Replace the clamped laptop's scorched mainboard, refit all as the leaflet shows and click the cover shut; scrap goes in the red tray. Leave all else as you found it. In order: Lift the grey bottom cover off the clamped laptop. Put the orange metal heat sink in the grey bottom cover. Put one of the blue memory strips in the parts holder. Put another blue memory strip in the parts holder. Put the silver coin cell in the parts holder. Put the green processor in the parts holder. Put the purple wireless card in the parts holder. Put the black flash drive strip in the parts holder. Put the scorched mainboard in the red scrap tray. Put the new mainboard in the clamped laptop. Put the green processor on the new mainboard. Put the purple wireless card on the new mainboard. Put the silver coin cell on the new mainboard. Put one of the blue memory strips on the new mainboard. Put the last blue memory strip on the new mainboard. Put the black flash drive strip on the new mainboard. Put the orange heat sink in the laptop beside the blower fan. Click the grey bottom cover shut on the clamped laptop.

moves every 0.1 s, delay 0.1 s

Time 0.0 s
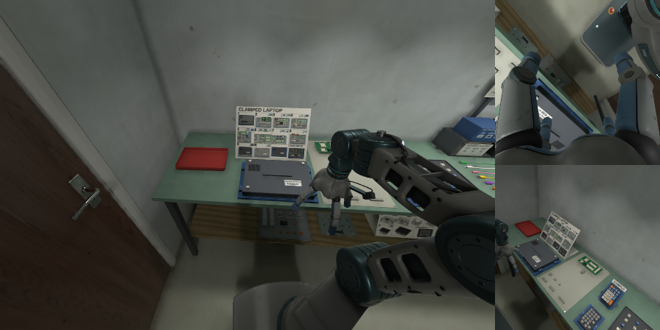C542 R563630339500600500400500495160t500407658i593500658m500593658r407500658e574553269 E497542

hold
R500497500
R500490500e500491500
R500483500e500482500
R500481500e500478501
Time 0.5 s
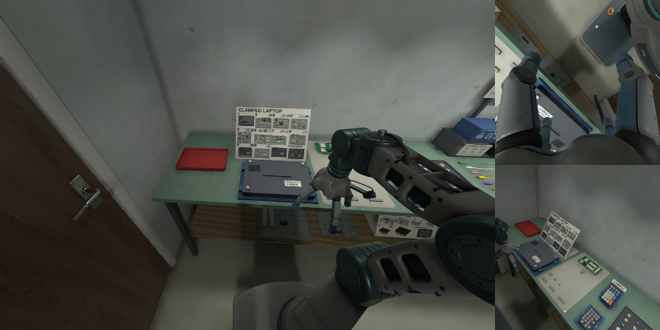C542 R563629339500600500400500495160t500407658i593500658m500593658r407500658e574554268 E497542

R500486500e500484500
hold
hold
hold
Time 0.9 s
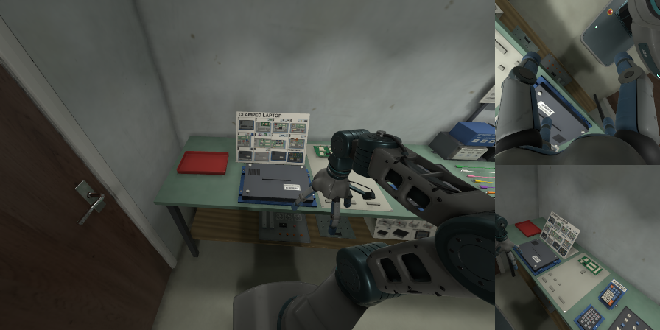C542 R563630339500600500400500495160t500407658i593500658m500593658r407500658e574553269 E497542

hold
hold
B502500496
B506500484
B511500469
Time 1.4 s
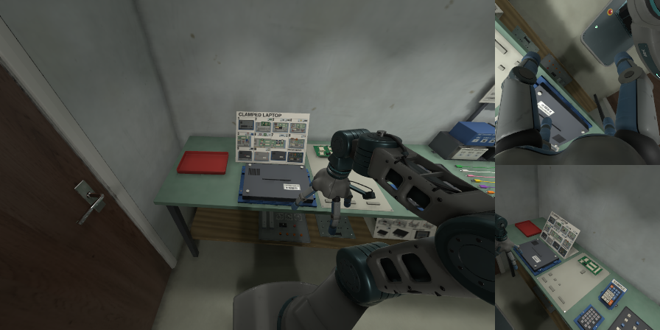C542 R563630339500600500400500495160t500407658i593500658m500593658r407500658e574553269 E497542

R501500500 B516499454
R501500500 B520499443
B523499436
B525498432
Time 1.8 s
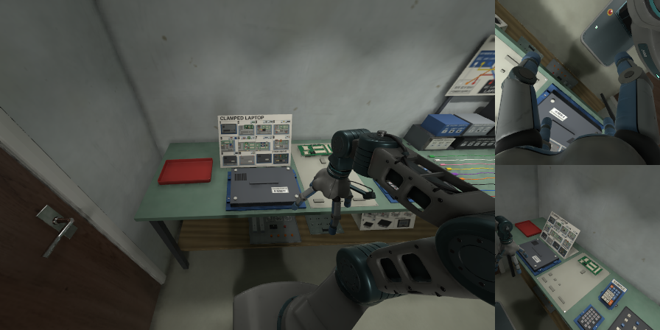C542 R563630339500600500400500495160t500407658i593500658m500593658r407500658e574553269 E497542

R501500500 B526498430
B525498434
B522499441
B519499449
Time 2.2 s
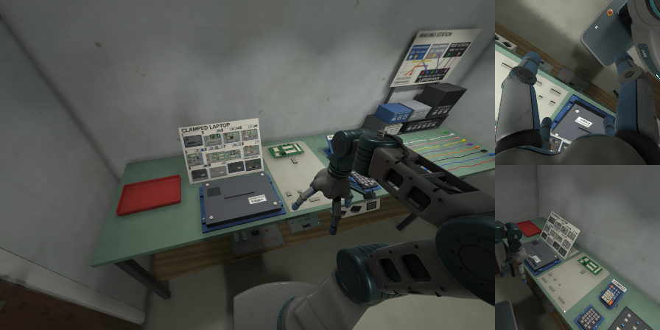C542 R564630339500600500400500495160t500407658i593500658m500593658r407500658e574553268 E497542

B515499460
R499500500 B510499474
B504500490
B507500507
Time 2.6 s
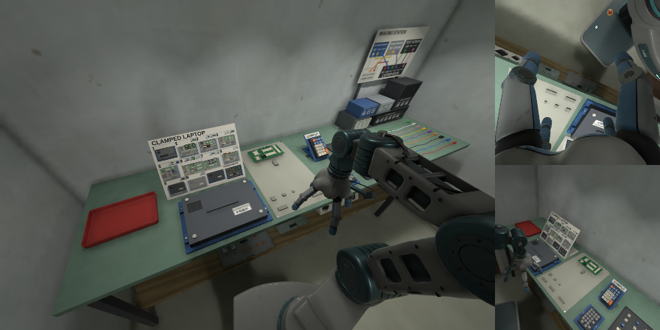C542 R563630339500600500400500495160t500407658i593500658m500593658r407500658e574553268 E497542

B518500524
R499501503 B532501541
R498501503 B542502555
B549503563
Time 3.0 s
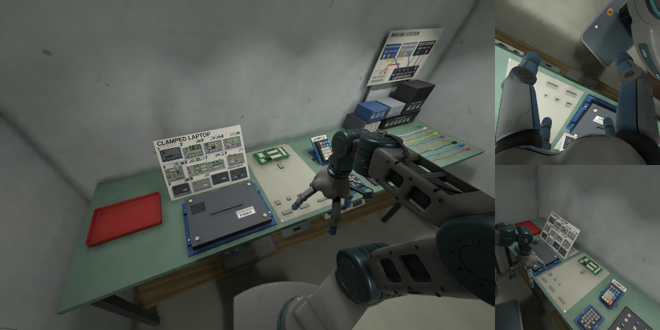C542 R563630339500600500400500495160t500407658i593500658m500593658r407500658e574553269 E497542

B552503564
B550503561
B544502554
B535502542
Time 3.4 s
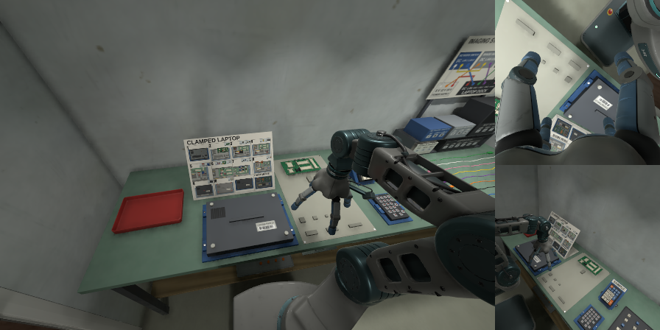C542 R563630339500600500400500495160t500407658i593500658m500593658r407500658e574553268 E497542

B522501527
hold
R501499498
hold
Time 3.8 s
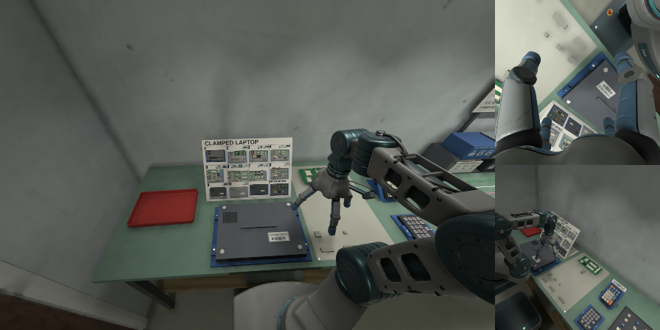C542 R563630339500600500400500495160t500407658i593500658m500593658r407500658e574553268 E497542

hold
hold
hold
E500503
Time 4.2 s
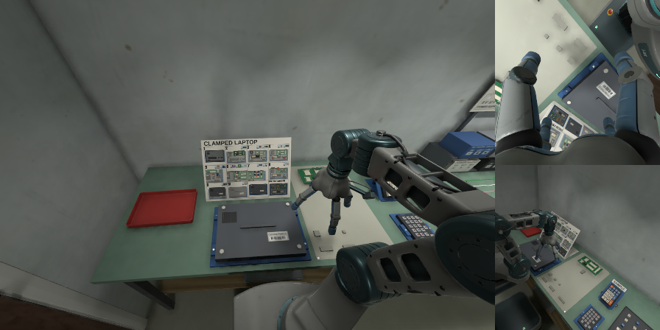C542 R563630339500600500400500495160t500407658i593500658m500593658r407500658e574553269 E497542

E500518
E501538
E501551
E501544
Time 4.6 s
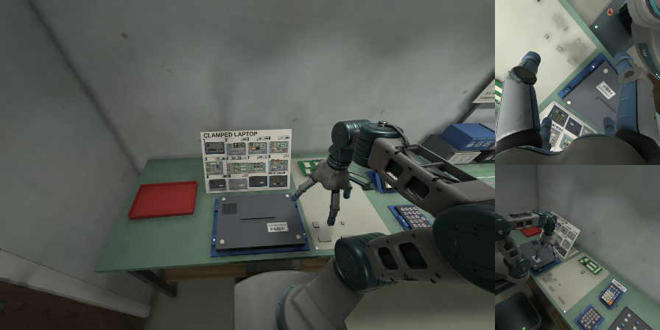C546 R563628340500600500400500495160t500407658i593500658m500593658r407500658e574551269 E497546

hold
hold
hold
hold
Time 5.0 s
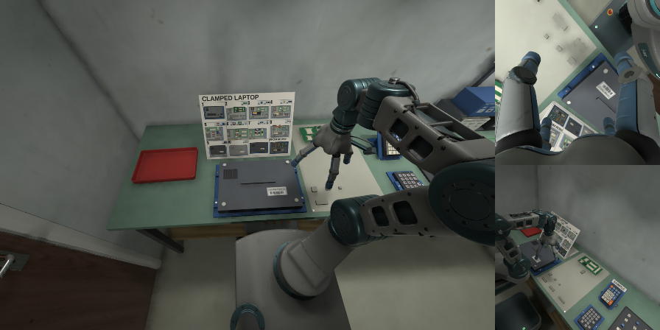C554 R564625342500600500400500495160t500407658i593500658m500593658r407500658e574548271 E497555

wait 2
R499500501t500501500i499500500m500499500r501500500
R495502504500503500500t500512500i488500500m500488500r512500500
R488504507500507500500
R476509513500513500500t500511499i489500499m500489499r511500499
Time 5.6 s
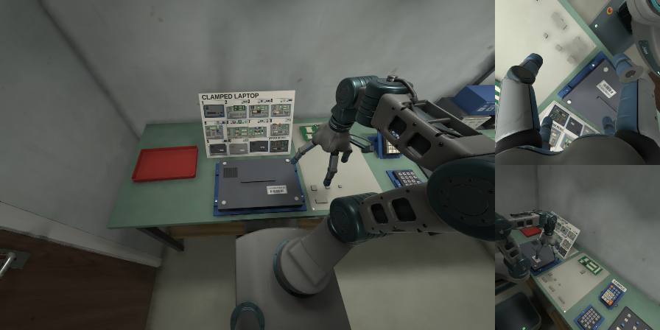C554 R562626343500600500400500498153t500414658i587500658m500587658r413500658e574548272 E497555

R465513517500518500500t500511499i490500499m500490499r510500499
R457517516500520500500t500512500i489500500m500489500r511500500
R453519512500520500500t500513500i488500500m500488500r512500500
R451521507500520501500t500513500i488500500m500488500r512500500
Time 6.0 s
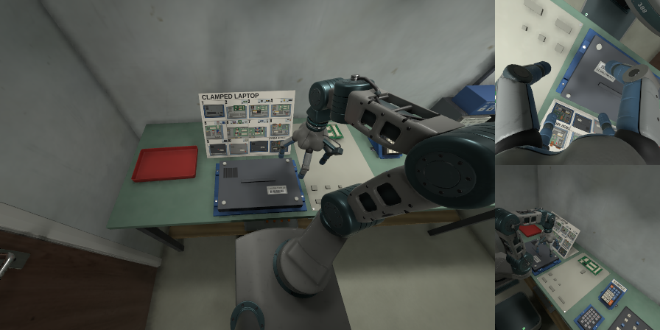C555 R547632349501600500403501524125t500429657i573500658m500573658r427500658e570547282 E497555

R450523502501519501500t500512500i488500500m500488500r512500500
R451524497501518501500t500512500i488500500m500488500r512500500
R453524493500517501500t500512500i488500500m500488500r512500500
R456524490500516501500t500512500i488500500m500488500r512500500
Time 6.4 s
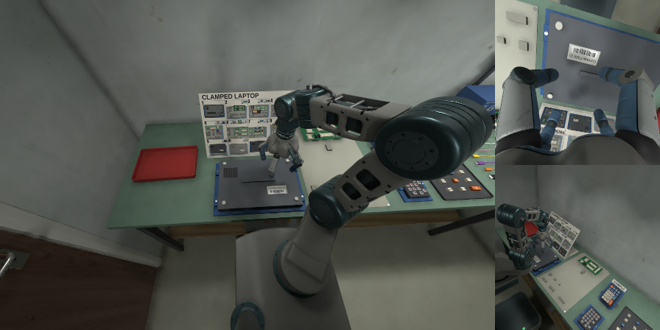C555 R526642350501600500414501550095t500445657i559500658m500559658r441500658e563547293 E497555

R460523488500515501500t500512500i488500500m500488500r512500500
R470517489500511501500t500512500i488500500m500488500r512500500
R482511492500506501500t500512500i488500500m500488500r512500500
R492505496500503501500t500505500i488500500m500488500r512500500
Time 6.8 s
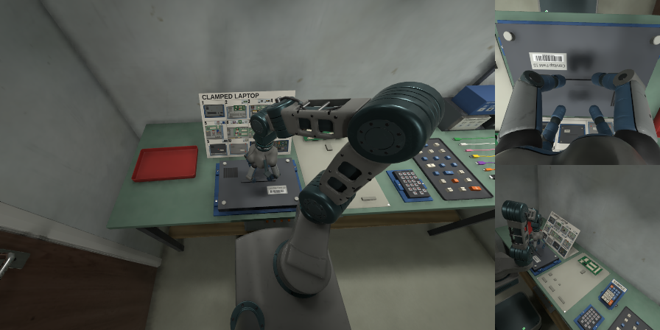C555 R512650345501600500425501566065t500461657i545500658m500545658r455500658e554546301 E497555

Rt500505500i489500500m500489500r511500500
Rt500505499i493500498m500493498r507500498
Rt500518494i478500491m500478491r522500491
Rt500505498i491500497m500491497r509500497
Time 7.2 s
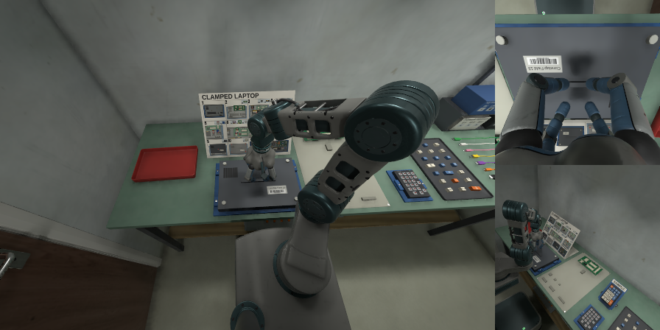C555 R510651345500600500426500567045t500469657i532500657m500532657r468500657e553546302 E497555

R500504500t500497502i503500502m500503502r497500502
R500510500t500491504e498500507
R500516500t500495502e496501511
R501521500e493502512
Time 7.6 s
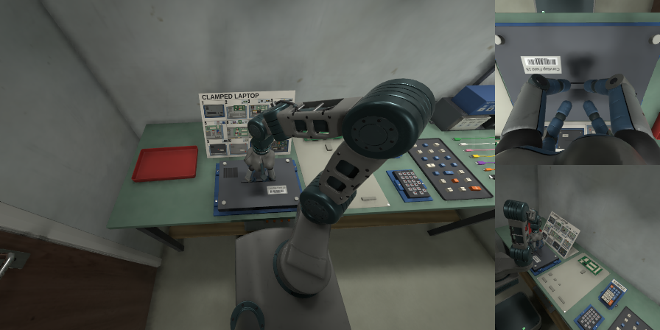C555 R510654345500600500426500567042t500469657i530500657m500530657r470500657e552546303 E497555

R500521500501499500500e492503511
R500517500e493503509
R501510500e496502505
hold
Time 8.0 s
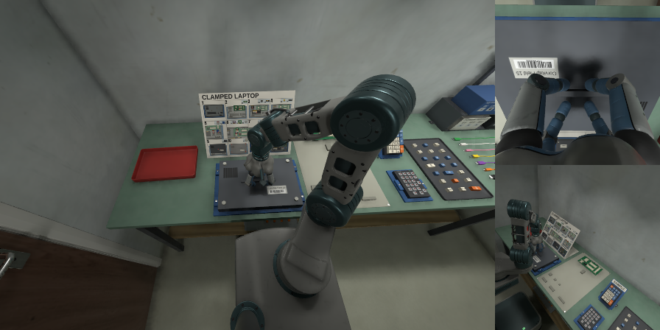C555 R510662345500600500425500567044t500468657i532500657m500532657r469500657e549547308 E497555

R500501500
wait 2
Rt500504500i496500500m500496500r504500500
hold
Rt500505500i496500500m500496500r504500500
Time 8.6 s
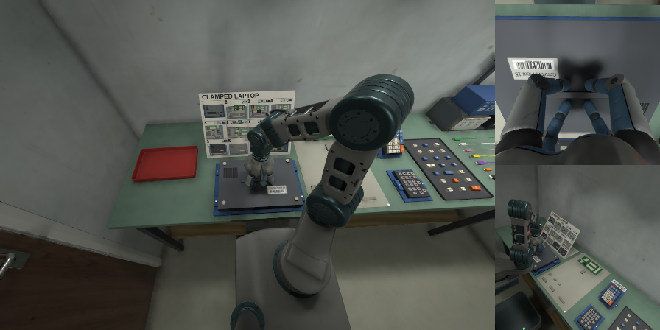C555 R511662345500600500425500567041t500470657i530500657m500530657r470500657e548548308 E497555

Rt500505500i496500500m500496500r504500500
Rt500505500i496500500m500496500r504500500
Rt500505500i496500500m500496500r504500500
Rt500505500i496500500m500496500r504500500
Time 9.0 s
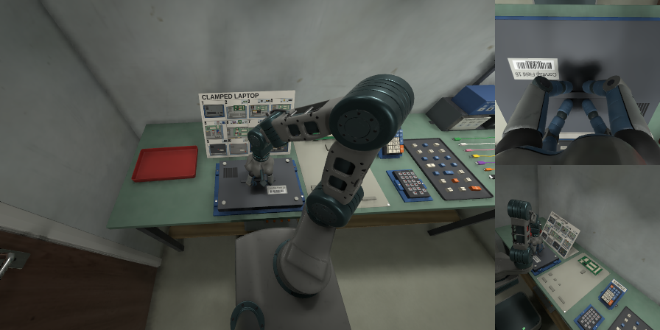C555 R511662345500600500425500567031t500476657i525500657m500525657r475500657e548548308 E497555

Rt500505500i496500500m500496500r504500500
Rt500505500i496500500m500496500r504500500
Rt500501499i496500500m500498500r504500500
R499501500t500500499i496500500m500501500r499500500
Rt500508497i492500496m500490496r509500496
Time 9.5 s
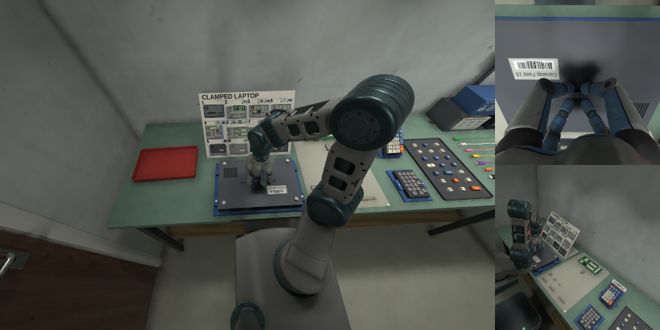C555 R511662345500600500425500567024t500479658i521500658m500522658r479500658e549548308 E497555

Rt500521489i473500483m500471483r529500483
Rt500531480i459500467m500457467r544500466
Rt500532477i457500463m500455462r545500462
Rt500528480i460500466m500459466r541500466
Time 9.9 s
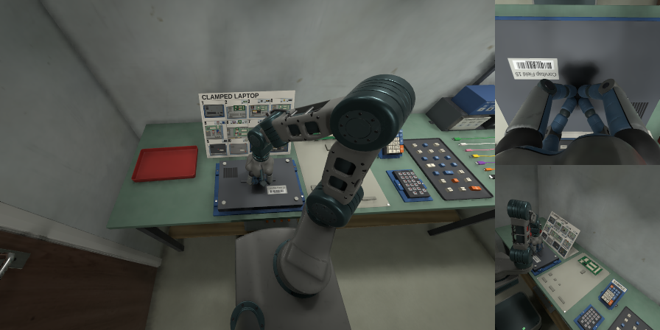C554 R510662345500600501425499567012t500485655i515500655m500516655r484500655e549548308 E497555

Rt500529479i459500465m500458464r541500464
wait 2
R500498500
R500494500
R500490500
R502486500
R509487502
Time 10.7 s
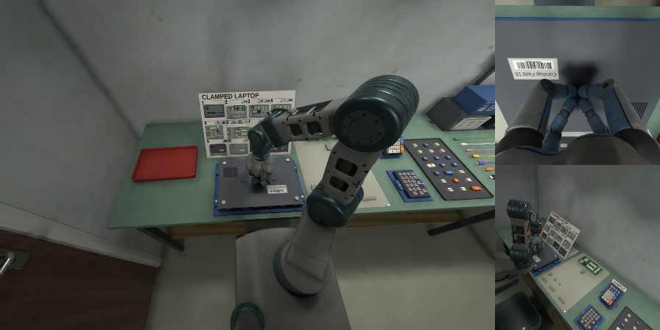C555 R510660345500600500425500567012t500485655i515500655m500516655r484500655e550547307 E497555

R518486504
R533490506
R546496507
R553499509501501500500
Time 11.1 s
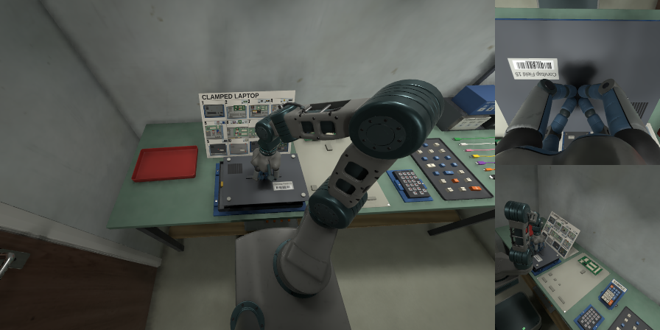C555 R518655346500600501425499566012t500485655i515500655m500516655r484500655e557547302 E497555

R555499509
R555499509e521501488
R554500509501500499500
R554499509
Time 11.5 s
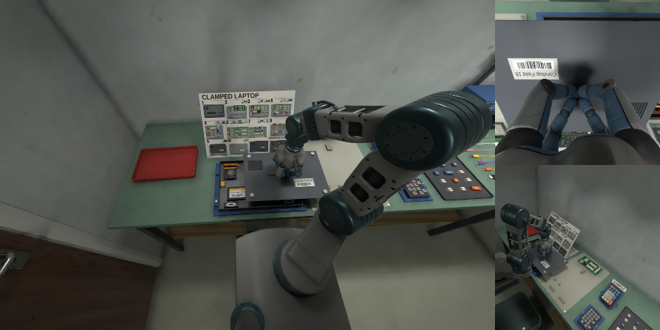C555 R541655350499600501426499567012t500485655i515500655m500516655r484500655e566547296 E497555

R553499509
R554499509501501500500
R555499509502501500500
R554499509
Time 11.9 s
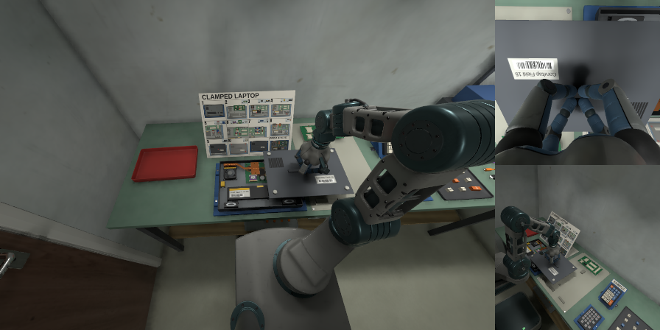C555 R564655353499600502425498567012t500485655i515500655m500516655r484500655e571547294 E497555

R553500510501500499500
R553499512501500499500
R552499516502500499500
R546499525
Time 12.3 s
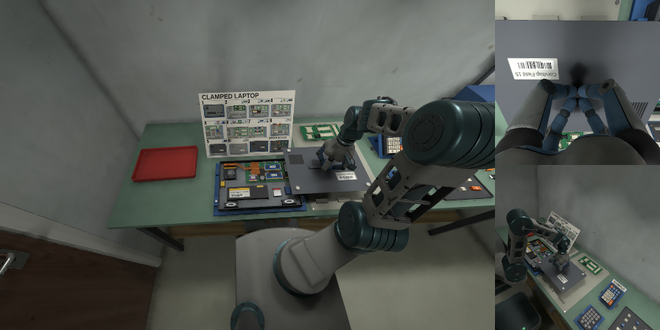C555 R587655358499600504425497566012t500485655i515500655m500516655r484500655e578548297 E497555

R538500535
R523503544
R510509547
R502520534
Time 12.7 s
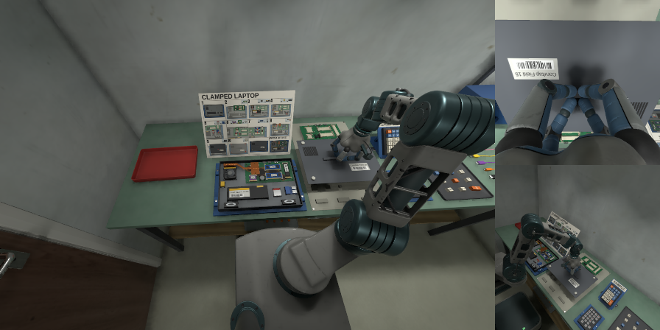C555 R603655371499600505425496566012t500485655i515500655m500516655r484500655e584553309 E497555

R500529517
R499525504
R498517501
R497511501
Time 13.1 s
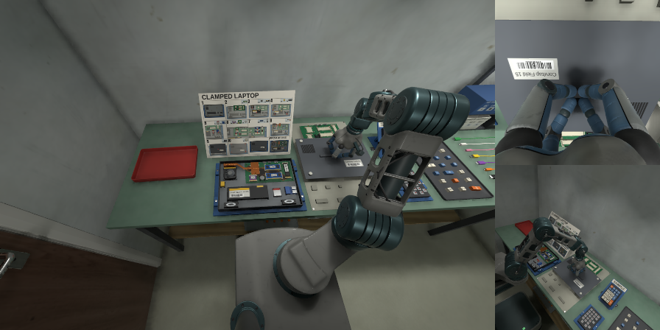C555 R605665380500600505425497566012t500485655i515500655m500516655r484500655e586559321 E497555

R498508500
R499505500
hold
hold
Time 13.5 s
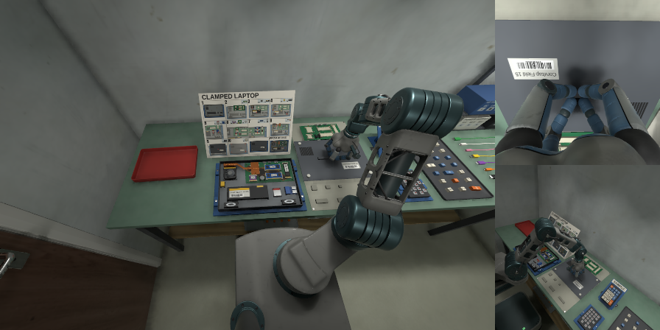C555 R604669380500600505425497566012t500485655i515500655m500516655r484500655e586560322 E497555

hold
Rt500529480i460500466m500459465r541500465
Rt500520487i470500477m500469477r531500477
Rt500501497i493500494m500492494r508500494
Rt500487502i512500502m500511502r489500502
Rt500485503i515500503m500514503r485500503
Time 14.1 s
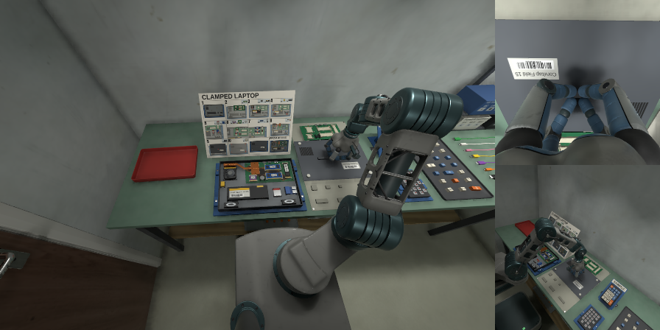C555 R604669380500600505425497566013t500484654i516500654m500516655r484500655e586560323 E497555

Rt500486504i516500504m500517504r483500504
Rt500495501i508500502m500508502r492500502
Ri502500501m500502500r498500500
Rt500501500
Ri499500500r501500500
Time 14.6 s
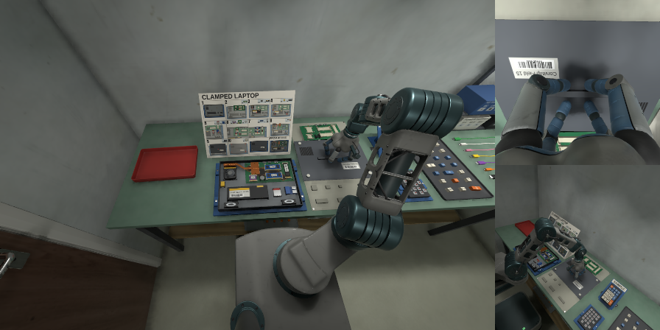C555 R604669380500600505425497566041t500470658i530500658m500530657r470500658e586560322 E497555

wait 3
R500495500
R500489500e501498493
R500481500
R501477499
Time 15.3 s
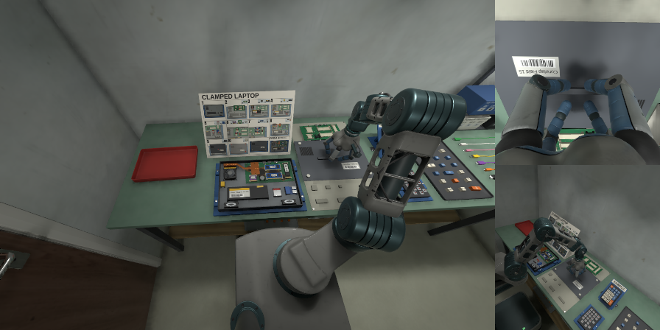C555 R604666380500600505425497566041t500470658i530500658m500530657r470500658e586560321 E497555

R500479500
R499485500
R500492500
hold
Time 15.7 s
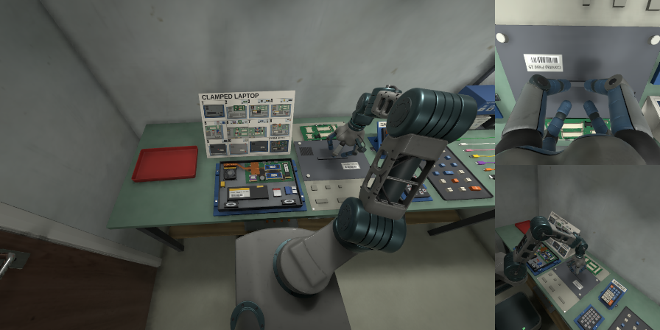C555 R604659380500600505425496566041t500470658i530500658m500530657r470500658e585557317 E497555

hold
hold
Rt500497501i505500501m500503501r495500501
Rt500482505i520500504m500518505r480500504
Rt500459505i564500499m500541505r436500499
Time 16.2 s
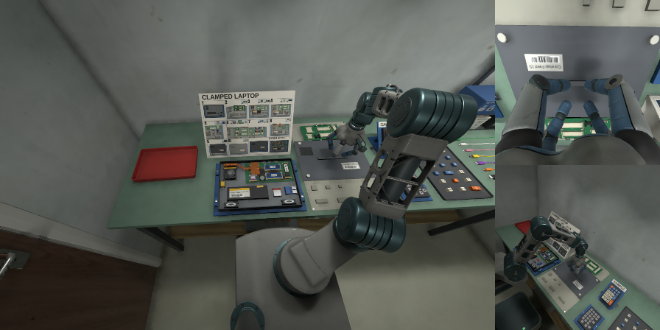C555 R604658380500600505425497566044t500468659i532500658m500532658r468500658e585557317 E497555

Rt500451500i575500489m500554500r425500489
Rt500456494i564500481m500546495r436500481
Rt500475494i535500483
Ri516500489r484500489
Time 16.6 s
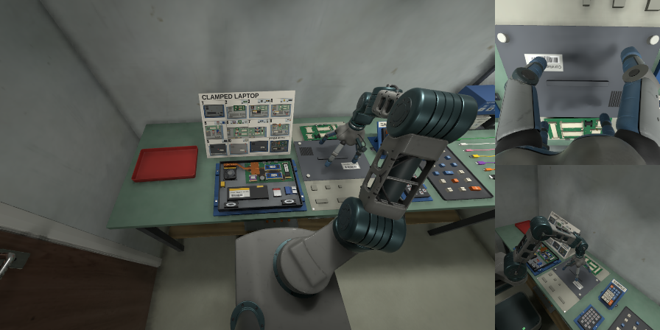C555 R604658380500600505425497566155t500412659i608500650m500586660r392500650e585557317 E497555

Ri510500492r490500492
Ri507500494
Rt500510501m500497500
Rt500528505m500478506
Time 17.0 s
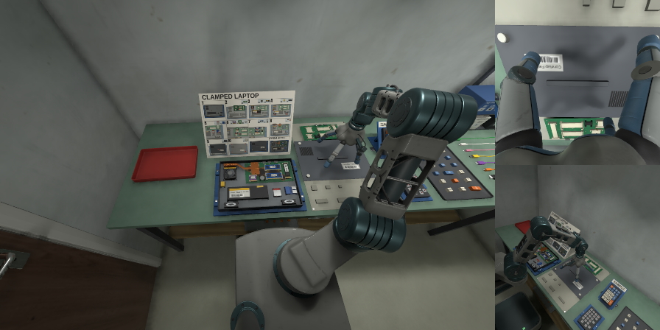C555 R604658380500600505425497566160t500407657i621500640m500593657r379500640e585557317 E497555

Rt500540506m500478506
Rt500539501m500478505
Rt500539495m500477502r499500500
Rt500526494m500477501
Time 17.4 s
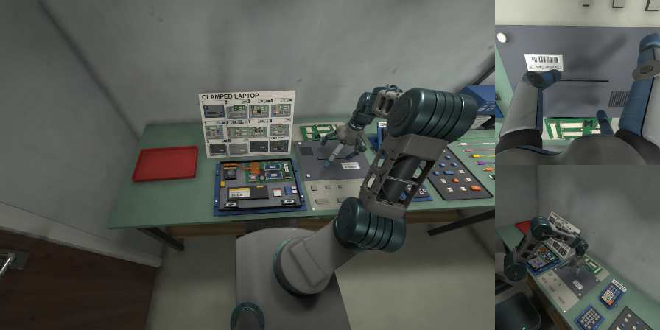C555 R604658380500600505425497566097t500453662i622500639m500569664r378500640e585557317 E497555

Rm500478500
Rt500505499m500478498
Rm500482497
Rm500486497
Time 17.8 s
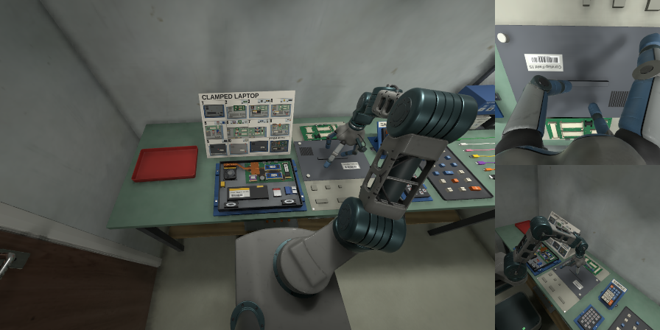C555 R604658380500600505425497566049t500473657i622500639m500542663r377500639e585557317 E497555

Rm500490496
Rm500492496
Rm500494497
R498500500t500506500i502500499m500489498r499500499
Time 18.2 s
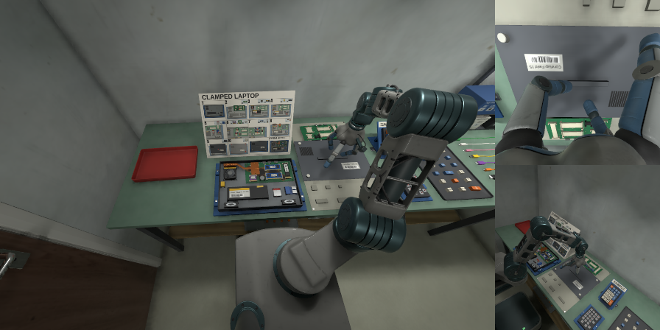C555 R604658380500600505425497566036t500474658i622500639m500529659r377500639e585557317 E497555

R492497499t500512500m500486499
R483495498500502500500t500510500m500490499
R469495496500510500500t500509495i497500502m500486493r501500500
R457498495499519499500t500503500i499500500m500496500r499500499
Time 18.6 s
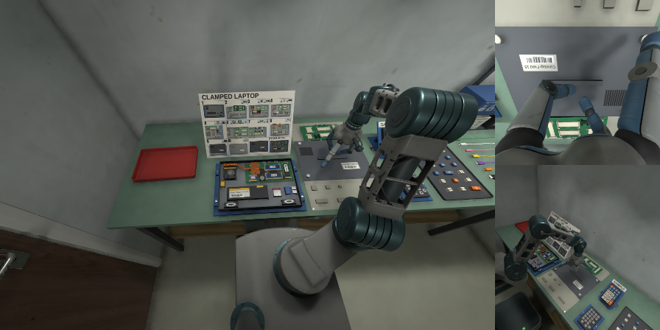C555 R599657380500600505427496569012t500485657i624500638m500516657r377500639e583556316 E497555

R448499494499522499500t500510495i498500502m500485492r502500501
R444500493499522499500t500520488i496500503m500472480r505500505
R442500492499521499500t500497501i501500499m500504502r499500499
R442500493499521499500t500499501i494500505m500500501r505500504
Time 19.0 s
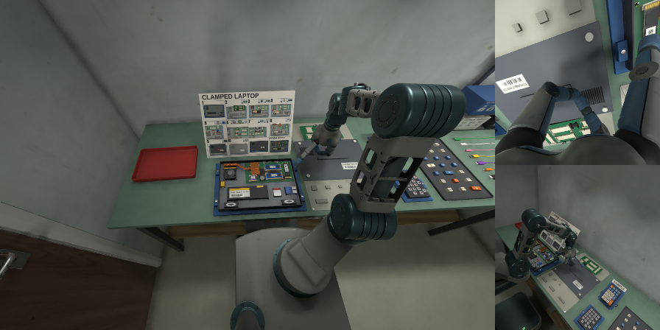C555 R577657377503600504452498588000t500492653i621500641m500505652r379500641e573552314 E497555

R442500493499521499500t500496502m500505503r505500504
R442500492499521499500t500502499i495500504m500497498
R442500492499521499500t500496502i506500495m500505503r494500495
R442499493499521499500t500506497i504500497m500491495r496500497e476501506
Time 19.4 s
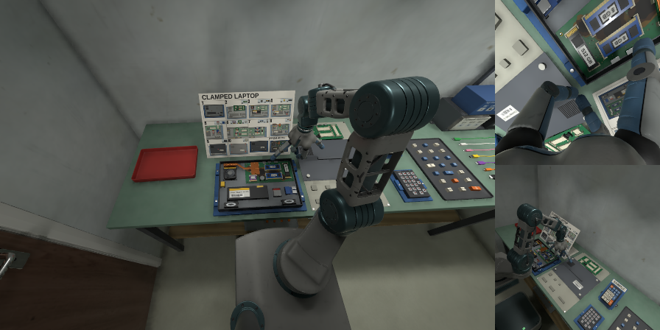C555 R552657374506600502482499598000t500490655i617500644m500508654r383500644e561550315 E497555

R442500493499521499500t500514492i497500502m500480487r502500502
R442500492499521499500t500517489i493500505m500475482r506500505
R441500493500521499500t500511492i493500505m500482487r507500506
R442500493500521500500t500505497i493500505m500491494r508500506
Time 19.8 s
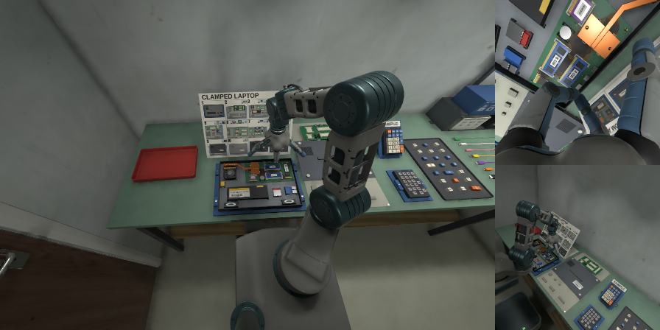C555 R528657371509600499513500599000t500492654i615500645m500505653r383500645e550550318 E497555

R443500492499521500500t500499500i493500505m500500499r508500505
R444500493499521499500t500495502i493500505m500507502r507500504
R446500494500522499500t500495502i493500504m500506502r501500501
R453501494500521499500t500501500i497500501m500499499r501500500
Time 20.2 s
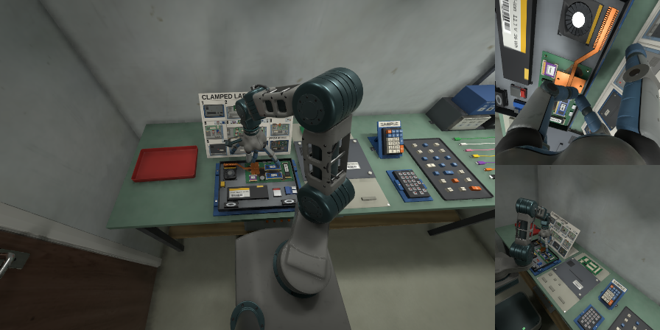C555 R504657368510599495543500590001t500488655i608500651m500508654r392500651e536552323 E497555

R466505495499513500500t500513492i501500499m500481487r500500499
R478508497500505501500t500524483i501500499m500466472r499500499
R490506499t500525481i497500502m500465468r505500502
Rt500519486i492500504m500473476r508500504
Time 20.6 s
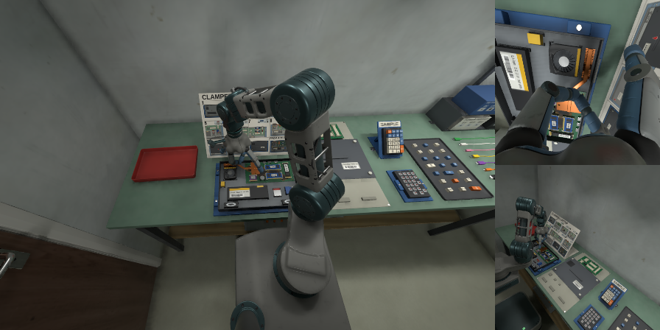C555 R491659366509599493557500582000t500492653i606500651m500504651r392500650e526554326 E497555

R500500500t500513491m500480484
Rt500507494i492500504m500488490r508500504
Rt500502498i492500503m500496496r508500504
Rt500496502i492500503m500505502r508500503
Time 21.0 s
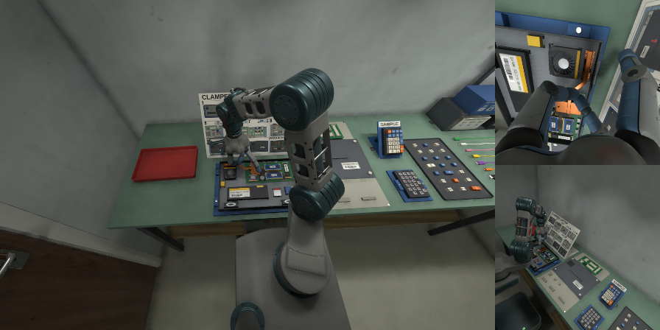C555 R490659366509599494557500582000t500491653i597500655m500504650r401500655e525554326 E497555

Rt500493504i494500503m500510505r506500503
Ri505500498r496500499
Rt500501500i513500495m500499500r488500495
Rt500517490i515500493m500477485r487500493
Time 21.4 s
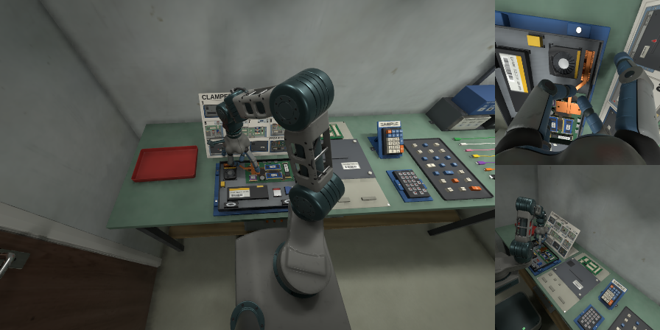C555 R490659366509599494557500582009t500484656i594500657m500512654r404500657e525554326 E497555

Rt500528480i508500496m500462467r493500496
Rt500524481i499500500m500466468r501500500
Rt500518487i492500504m500474478r508500504
Rt500512492m500482485
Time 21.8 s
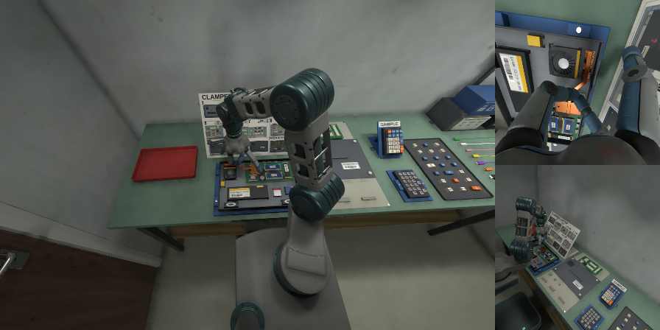C555 R490659366509599494557500582000t500492652i603500653m500503650r397500652e525554326 E497555

Rt500506495i492500504m500489491r508500504
Rt500501499i492500503m500497497r508500503
Rt500495502i492500503m500506502r508500503
Rt500492504m500512505
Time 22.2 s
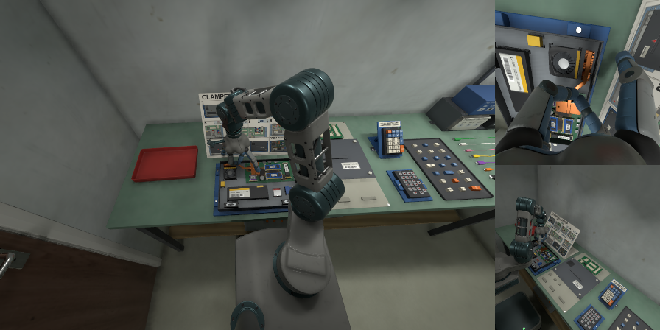C555 R490659366509599494557500582000t500490652i594500657m500505650r407500657e525554326 E497555

Rt500494503i507500497m500508504r493500498
Rt500511494i514500494m500485491r486500494
Rt500526483m500465473
Rt500528480i505500498m500463467r496500498
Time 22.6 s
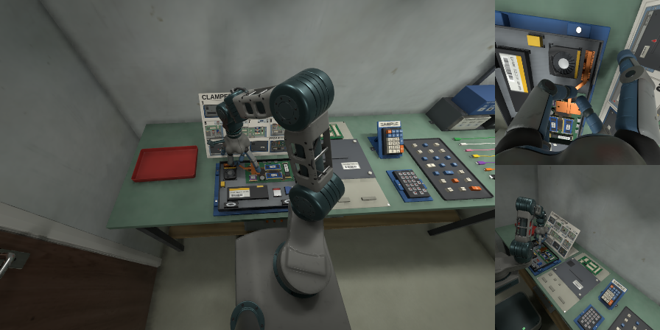C555 R490659366509599494557500582000t500490652i600500655m500505649r400500655e525554326 E497555

Rt500520486i495500502m500473476r506500503
Rt500514490i492500504m500481484r508500504
Rt500485506i499500501m500521509r501500500
R500503499i525500483r474500482
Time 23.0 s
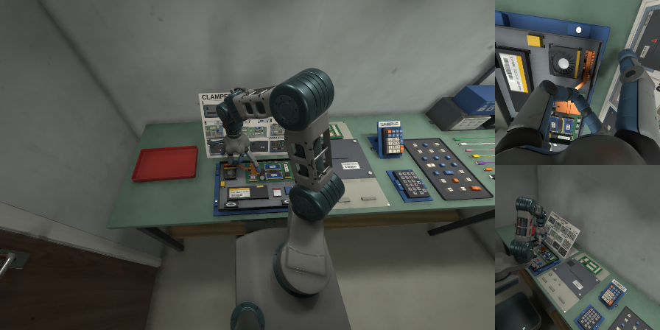C555 R490659366509599494557500582000t500490652i598500656m500503649r403500656e525554326 E497555

R500507499m500520508
R500511499500500499500t500496502m500509503r481500487
R500514499m500502501r492500494
R500514499t500502500m500499500
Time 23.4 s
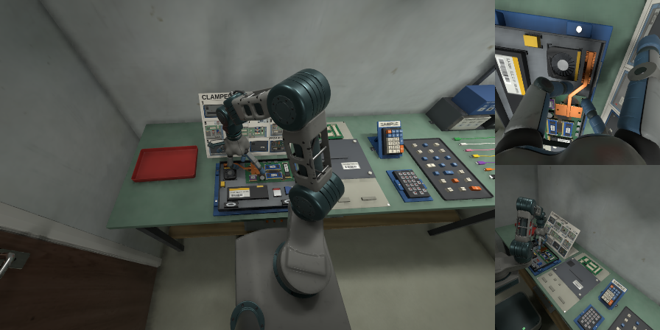C555 R490662366510599494557500582027t500477658i622500640m500523657r378500640e524555327 E497555

R501512499t500502500m500498500
R501509500500501500500t500502500i501500499m500498500
Rt500501501m500498500
Rt500501501
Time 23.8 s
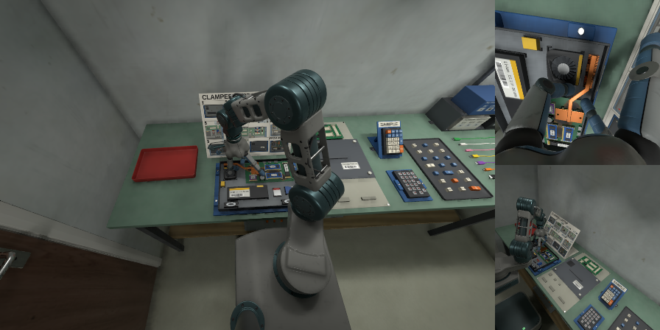C554 R490665366509599493557501582021t500481656i624500638m500521657r376500638e523556329 E497555

Rt500501502
R503508503m500499500
Rt500502501m500497500
Rt500503501
Rt500504500m500496500
Rt500504500m500496500
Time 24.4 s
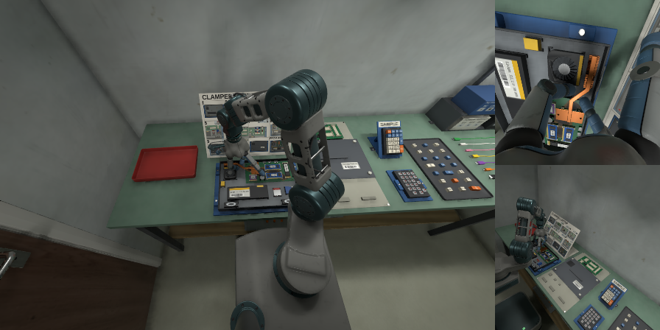C554 R490664365508599492557502582016t500483657i624500638m500518657r376500638e523556329 E497555

Rt500505500m500496500
Rm500496500
Rt500505500m500496500
Rt500506499m500496500
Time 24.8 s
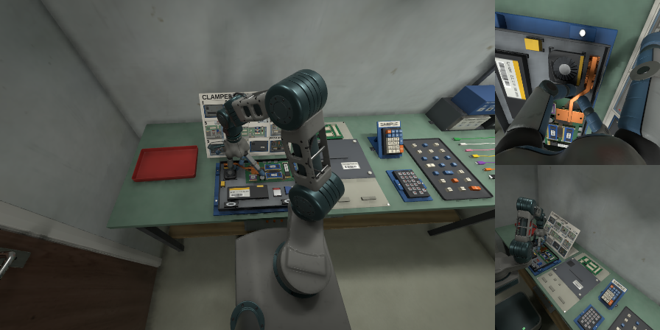C554 R489664365508599492556502583011t500484658i624500638m500513657r376500638e523556329 E497555

Rt500507499m500496500
Rm500495500
Rt500507499m500496500
Rt500502499m500505503
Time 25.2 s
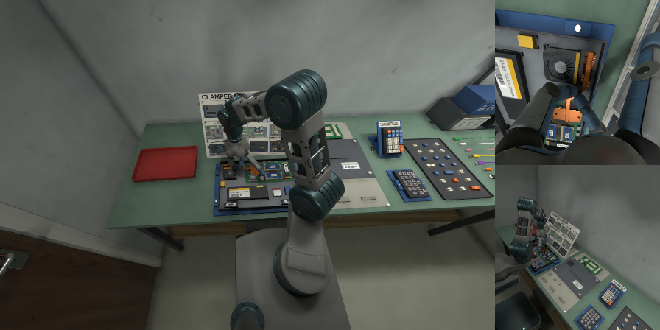C555 R490665366509599493557501582000t500487658i624500638m500503654r376500638e523556329 E497555

Rt500507496i497500502m500499499r502500501
R501507499i495500505r503500503
Ri495500505r505500504
R500506499i495500504r506500505
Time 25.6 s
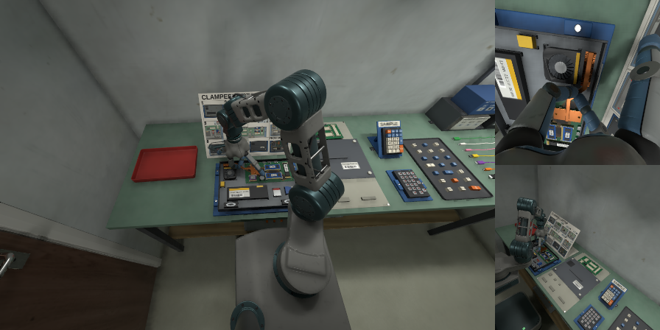C554 R490665366509599494557500582000t500489657i621500641m500504654r378500640e523556329 E497555

hold
R501506499r504500503
Ri498500502
Ri498500502r502500502
Rt500504498i499500500m500500501r500500501
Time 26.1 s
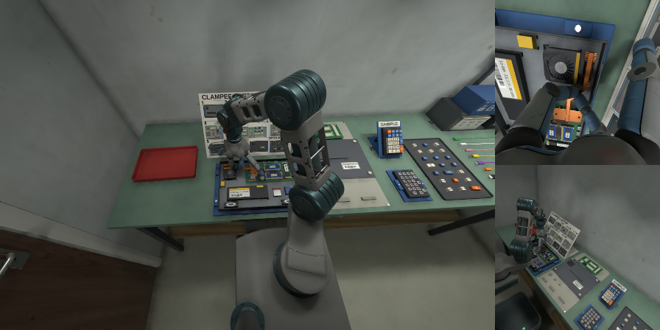C554 R490665366509599494557500582000t500489657i617500644m500505654r384500645e523556329 E497555

Rt500500499i504500497m500506502r496500497
Rt500496500i508500493m500511503r492500493
Rt500495500i508500493m500512504r494500495
Rt500495501m500514506r495500495
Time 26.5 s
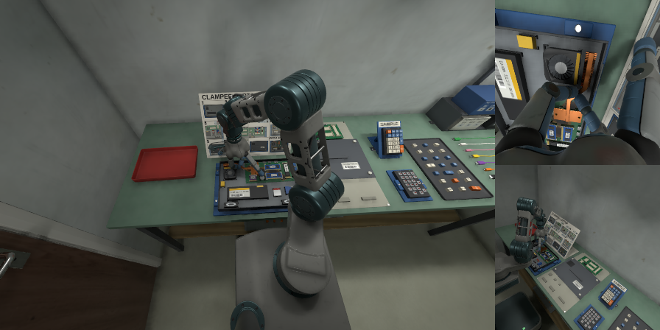C554 R490665366509599494557500582000t500488657i619500642m500505653r381500643e522556329 E497555

Rm500516507
Rm500517508
Rt500499500m500505502
R499498500m500500501
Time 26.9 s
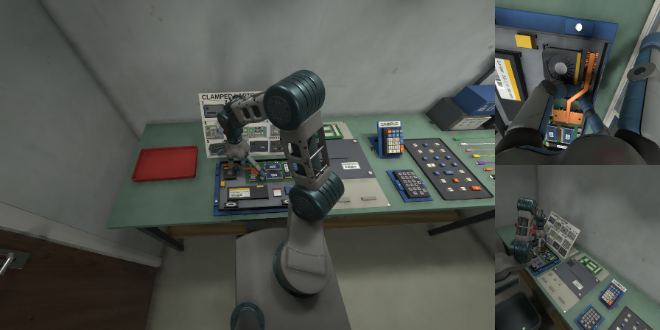C555 R491666365510599493557500582015t500484657i624500638m500518658r376500638e522556329 E497555

R499494500m500499500
R500489500t500499501
R500485500m500498499
R500486500
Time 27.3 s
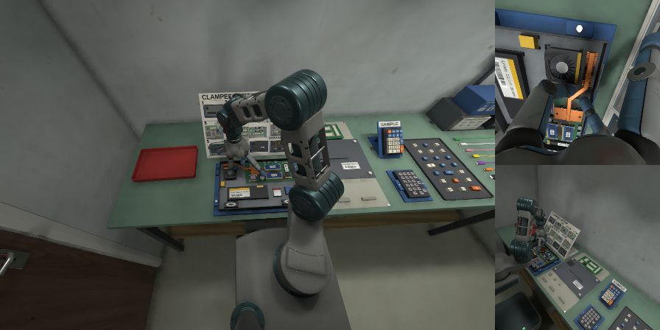C555 R490664365509599493557500582016t500483657i624500638m500518658r376500638e523555328 E497555

R500488501
R500493500
hold
hold
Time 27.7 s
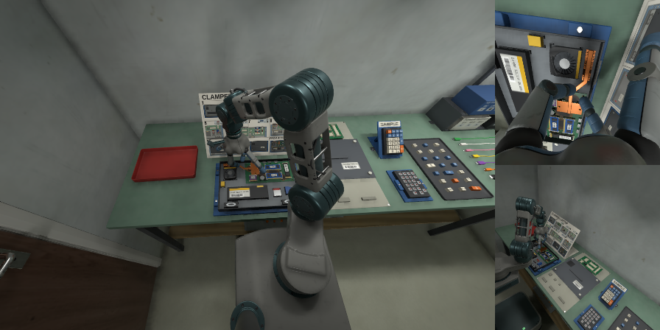C555 R490659366509599493557500582015t500483658i624500638m500517658r376500638e525554326 E497555

R500505500
R500509500500499500500
R500513500
R500515499e498507506
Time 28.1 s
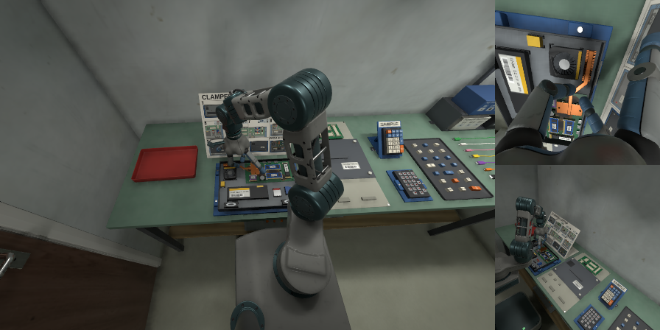C555 R490661366510599493557500582015t500483658i624500638m500517658r376500638e524554327 E497555

R500513499
R501510500
hold
hold
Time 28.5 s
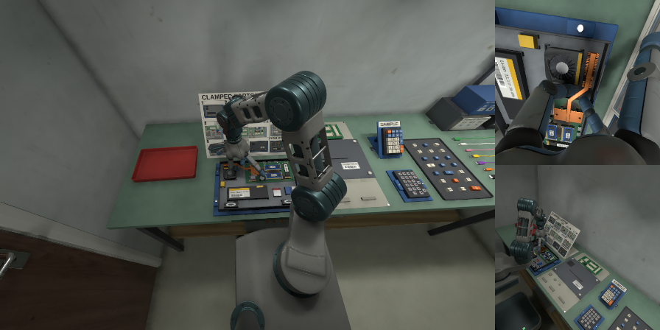C554 R490666365510599493557500582014t500484658i624500638m500517658r376500638e523557329 E497555

Rt500499500
R499501500
hold
Rt500504501m500495500
Rt500504501
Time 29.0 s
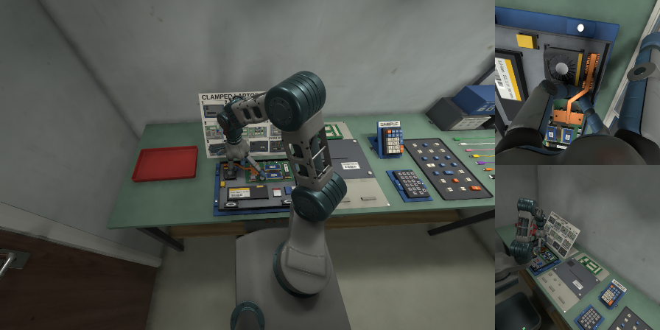C555 R490667365510599493557500582013t500485657i624500638m500517658r376500638e523557329 E497555

Rt500504500m500495500
Rm500499499
Rt500506497i499500501m500491495r501500501
Rt500510494i495500504m500484491r505500504
Rt500506496i493500506m500489494r507500506
Ri493500506r507500506
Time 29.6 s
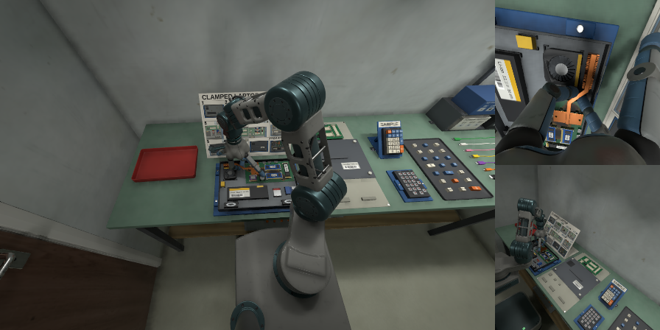C555 R490667365510599493557500582004t500489657i623500639m500513657r377500639e523557329 E497555

Ri493500505r507500505
Ri493500505m500490495r507500505
Ri493500505r507500505
R500499500i493500505r507500505
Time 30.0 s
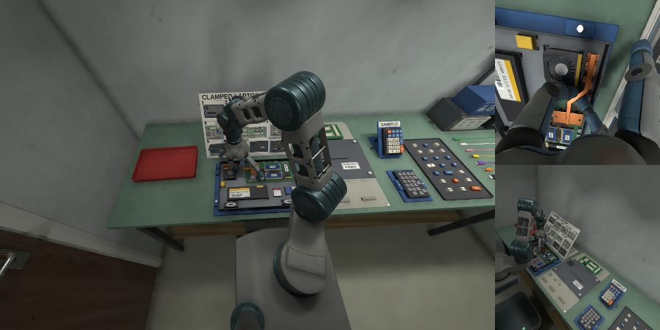C555 R490667365510599493557500582004t500489657i614500647m500512657r386500647e523557329 E497555

R500495500i493500505r507500505
R500491500i493500504r507500504
R500486500i496500502r504500502
R503483500
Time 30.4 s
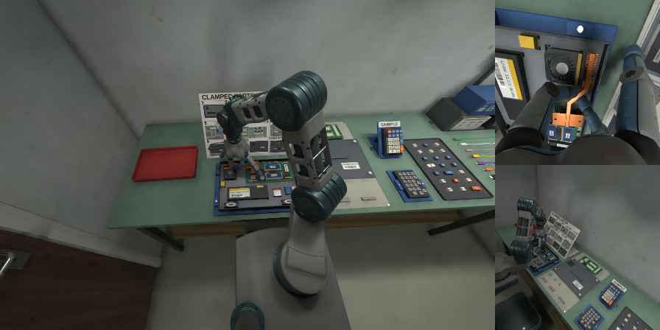C555 R490665365509599494557500582004t500489657i606500652m500512657r394500652e524556328 E497555

R515481501500500501500i497500501r503500501
R531483500500500501500i496500502r504500502
R545490500501500502500t500507497i496500502m500488494r504500502
R553496500501500502500t500509496i496500502m500486492r504500502
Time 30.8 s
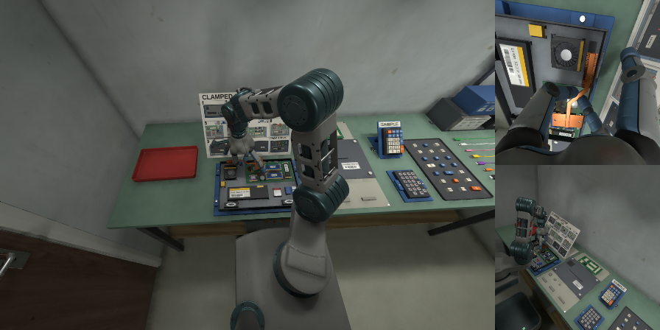C555 R497658365508599494557500582004t500489657i601500654m500512657r399500654e531553324 E497555

R556499500501500502500t500510495m500484491
R557500500501500502500t500512493m500482489
R556500500501501502500t500513493m500479488
R556500500501501502500m500478487
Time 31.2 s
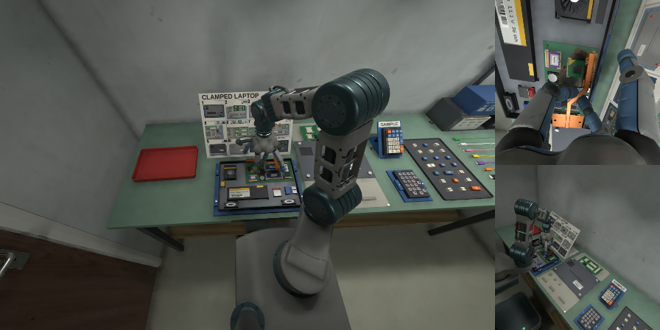C555 R519657365505600496556501583003t500489657i598500656m500512657r402500656e546550318 E497555

R557500499501500502500t500513493
R556500500501500502500
R556499500501501501500
R556499500502501501500
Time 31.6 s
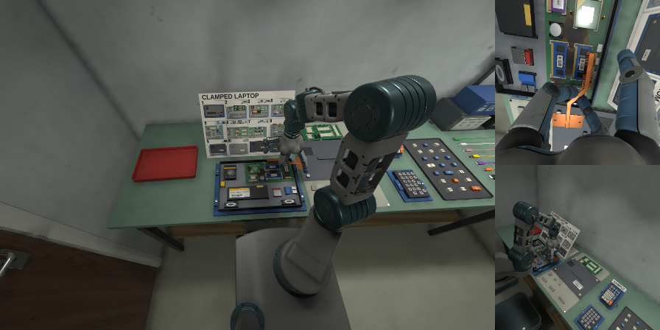C555 R543657365501600497557501582003t500489657i598500656m500511657r402500656e559548311 E497555

R556500500502501502500
R557500500501500502500
R556500500501500502500e526504495
R556500500501501502500
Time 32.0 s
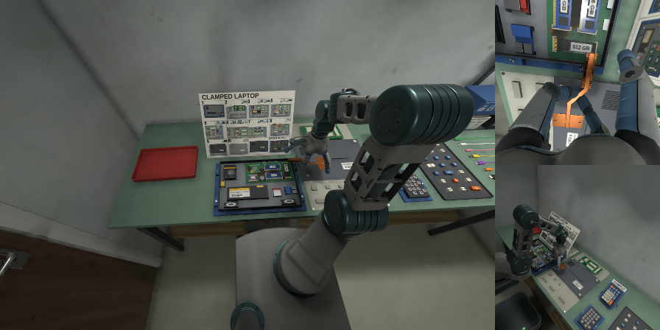C555 R567657365498600499557501582003t500489657i598500656m500511657r402500656e569549308 E497555

R556500499501501502500
R554503500502501502500
R543514500
R530525500501500500500
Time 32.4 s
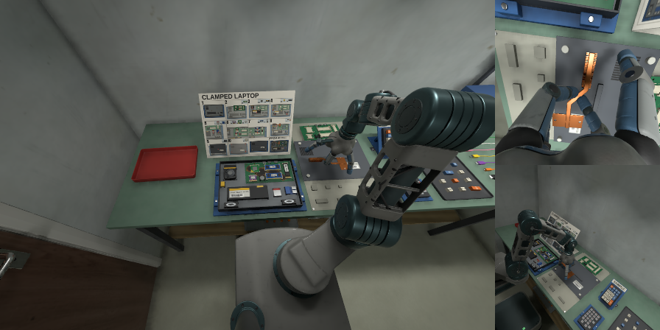C555 R591657365495600501558502581003t500489657i598500656m500511657r402500656e580551307 E497555

R514527501
R504523501
R500516499
R499511500
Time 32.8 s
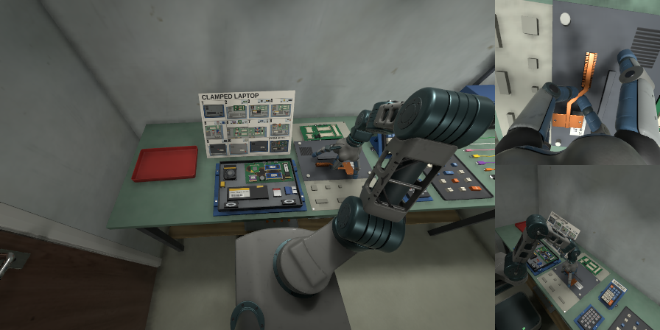C555 R599667365494600502558502582003t500489657i598500656m500511657r402500656e585554313 E497555

R499506500t500511494i499500500m500482489
Rt500507497m500489494r501500500
Rt500505497m500491495
hold
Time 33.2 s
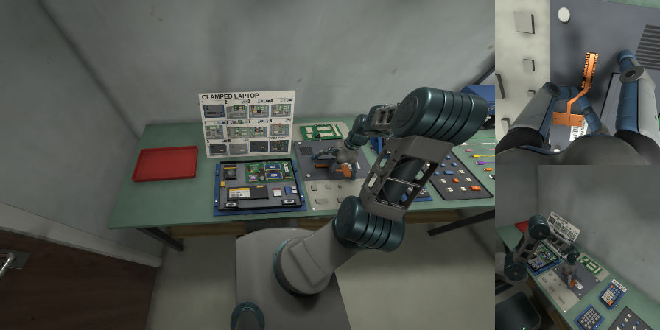C555 R598671365495600502558502581004t500489657i597500656m500512657r403500656e585555314 E497555

Rt500506497
Rt500503499m500495498
R500500500t500500501m500499500
Rt500498500m500502500
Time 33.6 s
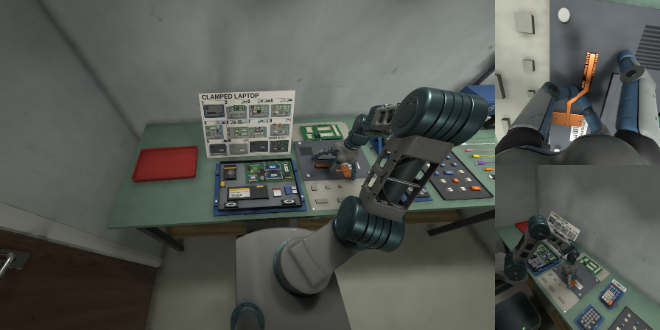C555 R598671365495600502558501581005t500488657i597500656m500512657r403500656e585555314 E497555

Rt500496500m500504500
Rt500496499m500505499
hold
Rt500498500i502500499m500502500r498500499
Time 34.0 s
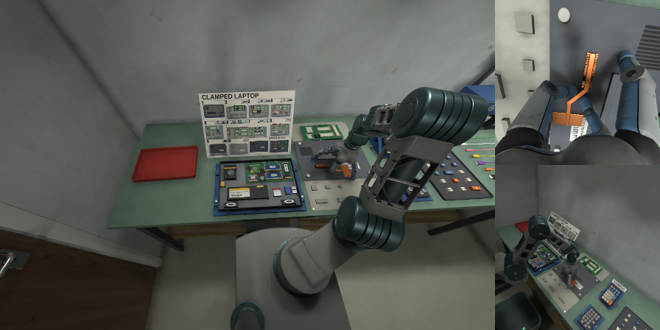C555 R598671365495600502558501581012t500485657i597500656m500515657r403500656e585555314 E497555

Ri513500493r486500492
Rt500499500i515500492r482500490
Ri519500488r485500491
Rt500499500r490500493
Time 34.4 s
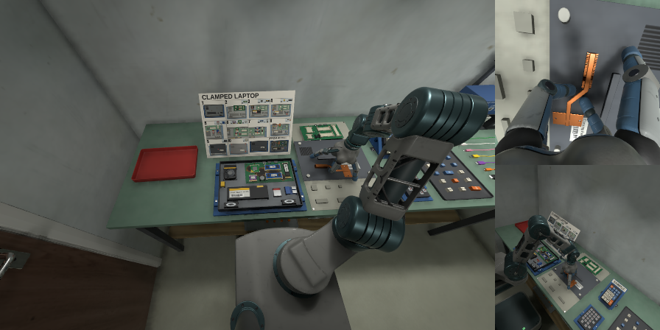C555 R598671365495600502558501581016t500483657i606500651m500518657r393500650e585555314 E497555

Rr493500495
R500496500m500501500
R500488500
R493478500500498500500i503500498r497500498
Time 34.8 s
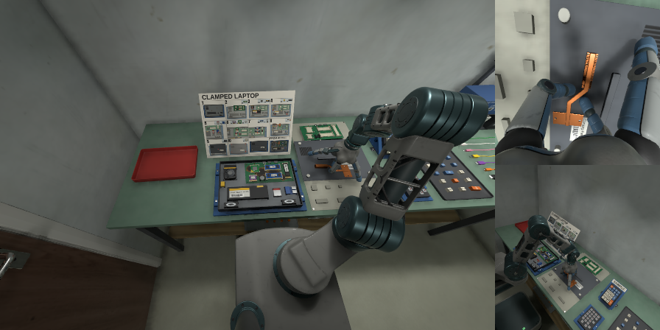C555 R598670365495600502558501581017t500482657i618500643m500518657r381500643e585555314 E497555

R481471500500495500500i504500497r497500497
R466475500500491499500i504500497r496500497
R452487500500487499500
R445497499499485499500i502500498r498500498
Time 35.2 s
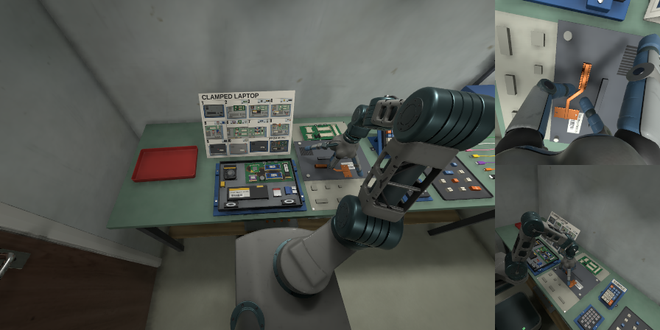C554 R591660365495600502552501585018t500482657i622500640m500518657r378500640e580551308 E497555

R444500499499485499500
R444500499499485499500e481498501
R443500499500484499500
R443500499500484499500
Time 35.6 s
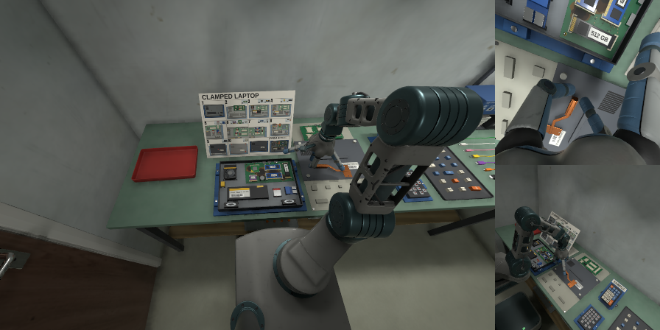C555 R568659364497600501532500595018t500482657i624500638m500518657r376500639e570549308 E497555

R443500500500485499500
R444500500500484499500
R445500499500483499500
R452504499500486499500
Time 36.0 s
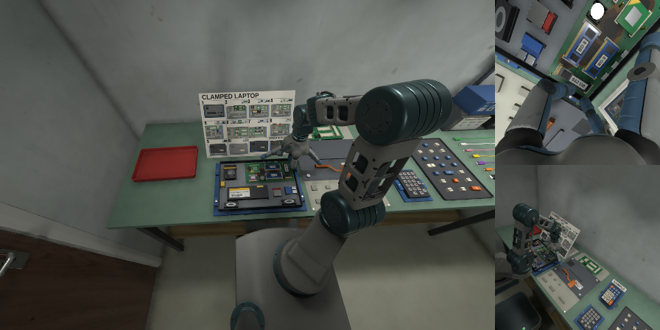C555 R544659364499600500509500600018t500482657i624500638m500518657r376500638e561549310 E497555

R466510499499492500500
R481513500500496500500
R493513500
R498510500
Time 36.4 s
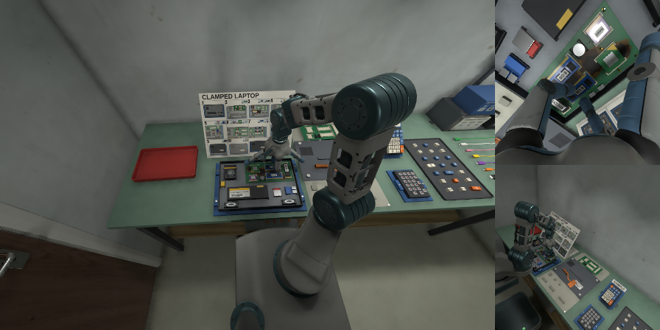C555 R528663364501600500495500600018t500482657i624500638m500518657r376500638e552550316 E497555

hold
R501501500500500501500
hold
hold
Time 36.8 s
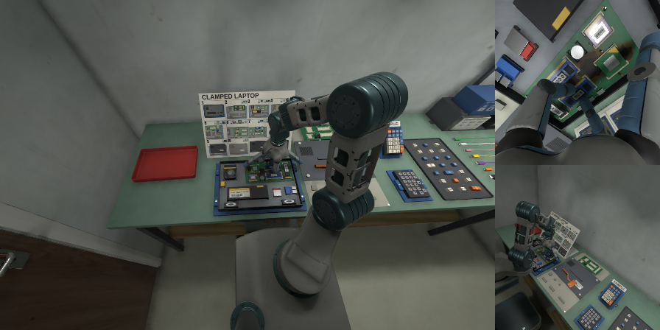C555 R528665364500600500495500600018t500482657i624500638m500518657r376500638e551551317 E497555

hold
Rt500504500m500496500
hold
Rt500504500m500496500
Rt500505500m500495500
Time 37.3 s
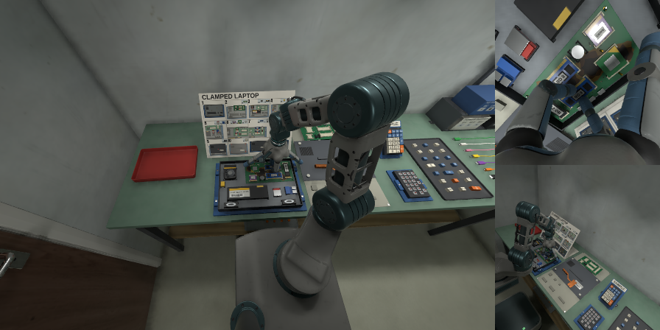C555 R528665364500600500495500600013t500484657i624500638m500516657r376500638e552550317 E497555

Rt500499500m500498500
Rt500502498i499500501m500496497
Rt500505497i496500504m500493496r504500503
Ri493500506m500493496r507500506
Ri493500506
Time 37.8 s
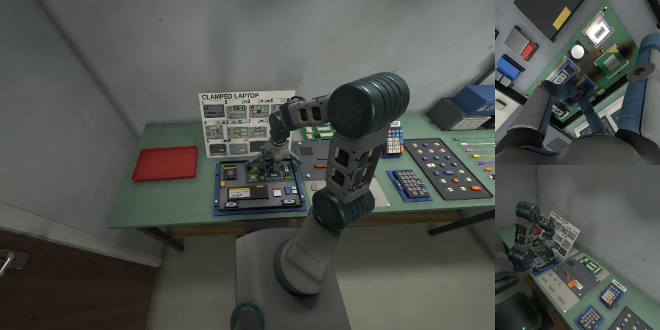C555 R528665364500600500495500600011t500485657i623500639m500515657r377500639e552550317 E497555

Ri493500505r507500505
Ri493500505r507500505
Ri493500505r507500505
Ri493500505r507500505
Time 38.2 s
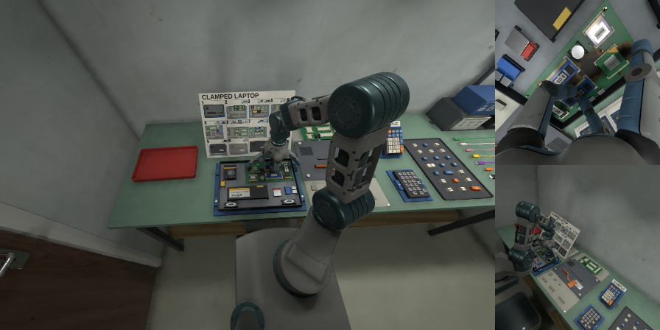C555 R528665364500600500495500600011t500485657i614500646m500515657r386500646e552550317 E497555

Ri493500504r507500505
R500497500
R500492500
R505486498i496500502r501500500
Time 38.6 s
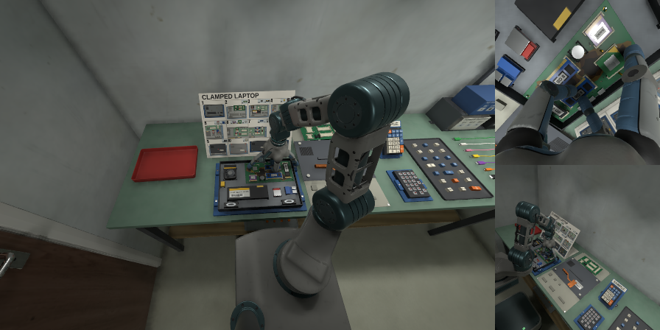C555 R528665364500600500495500600011t500485657i606500652m500515657r394500652e552550317 E497555

R512482494
R526485487
R539492480r503500501
R547498476
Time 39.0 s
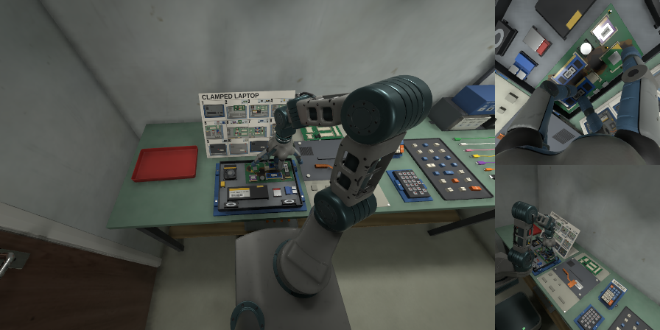C555 R534658361500600500495500600011t500485657i603500653m500515657r395500652e557548310 E497555

R549500475
R549500475
R549500475e526500471
R549500475e526501471
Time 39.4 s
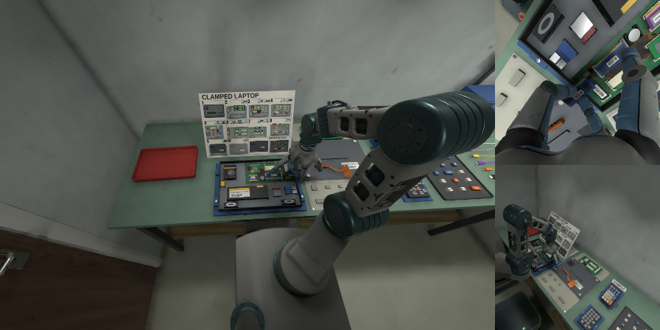C555 R554658351499600500494500600011t500485657i602500653m500515657r398500653e567547297 E497555

R550500474e521501471
R549500475e516500473
R549500476e513499475
R549500475
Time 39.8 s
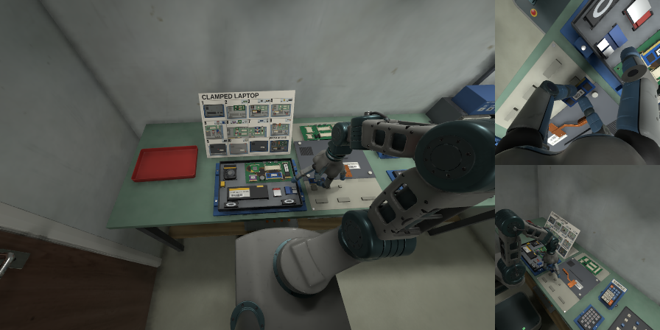C555 R575658340499600500494500600011t500485657i602500653m500515657r398500653e577547284 E497555

R548500475
R544506477
R539515480
R526521487
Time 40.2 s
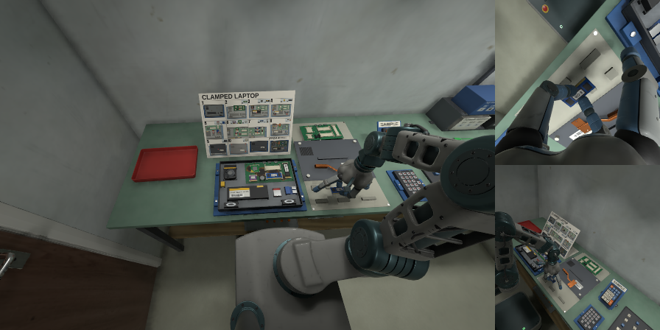C554 R595659330499600500494500600011t500485657i602500653m500515657r398500653e581547277 E497555

R511523495e510506512
R501520500e508506512
R499515500
R500508500
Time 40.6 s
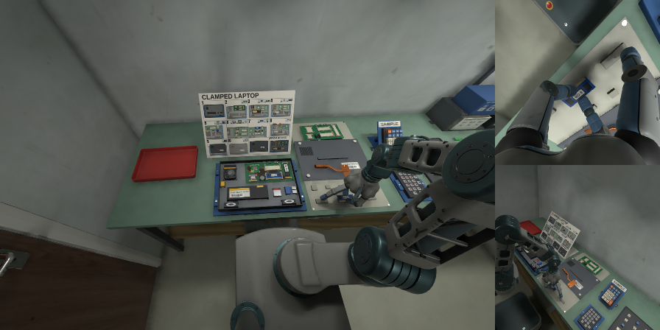C555 R601668326499600500494500600011t500485657i602500653m500515657r398500653e585549281 E497555

R500503500
hold
hold
hold
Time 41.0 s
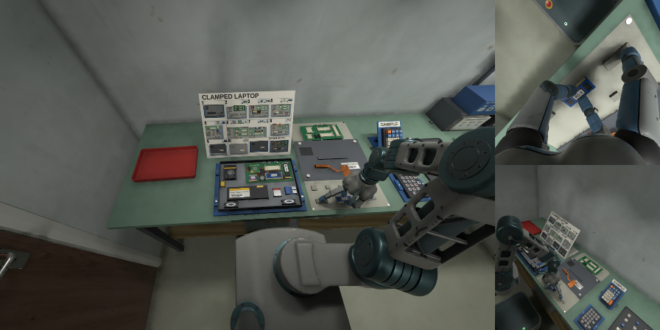C555 R601670326500600500495500600011t500485657i602500653m500515657r398500653e586550282 E497555

Rt500504498i503500498m500494497r497500498
Rt500500499i512500493m500498499r490500494
Rt500497500i515500491m500502500r481500487
Rt500496500i517500488m500503500r482500488
Ri512500490
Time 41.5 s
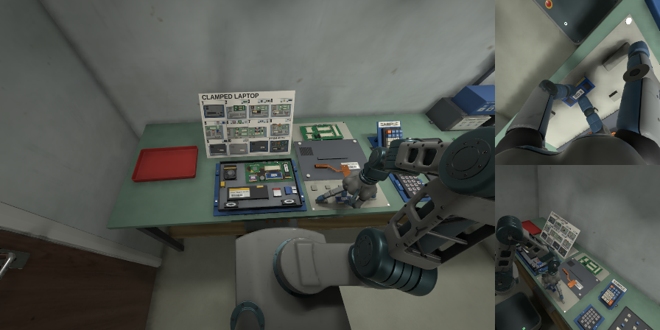C555 R601670326500600500495500600013t500484657i614500646m500515657r385500645e586550282 E497555

Rr494500495
hold
hold
R500495500
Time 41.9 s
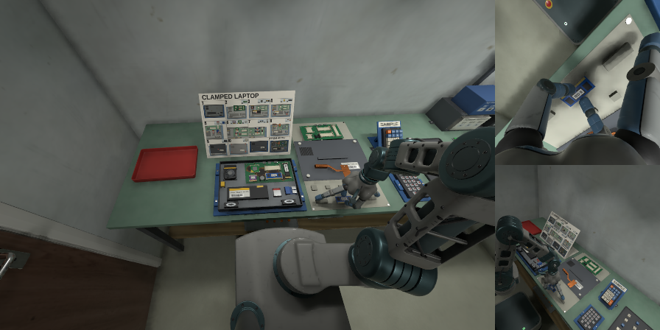C555 R601670326500600500495500600017t500481657i624500639m500518657r376500638e586550282 E497555

R499488500
R492478503
R481472507
R468477512
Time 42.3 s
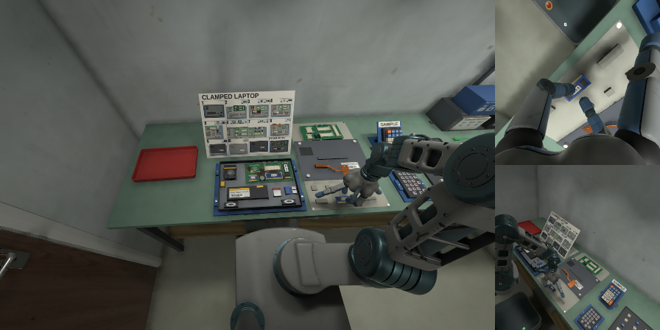C555 R599663327500600500495500600018t500481657i624500638m500518657r376500638e584548279 E497555

R456490516
R450499518
R449501518
R450500517
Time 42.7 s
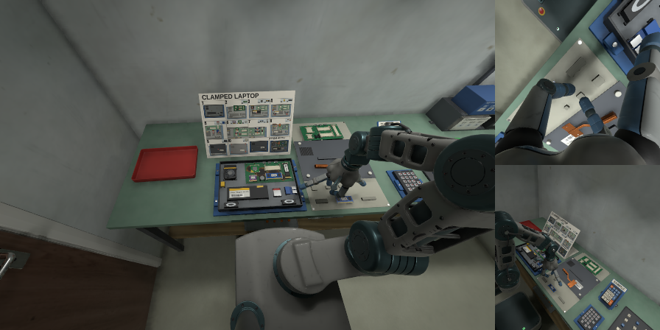C555 R581659334500600500495500600018t500481657i624500638m500518657r376500638e579547278 E497555

R450500518
R450500518e489504521
R450500518
R450500516
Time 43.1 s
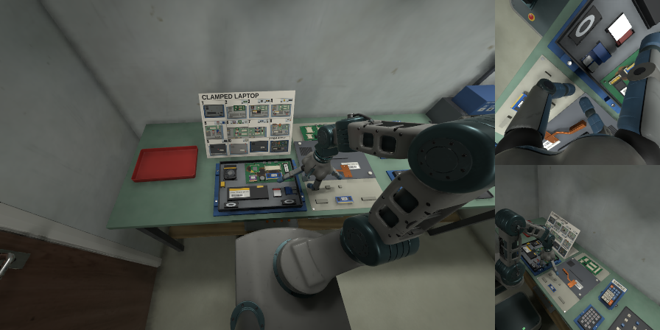C555 R560659341501600500495500600018t500481657i624500638m500518657r376500638e574547287 E497555

R449500518
R450500519
R451500517
R461505514
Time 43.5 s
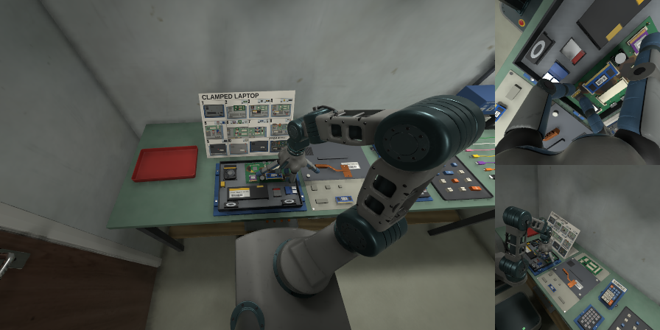C555 R538659349500600500495500600018t500481657i624500638m500518657r376500638e566549298 E497555

R474511509
R488514505
R496513502
R499508500
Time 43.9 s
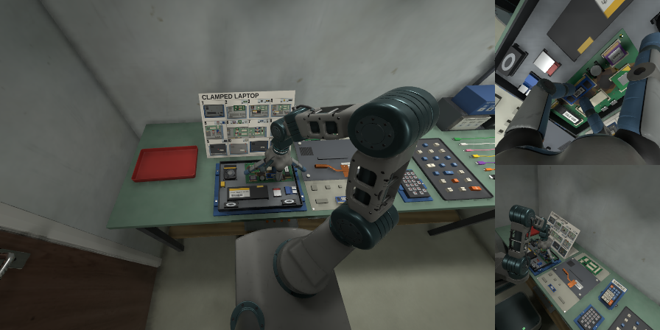C555 R529664353500600500495500600018t500481657i624500638m500518657r376500638e559551307 E497555

R500503499
hold
hold
Rt500502500m500498500
Rt500504500m500495500
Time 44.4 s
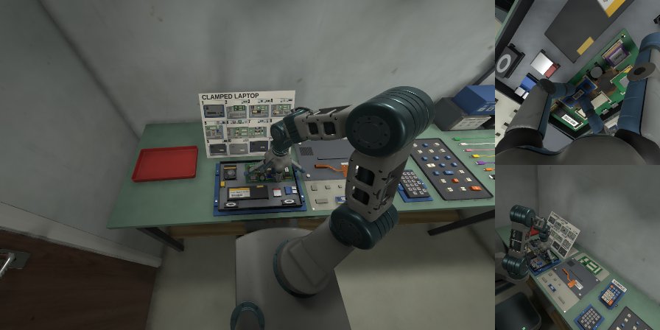C555 R528665353500600500495500600017t500481657i624500638m500518657r376500638e558552308 E497555

Rt500504500
Rt500504500m500495500
Rt500504500m500498500
Rt500502499m500496498
Rt500505497i497500503m500492495r503500503
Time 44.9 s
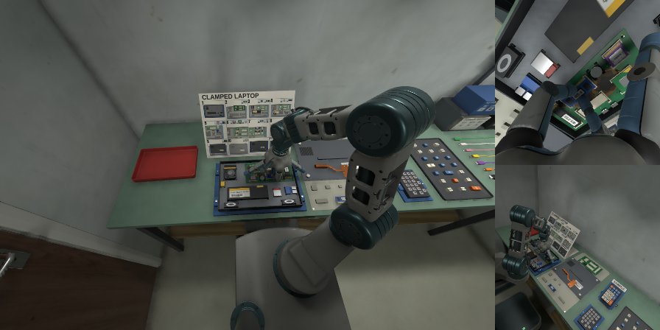C554 R528665353500600500495500600010t500485658i624500638m500515658r376500638e558552308 E497555

Ri493500506r507500506
Ri493500506r507500506
Ri493500506r507500505
Ri493500505r507500505
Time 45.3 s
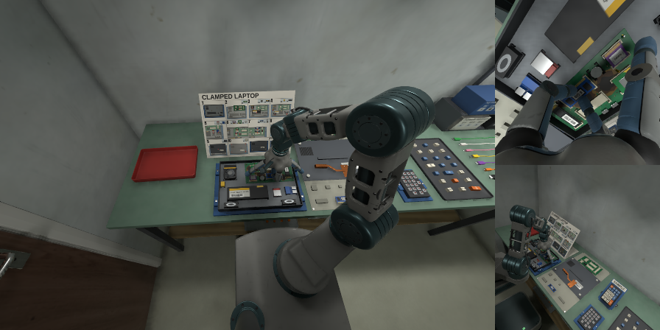C555 R529665353500600500495500600010t500485657i618500644m500515657r382500644e558552308 E497555

Ri494500504r507500505
R500499500i496500503r507500505
R500495500i494500504r507500505
R503489500
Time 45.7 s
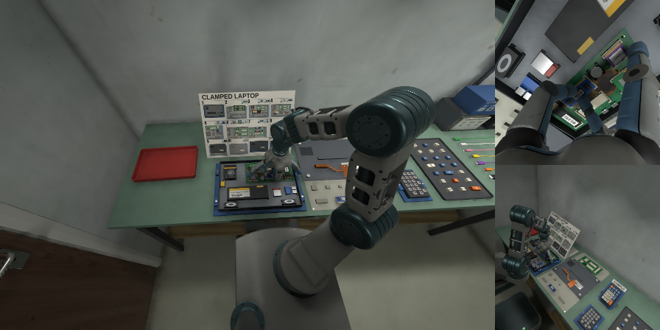C555 R529665352500600500495500600010t500485657i611500649m500515657r391500650e558552307 E497555

R511483499i498500501r503500502
R522482496i499500501r501500500
R538489493i498500501
R550496491i499500501r501500500
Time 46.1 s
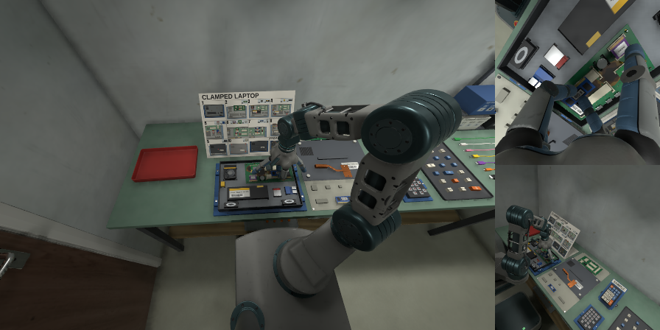C555 R535658351500600500494500600010t500485657i608500651m500515657r395500652e562550302 E497555

R555500491i501500499r503500502
R555500491
R555500490
R555500490i499500501r501500500
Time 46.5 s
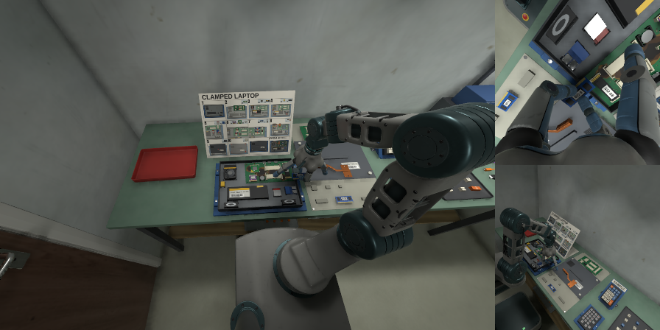C555 R558658347499600500494500600010t500485657i608500651m500515657r397500653e572548293 E497555

R555500490i497500502r500500499
R554502491i498500501
R549510492i502500499r501500500
R539518494i501500499r500500501
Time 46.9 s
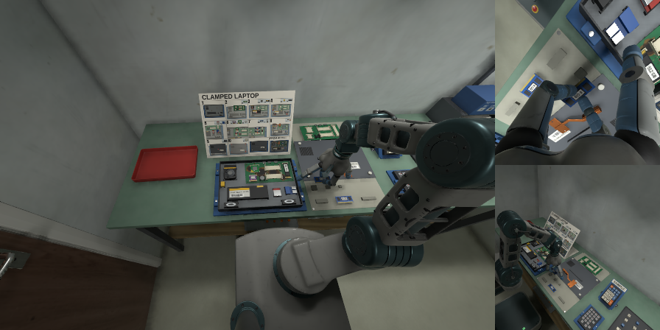C554 R581659343499600500494500600010t500485657i606500652m500515657r397500653e578548287 E497555

R521523497
R506523499i501500499
R499518500i498500501
R499512500i497500502r498500499
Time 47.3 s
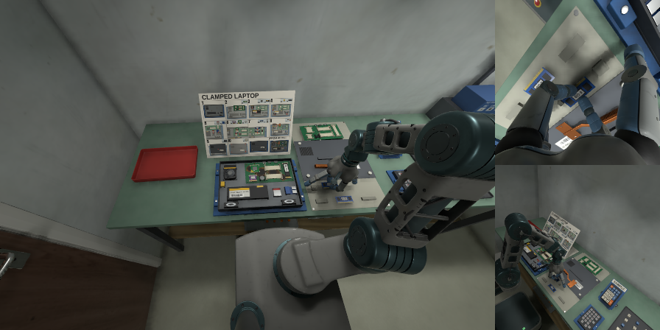C555 R589668342499600500494500600010t500485657i607500651m500515657r397500654e582550292 E497555

R500506500
hold
Rr498500498
Ri501500499
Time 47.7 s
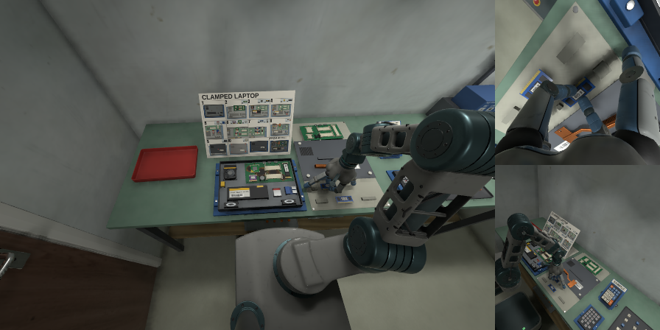C555 R589670342500600500495500600010t500485657i604500653m500515657r396500653e582551295 E497555

Rr499500499
Rt500503498i504500498m500493497r497500498
Rt500500499i511500493m500498498r490500493
Rt500498500i513500491m500502500r484500488
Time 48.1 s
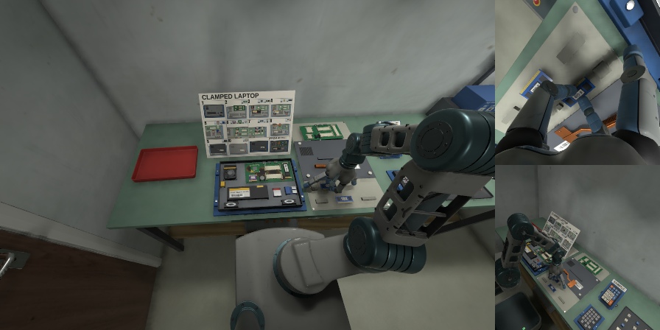C555 R589670342500600500495500600011t500485657i607500651m500515657r393500651e582551295 E497555

Rt500497500i510500492m500503500r484500488
Ri506500495m500504501r490500492
Ri507500494
Rm500501500
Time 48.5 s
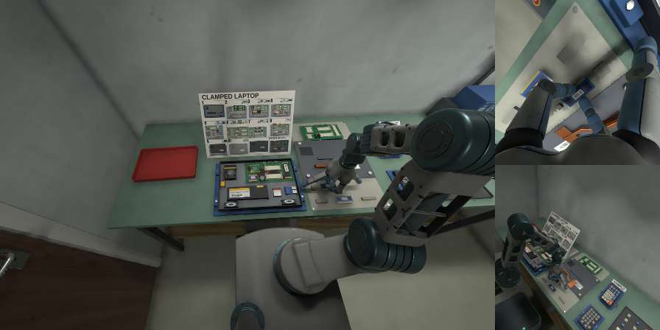C555 R589670342500600500495500600016t500482657i619500643m500517657r377500639e582551295 E497555

hold
R500494500i502500498
R499485500
R489477501
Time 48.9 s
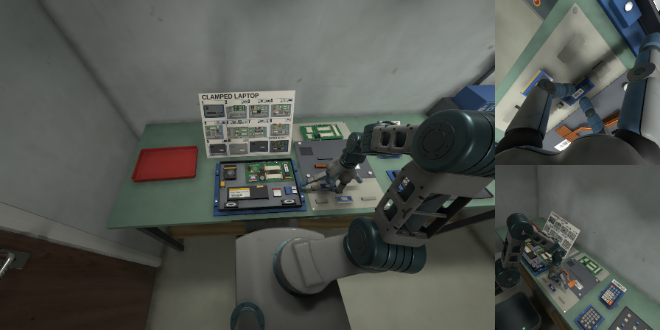C555 R589668342500600500495500600017t500482657i624500638m500518657r376500638e582551294 E497555

R474473503
R459479505
R449491506
R444499506
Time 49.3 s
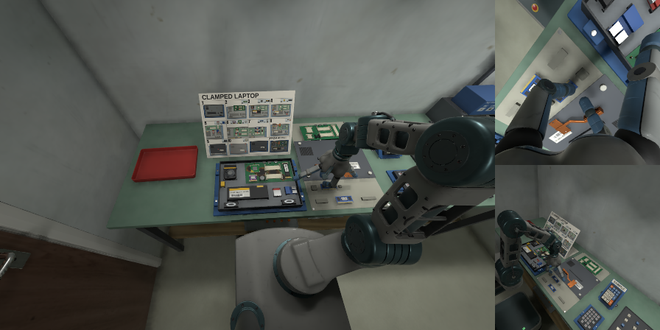C554 R576659344500600500495500600017t500482657i624500638m500518657r376500638e578548288 E497555

R442500506
R442500506e485503515
R443500506
R443500505
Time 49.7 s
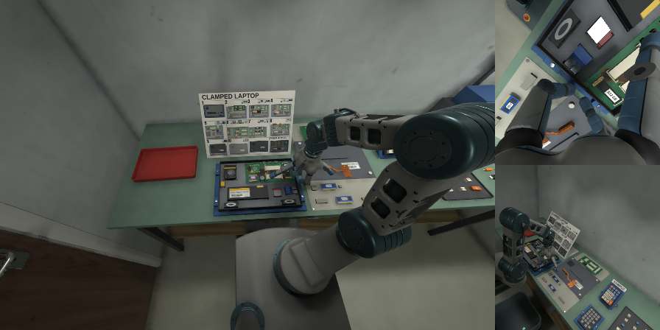C555 R552659346501600500495500600017t500482657i624500638m500518657r376500638e571548293 E497555

R442500507
R442501507
R444500506
R453505504
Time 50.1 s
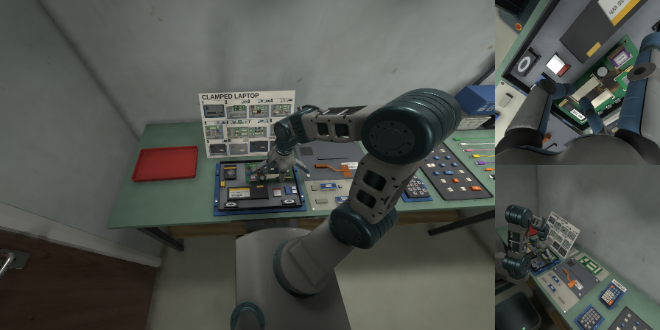C555 R528659349500600500495500600017t500482657i624500638m500518657r376500638e562549302 E497555

R466511503
R482514502
R494513502
R500509500
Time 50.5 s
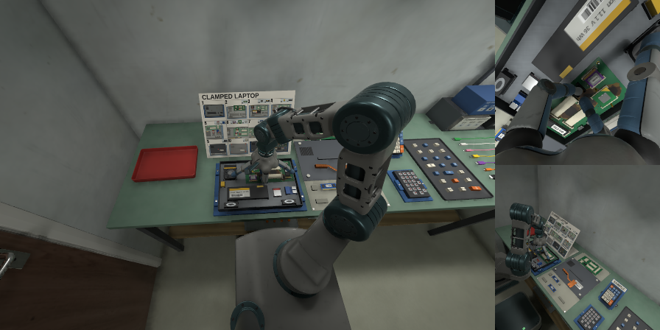C555 R515664350500600500495500600017t500482657i624500638m500518657r376500638e552551309 E497555

hold
hold
hold
hold
Rt500504500m500495500
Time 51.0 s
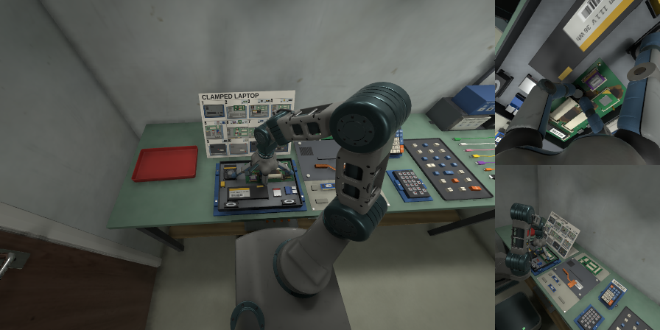C555 R515665350500600500495500600017t500482657i624500638m500518657r376500638e551552310 E497555

hold
Rt500504500m500495500
Rt500505500m500495500
Rm500495500
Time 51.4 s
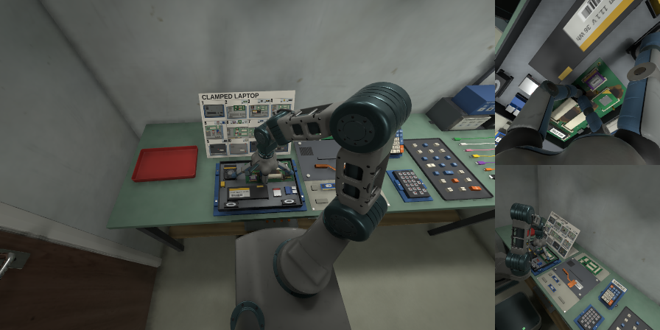C555 R515665350500600500495500600008t500486657i624500638m500513657r376500638e551552310 E497555

Rt500505500m500495500
Rt500505500m500495500
Rt500501499m500499499
Rt500503497i498500501m500494496r502500502
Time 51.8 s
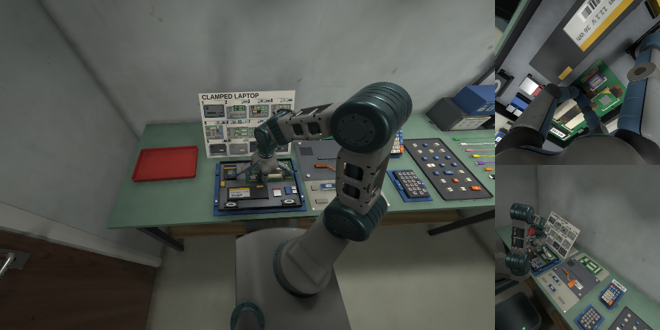C554 R515665350500600500495500600000t500490658i624500638m500509658r376500638e551552310 E497555

Rt500504497i495500505m500492495r506500505
R500501500i493500506r507500506
Ri493500505r507500505
Ri493500505r507500505
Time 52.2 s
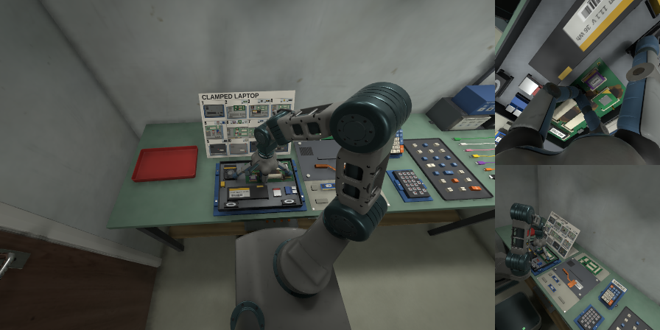C555 R515665350500600500495500600001t500489657i619500643m500509657r382500643e551552310 E497555

Ri493500505r507500505
Ri493500505r506500504
Ri493500505r506500504
R500497500i493500504r506500504
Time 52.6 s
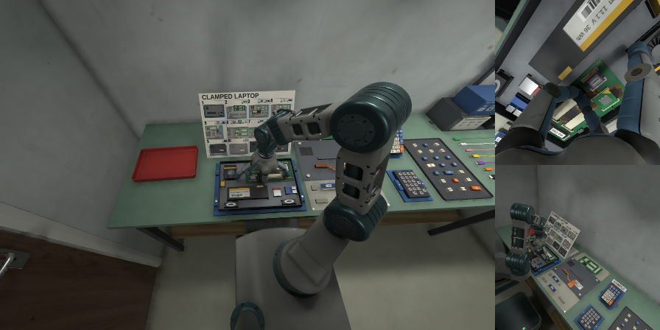C555 R515665350500600500495500600001t500489657i610500649m500509657r389500648e551552310 E497555

R500492500i494500503r505500503
R507485500i495500503r505500503
R516481499
R532485497
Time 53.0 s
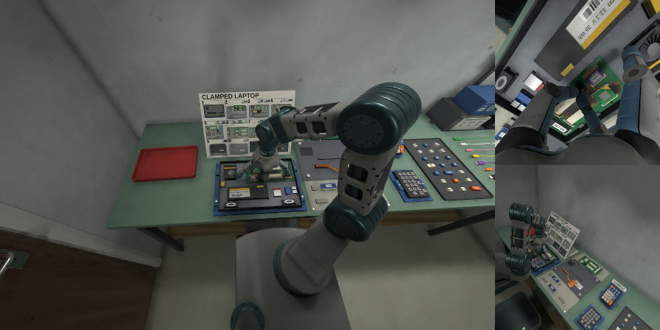C555 R517661350500600500495500600001t500489657i603500653m500509657r395500652e553551308 E497555

R547493496
R556498496
R558500495
R557500495
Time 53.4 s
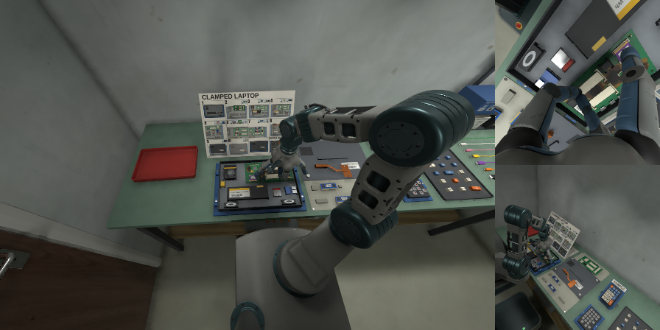C555 R537658348499600500494500600001t500489657i602500654m500509657r397500653e564548300 E497555

R557500495
R557500495
R557500495500501499500
R557500496
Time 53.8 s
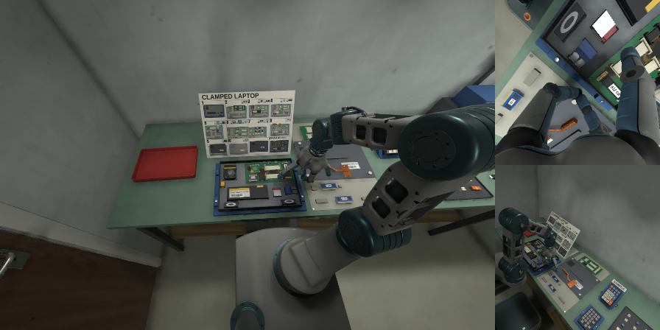C555 R561658346499600500494500600001t500489657i602500654m500509657r397500653e572548292 E497555

R557500496e516503490
R557500496
R557500494
R553506496
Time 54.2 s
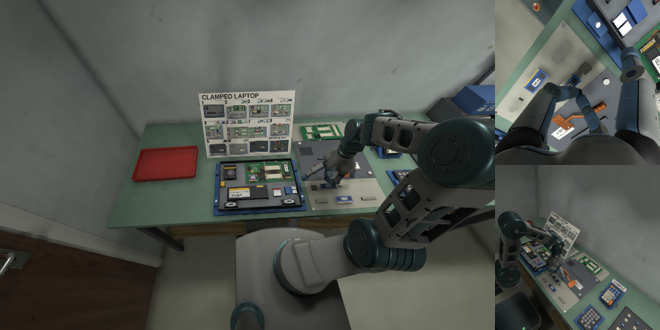C554 R586658344499600500495500600001t500489657i602500654m500509657r397500653e579549288 E497555

R548514497
R532521497
R513524499
R501522500
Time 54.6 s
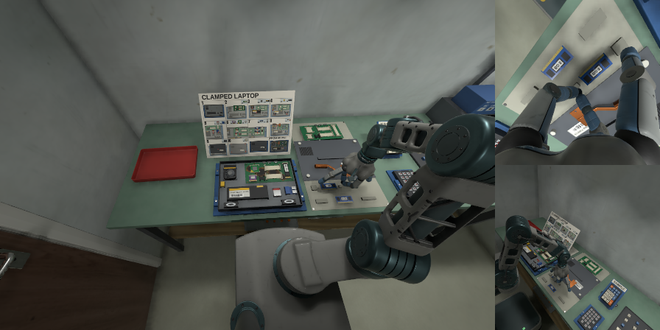C555 R602664342499600500495500600001t500489657i602500654m500509657r397500653e586551291 E497555

R499516500
R500509500
hold
hold
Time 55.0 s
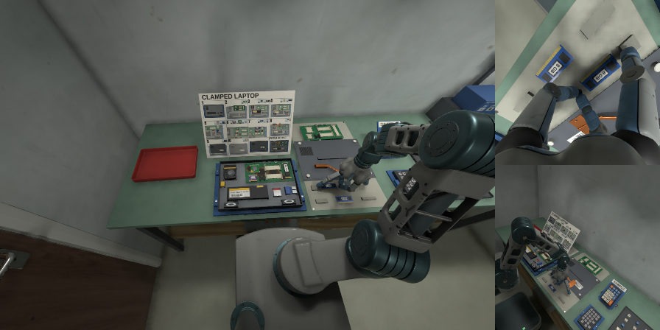C555 R603670342500600500495500600001t500489657i602500654m500509657r397500653e587553295 E497555

Rr501500501
Rt500503498i503500498m500495497r498500499
Rt500496499i512500492m500504499r489500493
Rt500490500i519500486m500511500r486500490
Rt500489501i517500488m500513501r486500490
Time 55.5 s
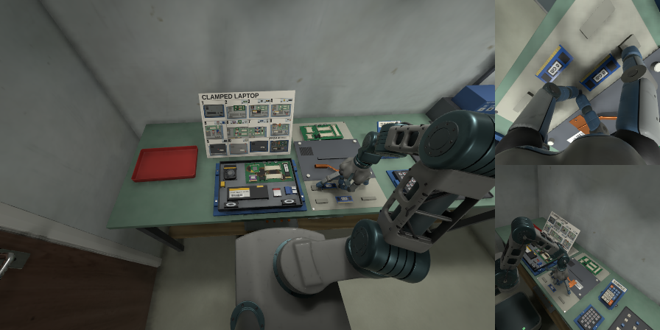C555 R603670342500600500495500600001t500489657i606500651m500509657r394500651e587553295 E497555

Ri512500491r490500492
hold
Rr496500497
hold
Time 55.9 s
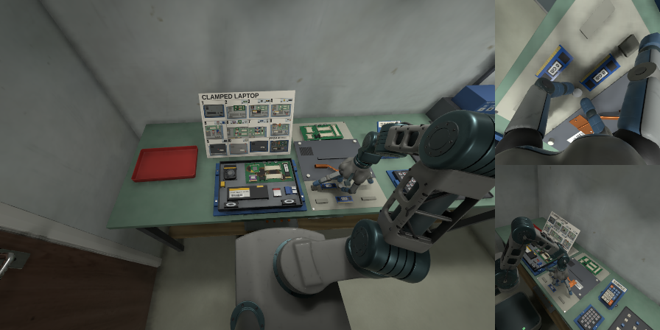C555 R603670342500600500495500600024t500478658i624500638m500521658r380500641e587553295 E497555

Rr498500498
Rr498500499
R500495500
R500487500
R493478501500498500500
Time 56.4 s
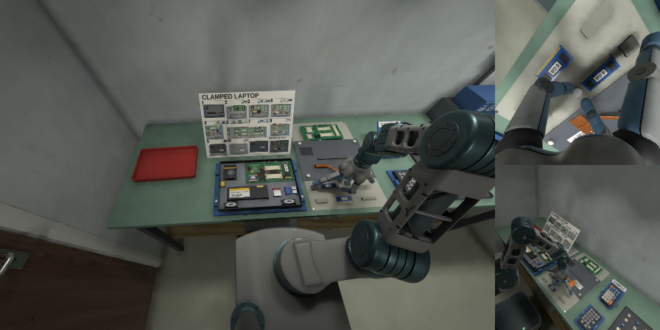C555 R603670342500600500495500600025t500478658i624500638m500522658r376500638e587553295 E497555

R484472503500495500500
R471477506500488500500
R460489508500480499500
R452498509500475499500
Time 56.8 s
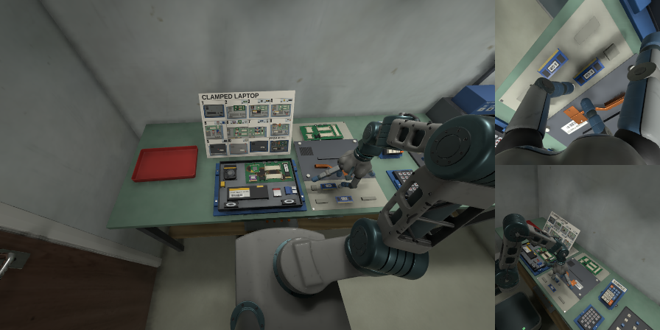C554 R596660344500600501487499599025t500478658i624500638m500522658r376500638e583549289 E497555

R448500510500474500500
R447500510500474500500
R447500510501475500500
R447500510501475500500
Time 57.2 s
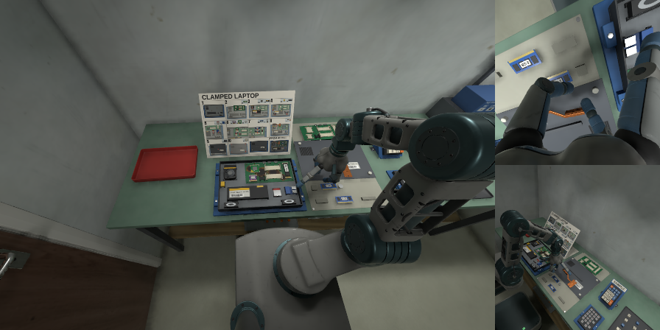C555 R575659348501600501452500587025t500478658i624500638m500522658r376500638e576548291 E497555

R447500510500475500500
R446500510500475500500e483504516
R447501510501475500500e482505516
R448500510501475500500e481504517
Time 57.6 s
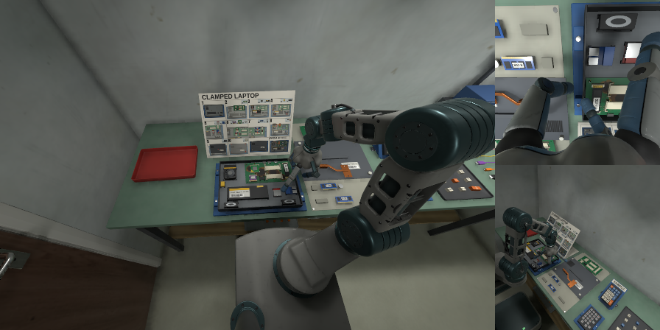C555 R552659352501600502423500564025t500478658i624500638m500522658r376500638e569549297 E497555

R447500511501475500500
R446500510501474500500
R447500510501474500500
R450500509501474500500
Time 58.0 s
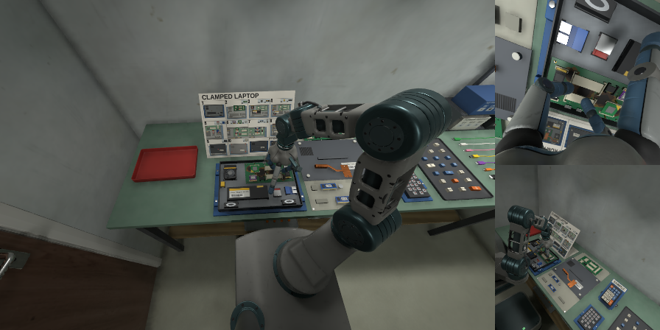C555 R530659357501600504405500531025t500478658i624500638m500522658r376500638e560551305 E497555

R455501509501474500500
R465505507501481500500
R476511505501491500500
R486514503
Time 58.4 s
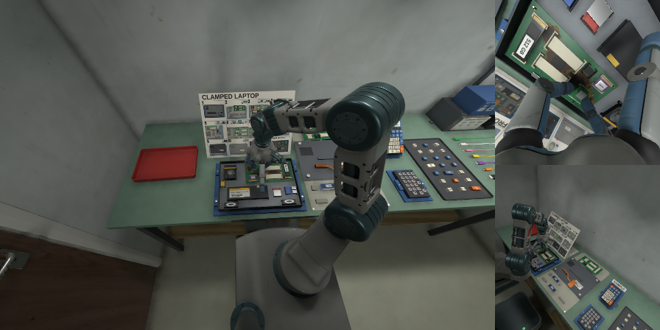C555 R511660361500600505400500496025t500478658i624500638m500522658r376500638e549553313 E497555

R495514501
R500509500
hold
hold
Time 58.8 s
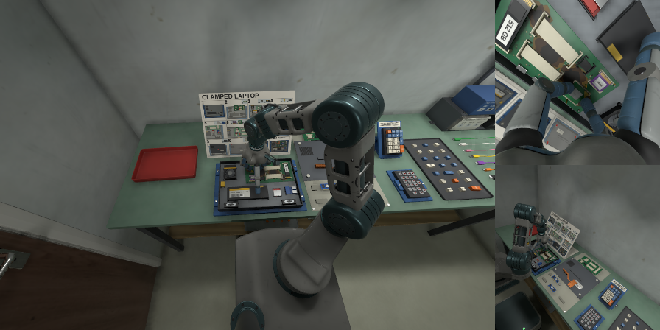C555 R508665362500600505400500494025t500478658i624500638m500522658r376500638e545555316 E497555

Rt500503500m500497500
Rt500505500m500494500
Rt500506500
Rt500506499m500494499
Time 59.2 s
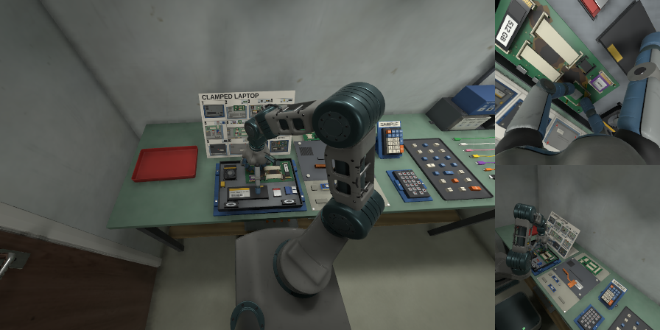C554 R508665362500600506400500495019t500481658i624500638m500519658r376500638e545555316 E497555

Rt500502499m500498499
Rt500504498i499500501m500493497r501500501
Rt500506497i495500504m500490496r505500504
Ri493500506r507500506
Ri493500506r507500506
Ri493500505r507500505
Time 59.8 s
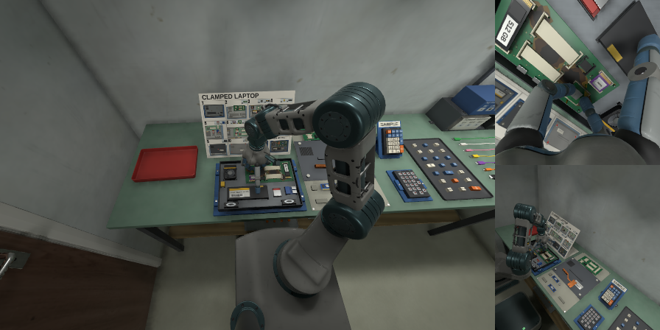C554 R508665362500600506400500495017t500482658i620500641m500518658r380500642e545555316 E497555

Ri493500505r507500505
Ri493500505m500491495r507500505
R500500500i493500505r507500505
R500496500i493500505r507500504
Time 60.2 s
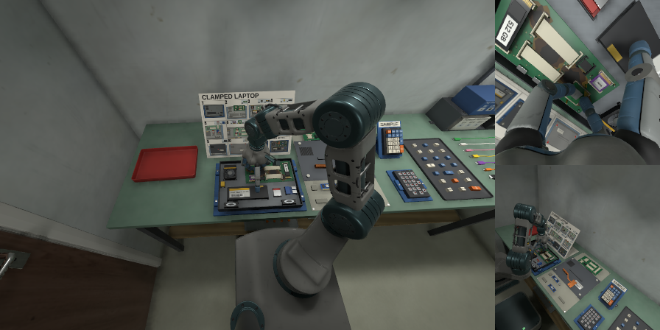C554 R508665362500600506400500495017t500482658i612500648m500518658r388500648e545555316 E497555

R502490500
R508483498i497500502r503500502
R518481494499500500500i500500499r503500502
R533488489
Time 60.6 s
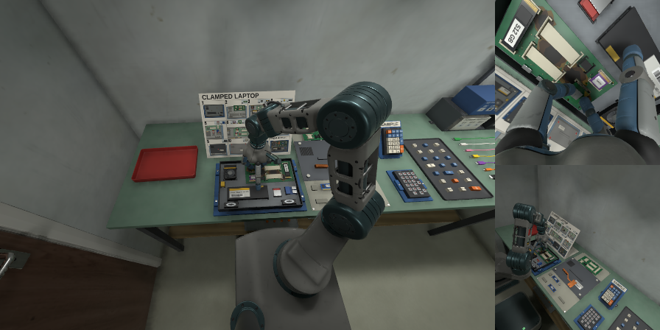C555 R509661361500600506400500495017t500482658i606500652m500518658r395500652e548554314 E497555

R545495486499500500500i499500500
R551499484498500500500i496500502r501500500
R552500483
R552500484
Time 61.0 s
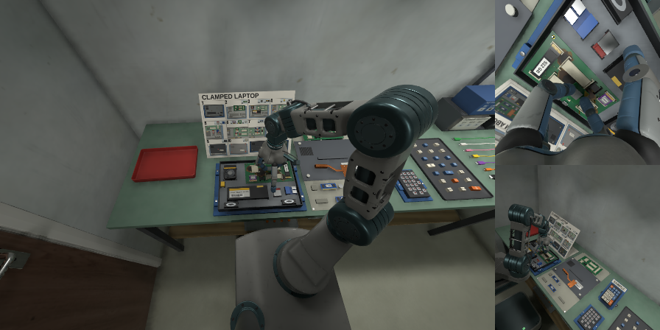C555 R526658355499600504400500494017t500482658i605500652m500518658r397500653e559550305 E497555

R551500484499500499500
R551500483498500499500
R551500483
R552500484498501500500
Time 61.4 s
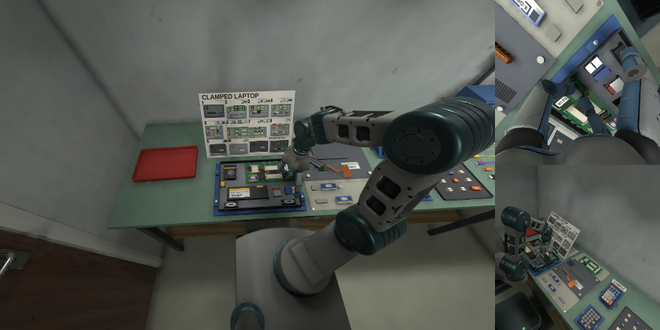C555 R548658348500600502400500494017t500482658i602500653m500518658r398500653e569548294 E497555

R549503484
R543511486498500499500
R533519490
R517523495e504506510
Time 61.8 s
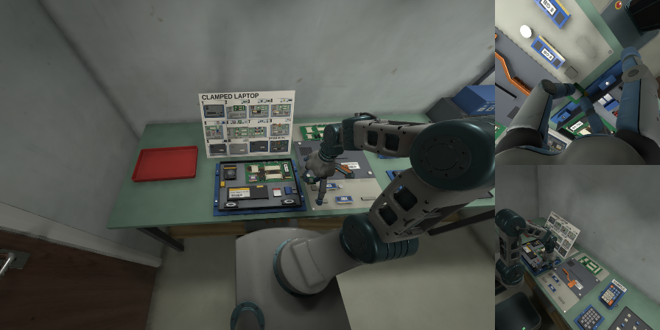C554 R568660342499600500400499495017t500482658i602500653m500518658r397500653e575548287 E497555

R505522498
R500517499
R499511501
R500505501
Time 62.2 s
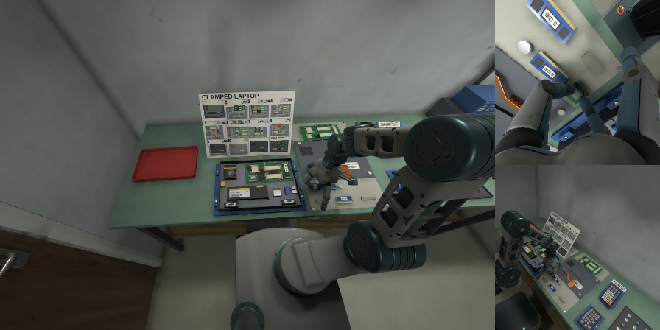C554 R573669340500600499400500494017t500482658i602500653m500518658r397500653e576550293 E497555

hold
hold
hold
Rt500505497i503500498m500492496r497500499
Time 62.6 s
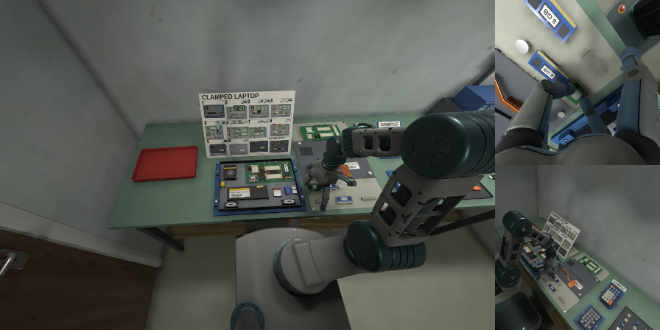C555 R573670340500600500400500494017t500482658i602500653m500518658r397500653e576550293 E497555

Rt500502498i511500493m500497498r489500493
Rt500498499i518500488m500501499r486500490
Rt500497500m500502500r486500490
Ri510500493r489500492
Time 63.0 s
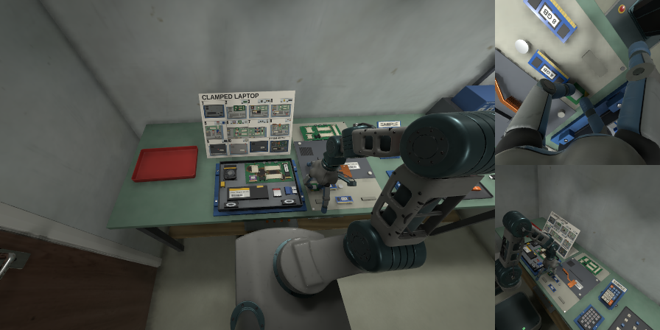C555 R573670340500600500400500494018t500481657i615500645m500519657r386500646e576550293 E497555

Ri507500494
Rr495500496
hold
R500495500
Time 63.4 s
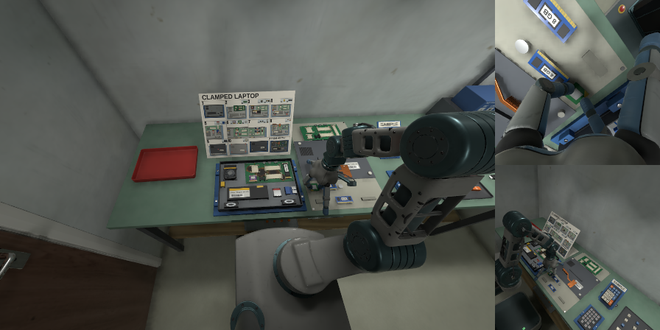C555 R573670340500600500400500494022t500479657i624500639m500520658r377500639e576550293 E497555

R500487500
R491478501
R478472503
R463478505
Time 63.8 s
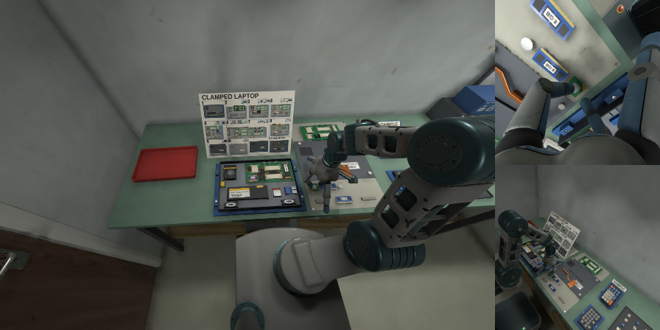C554 R570664340500600500400500495022t500479657i624500638m500520658r376500638e576549290 E497555

R453490507
R447499508
R445501508
R446500507
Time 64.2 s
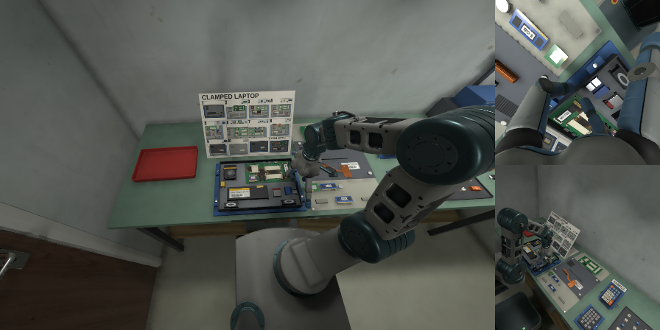C555 R550659343501600500400501495022t500479657i624500638m500520658r376500638e571548291 E497555

R446500507
R446500507
R446500508
R446500507
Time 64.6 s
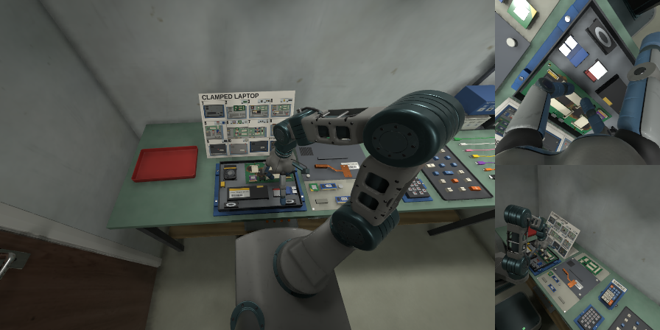C555 R527659347501600500400501495022t500479657i624500638m500520658r376500638e562549300 E497555

R447501507e471509519
R457505506
R472511504
R485513503
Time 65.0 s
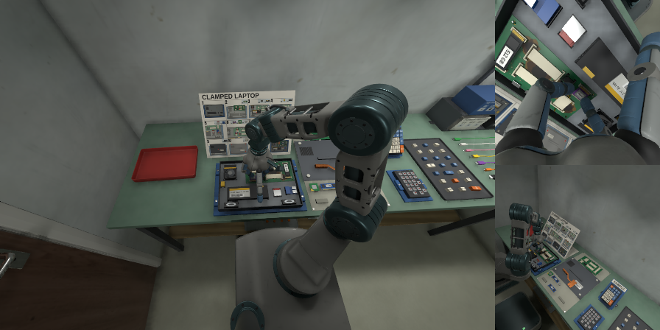C555 R508661349501600499400501495022t500479657i624500638m500520658r376500638e550552309 E497555

R495513501
R500509500
hold
hold
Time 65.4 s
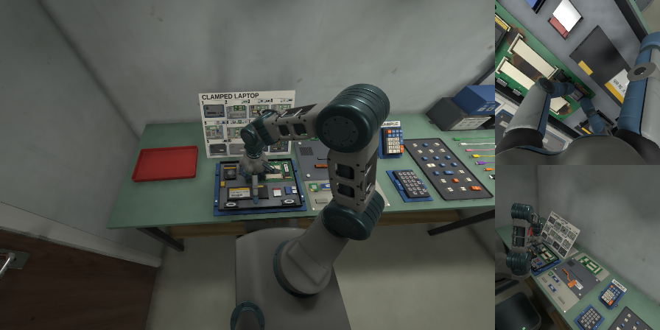C555 R505665350500600500400500495022t500479657i624500638m500520658r376500638e545554312 E497555

hold
Rt500505500m500495500
hold
Rt500505500m500494500
Rt500505500m500501500
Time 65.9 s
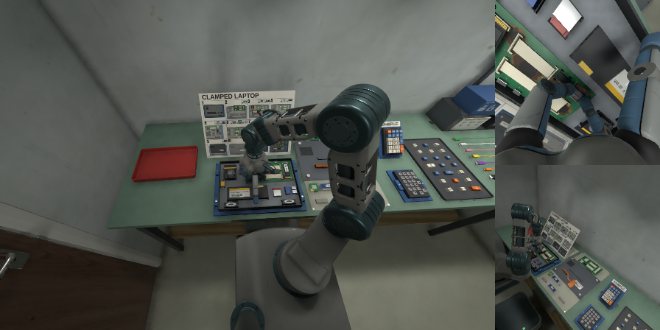C555 R505665350500600500400500495017t500482658i624500638m500518658r376500638e546554312 E497555

R500501500t500505500
Rt500503500
Rt500502498i499500501m500492497r501500501
Rt500503497i496500504m500488495r504500504
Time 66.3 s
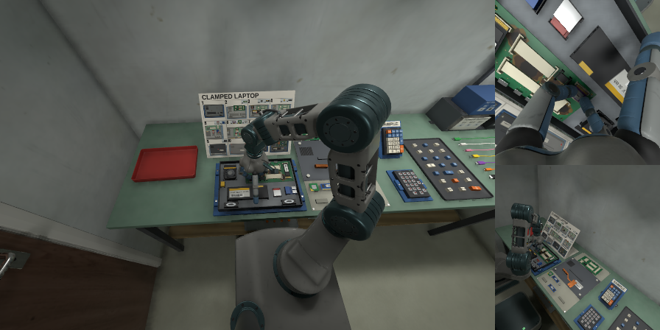C555 R505665350500600500400500495012t500487658i624500638m500519658r376500638e546554312 E497555

Ri493500506r507500506
Ri493500506r507500506
Ri493500505r507500505
Ri493500505m500492497r507500505
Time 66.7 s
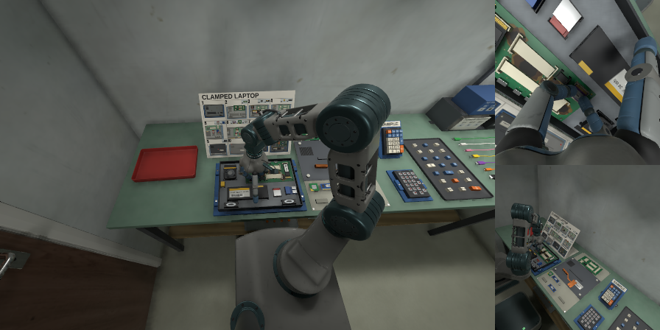C555 R505665350500600500400500494011t500486657i618500644m500515657r383500644e546554312 E497555

Ri493500505r506500504
Ri493500505r507500505
R500498500i493500505r507500505
R500493500
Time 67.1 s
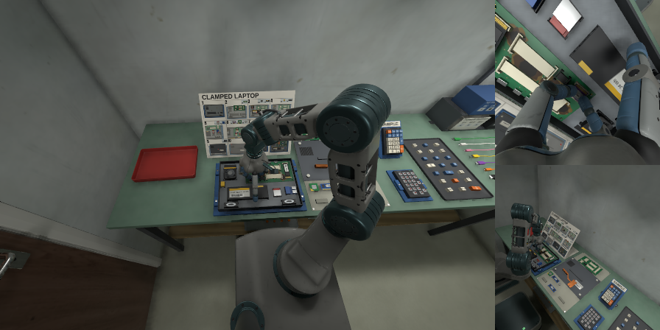C555 R505665350500600500400500494011t500486657i609500650m500515657r391500650e546554312 E497555

R505486499i498500501m500492496r502500501
R512481498i501500499r499500499
R526485495500498500500
R541493493500496500500i499500500r501500500
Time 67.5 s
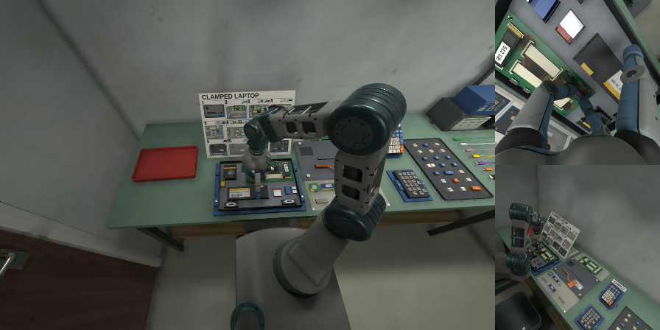C555 R509659349500600500400500494011t500486657i606500652m500515658r394500651e549552309 E497555

R550498492500495500500i497500501r503500501
R553499491500495500500
R552499491500495500500i497500502r503500502
R552500490500495499500
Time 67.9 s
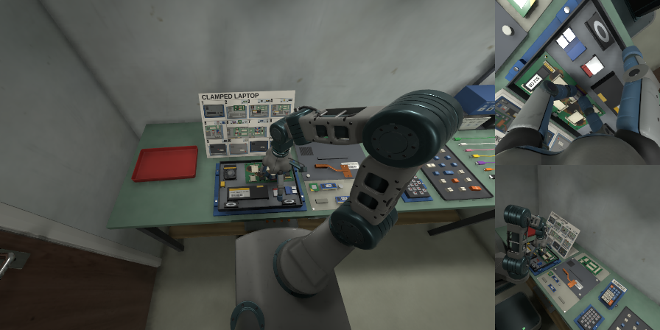C555 R529658346499600500401499487011t500486657i604500652m500515658r396500652e561549300 E497555

R553500490499495499500
R553500491499495499500
R553500491500495499500
R552500491500495499500
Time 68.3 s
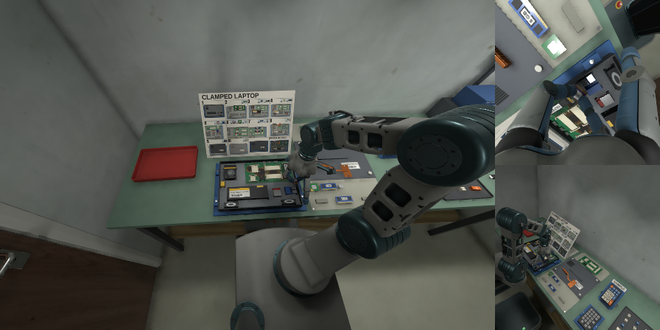C555 R552658341500600500402500479011t500486657i602500654m500515658r398500654e571547290 E497555

R551501489500495500500
R551503487500495500500
R542509479500496499500
R529516470e508502481
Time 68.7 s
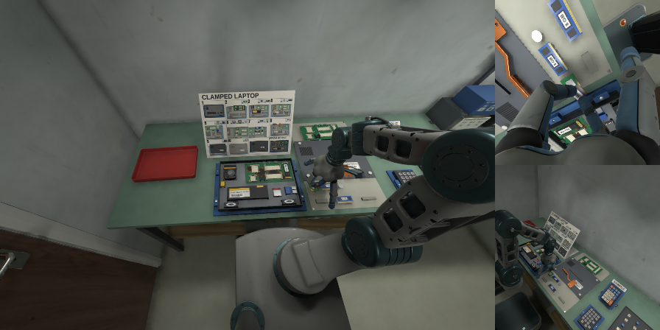C555 R573659336499600500404499472011t500486657i602500654m500515658r398500654e577547282 E497555

R516520473e505503488
R507520481e502504498
R502518493e500504505
R500514497
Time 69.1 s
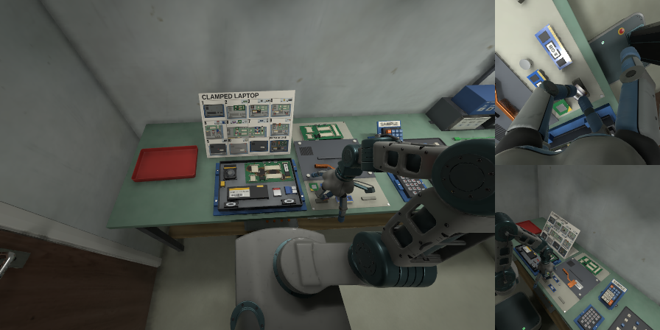C555 R579667326500600500404500471011t500486657i602500654m500515658r398500654e579548278 E497555

R500508499
hold
hold
hold
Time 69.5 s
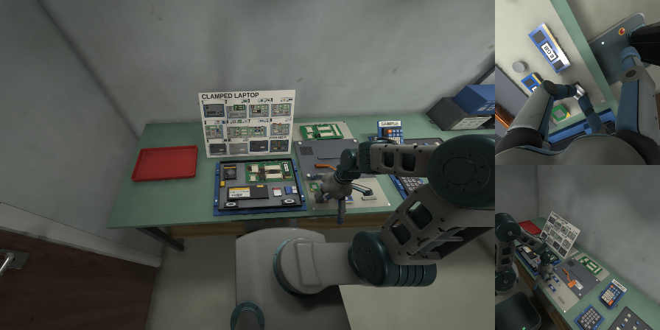C555 R579670326500600500404500471011t500485657i602500654m500515657r398500654e579549280 E497555

Rt500505498
R500500500t500504498i503500498m500493497r497500498
Rt500501499i512500492m500498498r488500492
Rt500498500i518500488m500501500r482500488
Rt500497500i514500490m500502500r486500490
Rt500497501i512500491m500503501r488500491
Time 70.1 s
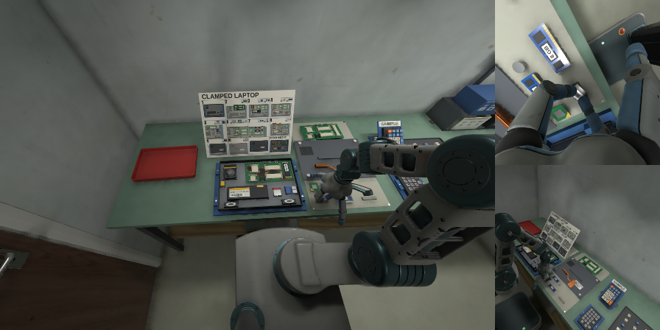C555 R579670326500600500404500471011t500485657i612500647m500515657r388500647e579549280 E497555

Rm500502500
R500494502m500501500
R499487504t500501500
R494480516t500501500
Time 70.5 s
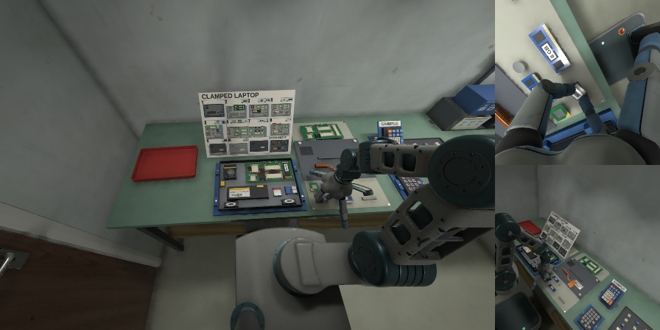C555 R579669326500600500404500471016t500482658i624500639m500517657r376500639e579548280 E497555

R488476531
R477480539500503500500
R466488538500507500500
R458495536500509500500
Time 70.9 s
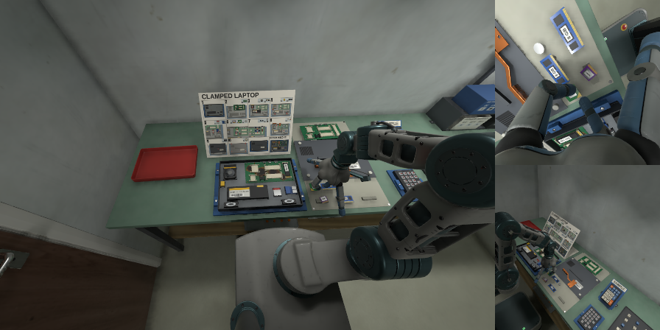C555 R574660337500600500404500473015t500483658i624500638m500517657r376500638e578548282 E497555

R455499534500509500500
R454500532500509501500
R454500532500510501500
R462505526500508500500
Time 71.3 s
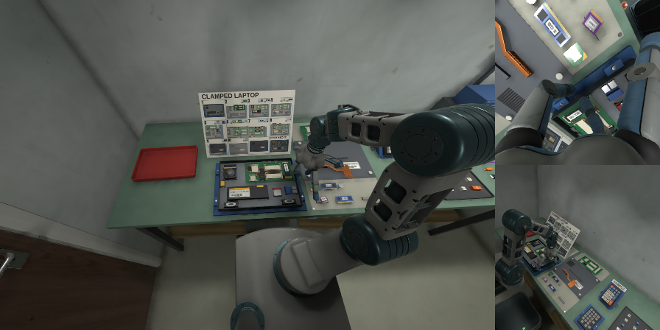C555 R556659352500600500401500486015t500483658i624500638m500517657r376500638e571550296 E497555

R473511518501505500500
R486514510
R496513503
R500509500
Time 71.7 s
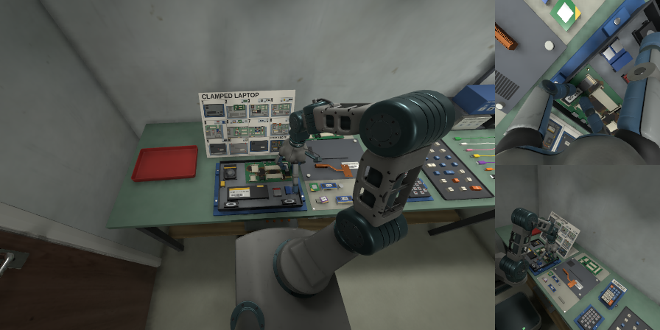C555 R544662360501600500400501495015t500483658i624500638m500517657r376500638e564552307 E497555

hold
Re502509495
R500500500
hold
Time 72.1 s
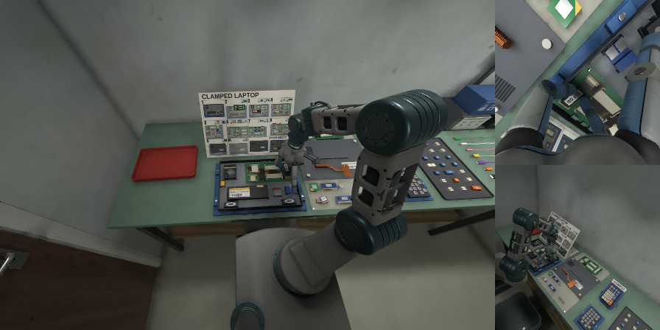C555 R544665360500600500400500494015t500483658i624500638m500517657r376500638e564553309 E497555

Rt500506500m500495500
hold
Rt500506500m500495500
Rt500499500m500495500
Rm500494500
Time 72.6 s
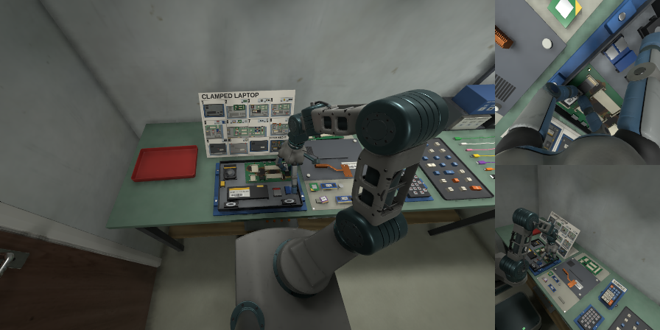C554 R544664360500600500400500494006t500488658i624500638m500513658r376500638e564553309 E497555

Rm500495500
Rt500502499m500499499
Rt500506498i499500501m500495497r501500501
Rt500507497i495500504m500493495r505500504
Ri493500506r507500506
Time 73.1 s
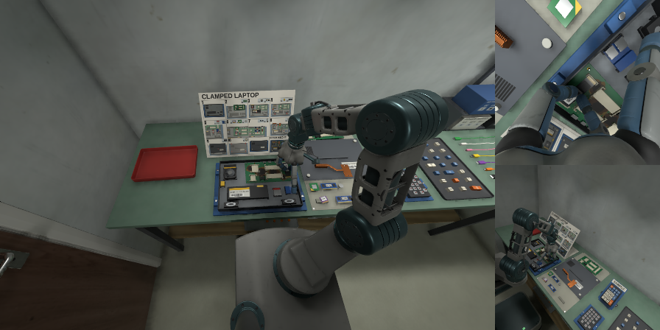C555 R544664360500600500400500494003t500488657i623500639m500510658r376500639e564553308 E497555

Ri493500506r507500506
Ri493500505m500492496r507500505
Ri493500505r507500505
Ri494500505r507500505
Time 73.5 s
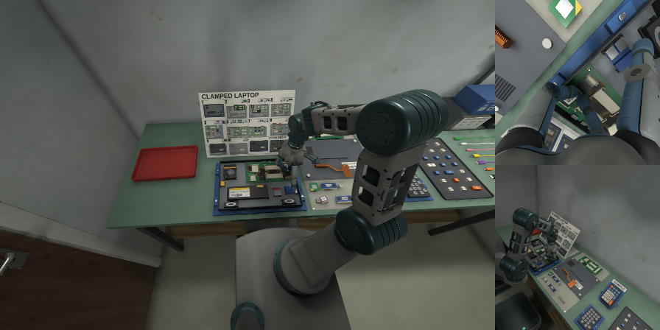C555 R544664360500600500400500494003t500489657i615500646m500510657r385500646e564553309 E497555

R500497500i493500505r507500505
R500493500r507500504
R505486498i499500500r504500502
R512481496i500500499r502500501
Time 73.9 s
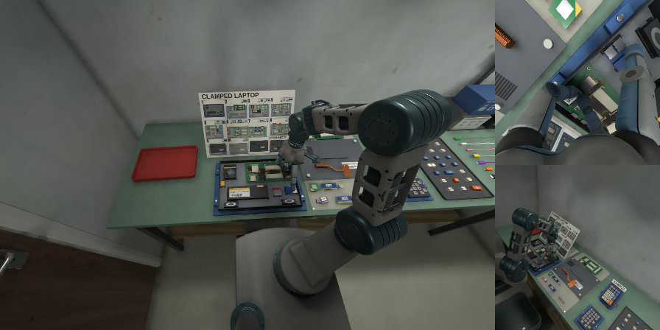C555 R544662360500600500400500494003t500489657i607500651m500510657r394500652e564553308 E497555

R526485490i499500501r503500502
R539493485i495500503
R548498482
R551500481499501500500i500500499r501500500
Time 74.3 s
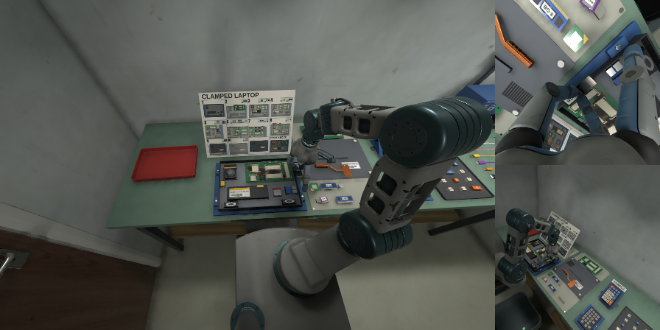C555 R557657355500600500400500494003t500489657i605500652m500510657r397500653e570550300 E497555

R550500481i500500499
R550500481i498500501
R550500482
R551500481
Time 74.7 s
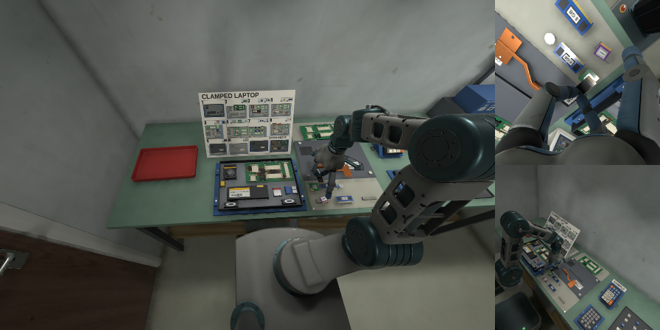C555 R578657347500600500400500495003t500489657i603500653m500510657r397500653e577549291 E497555

R550500481
R550500481
R550500482
R550500481
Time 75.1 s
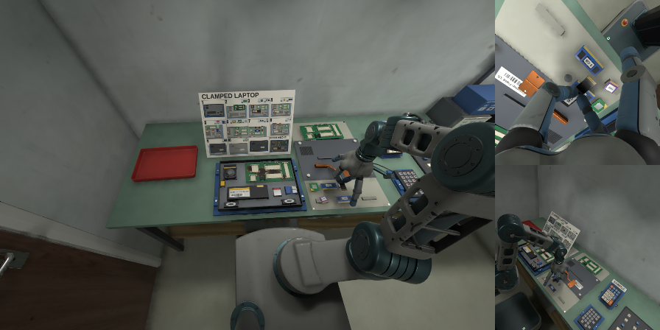C555 R599657339500600500400500495003t500489657i602500654m500510657r397500653e583549284 E497555

R550500481
R550500481e517506491
R546507484
R538516486
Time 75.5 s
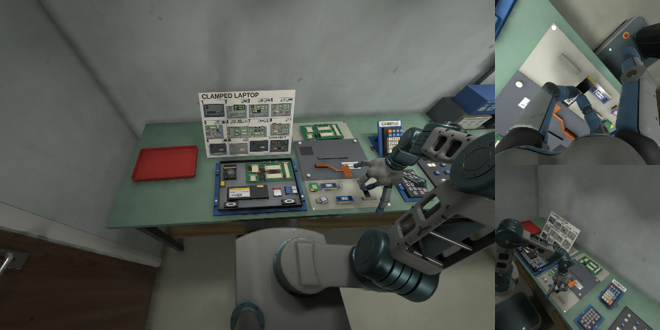C555 R620658331499600500400499495003t500489657i602500654m500510657r397500653e590550281 E497555

R524522492
R510523496
R501519499
R499514500
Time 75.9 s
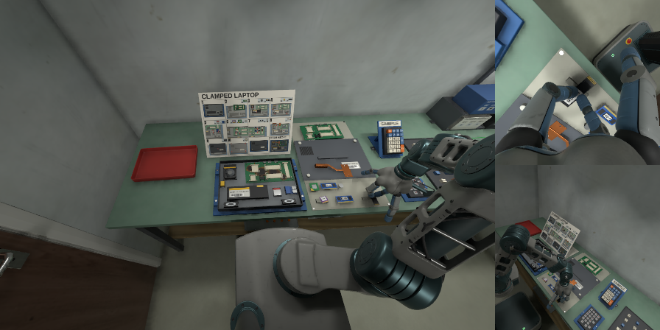C555 R629666328499600499400499495003t500489657i602500654m500510657r397500653e597554283 E497555

R499508501
hold
R500500500
hold
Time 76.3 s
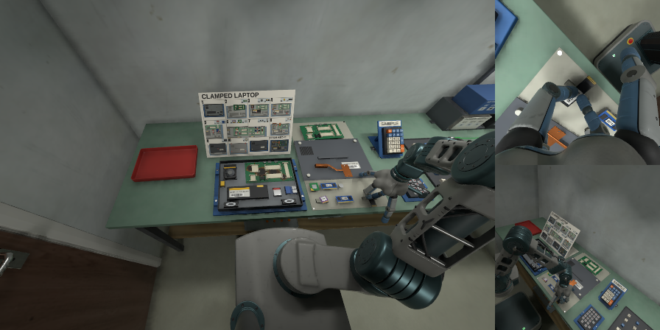C555 R629669328500600499400500495003t500489657i602500654m500510657r397500653e598555285 E497555

hold
Rt500504498i501500499m500493496
Rt500495500i508500495m500503499r493500496
Rt500482500i514500491m500519500r486500491
Rt500476501i514500490m500527501r486500490
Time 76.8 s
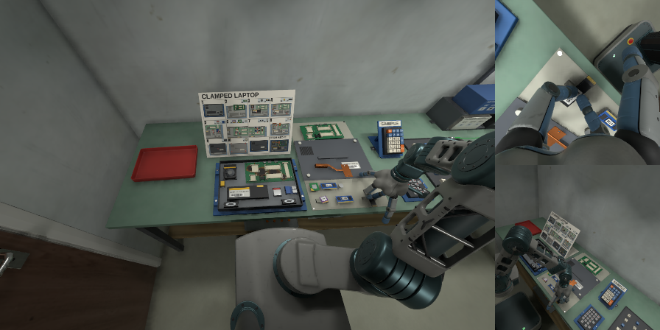C555 R629669328500600500400500495006t500486657i606500651m500511656r394500651e598555285 E497555

Rt500480500i513500491r487500490
Ri509500493m500513500r491500493
Ri507500495r495500497
Rr497500497
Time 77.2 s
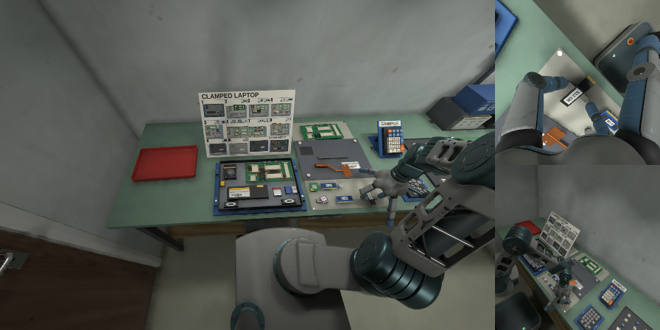C555 R629669328500600500400500495054t500463657i622500640m500536658r379500640e598555285 E497555

Rr498500498
hold
R500498500
R500490500
R497480501
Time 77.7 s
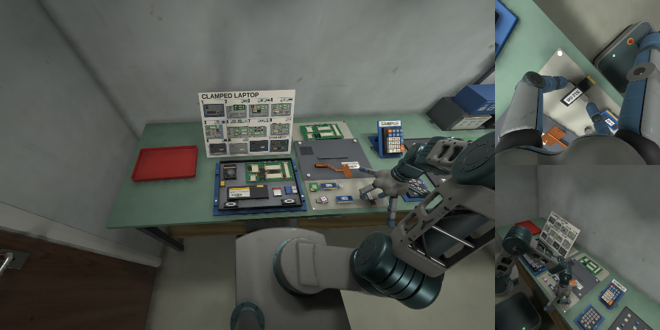C555 R629669328500600500400500495056t500462657i624500639m500537658r376500638e598555285 E497555

R490469503500501500500
R479467506500505500500
R466479509500514500500
R456492512500521501500
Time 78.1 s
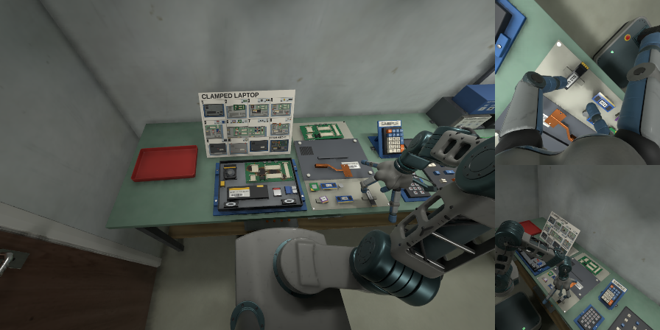C554 R623657330501600500400501501056t500462657i624500639m500538658r376500638e592551280 E497555

R450499514500524501500
R447500515499524501500
R446500515499523501500
R446500515500522501500
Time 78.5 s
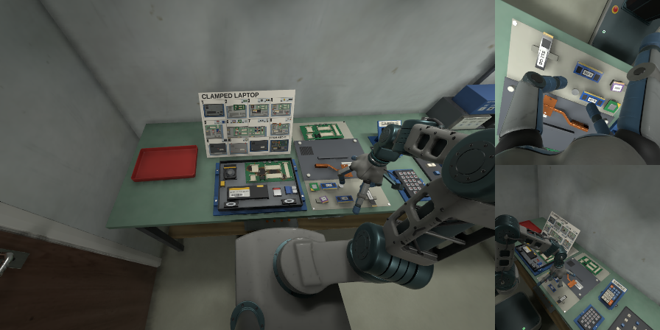C555 R602656336500600500406500535056t500462657i624500639m500538658r376500638e584548280 E497555

R446500515500522500500
R446500515500523500500
R445501516500523501500
R446500515500523501500
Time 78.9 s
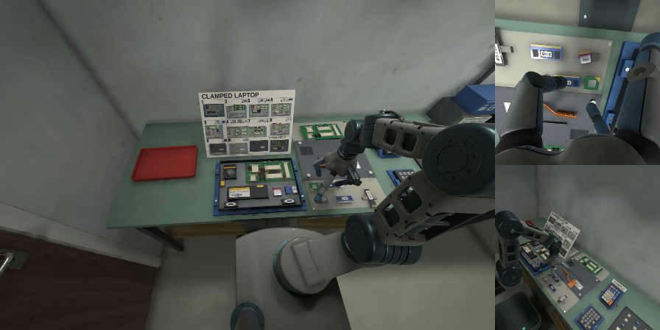C555 R579656342501600500423501564056t500462657i624500639m500538658r376500638e578547284 E497555

R446500515500523501500
R446500515500522501500
R446500515500522501500e485503523
R446500515500523501500e484505523
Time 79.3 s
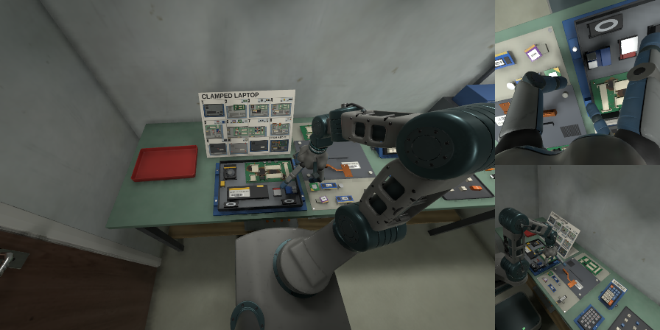C555 R556656349501600500448501586056t500462657i624500639m500538658r376500638e572547292 E497555

R447500514500523501500
R448500515500523501500
R452501514500523501500
R460502511501520501500
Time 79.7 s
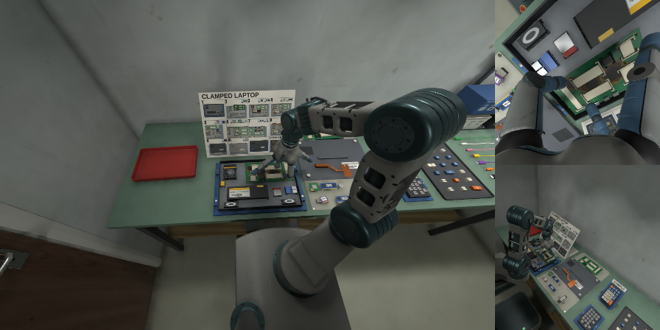C555 R534656355501600499480501598056t500462657i624500639m500538658r376500638e563549302 E497555

R472505508501512500500
R483507505
R493505502
hold
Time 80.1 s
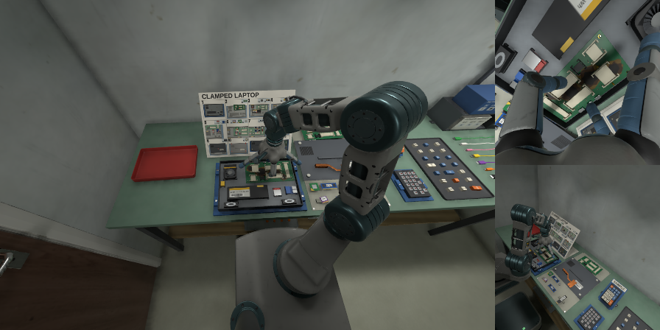C555 R523658358501600500495500600056t500462657i624500639m500538658r376500638e556551309 E497555

hold
hold
R501504500
R501508500
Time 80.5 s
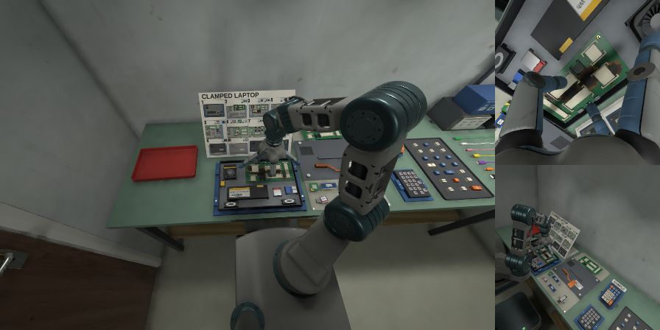C555 R523658358500600500495500600056t500462657i624500639m500538658r376500638e555551310 E497555

R501512500
R500513501
R500512500
R500510500
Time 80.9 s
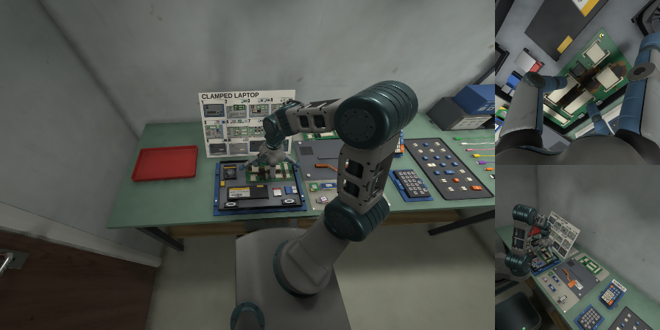C555 R523663358500600500495500600056t500462657i624500639m500538658r376500638e554552312 E497555

hold
hold
hold
Rt500505500m500494500
Rt500501500m500497499
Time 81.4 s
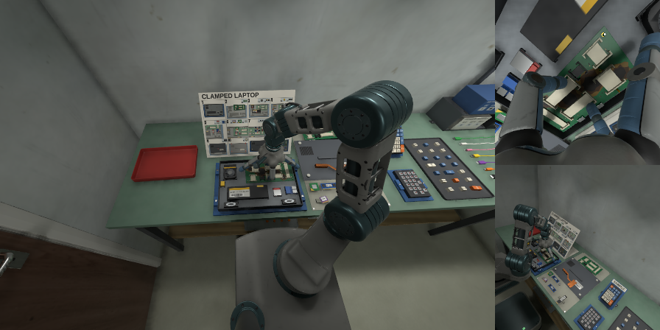C555 R523665358500600500495500600056t500462657i624500639m500537658r376500638e553552313 E497555

Rt500505499i499500501m500491498r502500501
Rt500509497i495500504m500486495r505500505
Rt500510497i493500506m500485495r507500506
Ri493500506r507500505
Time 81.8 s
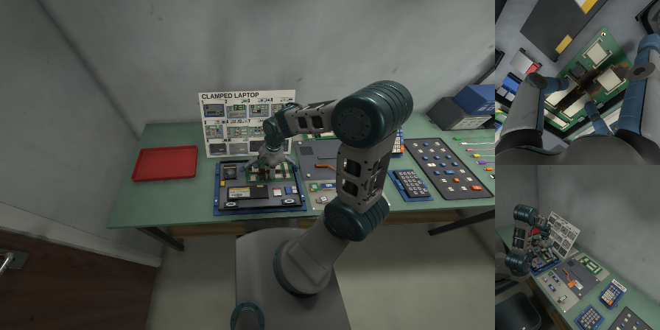C555 R523665358500600500495500600047t500466657i621500641m500532657r379500641e553552313 E497555

Ri493500505r507500505
Ri493500505r507500505
Ri493500505r507500505
Ri493500505r507500505
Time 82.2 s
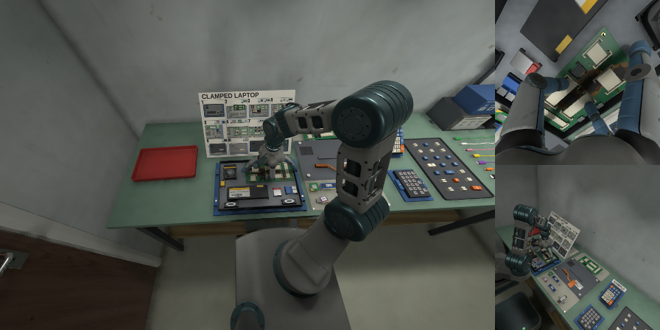C555 R523665358500600500495500600047t500466657i612500648m500532657r388500647e553552313 E497555

R500498500i493500505r507500505
R500494500i495500503r507500504
R500488500i499500501r506500504
R500483500
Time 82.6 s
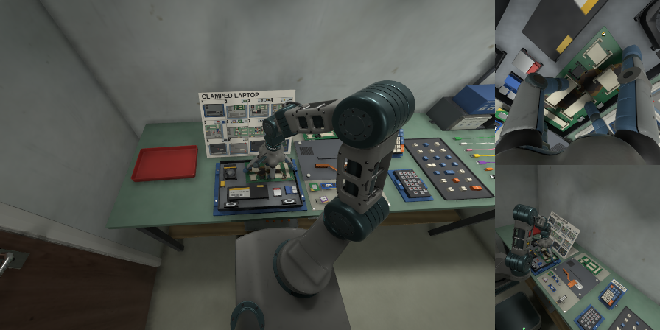C555 R523664358501600500495500600047t500467657i605500653m500532657r395500652e553552313 E497555

R491480501r504500502
R476481502i502500498r501500500
R461486503
R451494504i503500498r502500501
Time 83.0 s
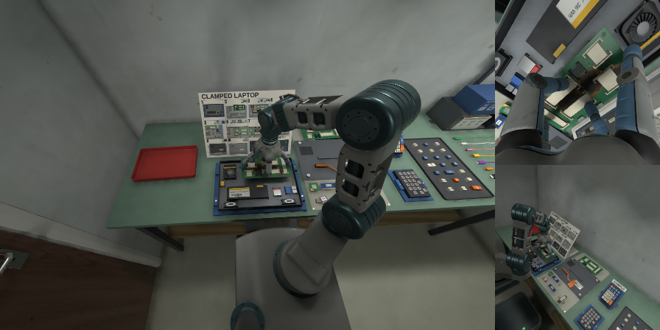C555 R516656359500600500495500600047t500467657i607500652m500532657r398500654e554551311 E497555

R446499505
R445500505500499501500
R445499505500499501500
R446499504
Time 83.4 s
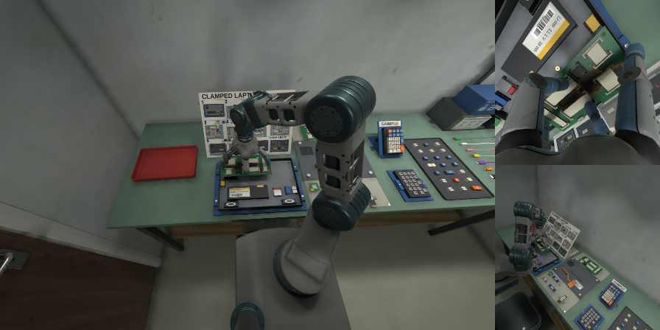C555 R494655361500600500494500600047t500467657i609500650m500532657r400500655e541553317 E497555

R446500505e465515514
R446500504
R447499504
R445500505500499500500
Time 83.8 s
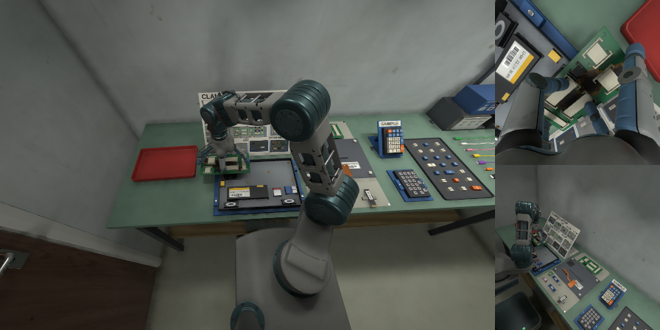C555 R471655363500600499494501600047t500467657i609500650m500532657r400500655e525559324 E497555

R445500505
R446500505501499501500
R446499504
R446499504
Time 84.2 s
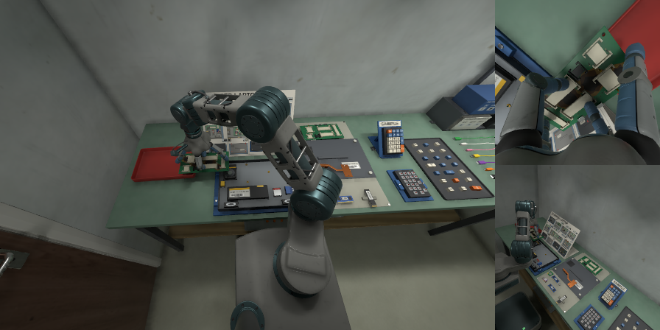C555 R448655365500600499493501600047t500467657i609500650m500532657r400500655e507565329 E497555

R446500505
R446500505
R446500504
R446500504501499500500
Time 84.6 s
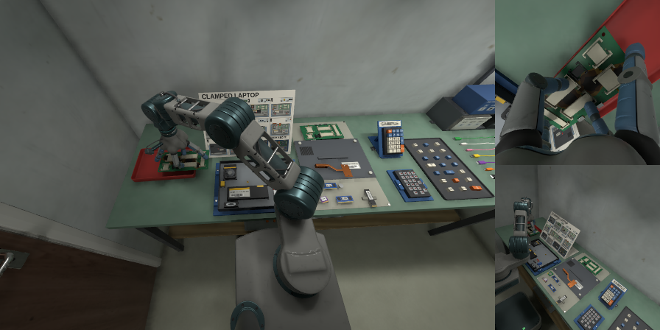C555 R425655367500600499493501600047t500467657i609500650m500532657r400500655e488574332 E497555

R449502504
R454507504
R467511503
R482513502
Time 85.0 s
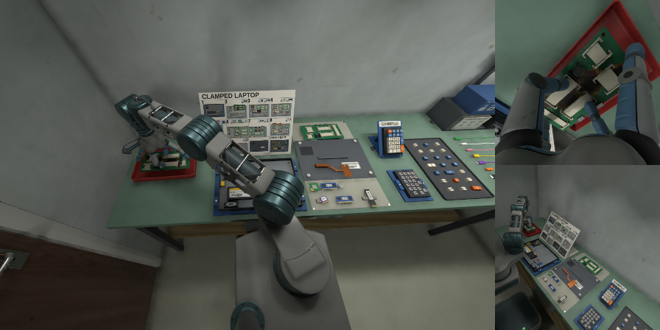C555 R405657369501600499492501600047t500467657i609500650m500532657r401500655e468587332 E497555

R494510501
R500505501
hold
hold
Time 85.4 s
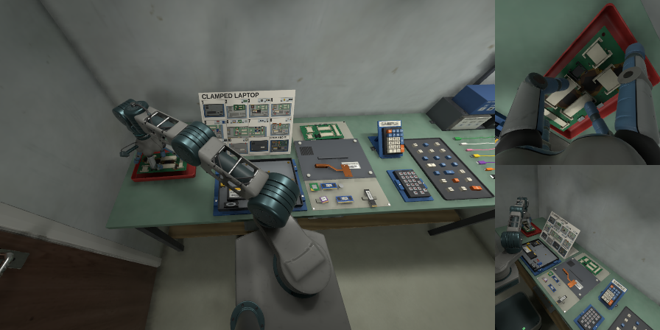C555 R402661369501600500492500600047t500467657i609500650m500532657r401500655e463592332 E497555

R500499500
R500500500
R502505499e503504502
R503512498e505504502
R505516498
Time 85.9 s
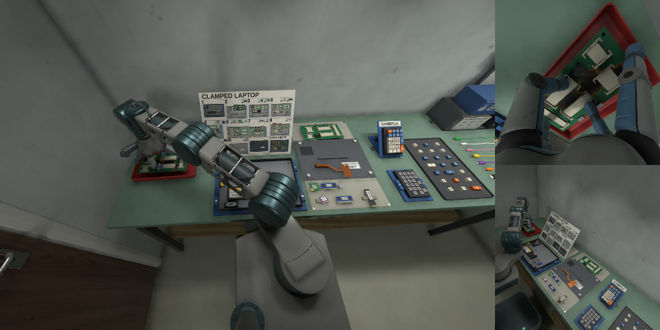C555 R402662369501600500492500600047t500467657i609500650m500532657r401500655e464593332 E497555

R505518497
R503515498
R501511500
R500506500
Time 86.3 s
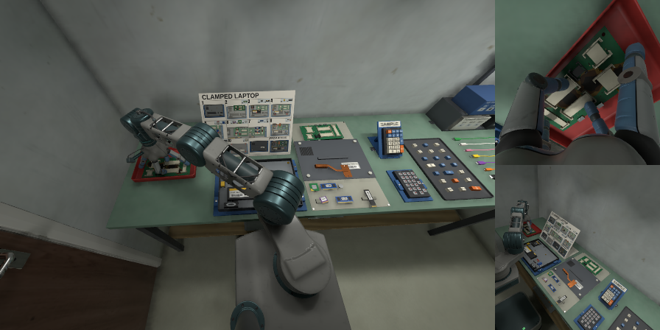C555 R404670368501600500492500600047t500467657i609500650m500532657r401500655e465594332 E497555

hold
hold
hold
Rt500506498i504500497m500491496r494500496
Rt500500499i510500493m500499499r483500489
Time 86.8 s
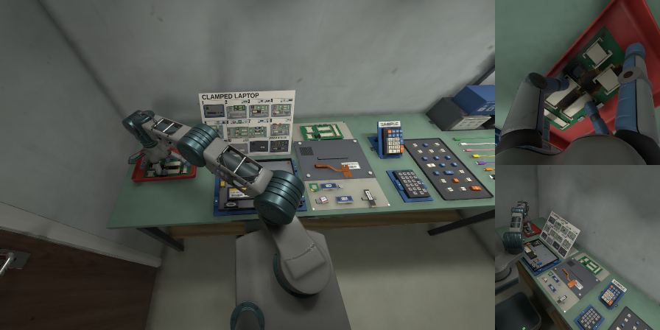C555 R404671368500600500492500600047t500467657i609500650m500532657r400500655e465595333 E497555

Rt500496501m500505501r482500488
Rt500495501m500506501r483500488
Ri505500495r489500492
R500499500i505500495r493500494
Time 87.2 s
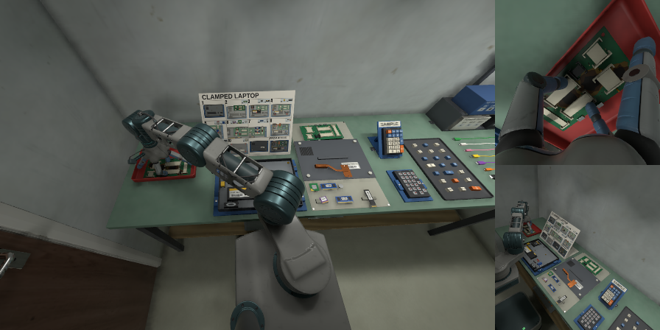C555 R404671369500600500492500600055t500463657i618500643m500536657r380500642e465595333 E497555

R500492500i505500495m500501500
R501482500
R508468501
R519462502
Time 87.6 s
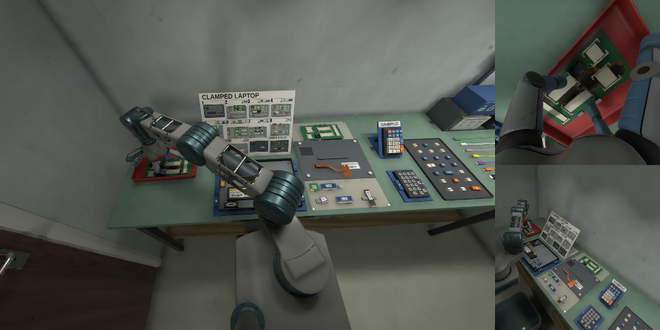C555 R404666368500600500492500600057t500462658i623500638m500538658r376500638e465593332 E497555

R536472503
R551488503499500500500e547472505
R558497504
R558500505
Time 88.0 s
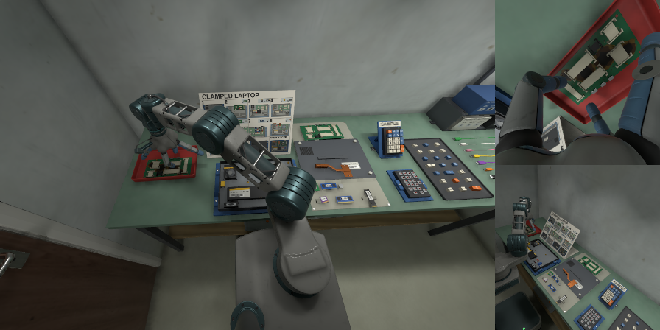C555 R420656370500600500492500600057t500462658i624500638m500538658r376500638e479580333 E497555

R557500504
R558500504
R558499504
R558500504
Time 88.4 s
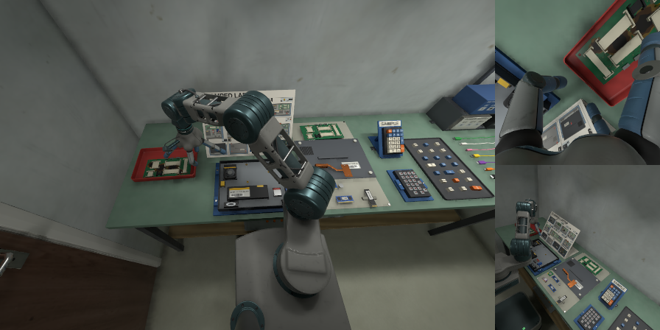C555 R445656371500600500492500600057t500462658i624500638m500538658r376500638e499570332 E497555

R557500505
R558500505e542489495
R557500505
R558500504
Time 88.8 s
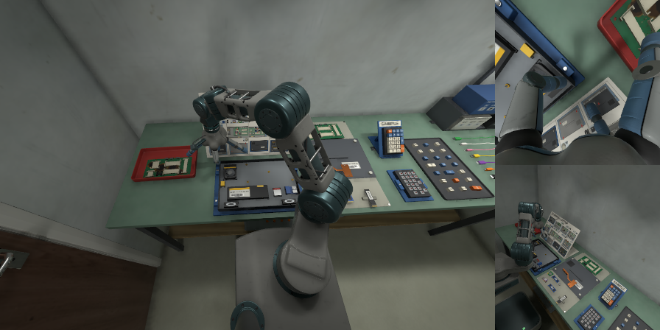C555 R469656373500600500492500600057t500462658i624500638m500538658r376500638e518563330 E497555

R557500504
R557500504
R557499505
R557499505
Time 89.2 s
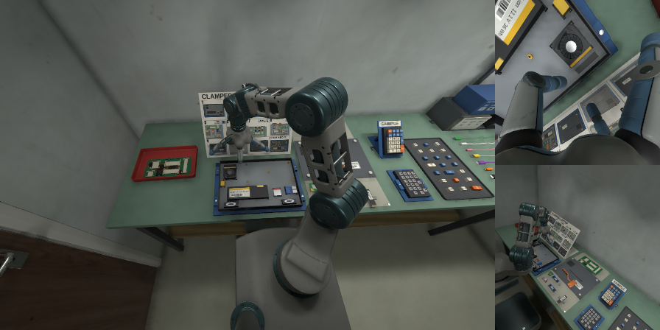C555 R493656375500600500492500600057t500462658i624500638m500538658r376500638e534559327 E497555

R557500504
R557500504
R557500504
R557500505
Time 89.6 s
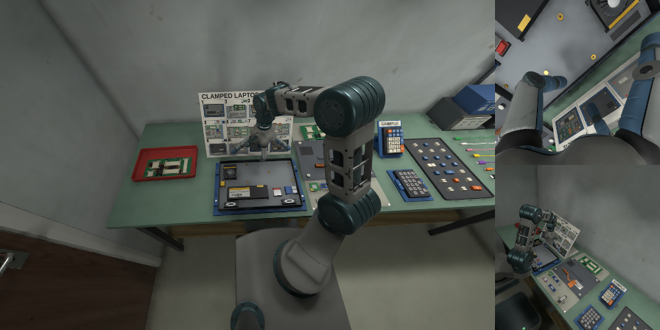C555 R518656376500600500492500600057t500462658i624500638m500538658r376500638e548555323 E497555

R558500505
R557500505e528502492
R557500504
R557500504
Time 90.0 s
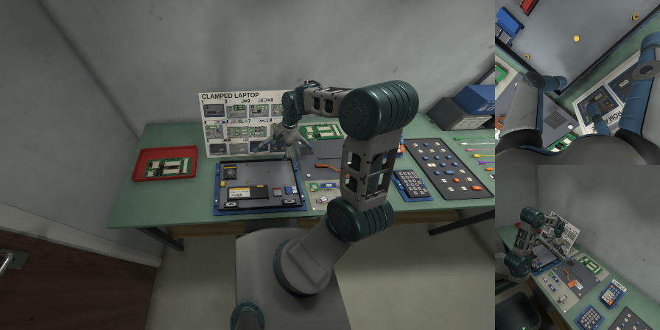C555 R542656378500600500492500600057t500462658i624500638m500538658r376500638e560555319 E497555

R557500504
R557500505
R557500508
R555500513
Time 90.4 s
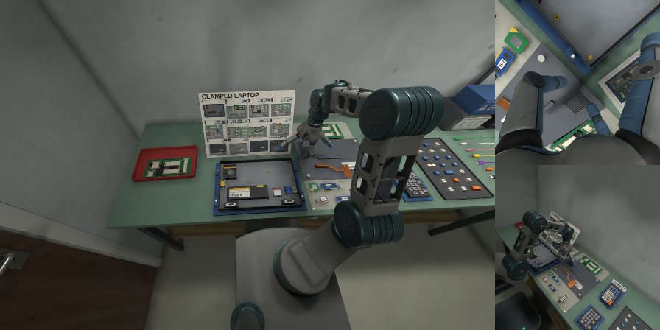C554 R566656380500600500492500600057t500462658i624500638m500538658r376500638e570555317 E497555

R550500522
R546500531
R537501542
R528501549
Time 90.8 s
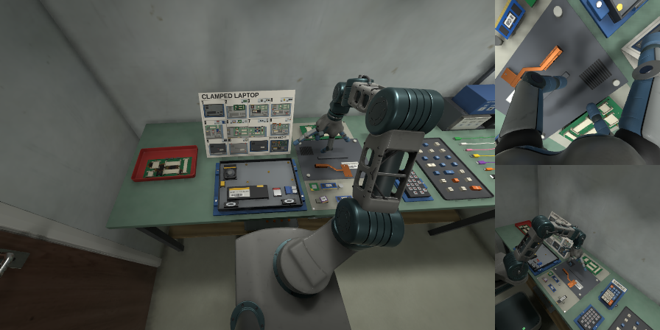C554 R587656390499600499492501600057t500462658i624500638m500538658r376500638e578560324 E497555

R521501553
R518501555
R516503555
R514506551
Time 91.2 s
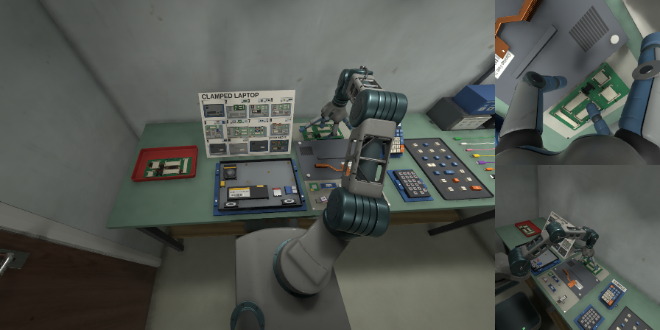C555 R597656412499600499492501600057t500462658i624500638m500538658r376500638e581573342 E497555

R509511535
R503515518
R500510506
hold
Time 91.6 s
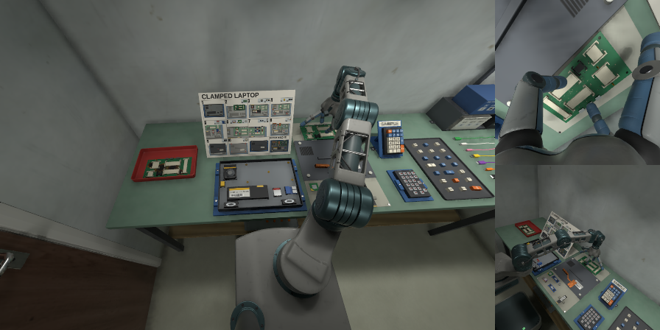C555 R601661424499600499492501600057t500462658i624500638m500538658r376500638e580589356 E497555

hold
R500500501
hold
hold
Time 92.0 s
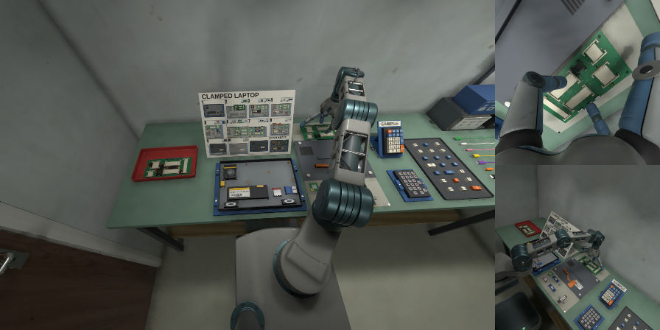C555 R601661425500600500492500600057t500462658i624500638m500538658r376500638e580590356 E497555

R500504500t500501500
R500508500
R500512500e503507498
R499513500e502506499
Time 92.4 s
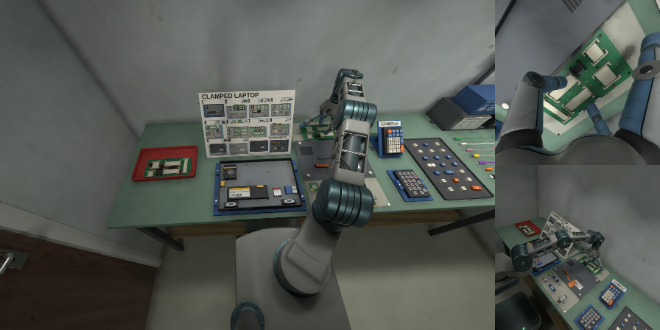C555 R601664425500600500492500600056t500462658i624500638m500538658r376500638e580590356 E497555

R500512500e501505500
R499509500
R500504500
hold
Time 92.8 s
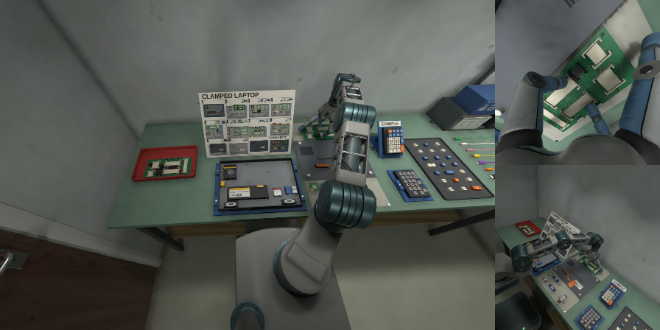C555 R600668425500600499492501600056t500463657i624500638m500538658r376500638e580593356 E497555

R500500500
hold
R500500500
Rt500510500m500489500
Rt500504499i499500501m500494498r501500501
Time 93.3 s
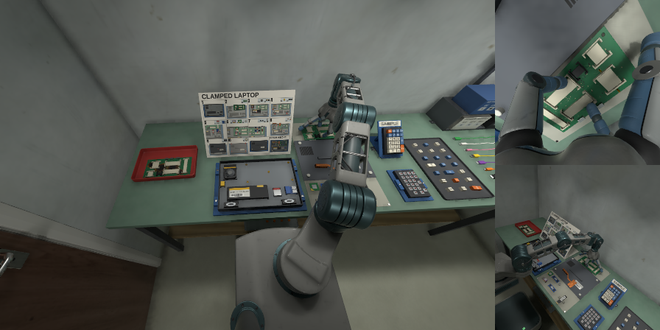C555 R600668425500600500492500600056t500463658i624500638m500538658r376500638e580593356 E497555

Rt500508497i497500503m500487496r504500503
Rt500511496i494500505m500484494r507500506
Ri493500505r507500506
Rt500511497i493500505r507500505
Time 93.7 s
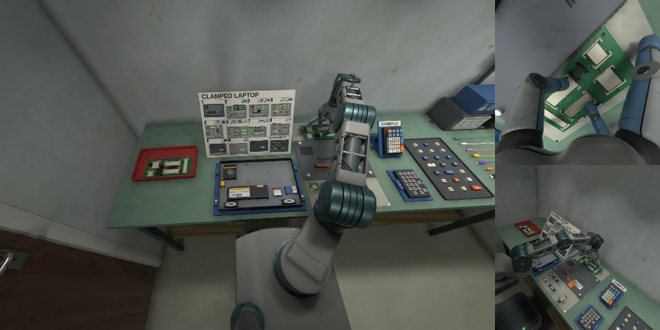C555 R601668425500600500492500600047t500467657i620500641m500533657r381500642e580593356 E497555

Ri493500505r507500505
Ri494500504r507500505
Ri494500504r507500505
R500500500i494500504r507500505
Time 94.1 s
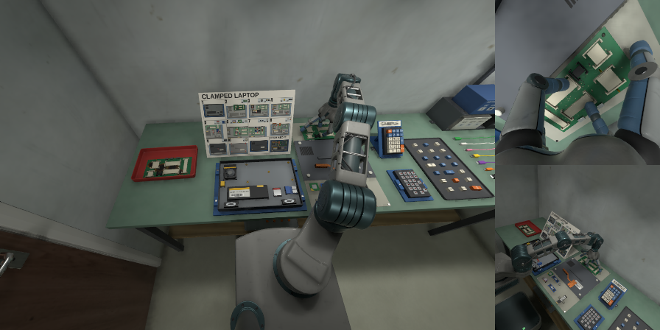C555 R601668425500600500492500600046t500468657i612500647m500533657r389500648e580592356 E497555

R500496500i495500503r507500504
R500490500i495500503
R500481500i495500503r504500502
R499474496r504500502
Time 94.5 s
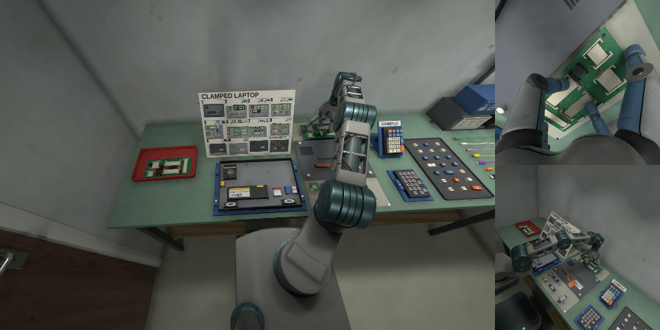C555 R600665425500600500492500600046t500468657i606500651m500533657r397500653e580592356 E497555

R496475481i496500502r505500502
R492480462i496500502
R490488448
R487495443
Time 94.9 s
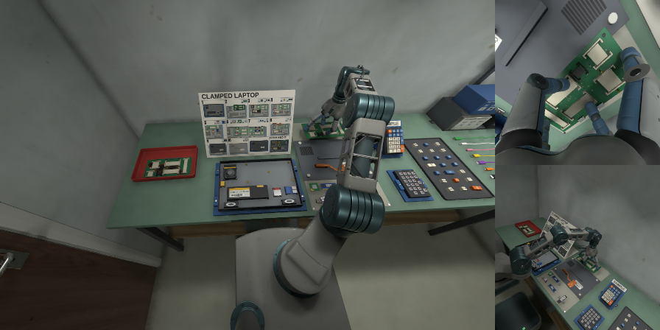C555 R598657414501600500492500600046t500468657i601500653m500534658r402500655e581580348 E497555

R485499443i498500502r501500501e502466452
R484499443e501471452
R479499446i497500502
R471499451
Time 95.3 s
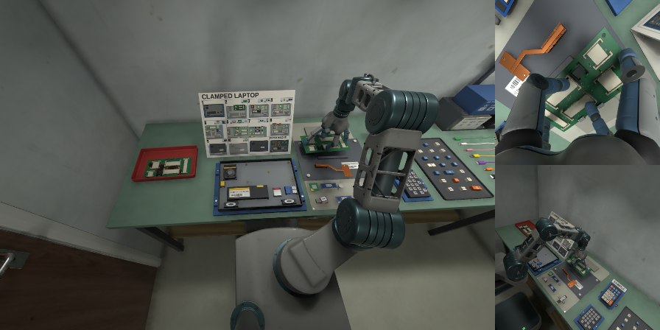C554 R592656390501600501492499600046t500468657i599500655m500534658r402500656e581564327 E497555

R461499459
R454499465
R448500473499501501500
R445500480
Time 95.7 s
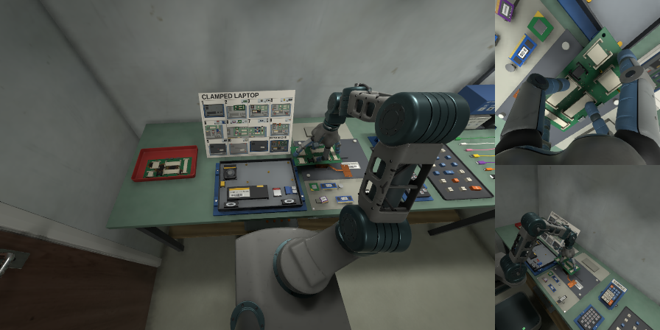C554 R575656374501600501492499600046t500468657i598500656m500534658r403500656e576555312 E497555

R444500483
R444499484
R444499484499501500500
R444499484
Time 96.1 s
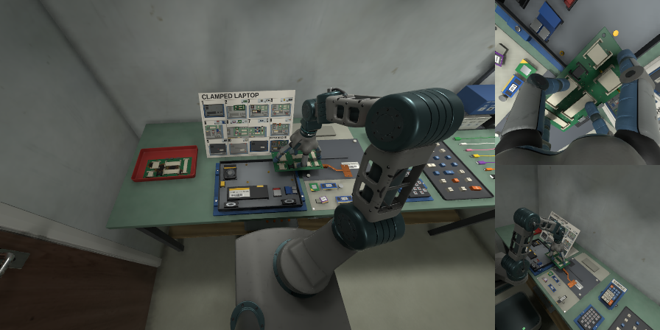C555 R551656366500600500494500600046t500468657i598500656m500534658r403500656e568551308 E497555

R444500484e483501498
R447501484500500501500
R458504487
R469508492
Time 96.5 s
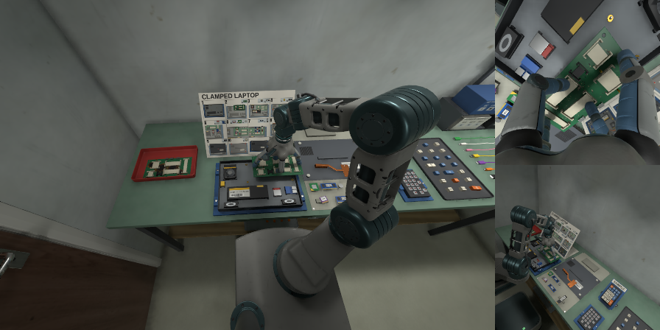C554 R529657360500600500495500600046t500468657i598500656m500534658r403500656e560551308 E497555

R484511496
R496510498
R500506499
hold
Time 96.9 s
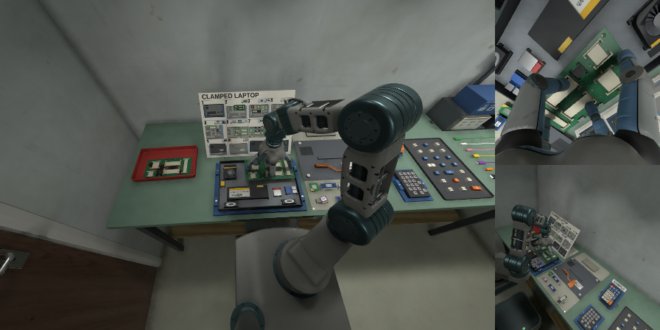C555 R523661358500600500495500600046t500468657i598500656m500534658r403500656e555552310 E497555

hold
hold
R500503500
R500507500
R500508500500501499500
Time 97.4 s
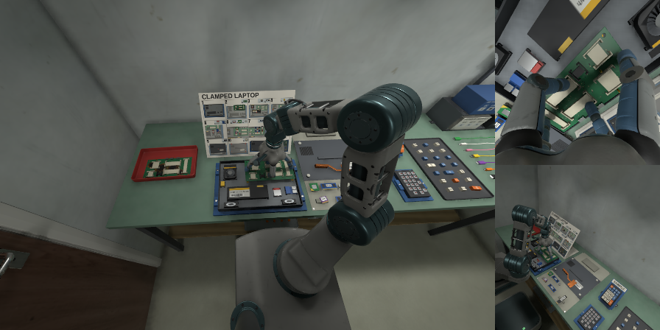C555 R523662358500600500494500600046t500468657i598500656m500534658r403500656e555552311 E497555

R500506500
R500505500
R500505500
hold
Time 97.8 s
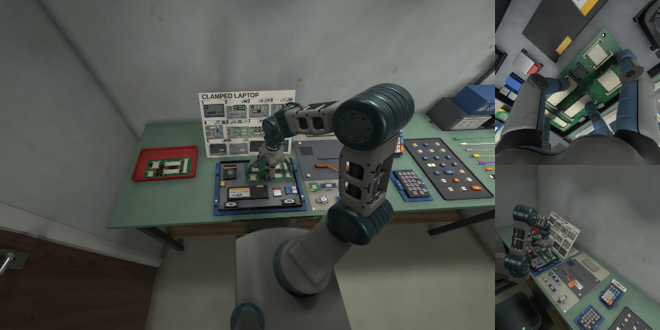C555 R523665358501600500495500600046t500468657i598500656m500534658r403500656e554553312 E497555

hold
hold
Rt500509497i502500499m500485495r497500498
Rt500504498i513500493m500492497r487500493
Rt500498500i515500491m500500499r485500491
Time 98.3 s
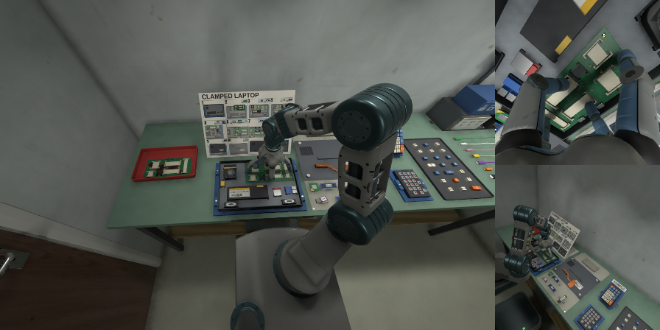C555 R523665358501600500495500600046t500468657i598500656m500533658r402500656e553554313 E497555

Rt500496500i519500488m500503500r482500488
Rt500495500i516500488m500504500r487500491
R501500500t500497500i512500490r485500489
R500497500m500501500
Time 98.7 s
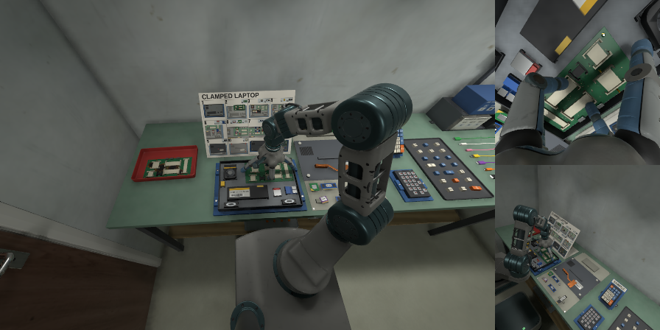C555 R523665358501600500495500600052t500464657i618500644m500535657r385500645e554553313 E497555

R500492499
R500487499i501500499
R500486500
R500489501
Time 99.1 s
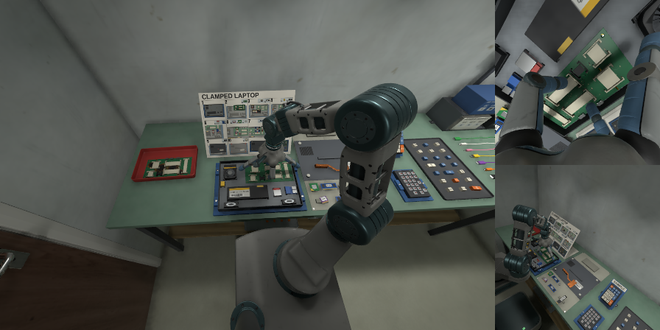C555 R523662358501600500495500600054t500463657i624500638m500537657r376500638e555553311 E497555

hold
R500499500
hold
hold
R507498497t500511500m500489500
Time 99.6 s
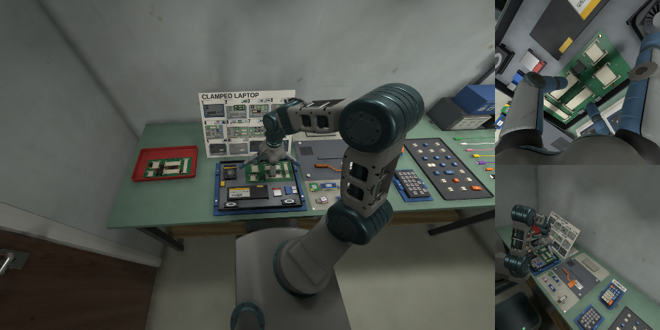C555 R523660358501600500495500600054t500463657i624500638m500537657r376500638e555552310 E497555

R514497495500498500500
R518497494500487500500t500512500m500488500
R519499493500475500500t500503500m500497500
R525500491500469500500t500504499i498500502m500494498r501500501
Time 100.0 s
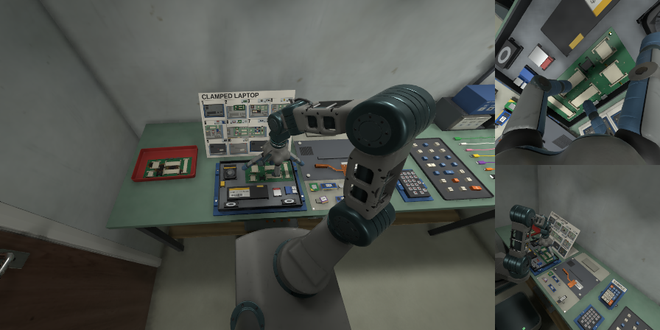C555 R528659356501600500488500599033t500474657i624500638m500526657r376500638e558551307 E497555

R533500488500467500500t500504500i500500499m500496500r500500499
R537500487500467500500i500500499
R537500487500467500500t500503501i501500499m500497501r499500499
R536500487499467500500t500503499i500500501m500496499r500500501
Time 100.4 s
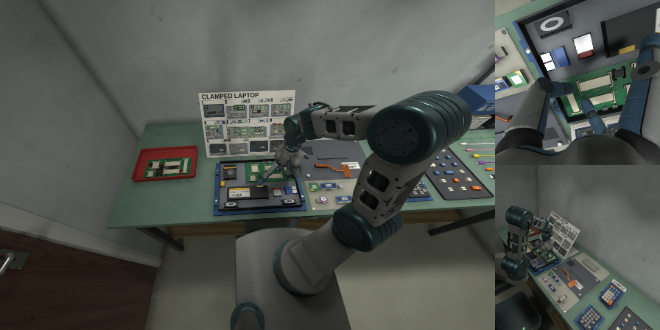C555 R540659352500600501444499583023t500479657i623500638m500521657r377500638e565549300 E497555

R536500487499467499500t500501500i501500500m500499500r499500500
R536500487500467499500
R536500487500467500500m500500501
R534500488500467500500
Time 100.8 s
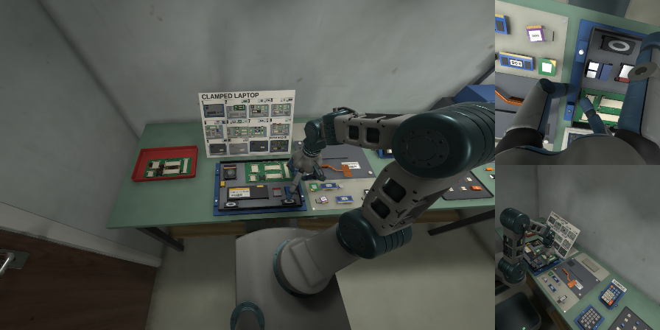C555 R556659346500600500412500547019t500481657i624500638m500519657r376500638e572548292 E497555

R531502489500468499500
R526507491500474499500
R521513492500481500500
R514517495500490500500
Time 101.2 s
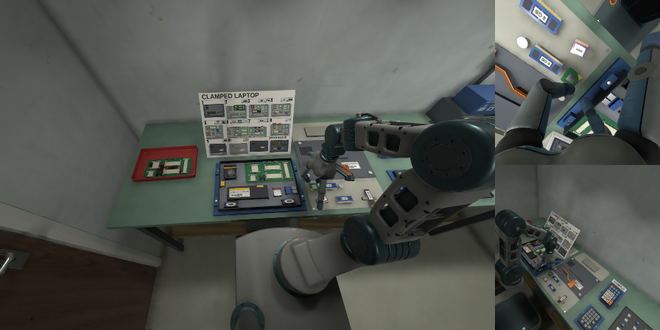C554 R569660341500600500400500503019t500481657i625500638m500519658r375500637e576548287 E497555

R507517498
R502510500500500499500
hold
hold
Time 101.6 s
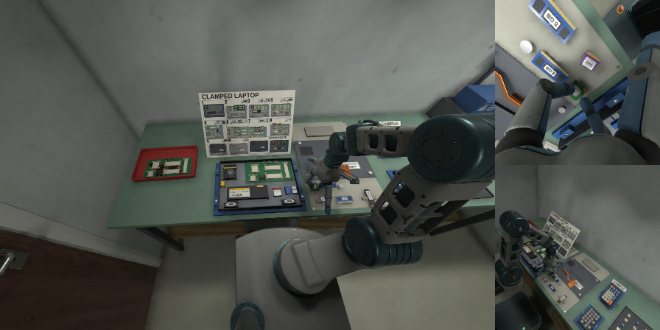C555 R573666340500600500400500494019t500481657i625500638m500519658r375500638e576549290 E497555

hold
R500500500
R500502500t500497500m500503500
R500506500500501500500
R500509500
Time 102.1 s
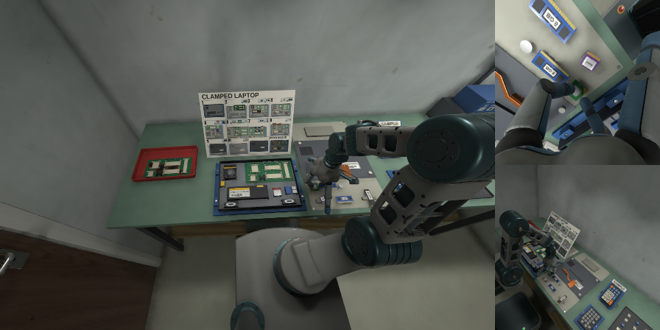C555 R573667340500600500400500494021t500480657i625500638m500520658r375500638e576549291 E497555

R500509500
R500506500
hold
hold
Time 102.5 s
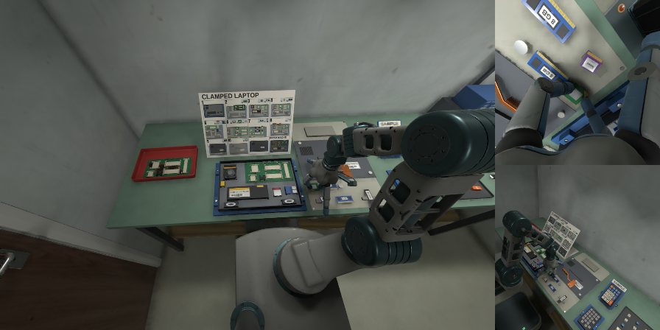C555 R573670340500600500400500495025t500478657i625500638m500522658r375500638e576550294 E497555

hold
Rt500505500m500494500
hold
Rt500505500m500494500
Rt500505500m500493499
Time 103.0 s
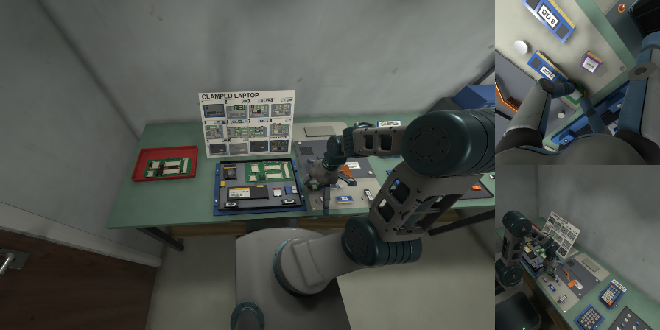C554 R573670340500600500400500495019t500481658i625500638m500519658r375500638e576549294 E497555

Rt500502499m500496498r501500501
Rt500505497i497500503m500492496r503500503
Rt500506497i493500506m500490495r506500506
Rt500506497i493500506r507500506
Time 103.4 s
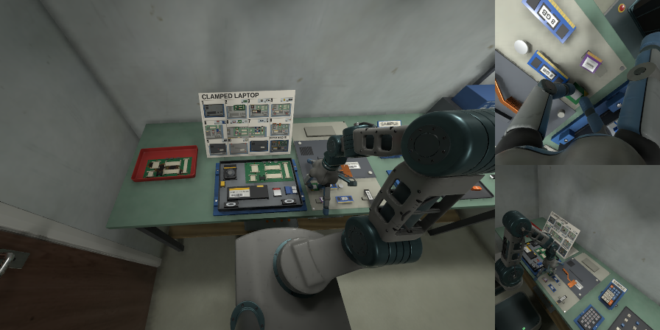C555 R573670340500600500400500495017t500481658i623500639m500518658r377500639e576549293 E497555

Ri493500506r508500506
Ri493500505r506500505
Ri493500505r507500505
Ri494500504r507500505
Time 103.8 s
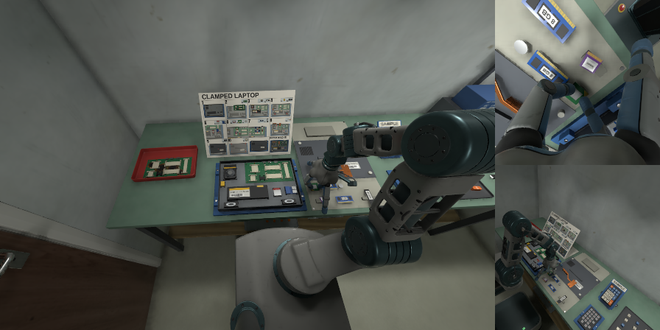C554 R573670340500600500400500495017t500481658i614500646m500518658r386500646e576549293 E497555

R500498500i493500504r504500503
R500492500i494500504r504500502
R500483500i494500504r501500501
R497476501i495500503
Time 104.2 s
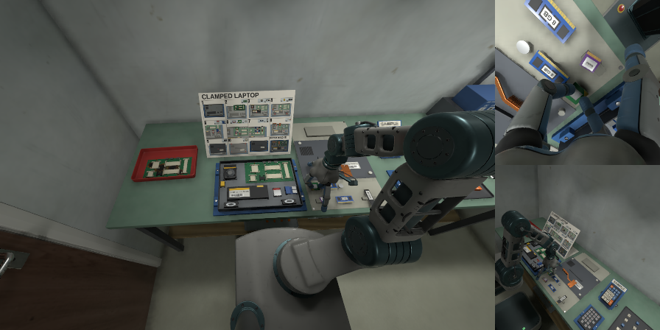C555 R573667340500600500400500495017t500481658i607500651m500518658r392500651e576549292 E497555

R484475505i498500501r502500501
R468479511r498500499
R456488515i499500500
R451496516r500500499
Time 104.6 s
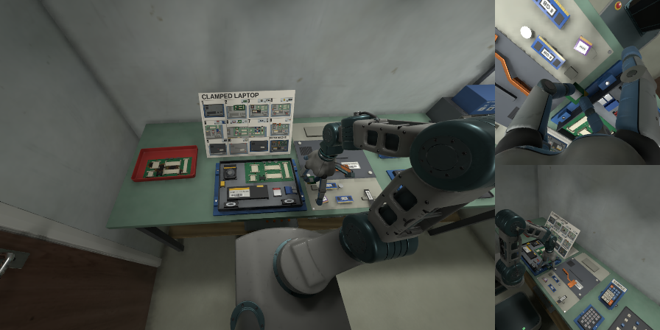C554 R564658343500600500400500495017t500481658i604500653m500518658r391500650e575547287 E497555

R450500517r499500499
R449500517r501500500e482505524
R449500517r504500502
R449500516
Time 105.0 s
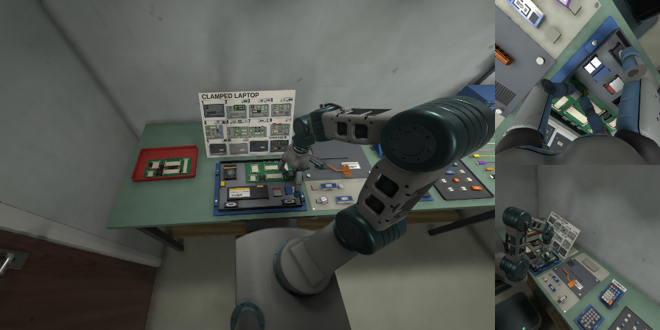C555 R542657350500600500400500495017t500481658i602500653m500518658r391500650e568548297 E497555

R449500517r506500503
R450500517
R451500516
R453502515
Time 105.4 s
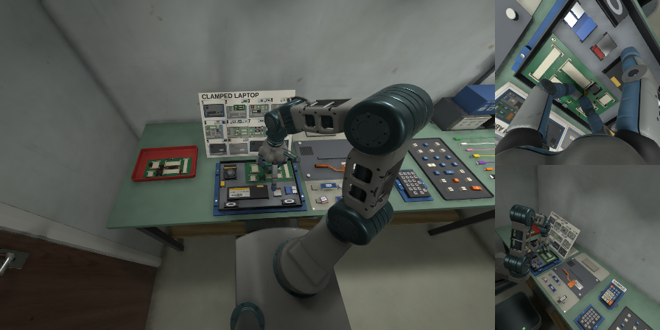C555 R521657357500600499400500495017t500481658i602500653m500518658r397500653e557551308 E497555

R464506512
R478511507501499501500
R491512503
R497510501
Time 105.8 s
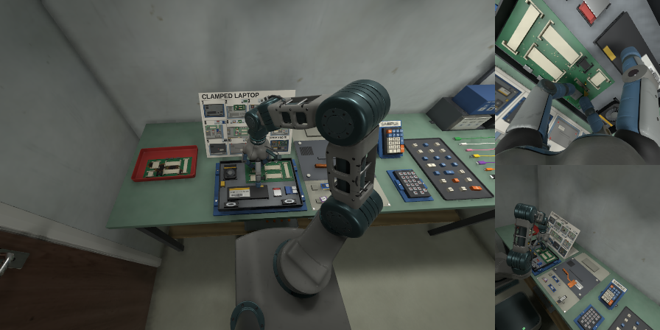C555 R508661362500600500400500495017t500481658i602500653m500518658r398500653e547554316 E497555

R500506500500500500500
hold
hold
hold
R500502500
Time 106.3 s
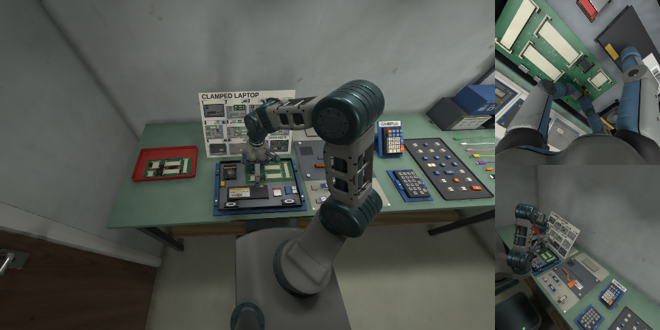C555 R508663362500600500400500495017t500481658i602500653m500518658r398500653e545555318 E497555

R500504500
R500505500500501500500
R500504500
hold
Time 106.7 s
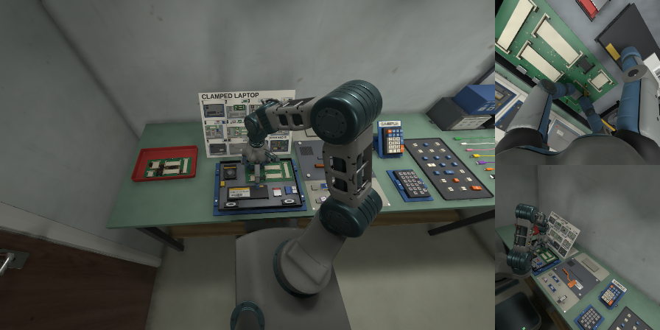C555 R508664362500600500400500495017t500481658i602500653m500518658r398500653e545555318 E497555

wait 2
Rt500505498i502500499m500492496r498500499
Rt500502498i510500494m500497497r491500495
Rt500499500i517500488m500502499r483500489
Rt500497500i517500488m500503500
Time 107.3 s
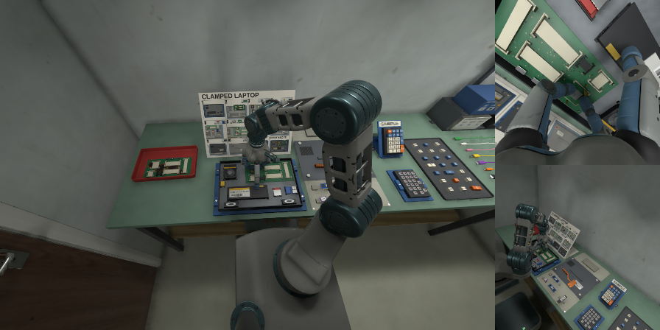C555 R508664362500600500400500495018t500481658i605500652m500518658r395500652e545555318 E497555

Ri513500490m500504500r487500490
Rm500503500r492500493
Rm500501500r495500496
Rr496500496
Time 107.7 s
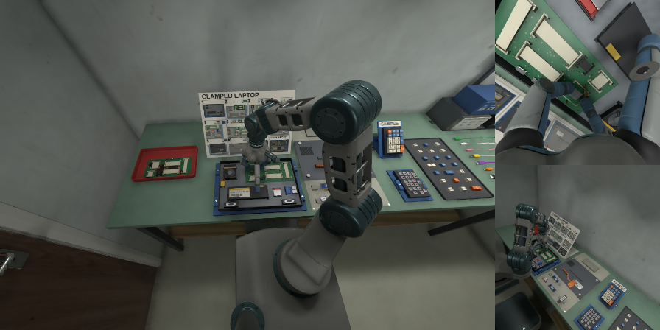C555 R508664362500600500400500495024t500479658i623500639m500521657r379500641e545555318 E497555

R501496499
R503489499r497500497
R514485495500499500500r499500499
R531487489500497500500r501500500
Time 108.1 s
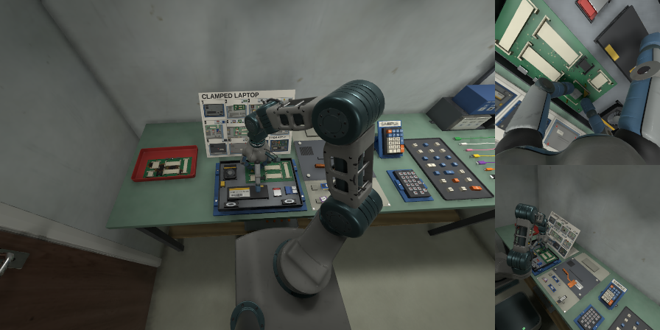C555 R508662361500600500400500495024t500478658i624500638m500521658r375500637e546555317 E497555

R545491484500495500500r501500501
R551496482499494500500
R553499482499495500500
R553500482500495500500
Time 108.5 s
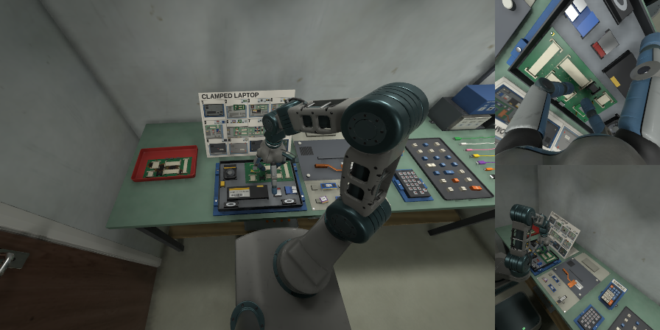C554 R525659356500600500401500489024t500478658i624500638m500521658r375500637e557550308 E497555

R553500481500495499500
R553500481499495499500
R553500482499495499500
R553500482500495500500
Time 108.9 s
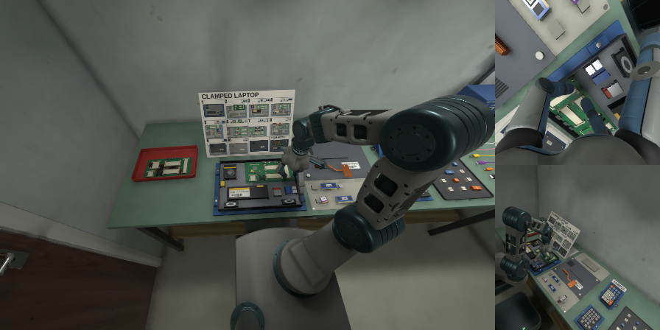C555 R547659348500600500402500481024t500478658i624500638m500521658r376500638e569548296 E497555

R552501480500495500500
R551502479500494499500
R545505474500495499500
R534511466e510502473
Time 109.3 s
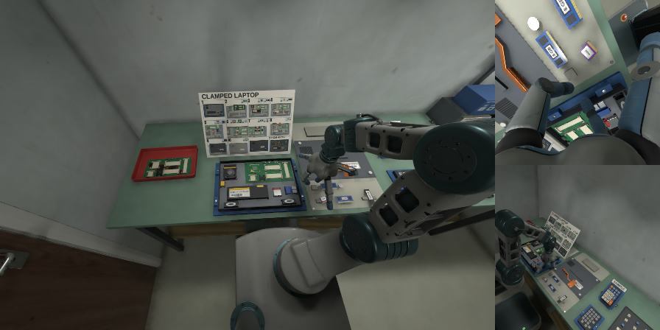C555 R569659339499600500404499473024t500478658i624500638m500521658r376500638e576547284 E497555

R521515467e508504479
R510516477e503503491
R503512490e499503499
R500506497
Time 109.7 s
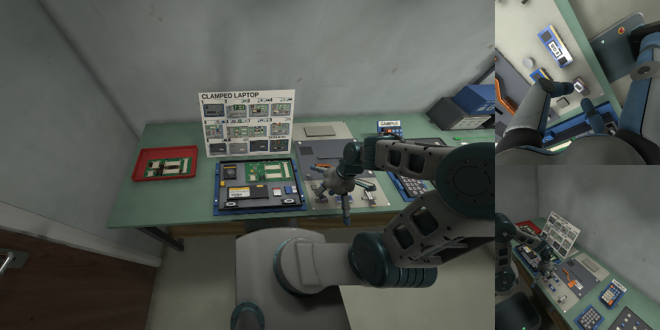C554 R579664327500600501404500471024t500478658i624500638m500521658r376500638e579548277 E497555

hold
R500500500
hold
hold
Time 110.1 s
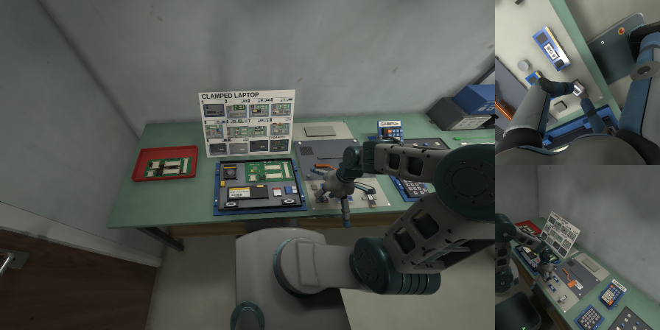C555 R580666326500600500404500471024t500478658i624500638m500521658r376500638e579548276 E497555

hold
R500504500
R500507500
R500509500
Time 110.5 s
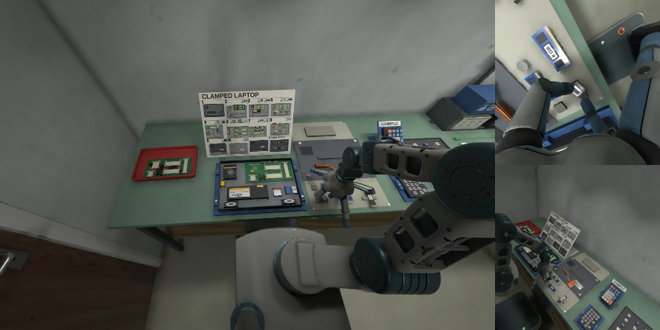C555 R580667326500600500404500471024t500478658i624500638m500521658r376500638e579548277 E497555

R500508501
R500505500e499505501
Re499504497
hold
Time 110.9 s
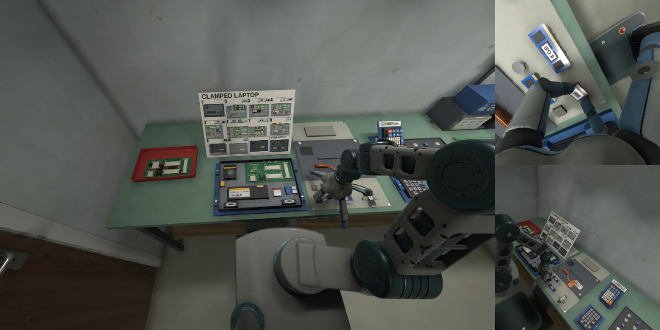C555 R580670326500600500404500472024t500478658i624500638m500521658r376500638e579550279 E497555

hold
hold
Rt500505500m500495500
hold
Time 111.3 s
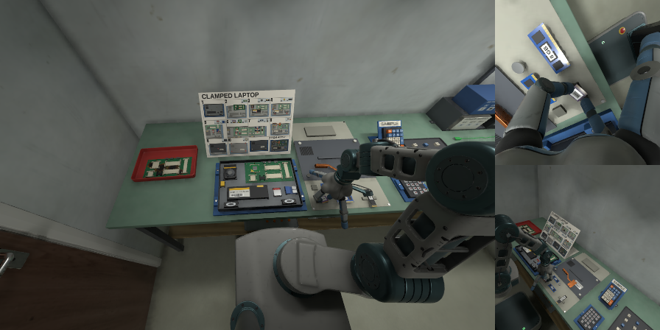C554 R580670326500600500404500471024t500479658i624500638m500521658r376500638e579550279 E497555

Rt500506500m500495500
Rt500506500m500494500
Rt500506500m500494500
Rt500506499m500494499
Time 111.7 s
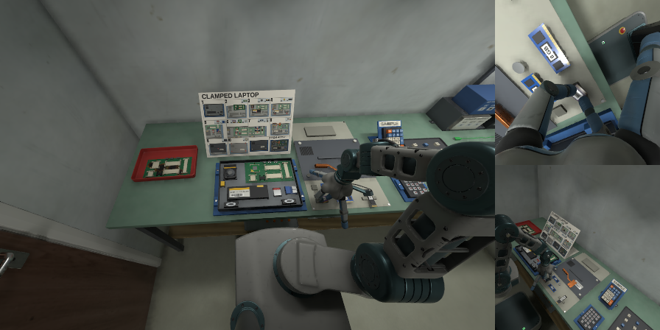C554 R580669326500600500404500471011t500486658i624500638m500515658r376500638e579550278 E497555

Rt500503498m500497498
Rt500505497i497500503m500492496r502500502
Rt500506496i493500506m500491495r506500505
Rr507500506
Ri493500505r507500506
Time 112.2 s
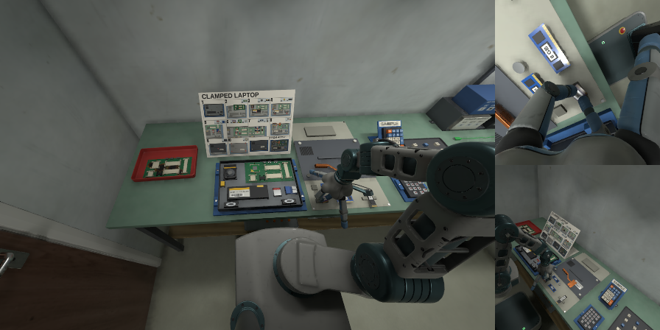C554 R580669326500600500404500471010t500486658i621500641m500515658r378500640e579550278 E497555

Ri493500505r507500505
Ri493500505r507500505
Ri493500505r506500504
Ri493500505r507500505
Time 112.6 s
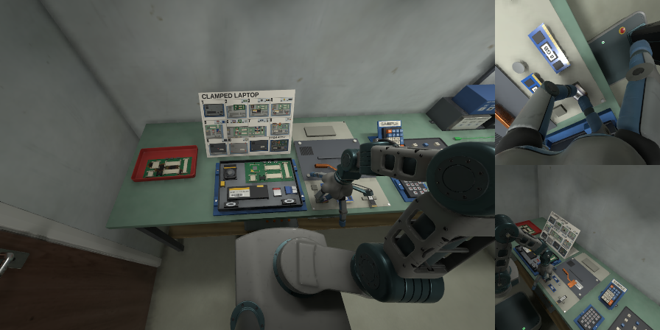C555 R580669326500600500404500471010t500486658i613500647m500515658r387500647e579550278 E497555

R500500500i493500504r507500504
R500496500
R500491501
R498483508i498500501r503500502
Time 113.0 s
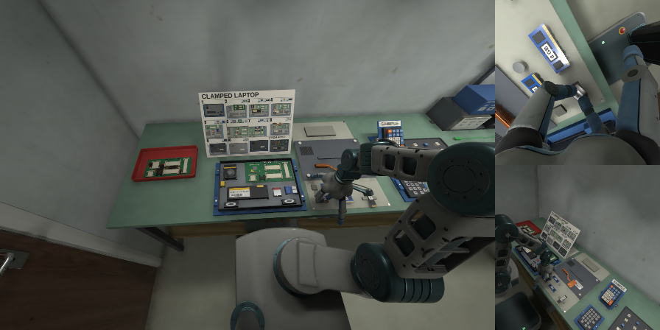C555 R580669326500600500404500471010t500486658i604500652m500515658r394500652e579550278 E497555

R494477516
R483477526
R471480531499501500500
R457488527500504500500
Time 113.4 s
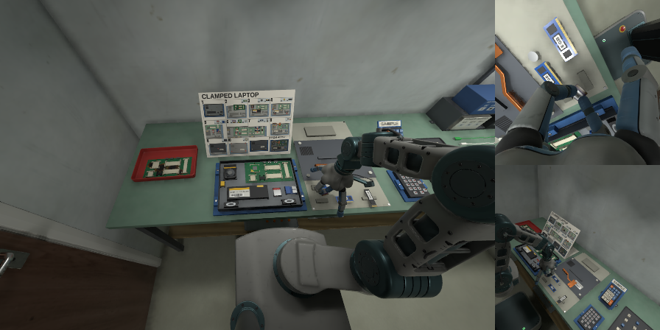C554 R576660332500600500404500471010t500486658i603500653m500515658r397500653e578549277 E497555

R447495517500506500500
R442499511500506500500
R442500510500505500500
R442501510500505501500
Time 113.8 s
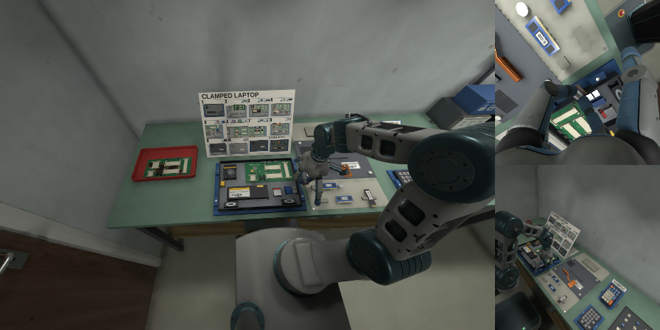C554 R556657341500600500402500479010t500486658i603500653m500515658r397500654e573549286 E497555

R443500510500505501500
R443500510500506501500
R442500510500506501500e474509521
R443500510500506500500
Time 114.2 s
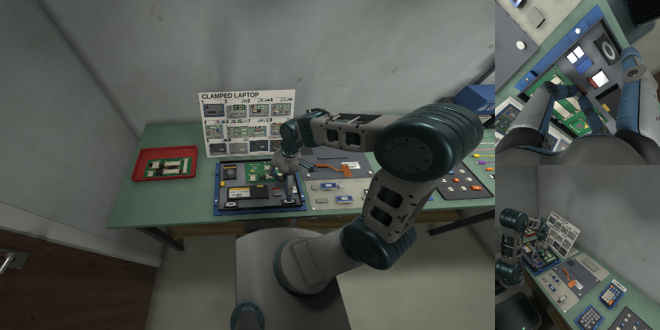C555 R531657345500600500401500487010t500486658i603500653m500515658r397500654e564551296 E497555

R446501509501505500500
R456505508501504501500
R469509506
R484511503500501501500
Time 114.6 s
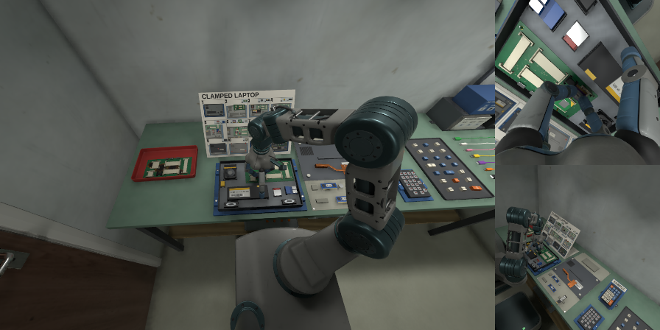C555 R509658349501600500400501494010t500486658i603500653m500515658r397500654e552555305 E497555

R495511501
hold
R501502500
hold
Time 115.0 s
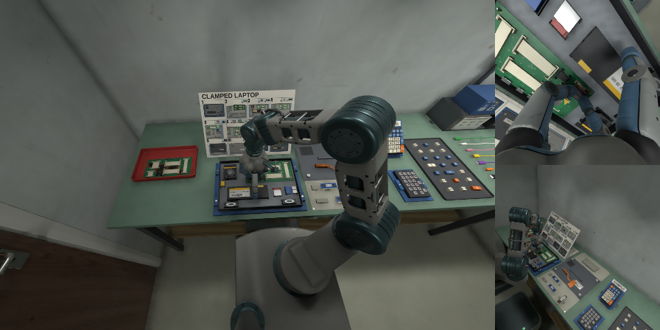C555 R505662350500600500400500495010t500486658i603500653m500515658r397500654e548557308 E497555

hold
hold
R501502500
R500504500
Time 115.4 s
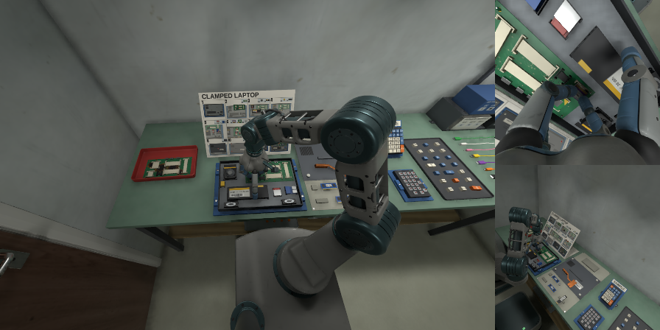C555 R505662350500600500400500495010t500486658i603500653m500515658r397500654e548557308 E497555

R500505500
R500504500
hold
R500501500
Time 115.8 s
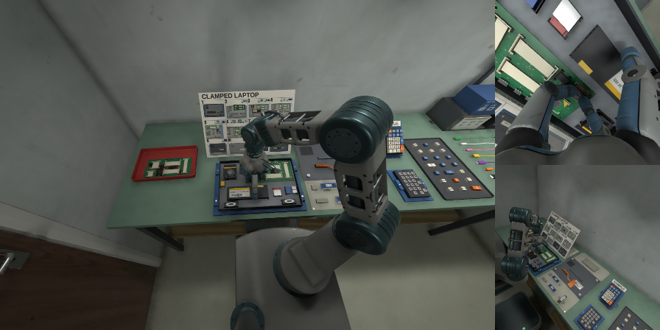C555 R505664350500600500400500495010t500486658i603500653m500515658r397500654e547557309 E497555

hold
hold
Ri502500499m500492496r498500499
Rt500502499i510500494m500496498r490500493
Rt500498500i517500489m500500499r486500491
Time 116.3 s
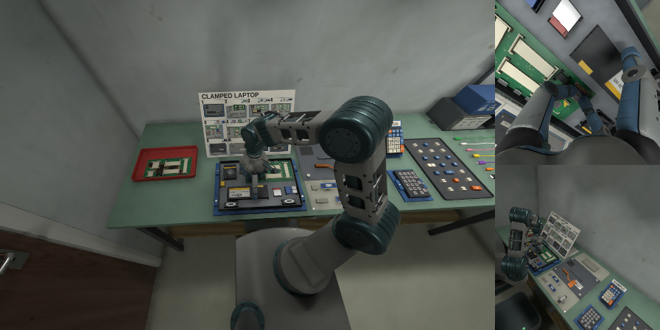C555 R505664350500600500400500495010t500486658i604500653m500515658r396500653e547558309 E497555

Rt500497500i517500488m500502500r486500490
Rt500497500i513500490m500502500r487500489
hold
hold
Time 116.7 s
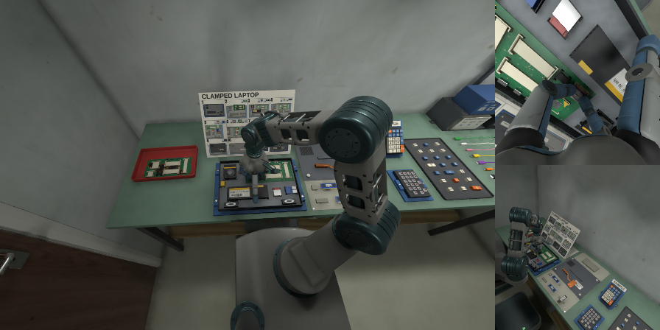C555 R505664350500600500400500495014t500483658i622500640m500517658r379500641e547558309 E497555

hold
R502496500
R504489500
R512485499500504500500
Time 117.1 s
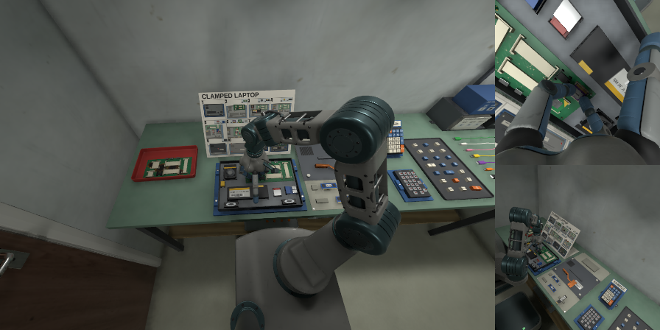C555 R506663350500600500400500495015t500483658i624500638m500517658r376500638e548557308 E497555

R523487498500512500500
R536492497500518500500
R547497497500522500500
R554499496500525500500
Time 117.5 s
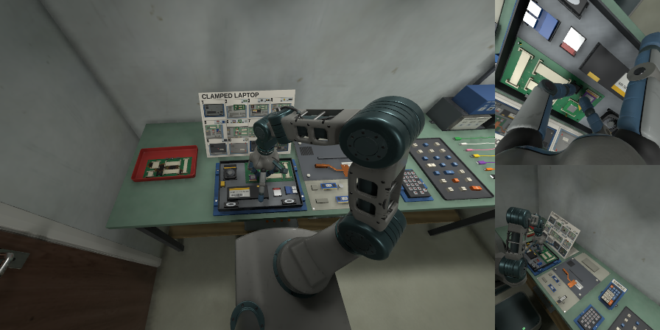C555 R517659349500600500401500514015t500483658i624500638m500517658r376500638e555554304 E497555

R556500496499526500500e526497479
R555500496499526500500
R555500495500525499500
R555500496500525499500
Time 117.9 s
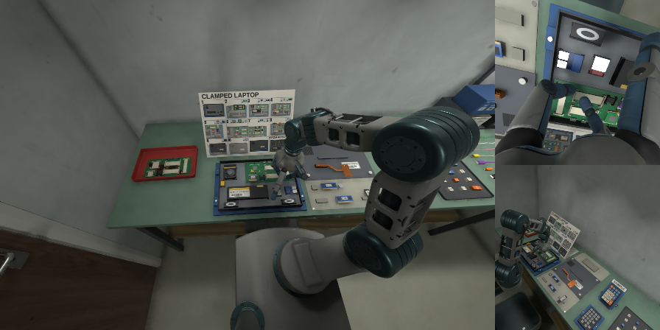C554 R540658347499600500414499550015t500483658i624500638m500517658r376500638e566552295 E497555

R555500496500525500500
R555500496500525500500
R555500496499525499500
R555500496499526499500
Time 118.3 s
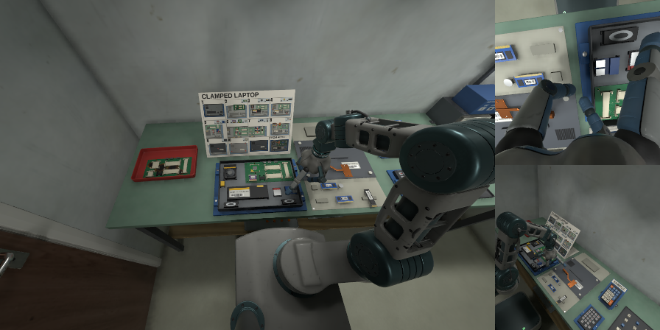C554 R564658345499600500438499578015t500483658i624500638m500517658r376500638e574551288 E497555

R556500496500526500500
R556500496500525500500
R555500496500525499500
R548504497500523499500e515508500
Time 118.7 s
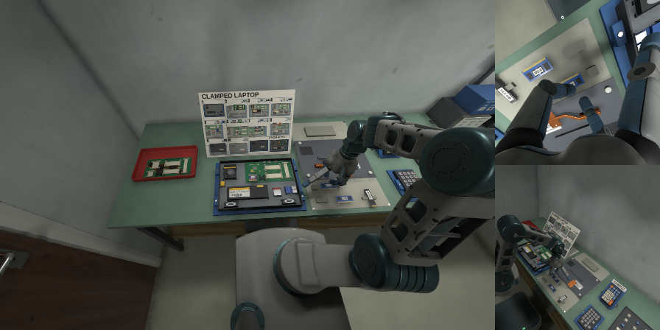C554 R587658343499600500471500596015t500483658i624500638m500517658r376500638e581551286 E497555

R539511497500519499500
R526516497500513500500
R513518500
R504515500
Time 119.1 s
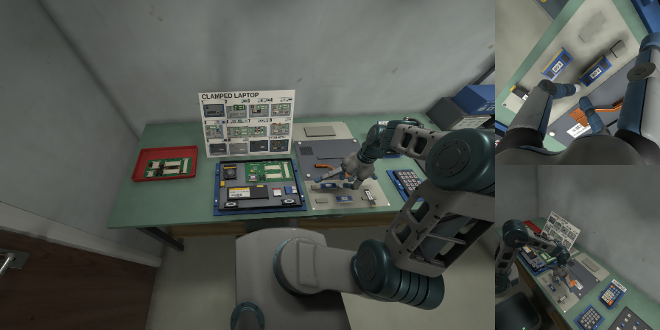C555 R602664342499600499495500600015t500483658i624500638m500517658r376500638e587554287 E497555

hold
hold
hold
R500500500
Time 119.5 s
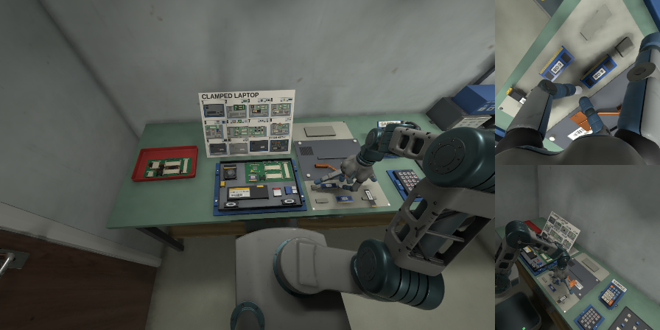C555 R602666342499600500495500600015t500483658i624500638m500517658r376500638e588555289 E497555

hold
R500504500
R500508500
R500509501
R500507501
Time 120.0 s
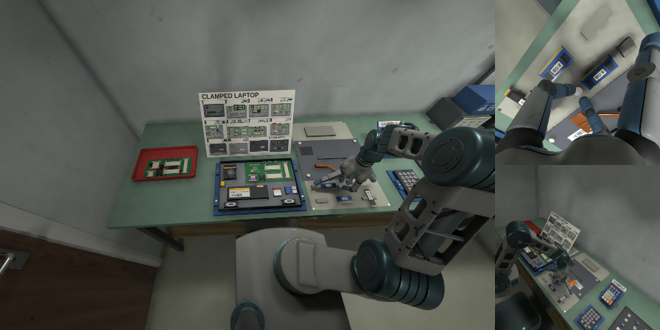C555 R603668342499600500495500600015t500483658i624500638m500517658r376500638e588556290 E497555

R500504500
hold
hold
R500500500
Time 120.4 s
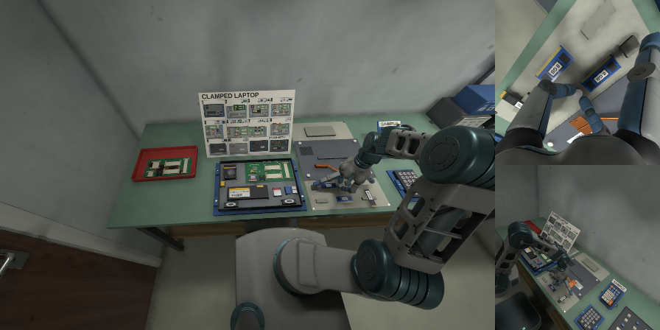C555 R603670342499600500495500600015t500483658i624500638m500517658r376500638e588557291 E497555

hold
Rt500505500m500494500
hold
Rt500505500m500494500
Rt500506500m500500499
Rt500506500
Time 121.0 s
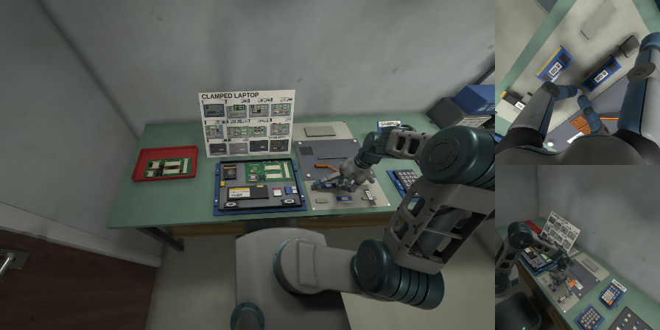C555 R603670342499600500495500600007t500487658i624500638m500513658r376500638e588557291 E497555

Rt500506500
Rt500502498m500494498
Rt500504496i496500503m500490496r504500503
Ri493500506r507500506
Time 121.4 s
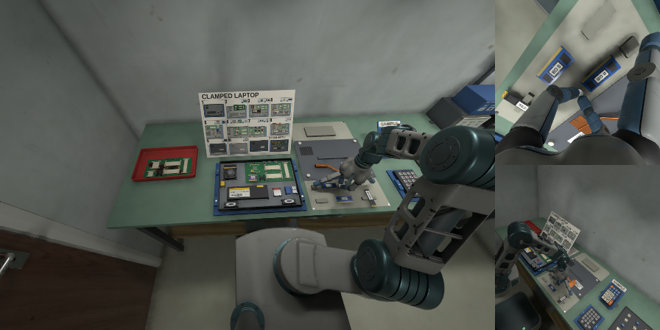C554 R603670342499600500495500600001t500493658i624500638m500512657r376500638e588556291 E497555

hold
Ri493500505r507500505
Rt500504498i493500505r507500505
Ri493500505r507500505
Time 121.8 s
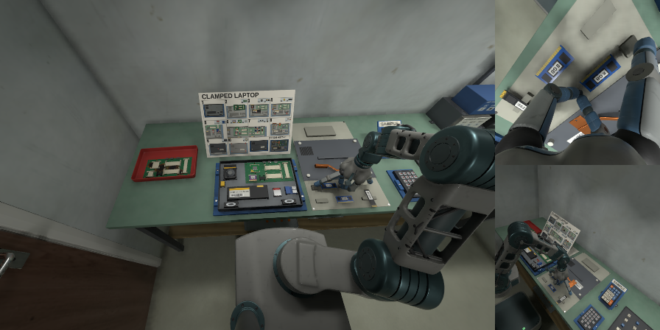C555 R603670342499600500495500600001t500491657i617500644m500511657r383500644e588557291 E497555

R500500500i493500505r507500505
R500496500i493500505r507500505
R500490500i494500504r507500504
R499480500
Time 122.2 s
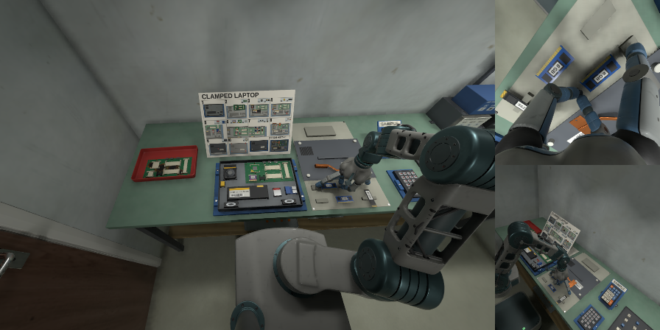C555 R603670342499600500495500600001t500491657i608500650m500511657r392500650e588556290 E497555

R495473501
R479474502r502500501
R461481504
R449491505
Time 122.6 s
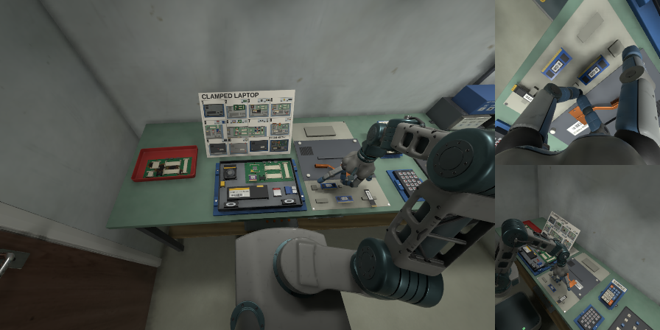C554 R599660343499600500495500600001t500491657i605500653m500511657r397500653e585553286 E497555

R444497505
R443500504500500500500
R443500505e484501506
R443500505
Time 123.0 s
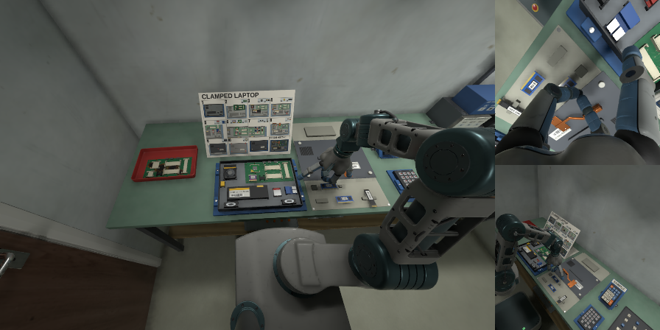C555 R576657345500600500495500600001t500491657i605500653m500511657r398500653e578550286 E497555

R444500505
R444500505
R444500505
R443500504
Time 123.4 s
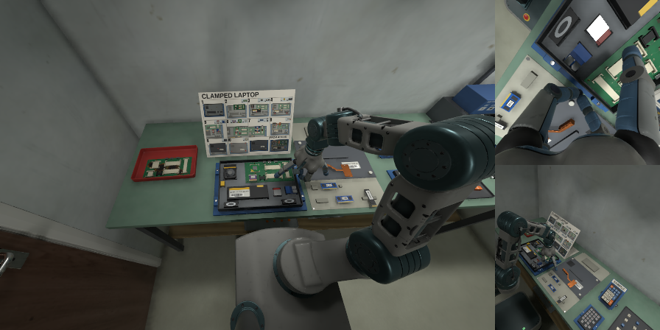C555 R552657347500600500495500600001t500491657i605500653m500511657r398500653e571551291 E497555

R443500505
R444500505e476508517
R447501505
R459506503
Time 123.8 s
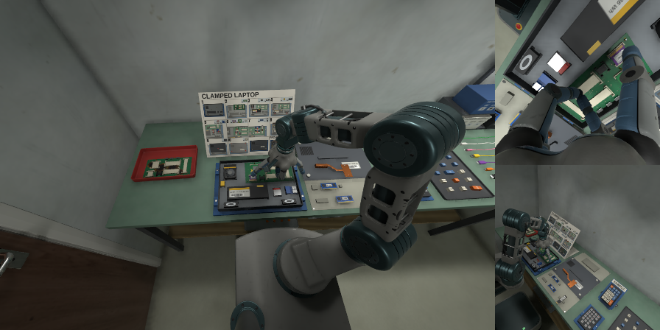C555 R528657349500600500495500600001t500491657i605500653m500511657r398500653e562553298 E497555

R471511503
R486512501
R496510500
R500506500
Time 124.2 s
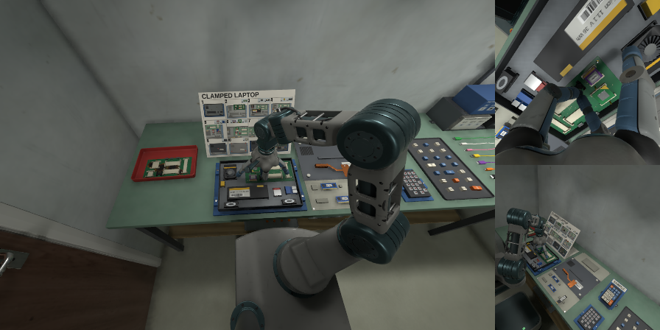C555 R515661350500600500495500600001t500491657i605500653m500511657r398500653e554556304 E497555

hold
R501500500
hold
hold
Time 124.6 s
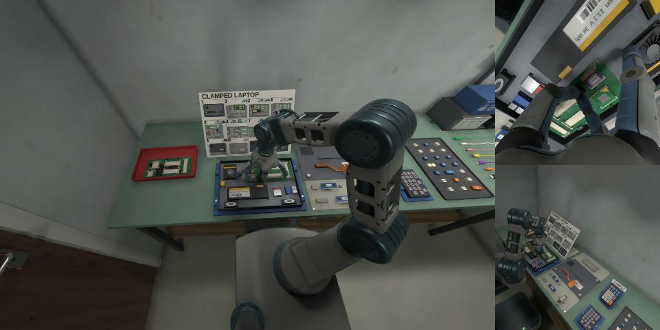C555 R515662350500600500495500600001t500491657i605500653m500511657r398500653e554556305 E497555

hold
R500502500
R500504500
R500505500
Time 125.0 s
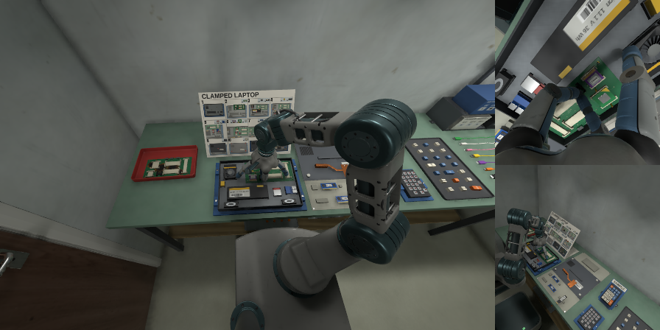C555 R515663350500600500495500600001t500491657i605500653m500511657r398500653e554556305 E497555

R500505500
hold
hold
hold
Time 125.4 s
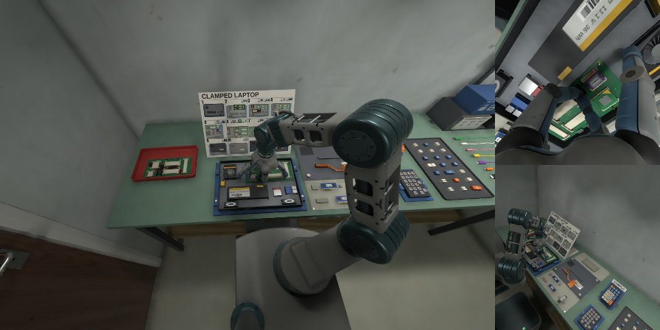C555 R515664350500600500495500600001t500491657i605500653m500511657r398500653e553557306 E497555

Rt500503498i502500499m500494497r498500499
Rt500498500i509500494m500499499r490500494
Rt500493500i512500491m500505500r486500491
Rt500491501i512500491m500507501r486500490
Ri512500490m500507501r487500490
Ri509500493r491500492
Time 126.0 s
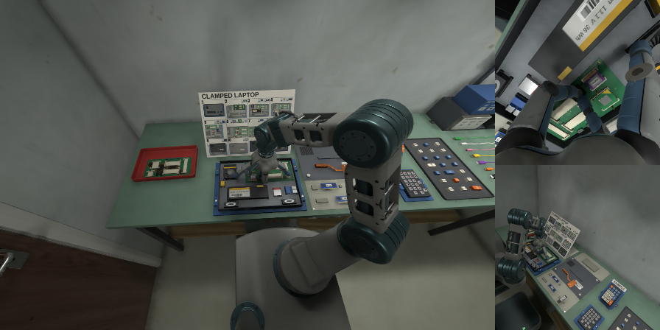C555 R515664350500600500495500600010t500485657i615500645m500514657r385500646e553557306 E497555

Rr494500495
hold
hold
hold
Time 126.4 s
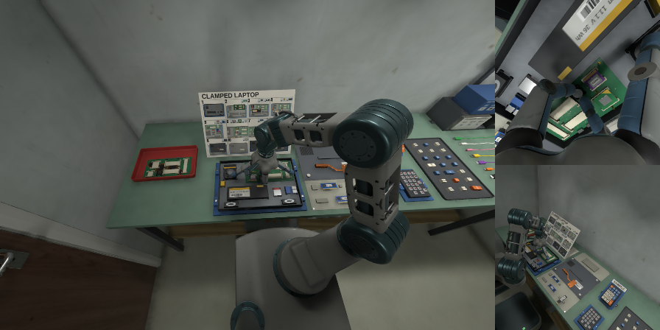C555 R515664350500600500495500600017t500482658i624500638m500518657r376500638e553557306 E497555

R502496500
R504488500
R517484498
R536487496
R551492494
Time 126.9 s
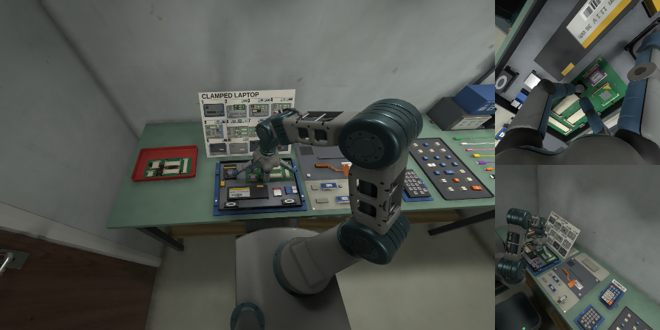C555 R518660350500600500495500600017t500482658i624500638m500518657r376500638e556555303 E497555

R556497494
R557499494
R558500494
R559500493
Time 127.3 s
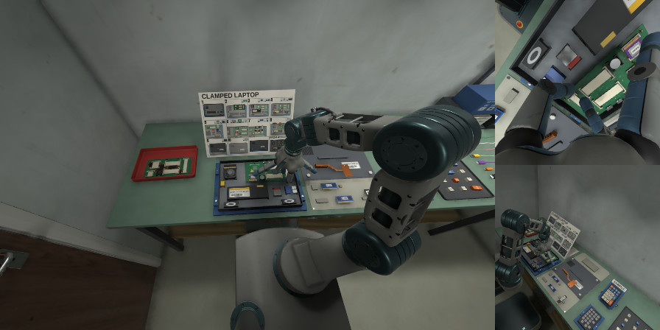C555 R541658347499600500495499600017t500482658i624500638m500518657r376500638e567551294 E497555

R558500493
R558500494e516502485
R558500494
R556503493
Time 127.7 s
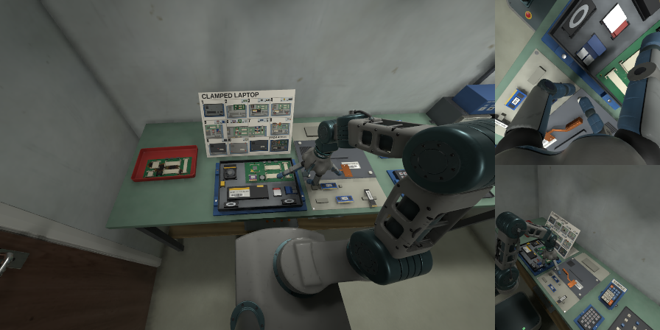C555 R566659344499600500495500600017t500482658i624500638m500518657r376500638e575551287 E497555

R553509495
R541515496
R522519497500500499500
R507516499
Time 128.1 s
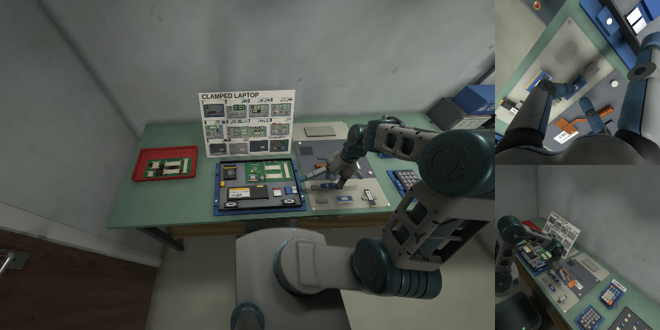C555 R587662342499600500495500600017t500482658i624500638m500518657r376500638e581552286 E497555

hold
hold
R499500500
hold
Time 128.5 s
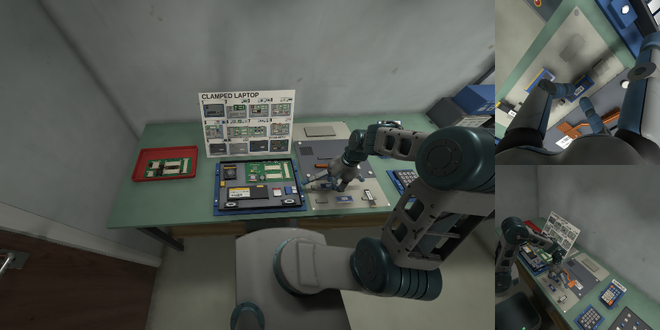C555 R589666342500600500495500600017t500482658i624500638m500518657r376500638e582553288 E497555

hold
hold
R500504500
R500508500
R500509500
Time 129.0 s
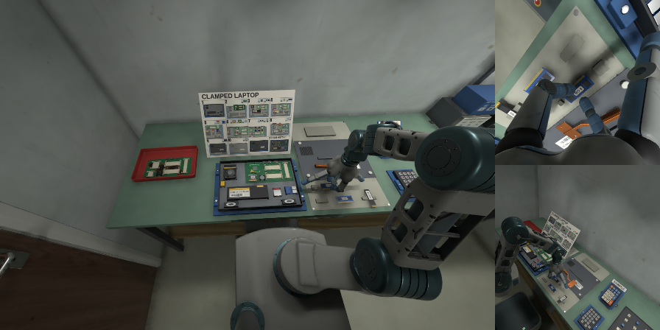C555 R589667342500600500495500600017t500482658i624500638m500518657r376500638e582553289 E497555

R500507500
R500504500
hold
hold
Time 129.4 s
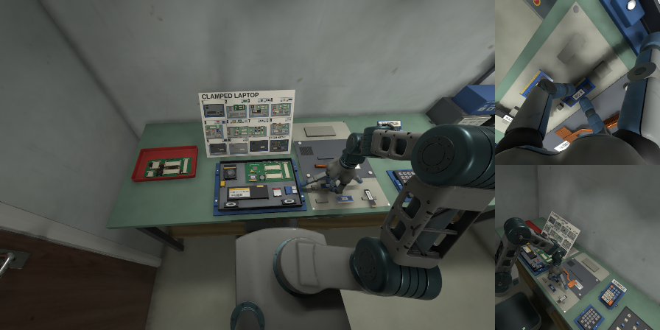C555 R589670342500600500495500600017t500482658i624500638m500518657r376500638e583554291 E497555

Rt500505500m500495500
hold
Rt500506500m500495500
Rt500506500
Rt500503498m500496498r501500501
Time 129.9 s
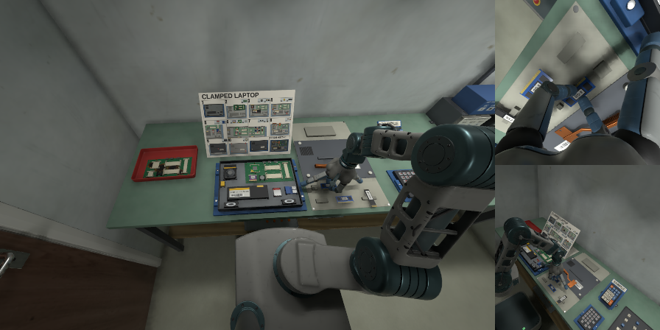C554 R589670342500600500495500600010t500486658i624500638m500515658r376500638e583554290 E497555

R500502500t500505496i496500503m500491495r504500503
Ri493500506r507500506
Rr507500506
Ri493500505r507500505
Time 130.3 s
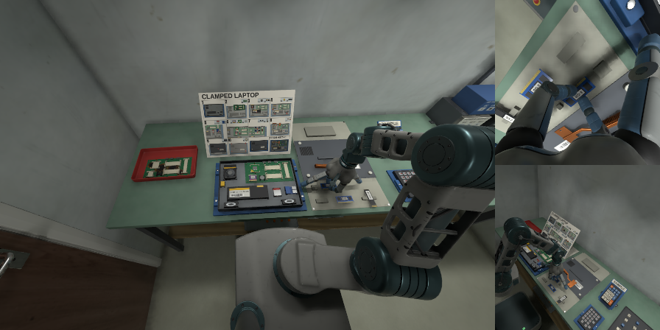C555 R589670342500600500495500600010t500486658i621500641m500515658r379500641e583554290 E497555

Ri493500505r507500505
Ri493500505r507500505
Ri493500505r507500505
R500499500i493500505r507500505
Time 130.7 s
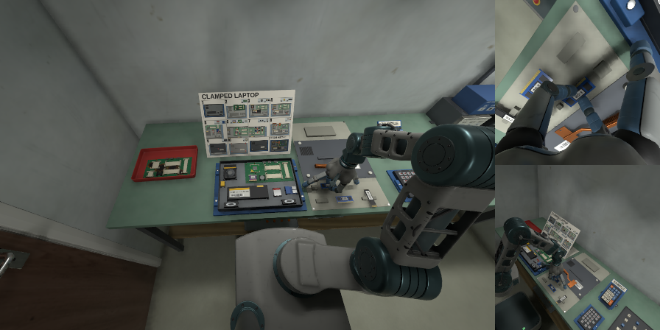C555 R589670342500600500495500600010t500486657i613500647m500515658r388500647e583554290 E497555

R500495500i493500504r506500504
R500486500
R500476500
R489474502i498500501
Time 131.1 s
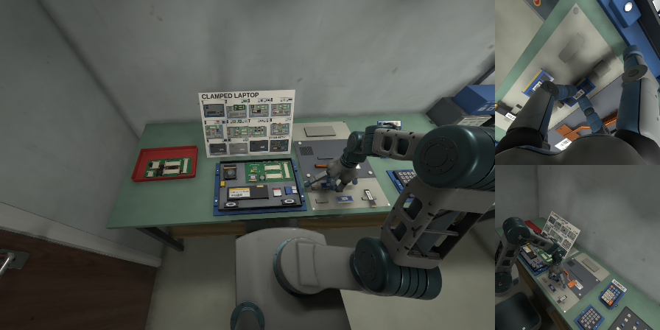C555 R589667342500600500495500600010t500486657i605500652m500515658r395500652e582553289 E497555

R471478505
R455485508
R448493510
R446499509e484504511
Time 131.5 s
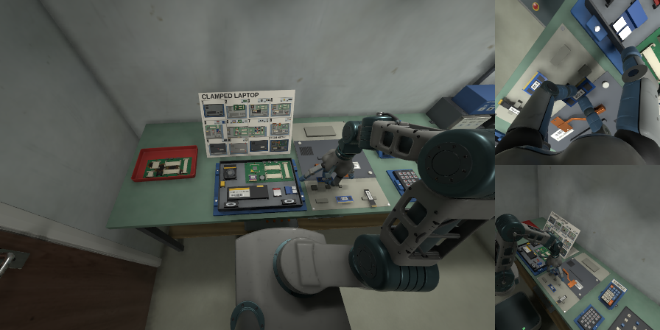C555 R578658344500600500495500600010t500486657i603500653m500515658r395500653e579550285 E497555

R446501509
R446500509
R445500510
R445500510
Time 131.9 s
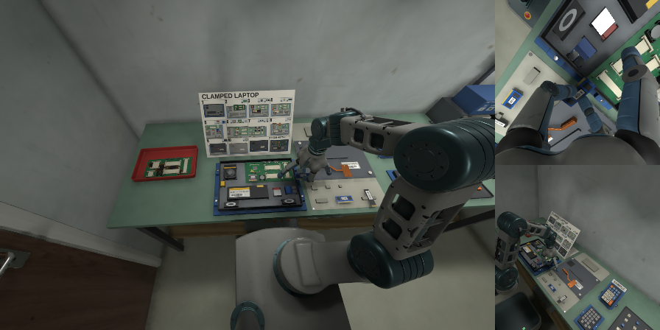C554 R556657348501600500495500600010t500486657i603500653m500515658r395500653e572552291 E497555

R446500509
R454503508
R467508506
R481511504
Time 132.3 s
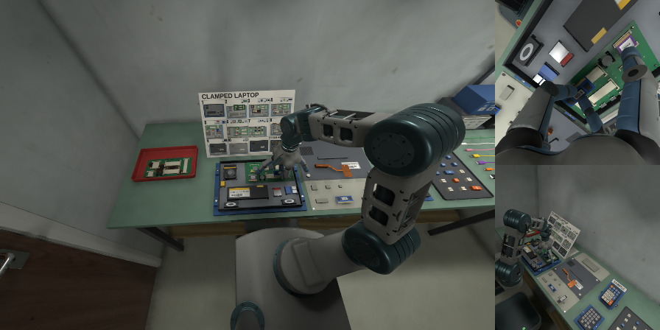C555 R534658352501600500495500600010t500486657i603500653m500515658r395500653e563553299 E497555

R492511502
R498508500
hold
R501501500
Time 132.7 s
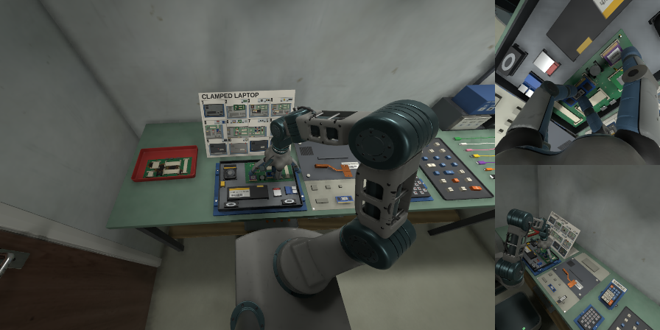C555 R528662353500600500495500600010t500486657i603500653m500515658r395500653e560555303 E497555

hold
hold
R500502500
R500504500
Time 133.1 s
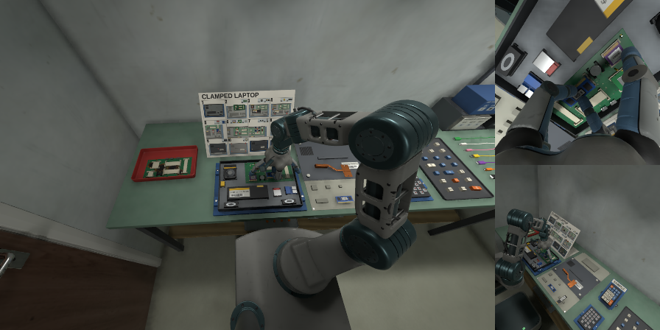C555 R529663353500600500495500600010t500486657i603500653m500515658r395500653e560555303 E497555

R500505499
R500504499
hold
hold
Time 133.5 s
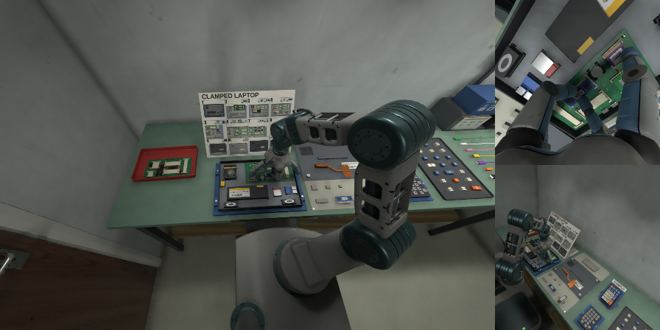C555 R529664353500600500495500600010t500486657i603500653m500515658r395500653e559556304 E497555

hold
Rt500505498i501500499m500492496r498500498
Rt500501499i510500494m500497498r491500494
Rt500497500i515500491m500501499r483500488
Rt500496500i518500487m500503500r486500490
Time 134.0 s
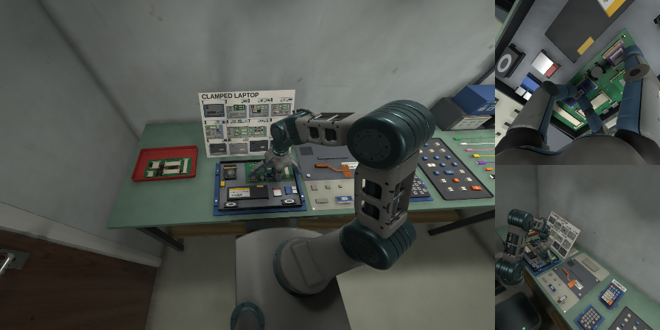C555 R529664353500600500495500600011t500485657i608500650m500515657r390500649e559556304 E497555

Ri513500490m500504500r489500491
hold
Rm500501500
hold
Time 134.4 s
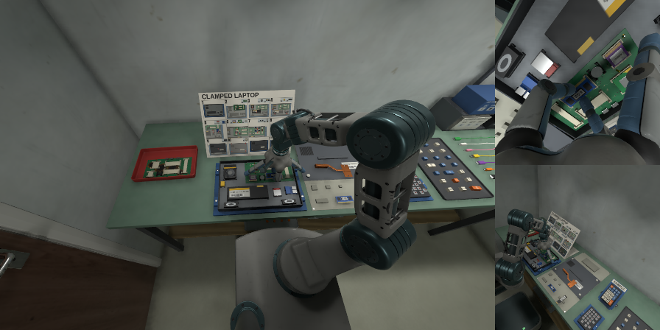C555 R529664353500600500495500600018t500482658i623500639m500519657r377500639e559556304 E497555

R501497500r499500499
R503490499
R513486495
R529487489
R543491485
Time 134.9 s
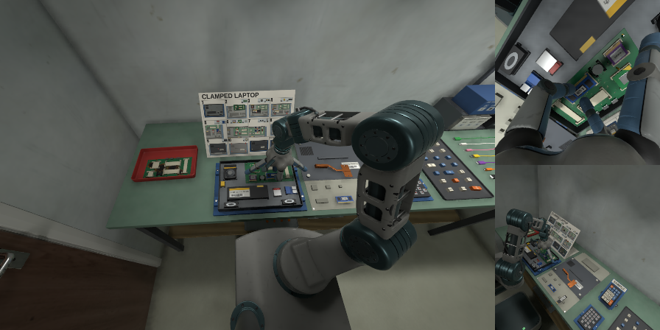C555 R531661352500600500494500600018t500482658i624500639m500518657r376500638e561554301 E497555

R549496483
R550499483
R550500482
R550500482e516499474
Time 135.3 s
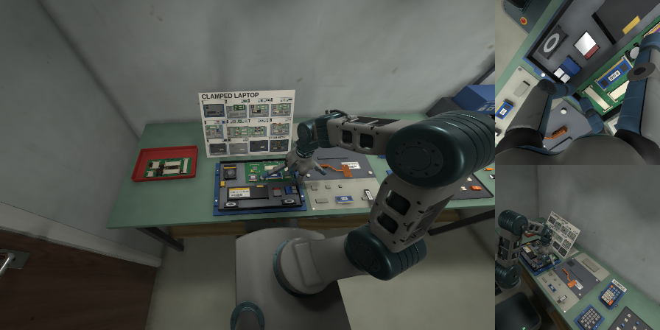C555 R550659345500600500494500600018t500482658i624500639m500518657r376500638e571550290 E497555

R550500482
R550500482
R550500482
R551500482
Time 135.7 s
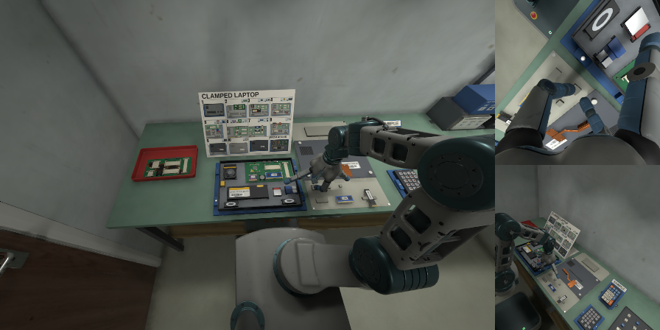C554 R571658337499600500494500600018t500482658i624500639m500518657r376500638e577549280 E497555

R551500482
R548504483
R543511485
R532516488
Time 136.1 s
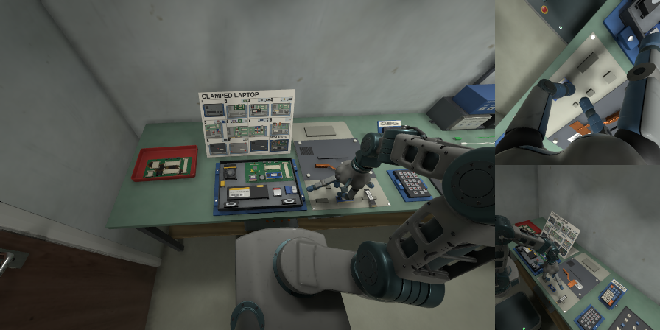C555 R593659329499600500494500600018t500482658i624500639m500518657r376500638e582549274 E497555

R517518494
R506514498
R501507500
hold
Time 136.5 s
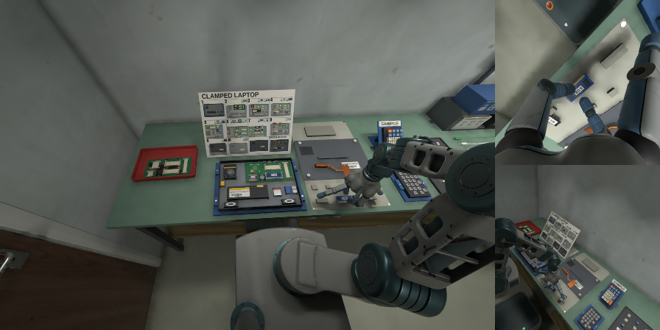C555 R601666326500600500494500600018t500482658i624500639m500518657r376500638e585551276 E497555

hold
R499503500
R500507500
R500509500
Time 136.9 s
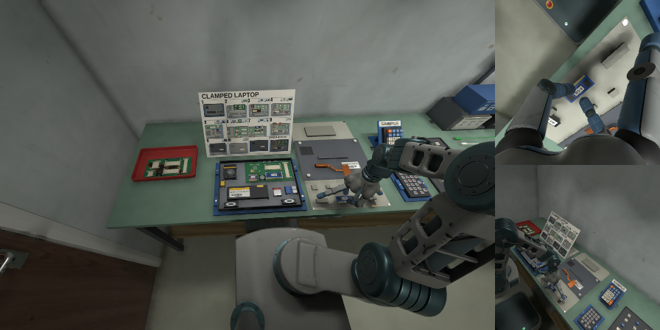C555 R601666326500600500495500600018t500482658i624500639m500518657r376500638e585551277 E497555

R500508500
hold
hold
R500500500
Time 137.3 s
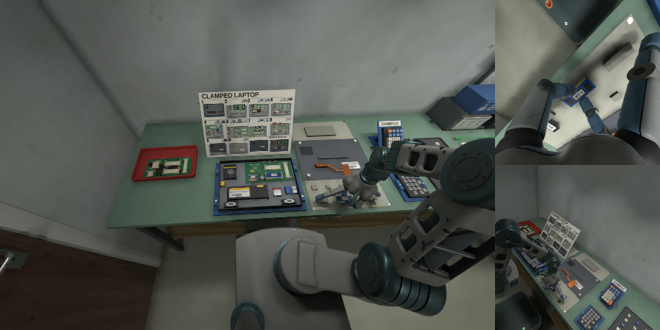C555 R601670326500600500495500600018t500482658i624500639m500518657r376500638e586552279 E497555

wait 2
Rt500505500m500495500
hold
Rt500505500m500495500
Rt500506500m500495500
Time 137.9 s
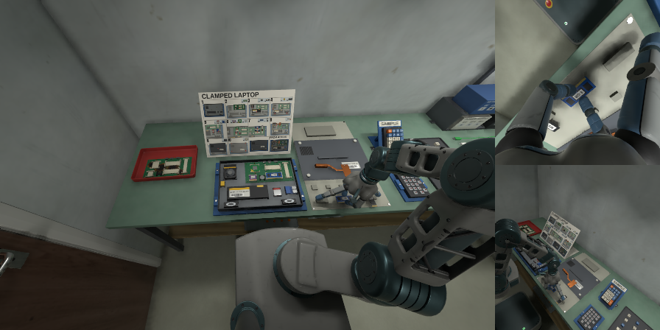C555 R601669326500600500495500600012t500485658i624500639m500516657r376500638e586552279 E497555

Rt500502499m500497499
Rt500505497i498500502m500493496r502500502
Rt500505496i494500505m500491495r506500505
Ri493500506r507500506
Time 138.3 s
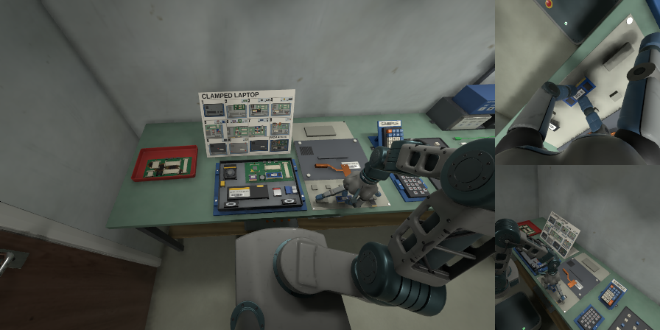C555 R602669326500600500495500600010t500486658i623500639m500515658r376500639e586552279 E497555

Ri493500506r507500506
Ri493500505r507500505
Ri493500505r507500505
hold
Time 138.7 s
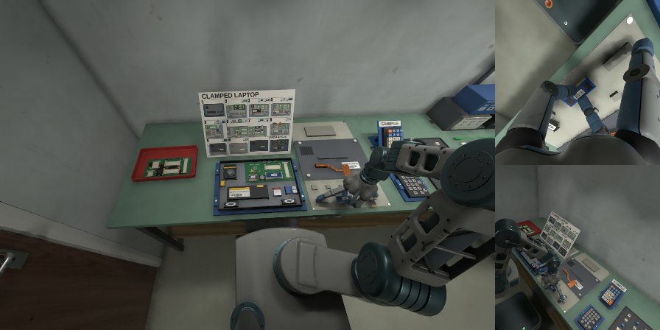C555 R601669326500600500495500600010t500486658i615500646m500515658r385500646e586552279 E497555

R500497500i494500504r506500504
R500491500i495500503r506500504
R500482501
R497475502i497500502r503500502
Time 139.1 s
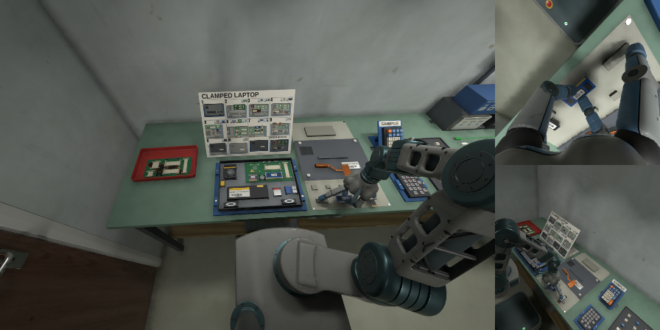C555 R601668326500600500495500600010t500486658i608500650m500515658r392500650e586551278 E497555

R483475508i496500502
R468480516
R457489522
R453497524
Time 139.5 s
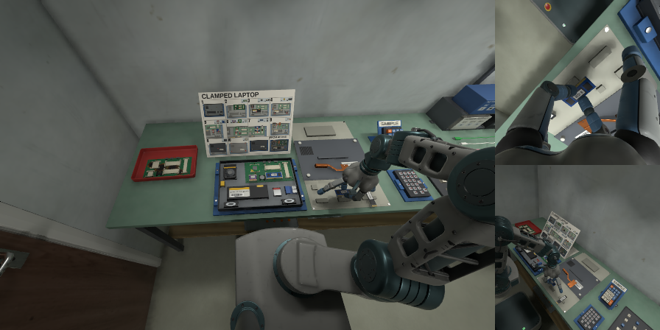C554 R595658330500600500495500600010t500486658i604500653m500515658r395500652e582549274 E497555

R452500525
R451500525e488506522
R451500525
R451500523
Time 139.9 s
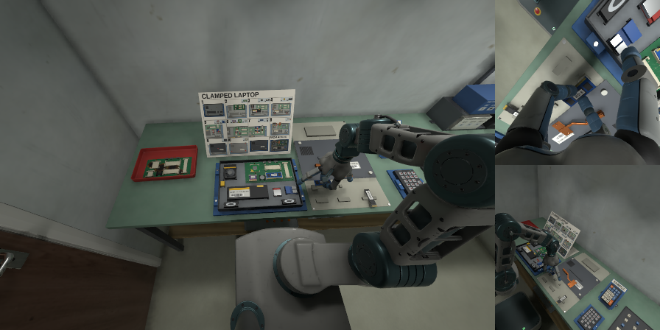C555 R575657340501600500495500600010t500486658i603500653m500515658r395500652e578549282 E497555

R451500526
R452500525
R452500524
R452500525
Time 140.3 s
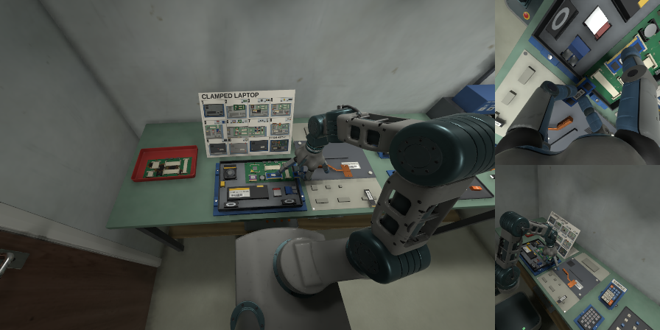C555 R554657351501600500495500600010t500486658i603500653m500515658r395500652e571552293 E497555

R453500525
R455501523
R465506517
R477510512
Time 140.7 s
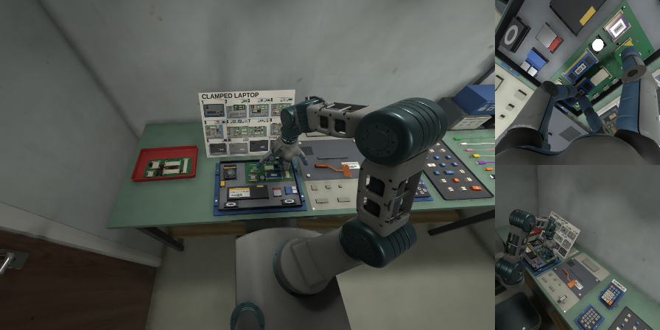C555 R534657361500600500495501600010t500486658i603500653m500515658r395500652e562555306 E497555

R489511506
R497510502
R500506500
hold
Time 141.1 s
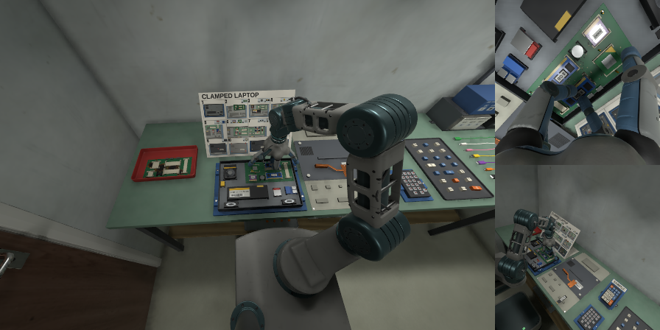C555 R528662364500600500495500600010t500486658i603500653m500515658r395500652e557558312 E497555

hold
R501502499
R501505499
R500505500
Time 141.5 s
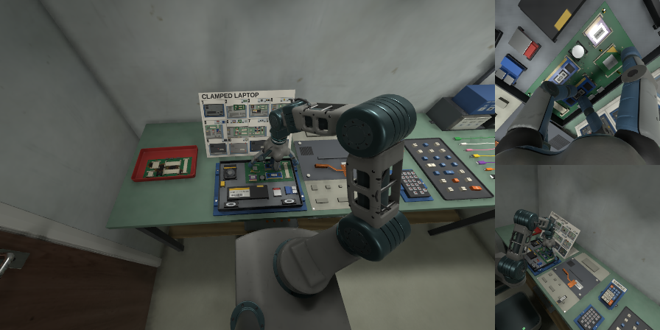C555 R528663364500600500495500600010t500486658i603500653m500515658r395500652e557558312 E497555

R500504500
R500502500
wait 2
Rt500505498i501500499m500493496r498500498
Rt500502499i510500494m500496498r491500494
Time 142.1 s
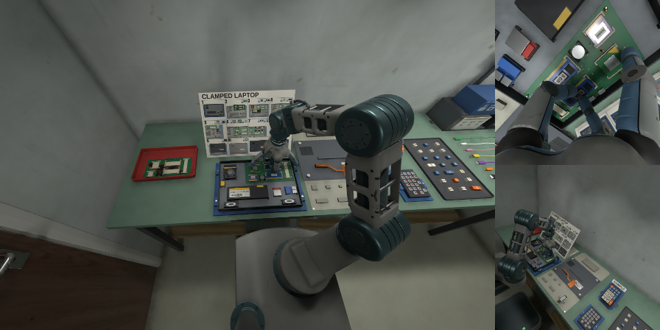C555 R528664364500600500495500600010t500486658i603500653m500515658r395500652e557558312 E497555

Rt500498500i514500491m500501499r484500488
Rt500497500i514500490m500502500
Rt500497500i513500490m500503500r489500491
Rm500502500
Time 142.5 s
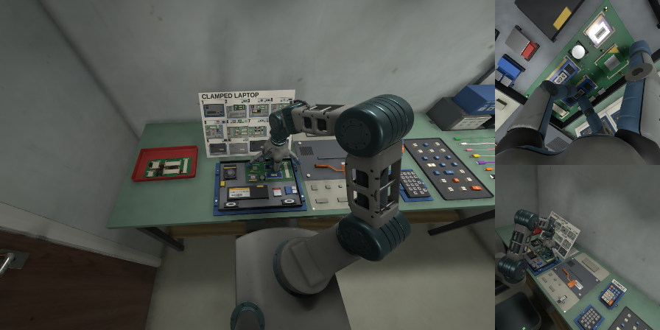C555 R528664364500600500495500600012t500484657i615500645m500516657r382500643e557558312 E497555

Ri506500495
Ri502500498
R501496500
R503490499
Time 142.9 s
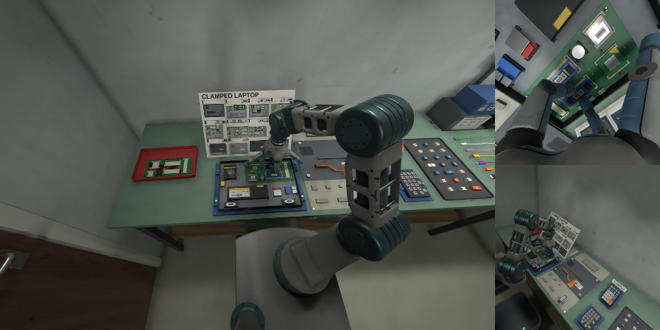C555 R528664364500600500495500600016t500482658i624500638m500517657r376500638e557558312 E497555

R511486496500496500500
R523487492500490500500
R535491488500484500500e519494480
R545496484500480500500e522496476
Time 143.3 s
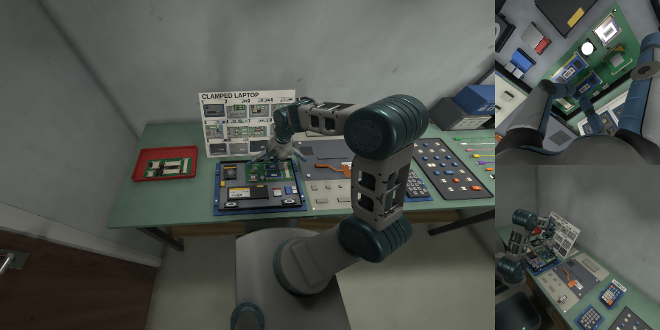C555 R533660362500600500488500599016t500482658i624500638m500517657r376500638e561556308 E497555

R549499482500478500500
R551500481500477500500
R551500482499477499500
R551500482499478499500
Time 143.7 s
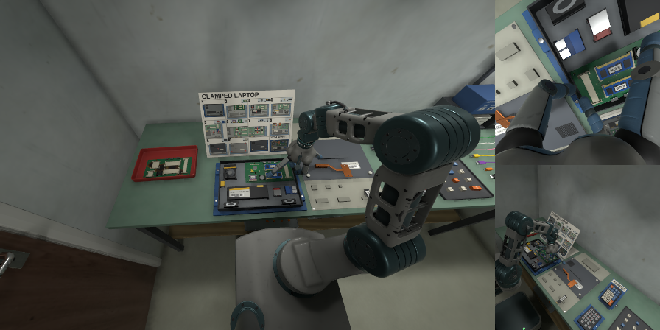C555 R553659355499600501458499591016t500482658i624500638m500517657r376500638e570553297 E497555

R550500482500478499500
R550500482500478500500
R551500482500478500500
R551500483500477499500
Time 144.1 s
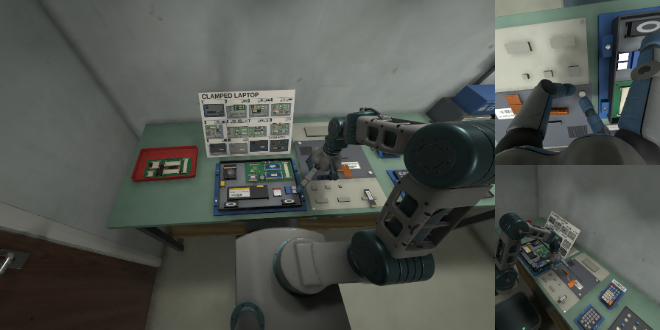C554 R574659347499600500431499572016t500482658i624500638m500517657r376500638e578551289 E497555

R551500482500477499500
R550500482500478499500
R551500482500478499500
R551500482500477499500
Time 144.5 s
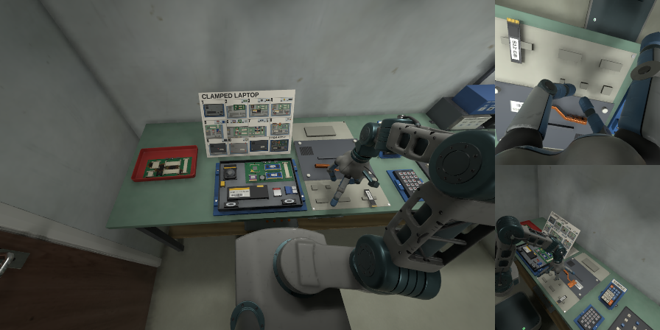C555 R596659339499600500411499545016t500482658i624500638m500517657r376500638e584551282 E497555

R550500482499477499500e515506491
R550500482500478499500
R546504484500480500500
R538511487500483500500
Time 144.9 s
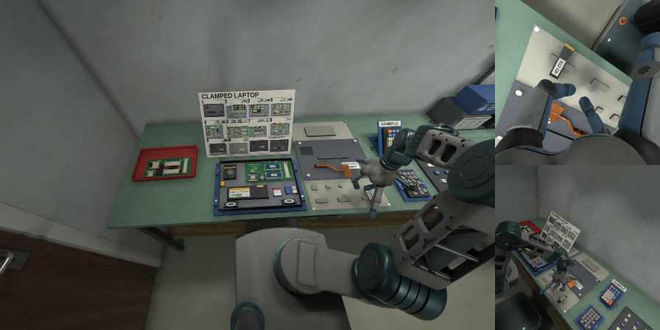C554 R617659332500600500401500513016t500482658i624500638m500517657r376500638e591553279 E497555

R526516492500488499500
R513517495500494499500
R504513499
R500507500
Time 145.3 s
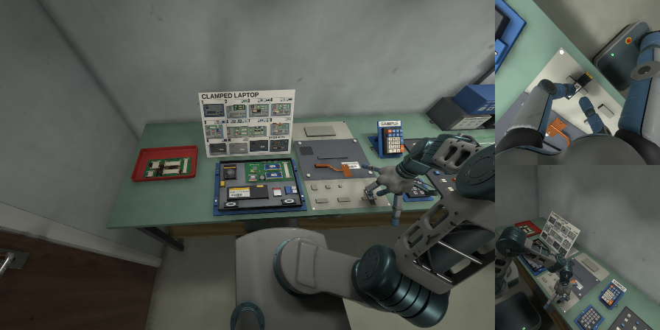C554 R629664328499600500400499495016t500482658i624500638m500517657r376500638e597556280 E497555

hold
hold
hold
R500504501
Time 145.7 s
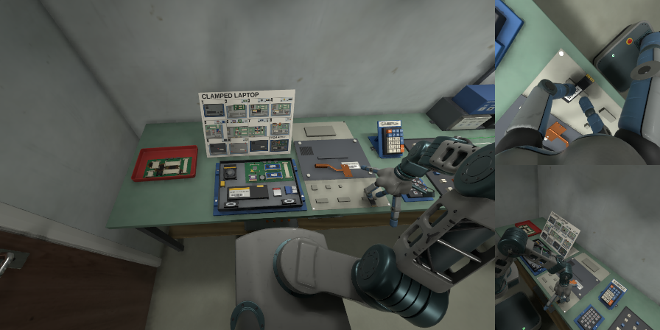C555 R629666327500600500400500495016t500482658i624500638m500517657r376500638e597556281 E497555

R500508501
R500509500
R500507500
R500504500
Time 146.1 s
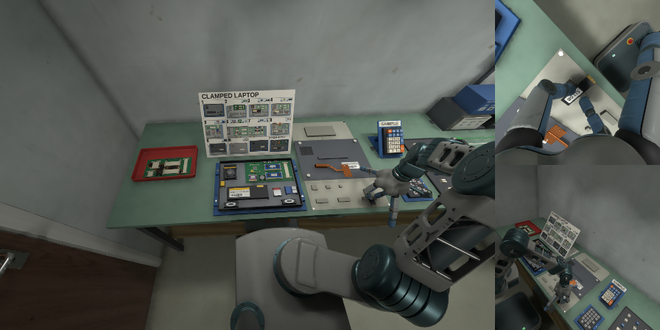C555 R629669328500600500400500495016t500482658i624500638m500517657r376500638e598557282 E497555

R500502500
hold
hold
Rt500505500m500495500
hold
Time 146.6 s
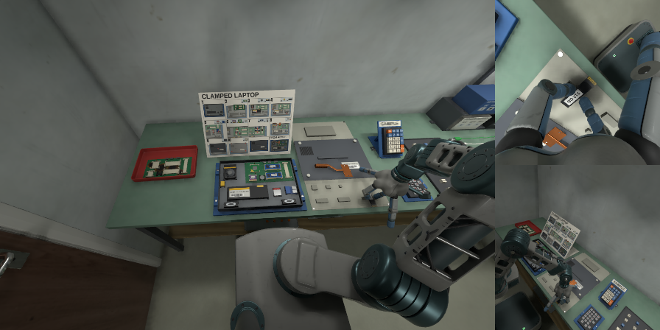C555 R629670328500600500400500495016t500482658i624500638m500517657r376500638e598558283 E497555

Rt500505500m500495500
Rt500506500m500495500
Rt500506500m500495500
Rt500506500m500495500
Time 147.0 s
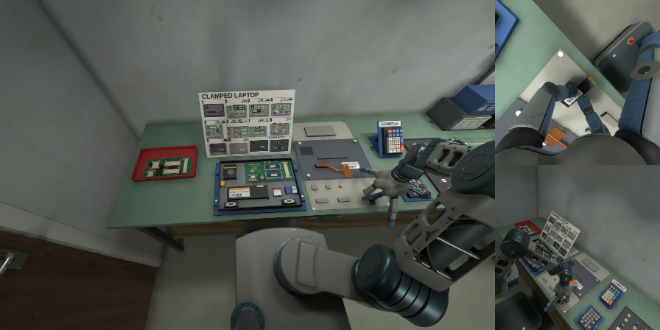C555 R629670328500600500400500495005t500488658i624500638m500512658r376500638e598558283 E497555

Rt500502498m500496498r501500501
Rt500505496i495500504m500492495r504500504
Ri493500506r507500506
Rm500492495r507500506
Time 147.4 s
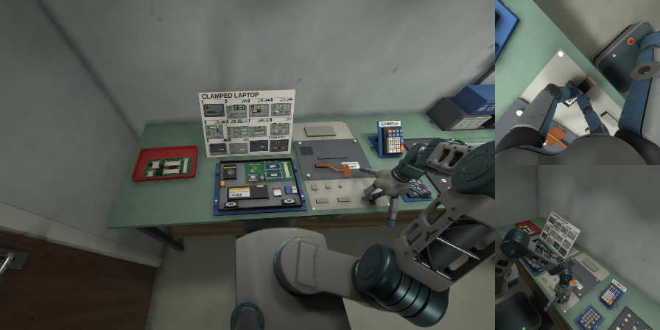C555 R629669328500600500400500495002t500490658i623500639m500511658r377500639e598557283 E497555

Ri493500505r507500505
Ri493500505r507500505
Ri493500505r507500505
Ri494500504r507500505
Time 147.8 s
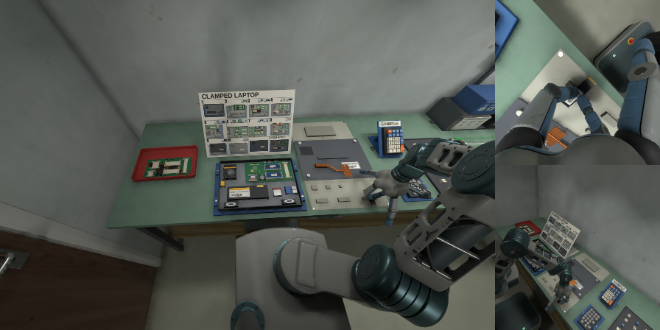C555 R629670328500600500400500495002t500490658i614500646m500512658r386500646e598558283 E497555

R499499500i494500504r507500505
R499494500i494500504r505500503
R499484500i494500504r502500501
R499474500
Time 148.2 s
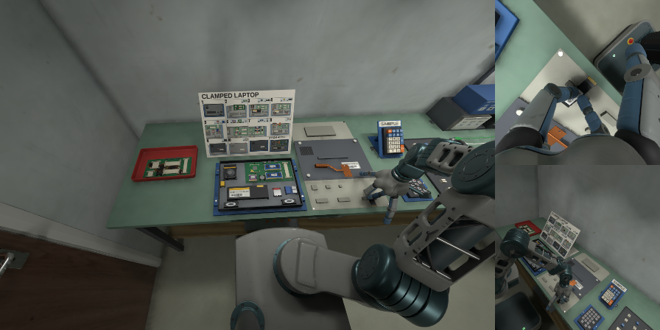C555 R629669328500600500400500495003t500490658i607500651m500512658r394500652e598557282 E497555

R487472505i497500502r502500501
R468479512
R453488518
R447495521
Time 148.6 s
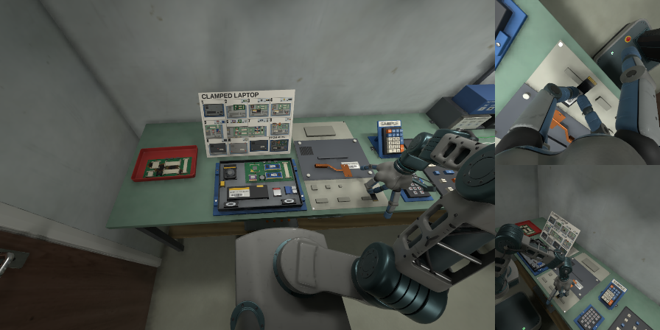C554 R623658330500600500400500495003t500490658i603500654m500512658r395500652e592553279 E497555

R446499521r502500501
R445500520e484499507
R445500520
R446500520
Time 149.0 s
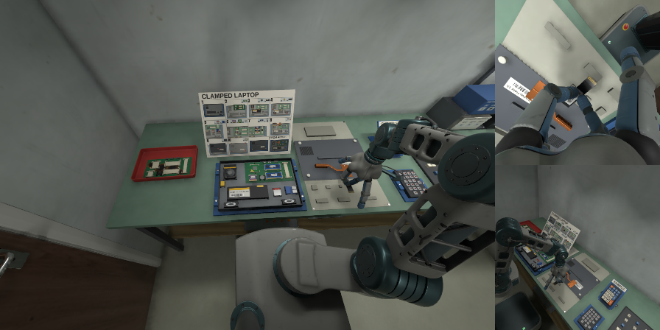C555 R600657339500600500400500495003t500490658i602500654m500512658r397500653e585551281 E497555

R446500521
R445500521
R445500520
R446500521
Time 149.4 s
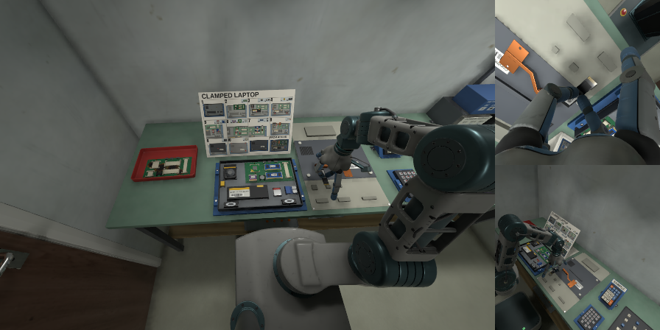C555 R577657347500600500400500495003t500490658i602500654m500512658r397500653e578551288 E497555

R446500521
R446500520e480508523
R452503517
R464508512
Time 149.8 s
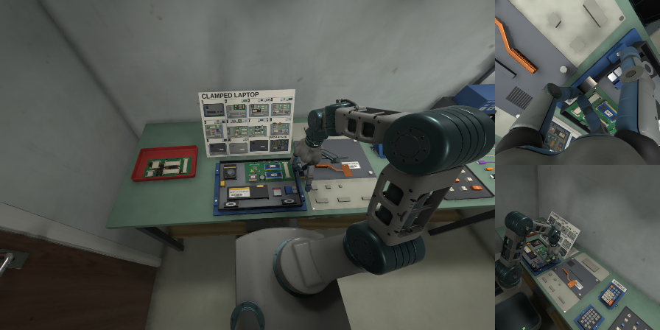C555 R554657356500600499400500495003t500490658i602500654m500512658r397500653e570553298 E497555

R478511509
R491511504
R499508500
R501504500
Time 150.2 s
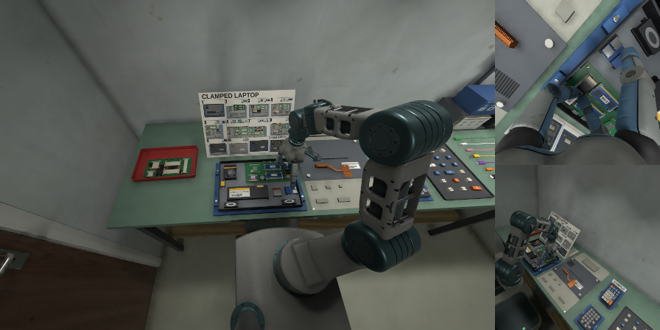C555 R544661360500600499400500495003t500490658i602500654m500512658r397500653e565556305 E497555

hold
hold
hold
R501503500
R501505500
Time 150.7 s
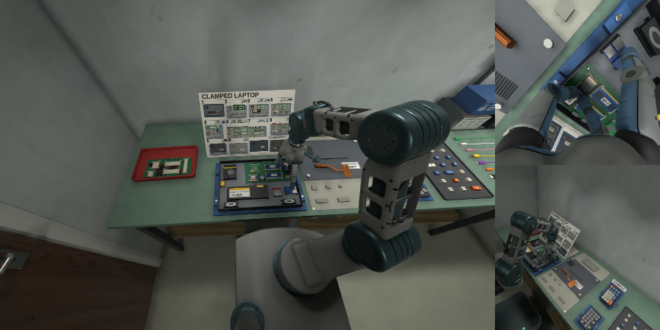C555 R544662360500600500400500495003t500490658i602500654m500512658r397500653e565556305 E497555

R500505500
R500504500
hold
R500501500
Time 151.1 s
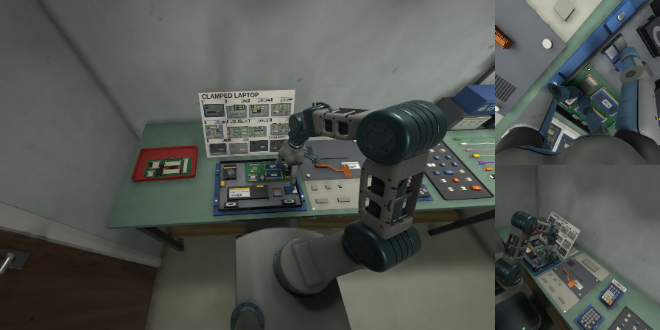C555 R544664360500600500400500495003t500490658i602500654m500512658r397500653e565556306 E497555

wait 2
Rt500504497i502500498m500493496r498500499
Rt500500499i510500493m500497498r490500494
Rt500496500i514500491m500502500r483500488
Rt500494500i518500487m500504500r482500487
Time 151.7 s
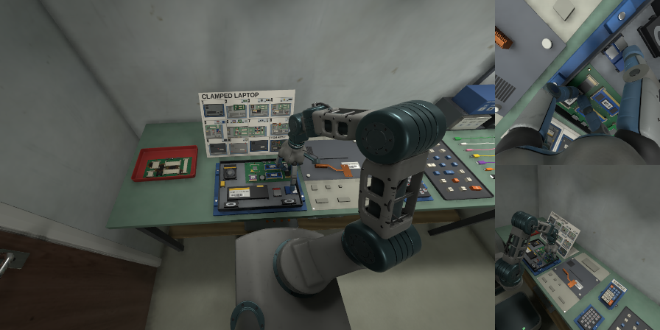C555 R544664360500600500400500495003t500489657i608500650m500511657r392500650e565557306 E497555

Ri514500490m500505501r487500490
hold
hold
hold
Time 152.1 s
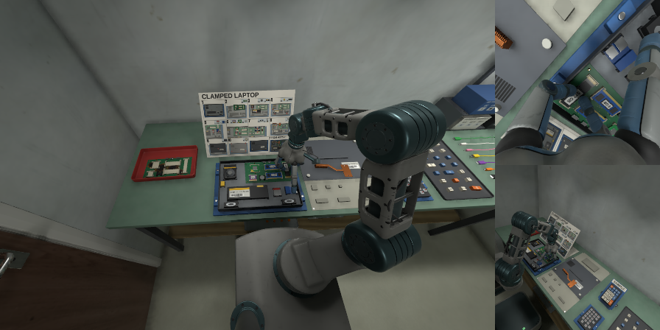C555 R544665360500600500400500495013t500484657i624500638m500516658r377500639e565557306 E497555

R500496500
R501489500
R506483501500504500500
R514480501500510500500
R519484502500518499500
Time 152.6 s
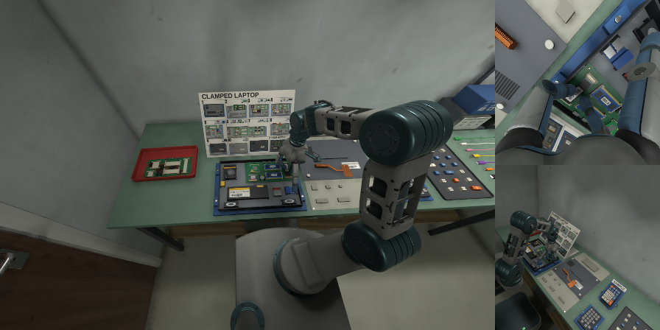C555 R545660360500600500400500497013t500484657i624500638m500516658r376500639e566555304 E497555

R520492502499526499500
R521498502499531499500
R525500502500533499500
R527500502500533499500
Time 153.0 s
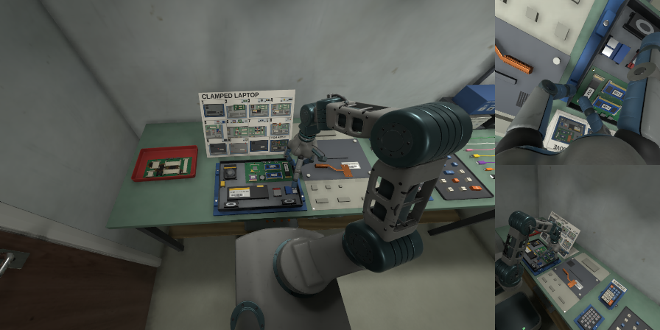C555 R553656361501600499405501532013t500484657i624500638m500516658r376500638e570554302 E497555

R528500502500533499500
R528500503500533499500e510504498
R528500502500532499500
R529500502499532500500
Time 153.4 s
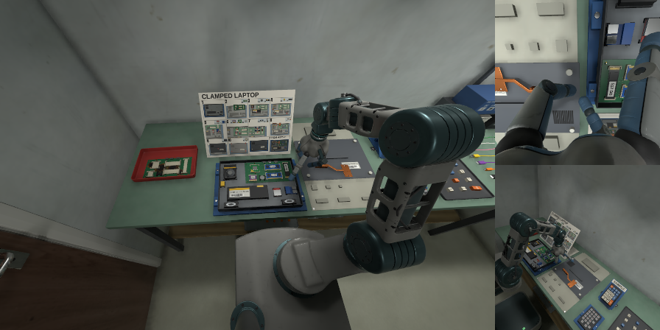C555 R565656362501600499431502573013t500484657i624500638m500516658r376500638e573554301 E497555

R529500503499533500500
R529500503500533499500
R528500502500533498500
R528500502500533499500
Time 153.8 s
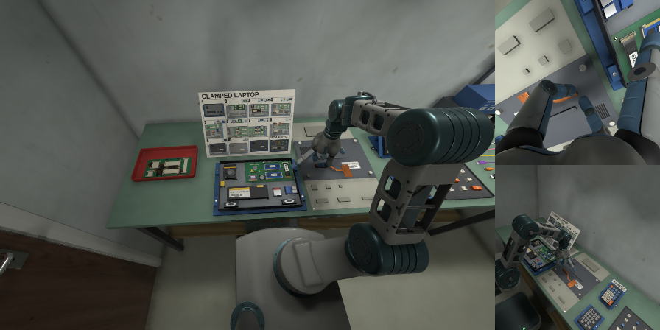C555 R577656363501600497473503596013t500484657i624500638m500516658r376500638e578555302 E497555

R528500503500533499500
R527500502500532499500
R523500502500532499500e509504503
R521503502500530499500e509506503
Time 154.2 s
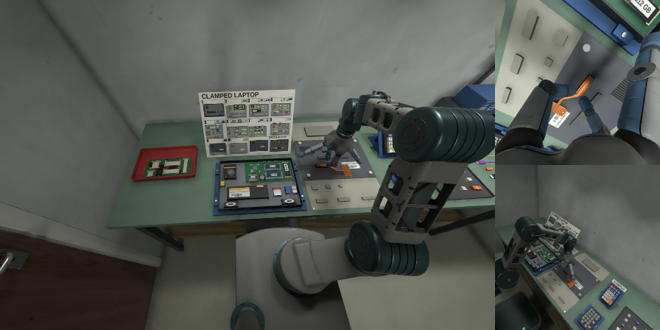C555 R589656364501600496522503598013t500484657i624500638m500516658r376500638e582556303 E497555

R520506501500525499500e509508504
R516510501500516499500e507507505
R510514501500507500500e505505507
R505513501
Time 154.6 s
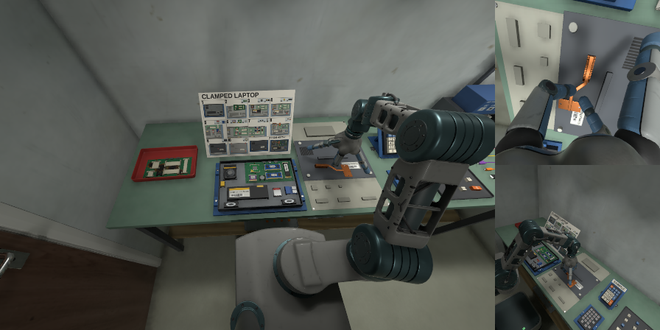C555 R597659364501600496555503583013t500484657i624500638m500516658r376500638e585559305 E497555

hold
hold
hold
R500505500
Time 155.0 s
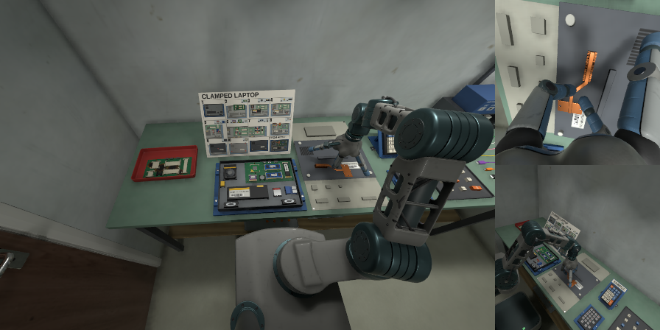C554 R599662364500600496556504583013t500484657i624500638m500516658r376500638e586560307 E497555

R500509500501500500500
R499513501
R499514501501500500500
R499513501
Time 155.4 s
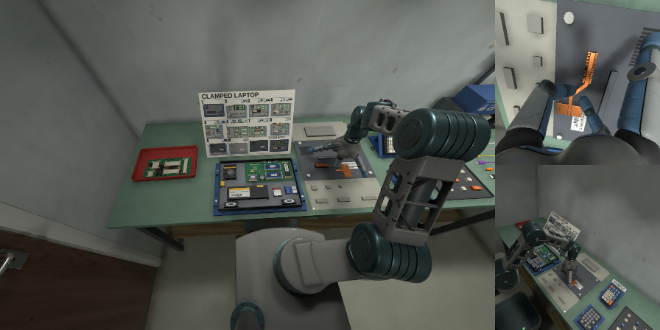C554 R598665365500600496556503583013t500484657i624500638m500516658r376500638e586561308 E497555

R500510500
R500505500
R500502500
hold
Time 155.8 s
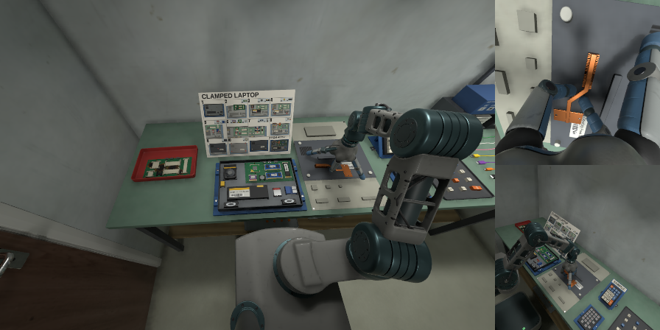C555 R598669365500600497556503583013t500484657i624500638m500516658r376500638e587562309 E497555

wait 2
Rt500504501m500494500
hold
Rt500505500m500494499
Rt500502499m500498499
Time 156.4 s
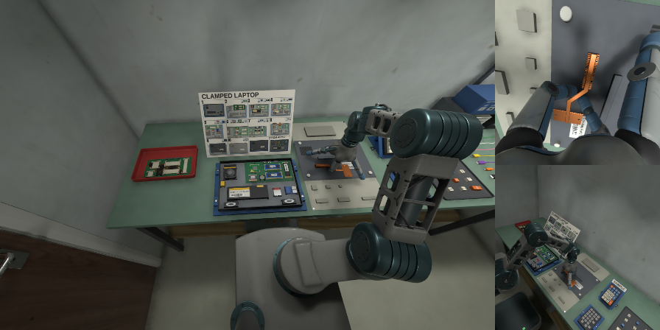C555 R598670365500600497556502583007t500486658i624500638m500513658r376500638e587562309 E497555

Rt500507496i499500501m500490494r501500501
Rt500512493i495500504m500481489r504500504
Rt500515491i493500506m500476485r507500506
Rt500514492i493500506r507500506
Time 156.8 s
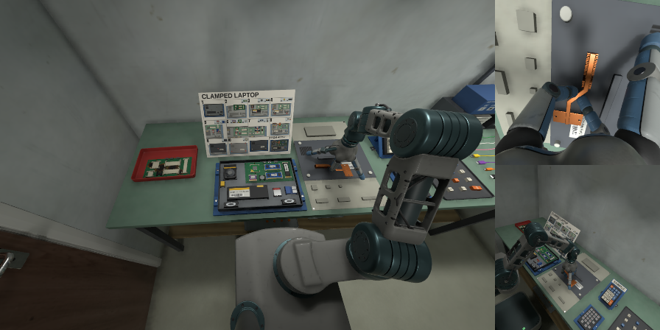C555 R598670365500600497556502583004t500488657i623500639m500511658r378500640e587562309 E497555

Ri493500505r507500505
Ri493500505r507500505
Ri493500505r507500505
Ri493500505r507500505
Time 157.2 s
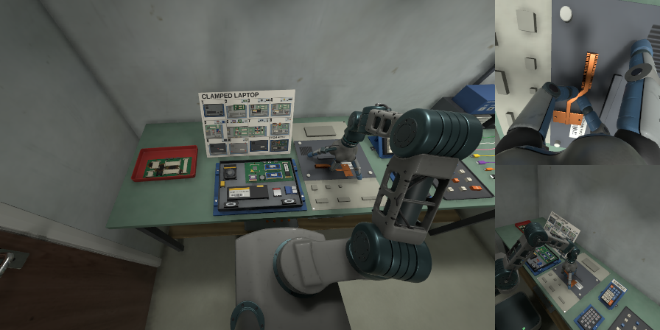C555 R598670365500600497556502583003t500489657i614500647m500511657r386500647e587562309 E497555

Ri493500505r507500505
R500499500i493500504
R500495500i496500502r502500501
R500490500r498500498
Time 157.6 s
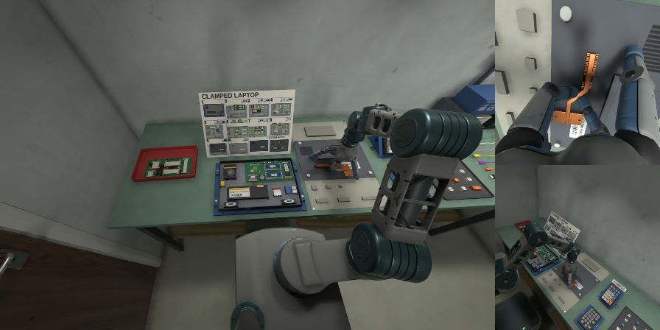C555 R598669365500600497556502583003t500489657i606500652m500511657r394500652e587562309 E497555

R500480500i497500501r497500498
R497472500i496500502r502500501
R482471500i496500502r505500503
R464476500i496500502r504500502
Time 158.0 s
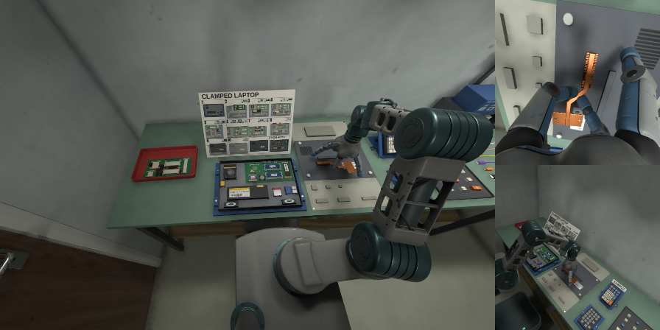C555 R598662365500600497556502583003t500489657i601500654m500511657r393500651e586559306 E497555

R451486500
R446495500500500499500r502500501
R444500500500500499500r503500501e479498502
R443500500499500499500e479501505
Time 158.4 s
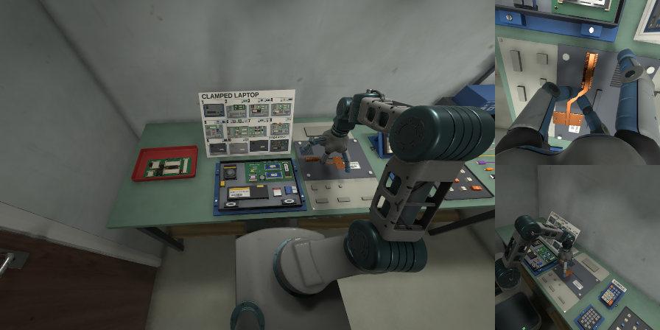C555 R580655365501600498556501583003t500489657i598500656m500511657r397500654e578555304 E497555

R444499500r503500501e480501505
R444500500500500499500r503500501
R444500500
R443500500
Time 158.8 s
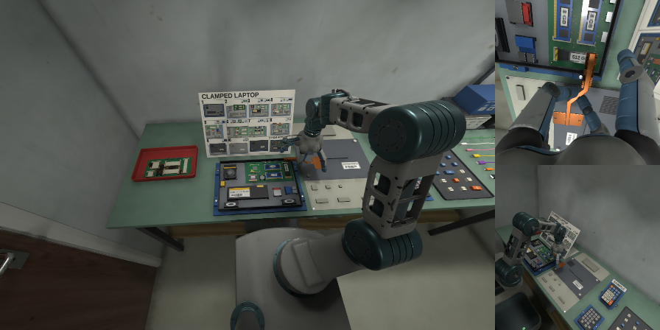C555 R556655365503600497557501582003t500489657i598500656m500511657r401500655e569555306 E497555

R444500501500500500500
R444500500500500499500
R444500500
R443500500
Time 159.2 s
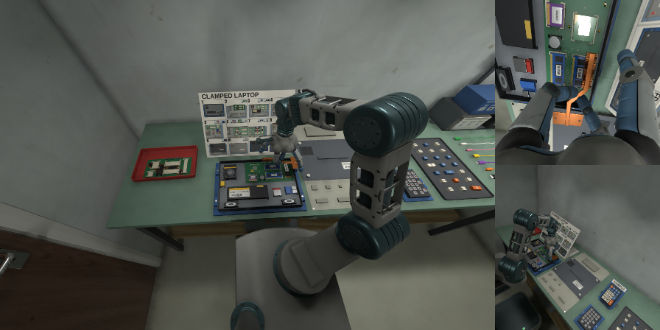C555 R532655365505600497557500582003t500489657i598500656m500511657r403500656e558556311 E497555

R444500500500500499500e470511513
R444499500
R444500500
R447502501500500500500
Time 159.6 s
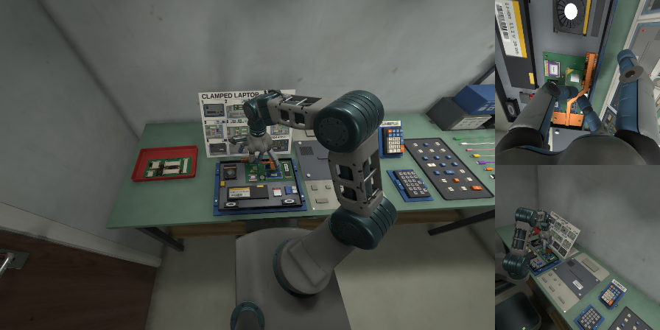C554 R508655365506600497557499582003t500489657i598500656m500511657r403500656e546560317 E497555

R461508500
R477514500
R490515500
R497512500500500500500
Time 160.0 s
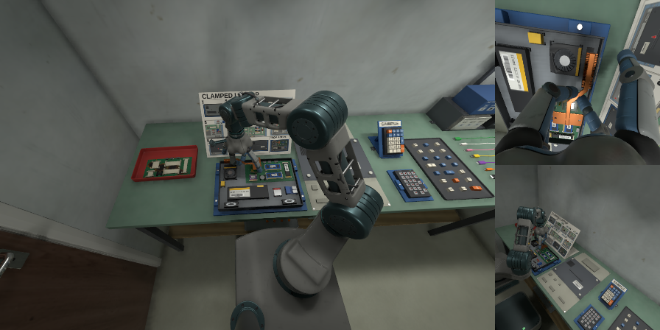C555 R491658366507600496557499582003t500489657i598500656m500511657r403500656e534564323 E497555

R500506500
hold
R501500500
hold
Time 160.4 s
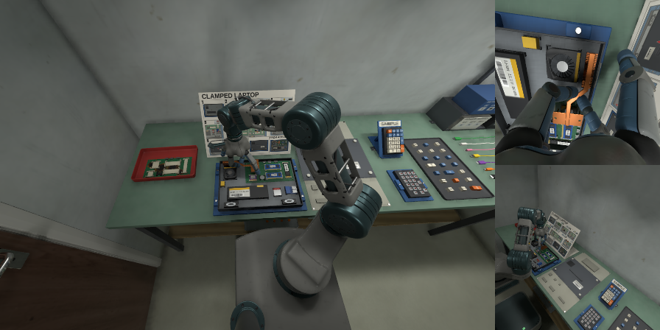C555 R490662366507600496557499582003t500489657i598500656m500511657r403500656e533565324 E497555

hold
R501503500501500501500
R501506500502500502500
R501507499
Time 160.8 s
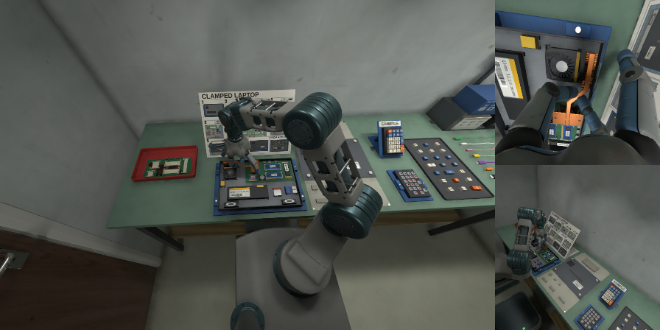C555 R491663366506600497557499582003t500489657i598500656m500511657r403500655e533565323 E497555

R500507499
R500507500
R500505500
R500502500t500512493m500476484
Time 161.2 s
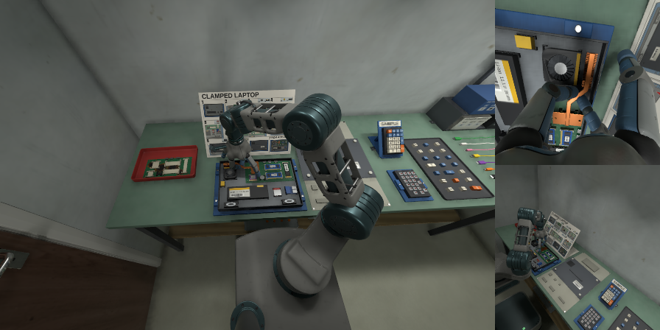C555 R491666366505600498557498582003t500489657i598500656m500511657r403500655e533566323 E497555

hold
R500500500
hold
hold
Rt500507497m500488494
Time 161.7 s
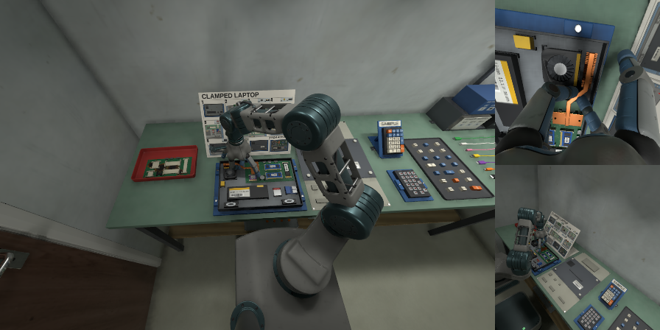C555 R490666366505600498557498582003t500488657i598500656m500511657r403500655e533566323 E497555

Rt500500501m500500501
Rt500498500m500502500
Rt500497499m500503499
hold
Ri502500499r498500499
Rm500501500
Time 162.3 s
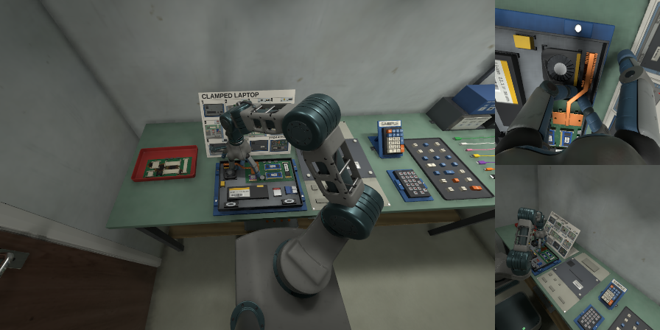C555 R491666366505600498557498582009t500486656i598500656m500514657r403500655e533566323 E497555

hold
Rt500498501
hold
R500496500
R500488500t500498501
R500481500i502500499r498500499
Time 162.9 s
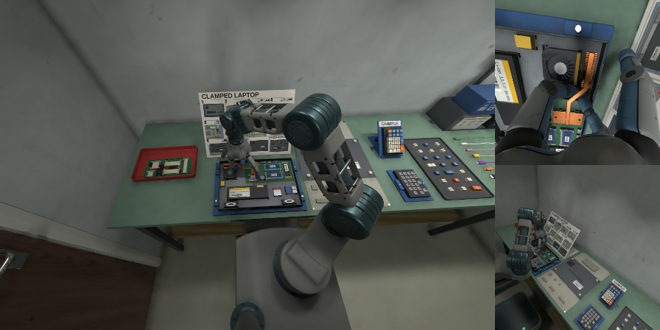C555 R491665366505600498557498582011t500484657i599500655m500515657r401500655e533566323 E497555

R500479500t500501500i509500495m500501500r491500495
R500484500t500501500i515500491r487500492
R500492500i516500489r482500488
Ri514500490r485500490
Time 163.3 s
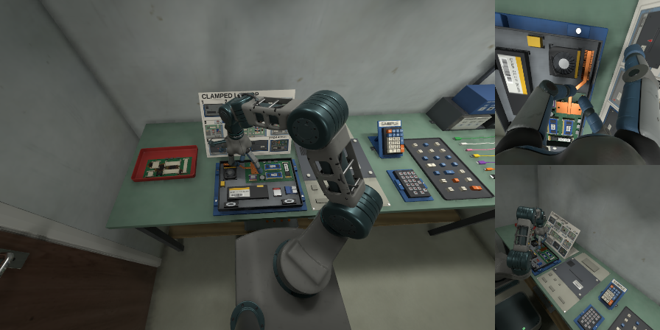C555 R491657366505600498557498582012t500485657i610500649m500515657r391500649e535563322 E497555

Ri511500492r491500494
Ri507500494r495500496
R501500500t500493500m500507500r496500497
R507498501t500491500m500509500
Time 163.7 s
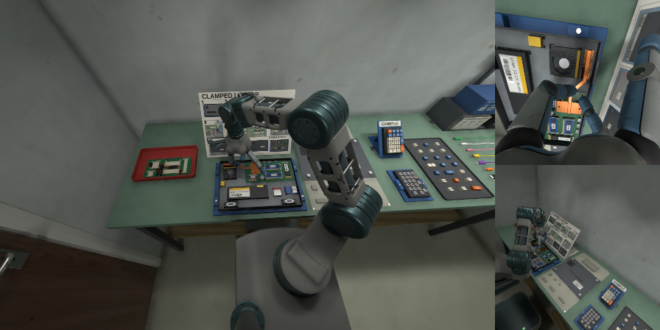C555 R491657366505600498557498582012t500484657i623500639m500516657r379500641e535563322 E497555

R517496503i501500499
R533496505500495500500r499500499
R547498506501491501500e528493490
R554500507501489501500e532495487
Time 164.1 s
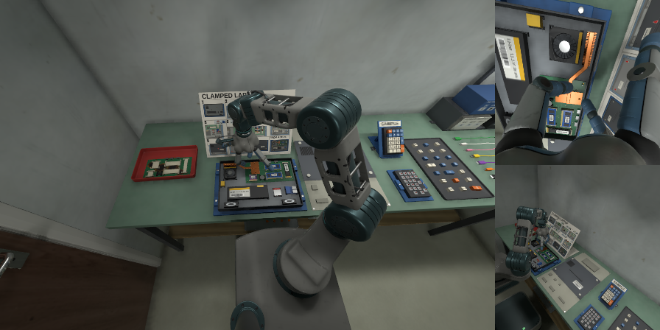C555 R501656367505600499553498585029t500476657i624500638m500524657r376500638e540561320 E497555

R557500507501490500500
R557500508500491500500
R557499508500491500500
R558499508500491500500
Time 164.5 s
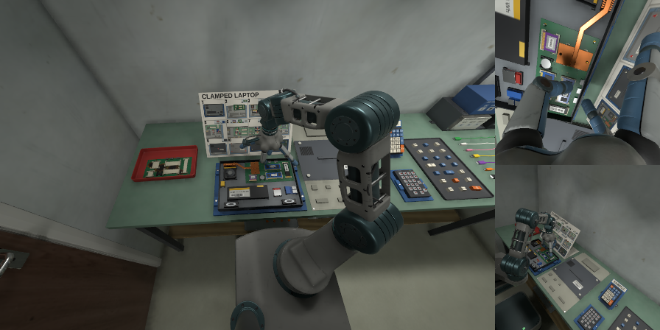C555 R524656370504600500540498592030t500476657i624500638m500524657r376500638e553558315 E497555

R557500508501491500500
R557501508501490500500
R557500508501490500500
R557500507501491500500
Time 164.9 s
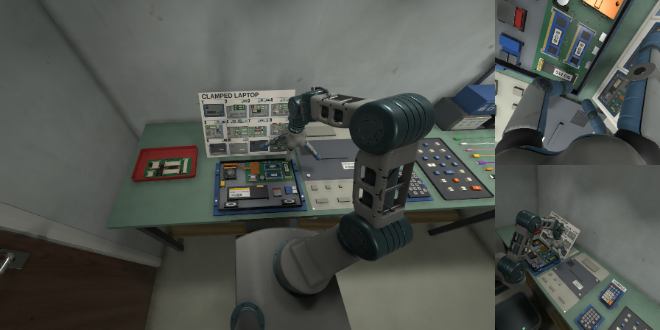C555 R549656373503600502527497596030t500476657i624500638m500524657r376500638e564557312 E497555

R557500507501491500500e523504496
R557500508500491500500e523506498
R557500508500491500500e523507499
R557500508501491500500
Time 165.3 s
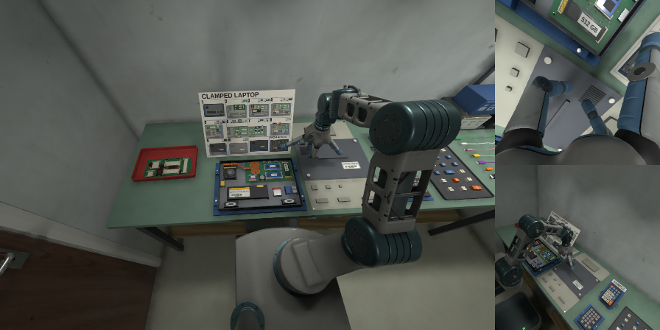C555 R573656377502600503513497599030t500476657i624500638m500524657r376500638e574558310 E497555

R557500508501491500500
R555501508501490500500
R550504507501490500500
R536509505501494500500
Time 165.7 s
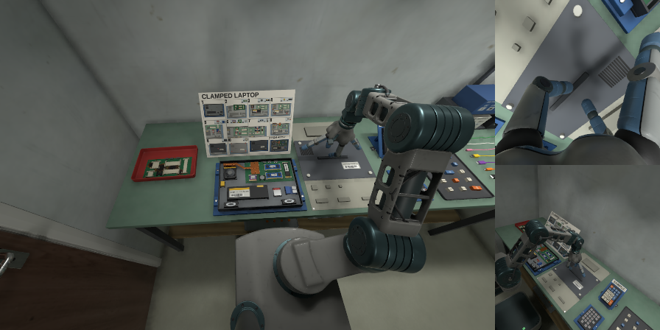C555 R596657380500600504499496600030t500476657i624500638m500524657r376500638e584561312 E497555

R519513503
R506510501
hold
hold
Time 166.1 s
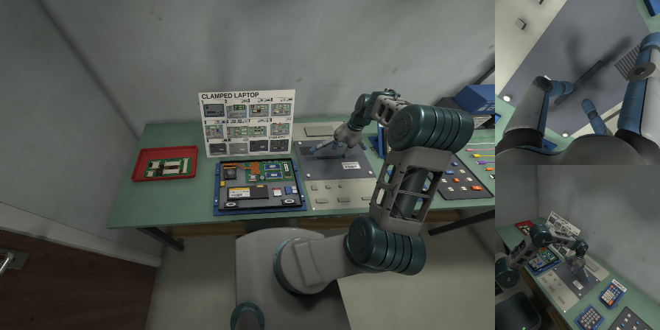C555 R604661381500600504495496600030t500476657i624500638m500524657r376500638e589564314 E497555

hold
hold
R500505500
R500510500
R500515500
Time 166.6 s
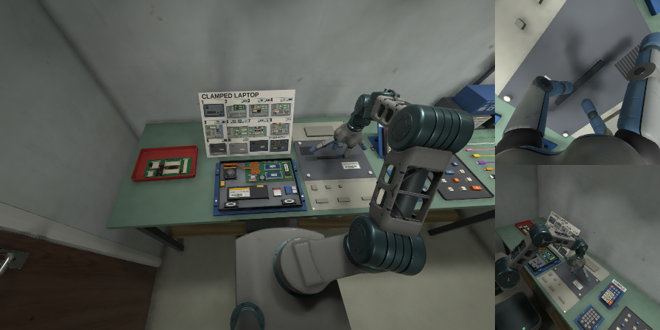C554 R604661381500600505495495600030t500476657i624500638m500524657r376500638e589564315 E497555

R500517500
R500515499
R500511500
R500506500
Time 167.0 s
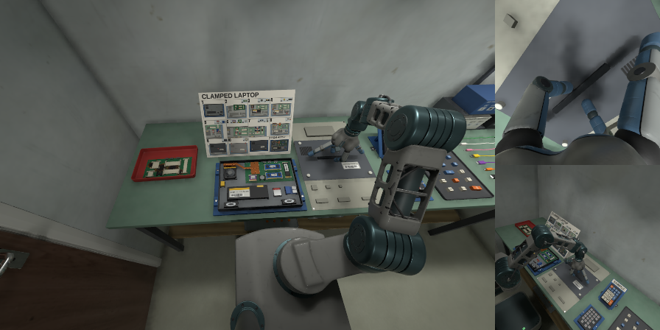C555 R604668380500600504495496600030t500476657i624500638m500524657r376500638e589566317 E497555

hold
hold
hold
Rt500504500m500496500
hold
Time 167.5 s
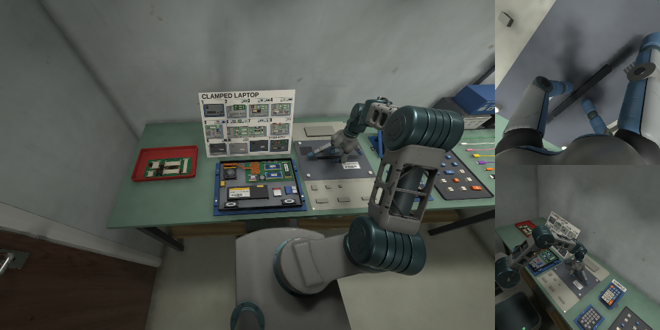C555 R604669380500600505495495600030t500476657i624500638m500524657r376500638e589567317 E497555

Rt500505500
Rt500505500m500496500
Rt500505500m500496500
Rt500505500m500496500
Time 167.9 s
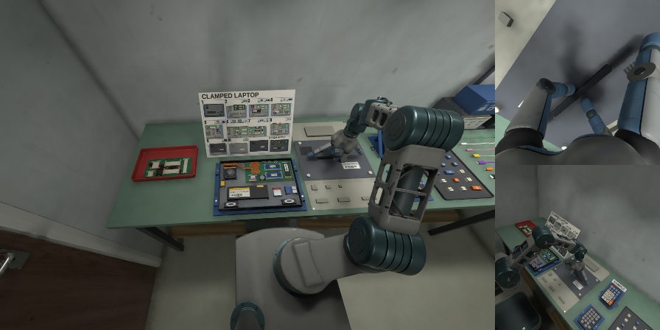C555 R604669380500600505495495600020t500481657i624500638m500520657r376500638e589567317 E497555

Rt500505500m500496500
Rt500505500m500496500
Rt500499500m500496501
Rt500507496m500491495
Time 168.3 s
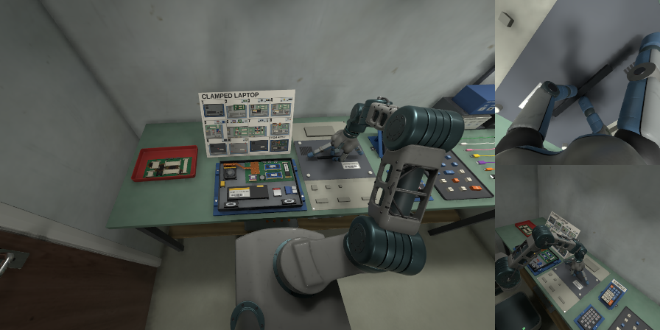C555 R604669380500600505495495600011t500486658i624500638m500516657r376500638e589567317 E497555

Rt500520487i497500503m500473481r503500503
Rt500531478i494500505m500459465r506500505
Rt500531477i493500506m500459464r507500506
Rt500524482i493500505m500466470r507500505
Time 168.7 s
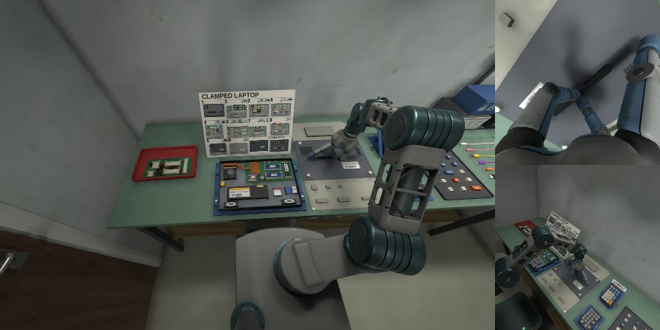C554 R604669381500600505495495600000t500493654i620500642m500508653r380500642e589567317 E497555

Ri493500505m500465469r507500505
Rt500525481i493500505m500465468r507500505
Rt500525480i493500505m500464467r507500505
R500501500t500526480i493500505m500463466r507500505
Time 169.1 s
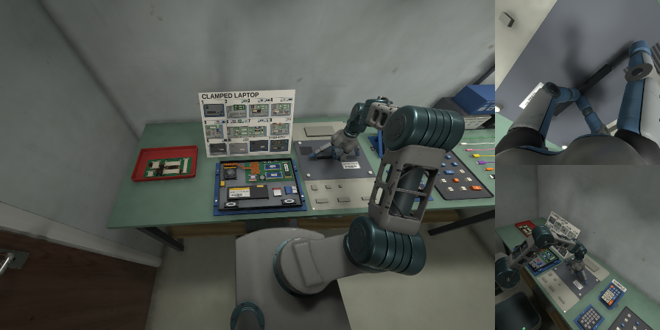C554 R604669381500600505495495600000t500493654i612500648m500508653r388500648e589567317 E497555

R500497500i493500504r507500504
R499491500i493500504r507500504
R500479500
R500470497i495500503r506500503
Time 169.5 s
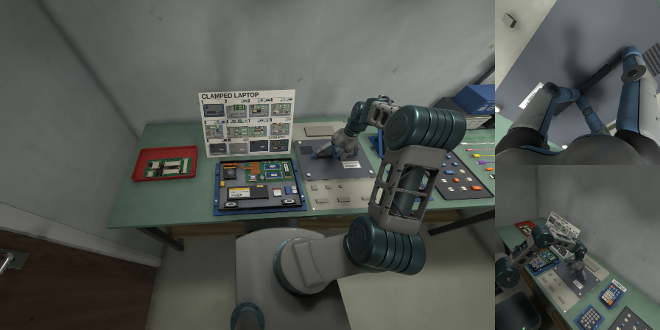C555 R604667380500600504495496600000t500493654i603500653m500508653r396500653e589566317 E497555

R499467484
R496470469e496481463
R488481457e494483457
R478493454500500501500
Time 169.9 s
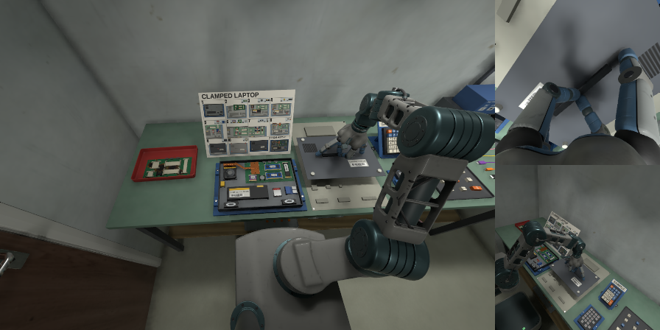C555 R603654372501600505495495600000t500493654i600500655m500508653r401500655e588559307 E497555

R464499462
R453499473499500501500
R446499483498500500500
R444500488498500500500
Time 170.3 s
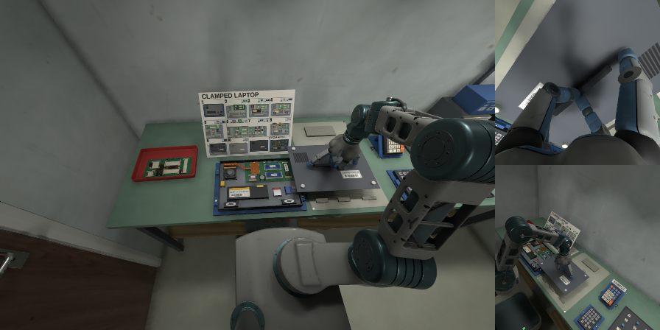C554 R587653357500600505496495600000t500493654i599500655m500508654r401500655e582553292 E497555

R444500490
R444499491498500501500
R443499491
R443500491
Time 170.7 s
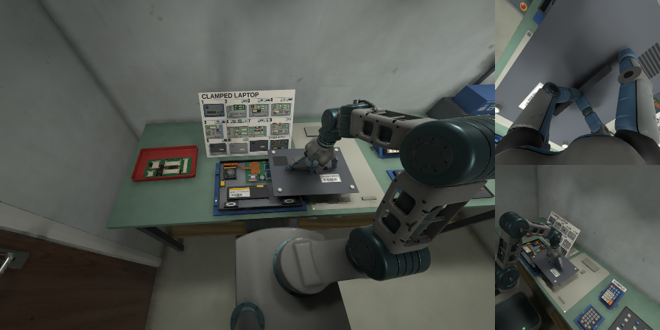C555 R563653353500600503496497600000t500493654i599500655m500508654r401500655e575551291 E497555

R443499491499499500500
R444499490e482503507
R444499491e481504508
R444499490499500501500e480504511
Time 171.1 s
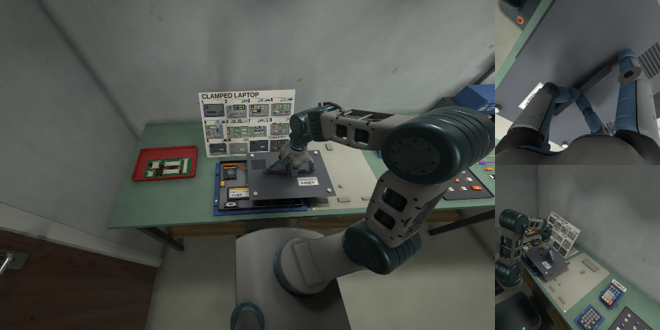C555 R539654349501600502495498600000t500493654i599500655m500508654r401500655e568550293 E497555

R444500491e478504513
R447501492499499501500e477505514
R458504492e479506513
R470507495
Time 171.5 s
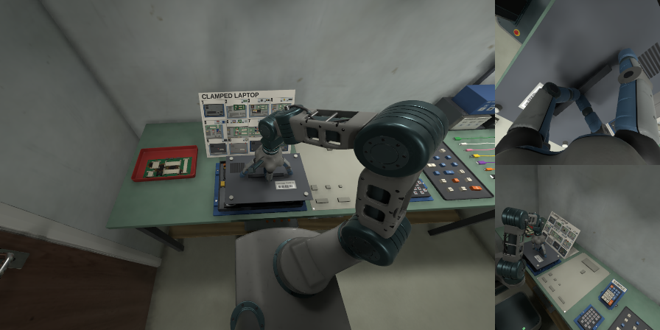C555 R516654346500600501495499600000t500493654i599500655m500508654r401500655e559552298 E497555

R485510498
R495509499499500500500
R500505500
R501501500
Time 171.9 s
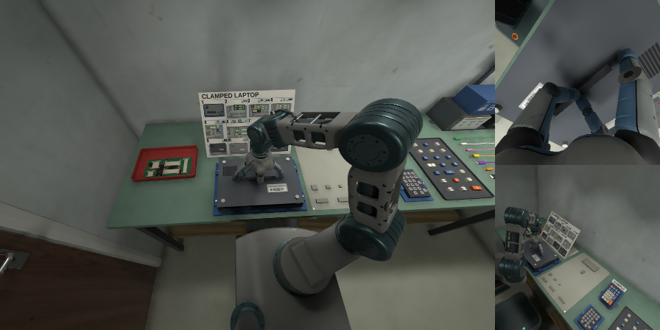C555 R510658345501600500495500600000t500493654i599500655m500508654r401500655e553554302 E497555

hold
hold
hold
R500502500502500500500
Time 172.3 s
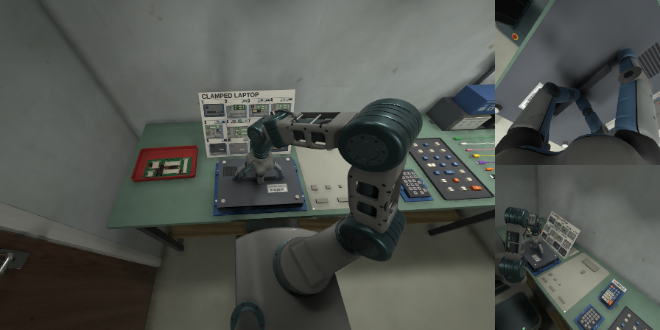C555 R510658345500600500495500600000t500493654i599500655m500508654r401500655e553554302 E497555

R500505499504500500500
R500506499
R501505500
R500506500
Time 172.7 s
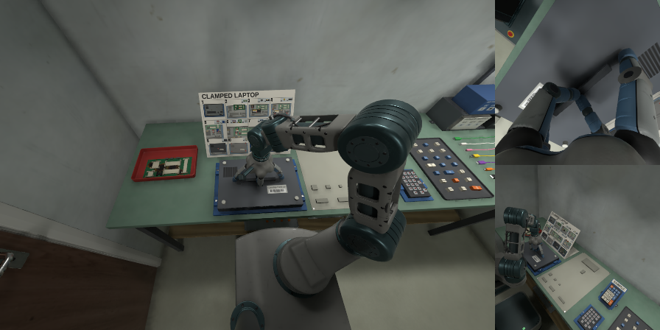C555 R510660345500600503495497600000t500493654i599500655m500508654r401500655e553554301 E497555

R500507500
R500509500
R500511500
hold
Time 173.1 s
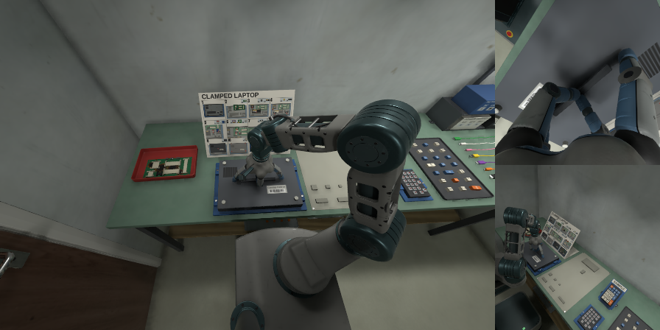C554 R510661345500600504495496600000t500493654i599500655m500508654r401500655e552554302 E497555

hold
R500507500
R500504500
R500500500
R500498500
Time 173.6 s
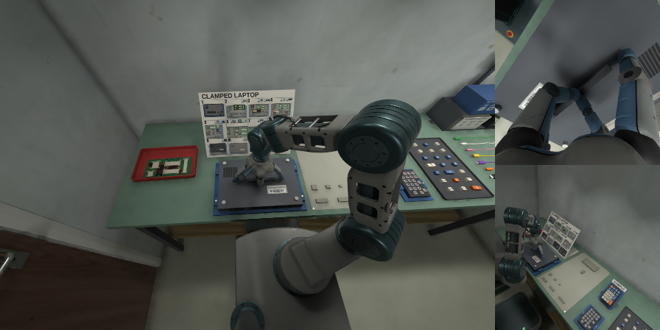C554 R510661345500600503495497600000t500493654i599500655m500508654r401500655e553554301 E497555

R500497500
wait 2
R500498500t500521483i503500498m500467470r499500499
Rt500501495i511500493m500489489r489500494
Rt500478503i515500491m500520502r481500489
Rt500475504i519500486m500532505r482500488
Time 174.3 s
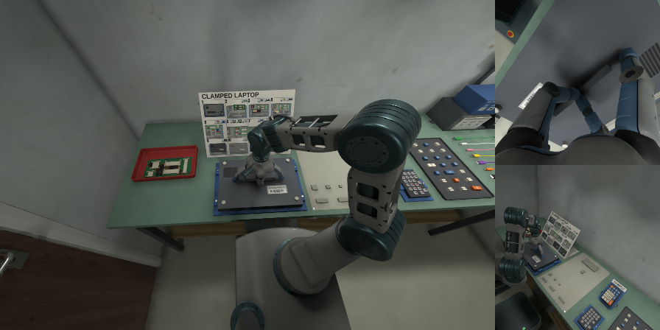C555 R511661345500600503495497600000t500492653i603500653m500508653r399500654e553554301 E497555

Rt500472505m500533507r486500490
Rm500518503r492500493
Ri505500495r494500495
R500500500t500498500i503500497
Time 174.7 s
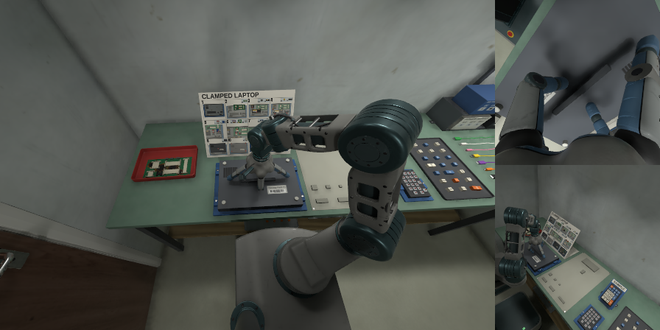C555 R511660344500600503495497600057t500462658i621500641m500538658r379500641e553554301 E497555

hold
hold
hold
hold
R500497500
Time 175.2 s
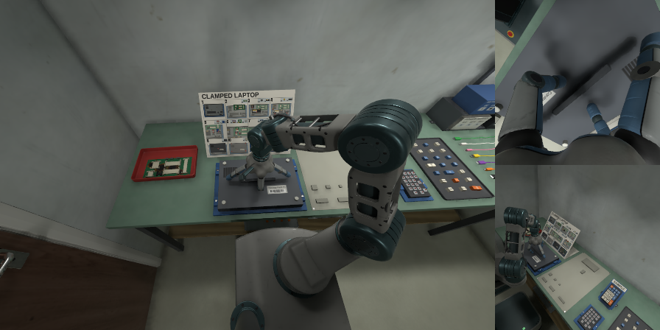C555 R510660345500600503495497600060t500460658i624500638m500539658r376500638e553554301 E497555

R500491500
R500482500
R500471500
R500465500
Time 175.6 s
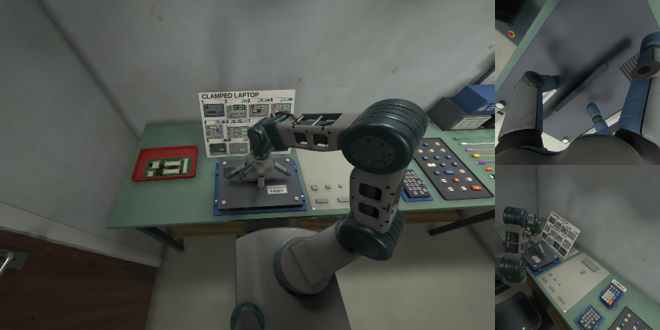C555 R511656344500600503495497600060t500460658i624500638m500539658r376500638e554553300 E497555

R500463500
R500469500
R500477500
R500487500
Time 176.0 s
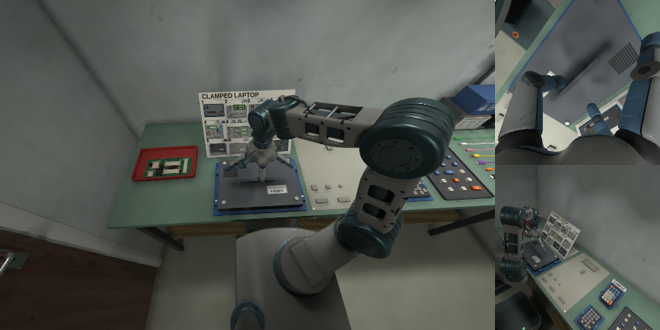C555 R510642345500600504495496600060t500460658i624500638m500539658r376500638e559550296 E497555

hold
hold
hold
hold
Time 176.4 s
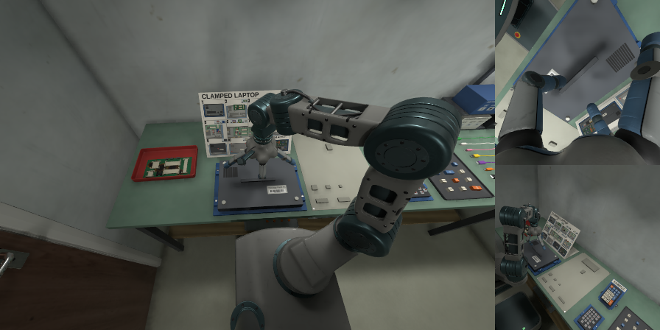C555 R510638345500600503495497600060t500460658i624500638m500539658r376500638e560549296 E497555

hold
hold
hold
hold
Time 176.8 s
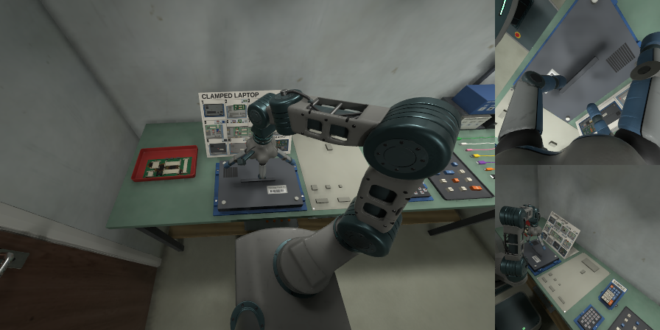C555 R510638345500600503495497600060t500460658i624500638m500539658r376500638e560549296 E497555

hold
hold
hold
hold
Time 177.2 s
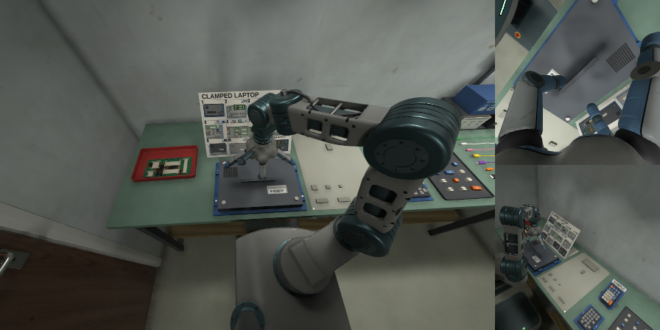C555 R510638345500600503495497600060t500460658i624500638m500539658r376500638e560549296 E497555

done
